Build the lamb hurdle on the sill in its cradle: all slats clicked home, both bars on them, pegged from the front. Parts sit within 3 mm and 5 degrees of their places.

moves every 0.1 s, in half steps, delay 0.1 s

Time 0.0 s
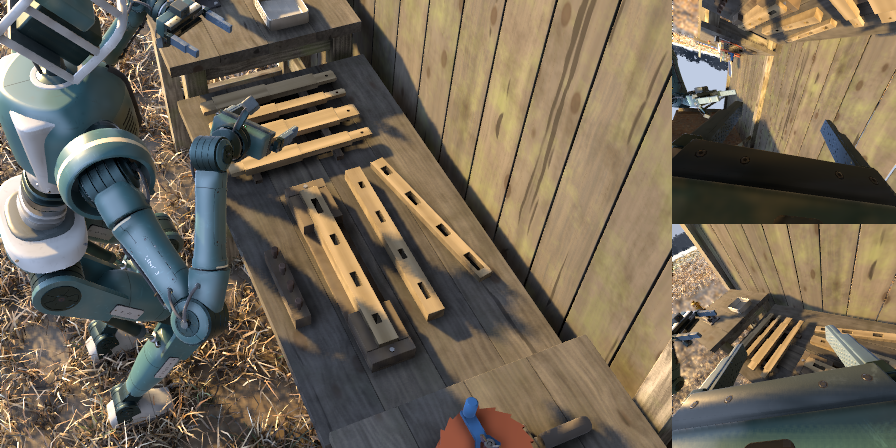C550 R466769549540539583588508453110e437804454 L430788635581515443557504582110e338837657

hold
B500499499
B498496495
B497491491
B495486486
B494481481
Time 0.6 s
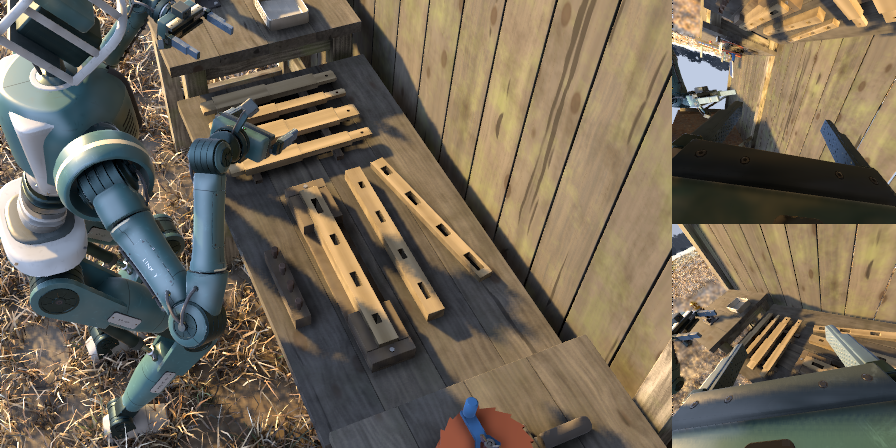C550 R465769546541539582587508452110e436804451 L431788632580515442558504581110e339837655

B492477476
B490474473
B489471470
B488468467
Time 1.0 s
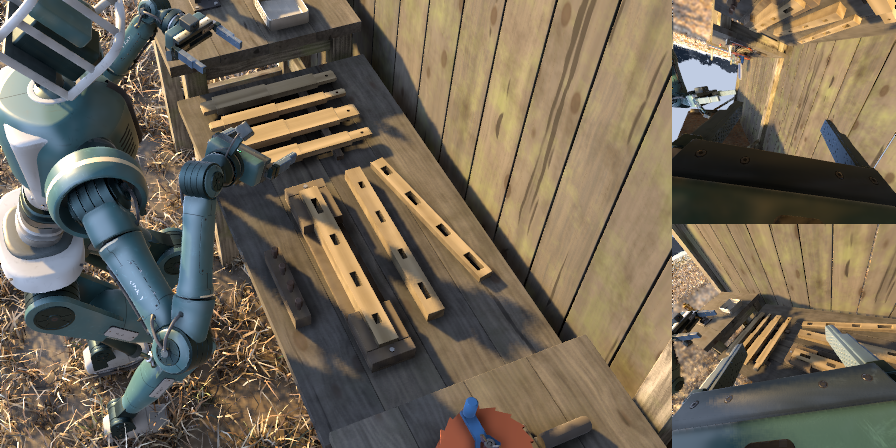C550 R466769530547539579584508447110e430804437 L437789618576515437563504577110e347837647

B488466464
B487464462
B486462460
B485461459
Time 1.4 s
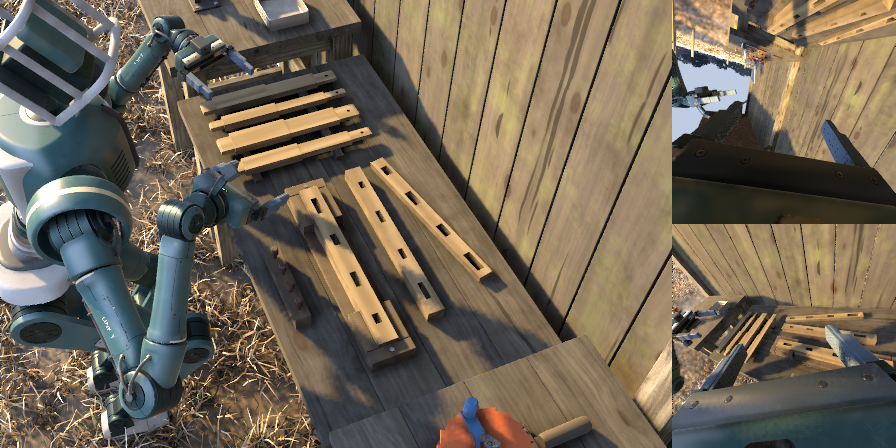C550 R463769504555539574578508438110e418804415 L444788594569515429571504570110e357837632

B485462459
B485462460
B486463461
B487464462
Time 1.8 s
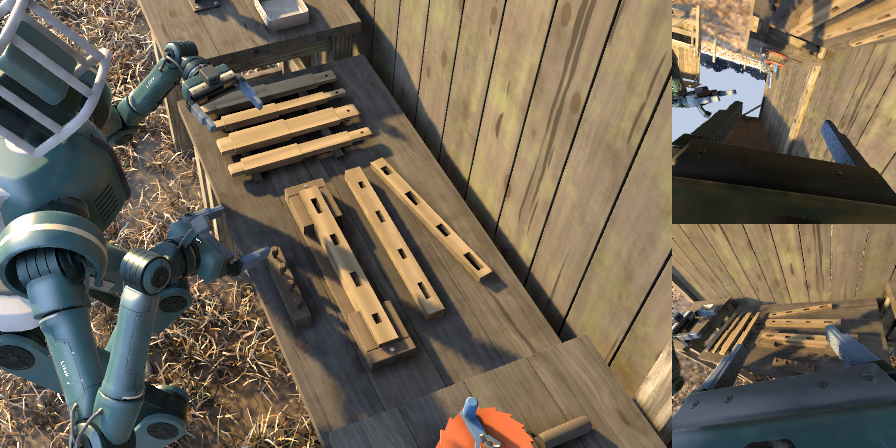C550 R457769474563539567570508429110e401804392 L448788566560515422579504561110e367837615

B488466464
B488469467
B489472471
B491475474
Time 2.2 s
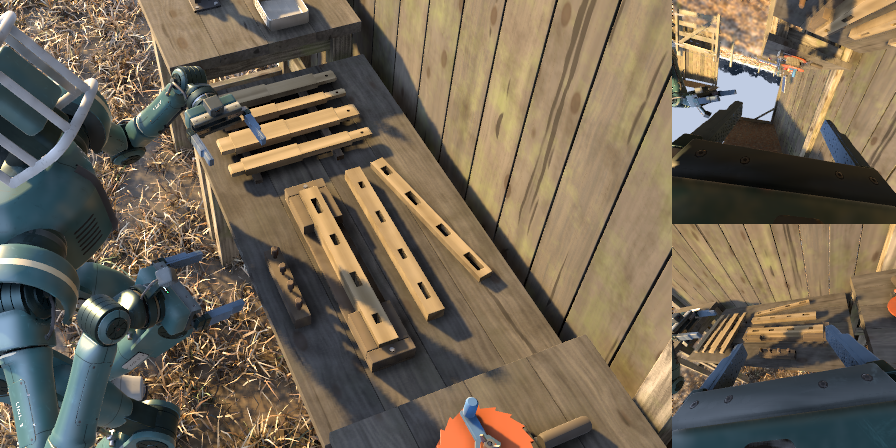C550 R449769448570539560562508422110e385804372 L450788541552515416585504553110e374837598

B493478478
B494483482
B495487487
B497492491
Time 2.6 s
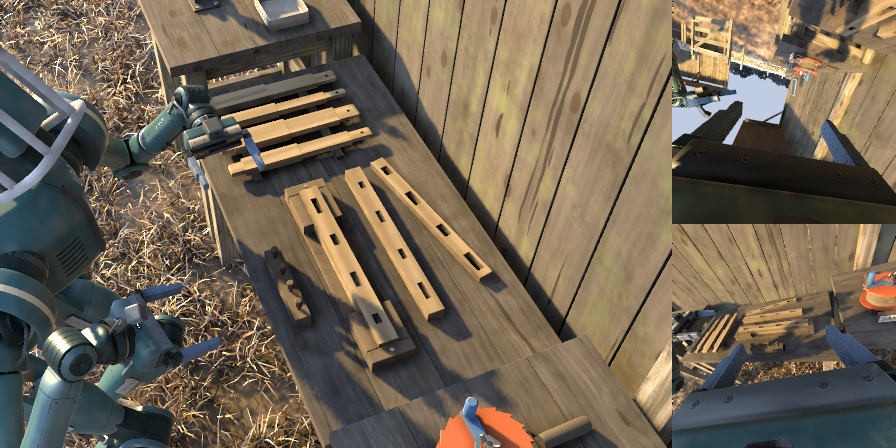C550 R442769433574539555557508418110e373804361 L449788525546515412588504547110e377837587

hold
hold
hold
hold
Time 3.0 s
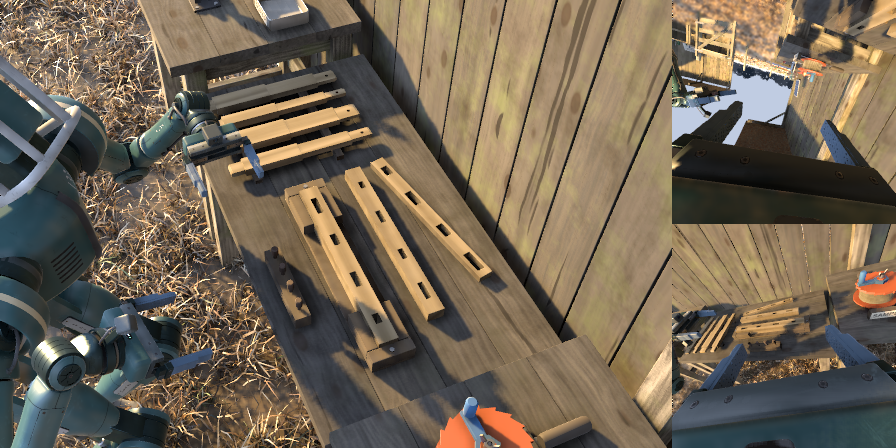C550 R440769429575539554556508417110e370804359 L449788521545515412589504546110e378837584

hold
R500504500 L500504500
R500516500e500516500 L500516500e500516500
R500534500e500534500 L500534500e500534500
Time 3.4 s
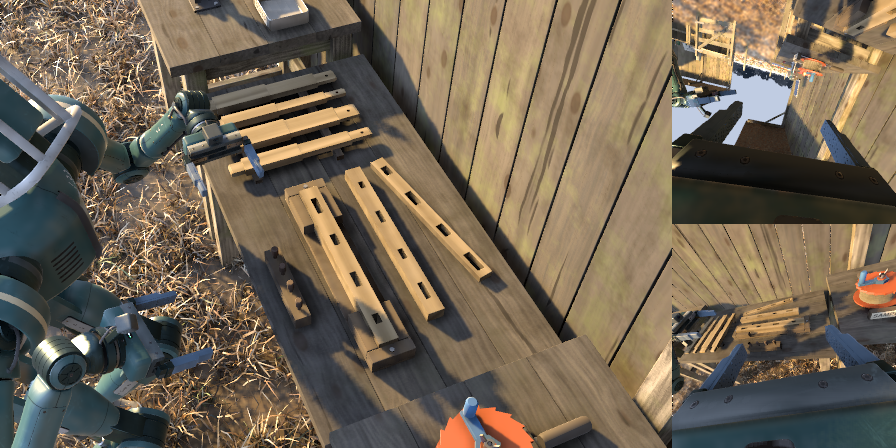C550 R440769429575539554556508417110e370804359 L449788522545515412589504546110e378837584

R500546500e500546500 L500546500e500544500
R500544500e500544500 L500544500e500544500
R500536500e501534499 L500534500e504538501
R500520500e503518497 L500520500e504524501
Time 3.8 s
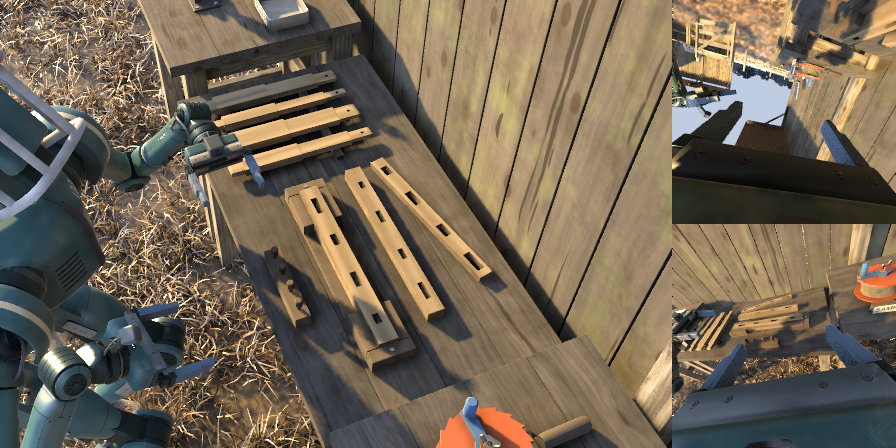C550 R440778429575539554556508417110e370813359 L449797521545515412589504546110e377845584

hold
hold
hold
hold
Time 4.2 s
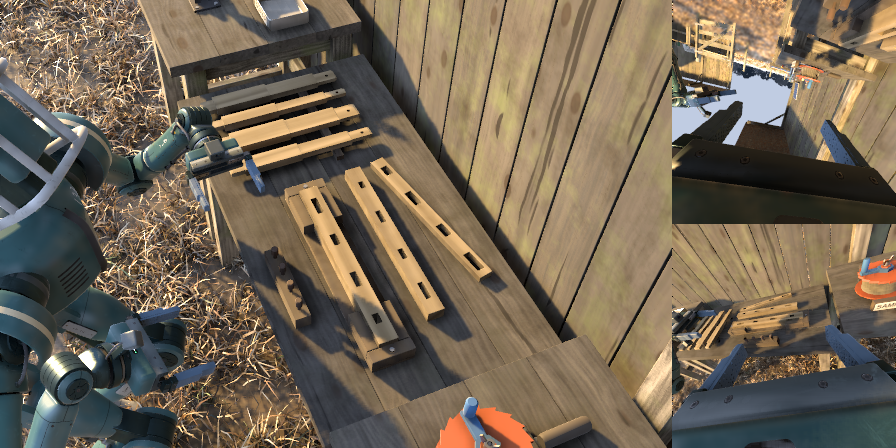C550 R440780429575539554556508417110e370815359 L449799521545515412589504546110e378848584

hold
L501498501
L506494503497500500500
L510488507492498500500e500498503
L517480511483498501500e497496506
L523474519477496501500e497494509
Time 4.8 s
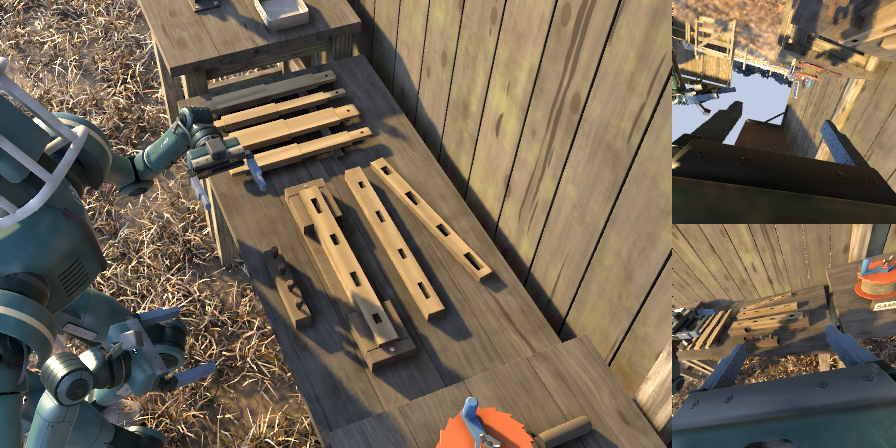C550 R440780429575539554556508417110e370815359 L450798522545513412589506546110e379848584

L532466527472494501500e499494510
L541458538466492501500e500492511
L551450551460488501500e500490511
L559448569455484501500e499490513
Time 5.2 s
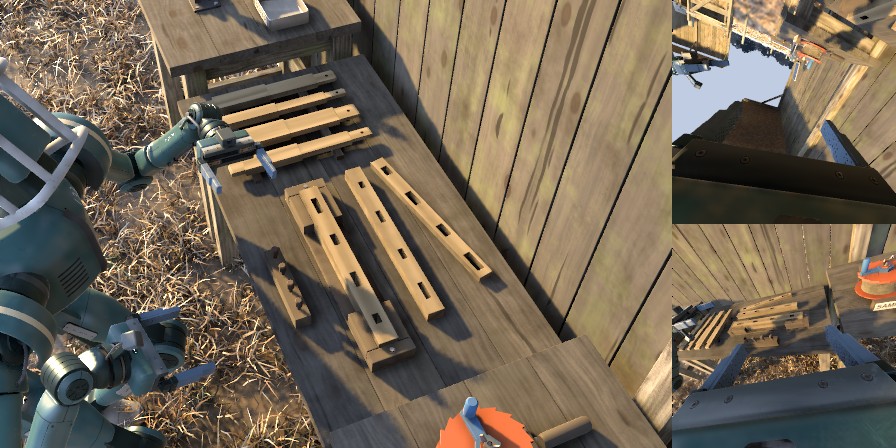C550 R440780429575539554556508417110e370815359 L457791528549496413587516547110e378846587

L566448587451480503500e499490516
L576448609446474505500e501488517
L581452633442468506500e501486517
L581464659438462508500e498486517
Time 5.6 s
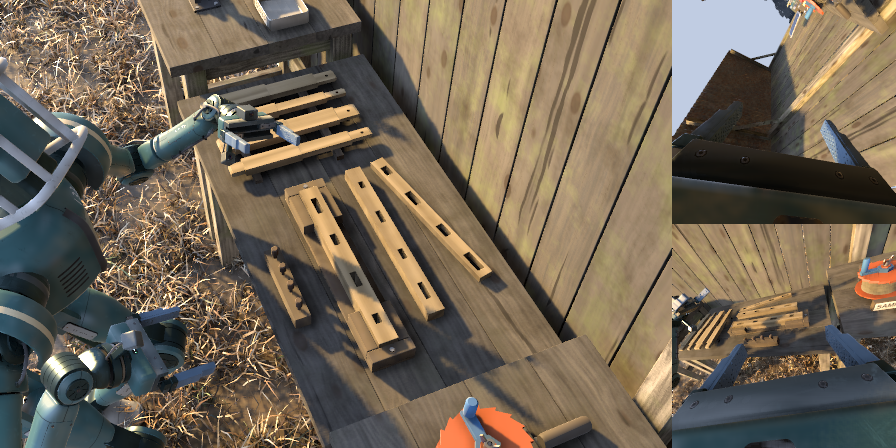C550 R440780429575539554556508417110e370815359 L471781545561469427579535551110e379843590

L581476683434456509500e498486517
L573490703431452512500e499486518
L556502718427450514500e499486516
L534516724425448512500e500488511
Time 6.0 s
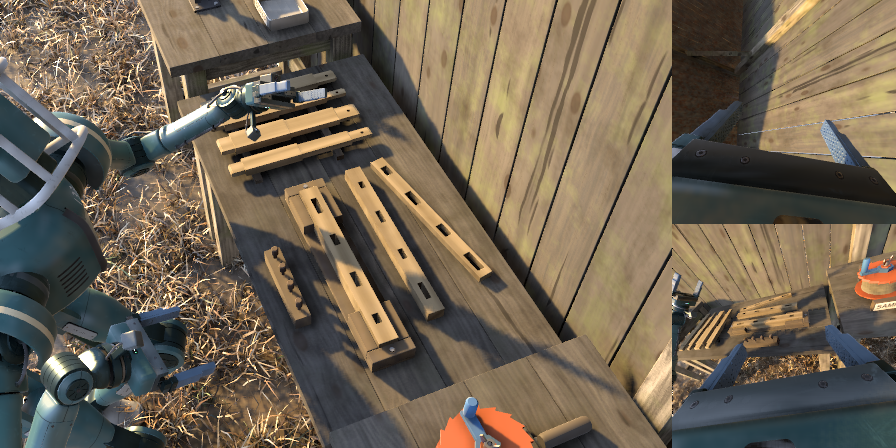C550 R440780429575539554556508417110e370815359 L486776577578450462562560550110e379840594

L513528723422446510500
L491544717418448508500
L471562706417448507500e503492508
L454582692418448505500
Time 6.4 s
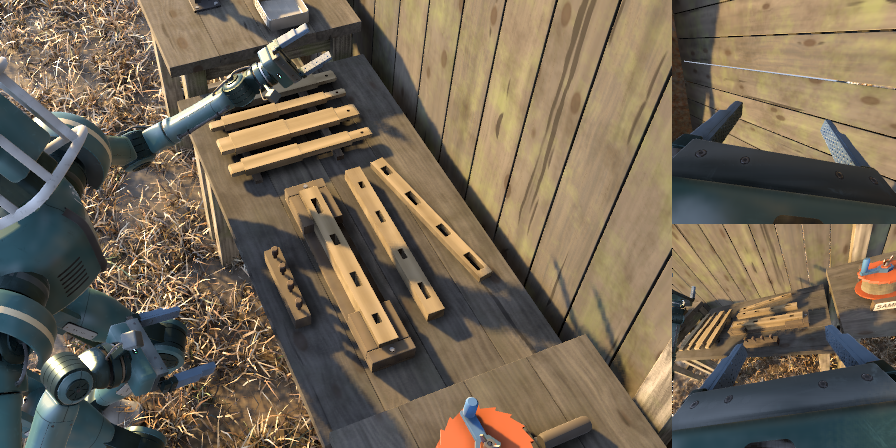C550 R440780429575539554556508417110e370815359 L491782628585455528539589524110e379838596

L443602672418450505500
L432616648418452505500e504492507
L425624621420454507500e502490510
L421630593420456507500e504492507
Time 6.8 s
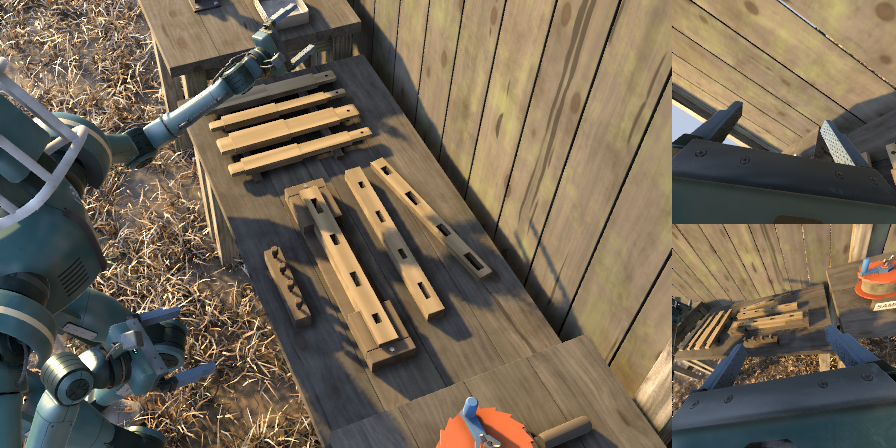C550 R440780429575539554556508417110e370815359 L480801665567490573533593483110e380837597

L428630562420462507500e510492504
L443624529418468503500e516490504
L465610497418478500500e520488505
L489586471425490495500e523486505
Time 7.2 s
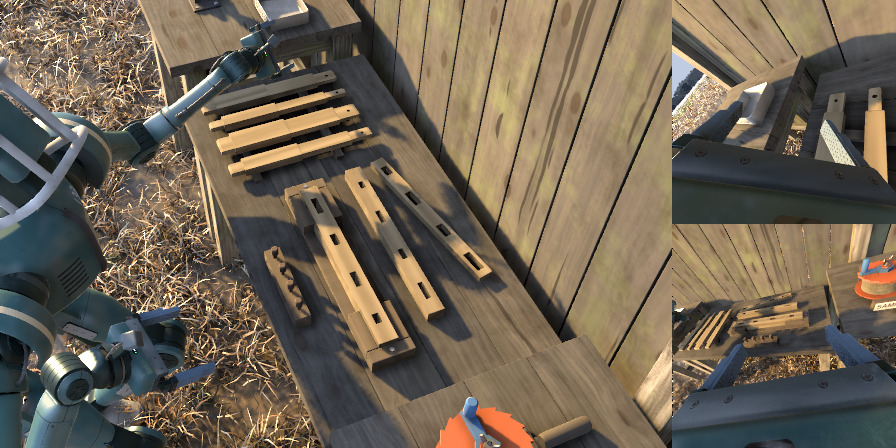C550 R440780429575539554556508417110e370815359 L466825679546533582538576448110e382835598

L509560456433500492500e521486504
L520540447442506492500e521486504
L522526447450508492500e520488502
L521516448457510490500e517490502
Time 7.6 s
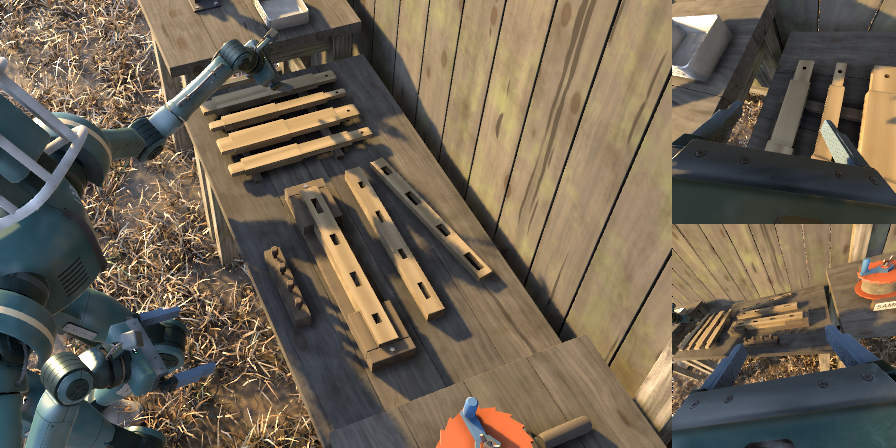C550 R440780429575539554556508417110e370815359 L465842671544572554544535418110e386832599

L518508454464510491500e513492501
L516502460470510494500e511492502
L513500468477508495500e509492503
L509498476483506495500e506494503
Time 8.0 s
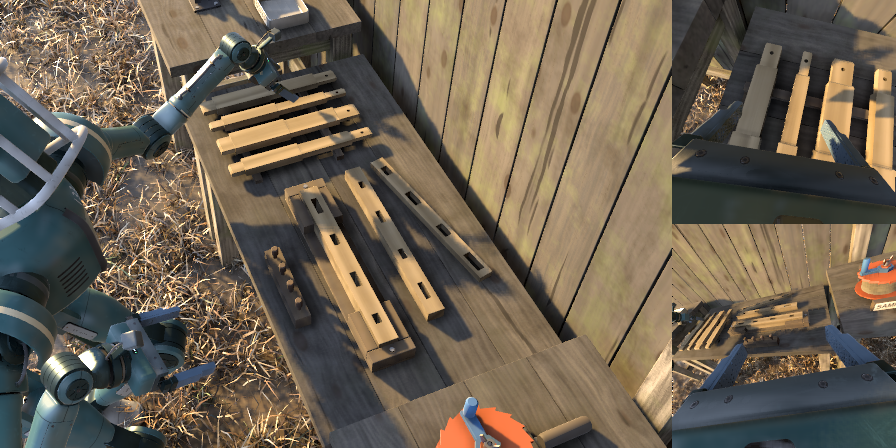C550 R440780429575539554556508417110e370815359 L469845661551581530540509409110e389830599

L507500484489504498500
hold
L501500499
hold
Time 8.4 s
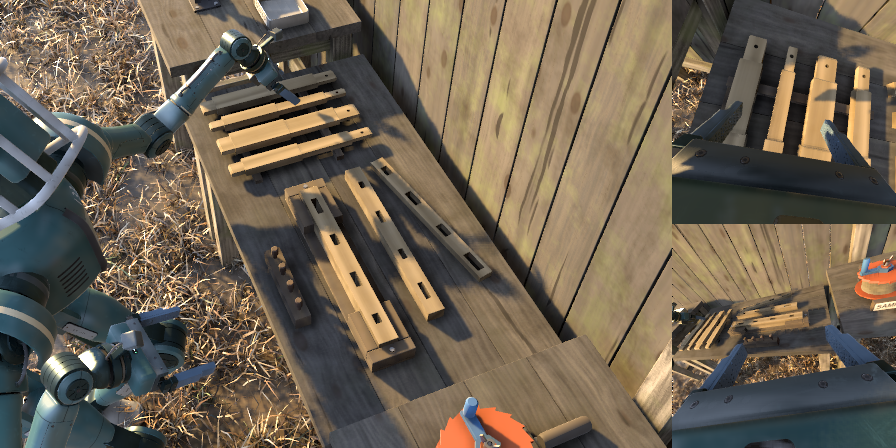C550 R440780429575539554556508417110e370815359 L470844657553582521537500407110e390829600

hold
L500500500500500500460
R504502498500496500500 L497500500500500500460
R513506495500492500500 L497500500500500500460
R525514491500486503500 L500500500500500500460
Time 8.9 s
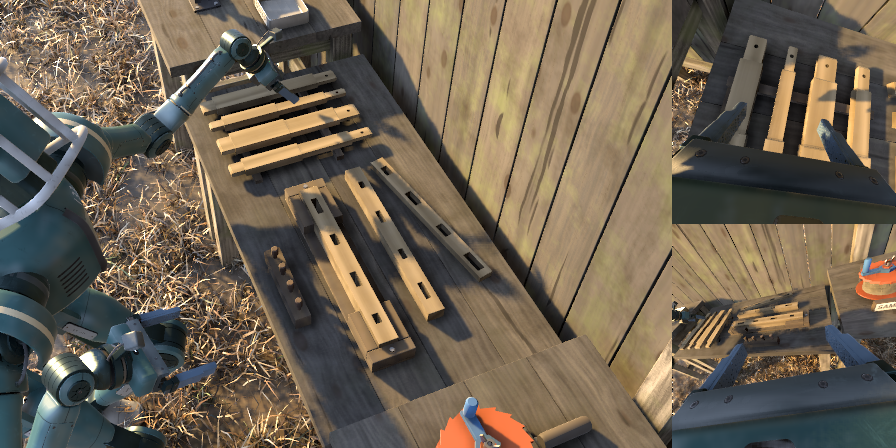C550 R441781429574539556557508418110e370815359 L470844657553582521537500407095e390829600

R536522488500480503500 L500500500500500500463
R550532484501472499500
R562544481504466496500
R570558478508462491500
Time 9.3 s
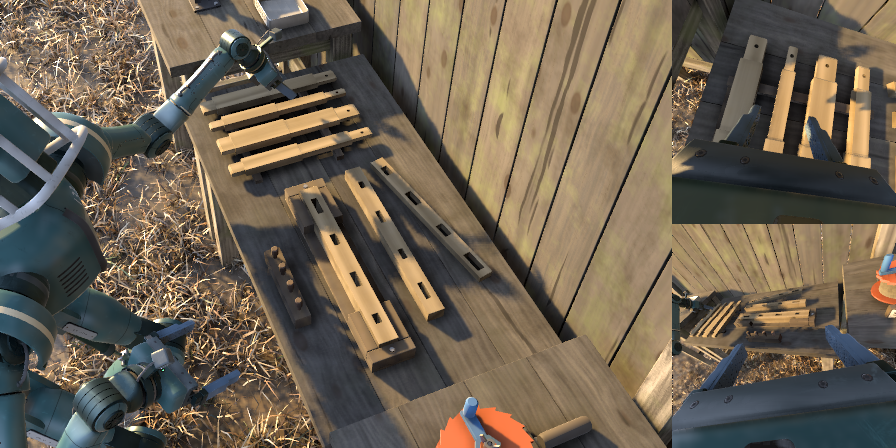C550 R449786426563539567570509429110e372819361 L470844657553582521537500407059e390829600

R573568481511464486500
R570576484514470480500
R563578488514476480500
R549572491511484483500
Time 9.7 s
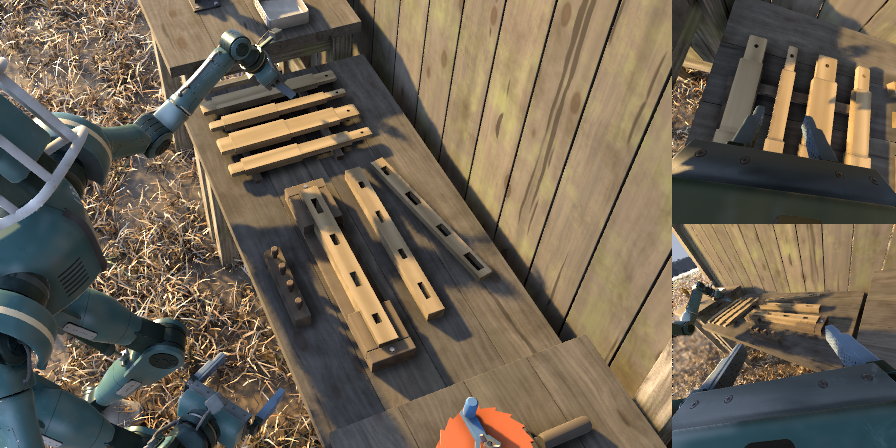C550 R464800422548526584586506449110e378830370 L470844657553582521537500407054e390829600

R538556495508490486500
R525540496507496490500
R516524498504498493500
R507512498
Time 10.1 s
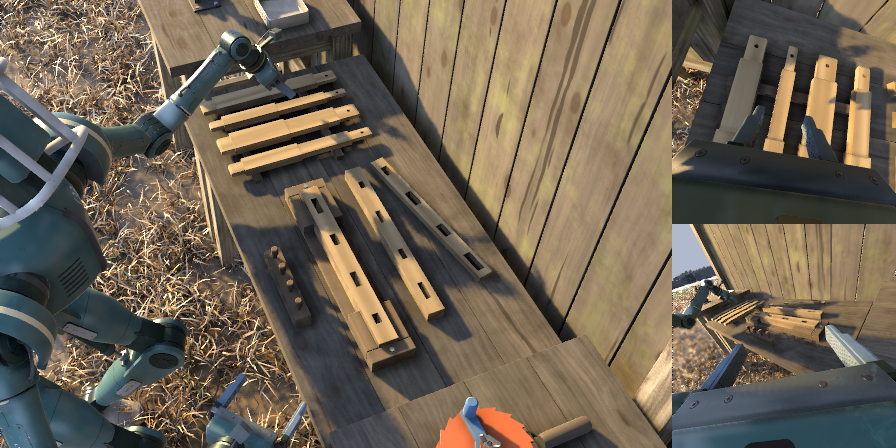C550 R471810421544517588590501456110e382837378 L470844657553582521537500407054e390829600

hold
hold
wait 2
L506510503
L513522507
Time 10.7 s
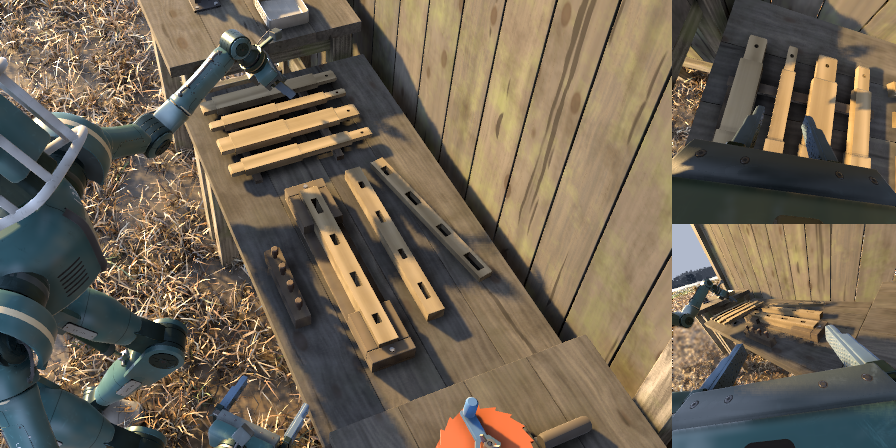C550 R472812421544516589590500456110e382838379 L470844657553582521537500407054e390829600

L523542511500500503500
L532556513499500504500
L534560516
L533554515
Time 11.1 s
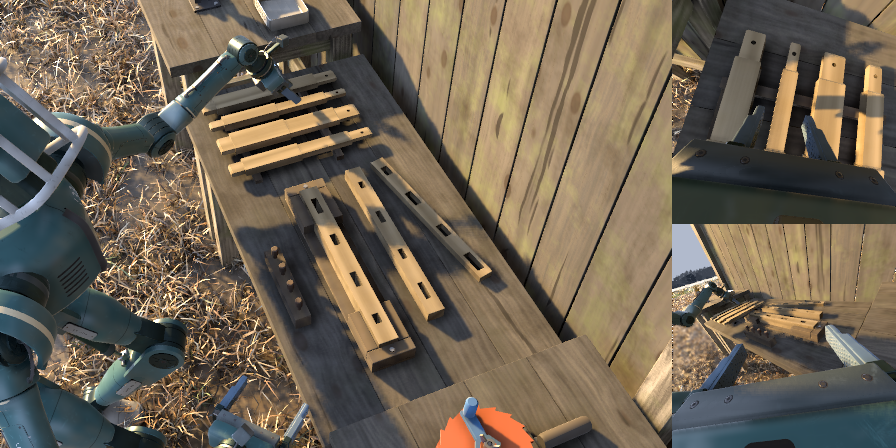C550 R472812421544516589590500456110e382838379 L474852659552583521537500407054e393828599

L526542511
L516528507
L507514504
hold
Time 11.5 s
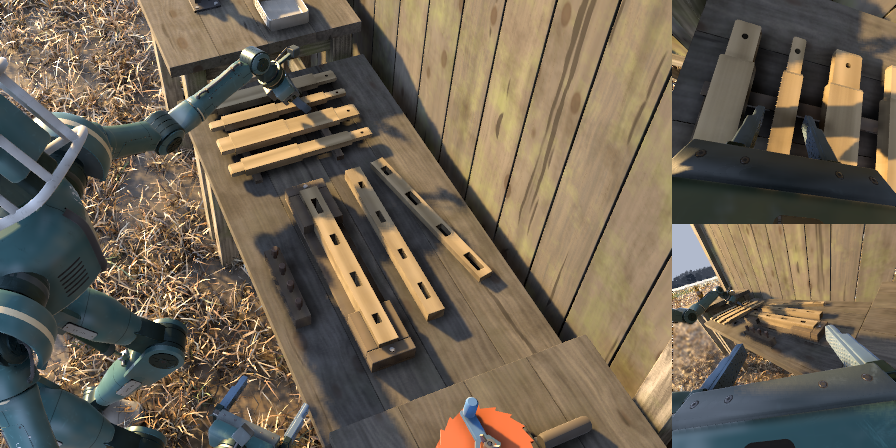C550 R472812421544516589590500456110e382838379 L480861661552583521537500407054e398826598

hold
hold
L500500500
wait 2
L500500500500500500460
L500500500500500500460
L500500500500500500460
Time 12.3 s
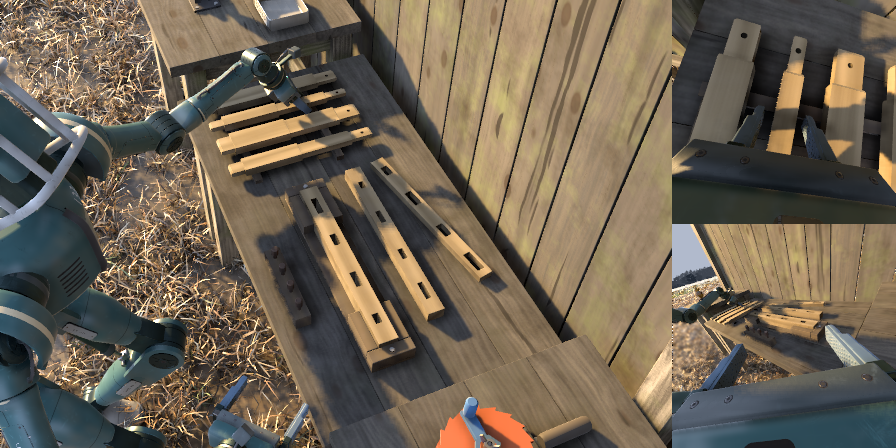C550 R472812421544516589590500456110e382838379 L480862661552583521537500407053e398825598

L500500500500500500460
L500500500500500500465
hold
hold
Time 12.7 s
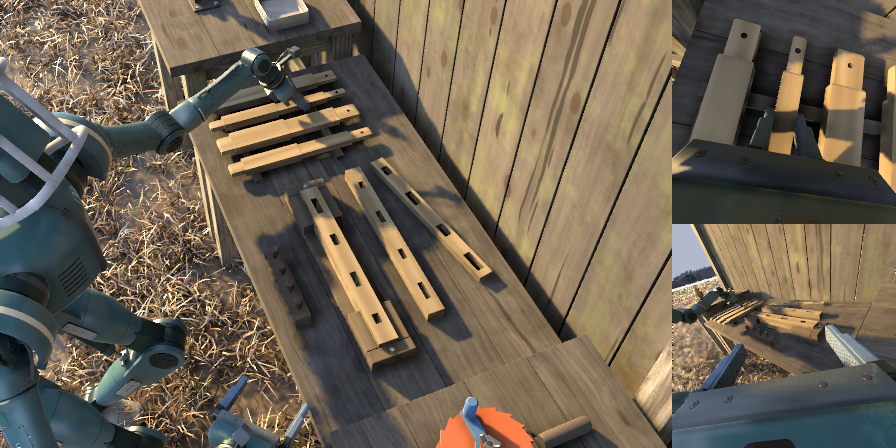C550 R472812421544516589590500456110e382838379 L480862661552583521537500407028e398825598

hold
L500492500
L500478500
L503452494501500499500
L507426484503500497500
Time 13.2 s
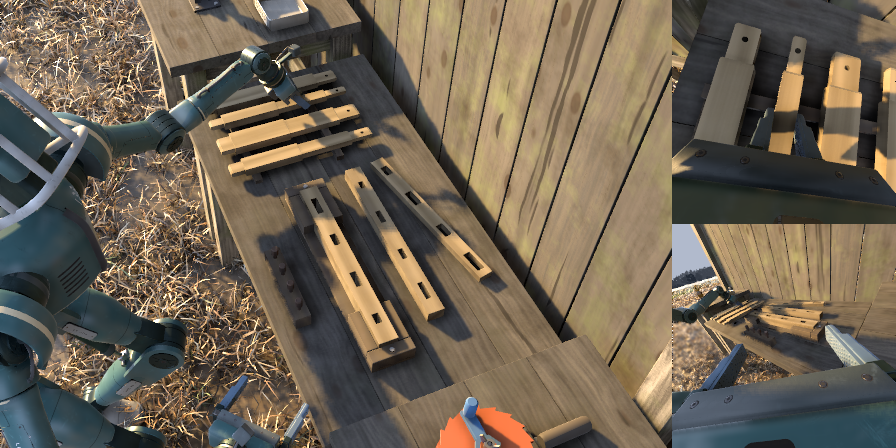C550 R472812421544516589590500456110e382838379 L480859661552583521537500407028e398825599

L516412463504500493500
L531412435507500484500
L544422412508502477500
L549428401509502473500
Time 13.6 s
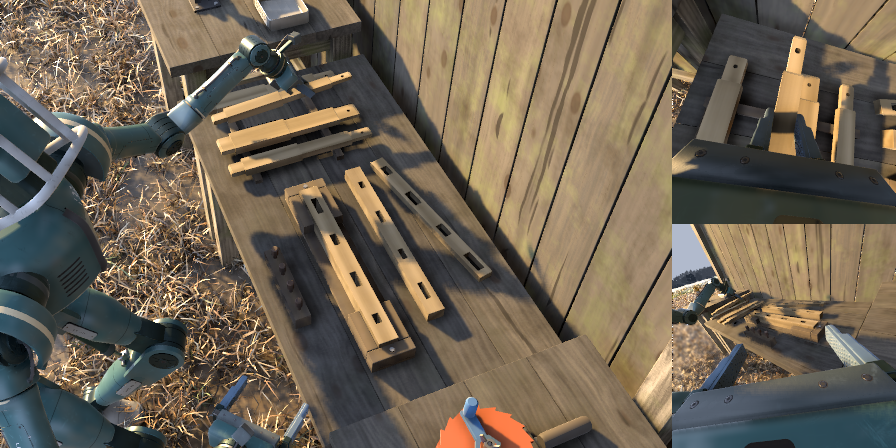C550 R472812421544516589590500456110e382838379 L485842651559577525537501407028e398827597

L552428395509500473500
L550428394512500473500
L550430394512502473500
L549430395510502471500
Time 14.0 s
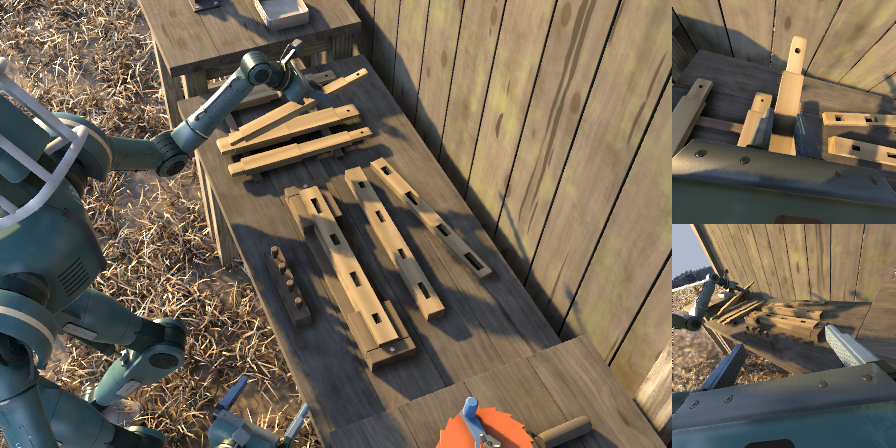C550 R472812421544516589590500456110e382838379 L494829632571564529538501407028e400835589

L549430395509500473500e532516445
L548430394511500474500
L545434391512500473500
L540436387512500470500
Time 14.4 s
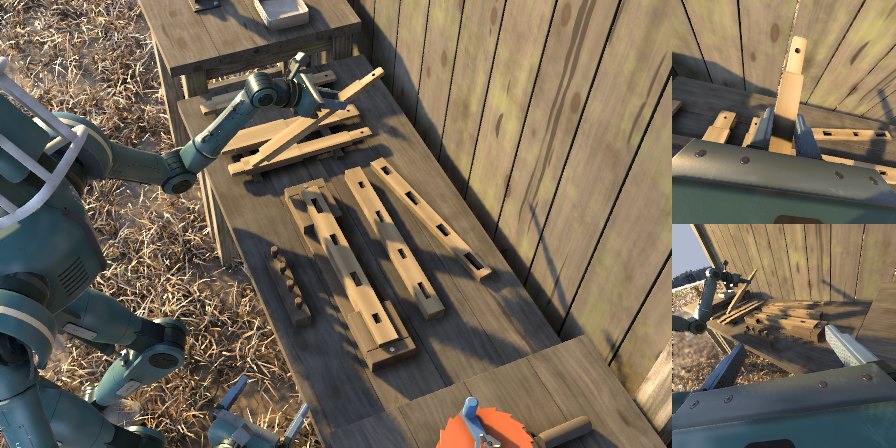C550 R472812421544516589590500456110e382838379 L506812607583544534537501407028e406838578

L537440384510500471500
L536442383512500473500
L532448382512502473500
L529452379510502471500
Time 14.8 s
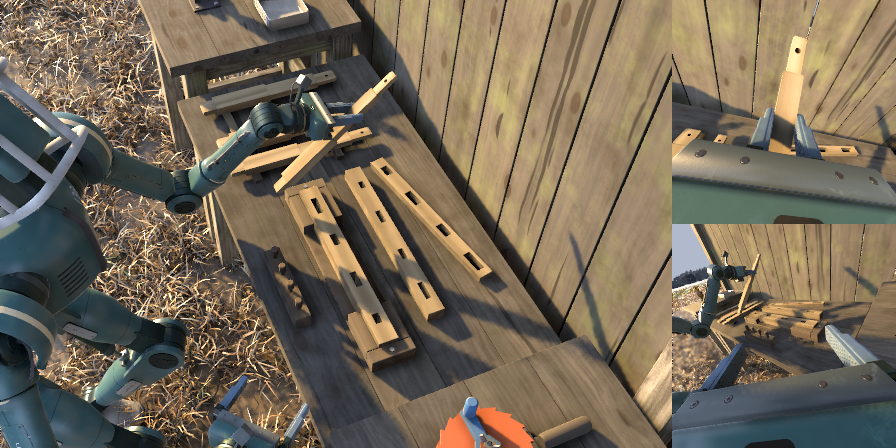C550 R472812421544516589590500456110e382838379 L514800583590522537538501407028e412840564

L524454378510500471500
L522458375512500470500
L519462372513500471500
L516466372513500471500e505498425
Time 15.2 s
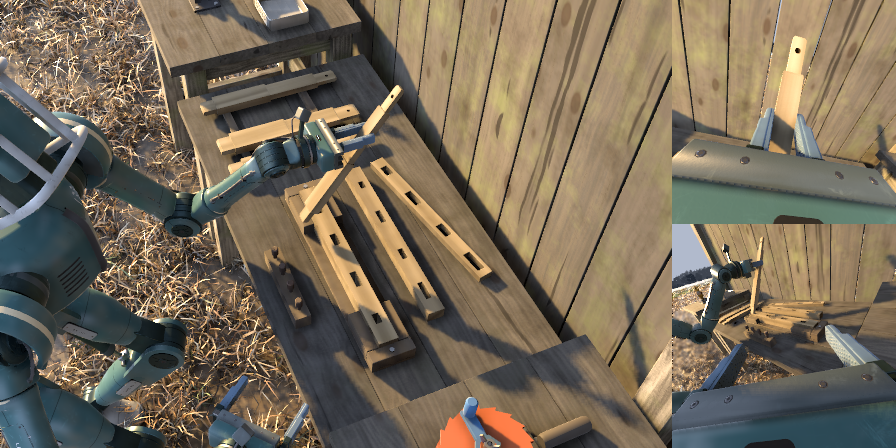C550 R472812421544516589590500456110e382838379 L519791557593499537537500407028e415842548

L512468371512500473500e502494431
L507474370512500470500e501492432
L504476370512500470500e502486439
L504478370513500471500e510480452
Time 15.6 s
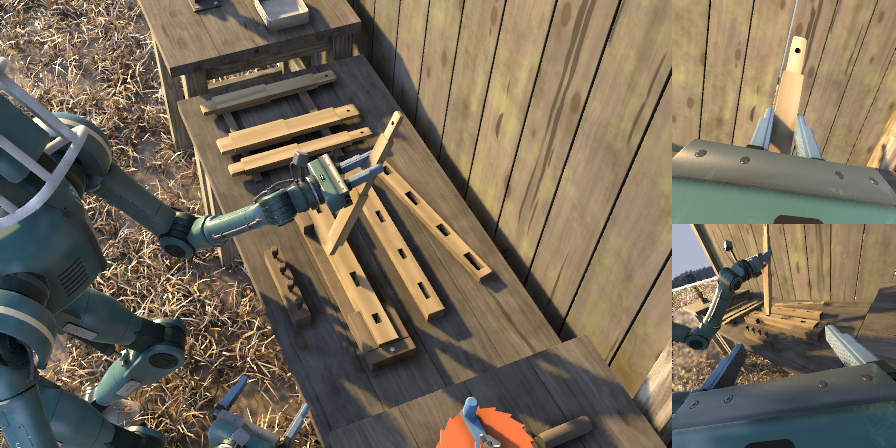C550 R472812421544516589590500456110e382838379 L521784529590476536537500407028e415841532

L503476368512500473500e521468460
L503478368512500473500
L503478377512500473500
L502482392509500476500
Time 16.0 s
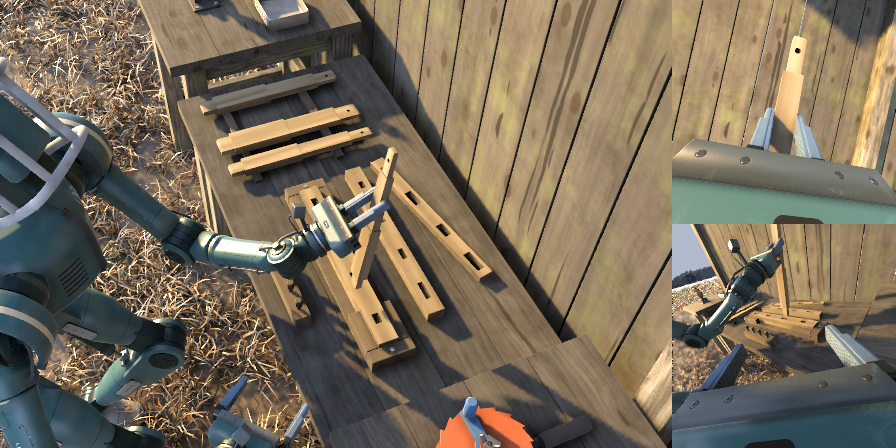C550 R472812421544516589590500456110e382838379 L522779501583455533538500407028e419834523

L500488415506500481500
L500498439505502489500
L500510465504502493500
L502520483
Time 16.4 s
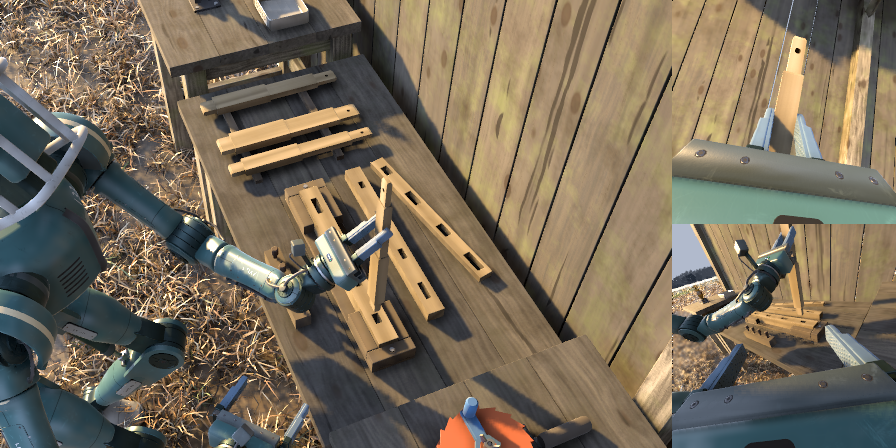C550 R472812421544516589590500456110e382838379 L521778485576443530537500407028e424825516

L501518493
hold
hold
hold
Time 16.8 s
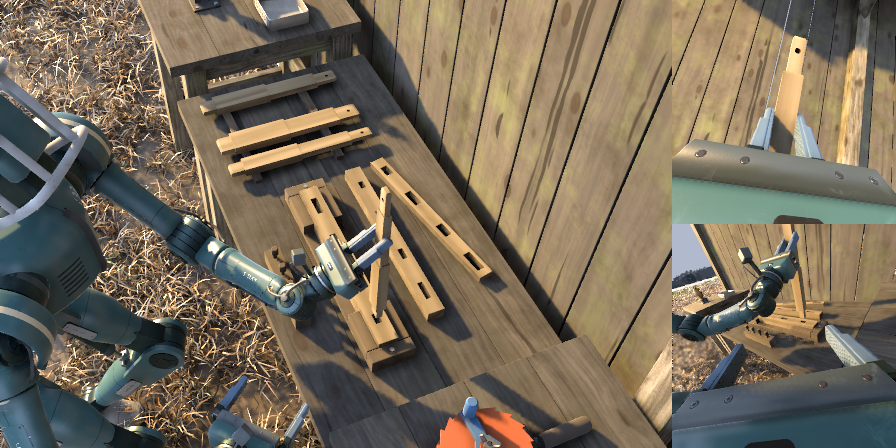C550 R472812421544516589590500456110e382838379 L521781483576442530537500407028e424824515

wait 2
L502508504
L503518508
L503528508
L500530503
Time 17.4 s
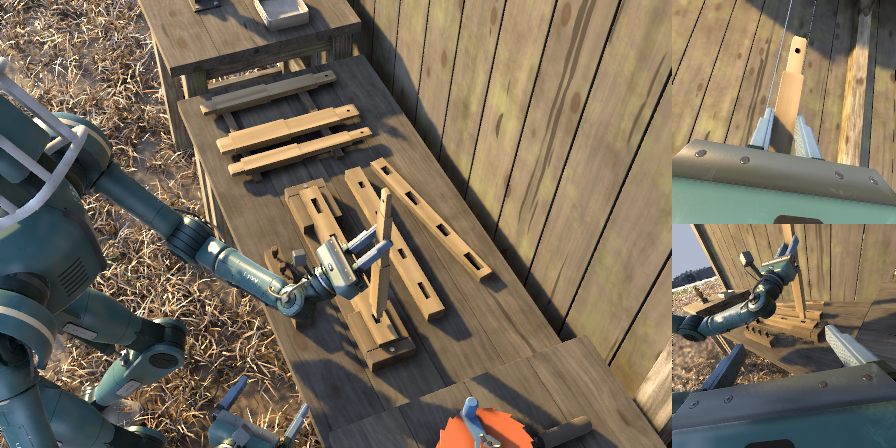C550 R472812421544516589590500456110e382838379 L522783484576442530537500407028e424824516

L500528500
L500524500
L500514500
hold
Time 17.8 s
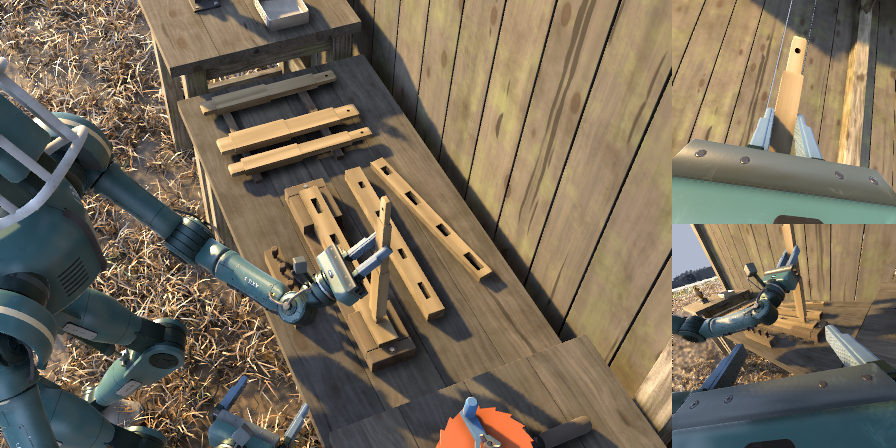C550 R472812421544516589590500456110e382838379 L522789485576442530537500407028e423826516

hold
hold
L503514500
L504528498
L504536498
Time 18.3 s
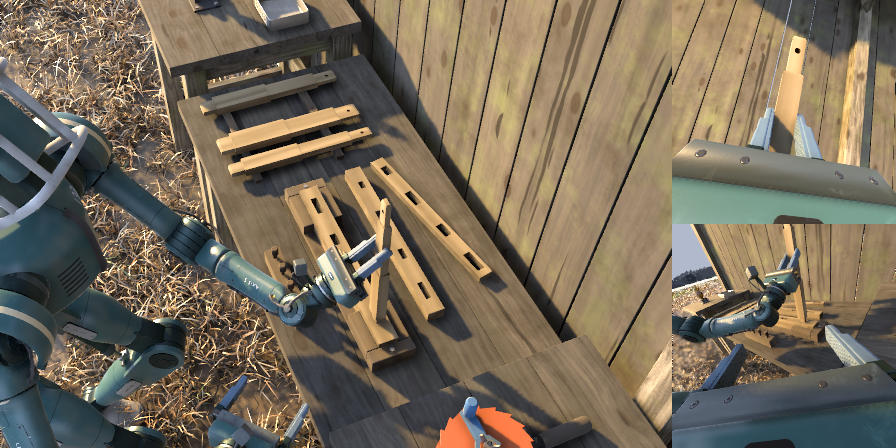C550 R472812421544516589590500456110e382838379 L522791485576442530537500407028e423826516

L501536499
L501534499
L501536501
L503536503
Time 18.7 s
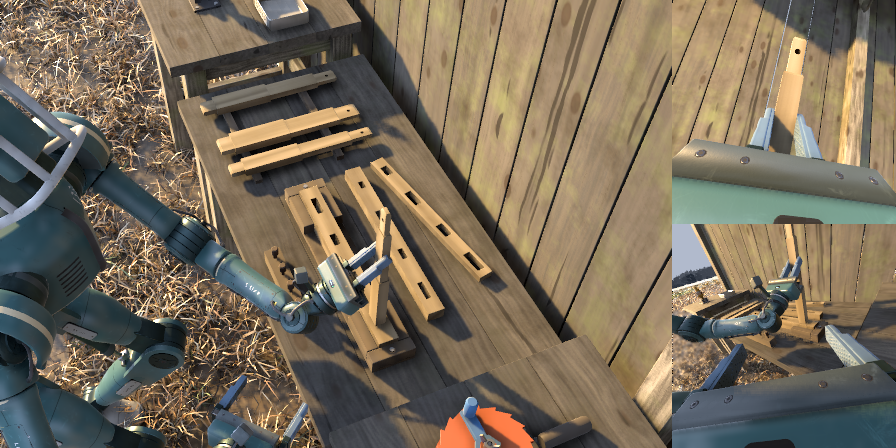C550 R471812421544516589590500456110e382838379 L522795484575441530537500407028e423825515

L504536501497500503500
R503502500
hold
L504534501
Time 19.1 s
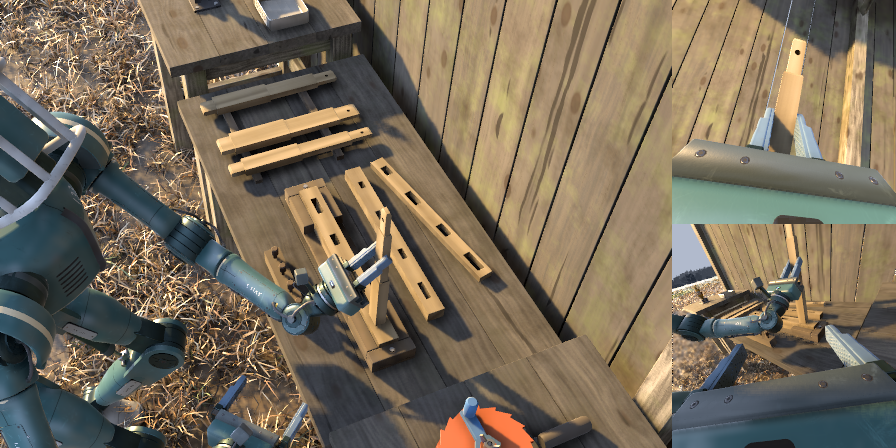C550 R471812421544516589590500456110e382838379 L522795484574440530537500407028e424824515

L503526503
L503514503
L503504503
L501494501
R500500500
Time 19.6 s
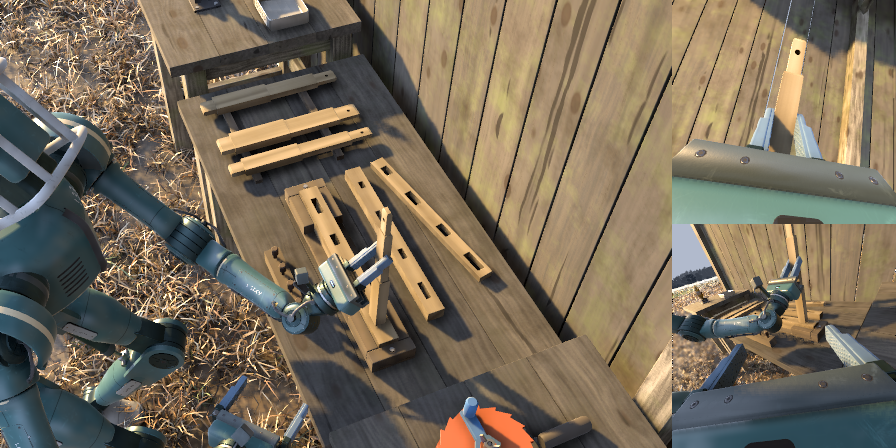C550 R472812421544516589590500456110e382838379 L522795484575441530537500407028e424825516

hold
hold
L499494499
L499496499499498501540
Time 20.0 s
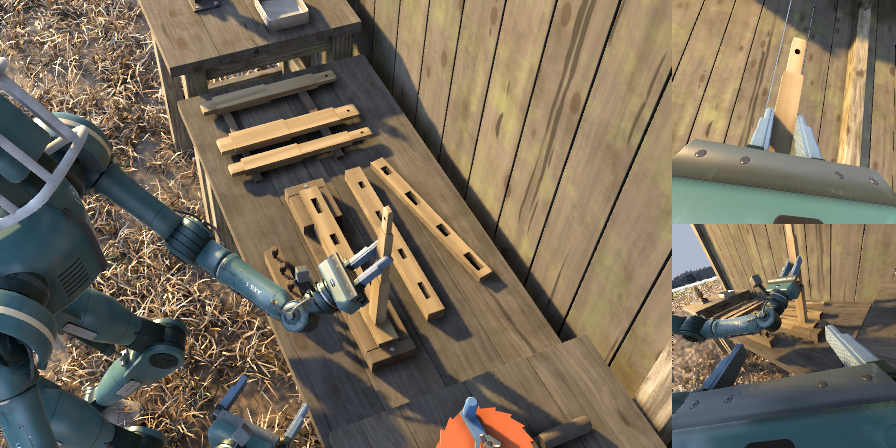C550 R472812421544516589590500456110e382838379 L523795484576442530537500407028e423825516

L500498500499498501540
L500500500500500500540
L501506501500500500533
L497504500
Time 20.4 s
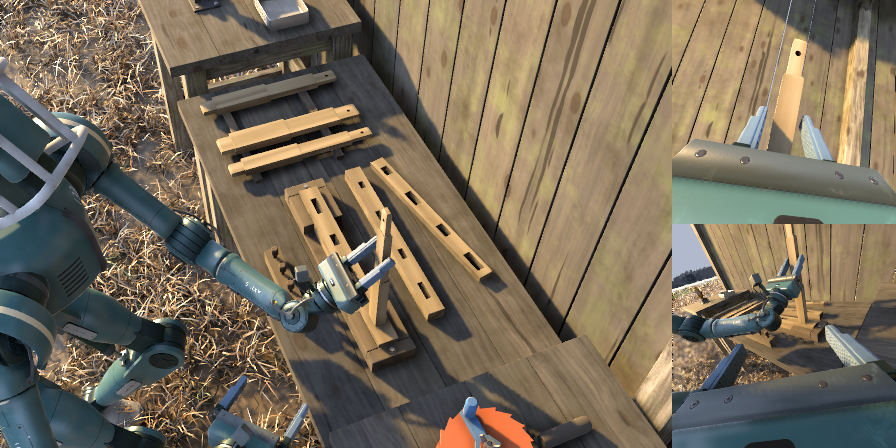C550 R472812421544516589590500456110e382838379 L522794484576442530537500407051e423825516

L486498495
L473494491
L456488491
L443484502
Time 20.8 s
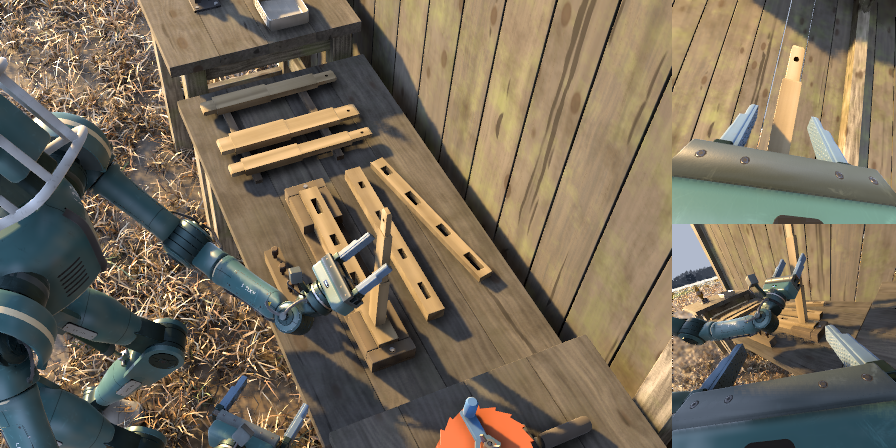C550 R472812421544516589590500456110e382838379 L519794483576442530537500407070e422827516

L447486536e460560534
L460490575499500501500
L474500610496500507500
L481508625493500513500
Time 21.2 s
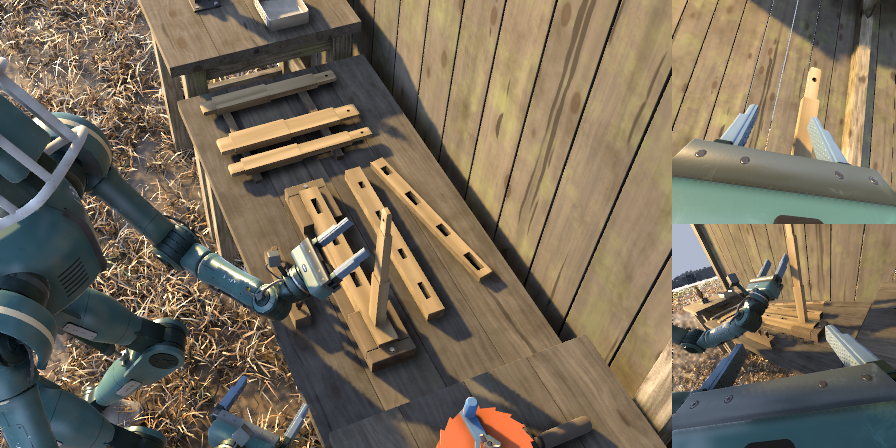C550 R472812421544516589590500456110e382838379 L509791493577444531537500407070e414839523

L487518631492500520500
L490526633491500524500
L493532633488498527500
L493532633488498527500
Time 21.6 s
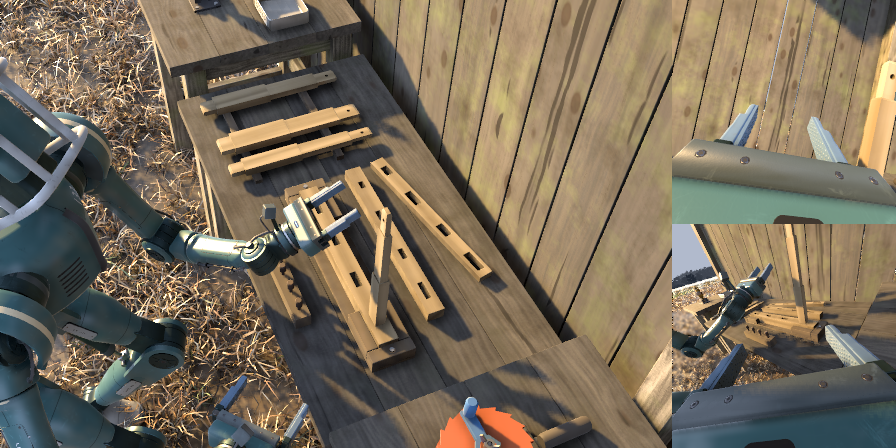C550 R472812421544516589590500456110e382838379 L507795517584456533537501407070e404850536

L493532630488500527500e469518556
L493532630488500527500e477510571
L491534632487500529500e480502583
L487536631487500529500e480494591
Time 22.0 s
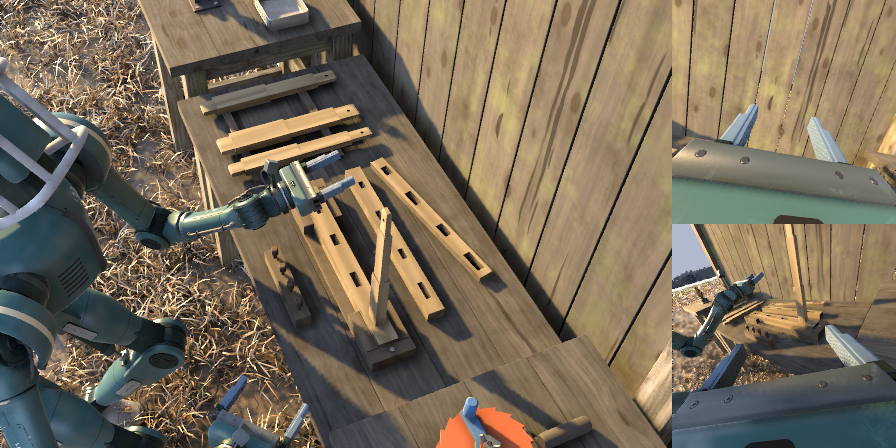C550 R472812421544516589590500456110e382838379 L505803549591480536537500407070e397854548

L483538629488500530500e476486598
L481540625488500530500e472480600
L477540627487500529500e469472600
L474540624487500529500
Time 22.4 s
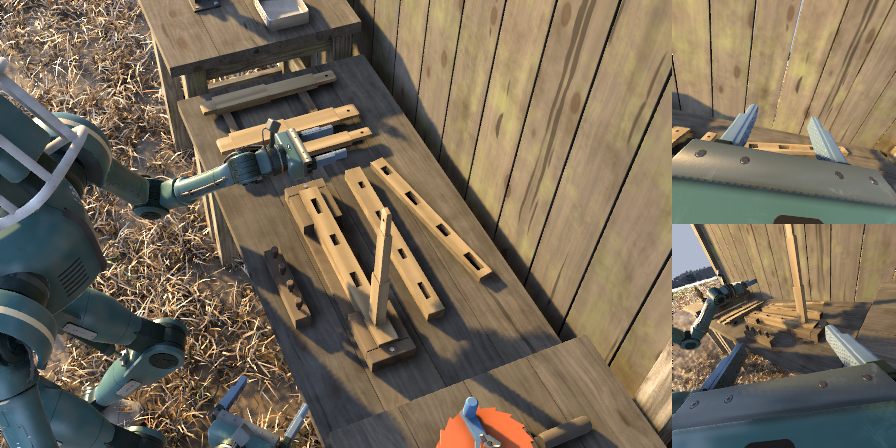C550 R472812421544516589590500456110e382838379 L502811576593503537537500407070e392851569

L470542625488500530500
L467544623488500530500
L464544623487500532500
L461544620487500529500
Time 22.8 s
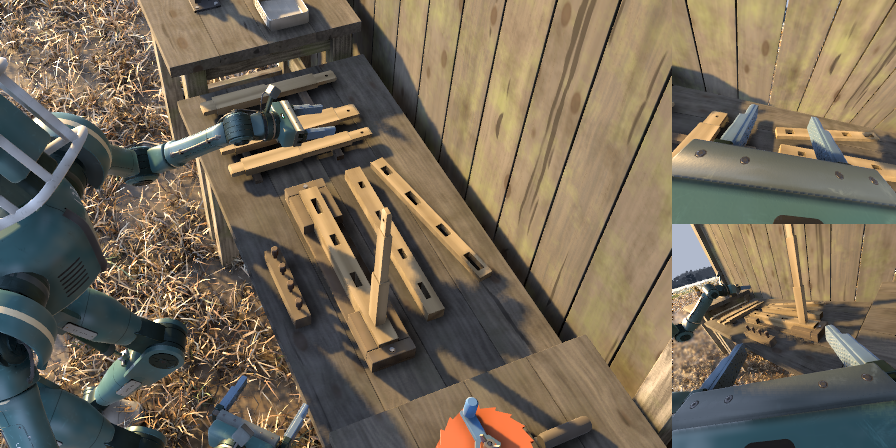C550 R472812421544516589590500456110e382838379 L495820603590526536537500407070e383844589

L460544619487500529500
L457546619488500530500
L453544618488500530500
L450546618488500530500
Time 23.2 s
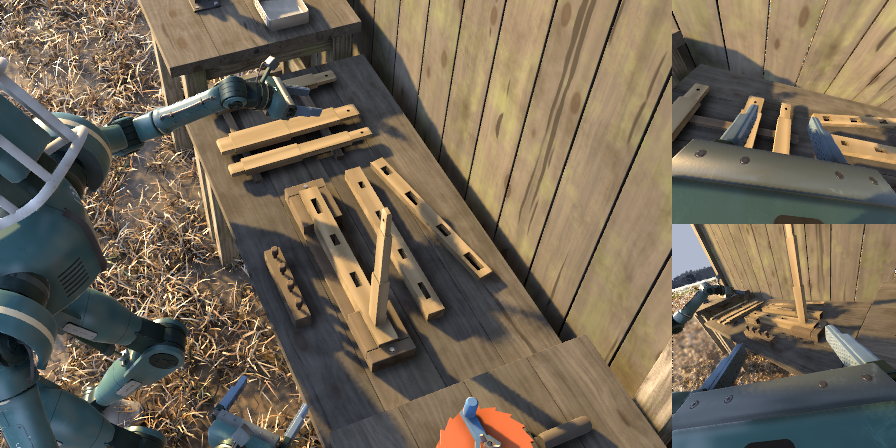C550 R472812421544516589590500456110e382838379 L486829628582547533537500407070e373833602

L448548616487500529500
L448548616487498529500
L447548615488498530500
L447544612490500529500
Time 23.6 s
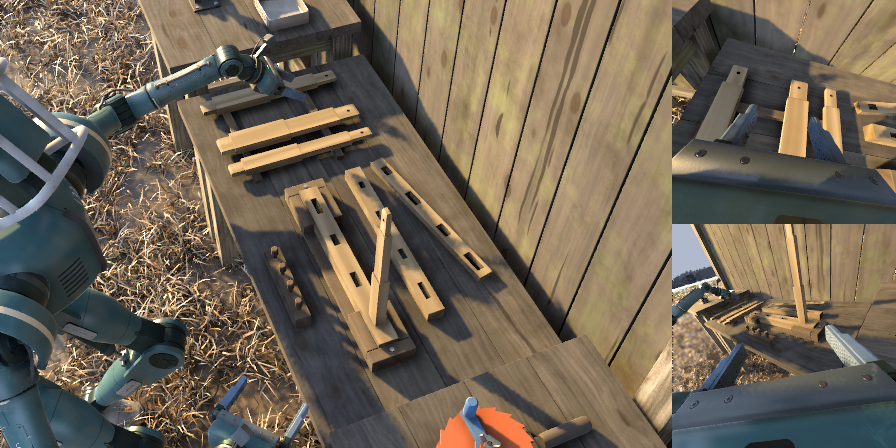C550 R472812421544516589590500456110e382838379 L475839653570566528537500407070e369822610

L452540598491500524500
L460534580492500520500
L471524558495498514500
L481514537499498510500
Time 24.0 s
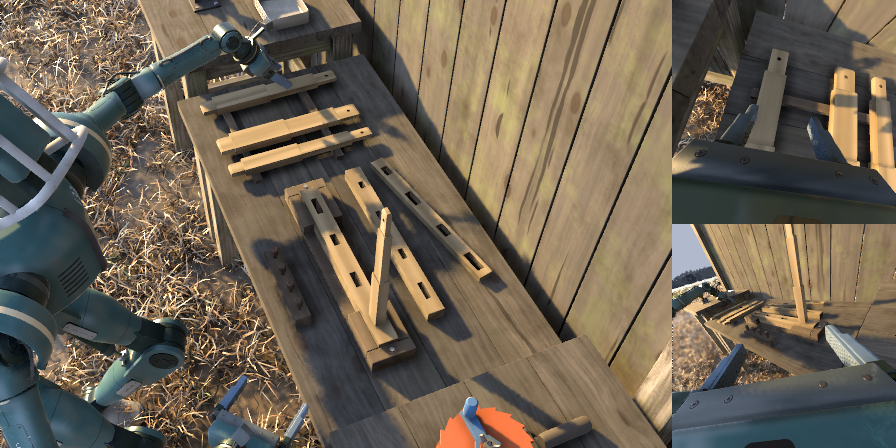C550 R472812421544516589590500456110e382838379 L466846670559577523537499407070e374813614

L492508517500500506500
hold
hold
hold
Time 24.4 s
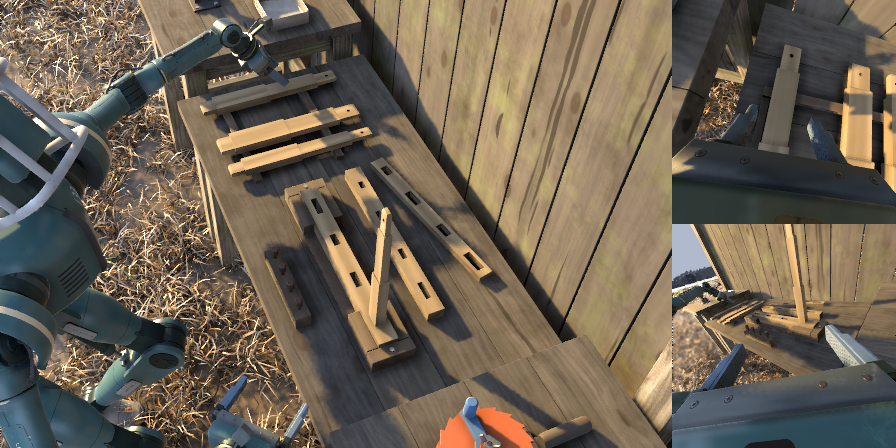C550 R472812421544516589590500456110e382838379 L464848675555580522537500407070e376810615

hold
L506508503
L510518507499498501500
L517534511499498504500
L523546516
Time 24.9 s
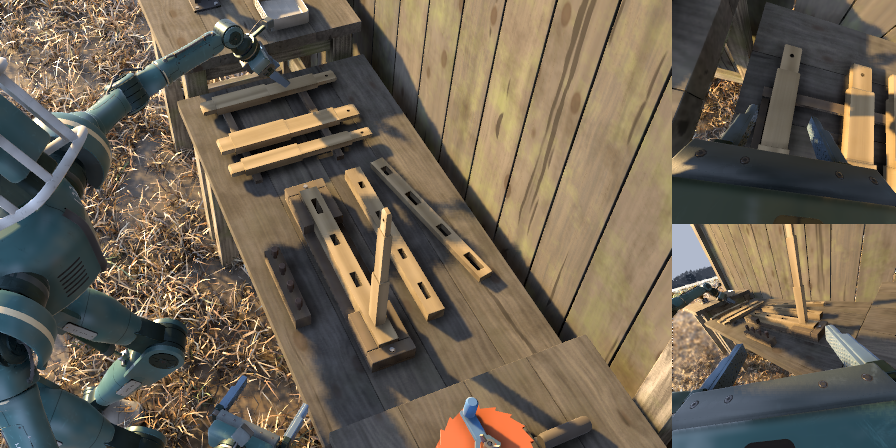C550 R472812421544516589590500456110e382838379 L465849675555580522537500407070e378810614

L529550516
L529548516
L524536512
L517524505
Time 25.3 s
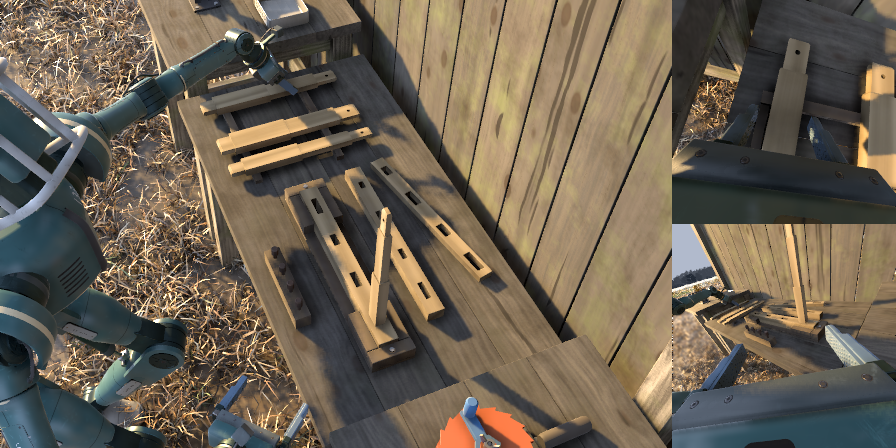C550 R472812421544516589590500456110e382838379 L470858678554581522537500407070e391810611

L509512503501500501500
hold
hold
hold
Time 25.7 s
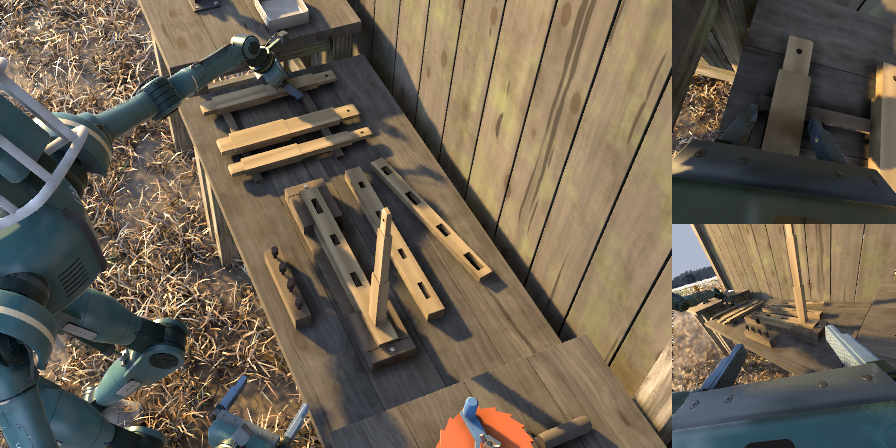C550 R472812421544516589590500456110e382838379 L473862679553582522537501407070e398808608

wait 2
L500500500500500500460
L500500500500500500460
L500500500500500500460
L500500500500500500460
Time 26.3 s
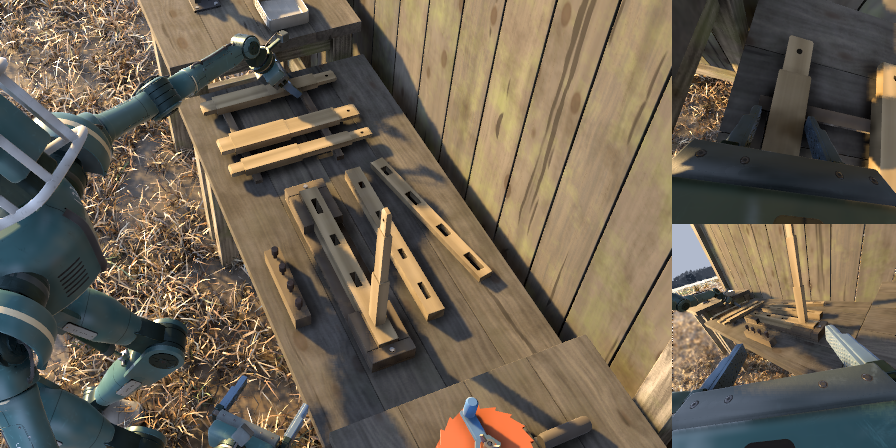C550 R472812421544516589590500456110e382838379 L473862679553582522537501407057e397808608

L500500500500500500460
L499500501500500500460
L499498501500500500490
L499484499500500500490
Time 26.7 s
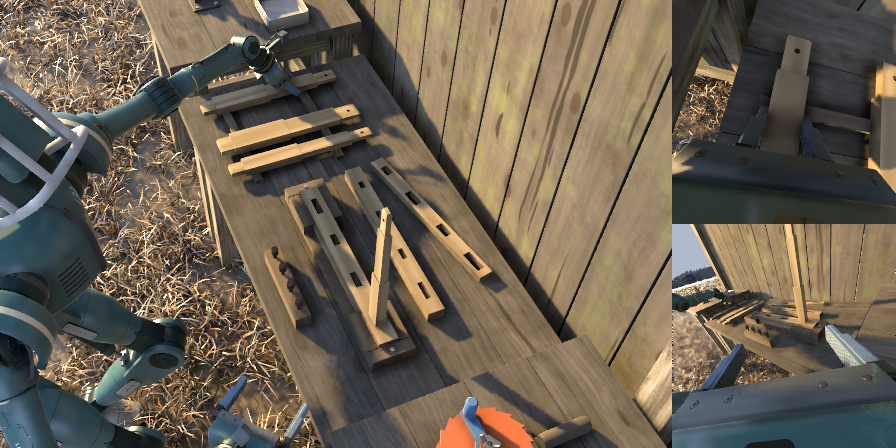C550 R472812421544516589590500456110e382838379 L473862679553582522537501407044e398808608

L500466497500500500490
L504434490500500497500
L512412476501500493500
L525408450505500489500
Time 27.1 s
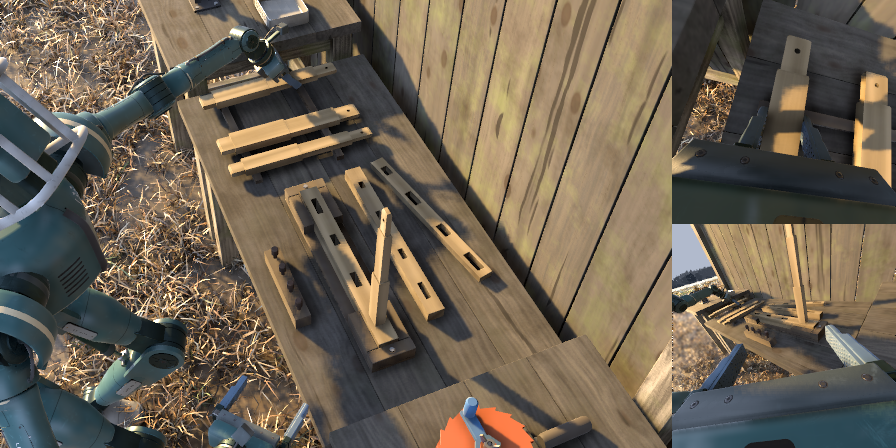C550 R472812421544516589590500456110e382838379 L473856679554581522537501407044e394808610

L537420425508502483500
L545428408509502476500
L549424398510502471500
L552422392510502471500
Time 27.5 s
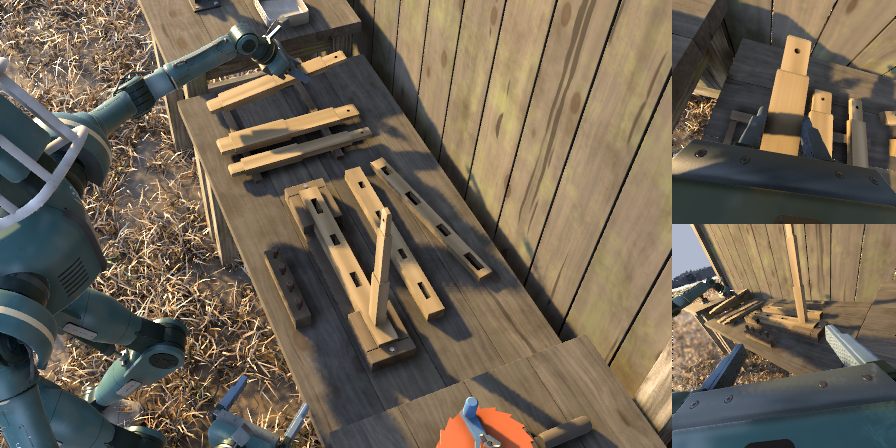C550 R472812421544516589590500456110e382838379 L481837663565570528538501408044e381811613

L553422391510502471500
L553424391512502470500
L552426392512502470500
L549428390510502471500
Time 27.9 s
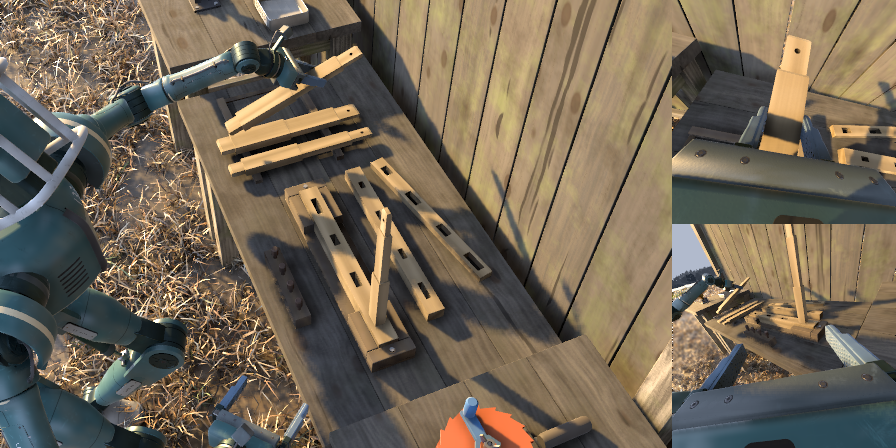C550 R472812421544516589590500456110e382838379 L492821640579552533538501407044e379817612

L546428390510500471500
L543432387512500470500
L539436383512500470500
L534440381512502470500
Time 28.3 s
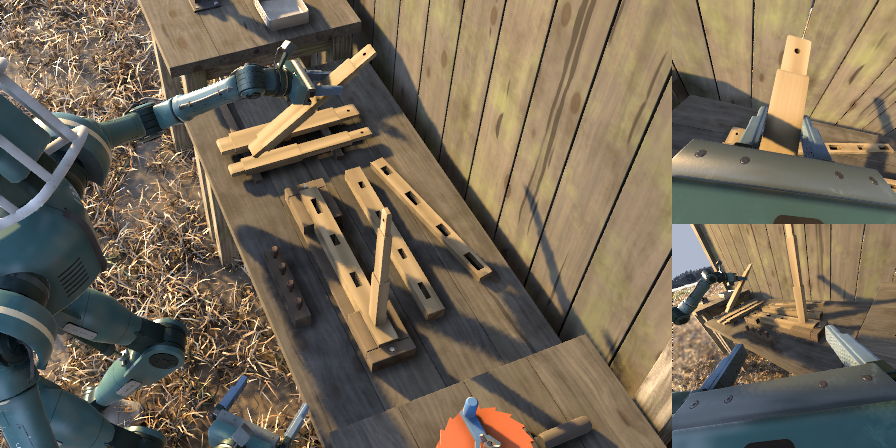C550 R472812421544516589590500456110e382838379 L502807617588531536538501407044e387824605

L532442379513502468500
L527450377515500470500
L526454373513500468500
L520456371513500468500
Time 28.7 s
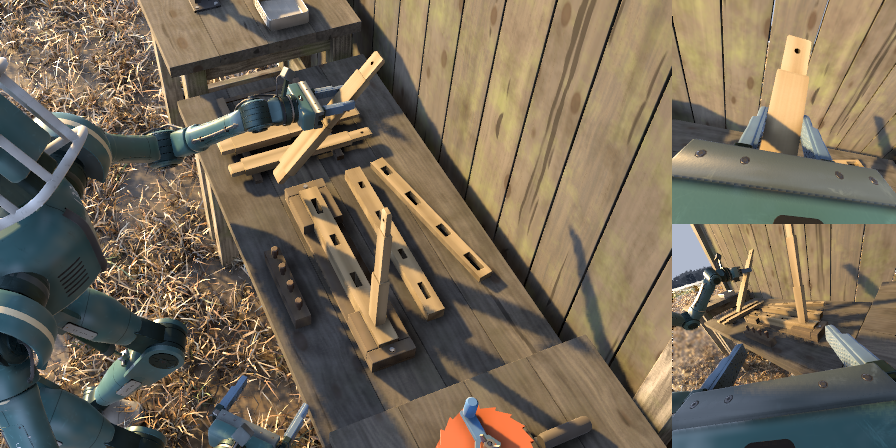C550 R472812421544516589590500456110e382838379 L508797594592510537538501407044e398833592

L517460371512500470500e543530414
L512466371512500470500e534526414
L509470368513500468500e530524410
L504476367515500470500e524520410
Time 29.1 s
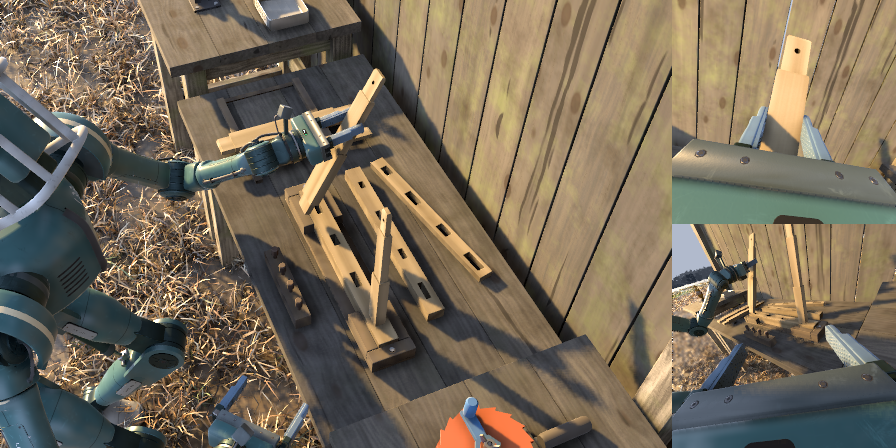C550 R472812421544516589590500456110e382838379 L512788566592485537537500407044e408840573

L503476365515500470500e523512412
L501476364513500468500e523502417
L503478365512500470500e527492424
L502478375513500471500e529482437
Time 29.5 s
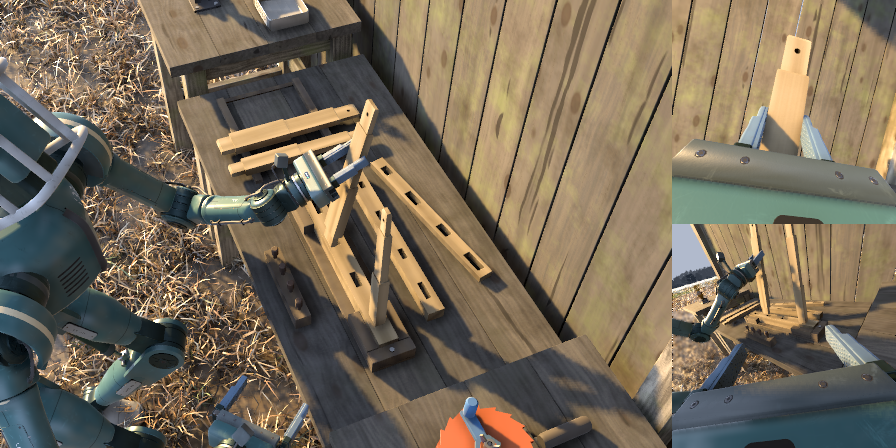C550 R472812421544516589590500456110e382838379 L513782534584459534538500407044e413843555

L501482391512500476500e528478447
L499490417509500481500e523480461
L500500442507500487500
L500510467504500493500
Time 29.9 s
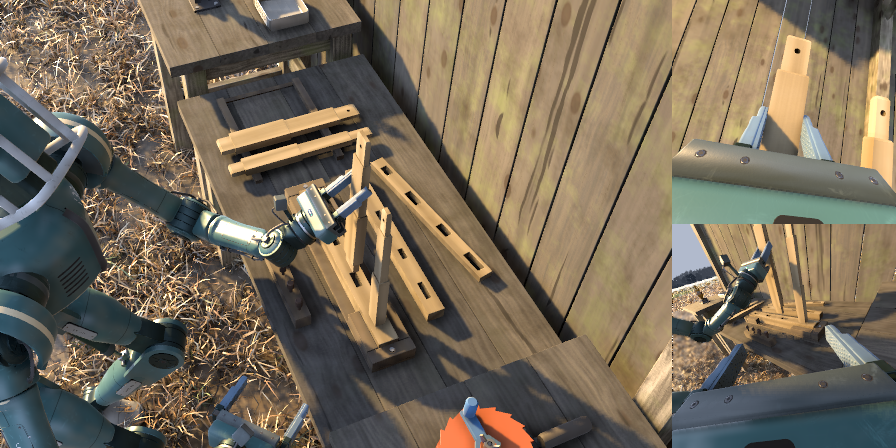C550 R472812421544516589590500456110e382838379 L513780513576443530538501407044e418839543

L501520484
L501516496
hold
hold
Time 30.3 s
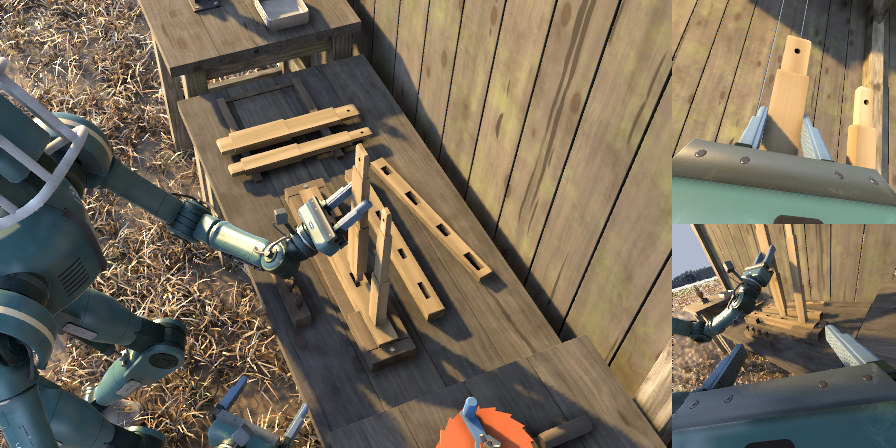C550 R472812421544516589590500456110e382838379 L513783510575441530538501407044e419838541

L500500500
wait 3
L500506500
L500514500
L500522500
L500522500
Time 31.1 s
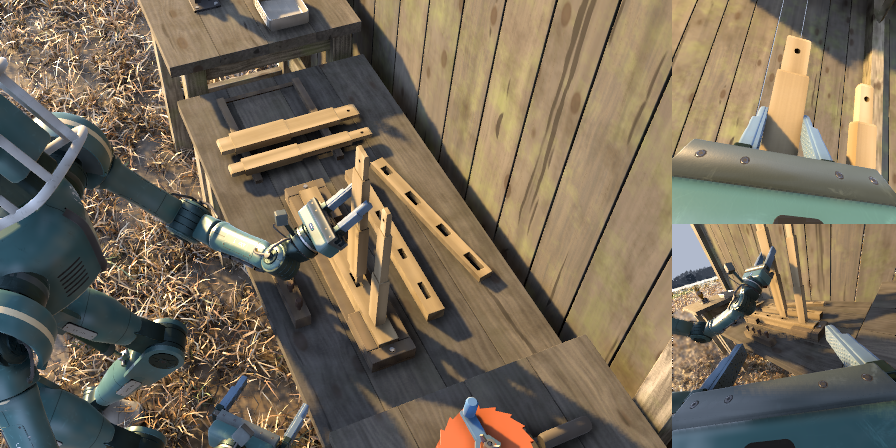C550 R472812421544516589590500456110e382838379 L513784510575441530538501407044e418839541

L500520500
L500516500
L500510500
hold
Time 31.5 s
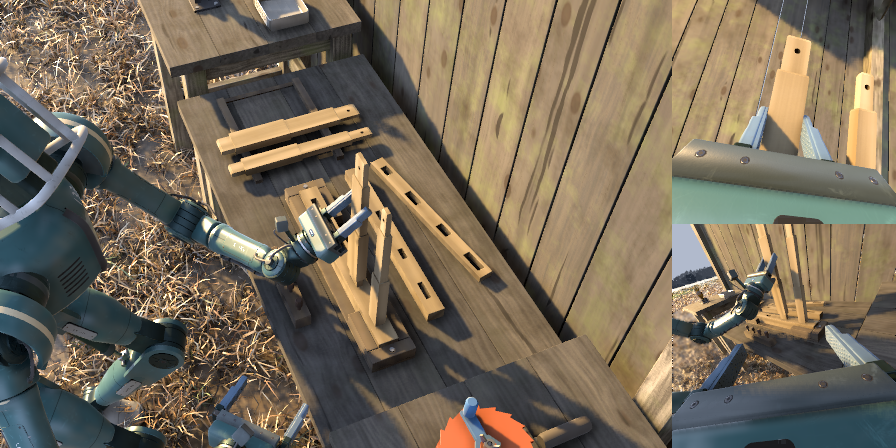C550 R472812421544516589590500456110e382838379 L513788510575441530538501407044e417840542

hold
L500514500
L501528499
L501536499
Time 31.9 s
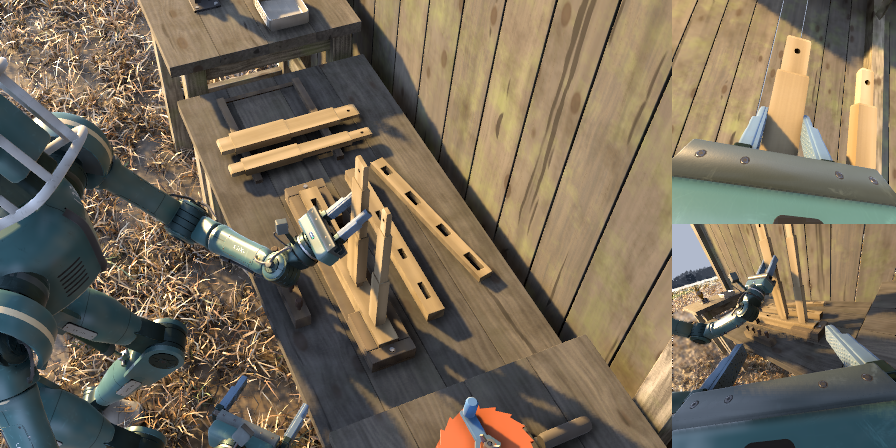C550 R472812421544516589590500456110e382838379 L513791510575441530538501407044e417840542

L501536499
L500534500
L503536500
L504536501499500501500
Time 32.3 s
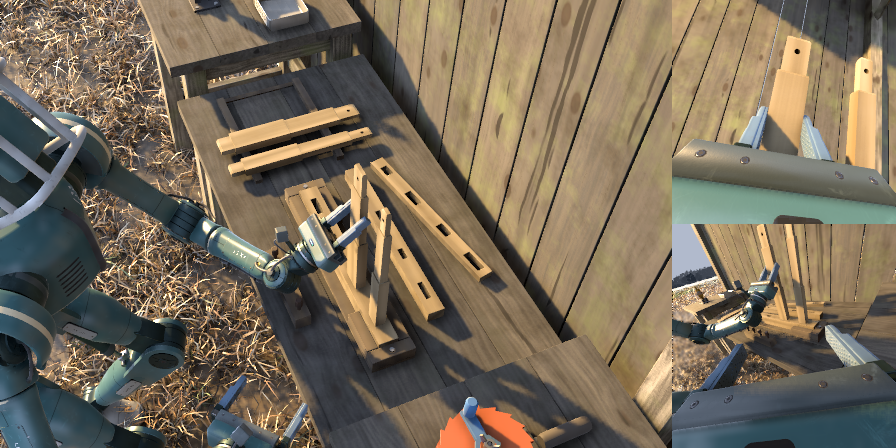C550 R471812421544516589590500456110e382838379 L512795510574439529538501407044e416841542

hold
hold
hold
L503524500
L503514500
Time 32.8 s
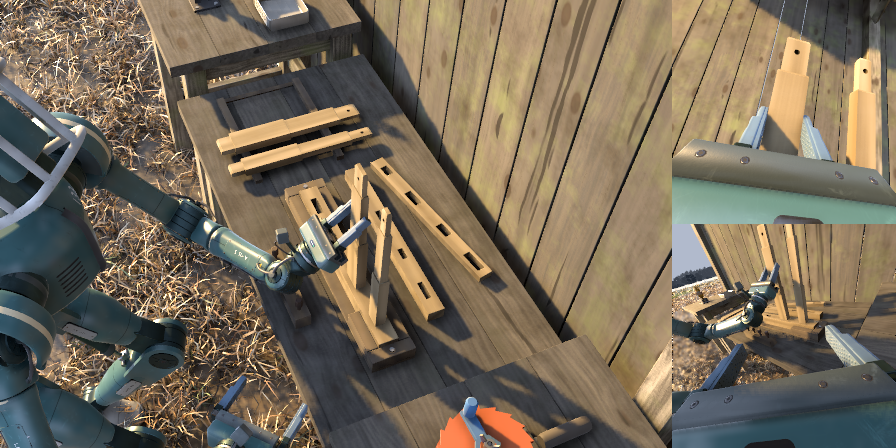C550 R471812421544516589590500456110e382838379 L512795510573438529538501407044e417840542

L503504500
L503496500
L500492500
hold
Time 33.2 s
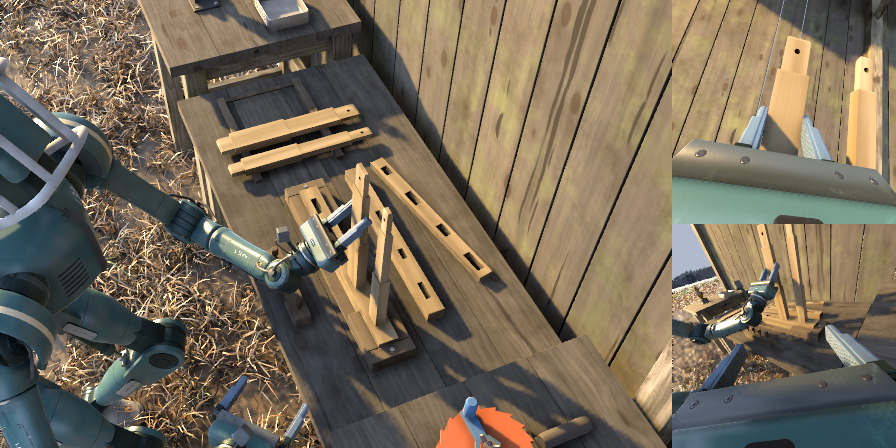C550 R472812421544516589590500456110e382838379 L513796510574440530538501407044e416840542

L499492499
hold
L500494500500500500518
L500496500
L500498500
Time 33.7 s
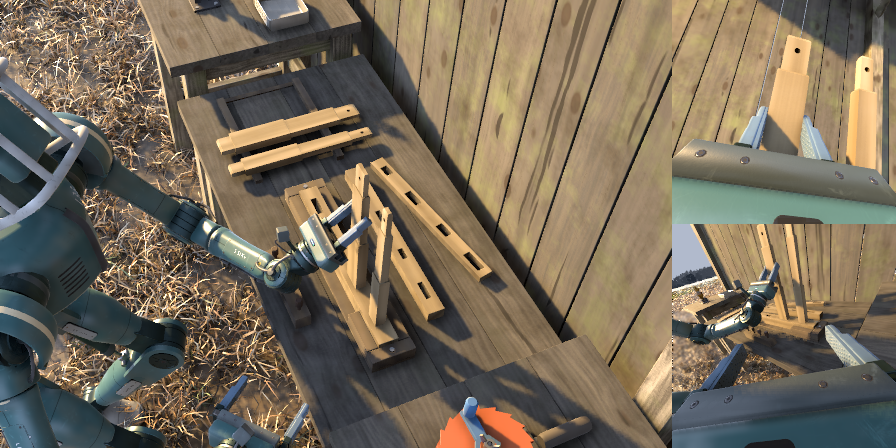C550 R472812421544516589590500456110e382838379 L513795510575440530538501407044e416841542

hold
L499506499
L487500496
L473494491
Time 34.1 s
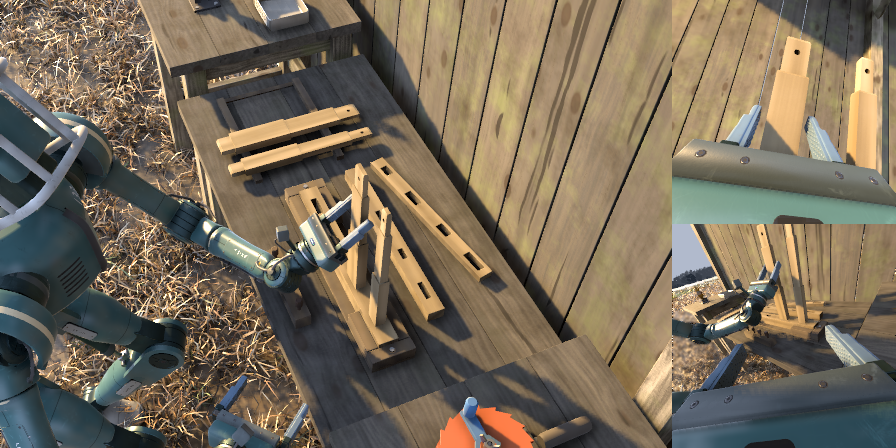C550 R472812421544516589590500456110e382838379 L513795510574440530538501407062e416841542

L454488490
L443484499
L449486531
L463488569499500501500
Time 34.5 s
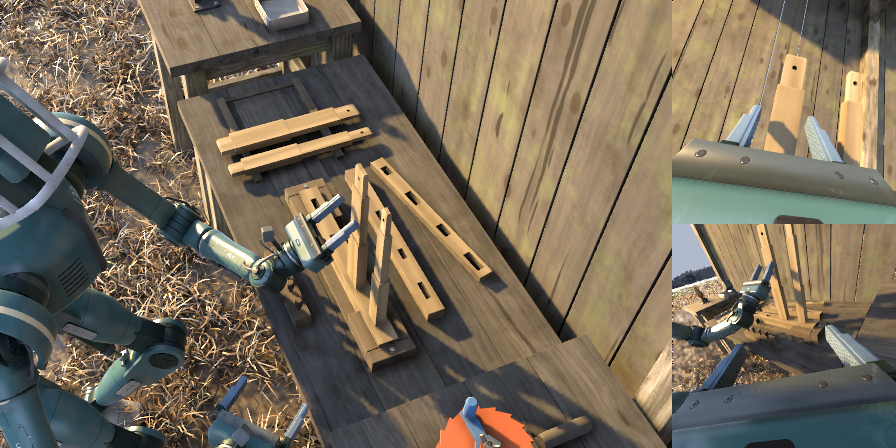C550 R472812421544516589590500456110e382838379 L506793508575441530538501407062e412844543

L480500597496500510500
L495514611492500520500
L512532618485500533500
L524544621482500543500e470506549
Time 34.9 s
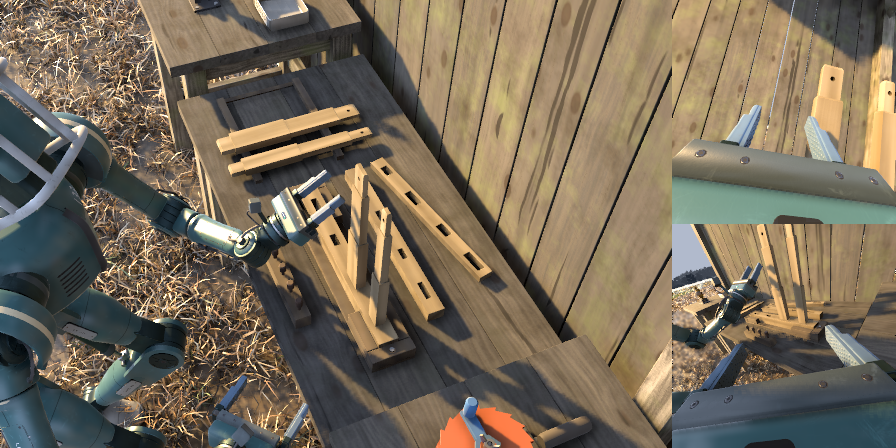C550 R472812421544516589590500456110e382838379 L499793526579448531537501407062e404849555

L526552621480500547500e481496556
L527556624479498552500e489486564
L519560622478500553500e491478568
L509564621478500553500e490470575
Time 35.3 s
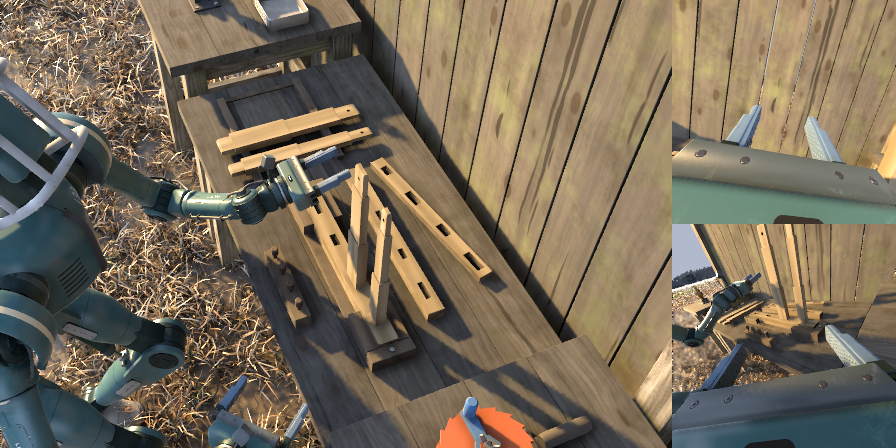C550 R472812421544516589590500456110e382838379 L504802549590476536537501407062e399849567

L498570619476500555500e486466580
L489572616476500555500e484460578
L479574612476500555500
L471576610476500555500
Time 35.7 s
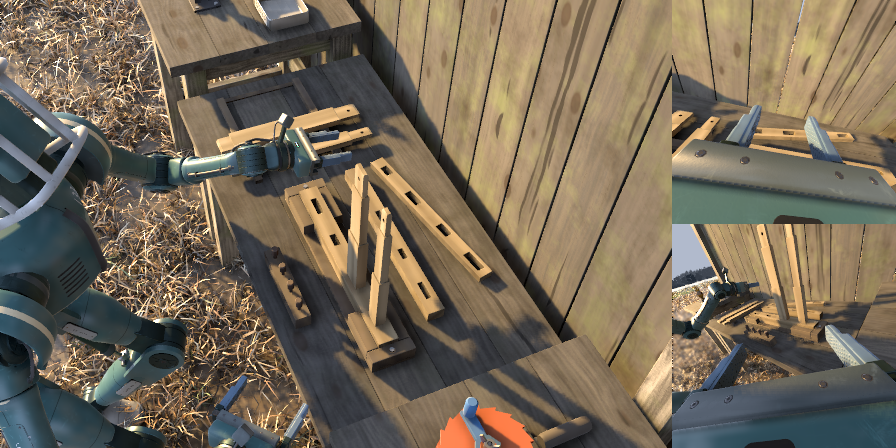C550 R472812421544516589590500456110e382838379 L505815575591518537537501407062e396842583

L464578606476500555500
L458578603476500555500
L456572596478500550500
L457564583480500544500
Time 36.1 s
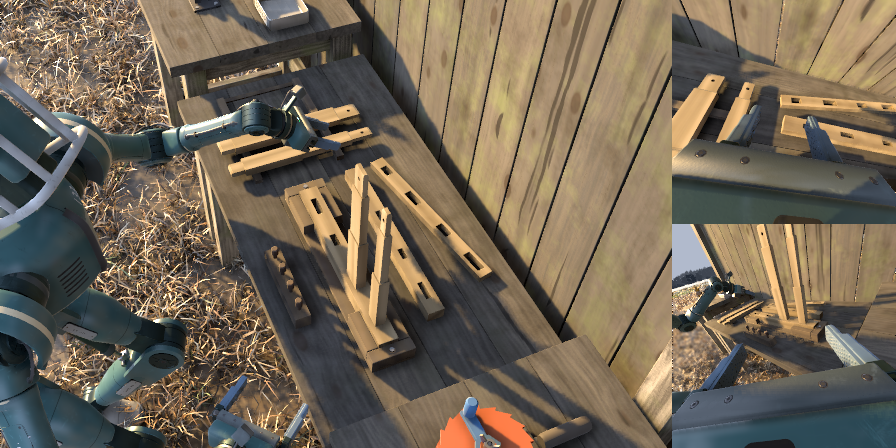C550 R472812421544516589590500456110e382838379 L497833601573561530537501407062e391833596

L464554568484500537500
L469542553488500530500
L480528536492500520500
L488516522495500511500
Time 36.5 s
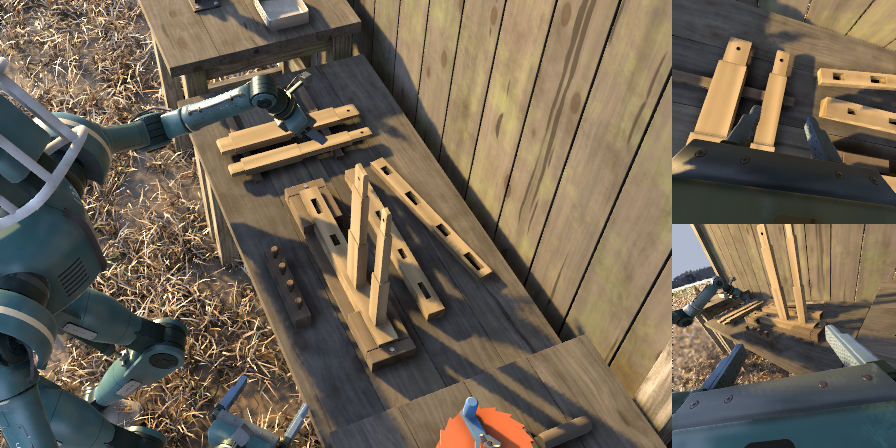C550 R472812421544516589590500456110e382838379 L489845616553582521537500407062e391827601

L495508509
hold
hold
hold
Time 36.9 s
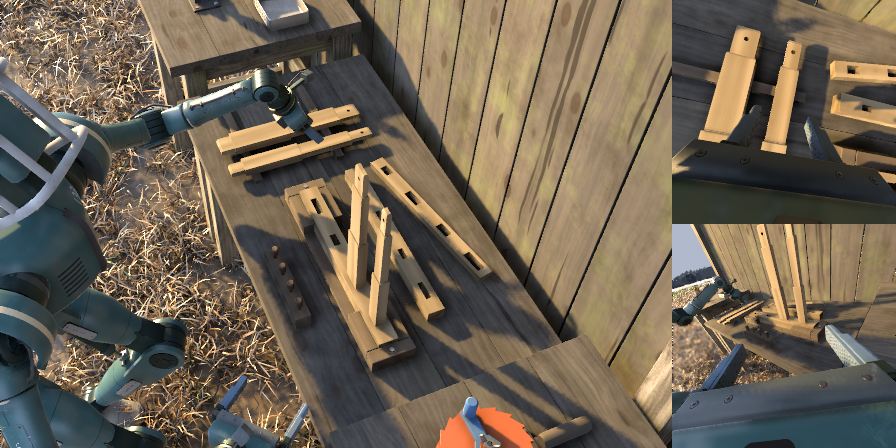C550 R472812421544516589590500456110e382838379 L487847619549585519537499407062e391826602

L500500500
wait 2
L506508503501500501500
L511520505
L519536509500500503500
L524548512
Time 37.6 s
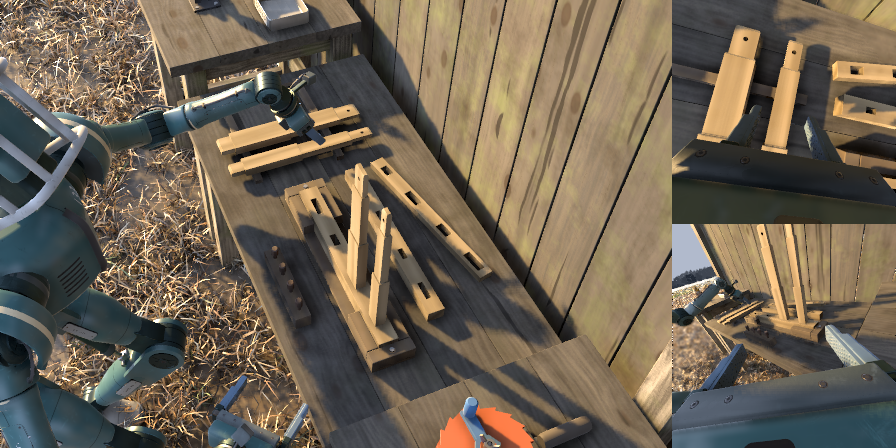C550 R472812421544516589590500456110e382838379 L488849619548585520537500407062e392826601

L529552513500500503500
L527550512
L522538509
L514524505
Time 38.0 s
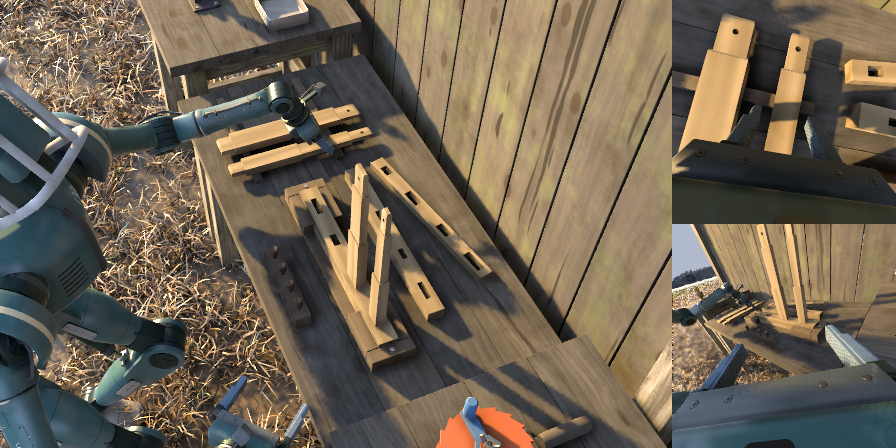C550 R472812421544516589590500456110e382838379 L494859622547586519537501407062e396827598

L506512503
hold
L500500500
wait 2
L500500500500500500460
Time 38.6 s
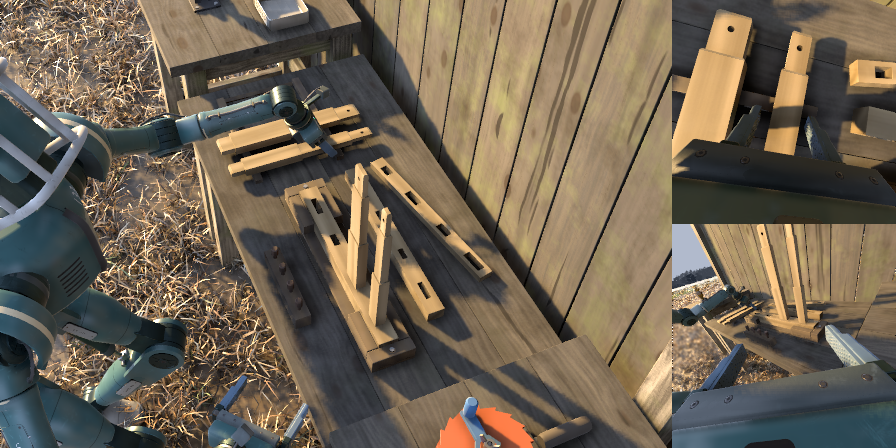C550 R472812421544516589590500456110e382838379 L496862622547586520537501407062e398828597

L500500500500500500460
L500500500500500500460
L500500500500500500460
L500500500500500500461
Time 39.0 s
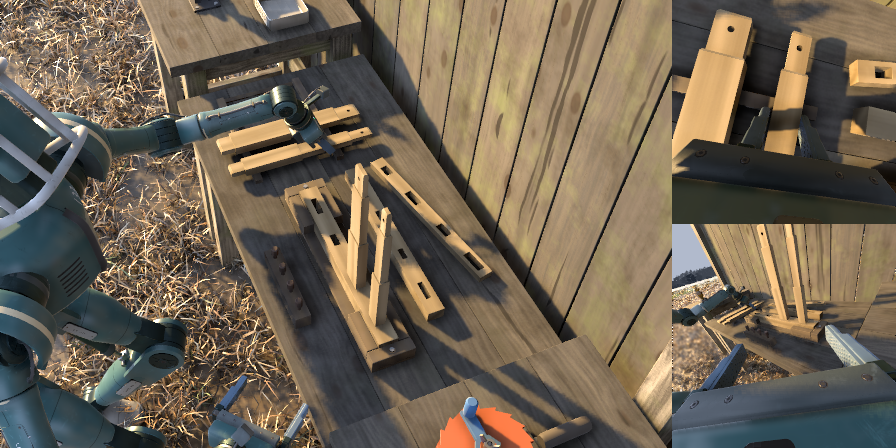C550 R472812421544516589590500456110e382838379 L496862622547586520537501407036e398828597

hold
L500492500
L500480500
L501454499500500497500
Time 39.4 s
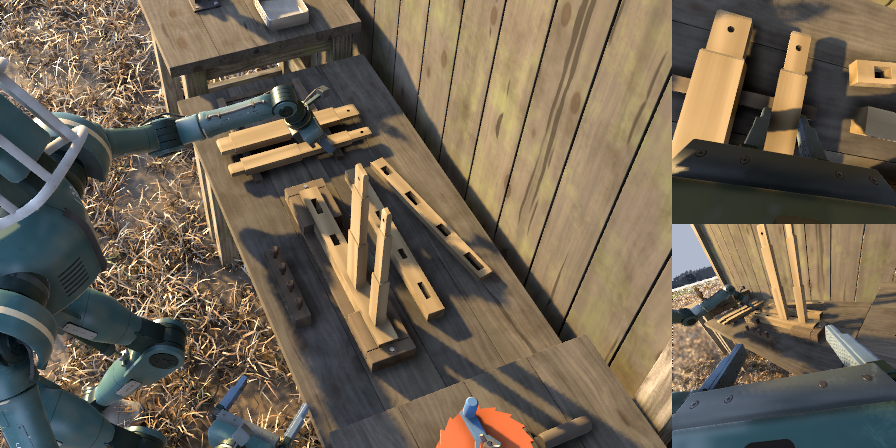C550 R472812421544516589590500456110e382838379 L496862622547586520537501407036e398828597

L504426493501500496500
L511404480504500490500
L523394461509500478500
L532392445513500468500
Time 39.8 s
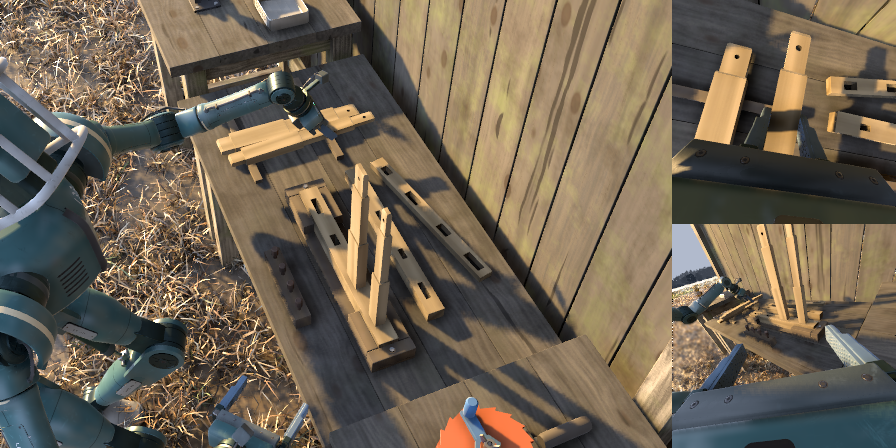C550 R472812421544516589590500456110e382838379 L498846620552582522537501407036e399825598

L538394434516500463500
L540390428517500458500
L540390425517500456500
L537392425517500456500
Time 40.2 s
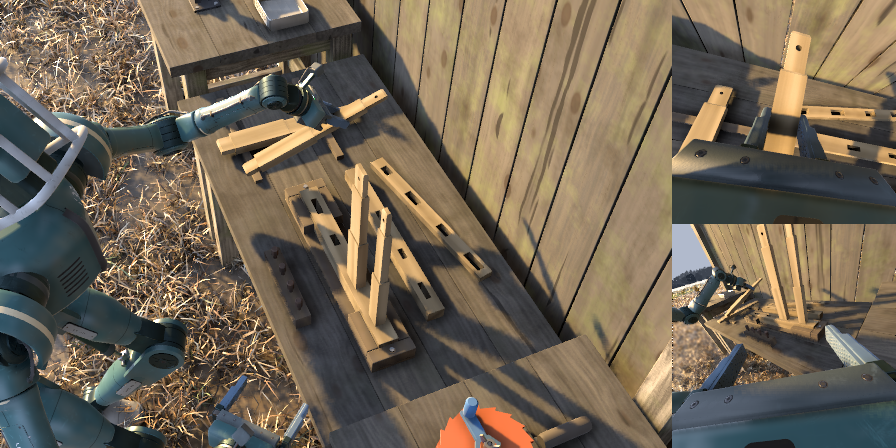C550 R472812421544516589590500456110e382838379 L505826608570565529538502407036e401826596

L531398420518502457500
L521404416520502456500
L513414410518500454500
L504426408518500454500
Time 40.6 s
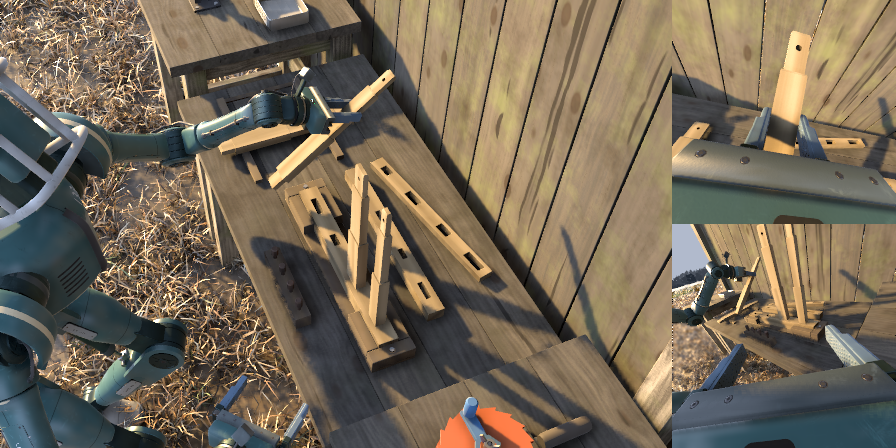C550 R472812421544516589590500456110e382838379 L512804591587534536537502407036e406829590

L497434404518500454500
L487444403520500456500e506532453
L478452397520500456500e500534450
L473458398518500454500e497536445
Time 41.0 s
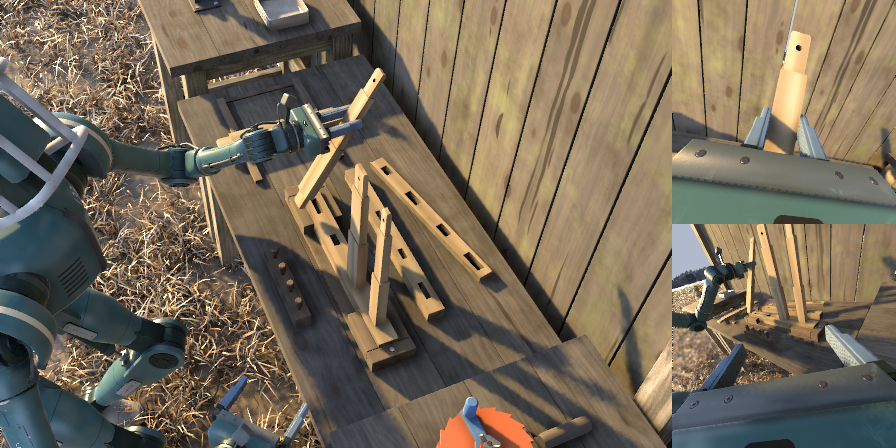C550 R472812421544516589590500456110e382838379 L511789568592494538538502407036e409835580

L468464396517500456500e497534442
L469470402517500458500
L470472415516500466500
L477482431513500471500
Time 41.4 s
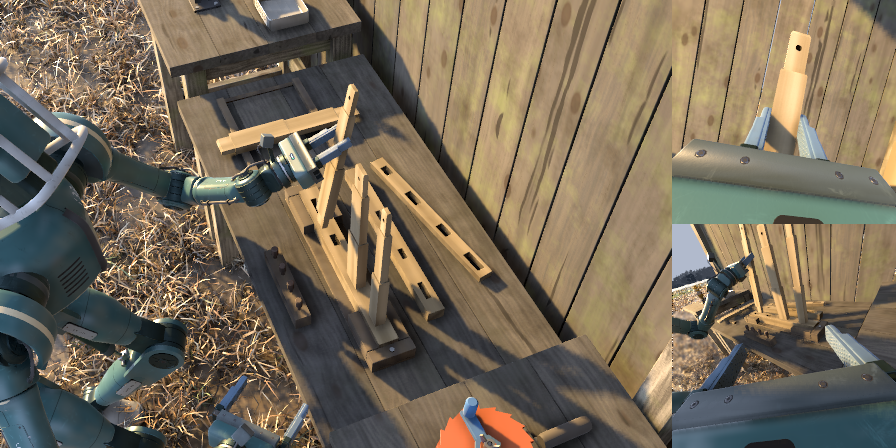C550 R472812421544516589590500456110e382838379 L504781547586462534538501407036e408842568

L483494451509500478500
L491508469507500487500
L495516485504498493500
L498516496
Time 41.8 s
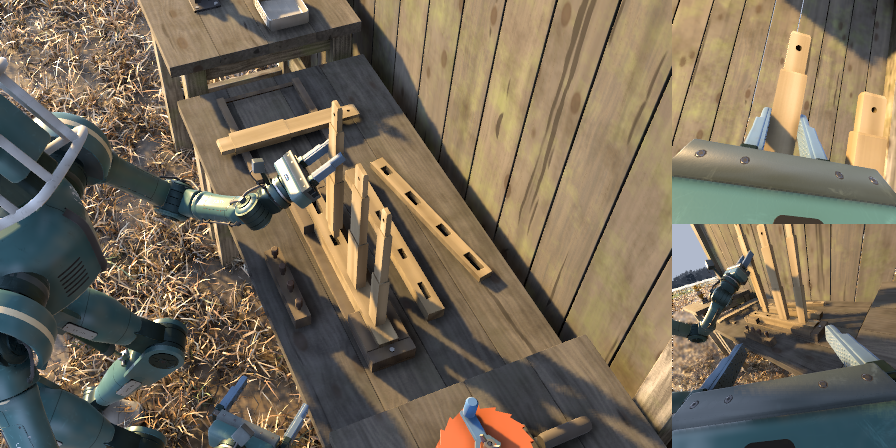C550 R472812421544516589590500456110e382838379 L501781537580449532538501407036e407845562

L500510500500500500500
hold
hold
hold
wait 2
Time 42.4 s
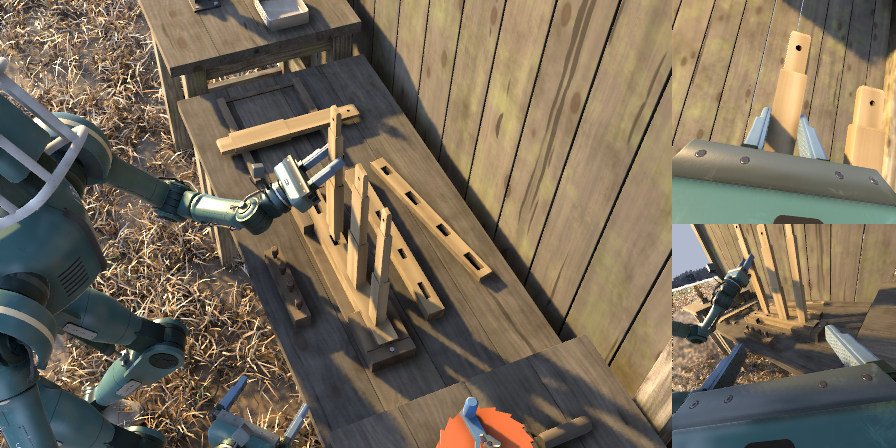C550 R472812421544516589590500456110e382838379 L501783537579448532538501407036e406846562

L501506501
L501512501
L501520501e495500509
L500522500
L500522500
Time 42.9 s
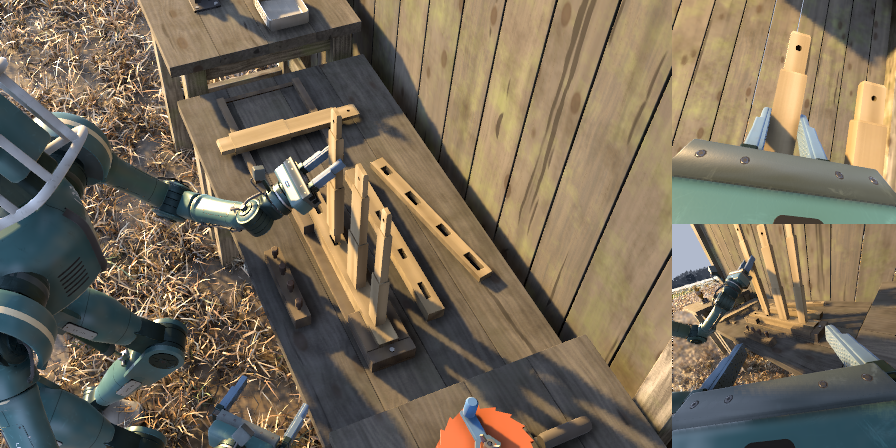C550 R472812421544516589590500456110e382838379 L501785537579448532538501407036e406846563

L500518500
L500510500
hold
hold
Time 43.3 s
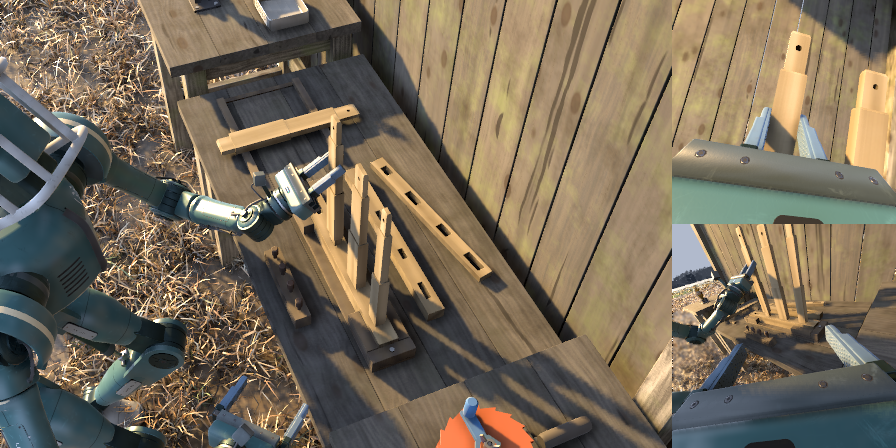C550 R472812421544516589590500456110e382838379 L501789537579448532538501407036e404846563

L503514500
L503528500
L503536500
L503536500
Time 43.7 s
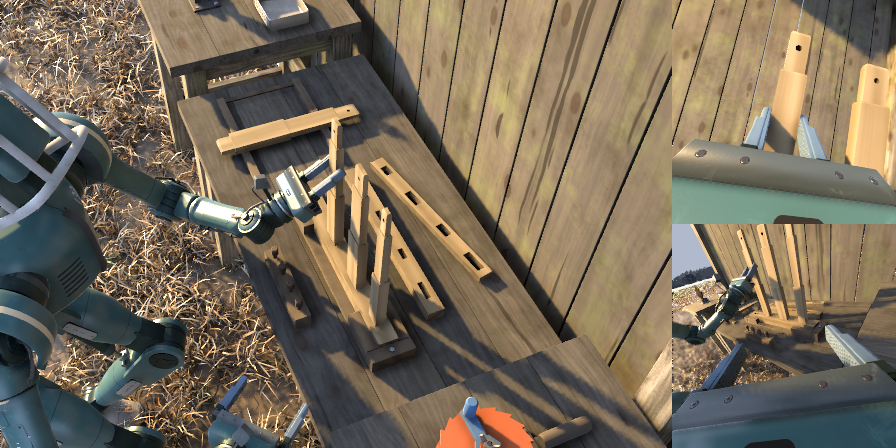C550 R472812421544516589590500456110e382838379 L501792537579448532538501407036e403847563

L501532501
L501534501
L504536501
hold
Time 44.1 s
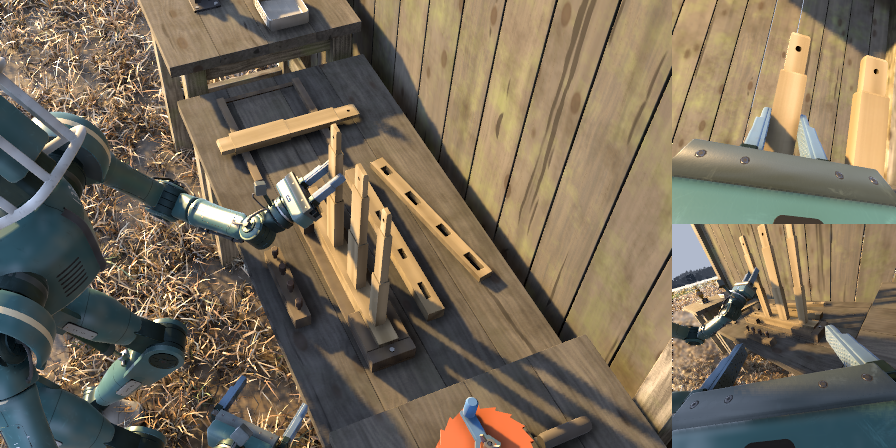C550 R471812421544516589590500456110e382838379 L501795537578446531538501407036e402847564

hold
hold
L503522500
L503512500
L503502500
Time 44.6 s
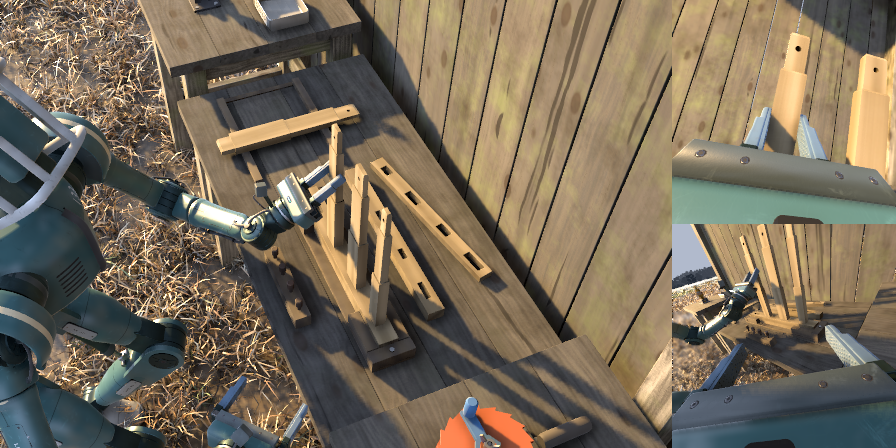C550 R471812421544516589590500456110e382838379 L501796537578445531538501407036e402847564

L503494500
hold
hold
L499492499
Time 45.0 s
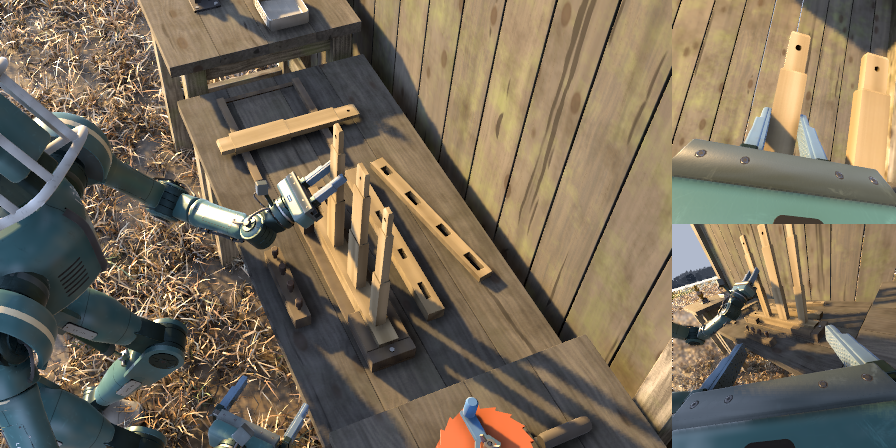C550 R472812421544516589590500456110e382838379 L502796538579448532538501407036e402848564

hold
hold
L500498500500500500540
L500500500499500499540
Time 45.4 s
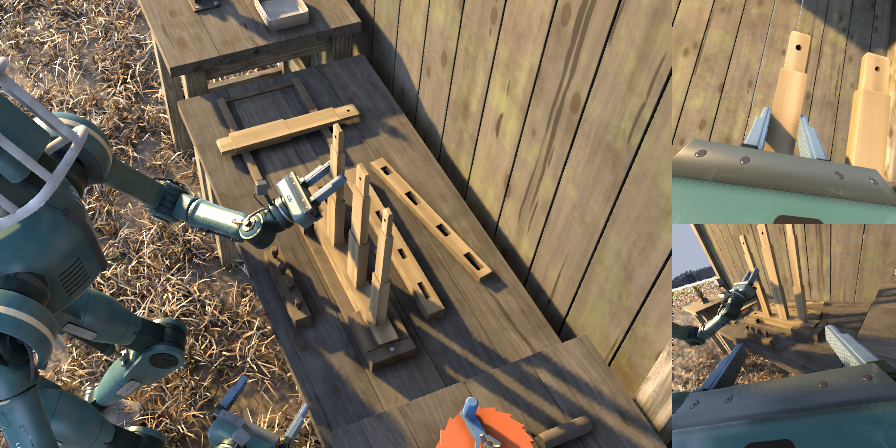C550 R472812421544516589590500456110e382838379 L502795537579448532538502407036e402848563

L501504501499500501538
L500504500
L486500495
L471496490
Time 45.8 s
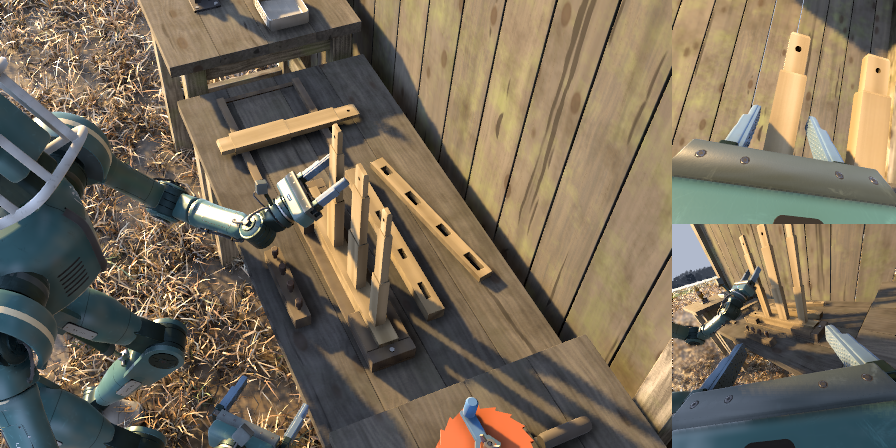C550 R472812421544516589590500456110e382838379 L502795537579448532538501408068e402848563

L453488492
L442484503e471510519
L449484540
L464490579500500503500
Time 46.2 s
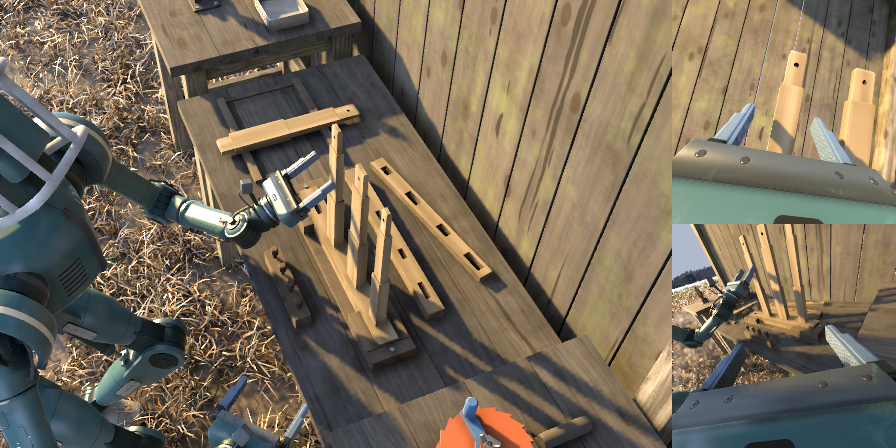C550 R472812421544516589590500456110e382838379 L493793536579448532538501407079e398850565

L486506605495500511500
L502522615489500526500e459478576
L521540621483500539500e467468579
L529552626480500547500e474456580
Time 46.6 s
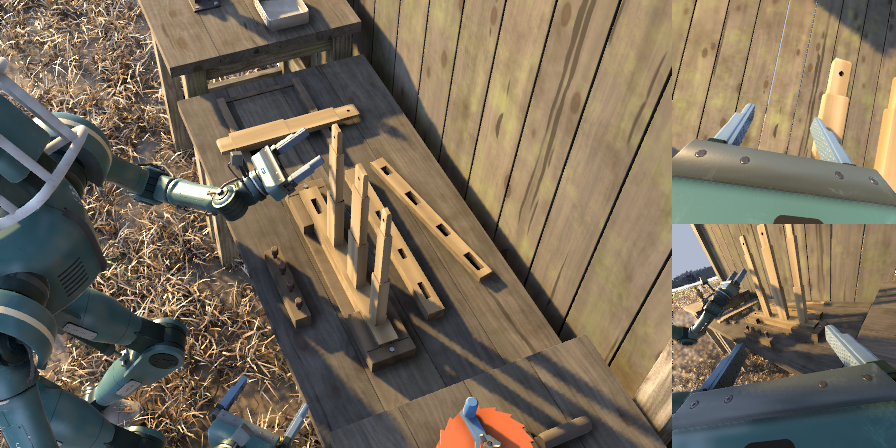C550 R472812421544516589590500456110e382838379 L489793553582454533538501407079e389847579

L531562625478500550500e477444583
L525566625478500553500
L515572624476500555500
L502576623476500557500
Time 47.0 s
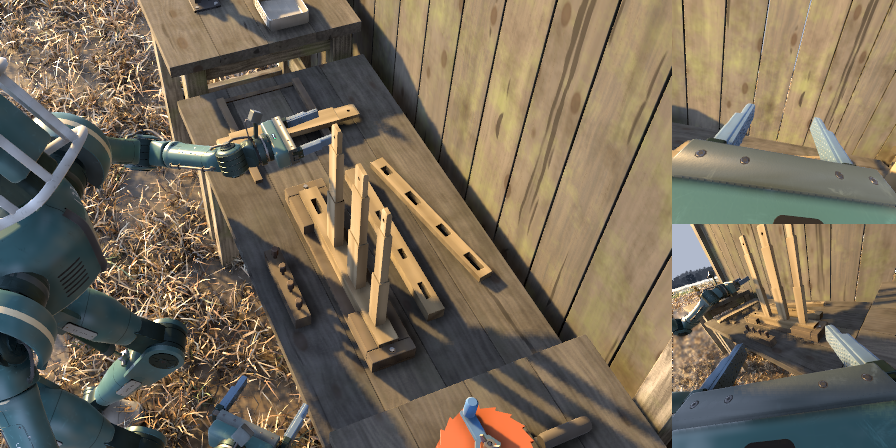C550 R472812421544516589590500456110e382838379 L495806583593494537538501407079e383836597

L490580619476500557500e464400576
L480582615475500556500
L470586611475500556500
L464586606475500556500
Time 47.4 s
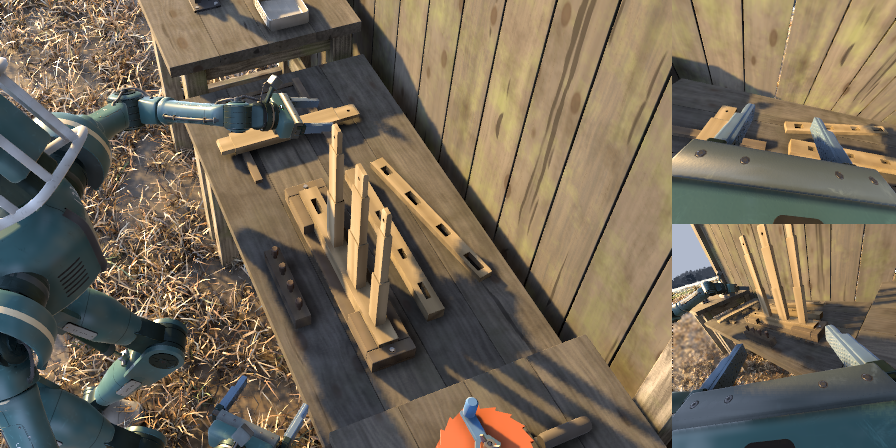C550 R472812421544516589590500456110e382838379 L493823609586537535537501407079e376816612

L458582598478500553500
L456576591479500549500
L458564573481500540500
L465550558487500532500
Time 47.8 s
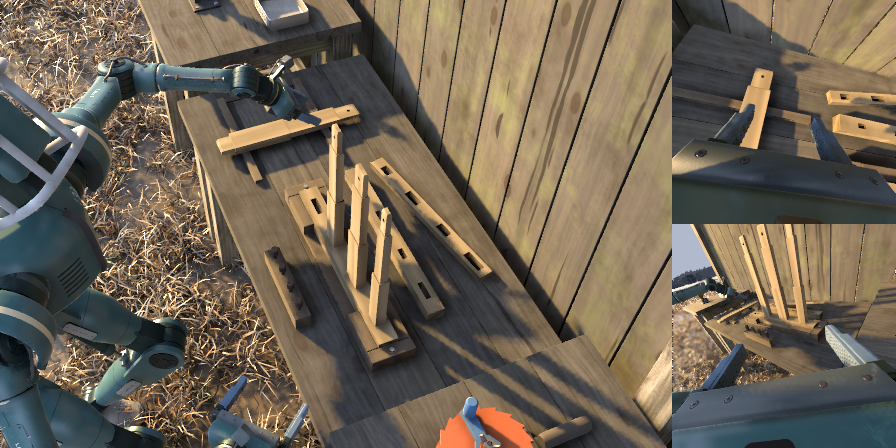C550 R472812421544516589590500456110e382838379 L484839630565571527537501407079e374801618

L476536538491500522500
L487522523495498514500
L493510510
L497502503500500503500
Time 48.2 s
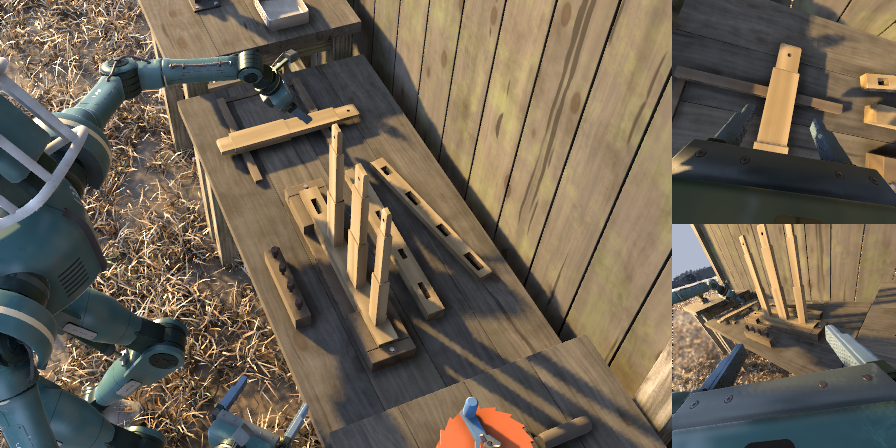C550 R472812421544516589590500456110e382838379 L479847639553582521537500407079e376801618

hold
hold
hold
L504508504
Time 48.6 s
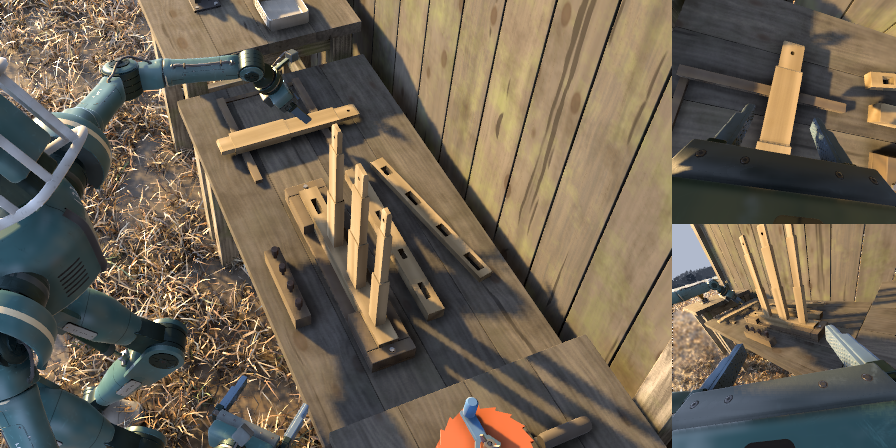C550 R472812421544516589590500456110e382838379 L479847640551584521537500407079e376801617

L510518507499500501500
L517534511
L525546515500500503500
L527552515500500503500
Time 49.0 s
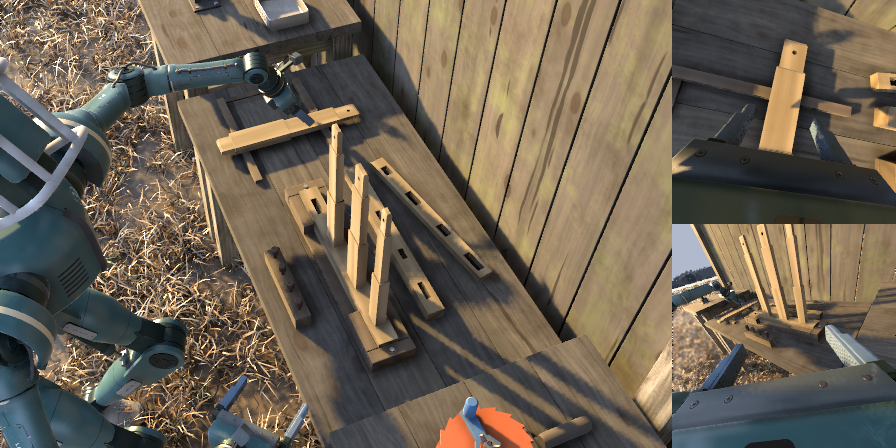C550 R472812421544516589590500456110e382838379 L481852641550584520537500407079e379805616

L527548512
L522536509
L516524507
L507512504
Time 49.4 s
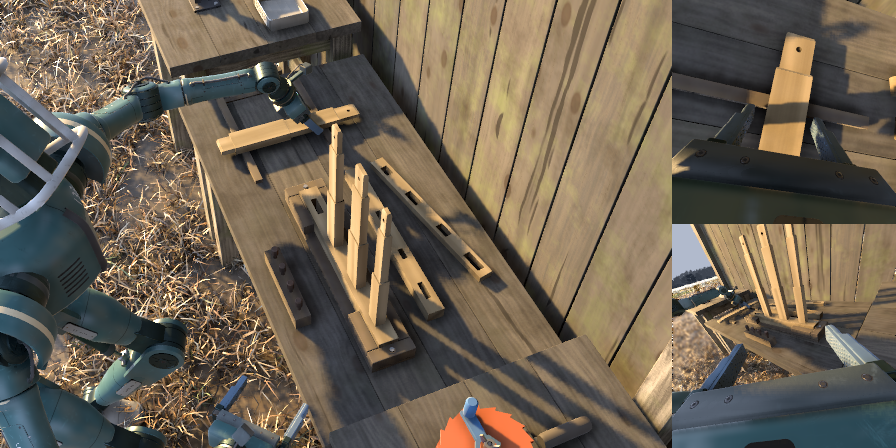C550 R472812421544516589590500456110e382838379 L486861643549585520537500407079e387813611

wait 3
L500500500
hold
hold
L500500500500500500460
L500500500500500500460
L500500500500500500460
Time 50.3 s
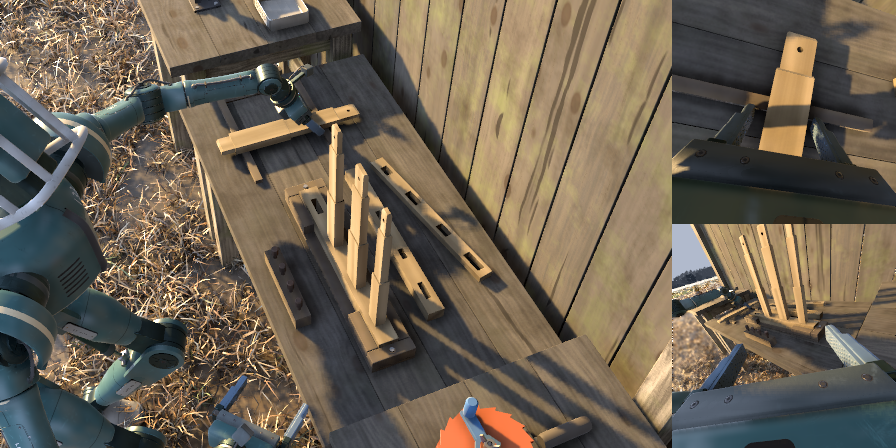C550 R472812421544516589590500456110e382838379 L487862644549585520537501407078e388814610

L500500500500500500460
L500500500500500500460
L500500500500500500460
L500500500500500500490
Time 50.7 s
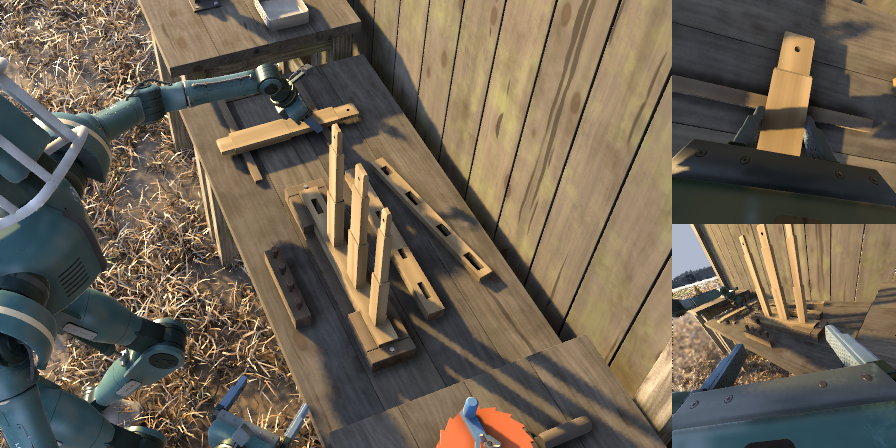C550 R472812421544516589590500456110e382838379 L487862644549585520537500407052e388814610

L500500500500500500490
L500494500500500500490
L500480500
L500454497
L503424491500500497500
L511404480505500489500
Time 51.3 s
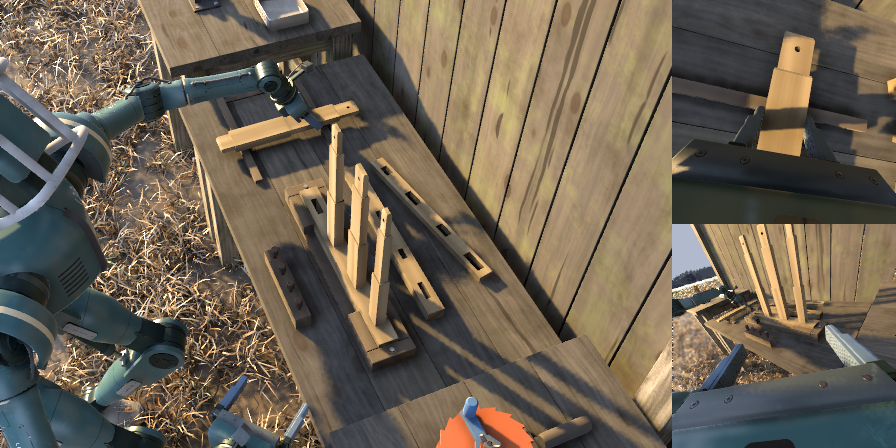C550 R472812421544516589590500456110e382838379 L487860644550584520537501407052e388812611

L521394463509500478500
L531392450513500468500
L538388439514500461500
L540388431517502458500
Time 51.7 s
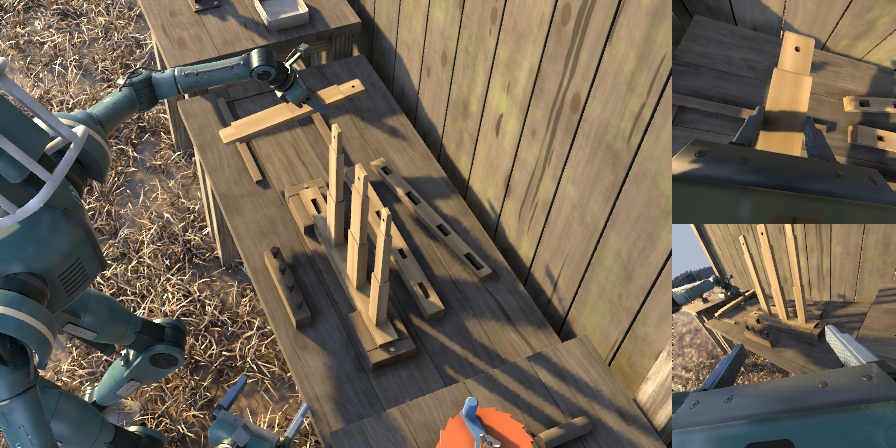C550 R472812421544516589590500456110e382838379 L491837637562574526538501407052e384807614

L539388429518502457500
L536394427517502456500
L529398426517500456500
L520404420517500456500
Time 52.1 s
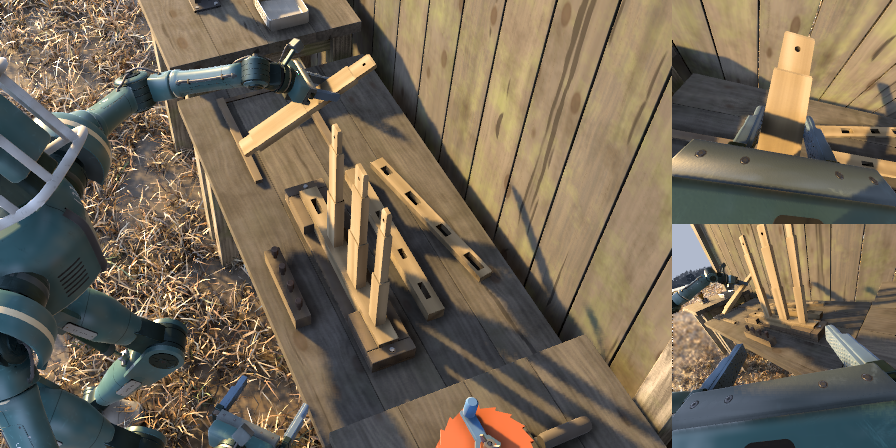C550 R472812421544516589590500456110e382838379 L500815622581548533537501407052e384808614

L510412416520500456500
L502424414520500456500
L494432410518500454500
L487444408517500456500e520562453
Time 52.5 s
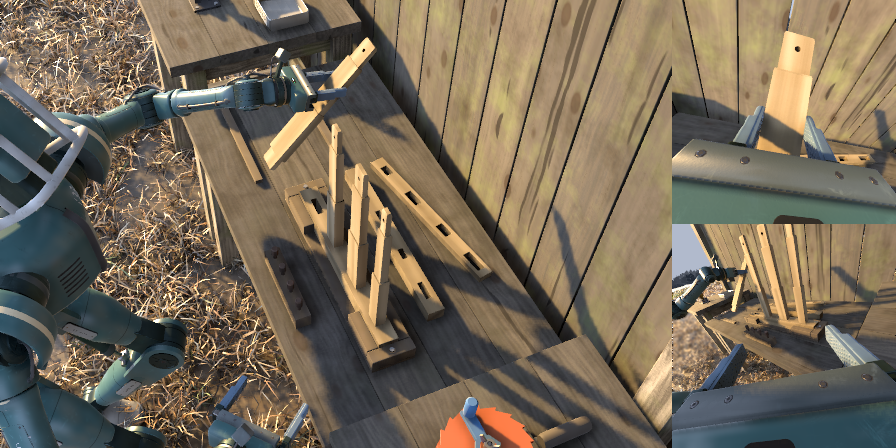C550 R472812421544516589590500456110e382838379 L503796605592514537537501407052e388818608

L477452405520500456500e514564447
L471460402520500456500e511568439
L467464401520500456500e511570430
L467468406517500458500e509560432
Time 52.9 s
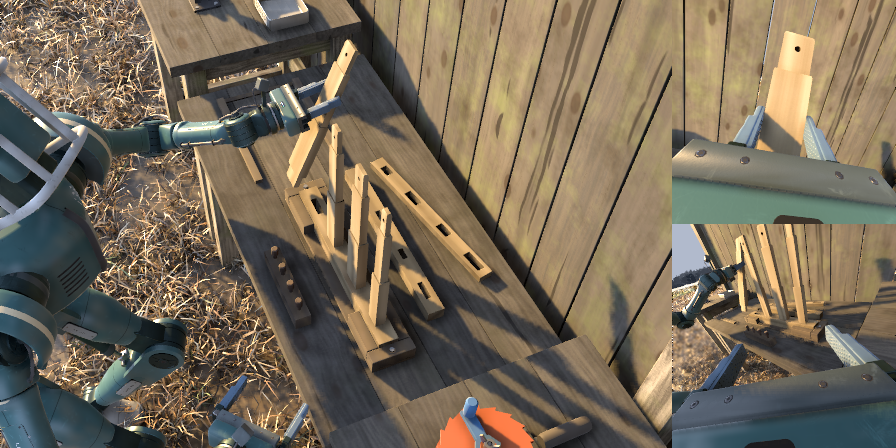C550 R472812421544516589590500456110e382838379 L500786587592483536537501407052e391832597

L471472417514498464500e508546439
L477480434513498471500e506534450
L483494451509500478500e500526465
L488508469507500487500
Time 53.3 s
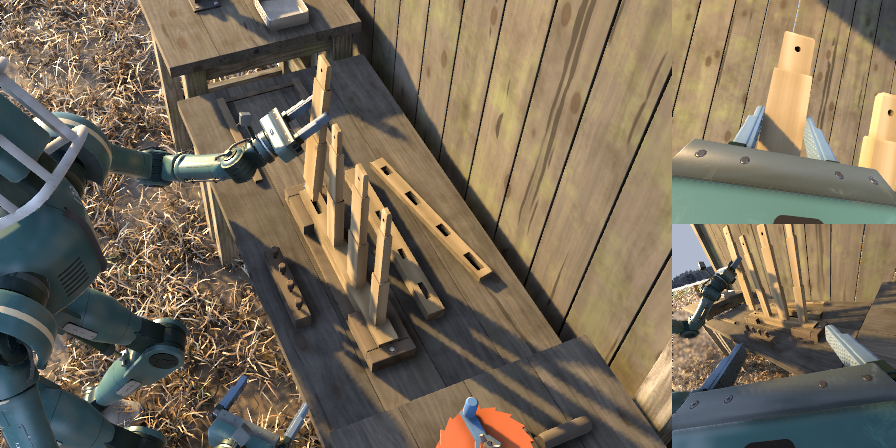C550 R472812421544516589590500456110e382838379 L493780567581452533538501407052e393843584

L494516486504500493500
L498516496
hold
hold
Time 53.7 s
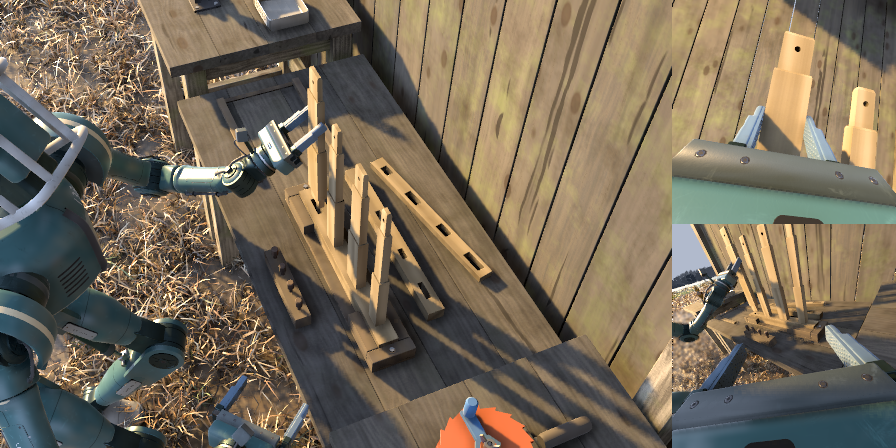C550 R472812421544516589590500456110e382838379 L491782563578446531538501407052e391846581

hold
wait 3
L499506501
L497514503
L499520504
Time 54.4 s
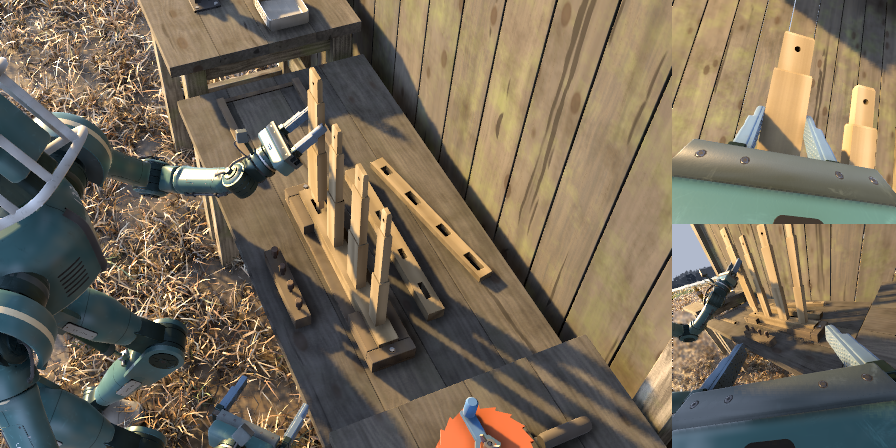C550 R472812421544516589590500456110e382838379 L491783563578446531538501407052e391846581

L500522503
L500522500
L500520500
hold
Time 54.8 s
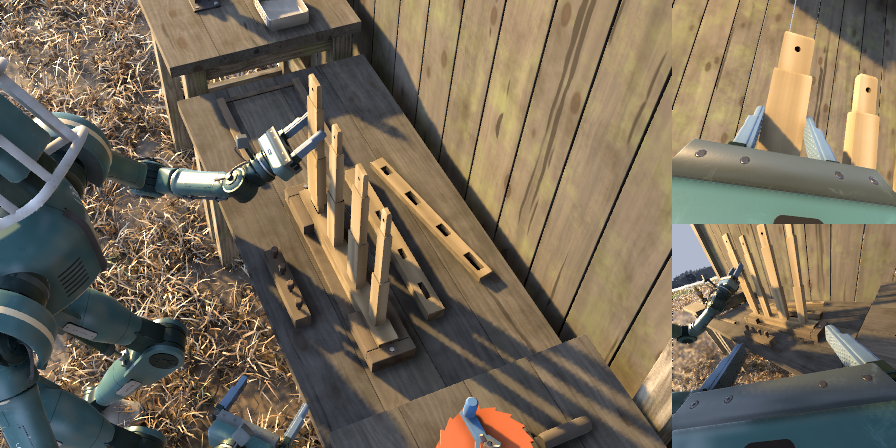C550 R472812421544516589590500456110e382838379 L491788563578446531538501407052e389847580

L500502500
hold
hold
L501512499
L504528498
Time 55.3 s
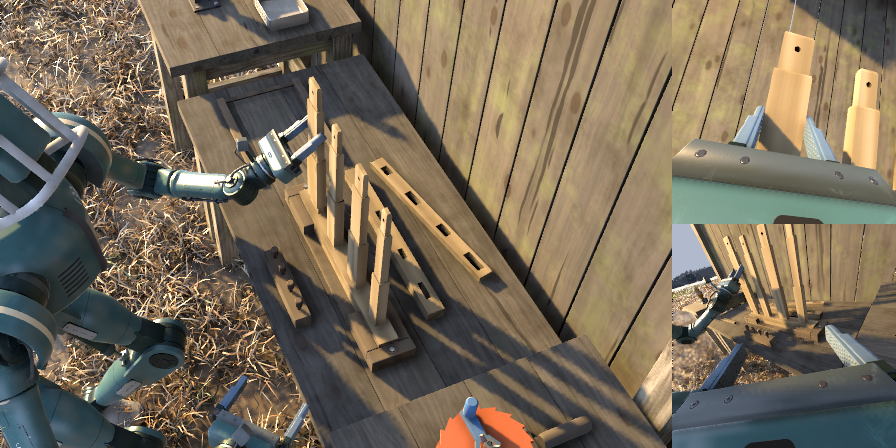C550 R472812421544516589590500456110e382838379 L491789563578446531538501407052e388847580

L504538498
L501536499
L500532500
L503534500
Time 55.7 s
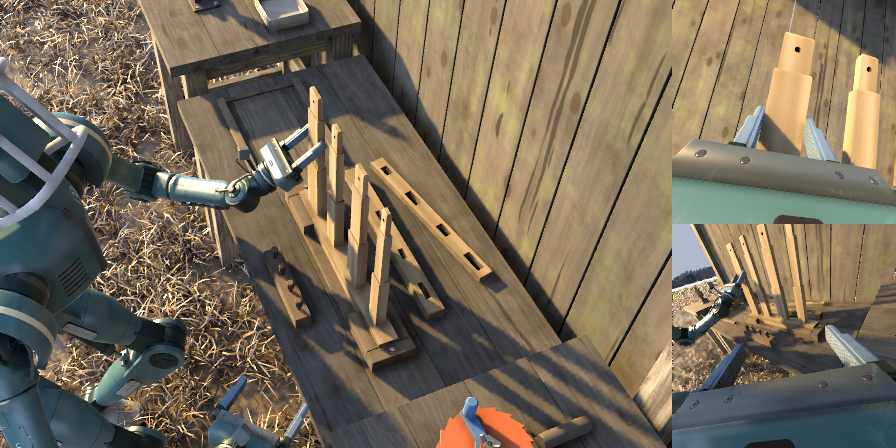C550 R472812421544516589590500456110e382838379 L491795563578445531538501407052e386848580

hold
hold
hold
L506524500
L506514500
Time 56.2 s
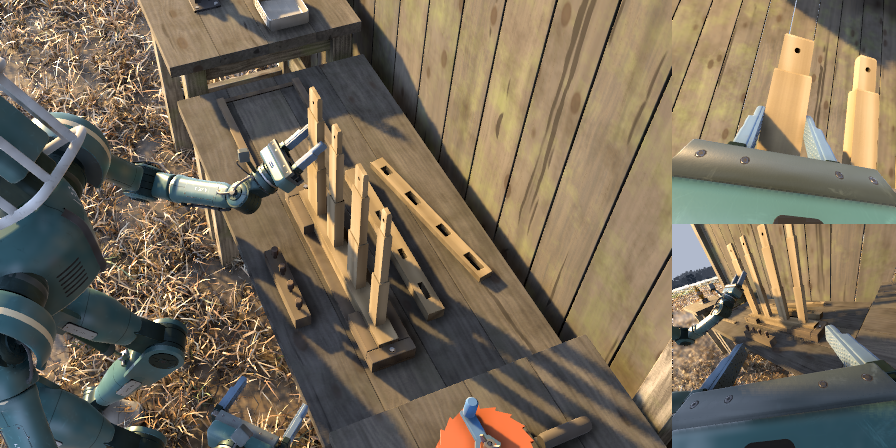C550 R471812421544515589590500456110e382838379 L491796563576443531538501408052e386848579

L503504500e499498504
L503494500e502496504
L501492499e502496504
hold
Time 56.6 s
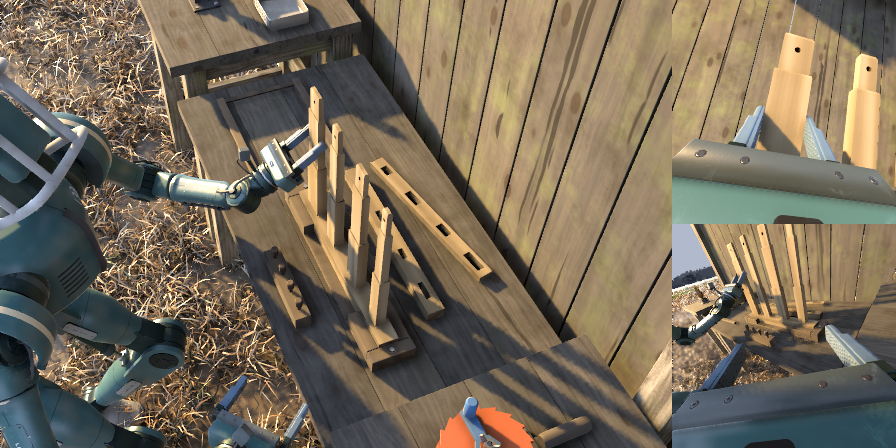C550 R472812421544516589590500456110e382838379 L491796563577445531538501408052e386848580

L499492499
hold
L500496500500500500530
hold
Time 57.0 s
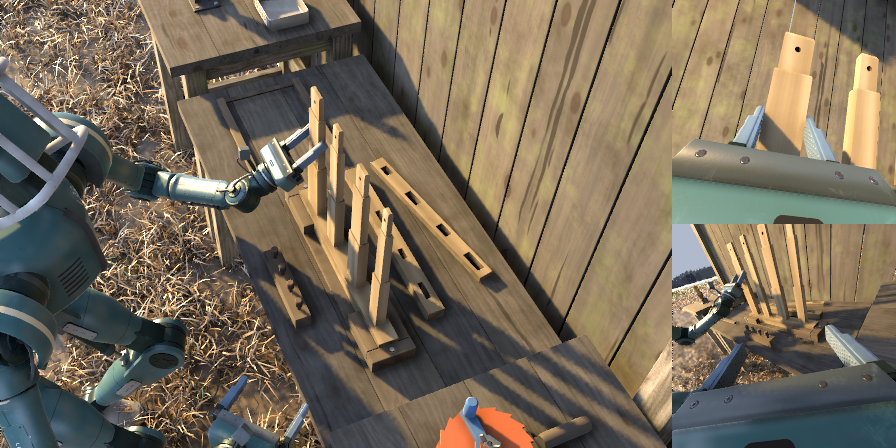C550 R472812421544516589590500456110e382838379 L491795563578446531538501408052e386848580

L501506501
hold
L499504499
L489498495
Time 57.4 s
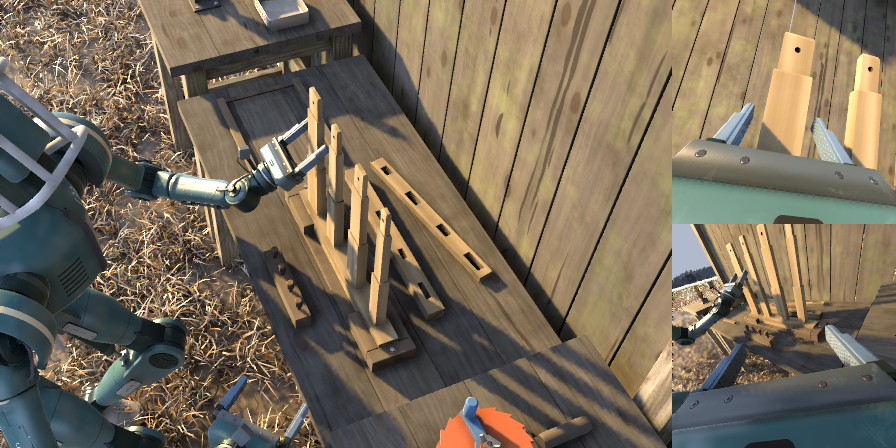C550 R472812421544516589590500456110e382838379 L491795563578445531538501408082e386848580

L476494491
L457488490
L445486495
L448486526
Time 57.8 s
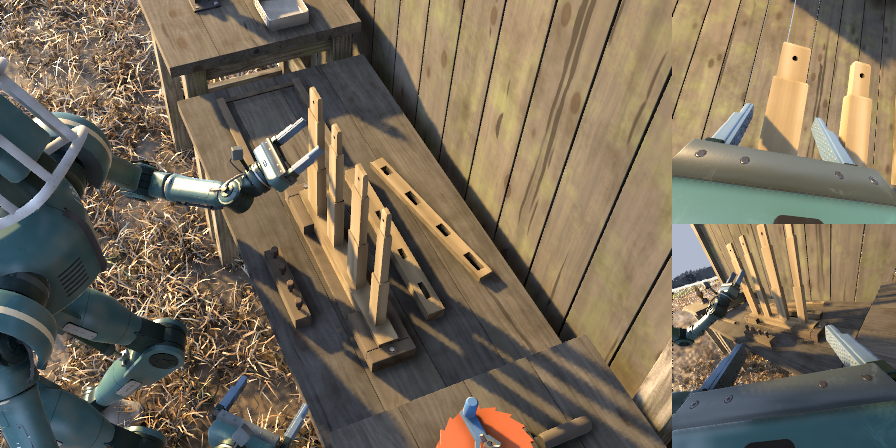C550 R472812421544516589590500456110e382838379 L487794562578446531538501408082e383849580

L461488559499500501500
L477490583497500509500e454464564
L490492589492500517500e461454568
L504496586487500529500e475442570
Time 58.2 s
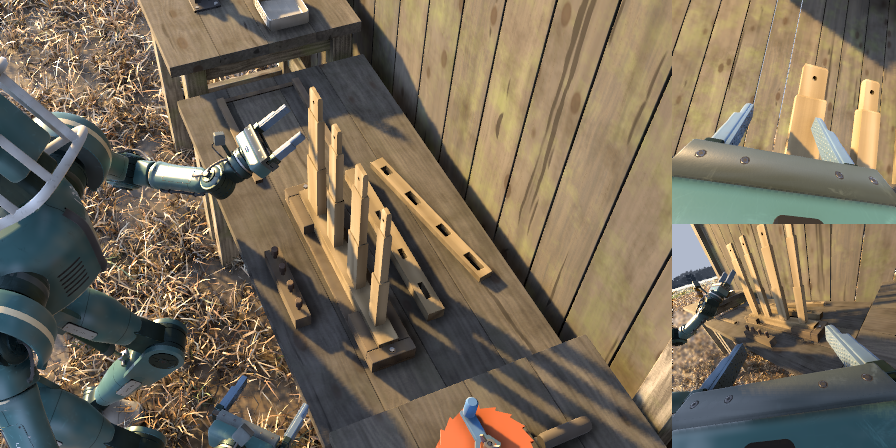C550 R472812421544516589590500456110e382838379 L478791572579448532538502407082e373845589

L515500577483500539500e488432571
L519502570482500543500e497418574
L520506566483500544500e498408569
L516506556486500539500e497414555
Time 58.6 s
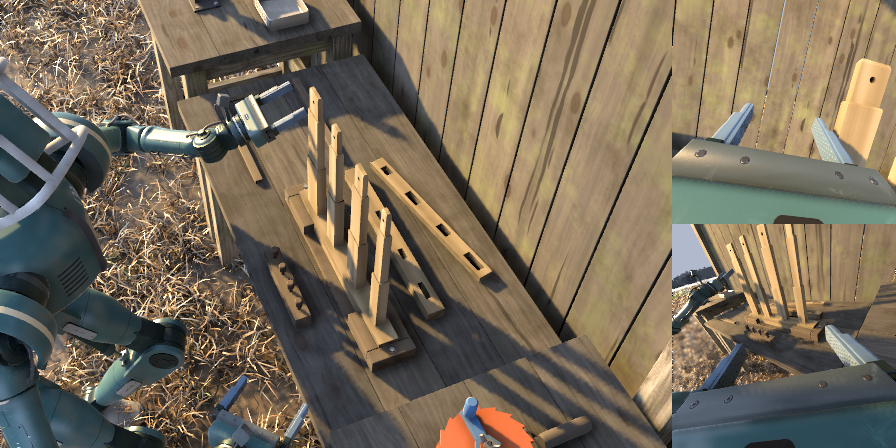C550 R472812421544516589590500456110e382838379 L480791587588469535538501407082e370831604

L513506545487500532500e497428541
L508504529489500520500e499448527
L505502518493500513500e500468514
hold
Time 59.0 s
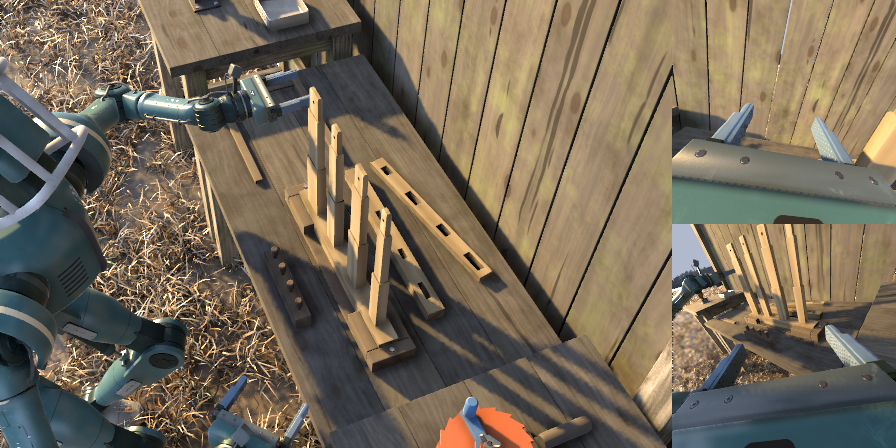C550 R472812421544516589590500456110e382838379 L483792599593497537537502407082e370815614

hold
hold
L500500500
R500498500 L500498500
R500490500e503494506 L501490501e500488500
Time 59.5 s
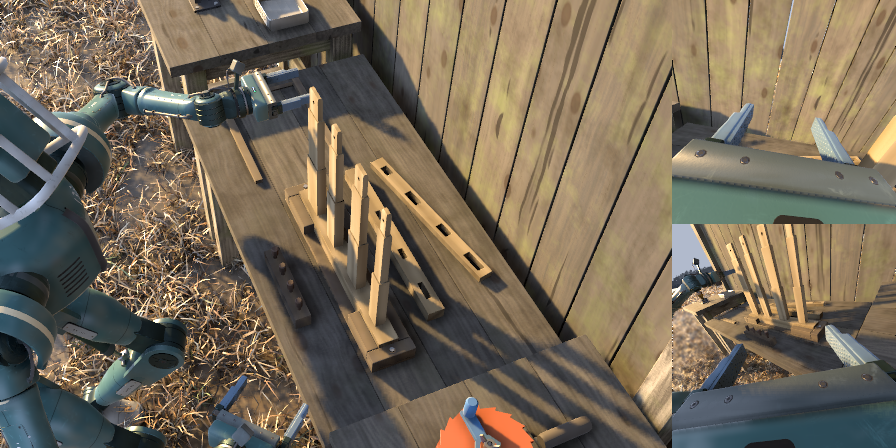C550 R472812421544516589590500456110e382838379 L483792600593500537537501407082e369814614

R500474500e503478506 L500474500e500472500
R500458500e501460501 L500458500e501458501
R500448500e503452497 L500448500e501452501
R500448500e503452497 L500448500e501452501
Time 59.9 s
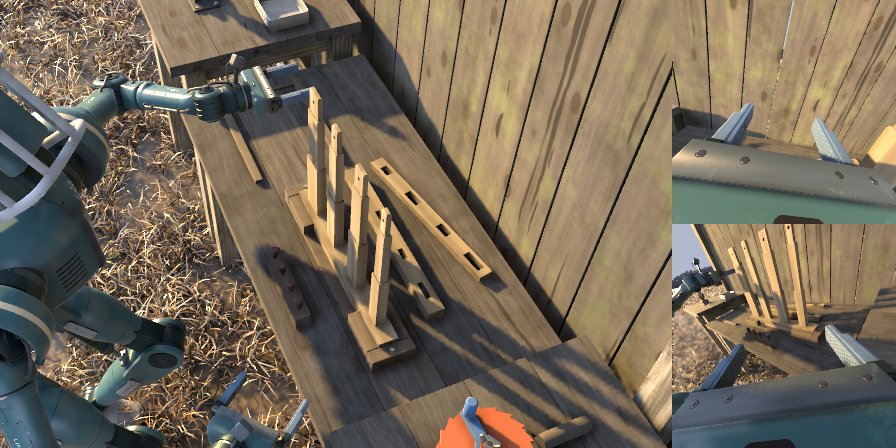C550 R472807421544516589590500456110e382833379 L483787600593500537537501407082e370809614

R500454500e500456500 L500456500e500456500
R500468500e497462503 L500468500e497464497
hold
hold
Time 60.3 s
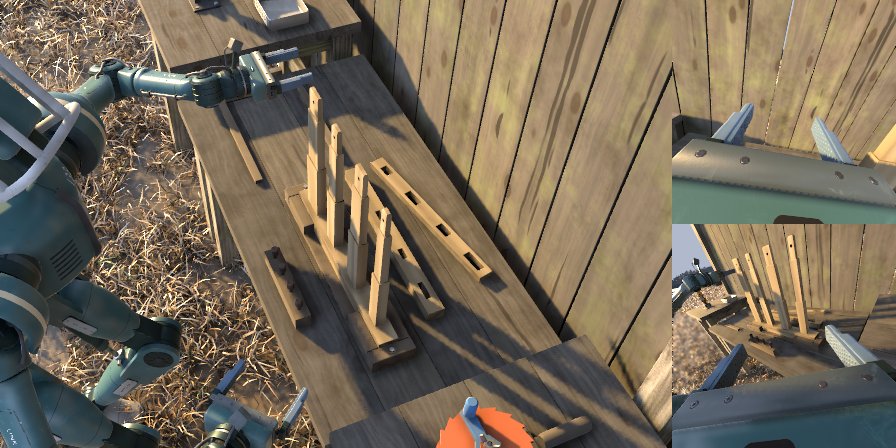C550 R472797421544516589590500456110e382824379 L483777600593500537537501407082e370799614

hold
hold
hold
R497490503504498498500 L503506503499500504476
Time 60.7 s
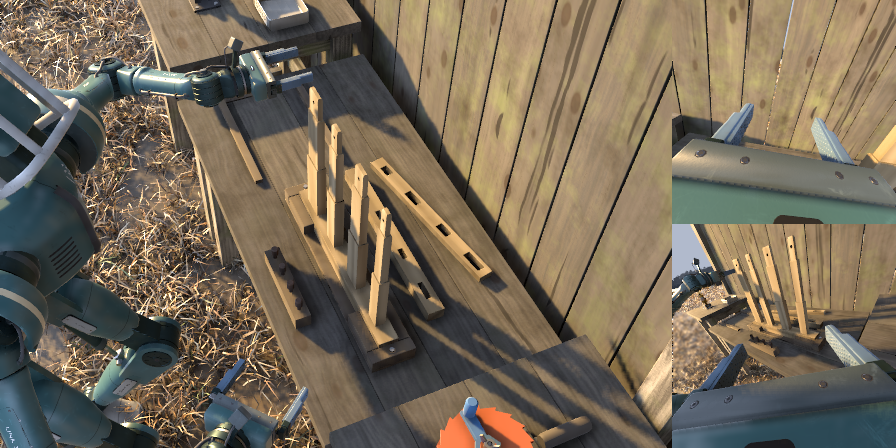C550 R472797421544516589590500456110e382824380 L483777600593500537537501407082e370799614

R496482504510496498500 L509516505496500510500
R492466509518494498500 L519532512495502517500
R486450512528492499500 L527550515494504527500
R482428516540490499500 L536568517493508537500
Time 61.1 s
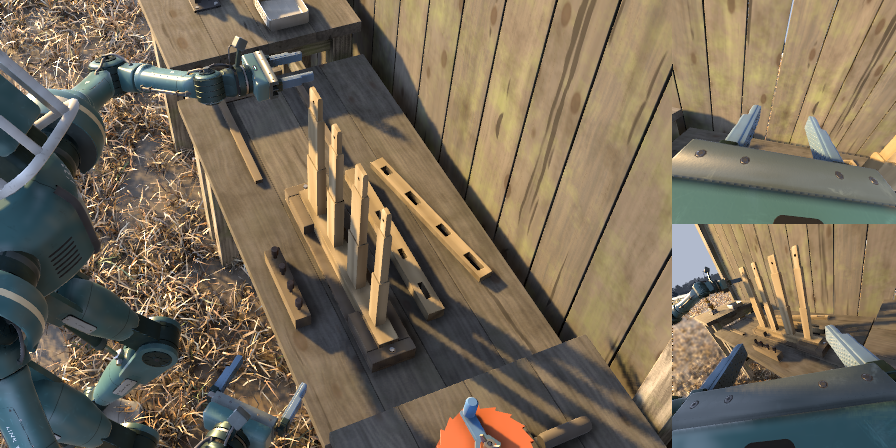C550 R471794422542509591591502458110e383824381 L485781601593507537537502407059e370796615

R481412518548488498500 L540584519490510546500
R481398518558486500500 L542602517490516554500
R483390515564484502500 L539610512491522560500
R489394512565484509500 L534610502492530558500
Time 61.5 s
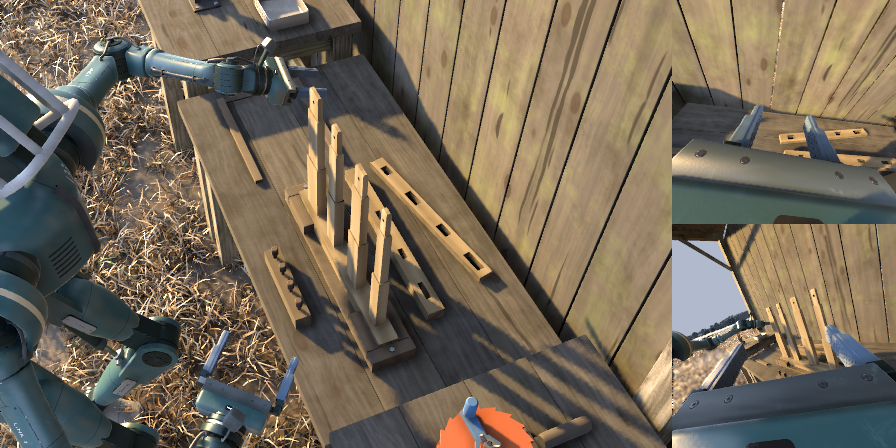C550 R467776426534478591594514469110e386828387 L493798605588538529528507404058e376786618

R498404511564484516500 L529608492493538557500
R509418517563486523500 L518604490499544554500
R522434526560486532500 L510596490502548551500
R531456543552484541500e507518554 L500590497504550548500
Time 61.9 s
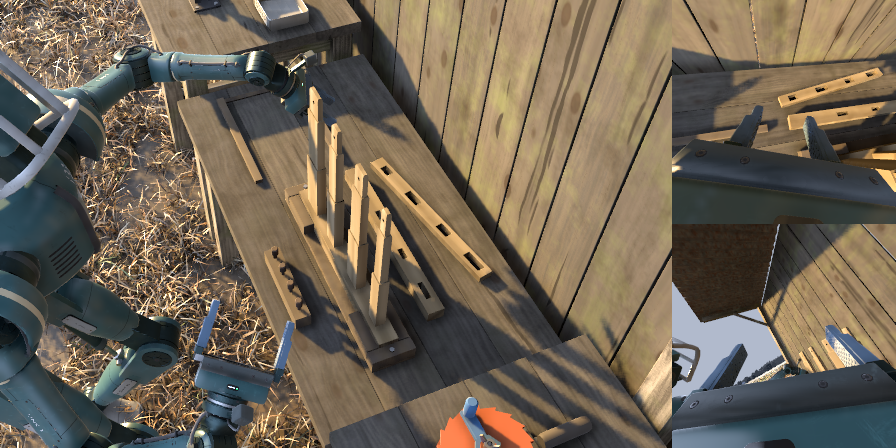C550 R466755428529442576593535490110e391832399 L499821604569572506500509400058e387791613

R537478560544482550500e501514540 L490582505506552544500
R538502585533482556500e492508509 L479572516507550539500
R533520605523482557500 L474558525508546535500
R521536615510482556500 L473544526508538527500
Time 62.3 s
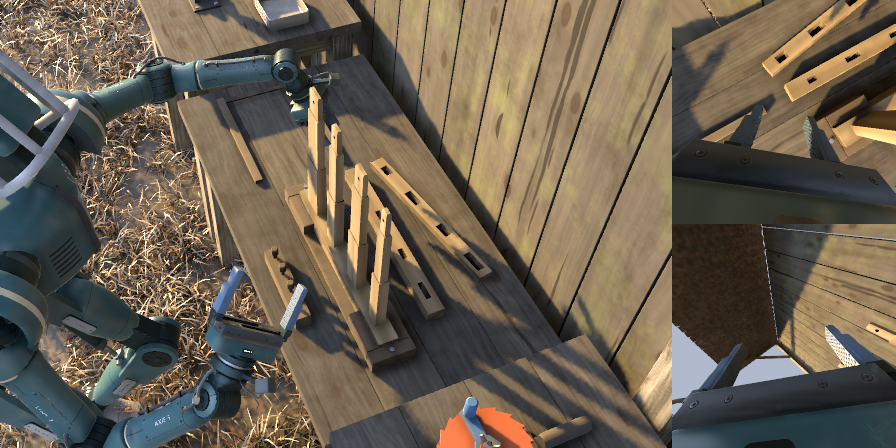C550 R473750441543432559576563517110e392835406 L497838605541590488462505408058e399795607

R509546619500482552500 L475530526508530521500
R493548606493484543500 L481518520506518514500
R484548590490488534500e539384388 L489510512503510508500
R481552581487488532500e544386421 L493506507502506504500
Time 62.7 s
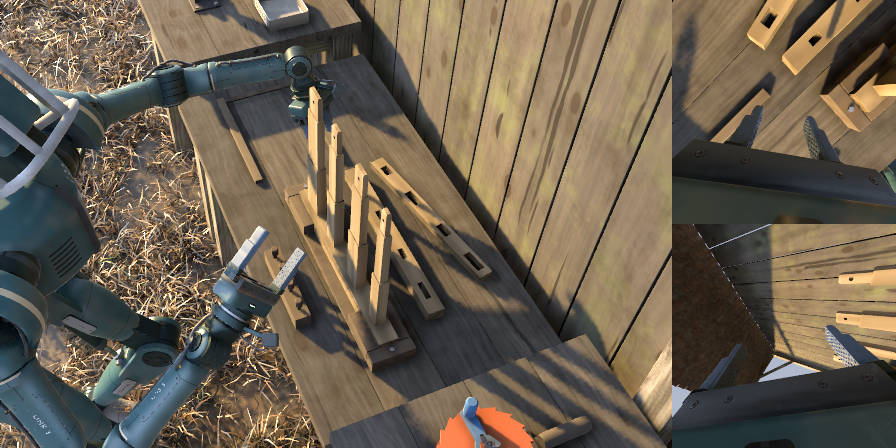C550 R475757465558448563545585528110e395823388 L492844610523596484442501419058e406794603

R472562589481488532500e551392452 L496502504500504503500
R456570599476486532500e557398477
R445576597473484532500e556406495
R440574587470484529500e553418508
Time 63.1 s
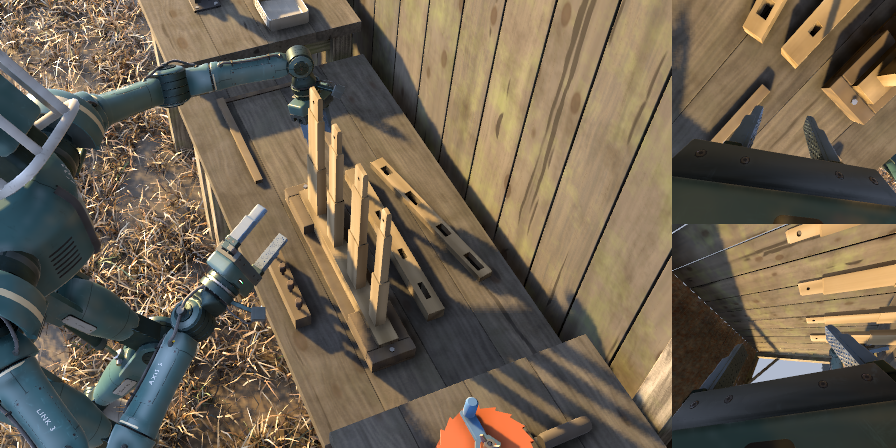C550 R469770484561470573522595521110e405802377 L491845611520597484439499421058e406794603

R444564571472486524500e544436517
R452552557478488518500e537452521
R467536538485492513500
R481522523490496507500
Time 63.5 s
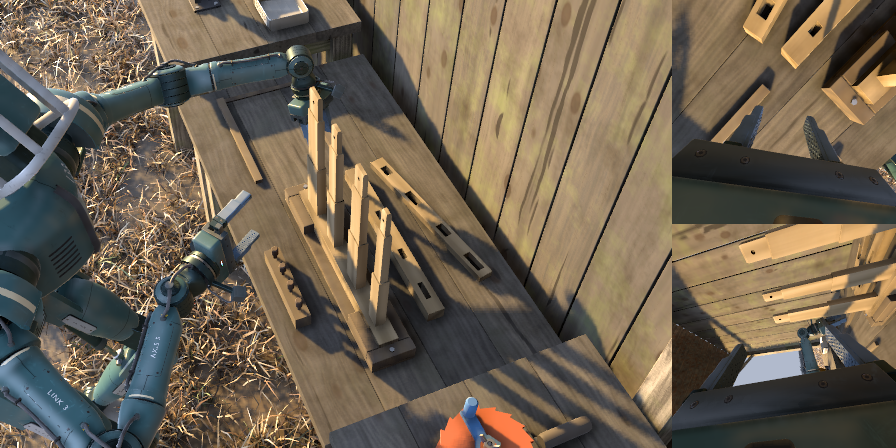C550 R457783499556495582504600504110e414788380 L491845611520597484439499421058e406793603

R490510510
R496504504499498501500
hold
hold
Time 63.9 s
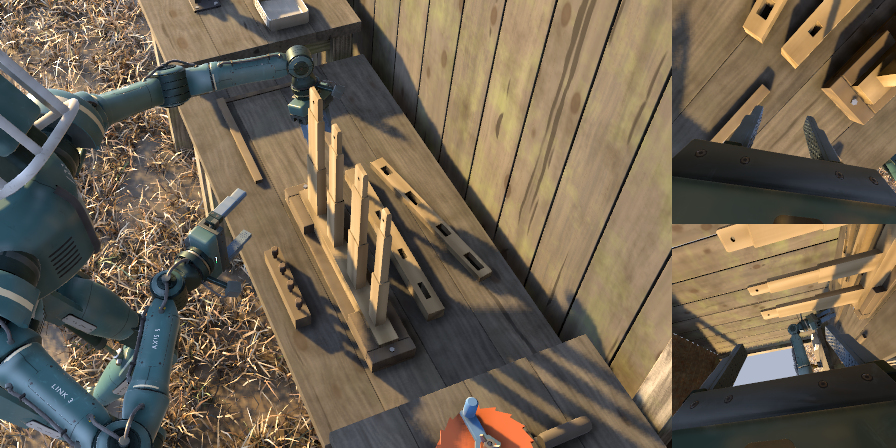C550 R455786502555500584500600500110e417786382 L491845611520597484439499421058e406794603

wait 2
B500501499
B503504492
B509511478
L503502500 B515519461
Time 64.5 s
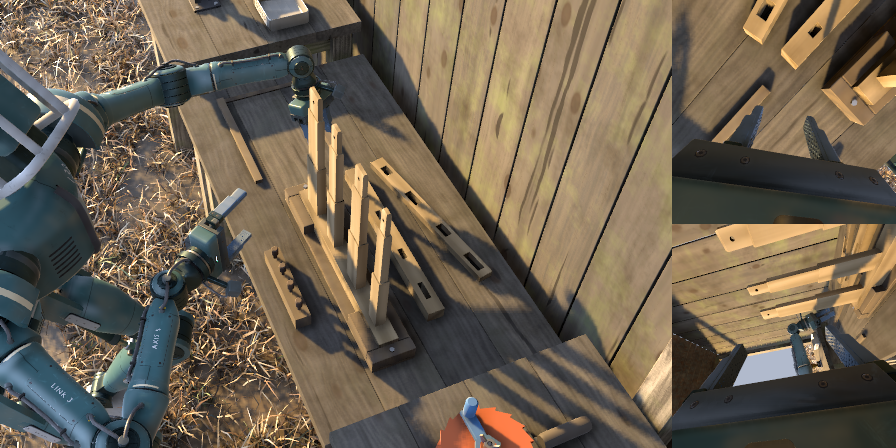C550 R455786502555500583500600500110e416786382 L492845610520597484439500421058e408794603

B520526448
R500500500 B524530439
R500500500 B526531436
B525530436
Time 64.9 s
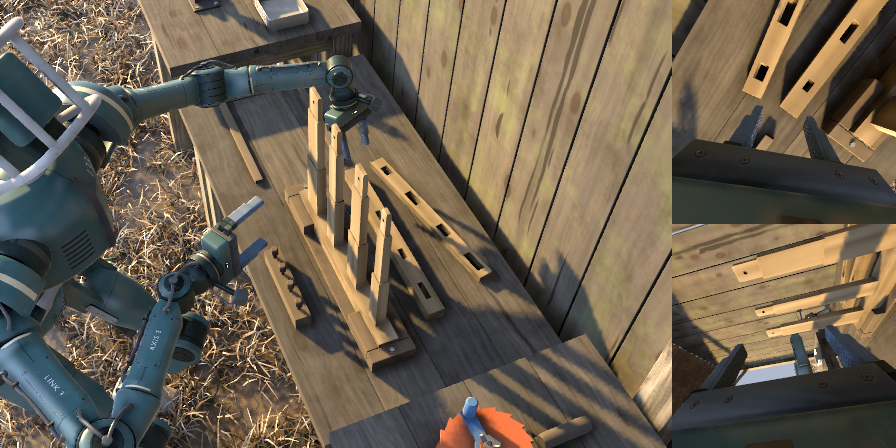C550 R463786497565500576500600500110e410786382 L512845601518597481430499429058e432794602

B523528442
B519523452
B513517466
B507509481
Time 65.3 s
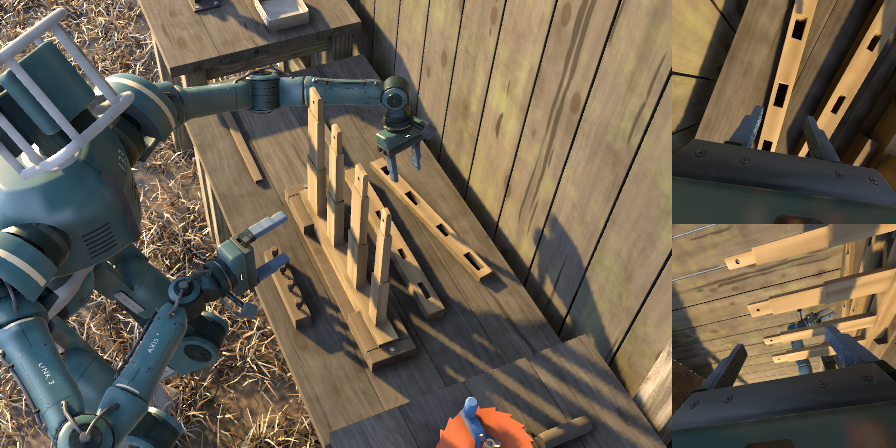C550 R475786488577500564500600500110e402786384 L541845581514597478418499442058e461793597

hold
hold
hold
hold
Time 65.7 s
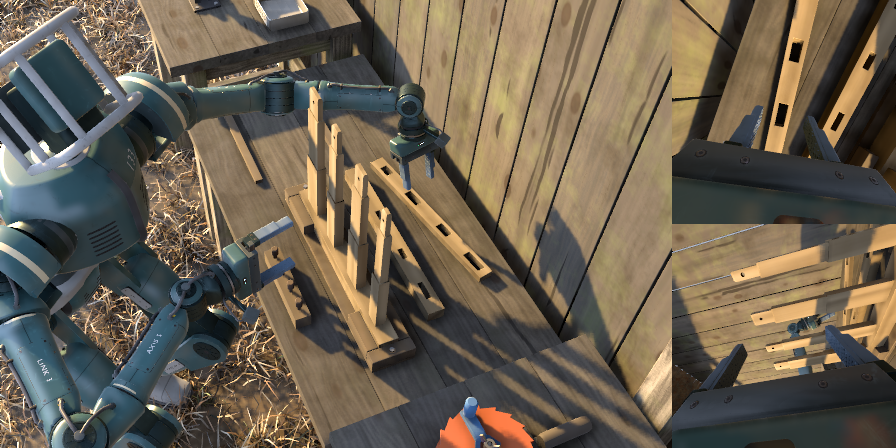C550 R477786485580500560500600500110e400786385 L548845575513597478416499446058e467793596

hold
hold
L500512500
L501528499
L501550496501500501500
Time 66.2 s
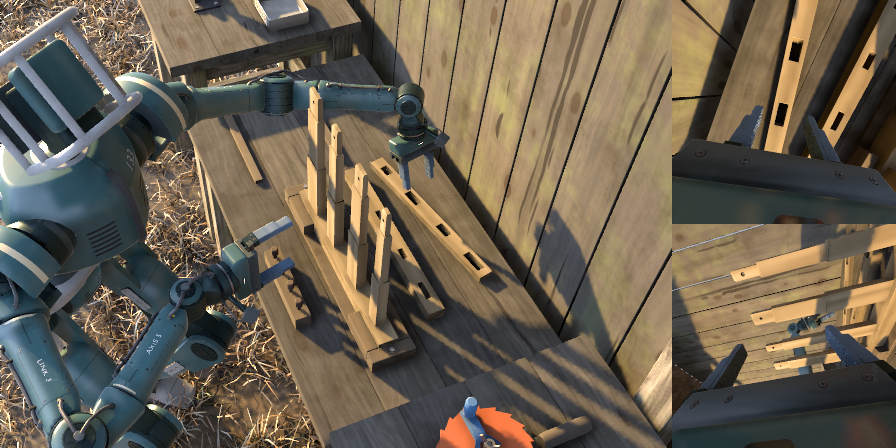C550 R477786485580500560500600500110e400786385 L548846575514597478416499446058e466794596

L503566494
L505570491
L507564490
L507550490
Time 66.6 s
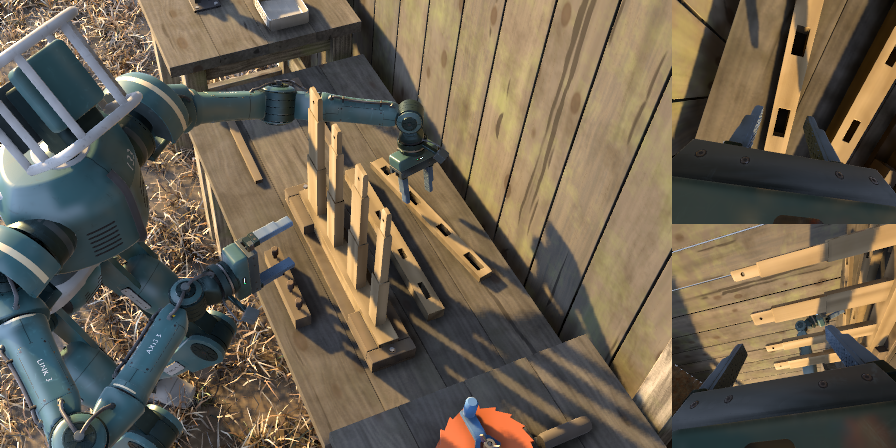C550 R477786485580500560500600500110e400786385 L549856574513597478416499446058e467798592

L504534493
L501516496501500499500
L500506500
hold
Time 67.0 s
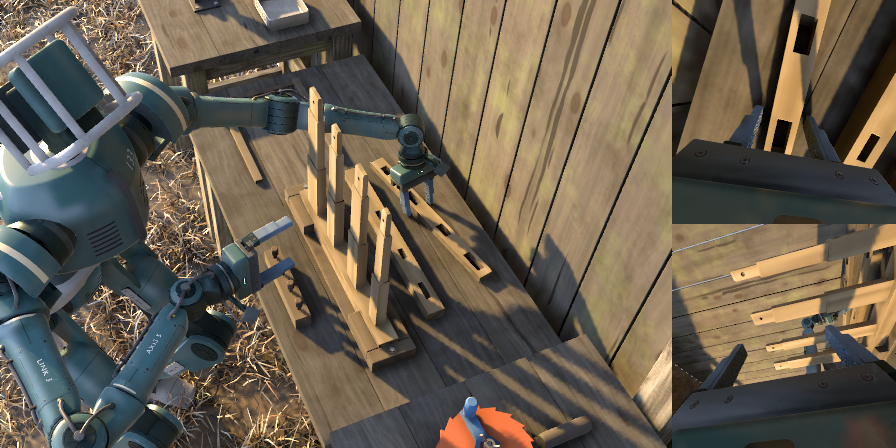C550 R477786485580500560500600500110e400786385 L550865572513597478416500446058e469800588

hold
hold
L500504500501500501460
L500504500501500501460
L500504500500500500460
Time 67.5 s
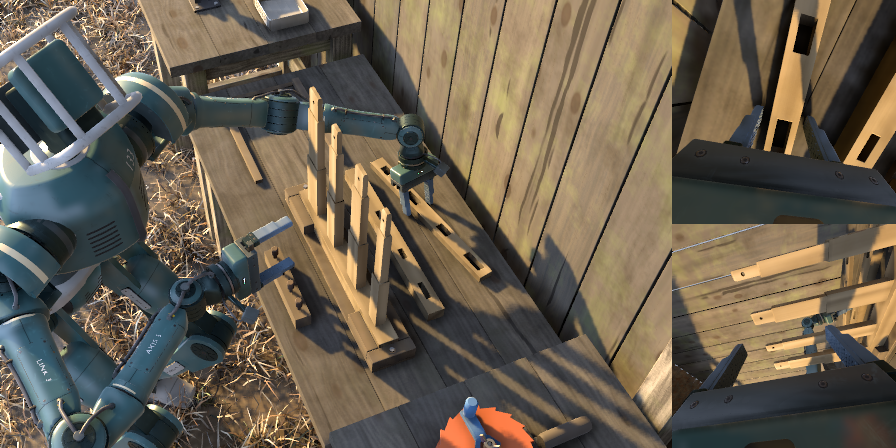C550 R477786485580500560500600500110e400786385 L550865572513597479416499446058e469800587

hold
L500504500501500499460
L501504501501500499460
L501504501501500499463
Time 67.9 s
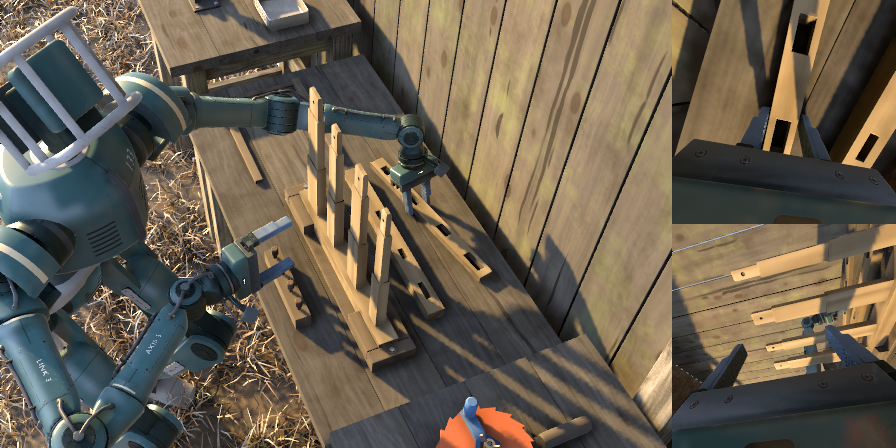C550 R477786485580500560500600500110e400786385 L549866572512597479416499446037e469800587

hold
L501496501
L501482501
L500450500
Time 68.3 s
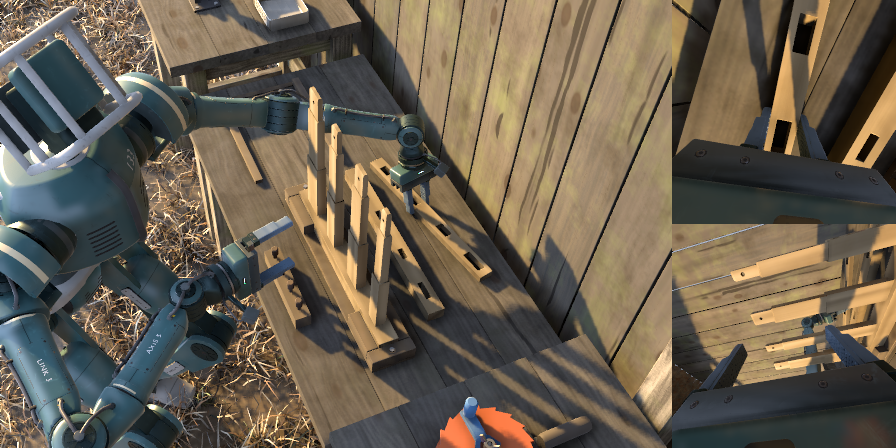C550 R477786485580500560500600500110e400786385 L550865572513597479415500447036e469800587

L499412499
L493384493
L485372486
L481366479
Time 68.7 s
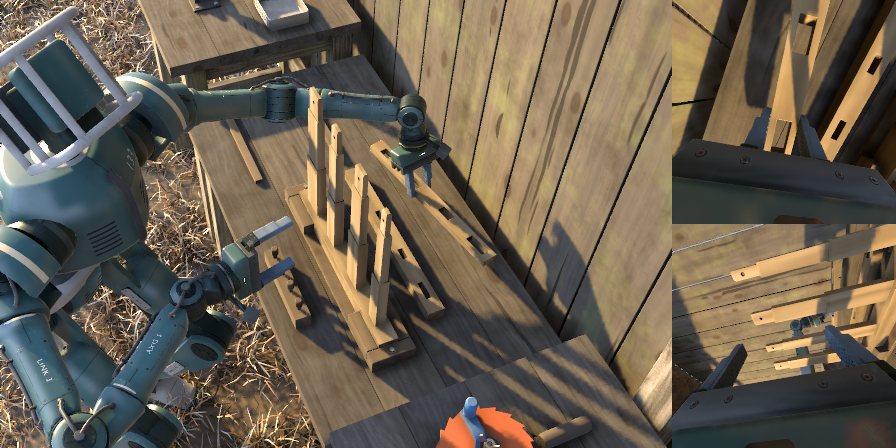C550 R477786485580500560500600500110e400786385 L549850571513597480416500446036e468796593

L478366474e502454521
L474366470e505458513
L471366470e509462503
L472368471e515460492
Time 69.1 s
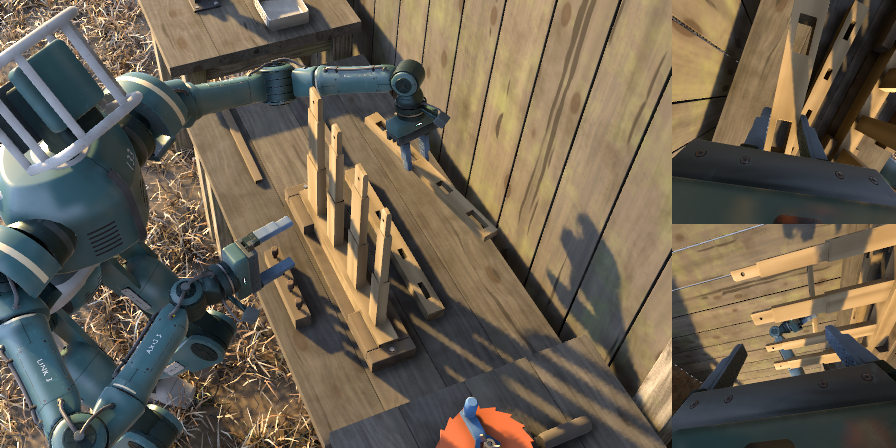C550 R477786485580500560500600500110e400786385 L544818566513597480416500446036e468787597

L474368470e519454485
L472368468e518440487
L472368468e513422493
Re500500500 L474368470497500500500e508410491
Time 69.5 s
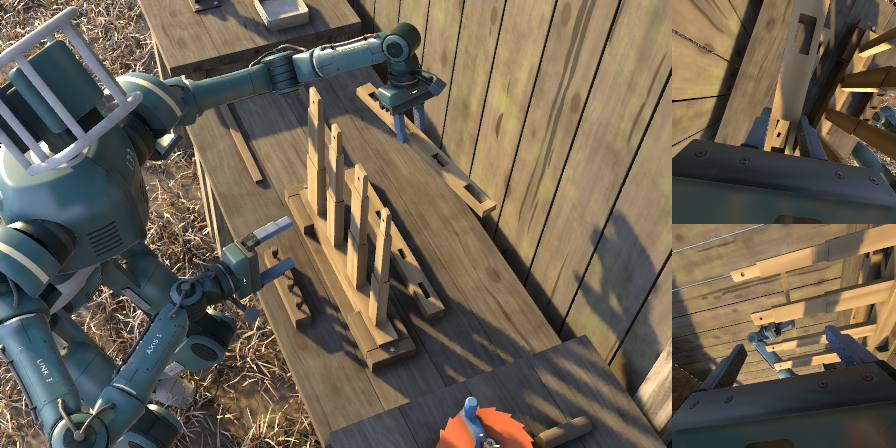C550 R477786485580500560500600500110e400786385 L540794560513597480416500446036e471777595

L472370471e505410486
L468374467497496500500e502408483
L456384462500488500500e490410490
L445408456500476500500e482426502
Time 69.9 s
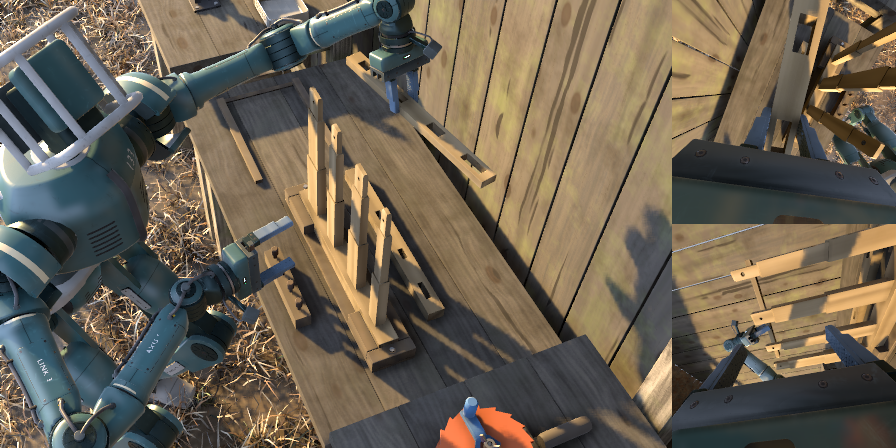C550 R477786485580500560500600500110e400786385 L533764553513597480417499444036e473758592

L436438454497464500500e479452511
L433466448497450500500e481470515
L435482447497434500500e478462512
L440490444496426502500e475450506
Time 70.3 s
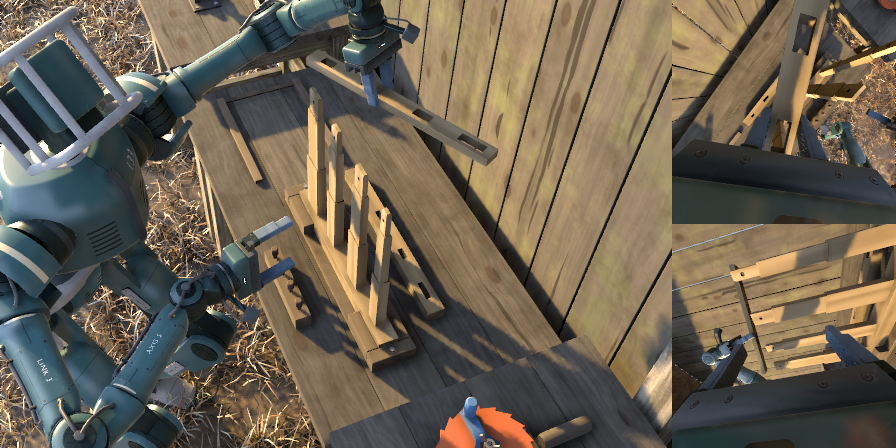C550 R477786485580500560500600500110e400786385 L520752543520597485438501422036e469746594

L445496445496422502500e473440497
L452500446497422503500e478438482
L456500448497420503500e484438471
L459500448499420501500e485438461
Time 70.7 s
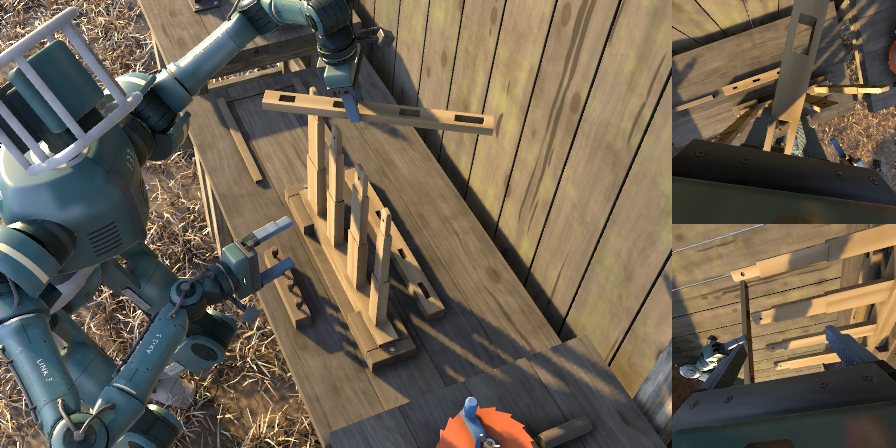C550 R477786485580500560500600500110e400786385 L509752532524597498491500400036e464735593

L463500449497420500500e486440451
L472500451497420500500e481440444
L480500457499420501500e487448438
L489498462499418501500e494462437
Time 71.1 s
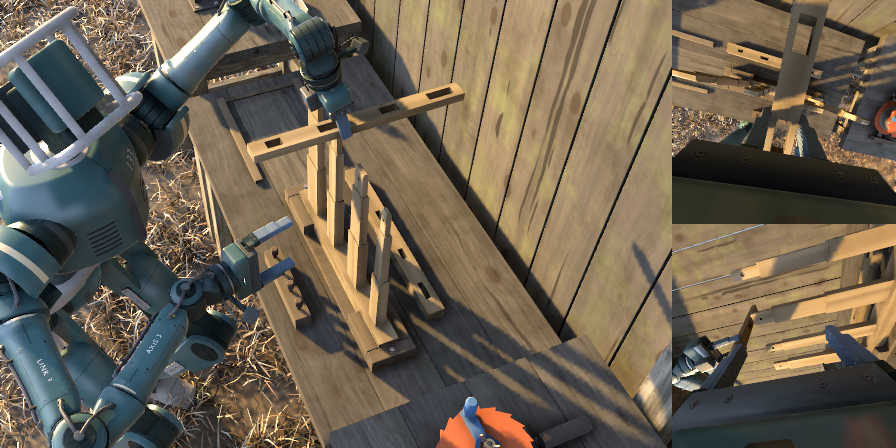C550 R477786485580500560500600500110e400786385 L502752521522597512548500412036e460722583

L498500468497420500500e501476438
L506500473499422499500e502484442
L511502480500422500500e507490443
L517502485499420501500e508494447
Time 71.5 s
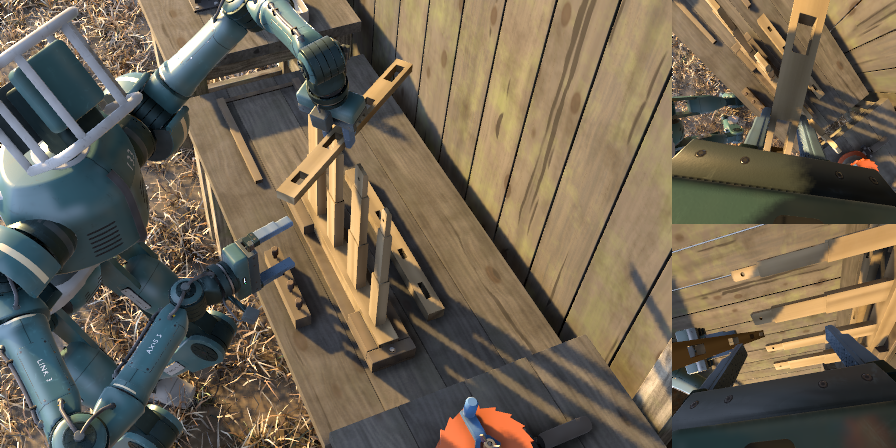C550 R477786485580500560500600500110e400786385 L501752515512597522588499453036e460716570

L520504491499420501500e508500453
L521506495500426500500e511504459
L523506499501434501500e510508466
L520506499500444500500e511508474
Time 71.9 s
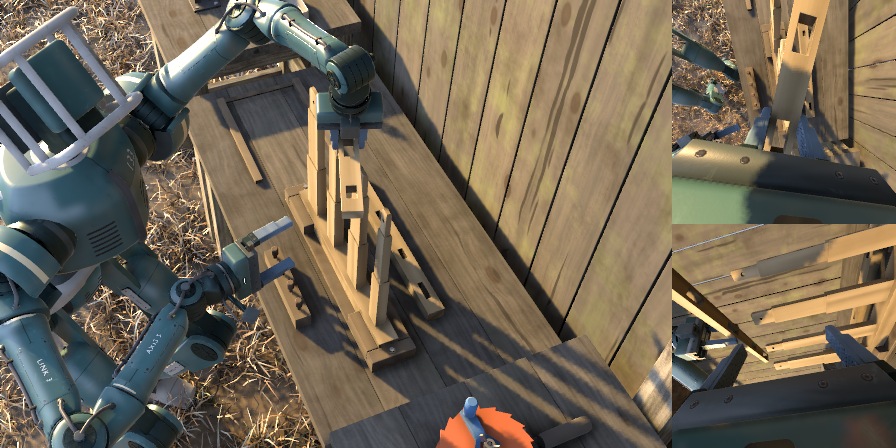C550 R477786485580500560500600500110e400786385 L505753513498597525600500507036e462715560

L516508501500456500500e509510481
L510514501500470500500e508508491
L506524500500484500500e507508501
L503522500e506506505
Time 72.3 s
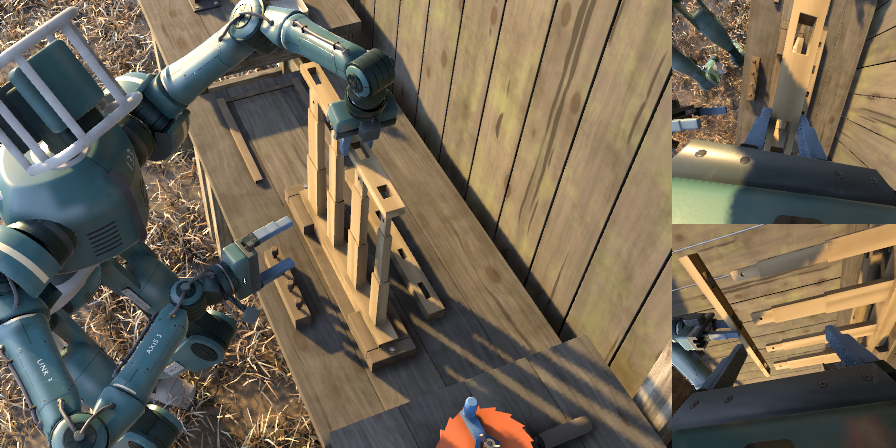C550 R477786485580500560500600500110e400786385 L508755513492597524594500534036e464717556

Le503502503
hold
hold
L500500500500500503500
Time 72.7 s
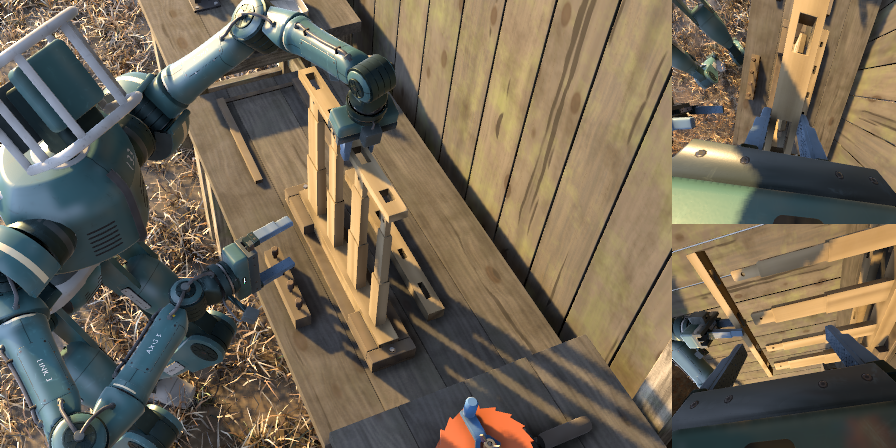C550 R477786485580500560500600500110e400786385 L508758513491597523593500537036e464718557

hold
hold
hold
hold
R505496513500502500460 L500508506503500500500
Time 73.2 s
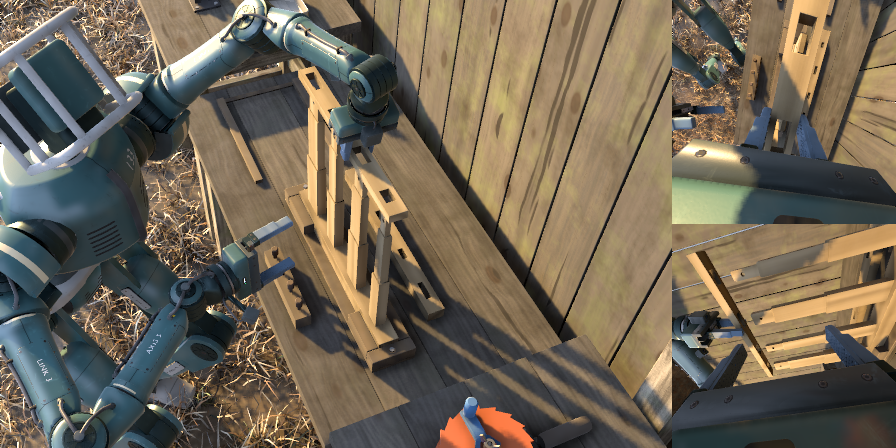C550 R477786485580500560500600500110e400786385 L509758513490597523593501537036e465718556

R511490529500506500460 L502518510504500501500
R522482556500510500460 L505530513506498503500
R529474580500514500460 L503536508
R539468602500520500460 L502542504
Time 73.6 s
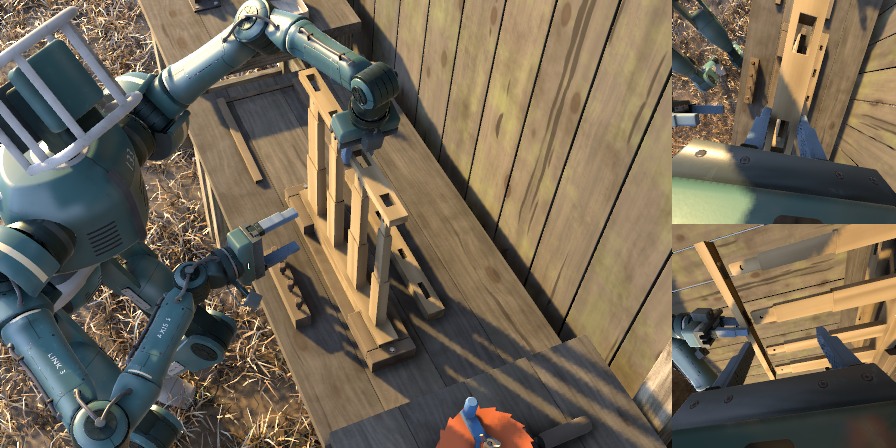C550 R481784493583500556500600500082e407785390 L509762515489596526593501537036e466719557

R542464613501522499464e607484631 L500542503
R542464613501522499500e591484637 L500544500
R543470601501518501500e566484628 L500542500
R548478578501512501500 L500538500
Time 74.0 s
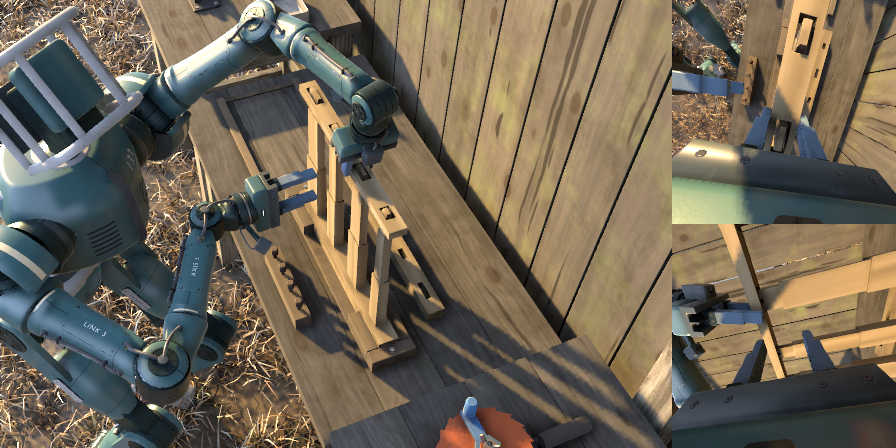C550 R489776516590500543500600500046e429783415 L509772515489596526593501538036e467722560

R554486553500508500500 L500530500e503504503
R559494536 L500516497
R562498528 L499504499
R553500520
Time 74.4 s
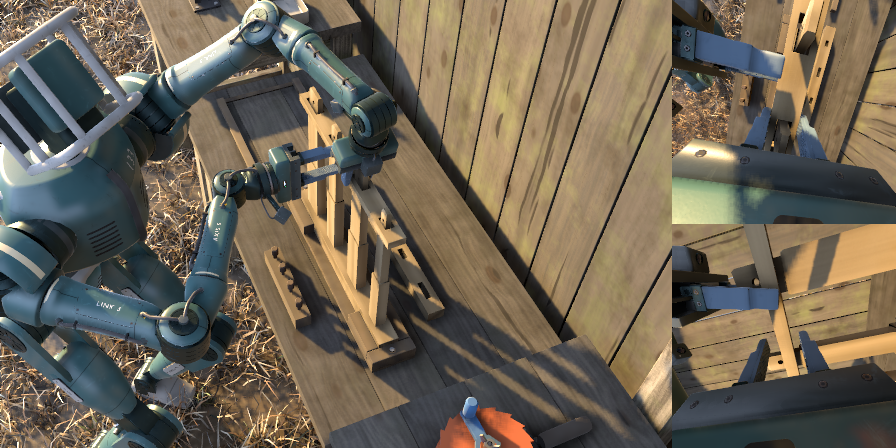C550 R501774528592500538500600500042e435781432 L509777515489596526593500537036e468723561

R540500513
R521500506
hold
hold
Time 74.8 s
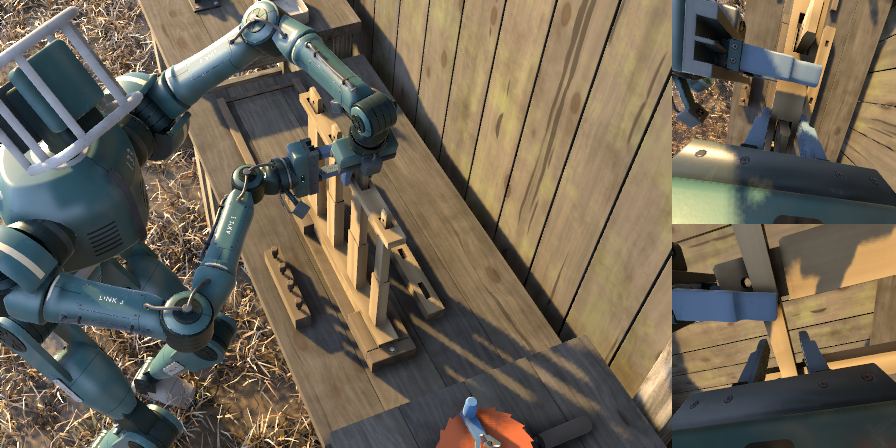C550 R508774530592500539500600500042e436780437 L509777515489596526593500537036e468723561

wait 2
R504500496500500500460
R507502493500500500460
R507502493500500500461
hold
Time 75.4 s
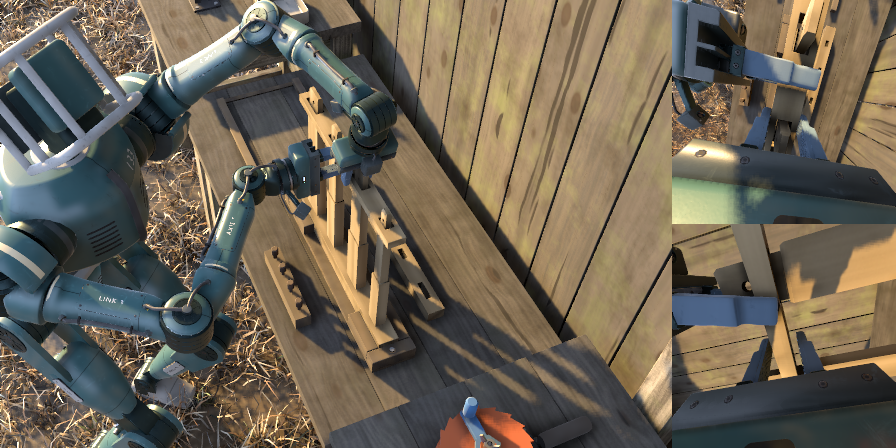C550 R509774529592500538500600500030e436780437 L509777515489596526593500537036e468723561

hold
hold
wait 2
L500500500500500500522
hold
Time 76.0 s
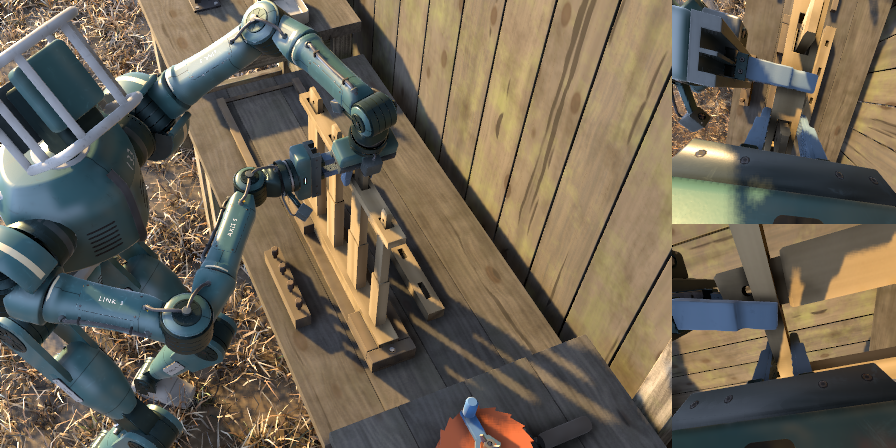C550 R509774529592500539500600500018e436780436 L509777515489596526593501537036e468723561

hold
hold
hold
hold
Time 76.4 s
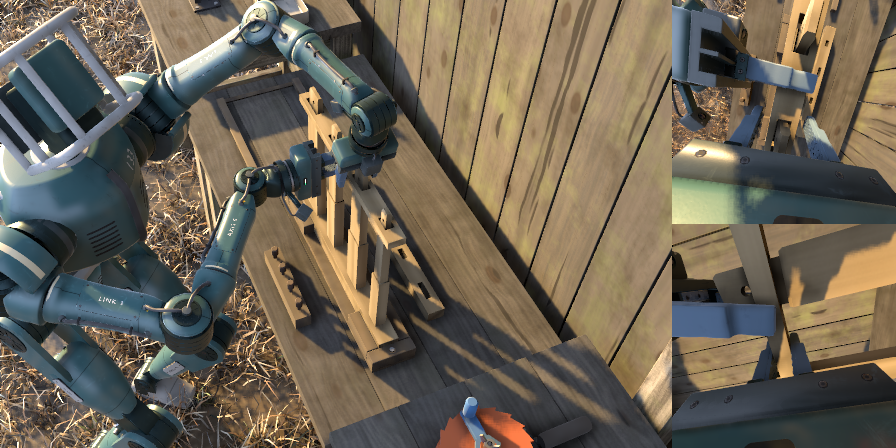C550 R509774529592500539500600500018e436780436 L509777515489596526593501537058e468723561

R499502501 L500494500
R500508503500502500500 L500484500
R500514503 L500466500
R500520500 L499444501
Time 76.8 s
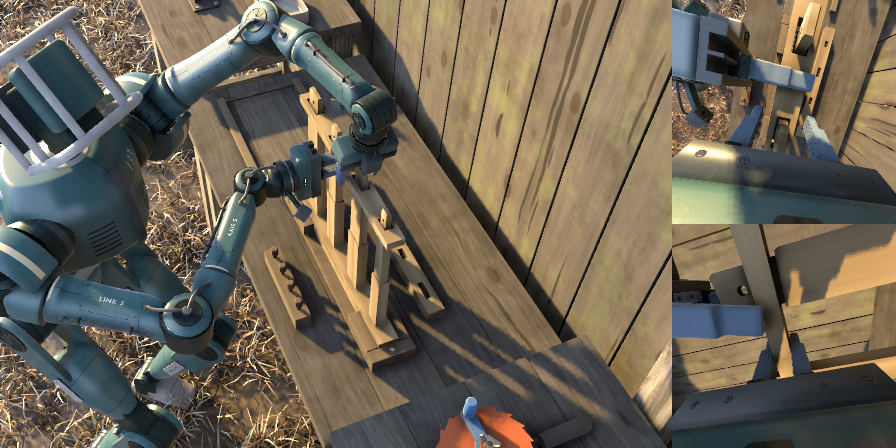C550 R509776529593500538500600500018e436781437 L509775515489596526593501538058e468723561

R501522499 L499428499
R500522500 L499424499
R500514500 L499436501
R500506500 L499456501e487484482
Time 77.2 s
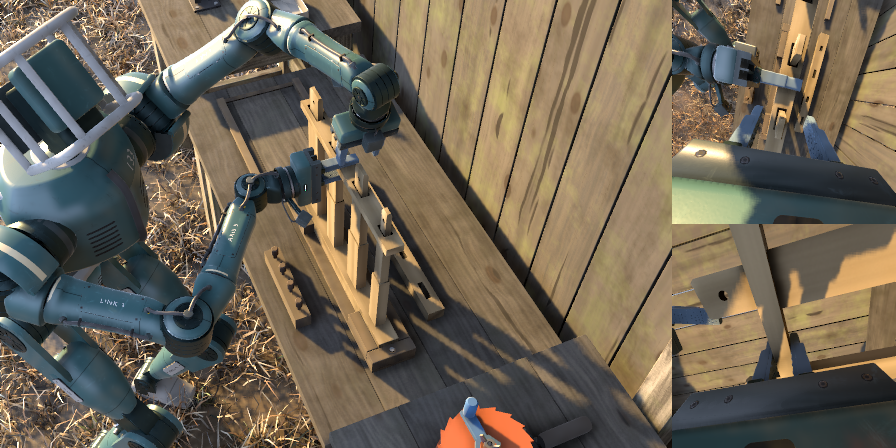C550 R509780529593500538500600500018e436784437 L509762515489596526593501538058e466720558

L500476500e491488486
L500490500e497496494
hold
hold
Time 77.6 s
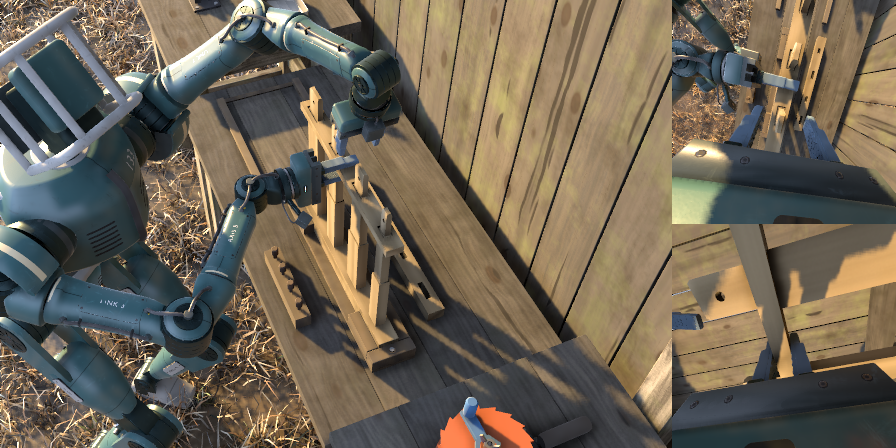C550 R509780529593500538500600500018e436784437 L509755515489596526593501538058e464718555

hold
R500512500
R500528500e497512500
R500552500e494524500
R501568499
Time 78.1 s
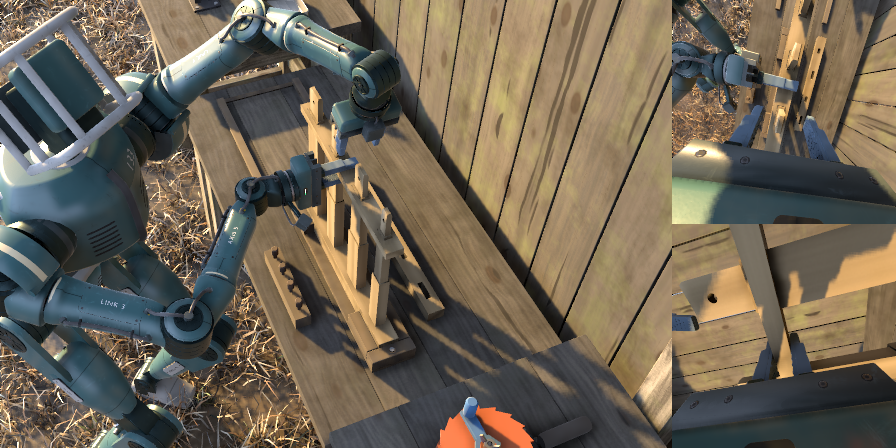C550 R509783529593500538500600500018e435786437 L509756515489596526593501538058e464718555

R500576497
R499576499
R500574500
R500568500e487534507
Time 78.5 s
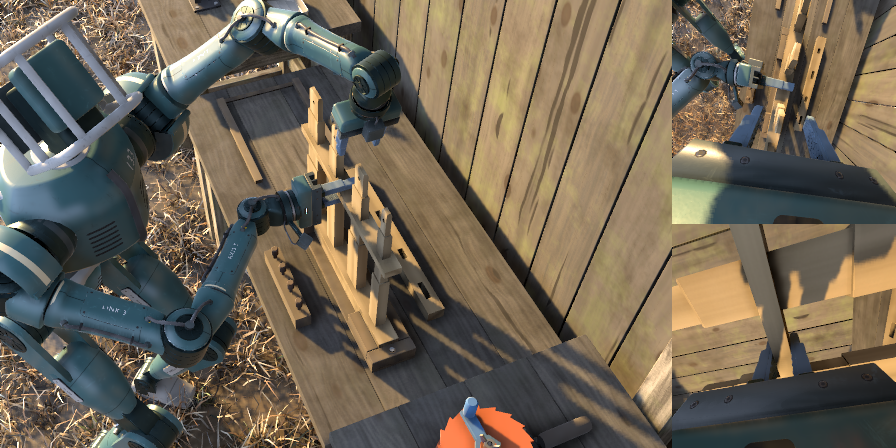C550 R509796529593500538500600501018e433795438 L509756515489596526593501538058e464718555

R500554500
R500538500
R500528500
R500522500
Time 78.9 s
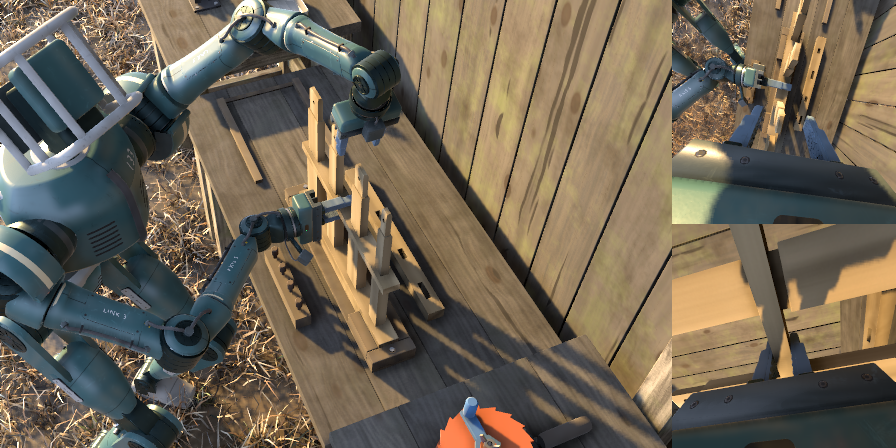C550 R509809529593500538500600501018e430801439 L509756515489596526593501538058e464718555

R500512500
hold
hold
R500506500499500501524
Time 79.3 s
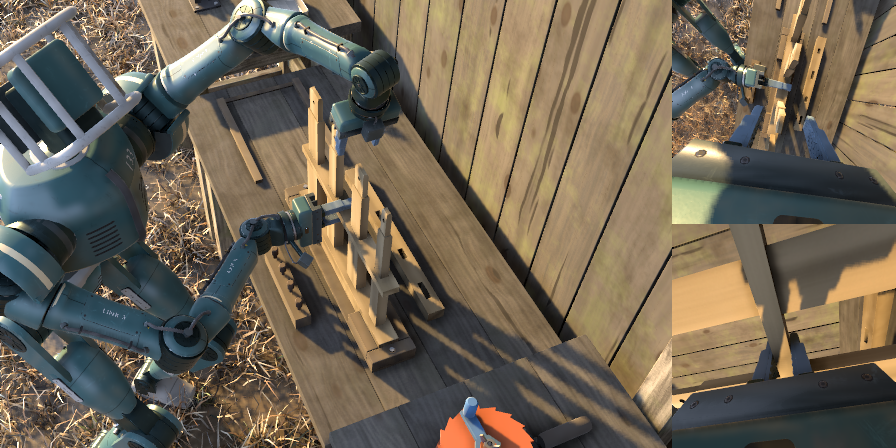C550 R509811529593499538501600501018e430802440 L509755515489596526593500538058e464718555

R500502500
R500496500
R499494499
R489496495
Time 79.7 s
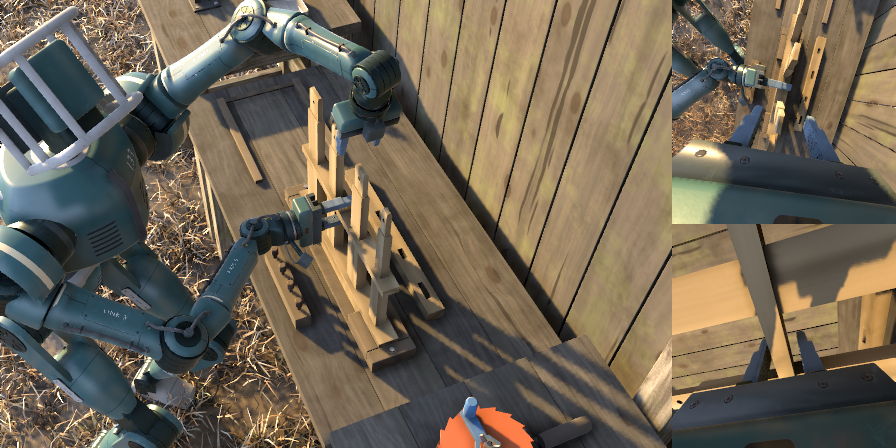C550 R509812529593500538500600500040e430802439 L509756515489596526593501538058e464718555

R474498489
R451498479
R434494465500498500500e486504445
R432480447500494500500e483490421
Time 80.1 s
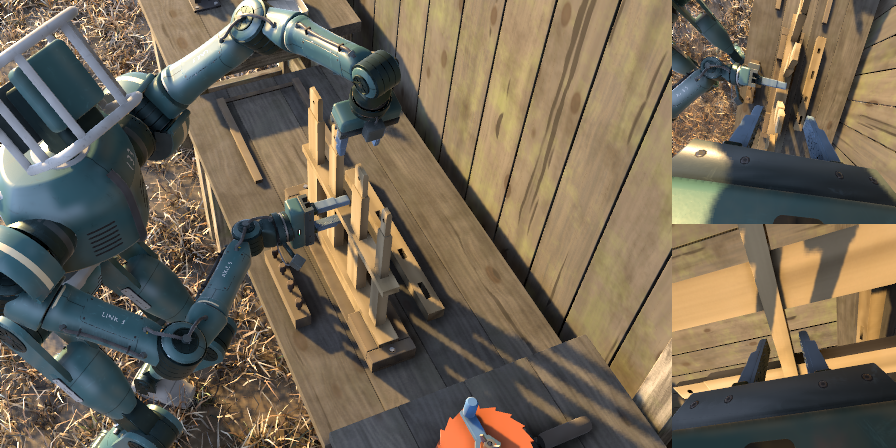C550 R503811527593500538500600500042e429803435 L509756515489596526593501538058e464718555

R438464431500488500500e479474403
R448448418500484500500e471458388
R453438409500482500500e459444380
R456434407500482500500e448436383
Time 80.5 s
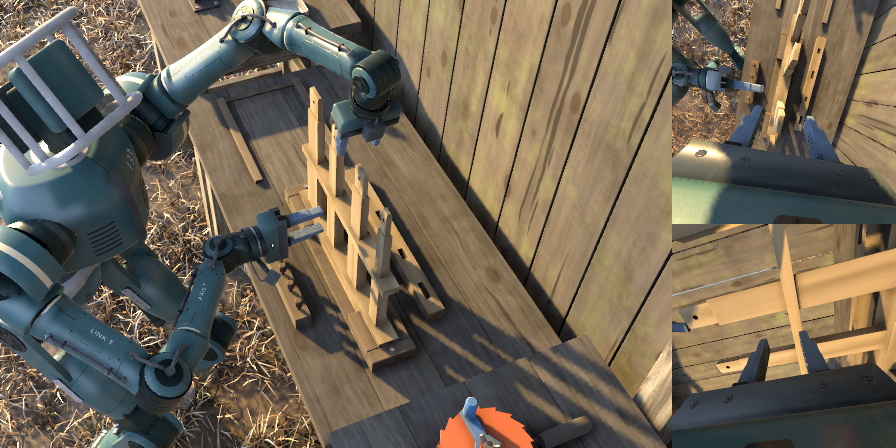C550 R490804513590500544500600500042e424798416 L509756515489596526593501538058e464718555

R456434409499482499500e436434387
R462442421499482499500e432442406
R468452434500484500500e437452430
R479466453e452468452
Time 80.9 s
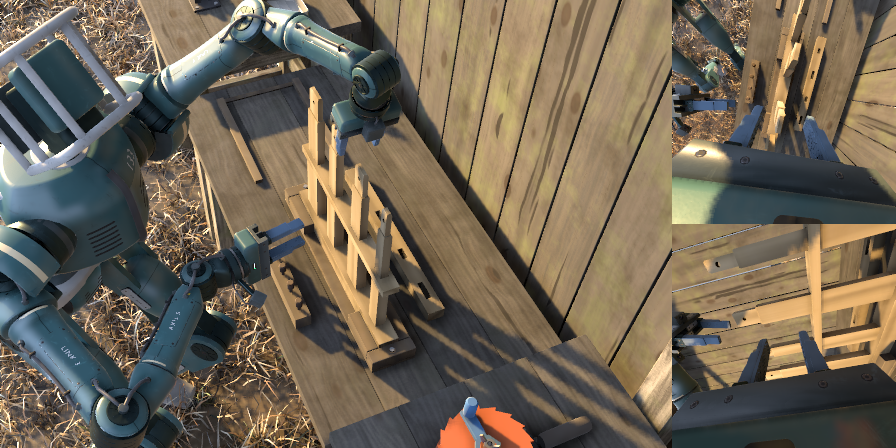C550 R481792495583500556500600499042e412786393 L509756515489596526593501538058e464718555

R486480471501494499500e468478470
R494490489e484492485
hold
hold
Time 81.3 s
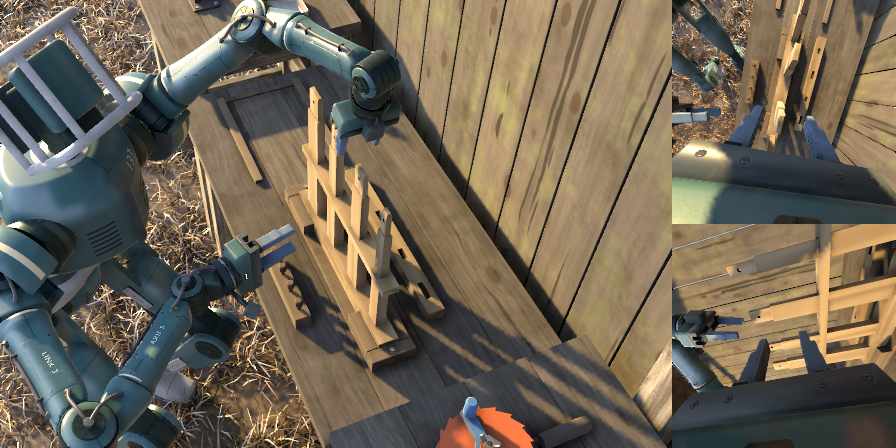C550 R478787488580500560500600500042e404780386 L509756515489596526593501538058e464718555

hold
R501500499 B499502500
B498507500
B497515500
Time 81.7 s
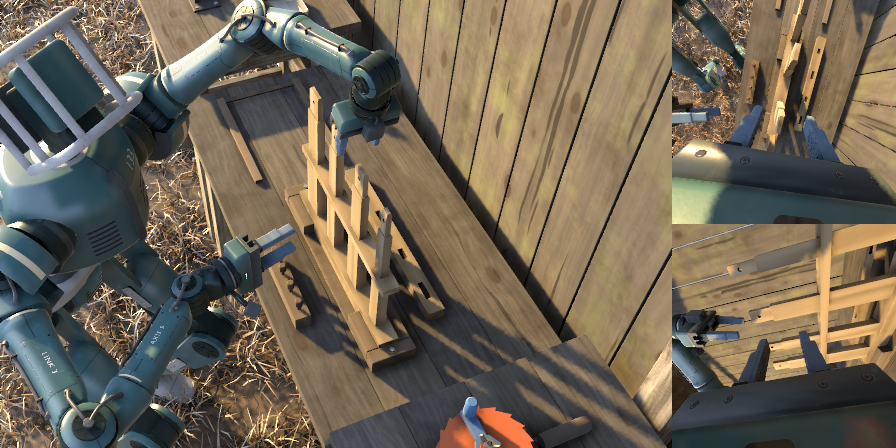C550 R478787488580500560500600500042e404781387 L509756515489596526593501538058e464718556

B496523500
B495529500
B494532500
B494532500
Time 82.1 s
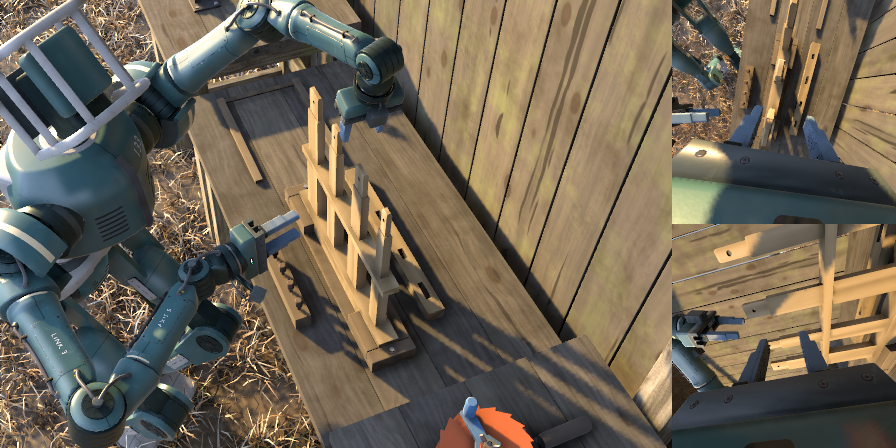C550 R480787497580500560500600500042e406781395 L511756524489596526593501538058e466718564

B494530500
B495525500
B496518500
B498510500
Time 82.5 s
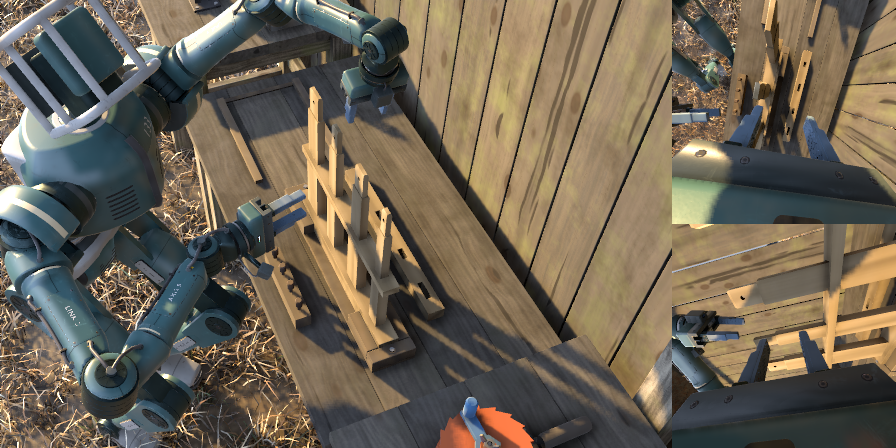C550 R483787510580500560500600500042e409781408 L514756538489596526593501538058e469718577

hold
hold
hold
hold
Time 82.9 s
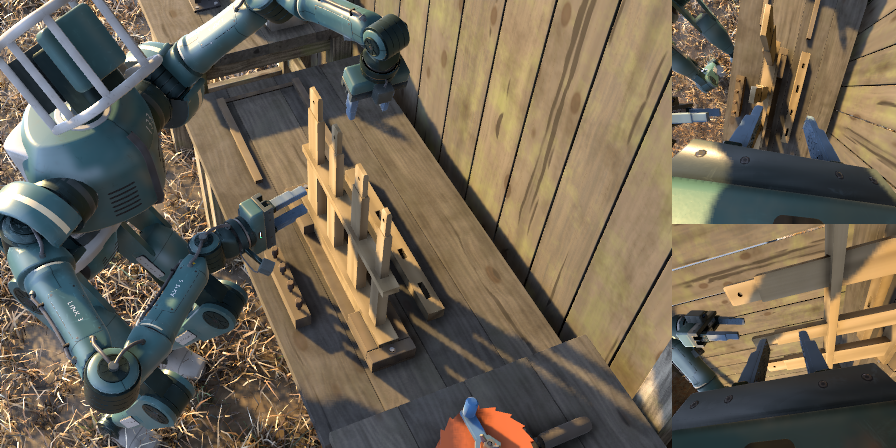C550 R483787512580500560500600500042e409781410 L514756539489596526593501538058e469718579

hold
hold
R500498489 L506510500499500499504
R498498473 L516522498496500499500
R495498446503500500500 L530544498493500499500
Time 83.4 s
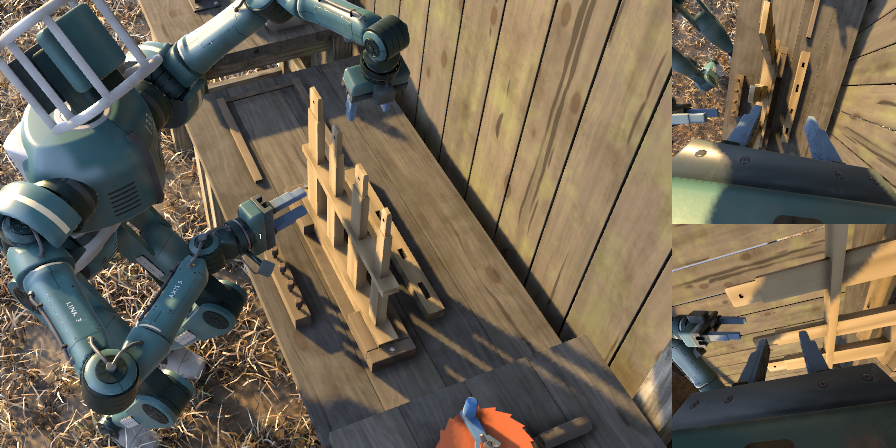C550 R483786510580500560500600500042e409781409 L515757539489596525593500538062e470718579

R489498424 L542564496489500498500
R482500414 L555586497484500496500
R478502419 L562598498483500495500e529544516
R483504440497500500500 L561608500483500495500e529546516
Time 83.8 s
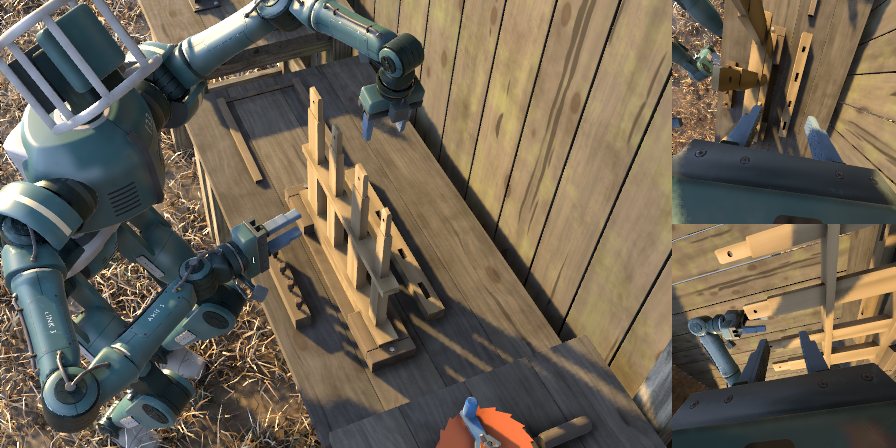C550 R480786495580499560500600501042e395781402 L524772538491598516593502537062e474724582

R488504464 L557608501484500493500e527548518
R494500486 L553612505484500493500e525552520
R498502496 L545614507486500495500e522554521
R500500500 L538616509487498493500e522558523
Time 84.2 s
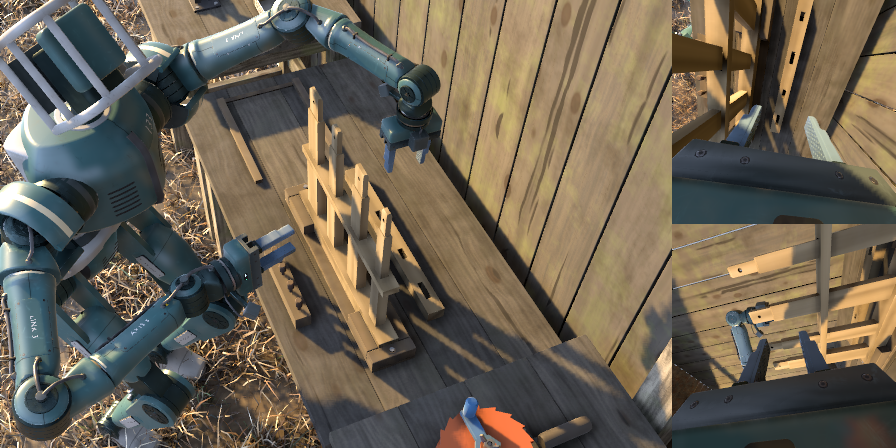C550 R478787488580500560500600500042e384782399 L536795539495600505593503537062e480735585

L531618510488498492500e522566529
L523620513490500493500e516564529
L515618514491500495500
L500620514494500495500
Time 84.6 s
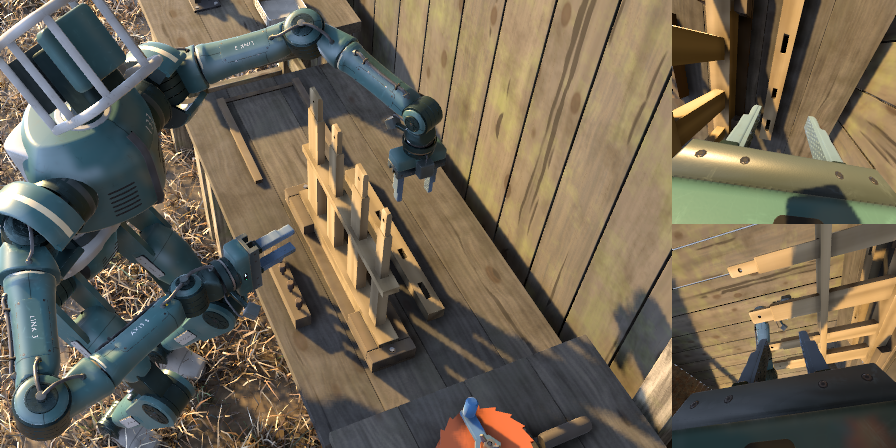C550 R478787488580500560500600500042e384782399 L541820542499600498593502537062e485748590

L486616515
L471596511501502499500e502530516
L459570506506502500500e500518511
L459540503507500501500e498512514
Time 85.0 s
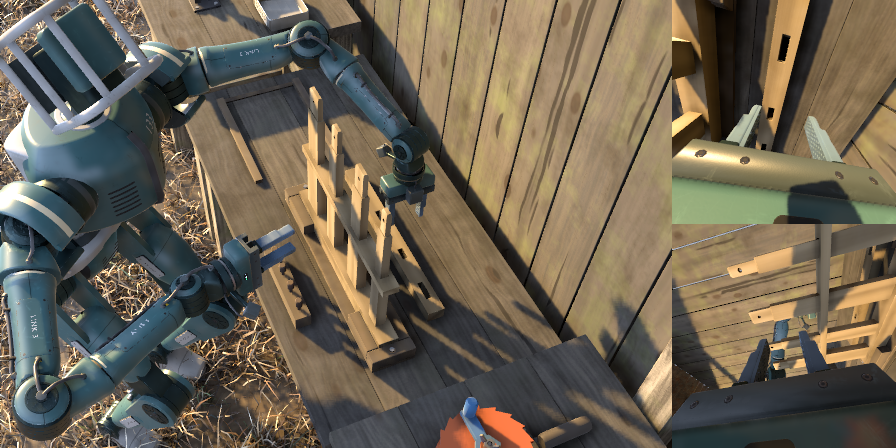C550 R478787488580500560500600500042e384782399 L538841544501600496593501537062e486758594

L470516502504498501500e499510513
L486502500
hold
L500500500501500501500
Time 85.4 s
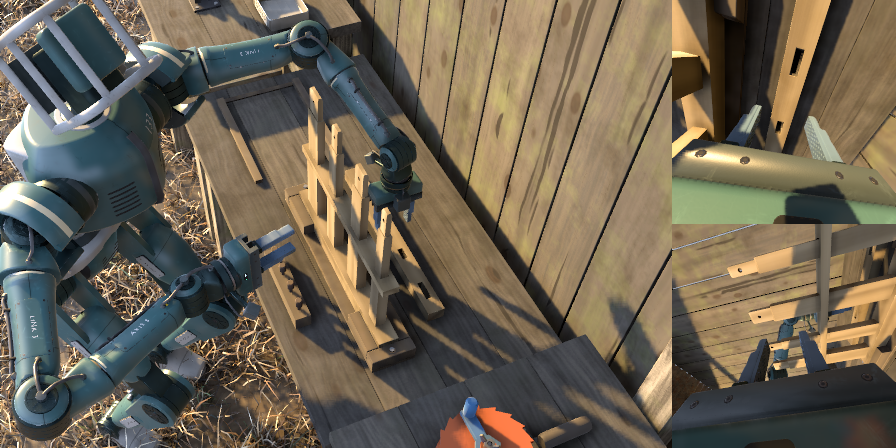C550 R478787488580500560500600500042e384782399 L532846545500600499593500537062e486759596

hold
hold
hold
L500510503
L500524506
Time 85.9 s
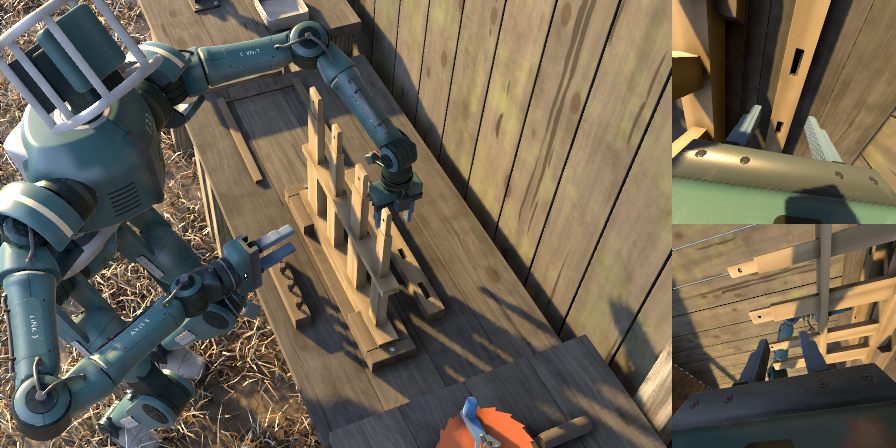C550 R478787488580500560500600500042e384782399 L532846545500600500593500537062e486759596

L499544510
L500558511
L500566511
L500562506
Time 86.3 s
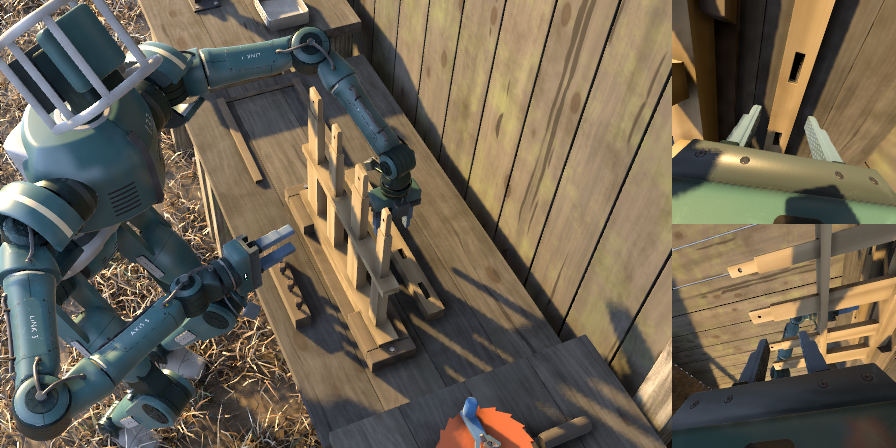C550 R478787488580500560500600500042e384782399 L532854547500600500593500537062e486764595

L500548503e505524486
L501532499e504512484
L501516499e501508493
Le500504500
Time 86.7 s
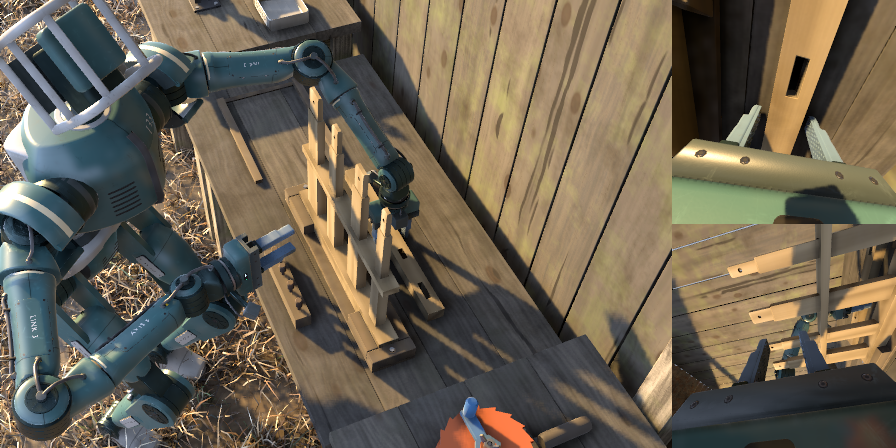C550 R478787488580500560500600500042e384782399 L532865547500600500593500537062e487769593

hold
hold
hold
L500500500500500500460
L500500500500500500460
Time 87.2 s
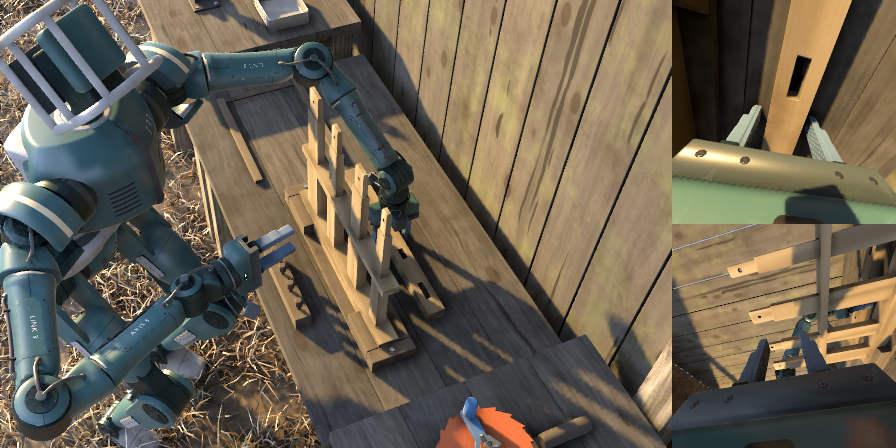C550 R478787488580500560500600500042e384782399 L532866547500600500593500537062e487770593

L500500500500500500460
L500500500500500500460
L500500500500500500460
L500500500500500500490
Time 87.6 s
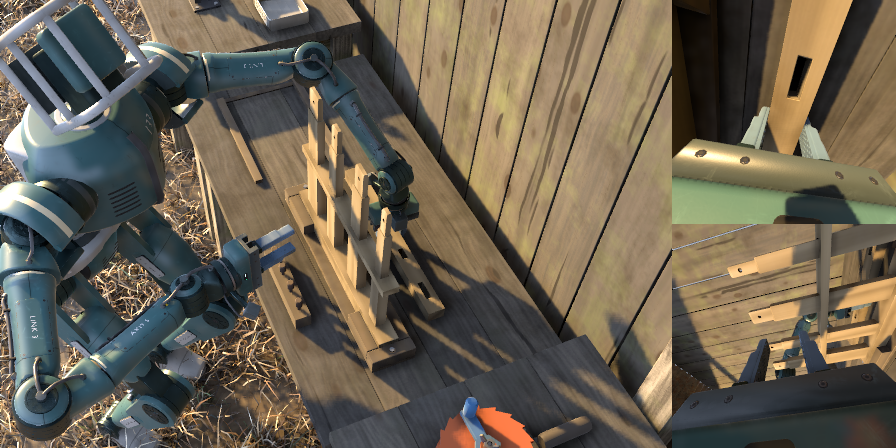C550 R478787488580500560500600500042e384782399 L532866547500600500593500537040e487770593

L500492500500500500490
L500478500501500499490
L501450499
L499418499500500500500
L498388496e491442524
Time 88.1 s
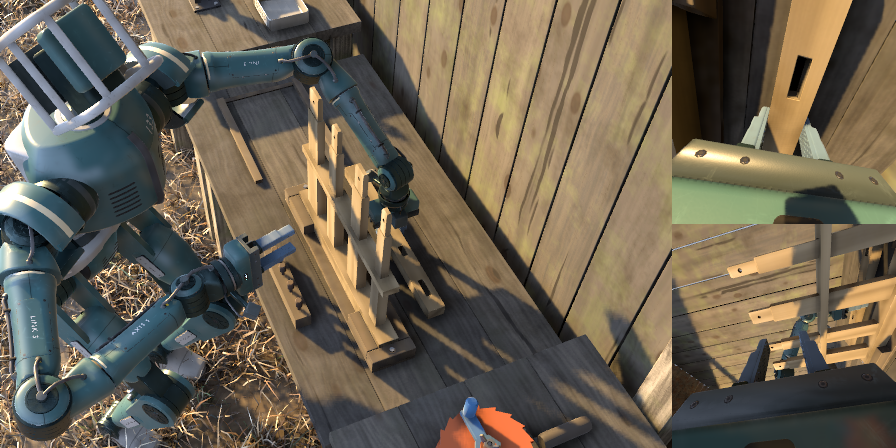C550 R478787488580500560500600500042e384782399 L532861547500600501593500537040e487767594

L498372493e488436522
L498366490e486436515
L497366489e485440510
L497364486e486442503
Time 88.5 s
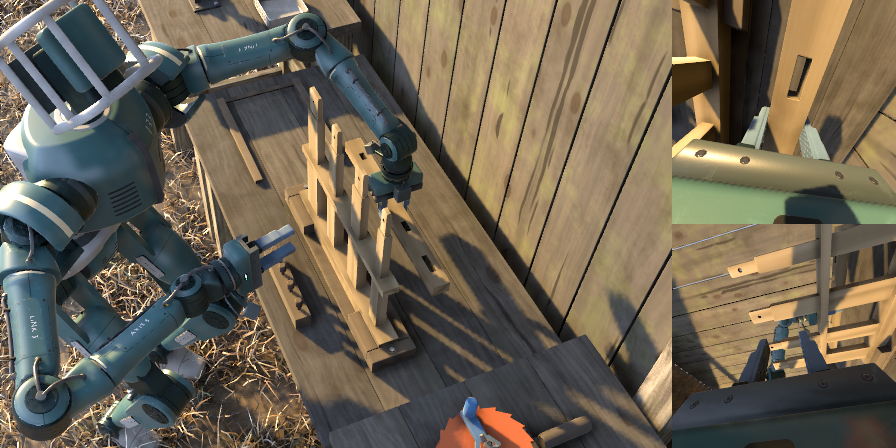C550 R478787488580500560500600500042e384782399 L532837546500600501593500537040e484755599

L498364484e486446498
L498366484e486448492
L500366486e485450486
L498366487500502500500e485450478
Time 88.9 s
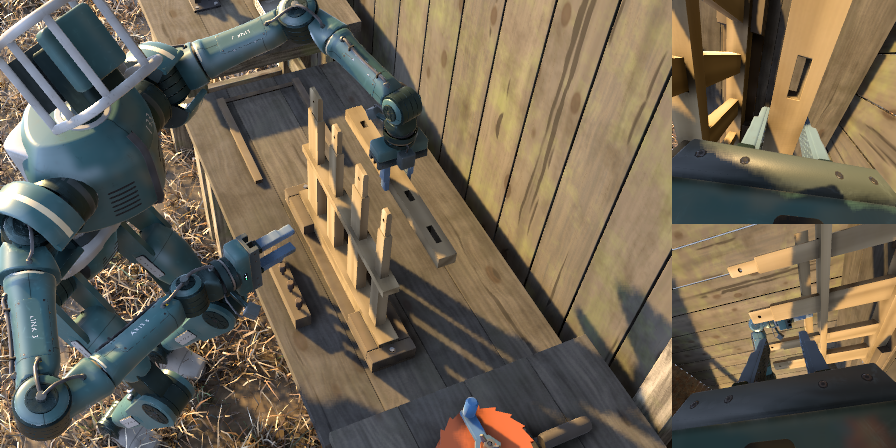C550 R478787488580500560500600500042e384782399 L531808543500600500593500537040e481743599

L497364486e485452472
L495366485e485452464
L498368484e484454455
L494374483500506500500e483458451
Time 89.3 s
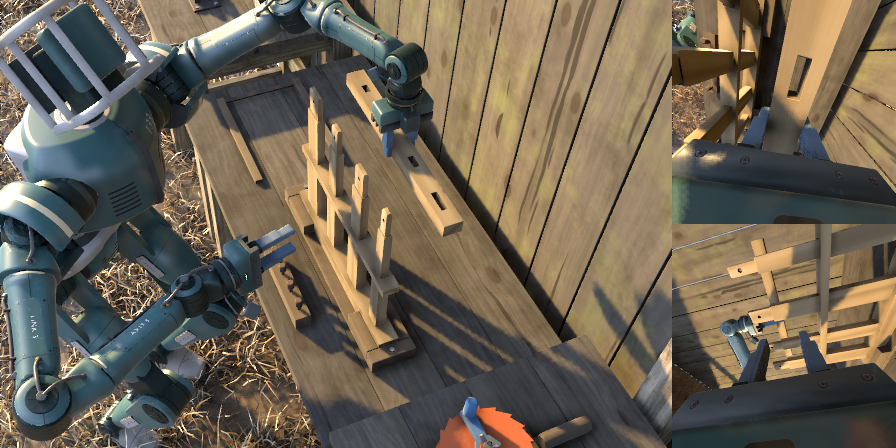C550 R478787488580500560500600500042e384782399 L531780540499600501593500537040e478733593

L484386479500514500500e482462452
L472412480501524499500
L464442477501536499500
L461468477500550500500
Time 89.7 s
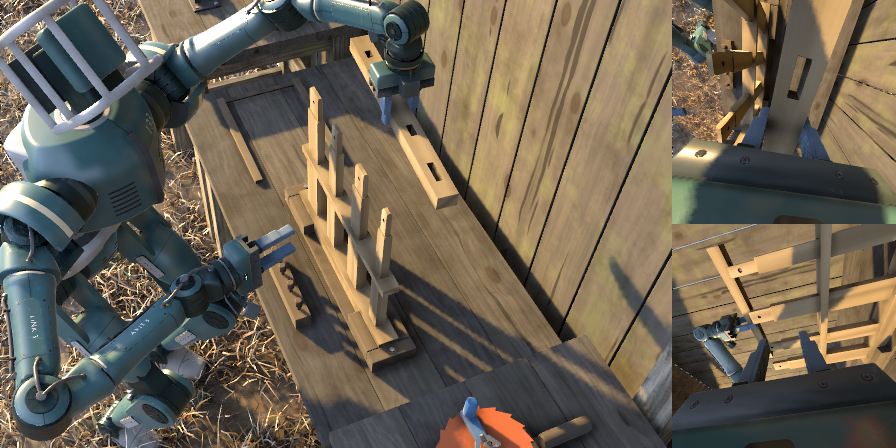C550 R478787488580500560500600500042e384782399 L529759536499600500595500530040e475725584

L461484477500562500500
L464492480499570499500e495494511
L467496483501574499500e495496511
L468496484501576499500e497500509
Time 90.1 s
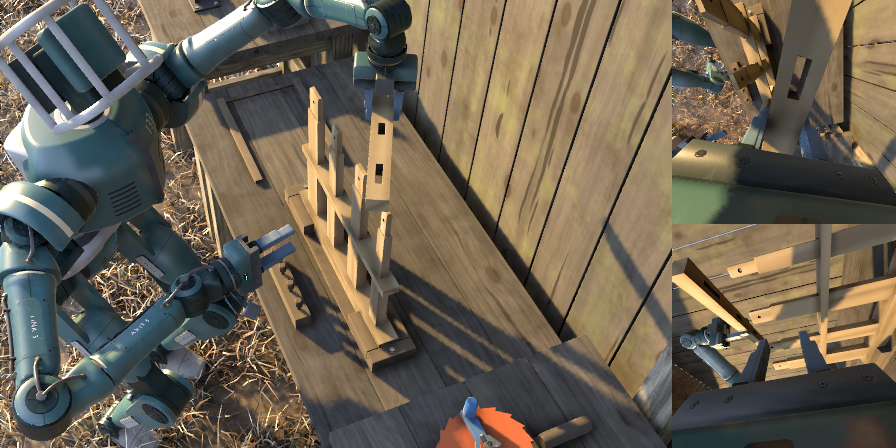C550 R478787488580500560500600500042e384782399 L521753532500600501600500491040e473723584

L470498483501576499500e502504507
L470498483500576500500e500504506
L471498484500576500500e502504504
L473498485500576500500e503504503
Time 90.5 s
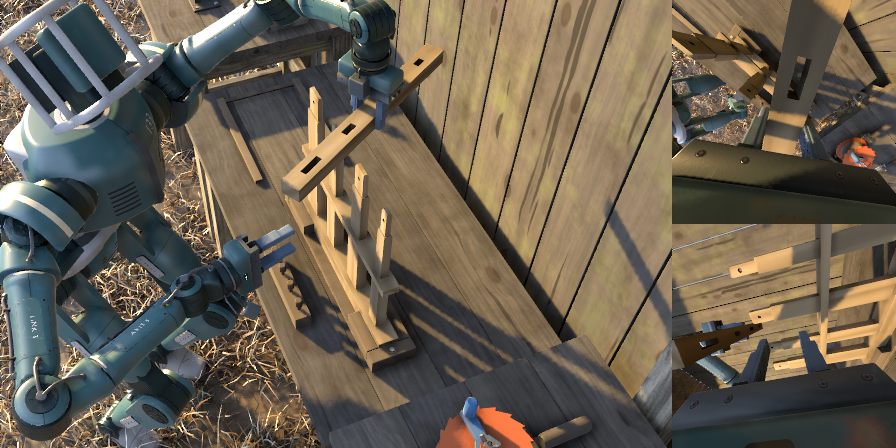C550 R478787488580500560500600500042e384782399 L514752528500600500575500434040e473723586

L474498487501576499500e503504503
L476498488501576499500e500502500
L478498488501576499500e494494500
L483498489500576500500e496494499
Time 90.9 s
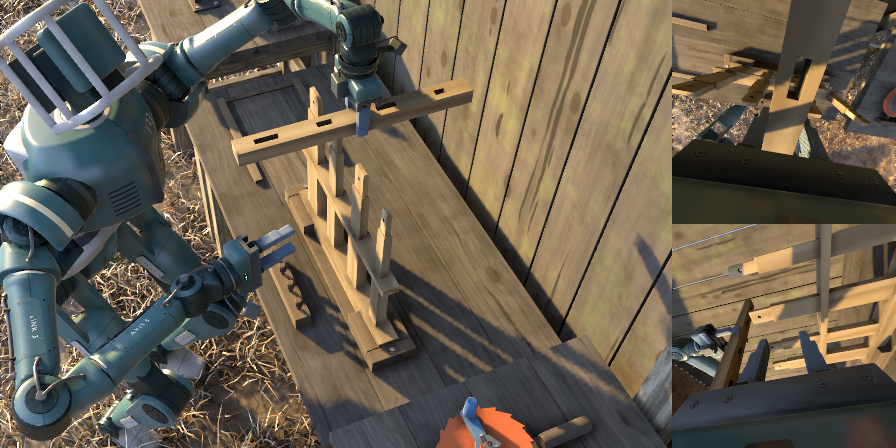C550 R478787488580500560500600500042e384782399 L509752525501600500534500406040e474724586

L487498493501576499500
L490500496501576499500e503504500
L493500496501576499500e496496502
L494502497500576500500e497496500
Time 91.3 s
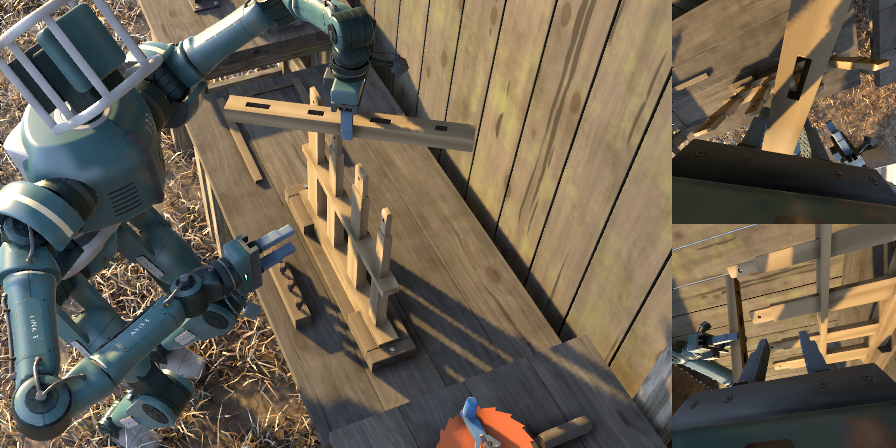C550 R478787488580500560500600500042e384782399 L506752523500600500478500402040e474724586

L497502497500576500500
L499504499501570499500
L500504500501562499500e500500503
L499504501501552499500e493492504
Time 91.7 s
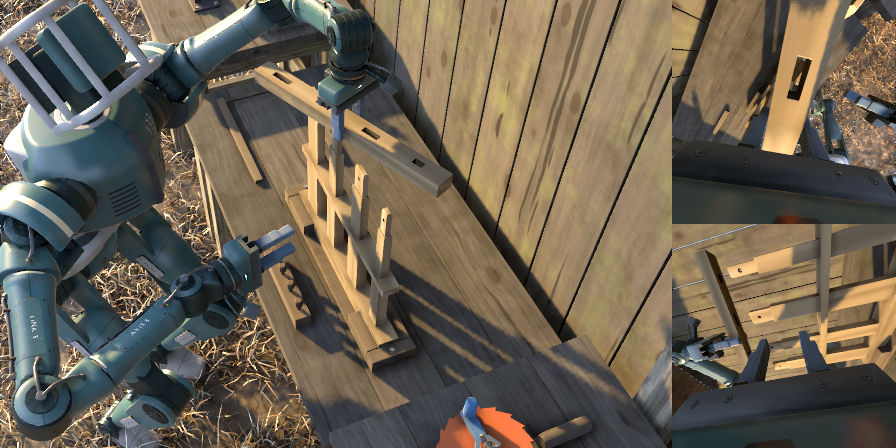C550 R478787488580500560500600500042e384782399 L505753522500600500429499429040e474725586

L499506501500542500500
L500514500500528500500
L501522499500514500500
L500518500
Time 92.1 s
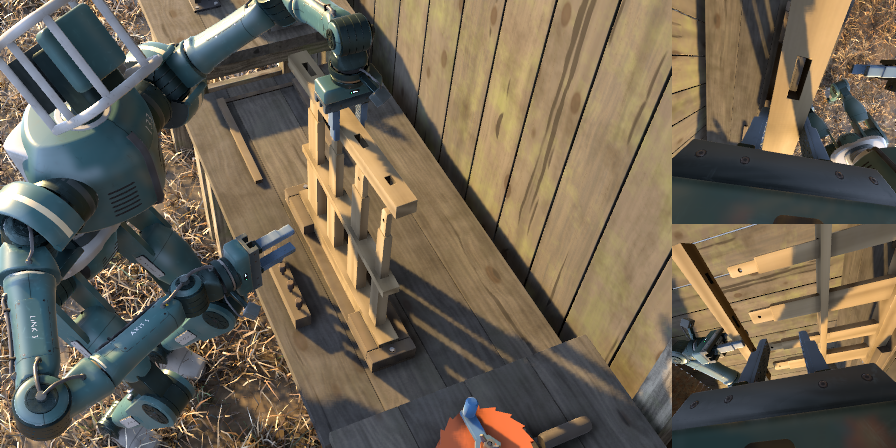C550 R478787488580500560500600500042e384782399 L505756523500600500408500460040e474725587

L500508500
L500500500500500500500
hold
L499498499500502500500
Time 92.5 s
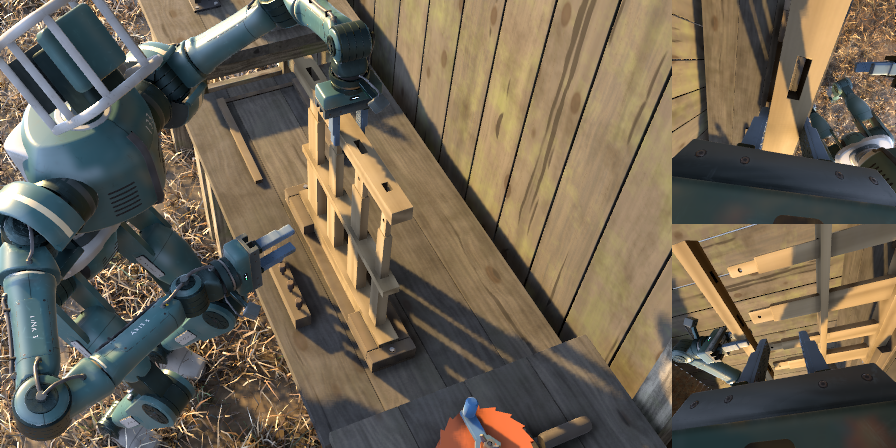C550 R478787488580500560500600500042e384782399 L505759523500600500407500462040e475727588

hold
hold
hold
L503504503503500500500
L506514503506500503500
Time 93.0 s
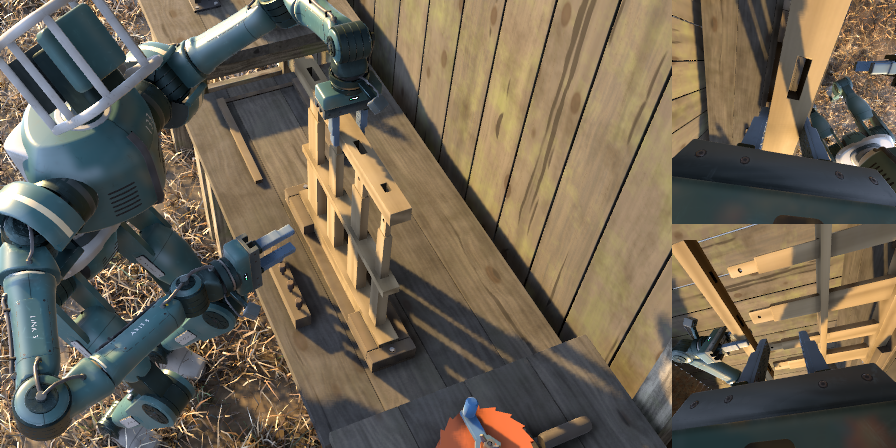C550 R478787488580500560500600500042e384782399 L505759522500600500407500463040e475727588

L506526503e503504497
L504534501504500501500
L501536501
L500538500
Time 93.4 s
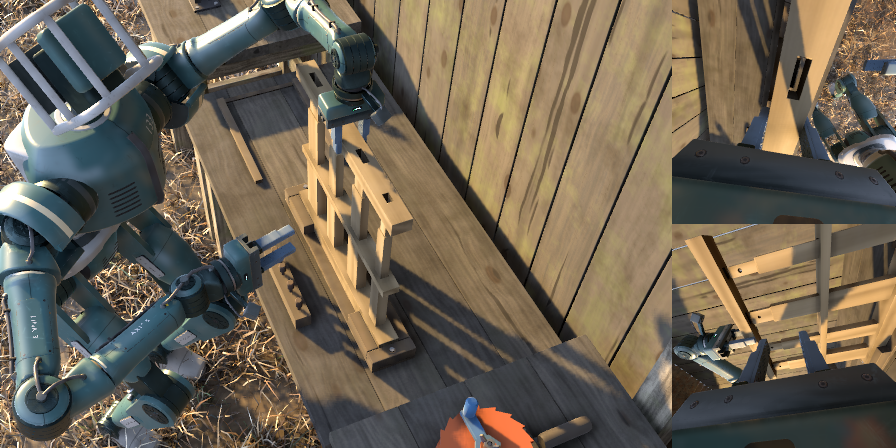C550 R478787488580500560500600500042e384782399 L506765523499600503407500463040e476728588

L500538500
L500540500
L500538500
L500538500
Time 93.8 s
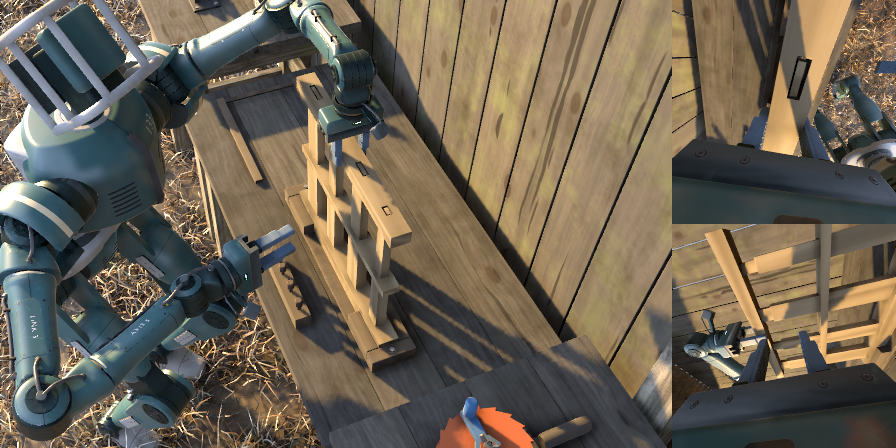C550 R478787488580500560500600500042e384782399 L506773523499600504407500463040e478731590

L500532500e504508507
L500526500e503506506
L499512499e500502503
L500504500
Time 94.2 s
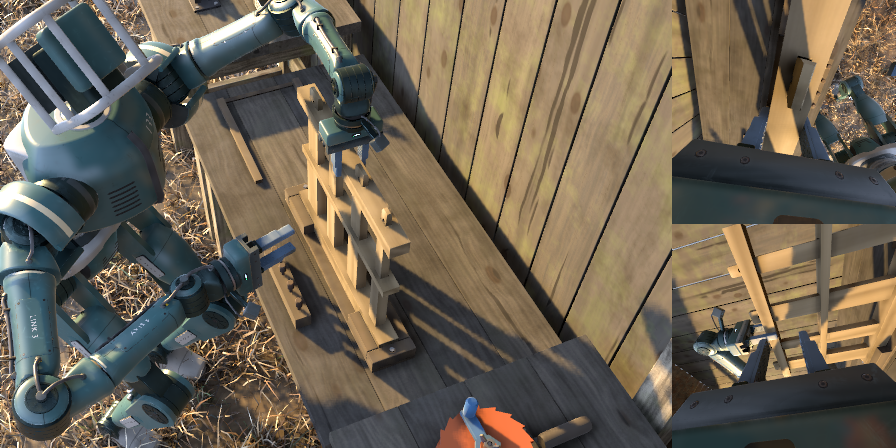C550 R478787488580500560500600500042e384781399 L506780523499600504407500463040e479734591

hold
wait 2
R501504499496502499492 L500502500500500500524
R504508496491504497500
R507514493483508492500 L500500500
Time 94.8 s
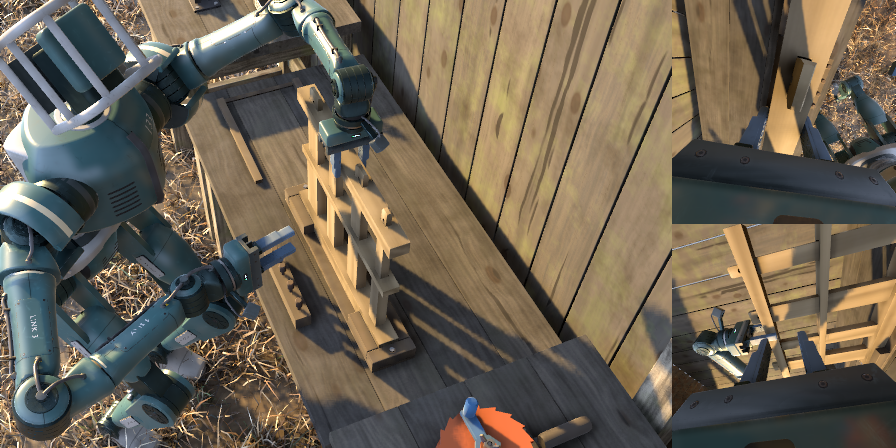C550 R478787488581501559501600498034e384781399 L506780523498600504407500463048e479734591

R509522487476512488500 L500496500
R512532484466516484500 L500486500
R516536480457520482500 L500470500
R518540475448522479500e526478505 L500440500
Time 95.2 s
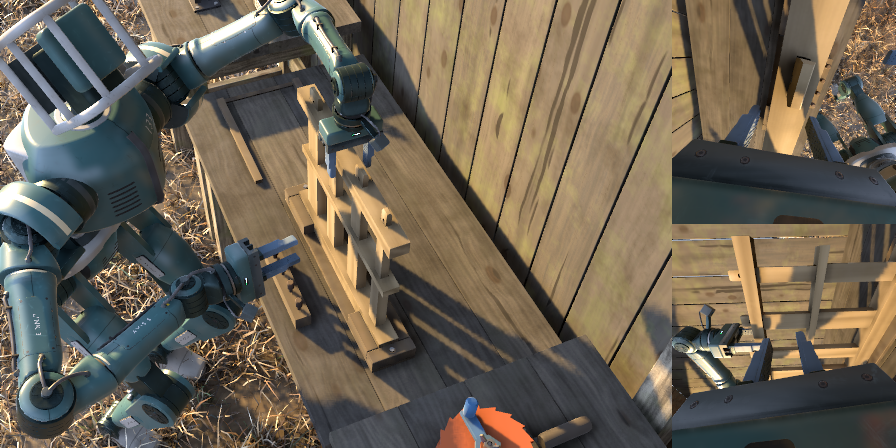C550 R480792485586504551509597477034e386780399 L506778523498600503407500463064e479734591

R516540474444524478500 L499416501
R516538474441526481500 L490408507
R516536477441526483500 L484420520e476464502
R516534480440526488500 L466446548e466462539
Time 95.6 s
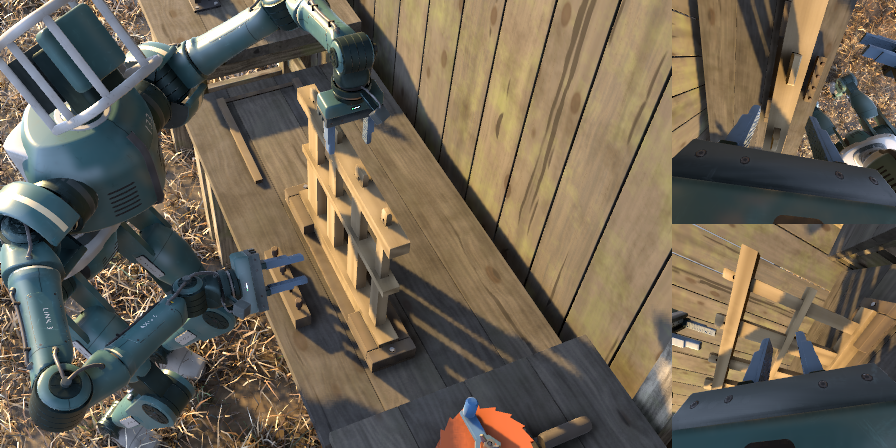C550 R483800480593506535515581444034e392776400 L505764524498600503407500463064e476728588

R515534481439526492500 L447468574e464476576
R512536487439526500500 L432482593e465496599
R511542494439526509500 L428488600e464508603
R506550503441524519500 L431490594e453506596
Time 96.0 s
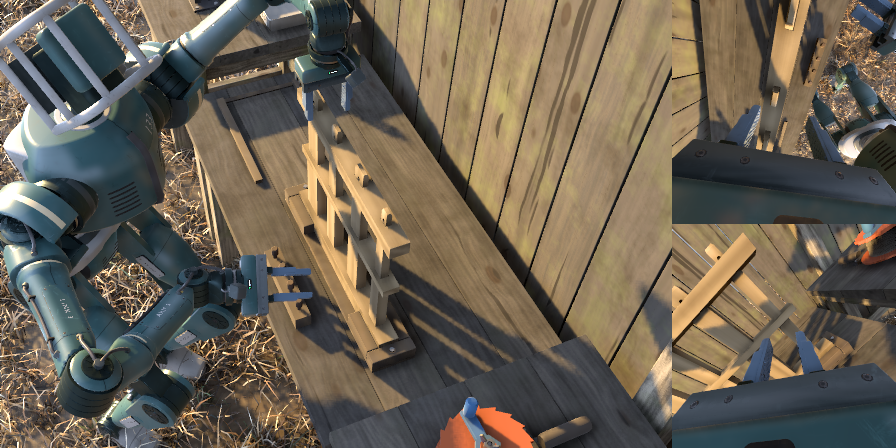C550 R487808476599513510504543410034e403774405 L494755540499600503407500463064e469723602

R500554514447522530500 L440492584e454508581
R491560527456516541500 L457494561e468510555
R481564537466508551500 L473496538
R470564546479500557500 L488498516
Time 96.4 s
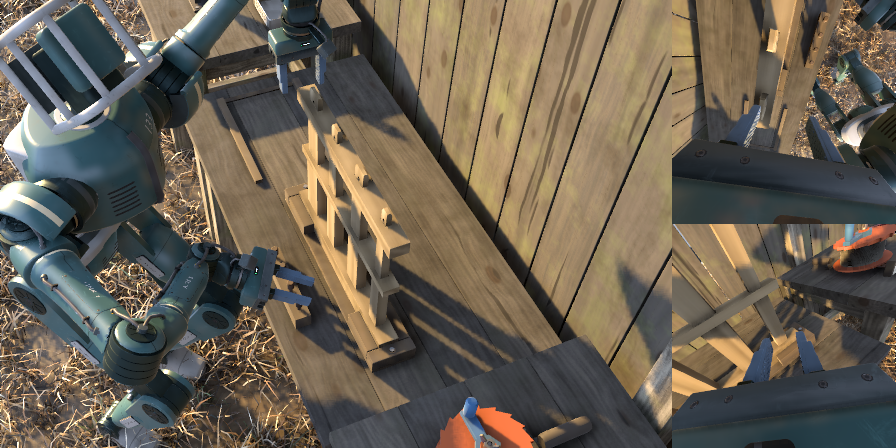C550 R486820480593536489486506401034e419770417 L483753555499600503407500463064e461725619

R465560552491492560500 L496500504
R461552554499486557500
R458544551506484552500
R462532544510484542500
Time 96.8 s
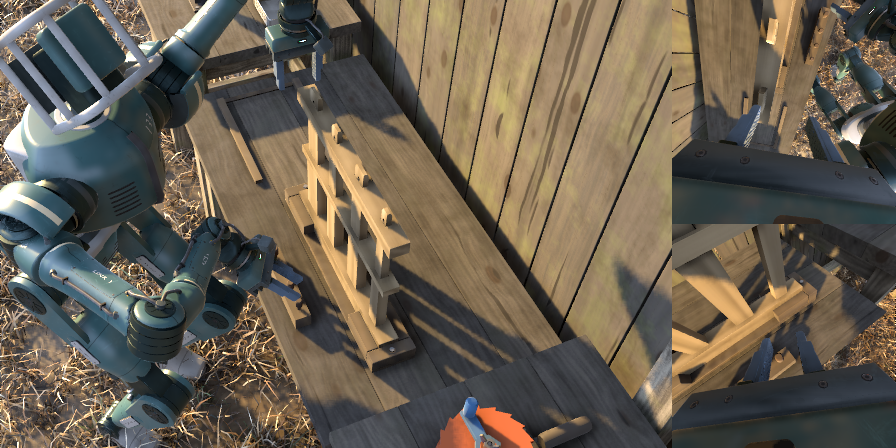C550 R479832490572569491493495400034e427767426 L482753556498600503407500463064e460726621

R470522535510486534500 L500500500500502500500
R478516523506490522500
R486510515505494513500
hold
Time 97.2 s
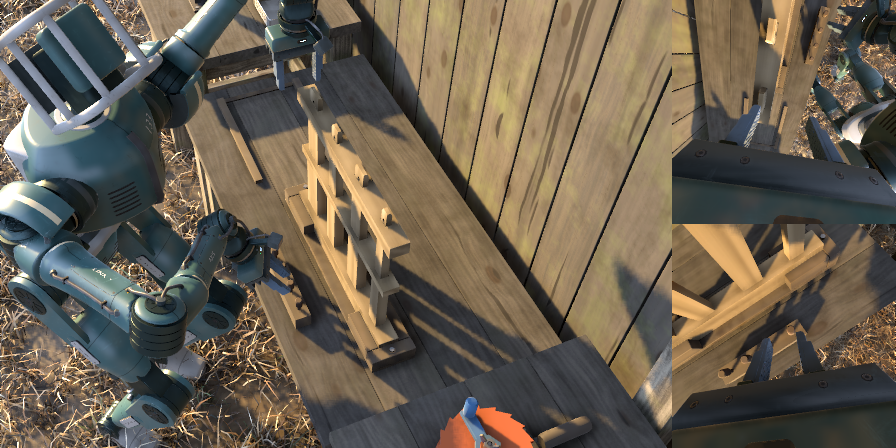C550 R473836497556583501502499400034e428766427 L482753557498600503407500464064e460726621

R499500501500500503500
R500500500
hold
hold
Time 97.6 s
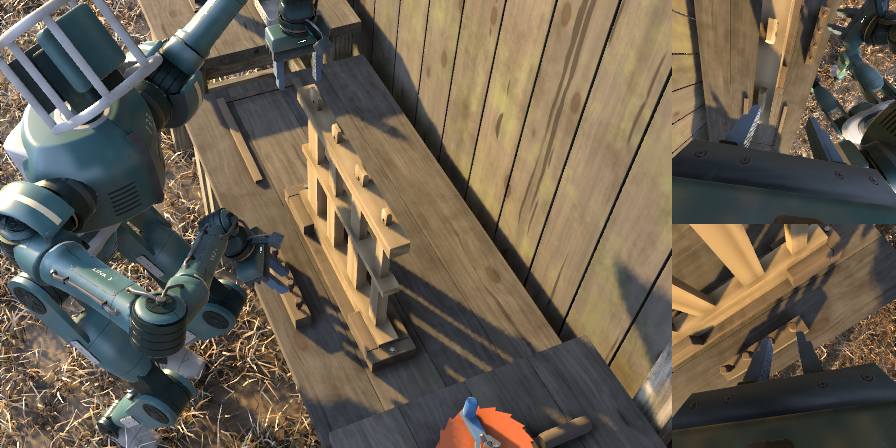C550 R472837497554584502503500400034e428766427 L482753556498600503407500464064e460726621

hold
B500499501
B497497509
B492494525
B486490543
B481486556
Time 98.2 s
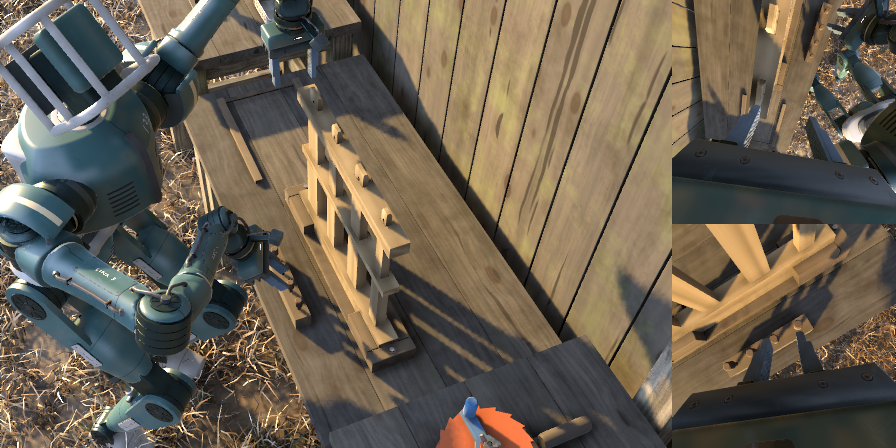C550 R471837501554584504508500400034e429766428 L478753560498600503409500460064e455726623

B478483565
B478481569
B479482566
L501500499 B481485558
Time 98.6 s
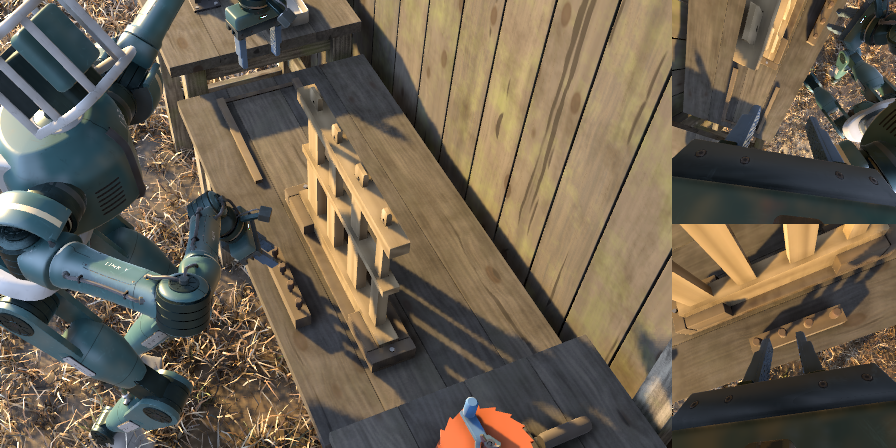C550 R464837516552584514526500404034e437766436 L459753576498600503418500443064e427726632

B485489546
B491493529
B496497512
hold
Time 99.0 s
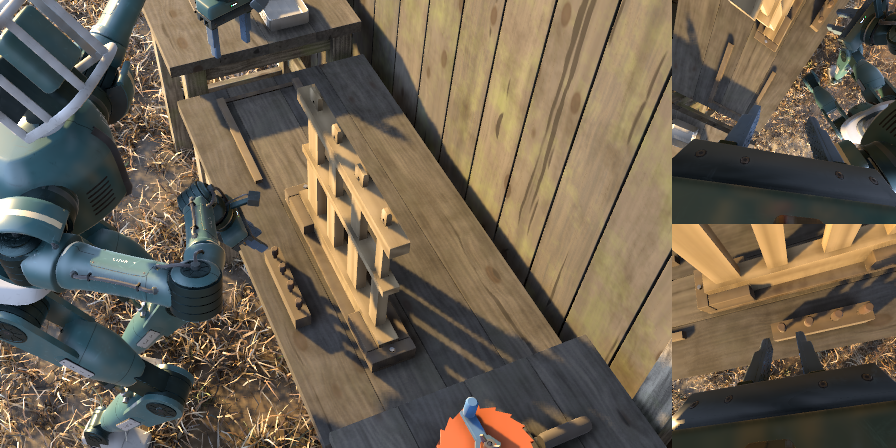C550 R458837525551584520537500407034e441766443 L446752583498600502425500434064e404726636

hold
hold
hold
R500502500
R504508501
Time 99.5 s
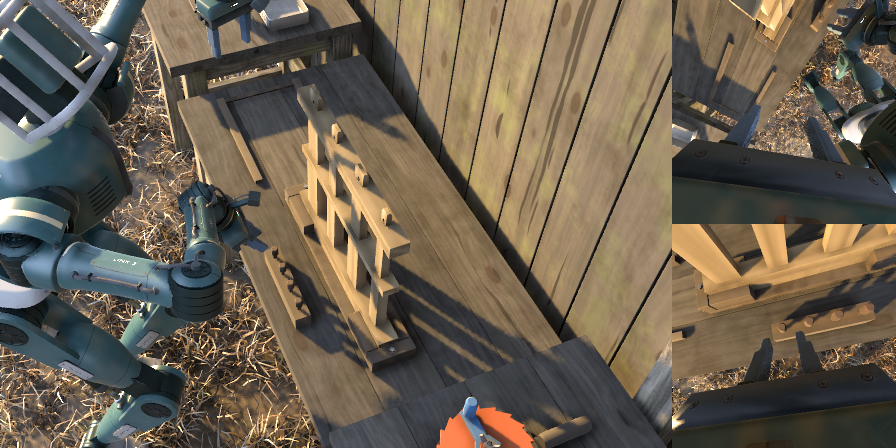C550 R458837525550584520537500407034e441766443 L447753583497600503425500434064e404726636

R509518505
R517534511
R525546515500498500500
R527550515
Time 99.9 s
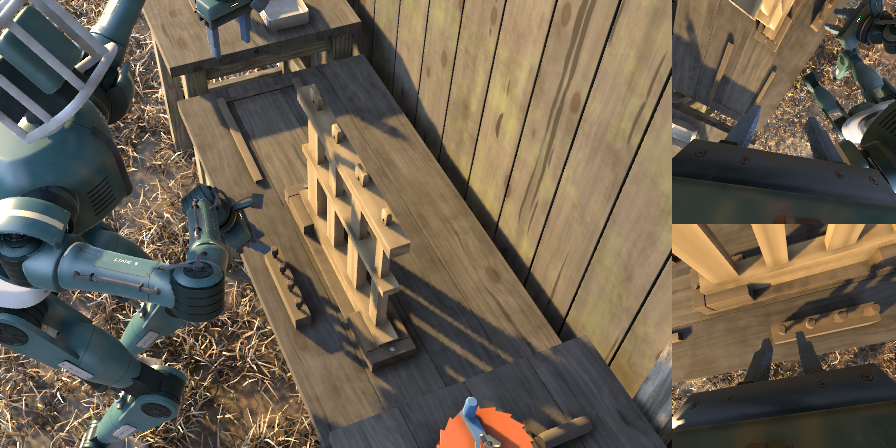C550 R460840526550584520537500407034e442768444 L447753583497600503425500434064e404726636

R524544512
R519534509
R514524505
R509512503
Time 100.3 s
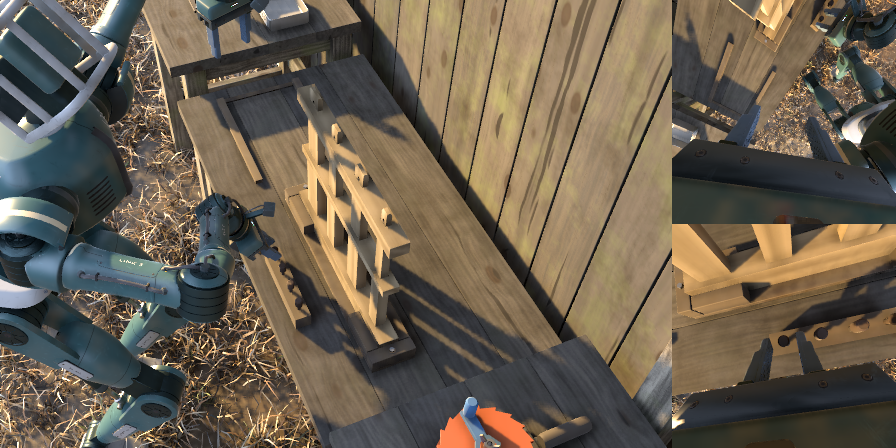C550 R465850528550584521538500408034e442774448 L447753583497600503425500434064e404726636

hold
hold
hold
hold
R500500500501500501466
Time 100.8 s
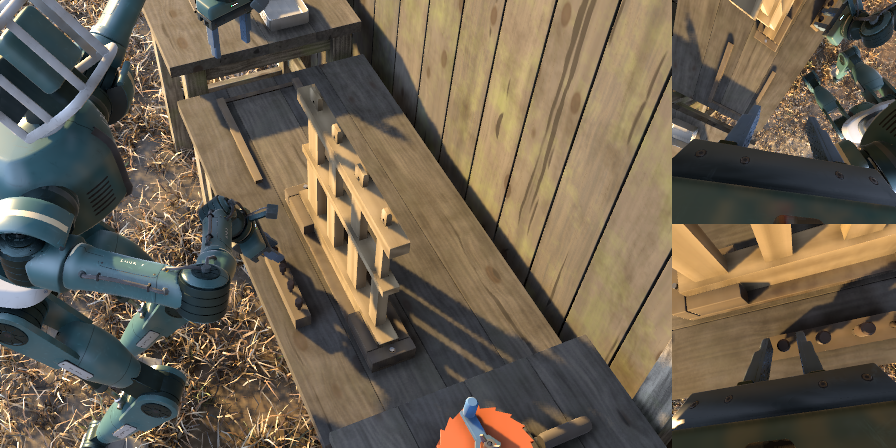C550 R466851529550584521538500408034e442775448 L447753583497600503425500434064e404726636

hold
hold
hold
hold
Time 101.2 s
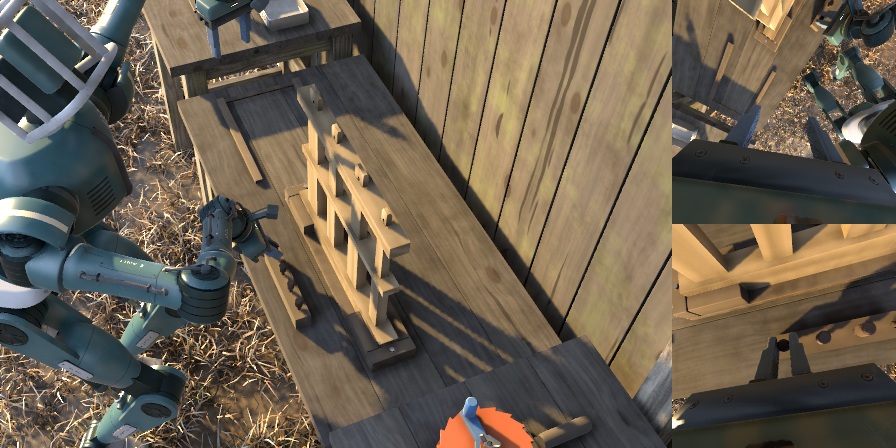C550 R466851529550584521538501408015e442775448 L447753583497600503425500434064e404726636

hold
R500492500
R500478500
R500458500
R500440500
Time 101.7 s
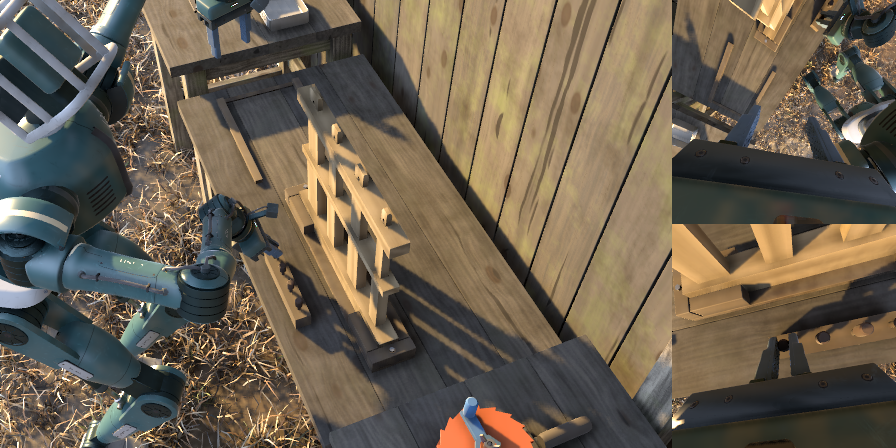C550 R466849529550584521538501408015e442774448 L447753583497600503425500434064e404726636

R500432506501500493500
R503438511505500483500
R505440521510500471500
R509432528516500460500
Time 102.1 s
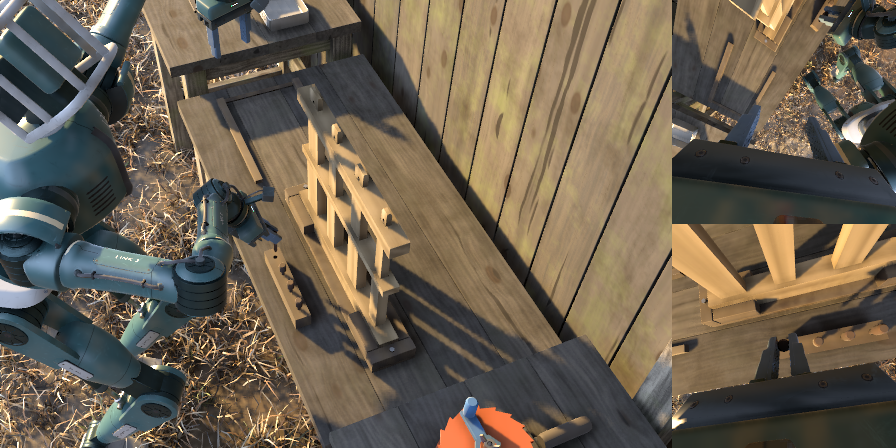C550 R466838529553582522538500408015e442767447 L447753583497600503425500434064e404726636

R510420534520500450500
R508408538524500443500
R506400541525500438500
R503396541525500436500
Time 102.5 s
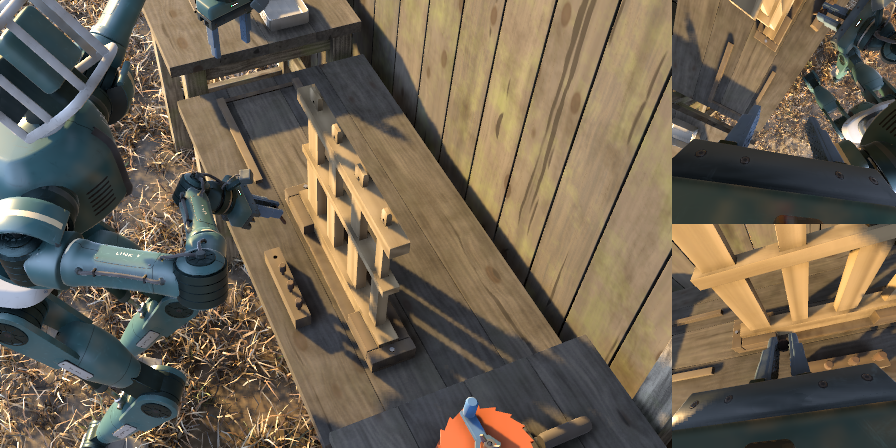C550 R468820536578555532538500408015e443766450 L447753583497600503425500434064e404726636

R501396540525500436500
R498398537525500438500
R494400536525500438500
R491400533525500438500e500486558
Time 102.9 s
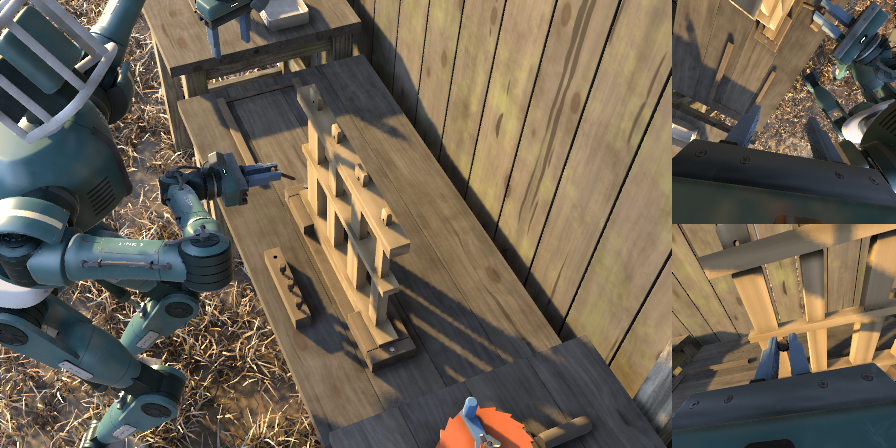C550 R469799545592509538538500407015e444766459 L447753583497600503425500434064e404726636

R490406531524500443500
R490412529522500447500
R489426523518500454500e498508531
R491440519514500464500e499522518
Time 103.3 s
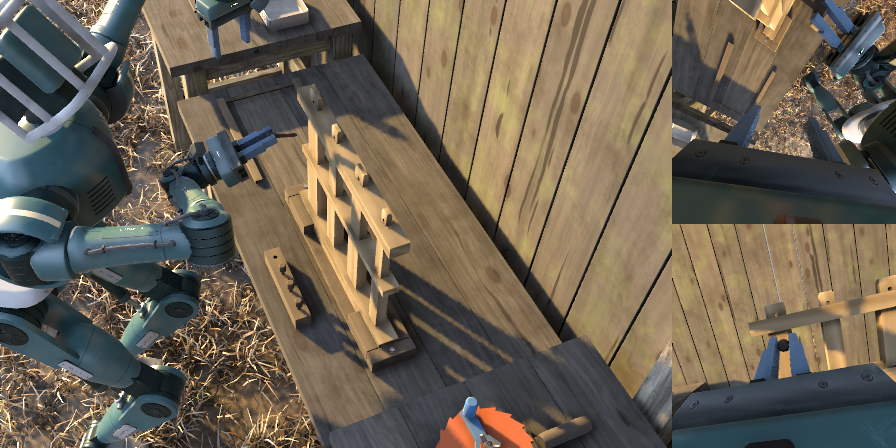C550 R467779551587465535538500407015e444763470 L447753583497600503425500434064e404726636

R500460514509502476500e500524508
R513478512504500487500e500516503
R516494509501500496500e501518496
Re500510497
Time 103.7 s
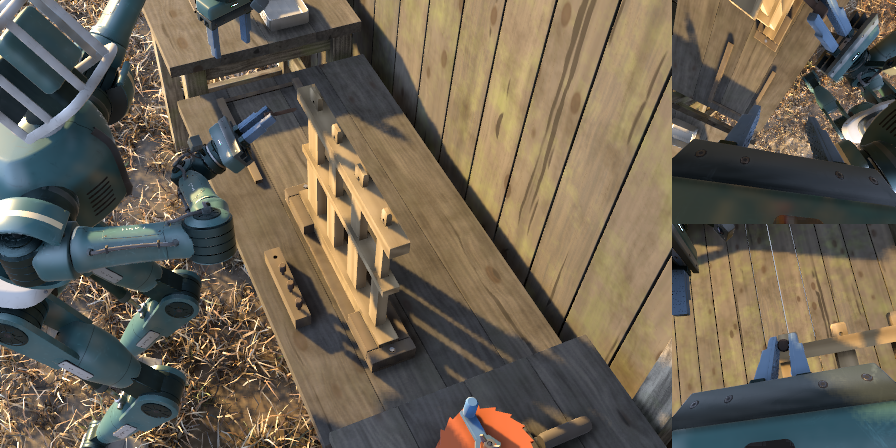C550 R467770555578446531537500407015e444767472 L447753583497600503425500434064e404726636

R503500500500500500500
hold
R500500500
hold
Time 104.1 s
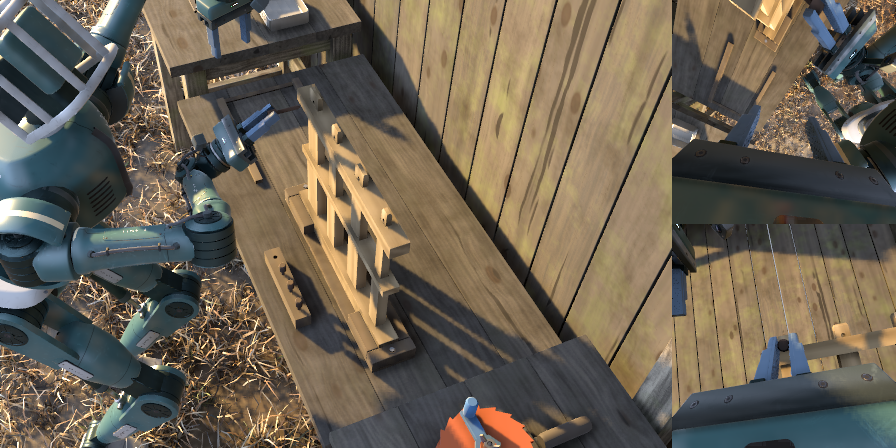C550 R468769555578446531537500407015e444768472 L447753583497600503425500434064e404726636

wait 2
R507500504
R516498507
R523498508
R526498508
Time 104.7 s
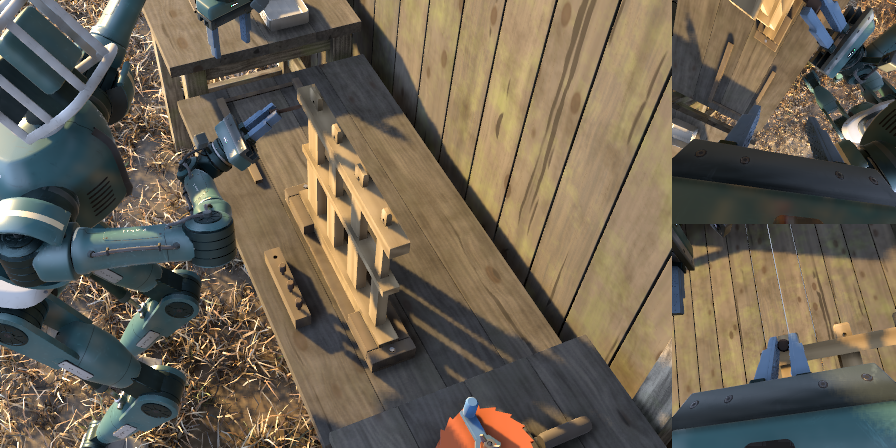C550 R470769556578446531537500407015e444768472 L447753583497600503425500434064e404726636

R526500511
R526500511
R524500509
R520500508
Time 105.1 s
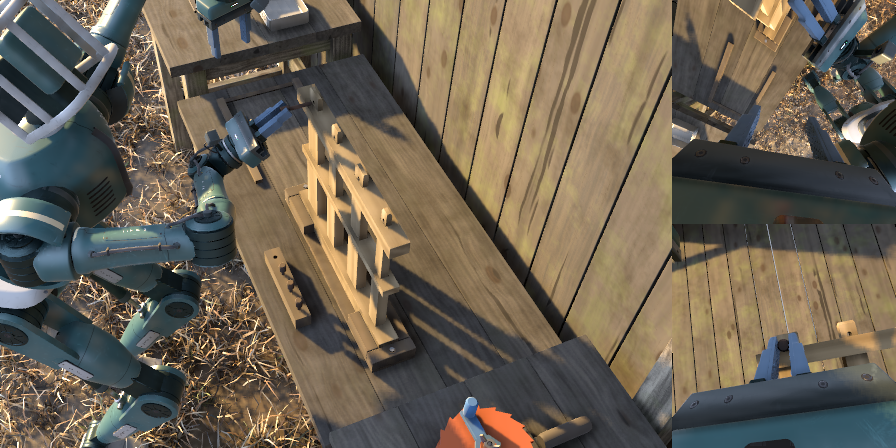C550 R475769558578446531537500407015e444769473 L447753583497600503425500434064e404726636

R511500505
hold
hold
hold
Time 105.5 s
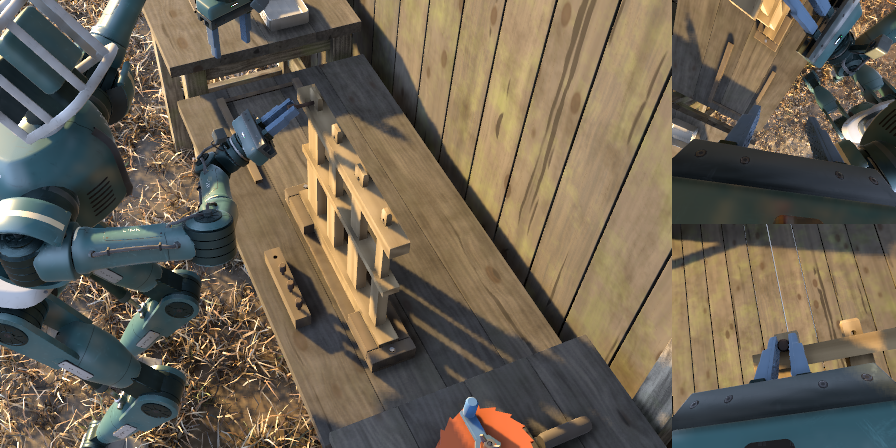C550 R478769559578446531537500407015e444769473 L447753583497600503425500434064e404726636

R513500504
R524500509
R530500512
R527500509e499496510
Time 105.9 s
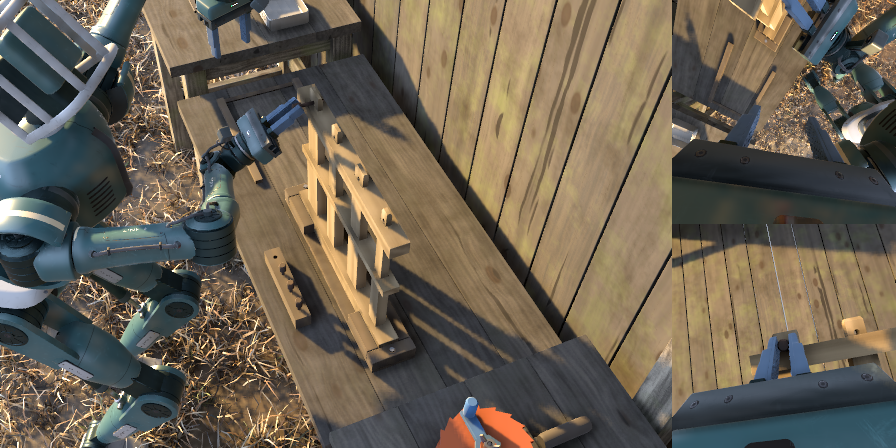C550 R481769560578446531537500407015e444769474 L447753583497600503425500434064e404726636

R517500505
hold
hold
R501500501500500500520
hold
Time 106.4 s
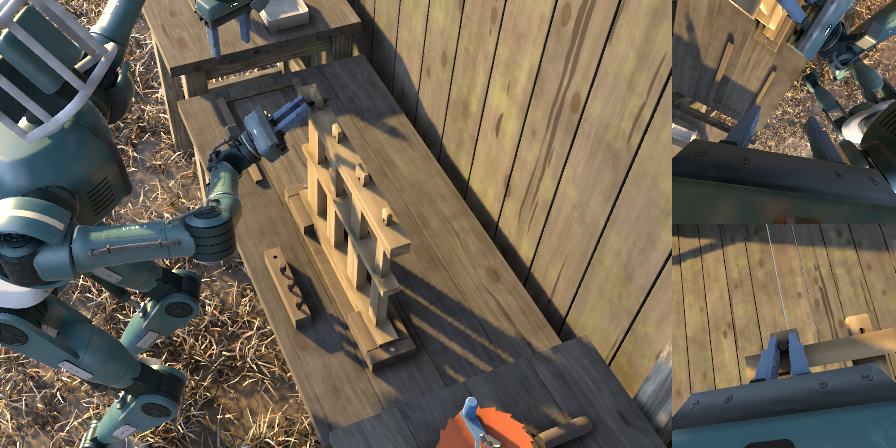C550 R484769561578446531537500407015e444769475 L447753583497600503425500434064e404726636

R500500500
hold
R499502501
hold
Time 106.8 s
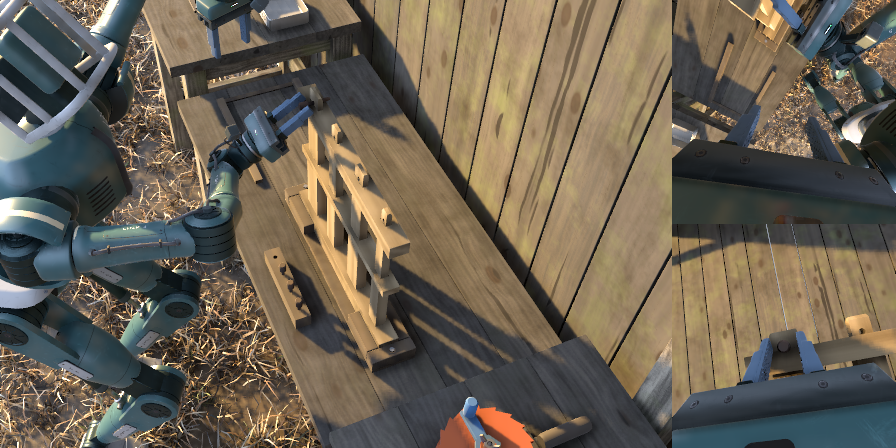C550 R484769561578446531537500407034e444769475 L447753583497600503425500434064e404726636

R497502500
R486502495
R471502487
R460510476497500506500
R455522469495500514500
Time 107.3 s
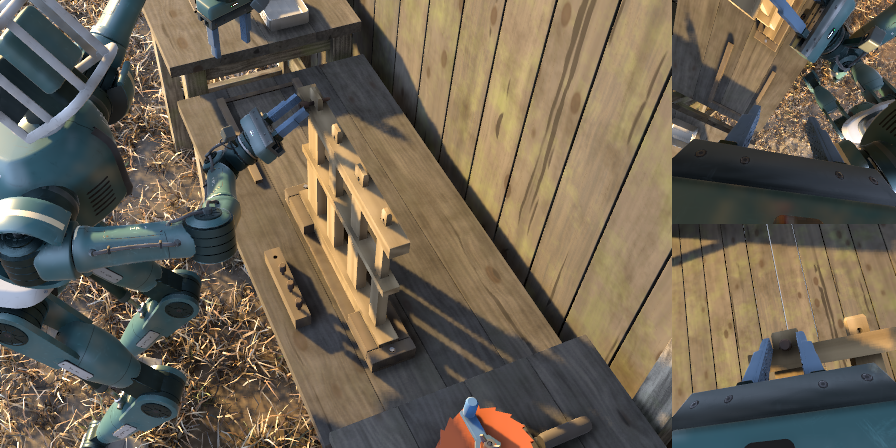C550 R481769560578446531537500407035e444769474 L447753583497600503425500434064e404726636

R471544464489500526500
R489562459484500537500e503502453
R500582453482500549500e501502443
R498596446478502556500
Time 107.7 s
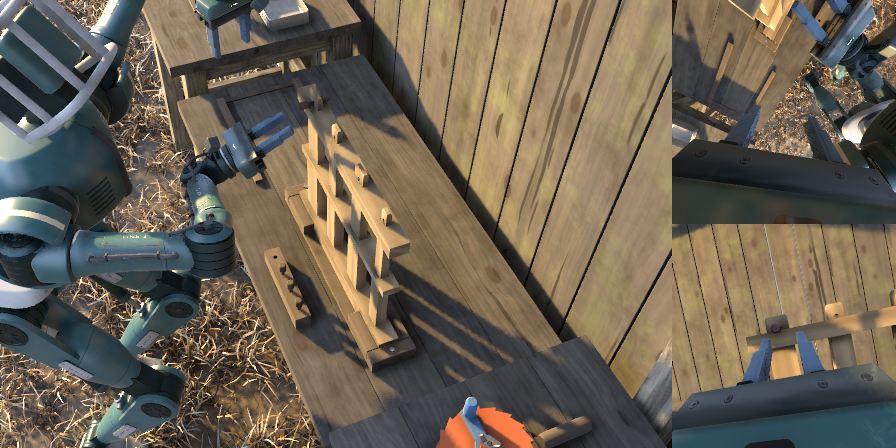C550 R475778553586463535538500407035e444769466 L447753583497600502425500434064e404726636

R495604441475502562500
R490606438475500564500
R485606437477500563500
R482606437475500562500e487492438
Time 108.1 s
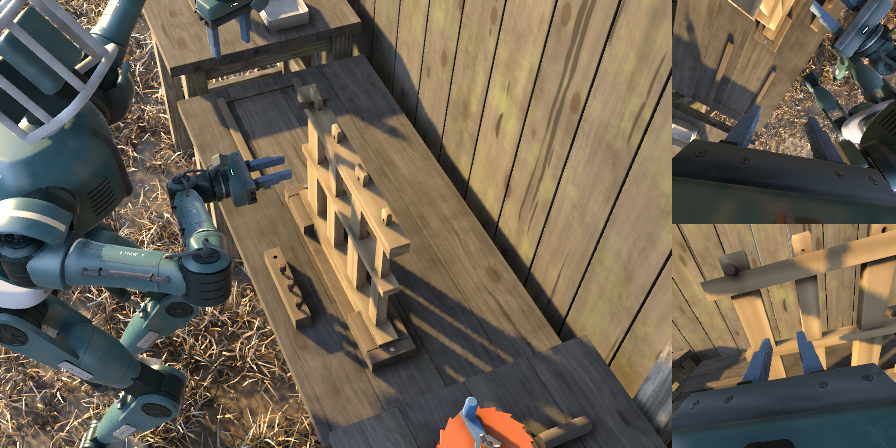C550 R473799541593508537537500407035e443771452 L447752583497600502425500434064e404727636

R481602436475500562500e485484442
R477598434476500560500
R475596436478500559500
R476586441479500554500
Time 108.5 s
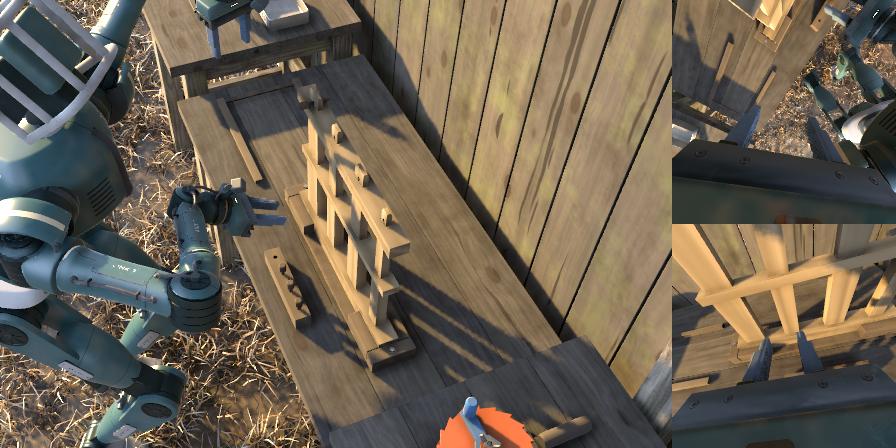C550 R469820527579553532538500407035e440769439 L447753583497600503425500434064e404727636

R477572451482500546500
R482556461486500536500
R488538472489500526500
R492522482493502516500
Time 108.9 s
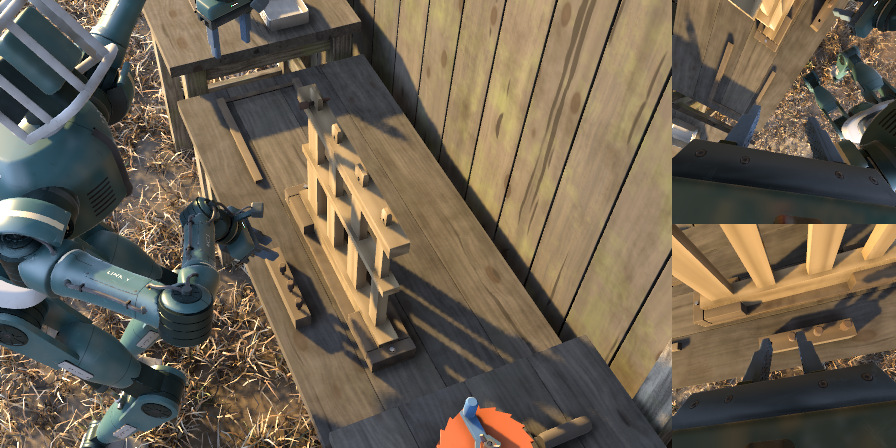C550 R464836516556579523538500407035e437768432 L447753583497600503425500434064e404727636

R496510493
R499504499
hold
hold
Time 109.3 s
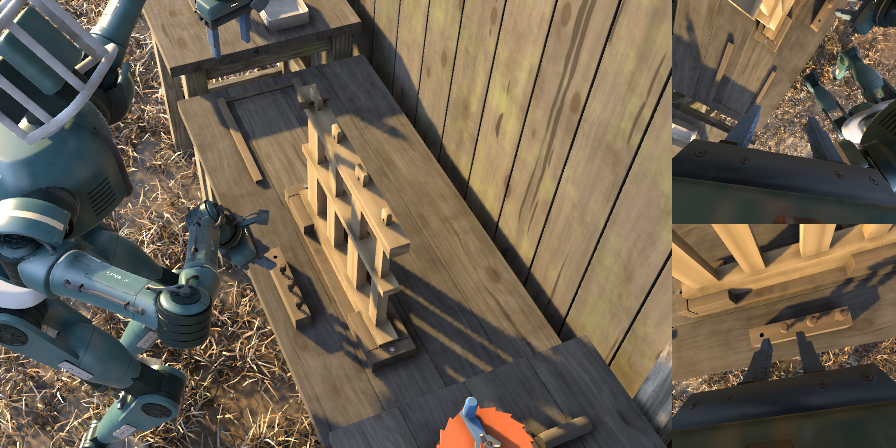C550 R463839514551584520537500407035e437768432 L447753583497600503425500434064e404727636

hold
R509512503500498500500
R516528507
R524544509500498503500
R530552512
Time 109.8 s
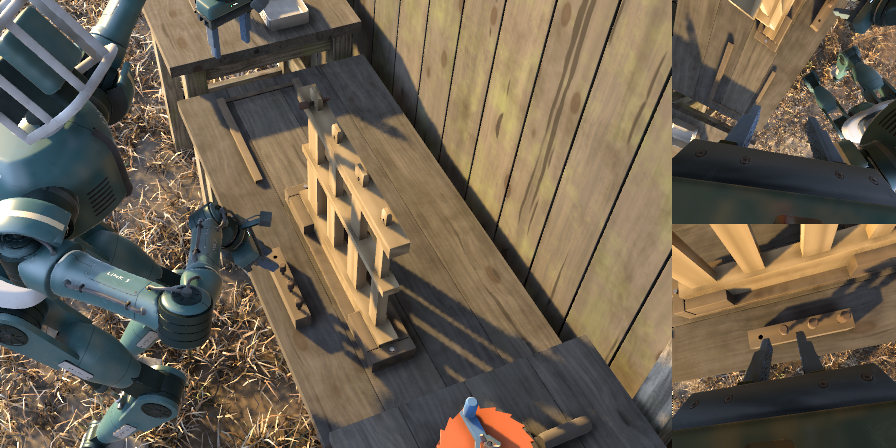C550 R465841515550584521538500407035e437770433 L447753583497600503425500434064e404727636

R529546510
R520534508
R510518504
hold
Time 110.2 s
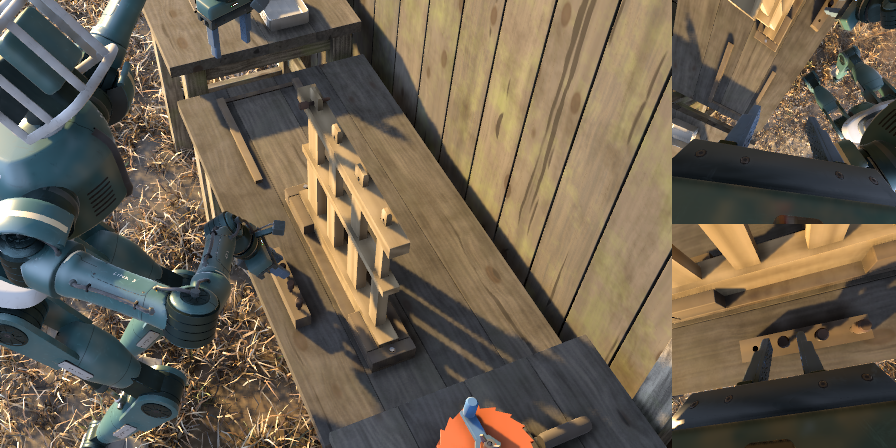C550 R470851517549584521538500408035e439775436 L447753583497600503425500434064e404727636

hold
R500500500
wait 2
R500500500500500500465
hold
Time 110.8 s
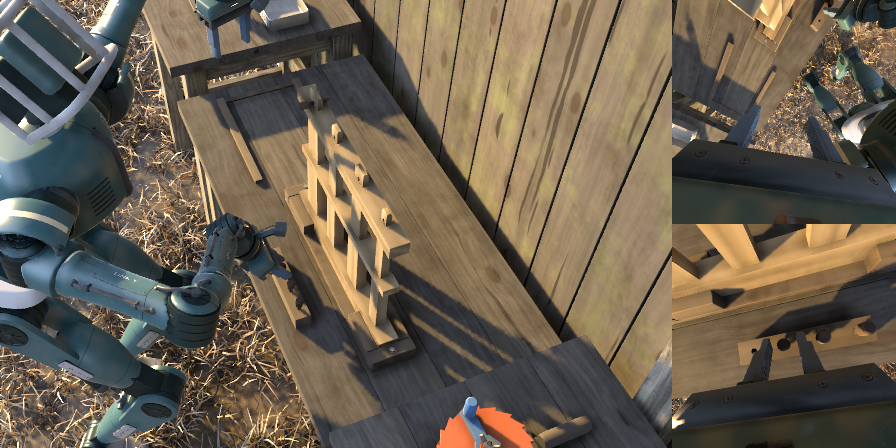C550 R471852517549584521538501408034e439776437 L447753583497600503425500434064e404727636

hold
hold
hold
hold
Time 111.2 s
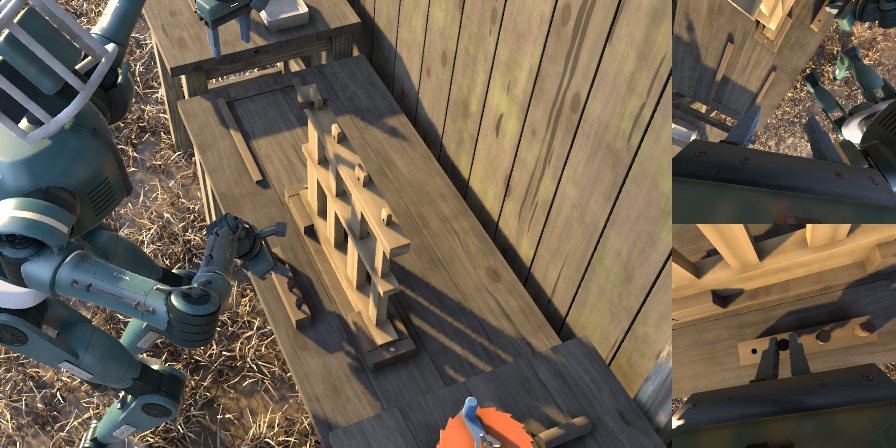C550 R471852517549584521538501408015e439776437 L447753583497600503425500434064e404727636

R500492500
R500478500
R500458500
R500440500
R503432503501500493500
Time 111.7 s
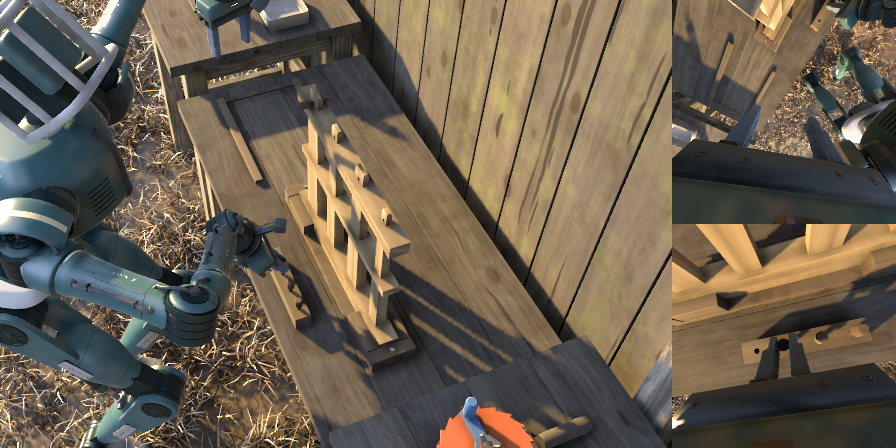C550 R471849517549584521538500408015e439773436 L447753583497600503425500434064e404727636

R507438507505500483500
R512440511512500470500
R516432515516500460500
R519418518521500451500
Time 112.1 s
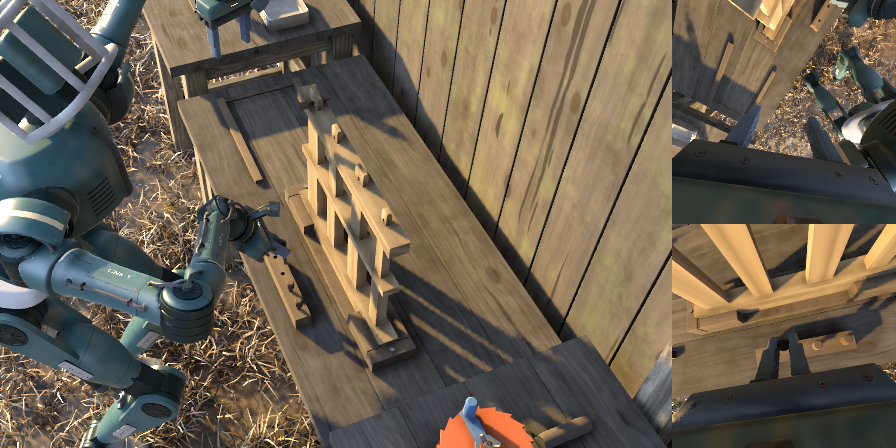C550 R472835518556579523538500408015e438768434 L447753583497600503425500434064e404727636

R519406521524500443500
R519400521525500438500
R516396521526500437500
R515396519526500437500e505516510 Le501500501
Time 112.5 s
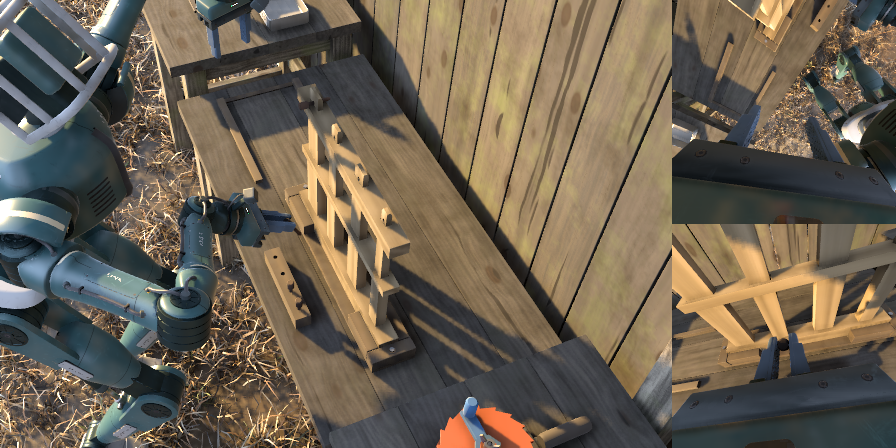C550 R476815522583544534538500408015e437770432 L447753583497600503425500434064e404727636

R510398518525500438500
R508400515524502440500
R503400514524502440500
R502404513522500441500
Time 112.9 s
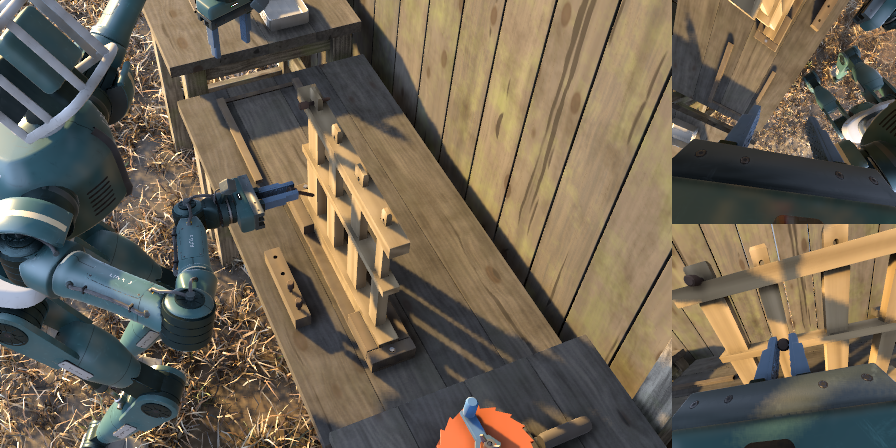C550 R478793526593498538538500407015e438773434 L447753583497600503425500434064e404727636

R500410511521500446500e509502525
R499426510518500454500e509498525
R499440510514500461500e509494525
R506460508511500474500e506500520
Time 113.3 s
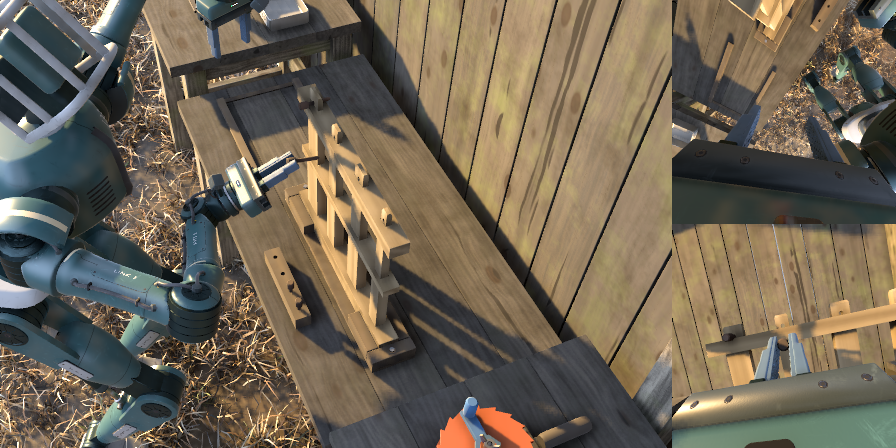C550 R479775529584458534538500407015e440774439 L447752583497600503425500434064e404726636

R514476508505500486500e505496513
R517490505
R510498504
hold
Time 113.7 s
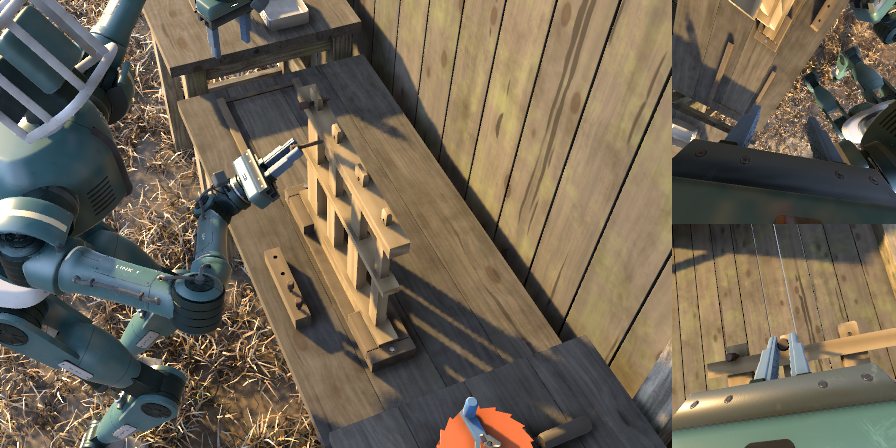C550 R481769530578446532538500407015e441773442 L447753583497600503425500434064e404726636

hold
R500500500
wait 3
R507500504
R516500509
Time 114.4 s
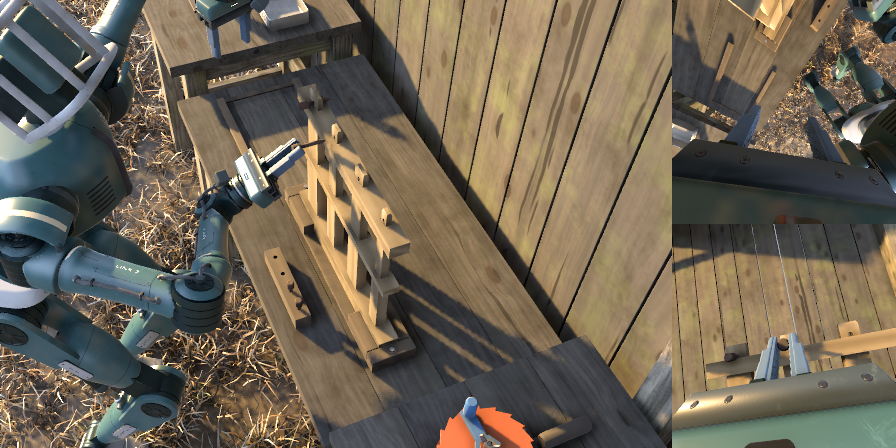C550 R481769530578446532538500407015e441773442 L447753583497600503425500434064e404726636

R524500512
R527502512
R524500509
R520500508
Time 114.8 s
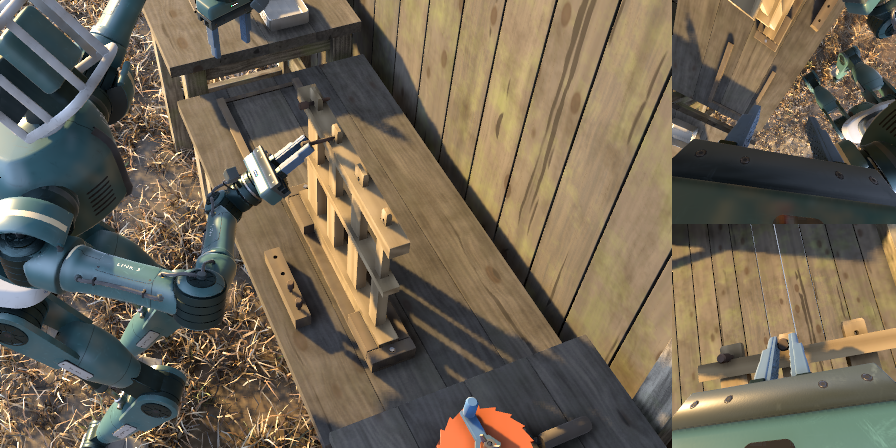C550 R486769533578446532538500407015e441774444 L447753583497600503425500434064e404726636

R513500504
hold
hold
hold
R511500505
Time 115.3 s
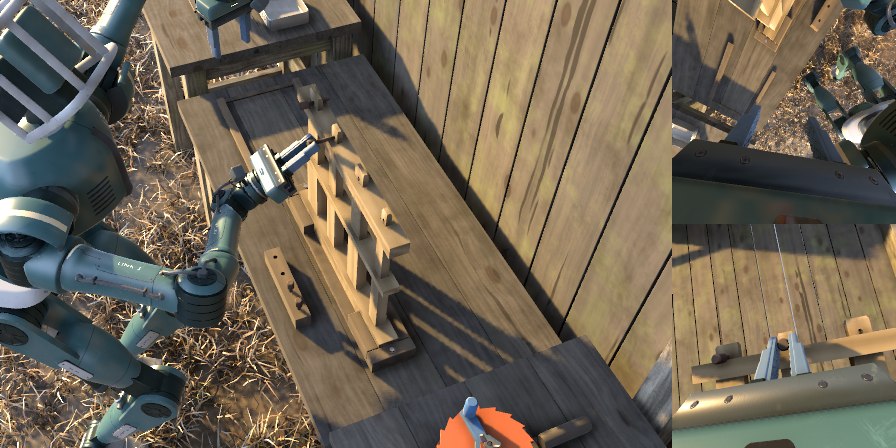C550 R488769534578446532538500407015e442774445 L447753583497600503425500434064e404726636

R524500509
R530500512
R529498510
R519498506
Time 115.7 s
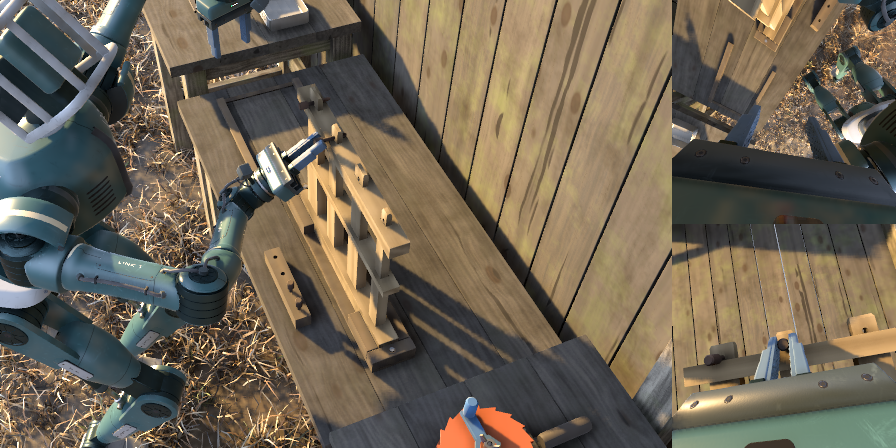C550 R492769535578446532538500407015e442774447 L447753583497600503425500434064e404726636

hold
hold
hold
R500500500501502499520
hold
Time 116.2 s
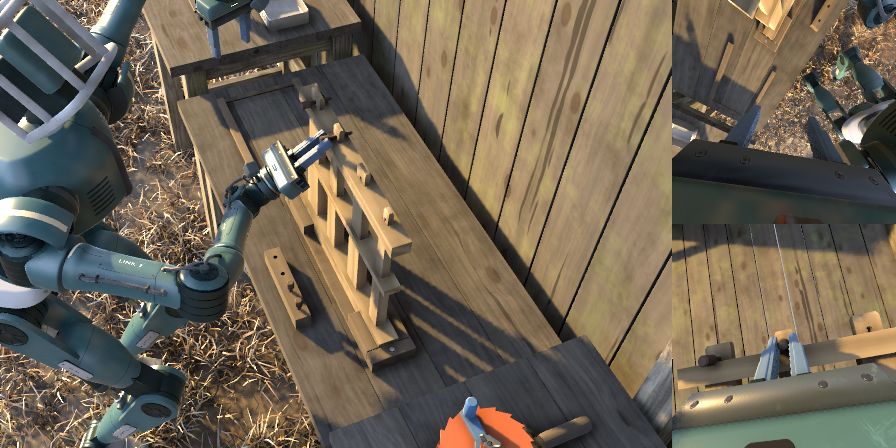C550 R495769536578447532538500407015e442774448 L447753583497600503425500434064e404726636

hold
R499502501
hold
hold
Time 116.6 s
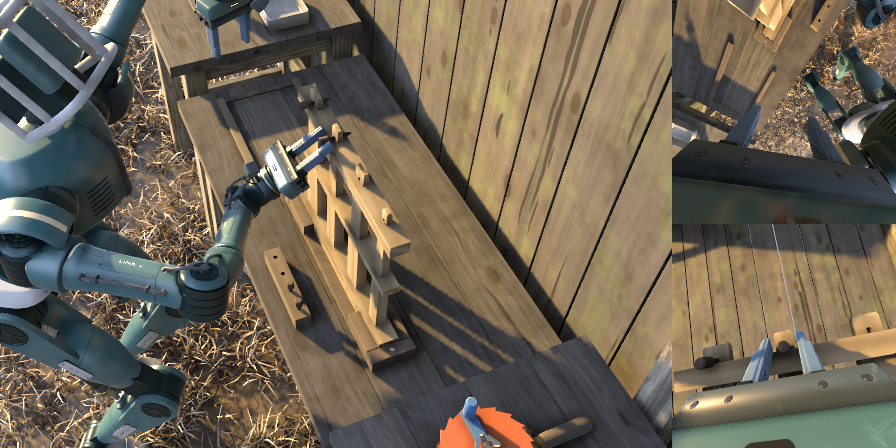C550 R495769536578446531537500407034e442774448 L447752583497600503425500434064e404726636

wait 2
R494502497
R480502492e498494490
R464506483497500503500e495492476
R453516475495500509500e492496468
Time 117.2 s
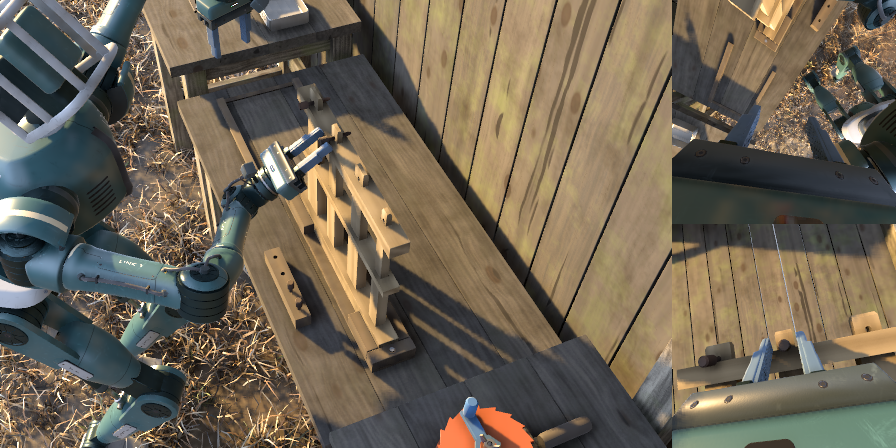C550 R494769536578446531537500407035e442774447 L447753583497600503425500434064e404726636

R458534472492500520500e489502462
R475554474488500533500e489498462
R489572471484500543500
R492588468479500552500
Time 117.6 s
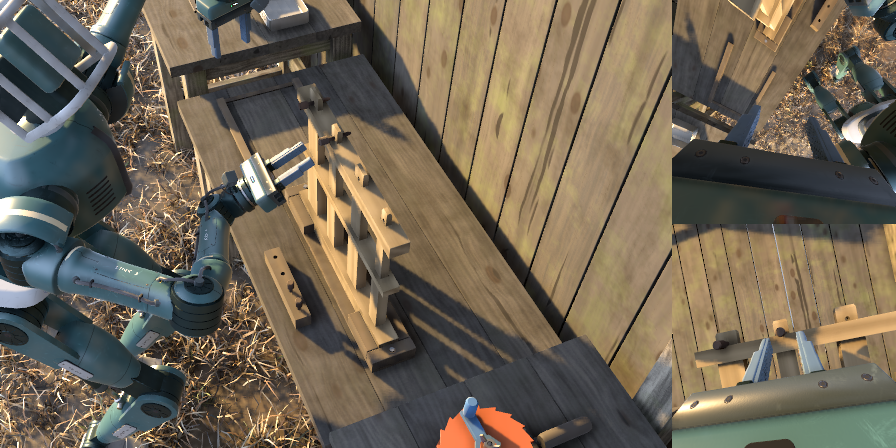C550 R485774530583456533537500407035e440773440 L447752583497600503425500434064e404726636

R489598462476500560500
R483604459475500562500e480482457
R479606458475500562500e482474461
R477606457477500563500e485472467
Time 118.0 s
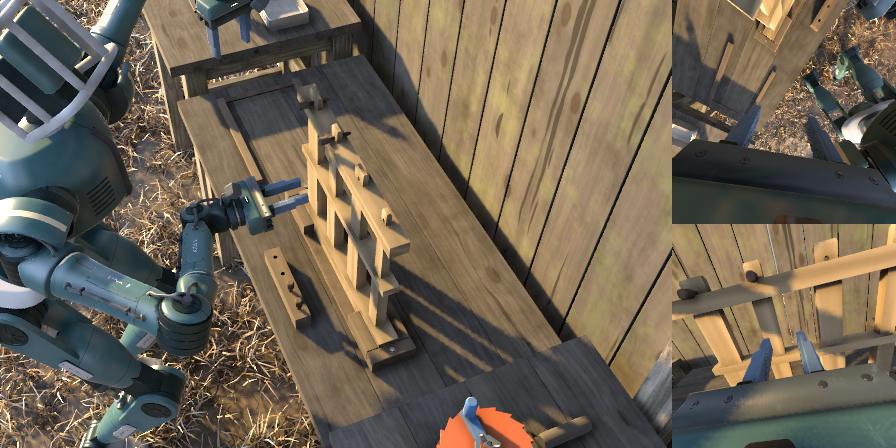C550 R482796522593502537537500407035e436772430 L447752583497600503425500434064e404726636

R473604456477500563500e484470471 Le499500499
R469602454475500562500
R467598456476500560500
R469590457478500556500
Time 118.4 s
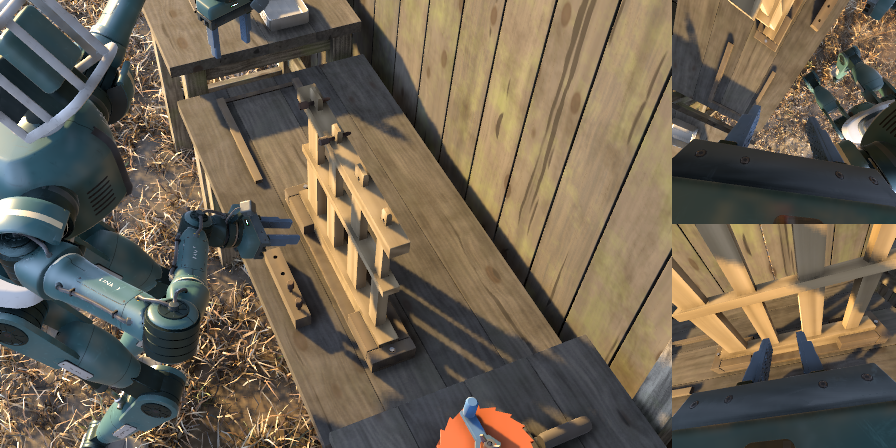C550 R476818513581548533538500407035e433766424 L447753583497600503425500434064e404726636

R469580460480500550500
R473564467483502542500
R479546475488502530500
R487530485492500520500
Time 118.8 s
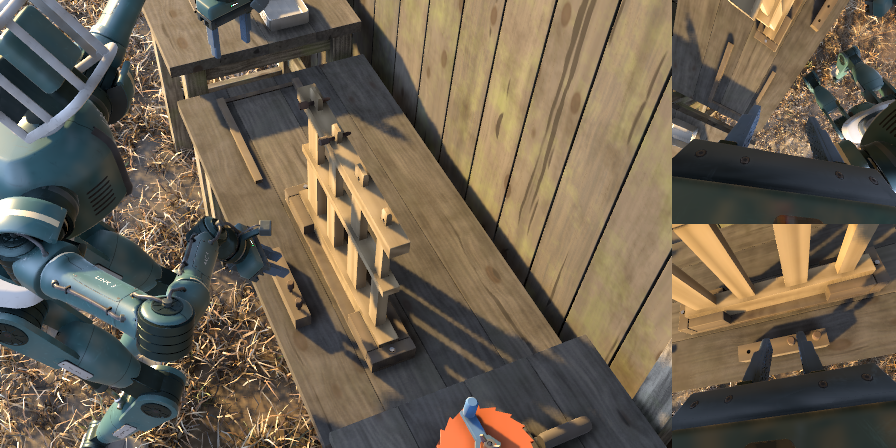C550 R470834505559578524538500407035e432762423 L447752583497600503425500434064e404726636

R493518490496500513500
hold
hold
hold
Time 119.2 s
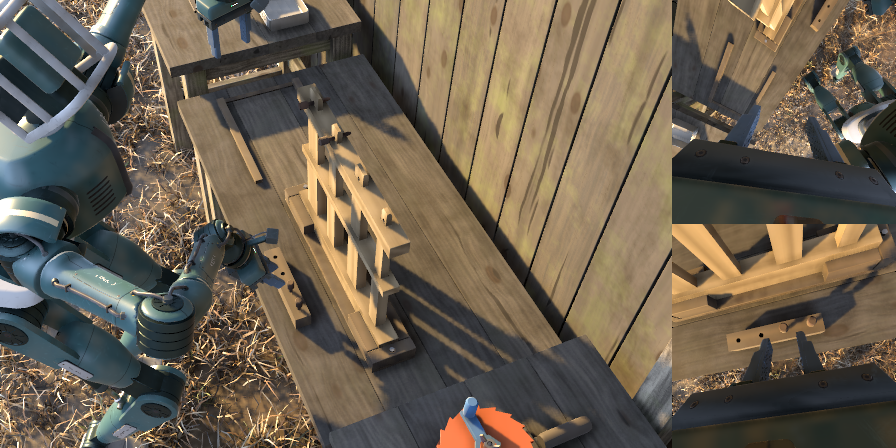C550 R468839502550584521537500407035e432761423 L447753583497600503425500434064e404726636

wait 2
R507512504
R514528508
R524544512500498500500
R530550512
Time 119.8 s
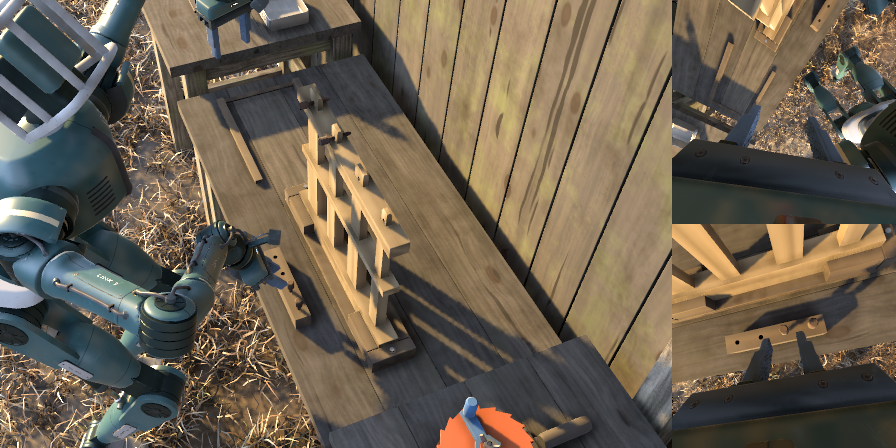C550 R470841503550584521537500407035e433763424 L447753583497600503425500434064e404726636

R527546512
R520534508
R510518504
hold
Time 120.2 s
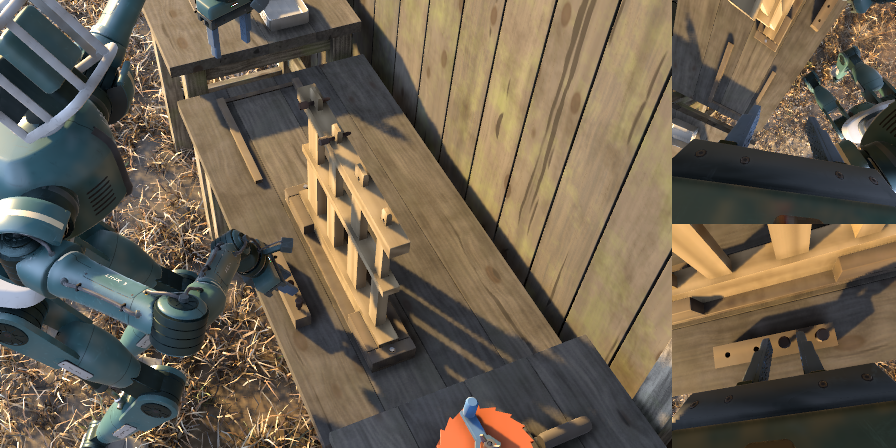C550 R475850506550584521538501408035e436769429 L447753583497600503425500434064e404726636

R500500500
R500500500
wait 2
R500500500499500501465
hold
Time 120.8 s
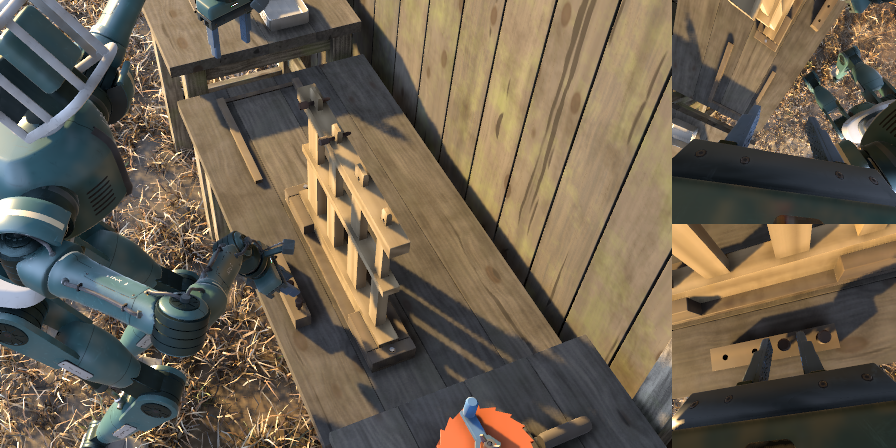C550 R475851506550584521538501408035e436769429 L447753583497600503425500434064e404726636

hold
hold
hold
hold
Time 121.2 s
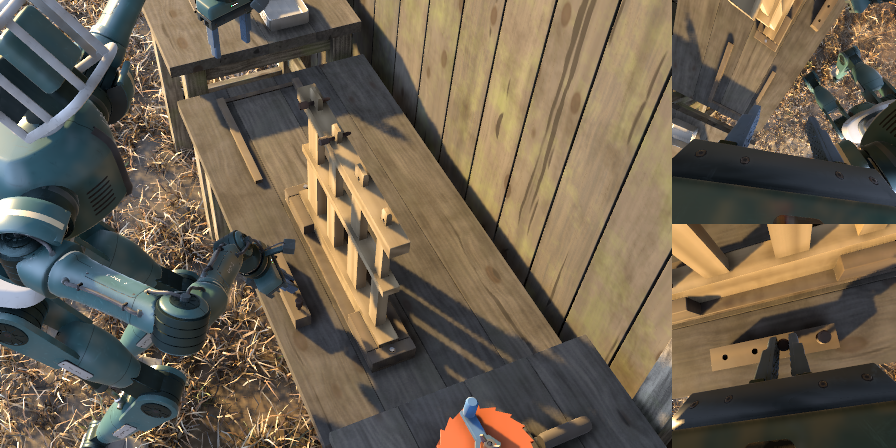C550 R475851506550584521538500408015e436769429 L447753583497600503425500434064e404726636

R500492500
R500478500
R500458500
R500440500500500497500
R504434501503500491500
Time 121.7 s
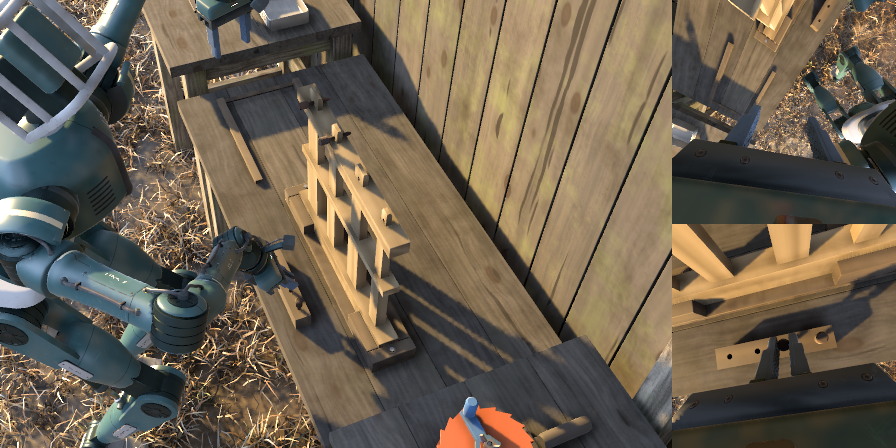C550 R475847506550584521538500408015e435766429 L447753583497600503425500434064e404726636

R510438501507500484500
R517438499512500473500
R523432496516500460500
R527418498521500448500
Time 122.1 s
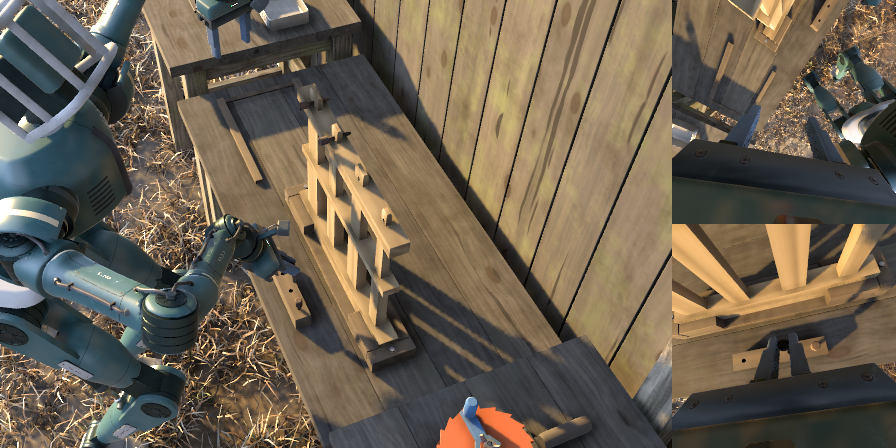C550 R477833506559577524538500408015e433761424 L447753583497600503425500434064e404726636

R527408498524500443500
R527398498525500438500
R527396495525500436500
R522396494526500437500e481534477 Le501500499
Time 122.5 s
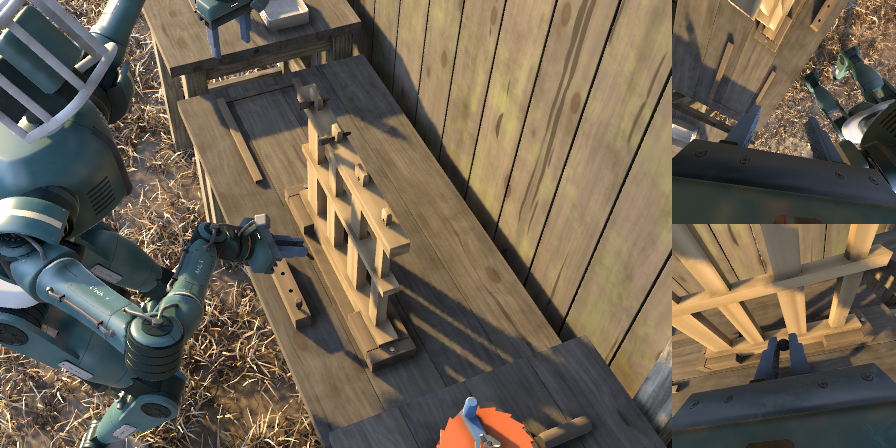C550 R483814505583544534538500408015e427767416 L447753583497600503425500434064e404726636

R521398492525500438500
R515400492524500440500
R514400491524500440500
R511404491524500443500e502526507
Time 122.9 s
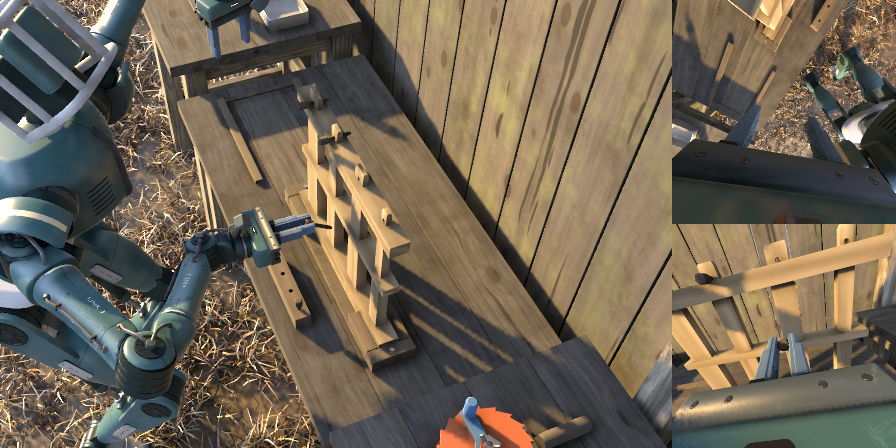C550 R487793504593498538538500407015e424774412 L447753583497600503425500434064e404726636

R508412491521500446500e506522511
R507424493520500453500e510516515
R504440493516500463500e510512515
R507458498509500476500e512504517
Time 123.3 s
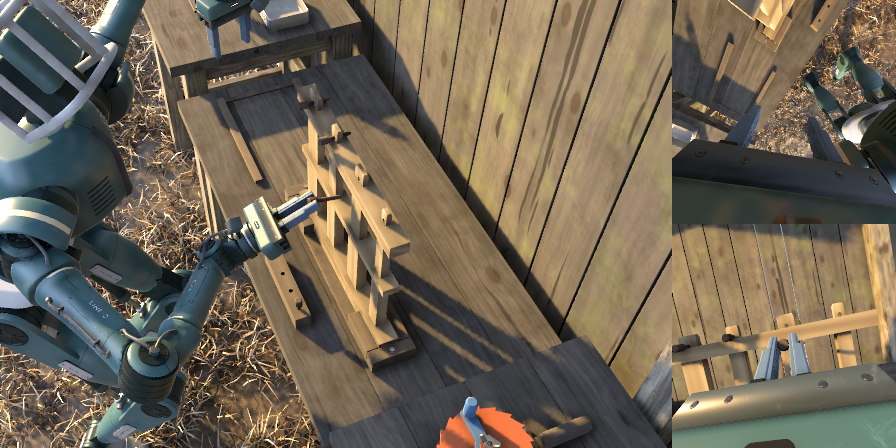C550 R489774502584457534538500407015e424778413 L447753583497600503425500434064e404726636

R516478504505500486500
R519490506
R511498502
hold
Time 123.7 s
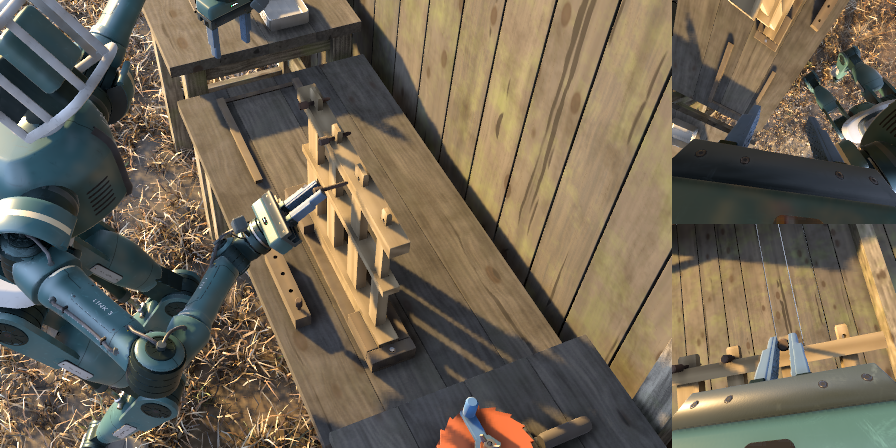C550 R492768502578445532538500407015e426779416 L447753583497600503425500434064e404726636

hold
hold
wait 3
R507502504
R516504509
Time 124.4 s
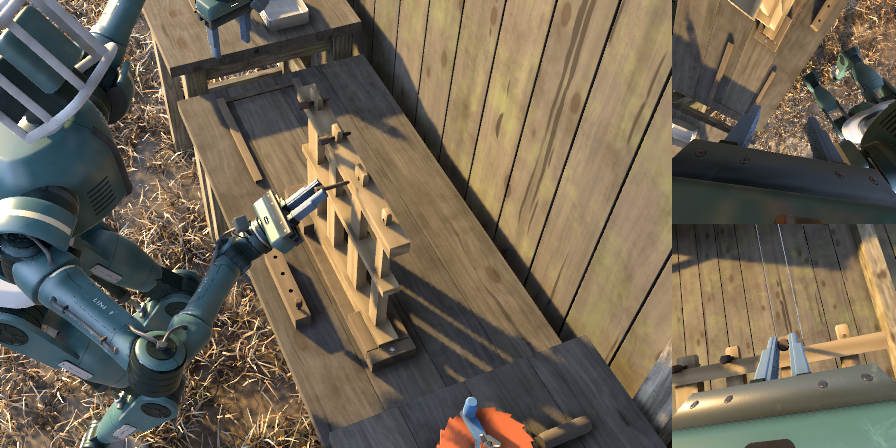C550 R492768503578446532538500407015e426779416 L447753583497600503425500434064e404726636

R523504513
R526502513
R526500511
R521500506
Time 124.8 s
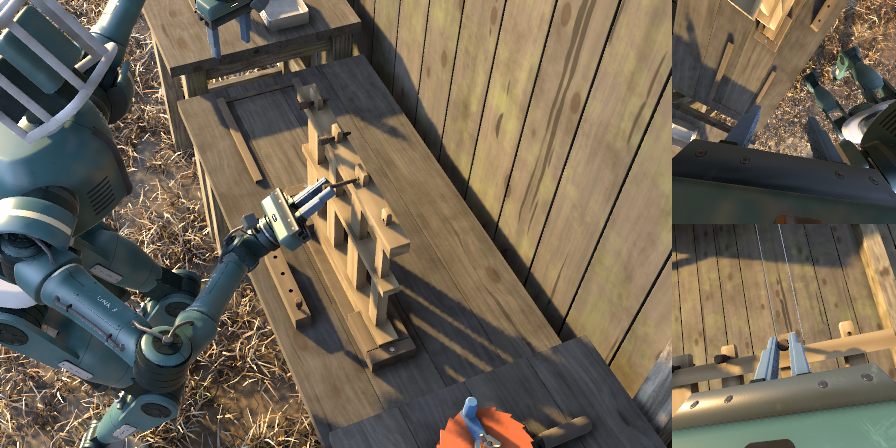C550 R496769505578446532538500407015e429779419 L447753583497600503425500434064e404726636

R513500504
R504500501500502500500
hold
R500500500
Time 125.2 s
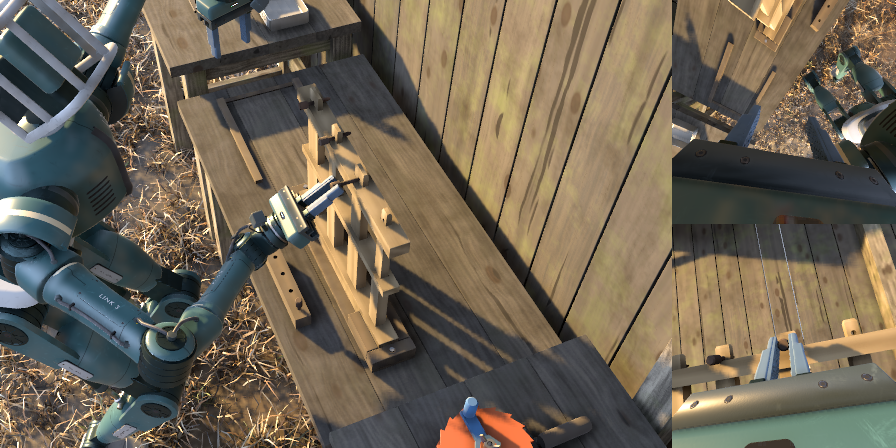C550 R499769506578446531538500407015e430780421 L447753583497600503425500434064e404726636

R503500500
R513500504
R524500509
R530500512
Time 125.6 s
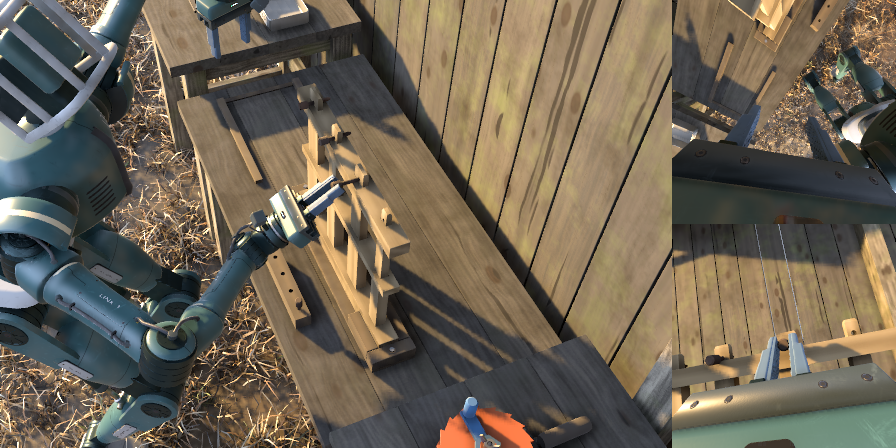C550 R500769506578446531537500407015e430780422 L447752583497600503425500434064e404726636

R529500510e512494517
R516500507e507492510
R506500503
hold
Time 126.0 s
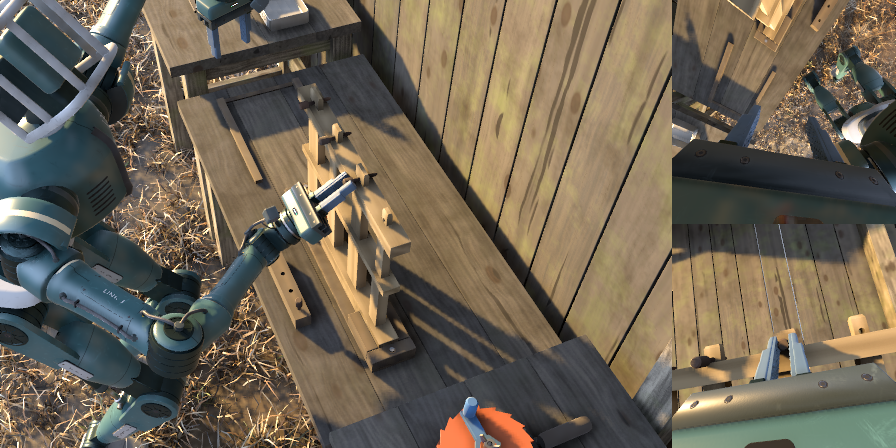C550 R505769508578445531537500407015e433779425 L447753583497600503425500434064e404726636

hold
R500500500500500500520
hold
hold
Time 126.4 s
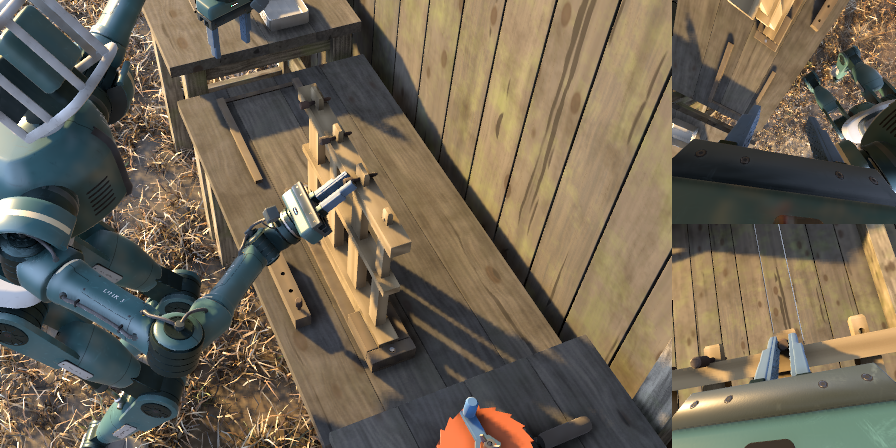C550 R505769508578445531537500407019e433779425 L447753583497600503425500434064e404726636

hold
hold
hold
hold
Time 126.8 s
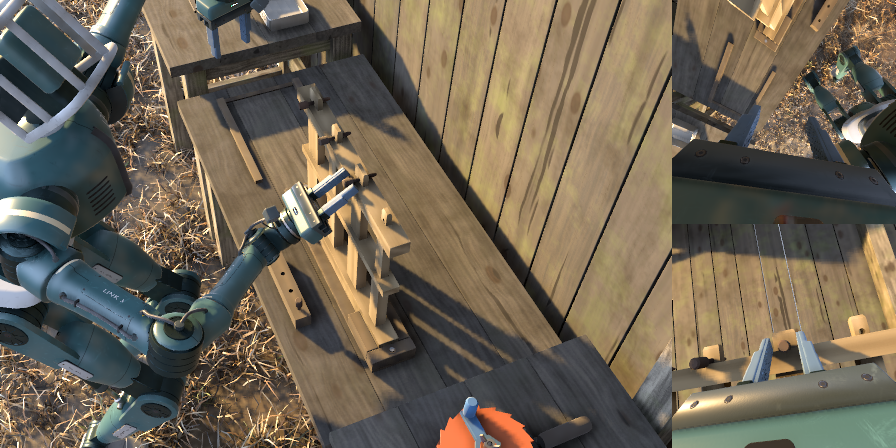C550 R505769508578445531537500407034e433779425 L447753583497600503425500434064e404726636

hold
R499502499
R486502495
R473504488499500501500
R458510480497500506500
R451522479495500514500
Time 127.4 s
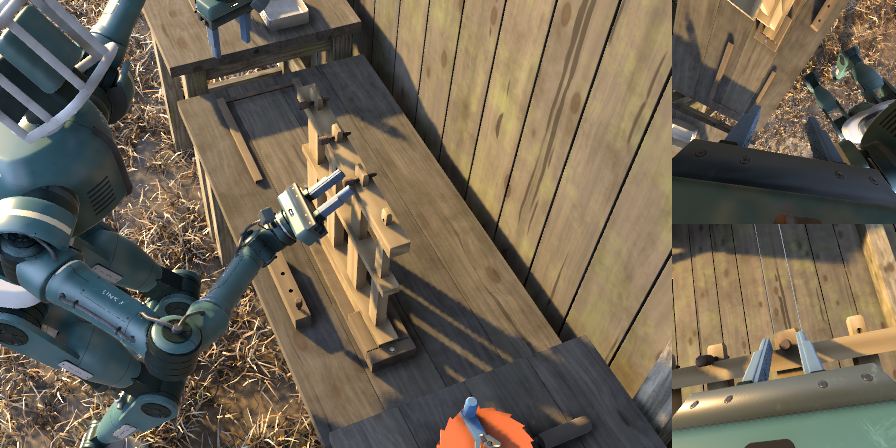C550 R503769508578446531537500407035e431779423 L447753583497600503425500434064e404726636

R461544483489500526500
R477564487484500537500e476484467
R484582488482500549500e479474470
R481594488478500556500
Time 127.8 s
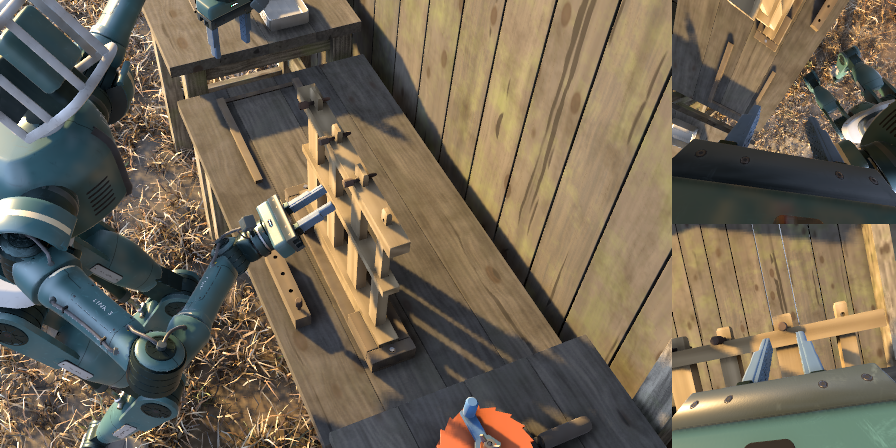C550 R495778503586463534537500407035e426778415 L447753583497600503425500434064e404726636

R477602487475500562500
R473606482475500564500
R468604481477500563500e491458489 Le500498500
R465604481476500560500e497454497 Le500498500
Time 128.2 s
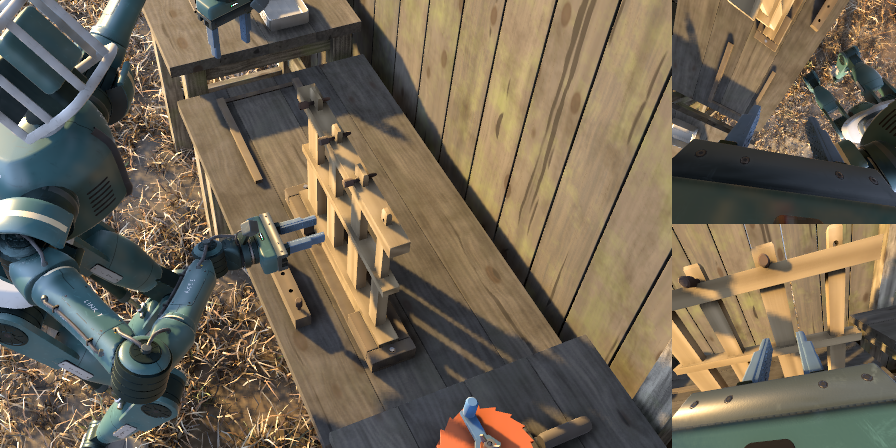C550 R490799500593508537537500407035e422772410 L447752583497600503425500434064e404726636

R463602479475500562500
R461600477475500562500
R460594479478500559500
R460588479479500554500
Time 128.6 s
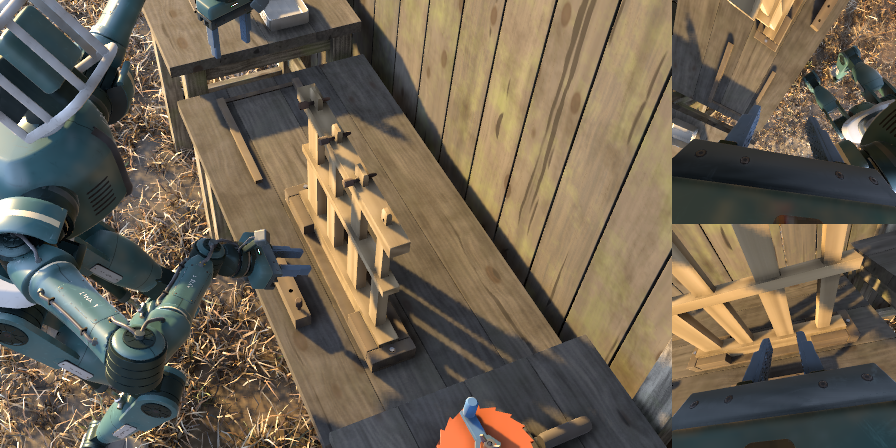C550 R482820496579553532538500407035e422763410 L447753583497600503425500434064e404726636

R464572483482502546500
R470556485487502537500
R480538489491500527500
R487524493493500516500
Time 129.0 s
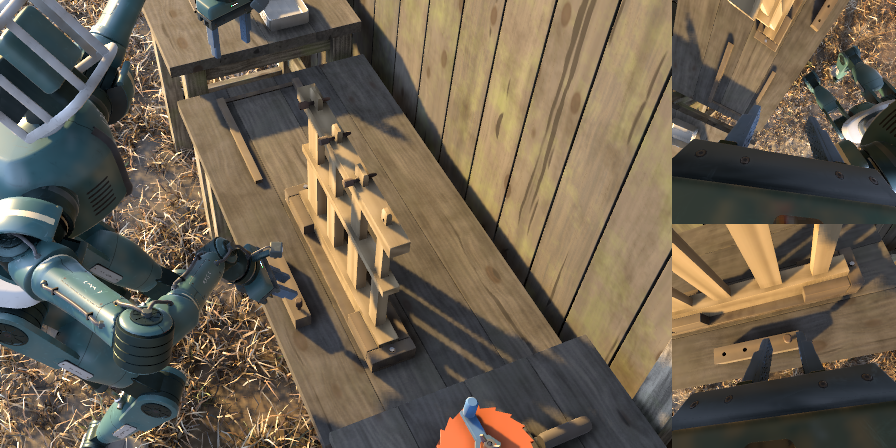C550 R474836492557579523537500407035e425757415 L447753583497600503425500434064e404726636

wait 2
R500500500
hold
R500500500
hold
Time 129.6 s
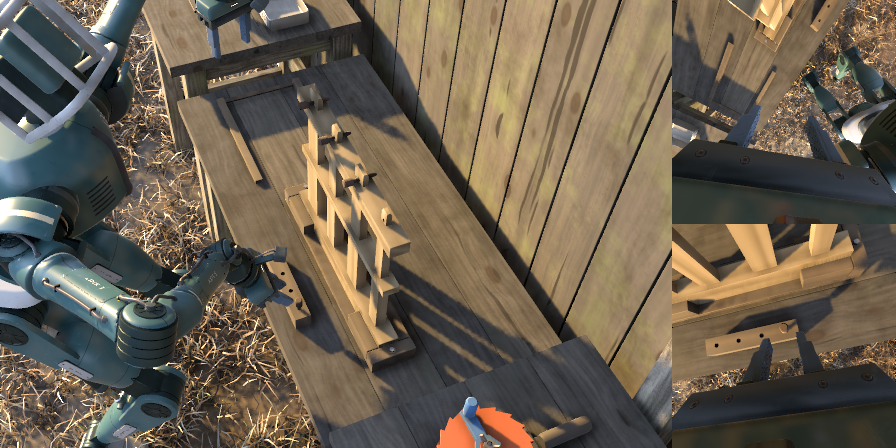C550 R473839491551584520537500407035e426757417 L447753583497600503425500434064e404726636

hold
R509512503
R516528507500498503500
R523544511
R529552513
R526546511
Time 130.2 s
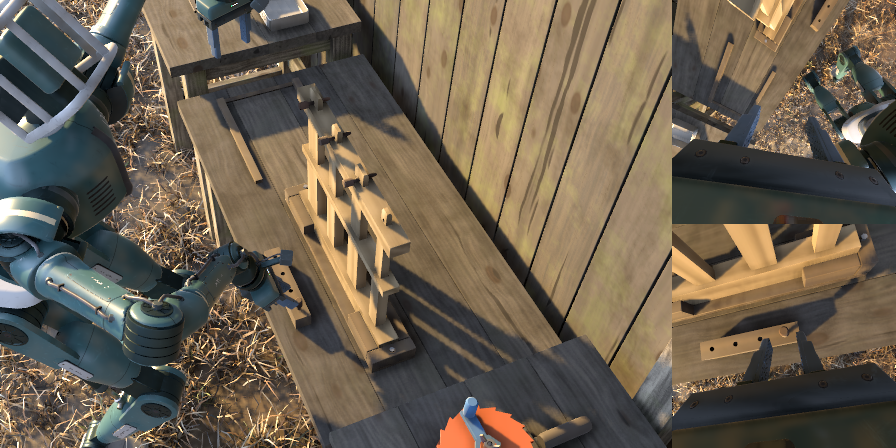C550 R476844492550584521538500408035e429759419 L447753583497600503425500434064e404726636

R520534508
R510518504
R504506501
hold
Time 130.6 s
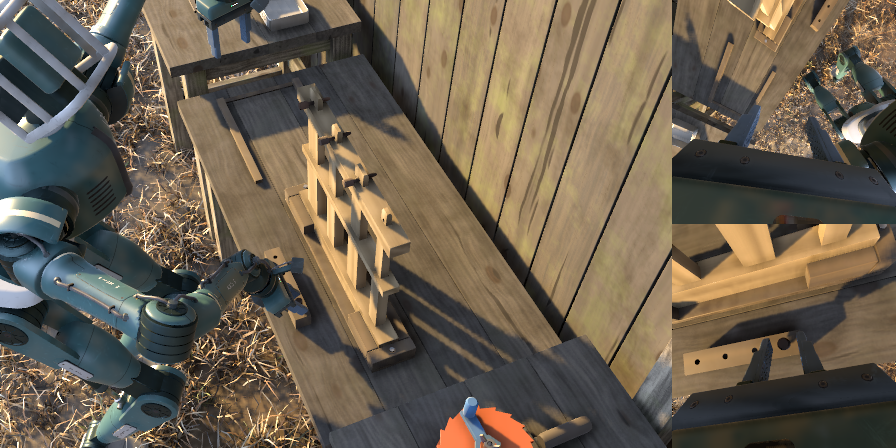C550 R480852494550584521538500408035e432764423 L447753583497600503425500434064e404726636

hold
hold
R500500500500500500465
hold
hold
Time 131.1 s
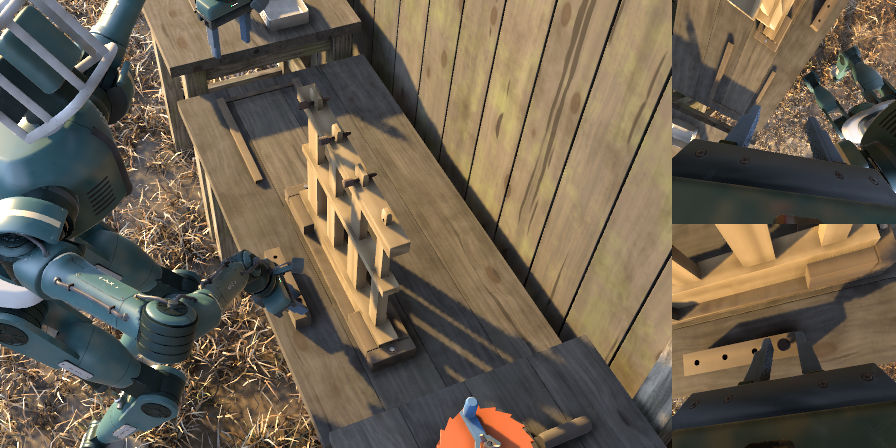C550 R480851494550584521538500408028e432764423 L447753583497600503425500434064e404726636

hold
hold
hold
R500492500
R500478500
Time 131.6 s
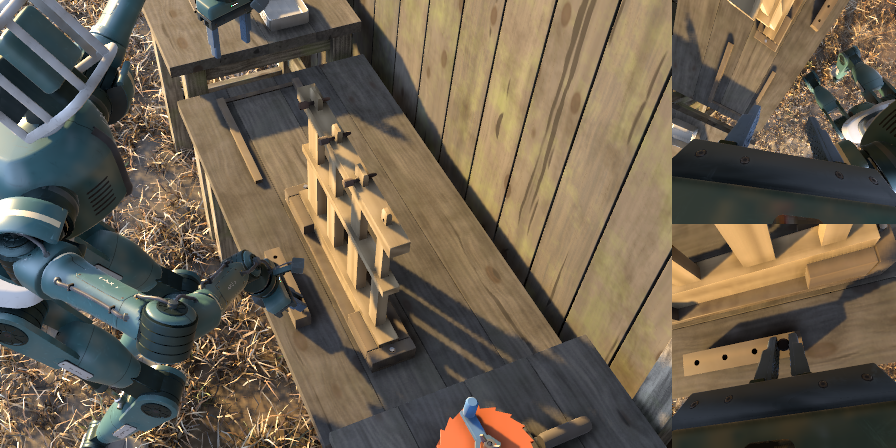C550 R480851494550584521538500408015e432764423 L447753583497600503425500434064e404726636

R500458500e494464497
R500440500
R504432498503500494500
R511438494507500484500
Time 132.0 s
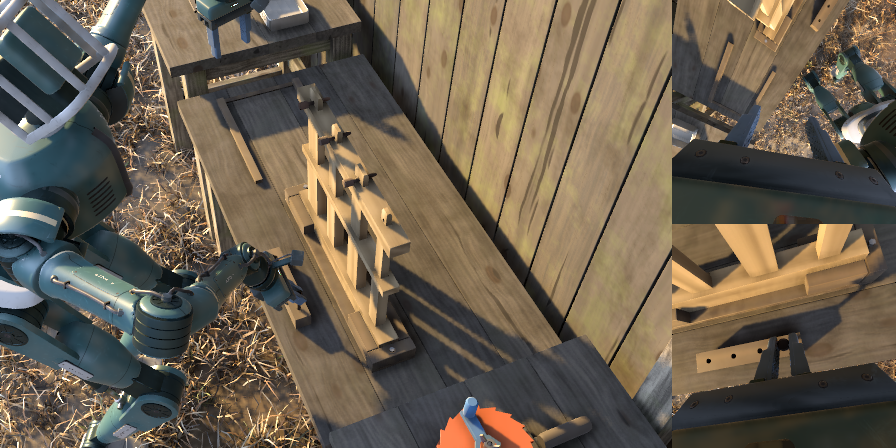C550 R480844494550584521538500408015e431758422 L447753583497600503425500434064e404726636

R521440489510500471500
R528432485516500460500
R532420481520500450500
R535408478524500443500
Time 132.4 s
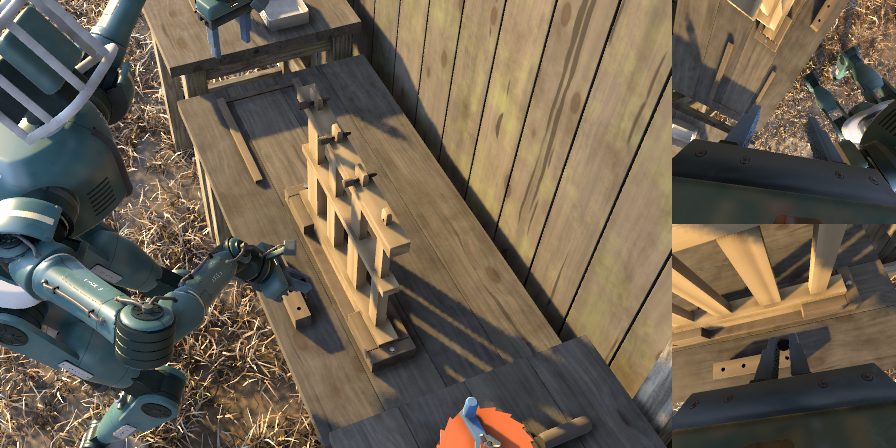C550 R484830492564572527538500408015e425757414 L447753583497600502425500434064e404726636

R536400476525500438500
R536396476526500437500
R533396473526502437500
R529398472525502438500
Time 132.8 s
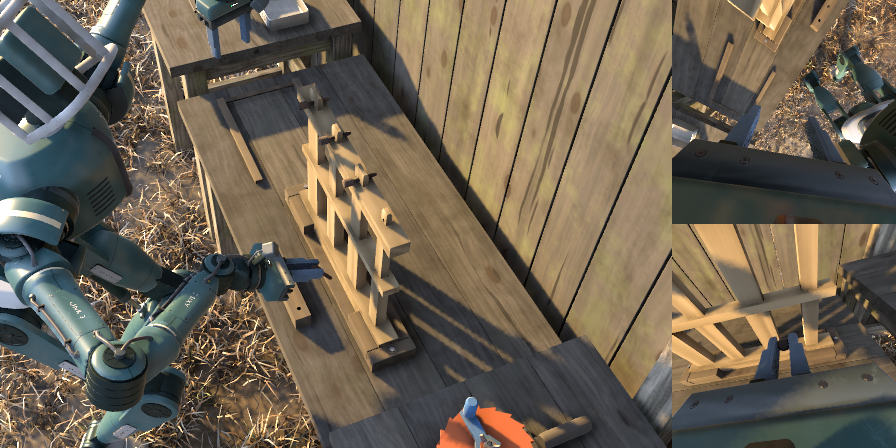C550 R491809488587533536538500408015e414768403 L447752583497600502425500434064e404726636

R525398471525500438500e474546487
R523400472524500440500e489536498
R519404474522500441500e497532503
R515412475521500446500e506528508
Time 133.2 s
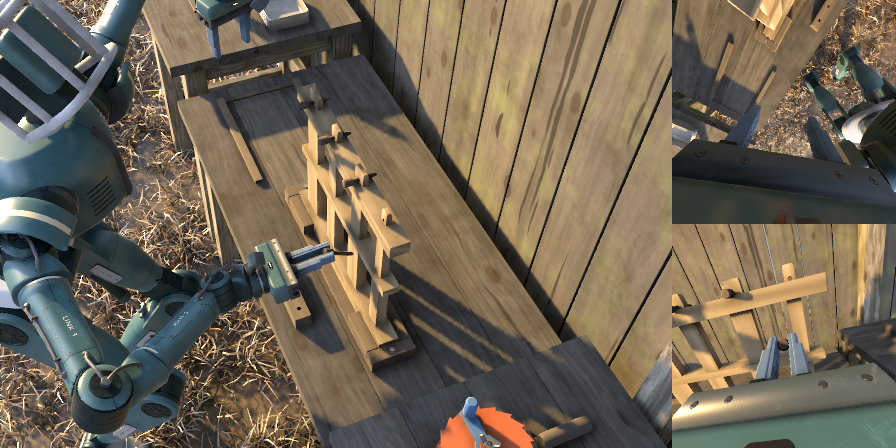C550 R496790483592492538538500407015e408777399 L447752583497600503425500434064e404726636

R512426478518500454500e512520511
R508442483516500463500e514512511
R511460491511500474500e517510514
R518478501505500486500
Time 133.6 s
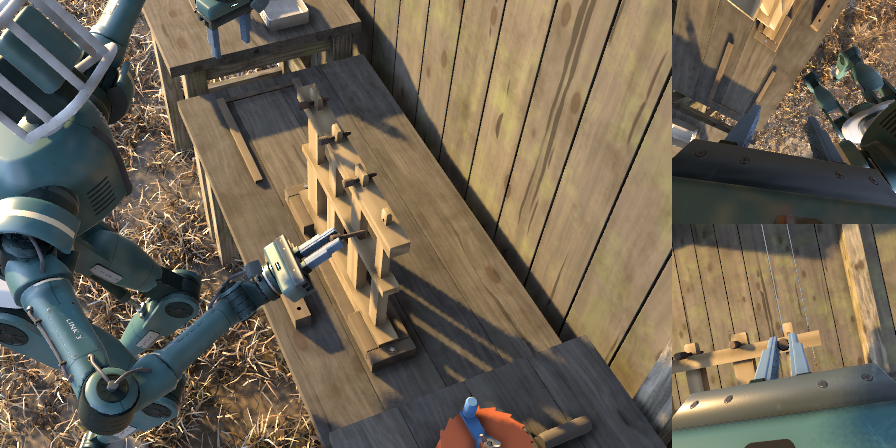C550 R499773478583455533537500407015e410781401 L447753583497600503425500434064e404726636

R519490504
hold
R503500500
hold
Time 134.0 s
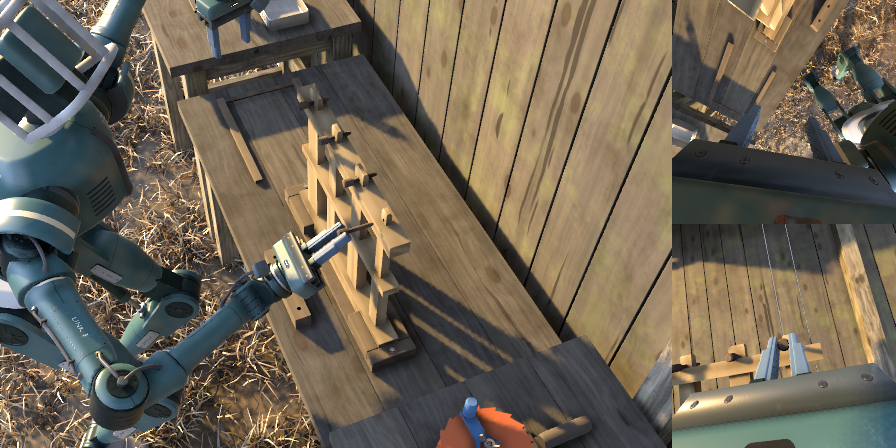C550 R502769478578446532538500407015e413782404 L447753583497600503425500434064e404726636

hold
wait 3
R507500504
R516500509
R524500512
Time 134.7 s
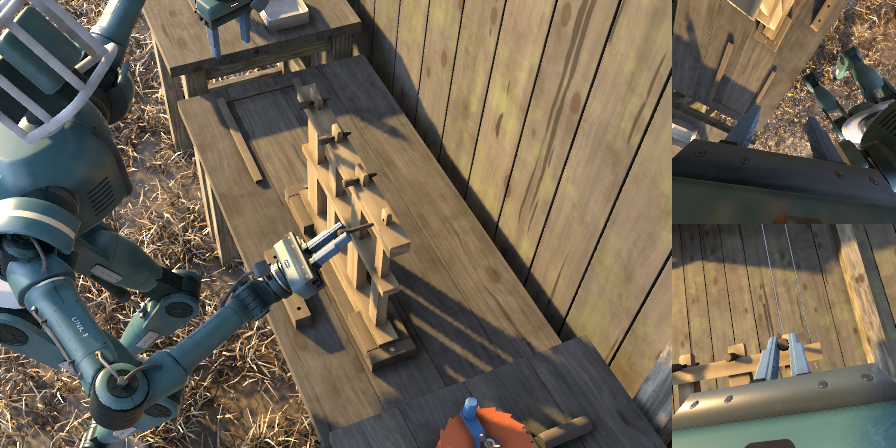C550 R503769478578446532538500407015e413782404 L447753583497600503425500434064e404726636

R527500512
R526500511
R522500509
R511500505
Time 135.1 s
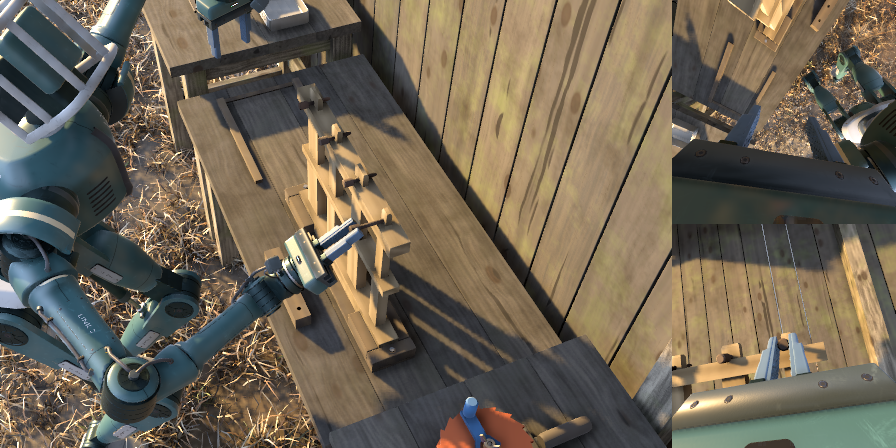C550 R508769480578446532538500407015e417783407 L447753583497600503425500434064e404726636

R504500501
hold
hold
R513500504
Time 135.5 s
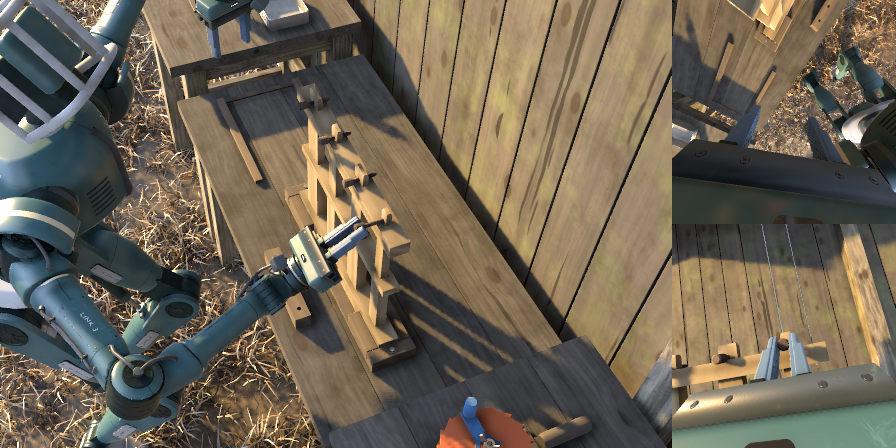C550 R510769481578446532538500407015e418783408 L447753583497600503425500434064e404726636

R524500509
R530500512
R529500510
R517500508
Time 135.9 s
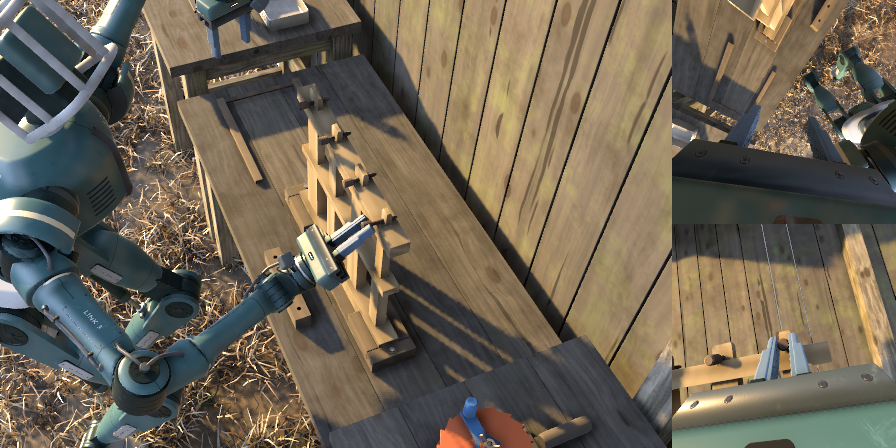C550 R513769482578446532538500407015e421783411 L447753583497600503425500434064e404726636

hold
hold
R500500500500500500520
hold
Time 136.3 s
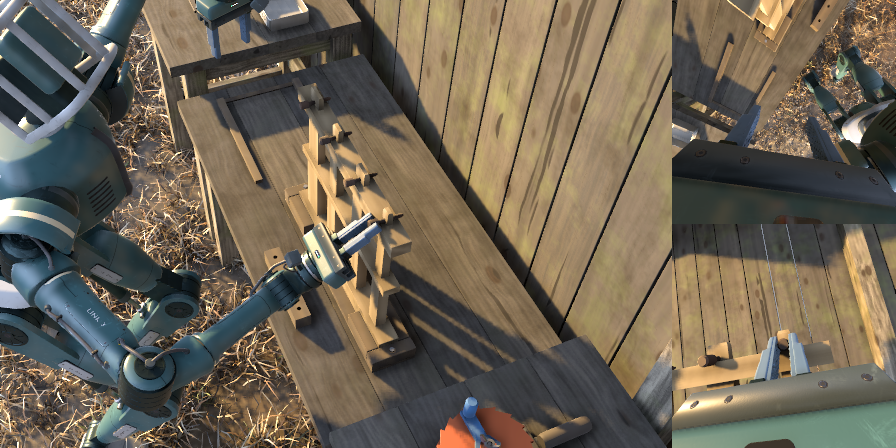C550 R516769483578446532537500407015e422784412 L447752583497600503425500434064e404726636

hold
hold
R499502501500500500500
hold
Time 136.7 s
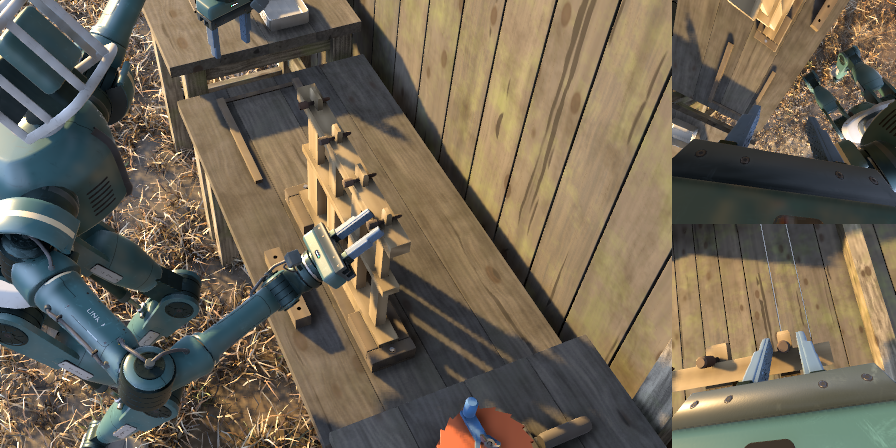C550 R516769483578446532537500407034e422784412 L447752583497600503425500434064e404726636

hold
R491502497
R478502491e487492485
R457502482
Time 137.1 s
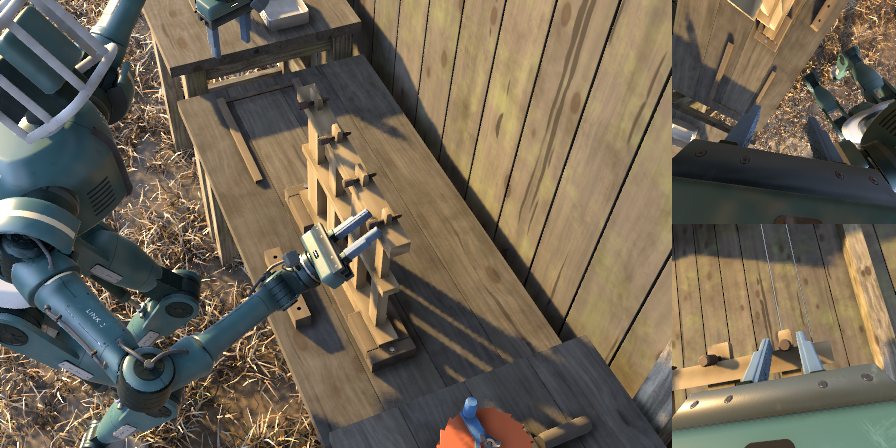C550 R515769483578446532538500407035e422784412 L447753583497600503425500434064e404726636

R437506474
R418518467
R410526462
R413528465
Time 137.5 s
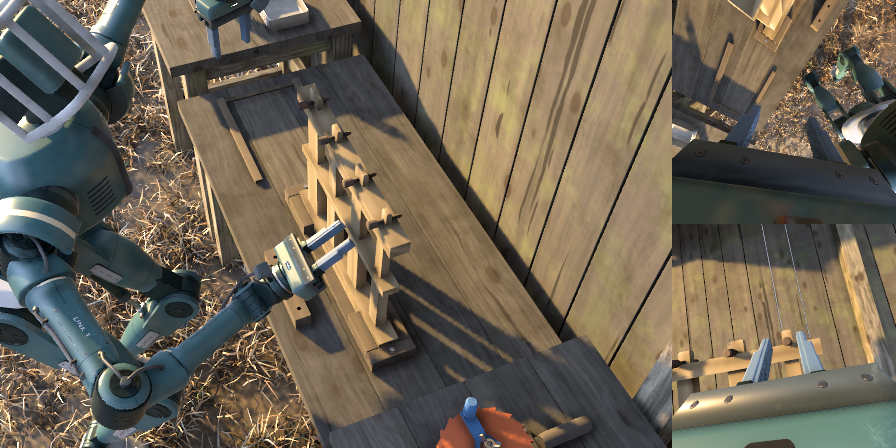C550 R501772477578446531537500407035e413783404 L447753583497600503425500434064e404726636

R427524470e447496466
R450518480e465492478
R470510488
R486504495
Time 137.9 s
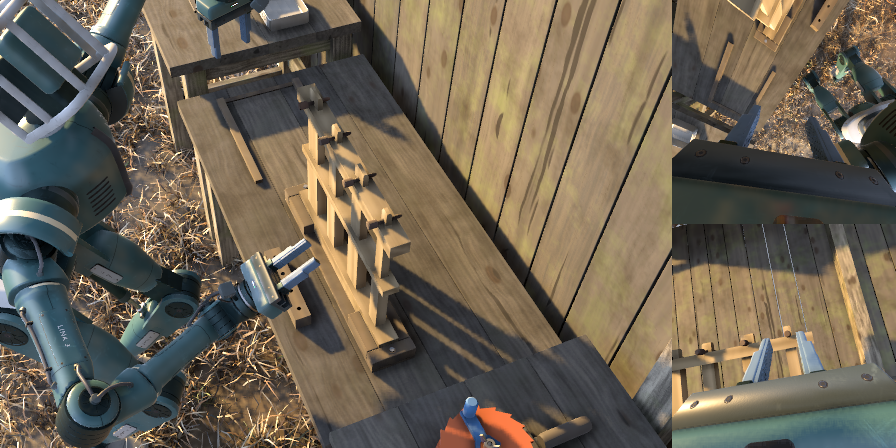C550 R487776472578446531537500407035e402783397 L447753583497600503425500434064e404726636

hold
hold
hold
hold
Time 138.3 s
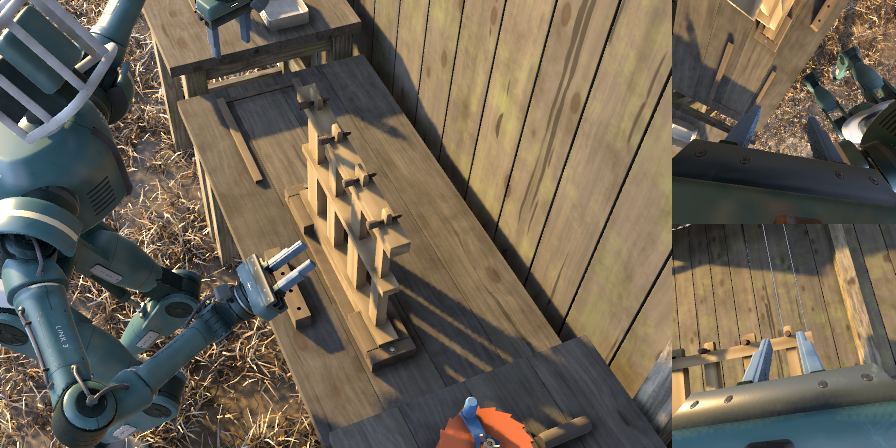C550 R486776471578446531537500407035e400783396 L447753583497600503425500434064e404726636

hold
hold
hold
hold
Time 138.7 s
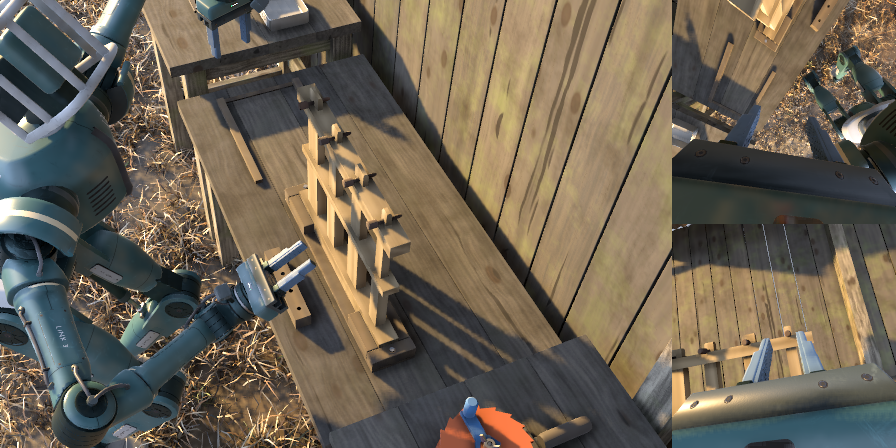C550 R486776471578446531537500407035e401783396 L447753583497600503425500434064e404726636

hold
hold
hold
hold
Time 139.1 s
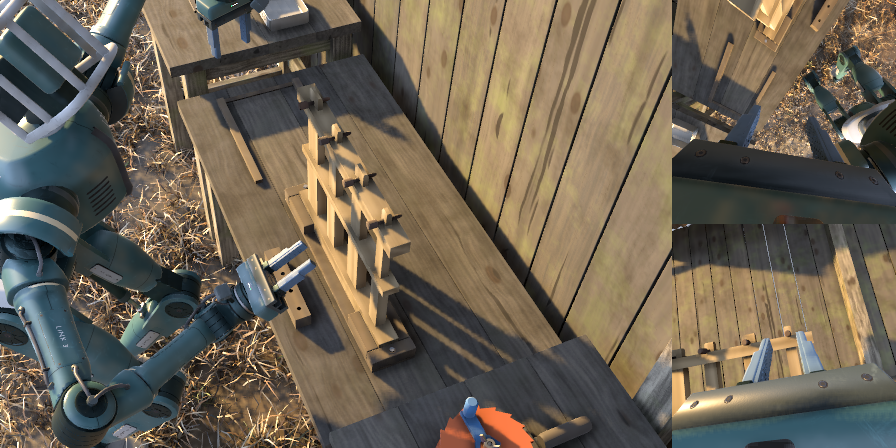C550 R486776471578446531537500407035e401783396 L447753583497600503425500434064e404726636

done
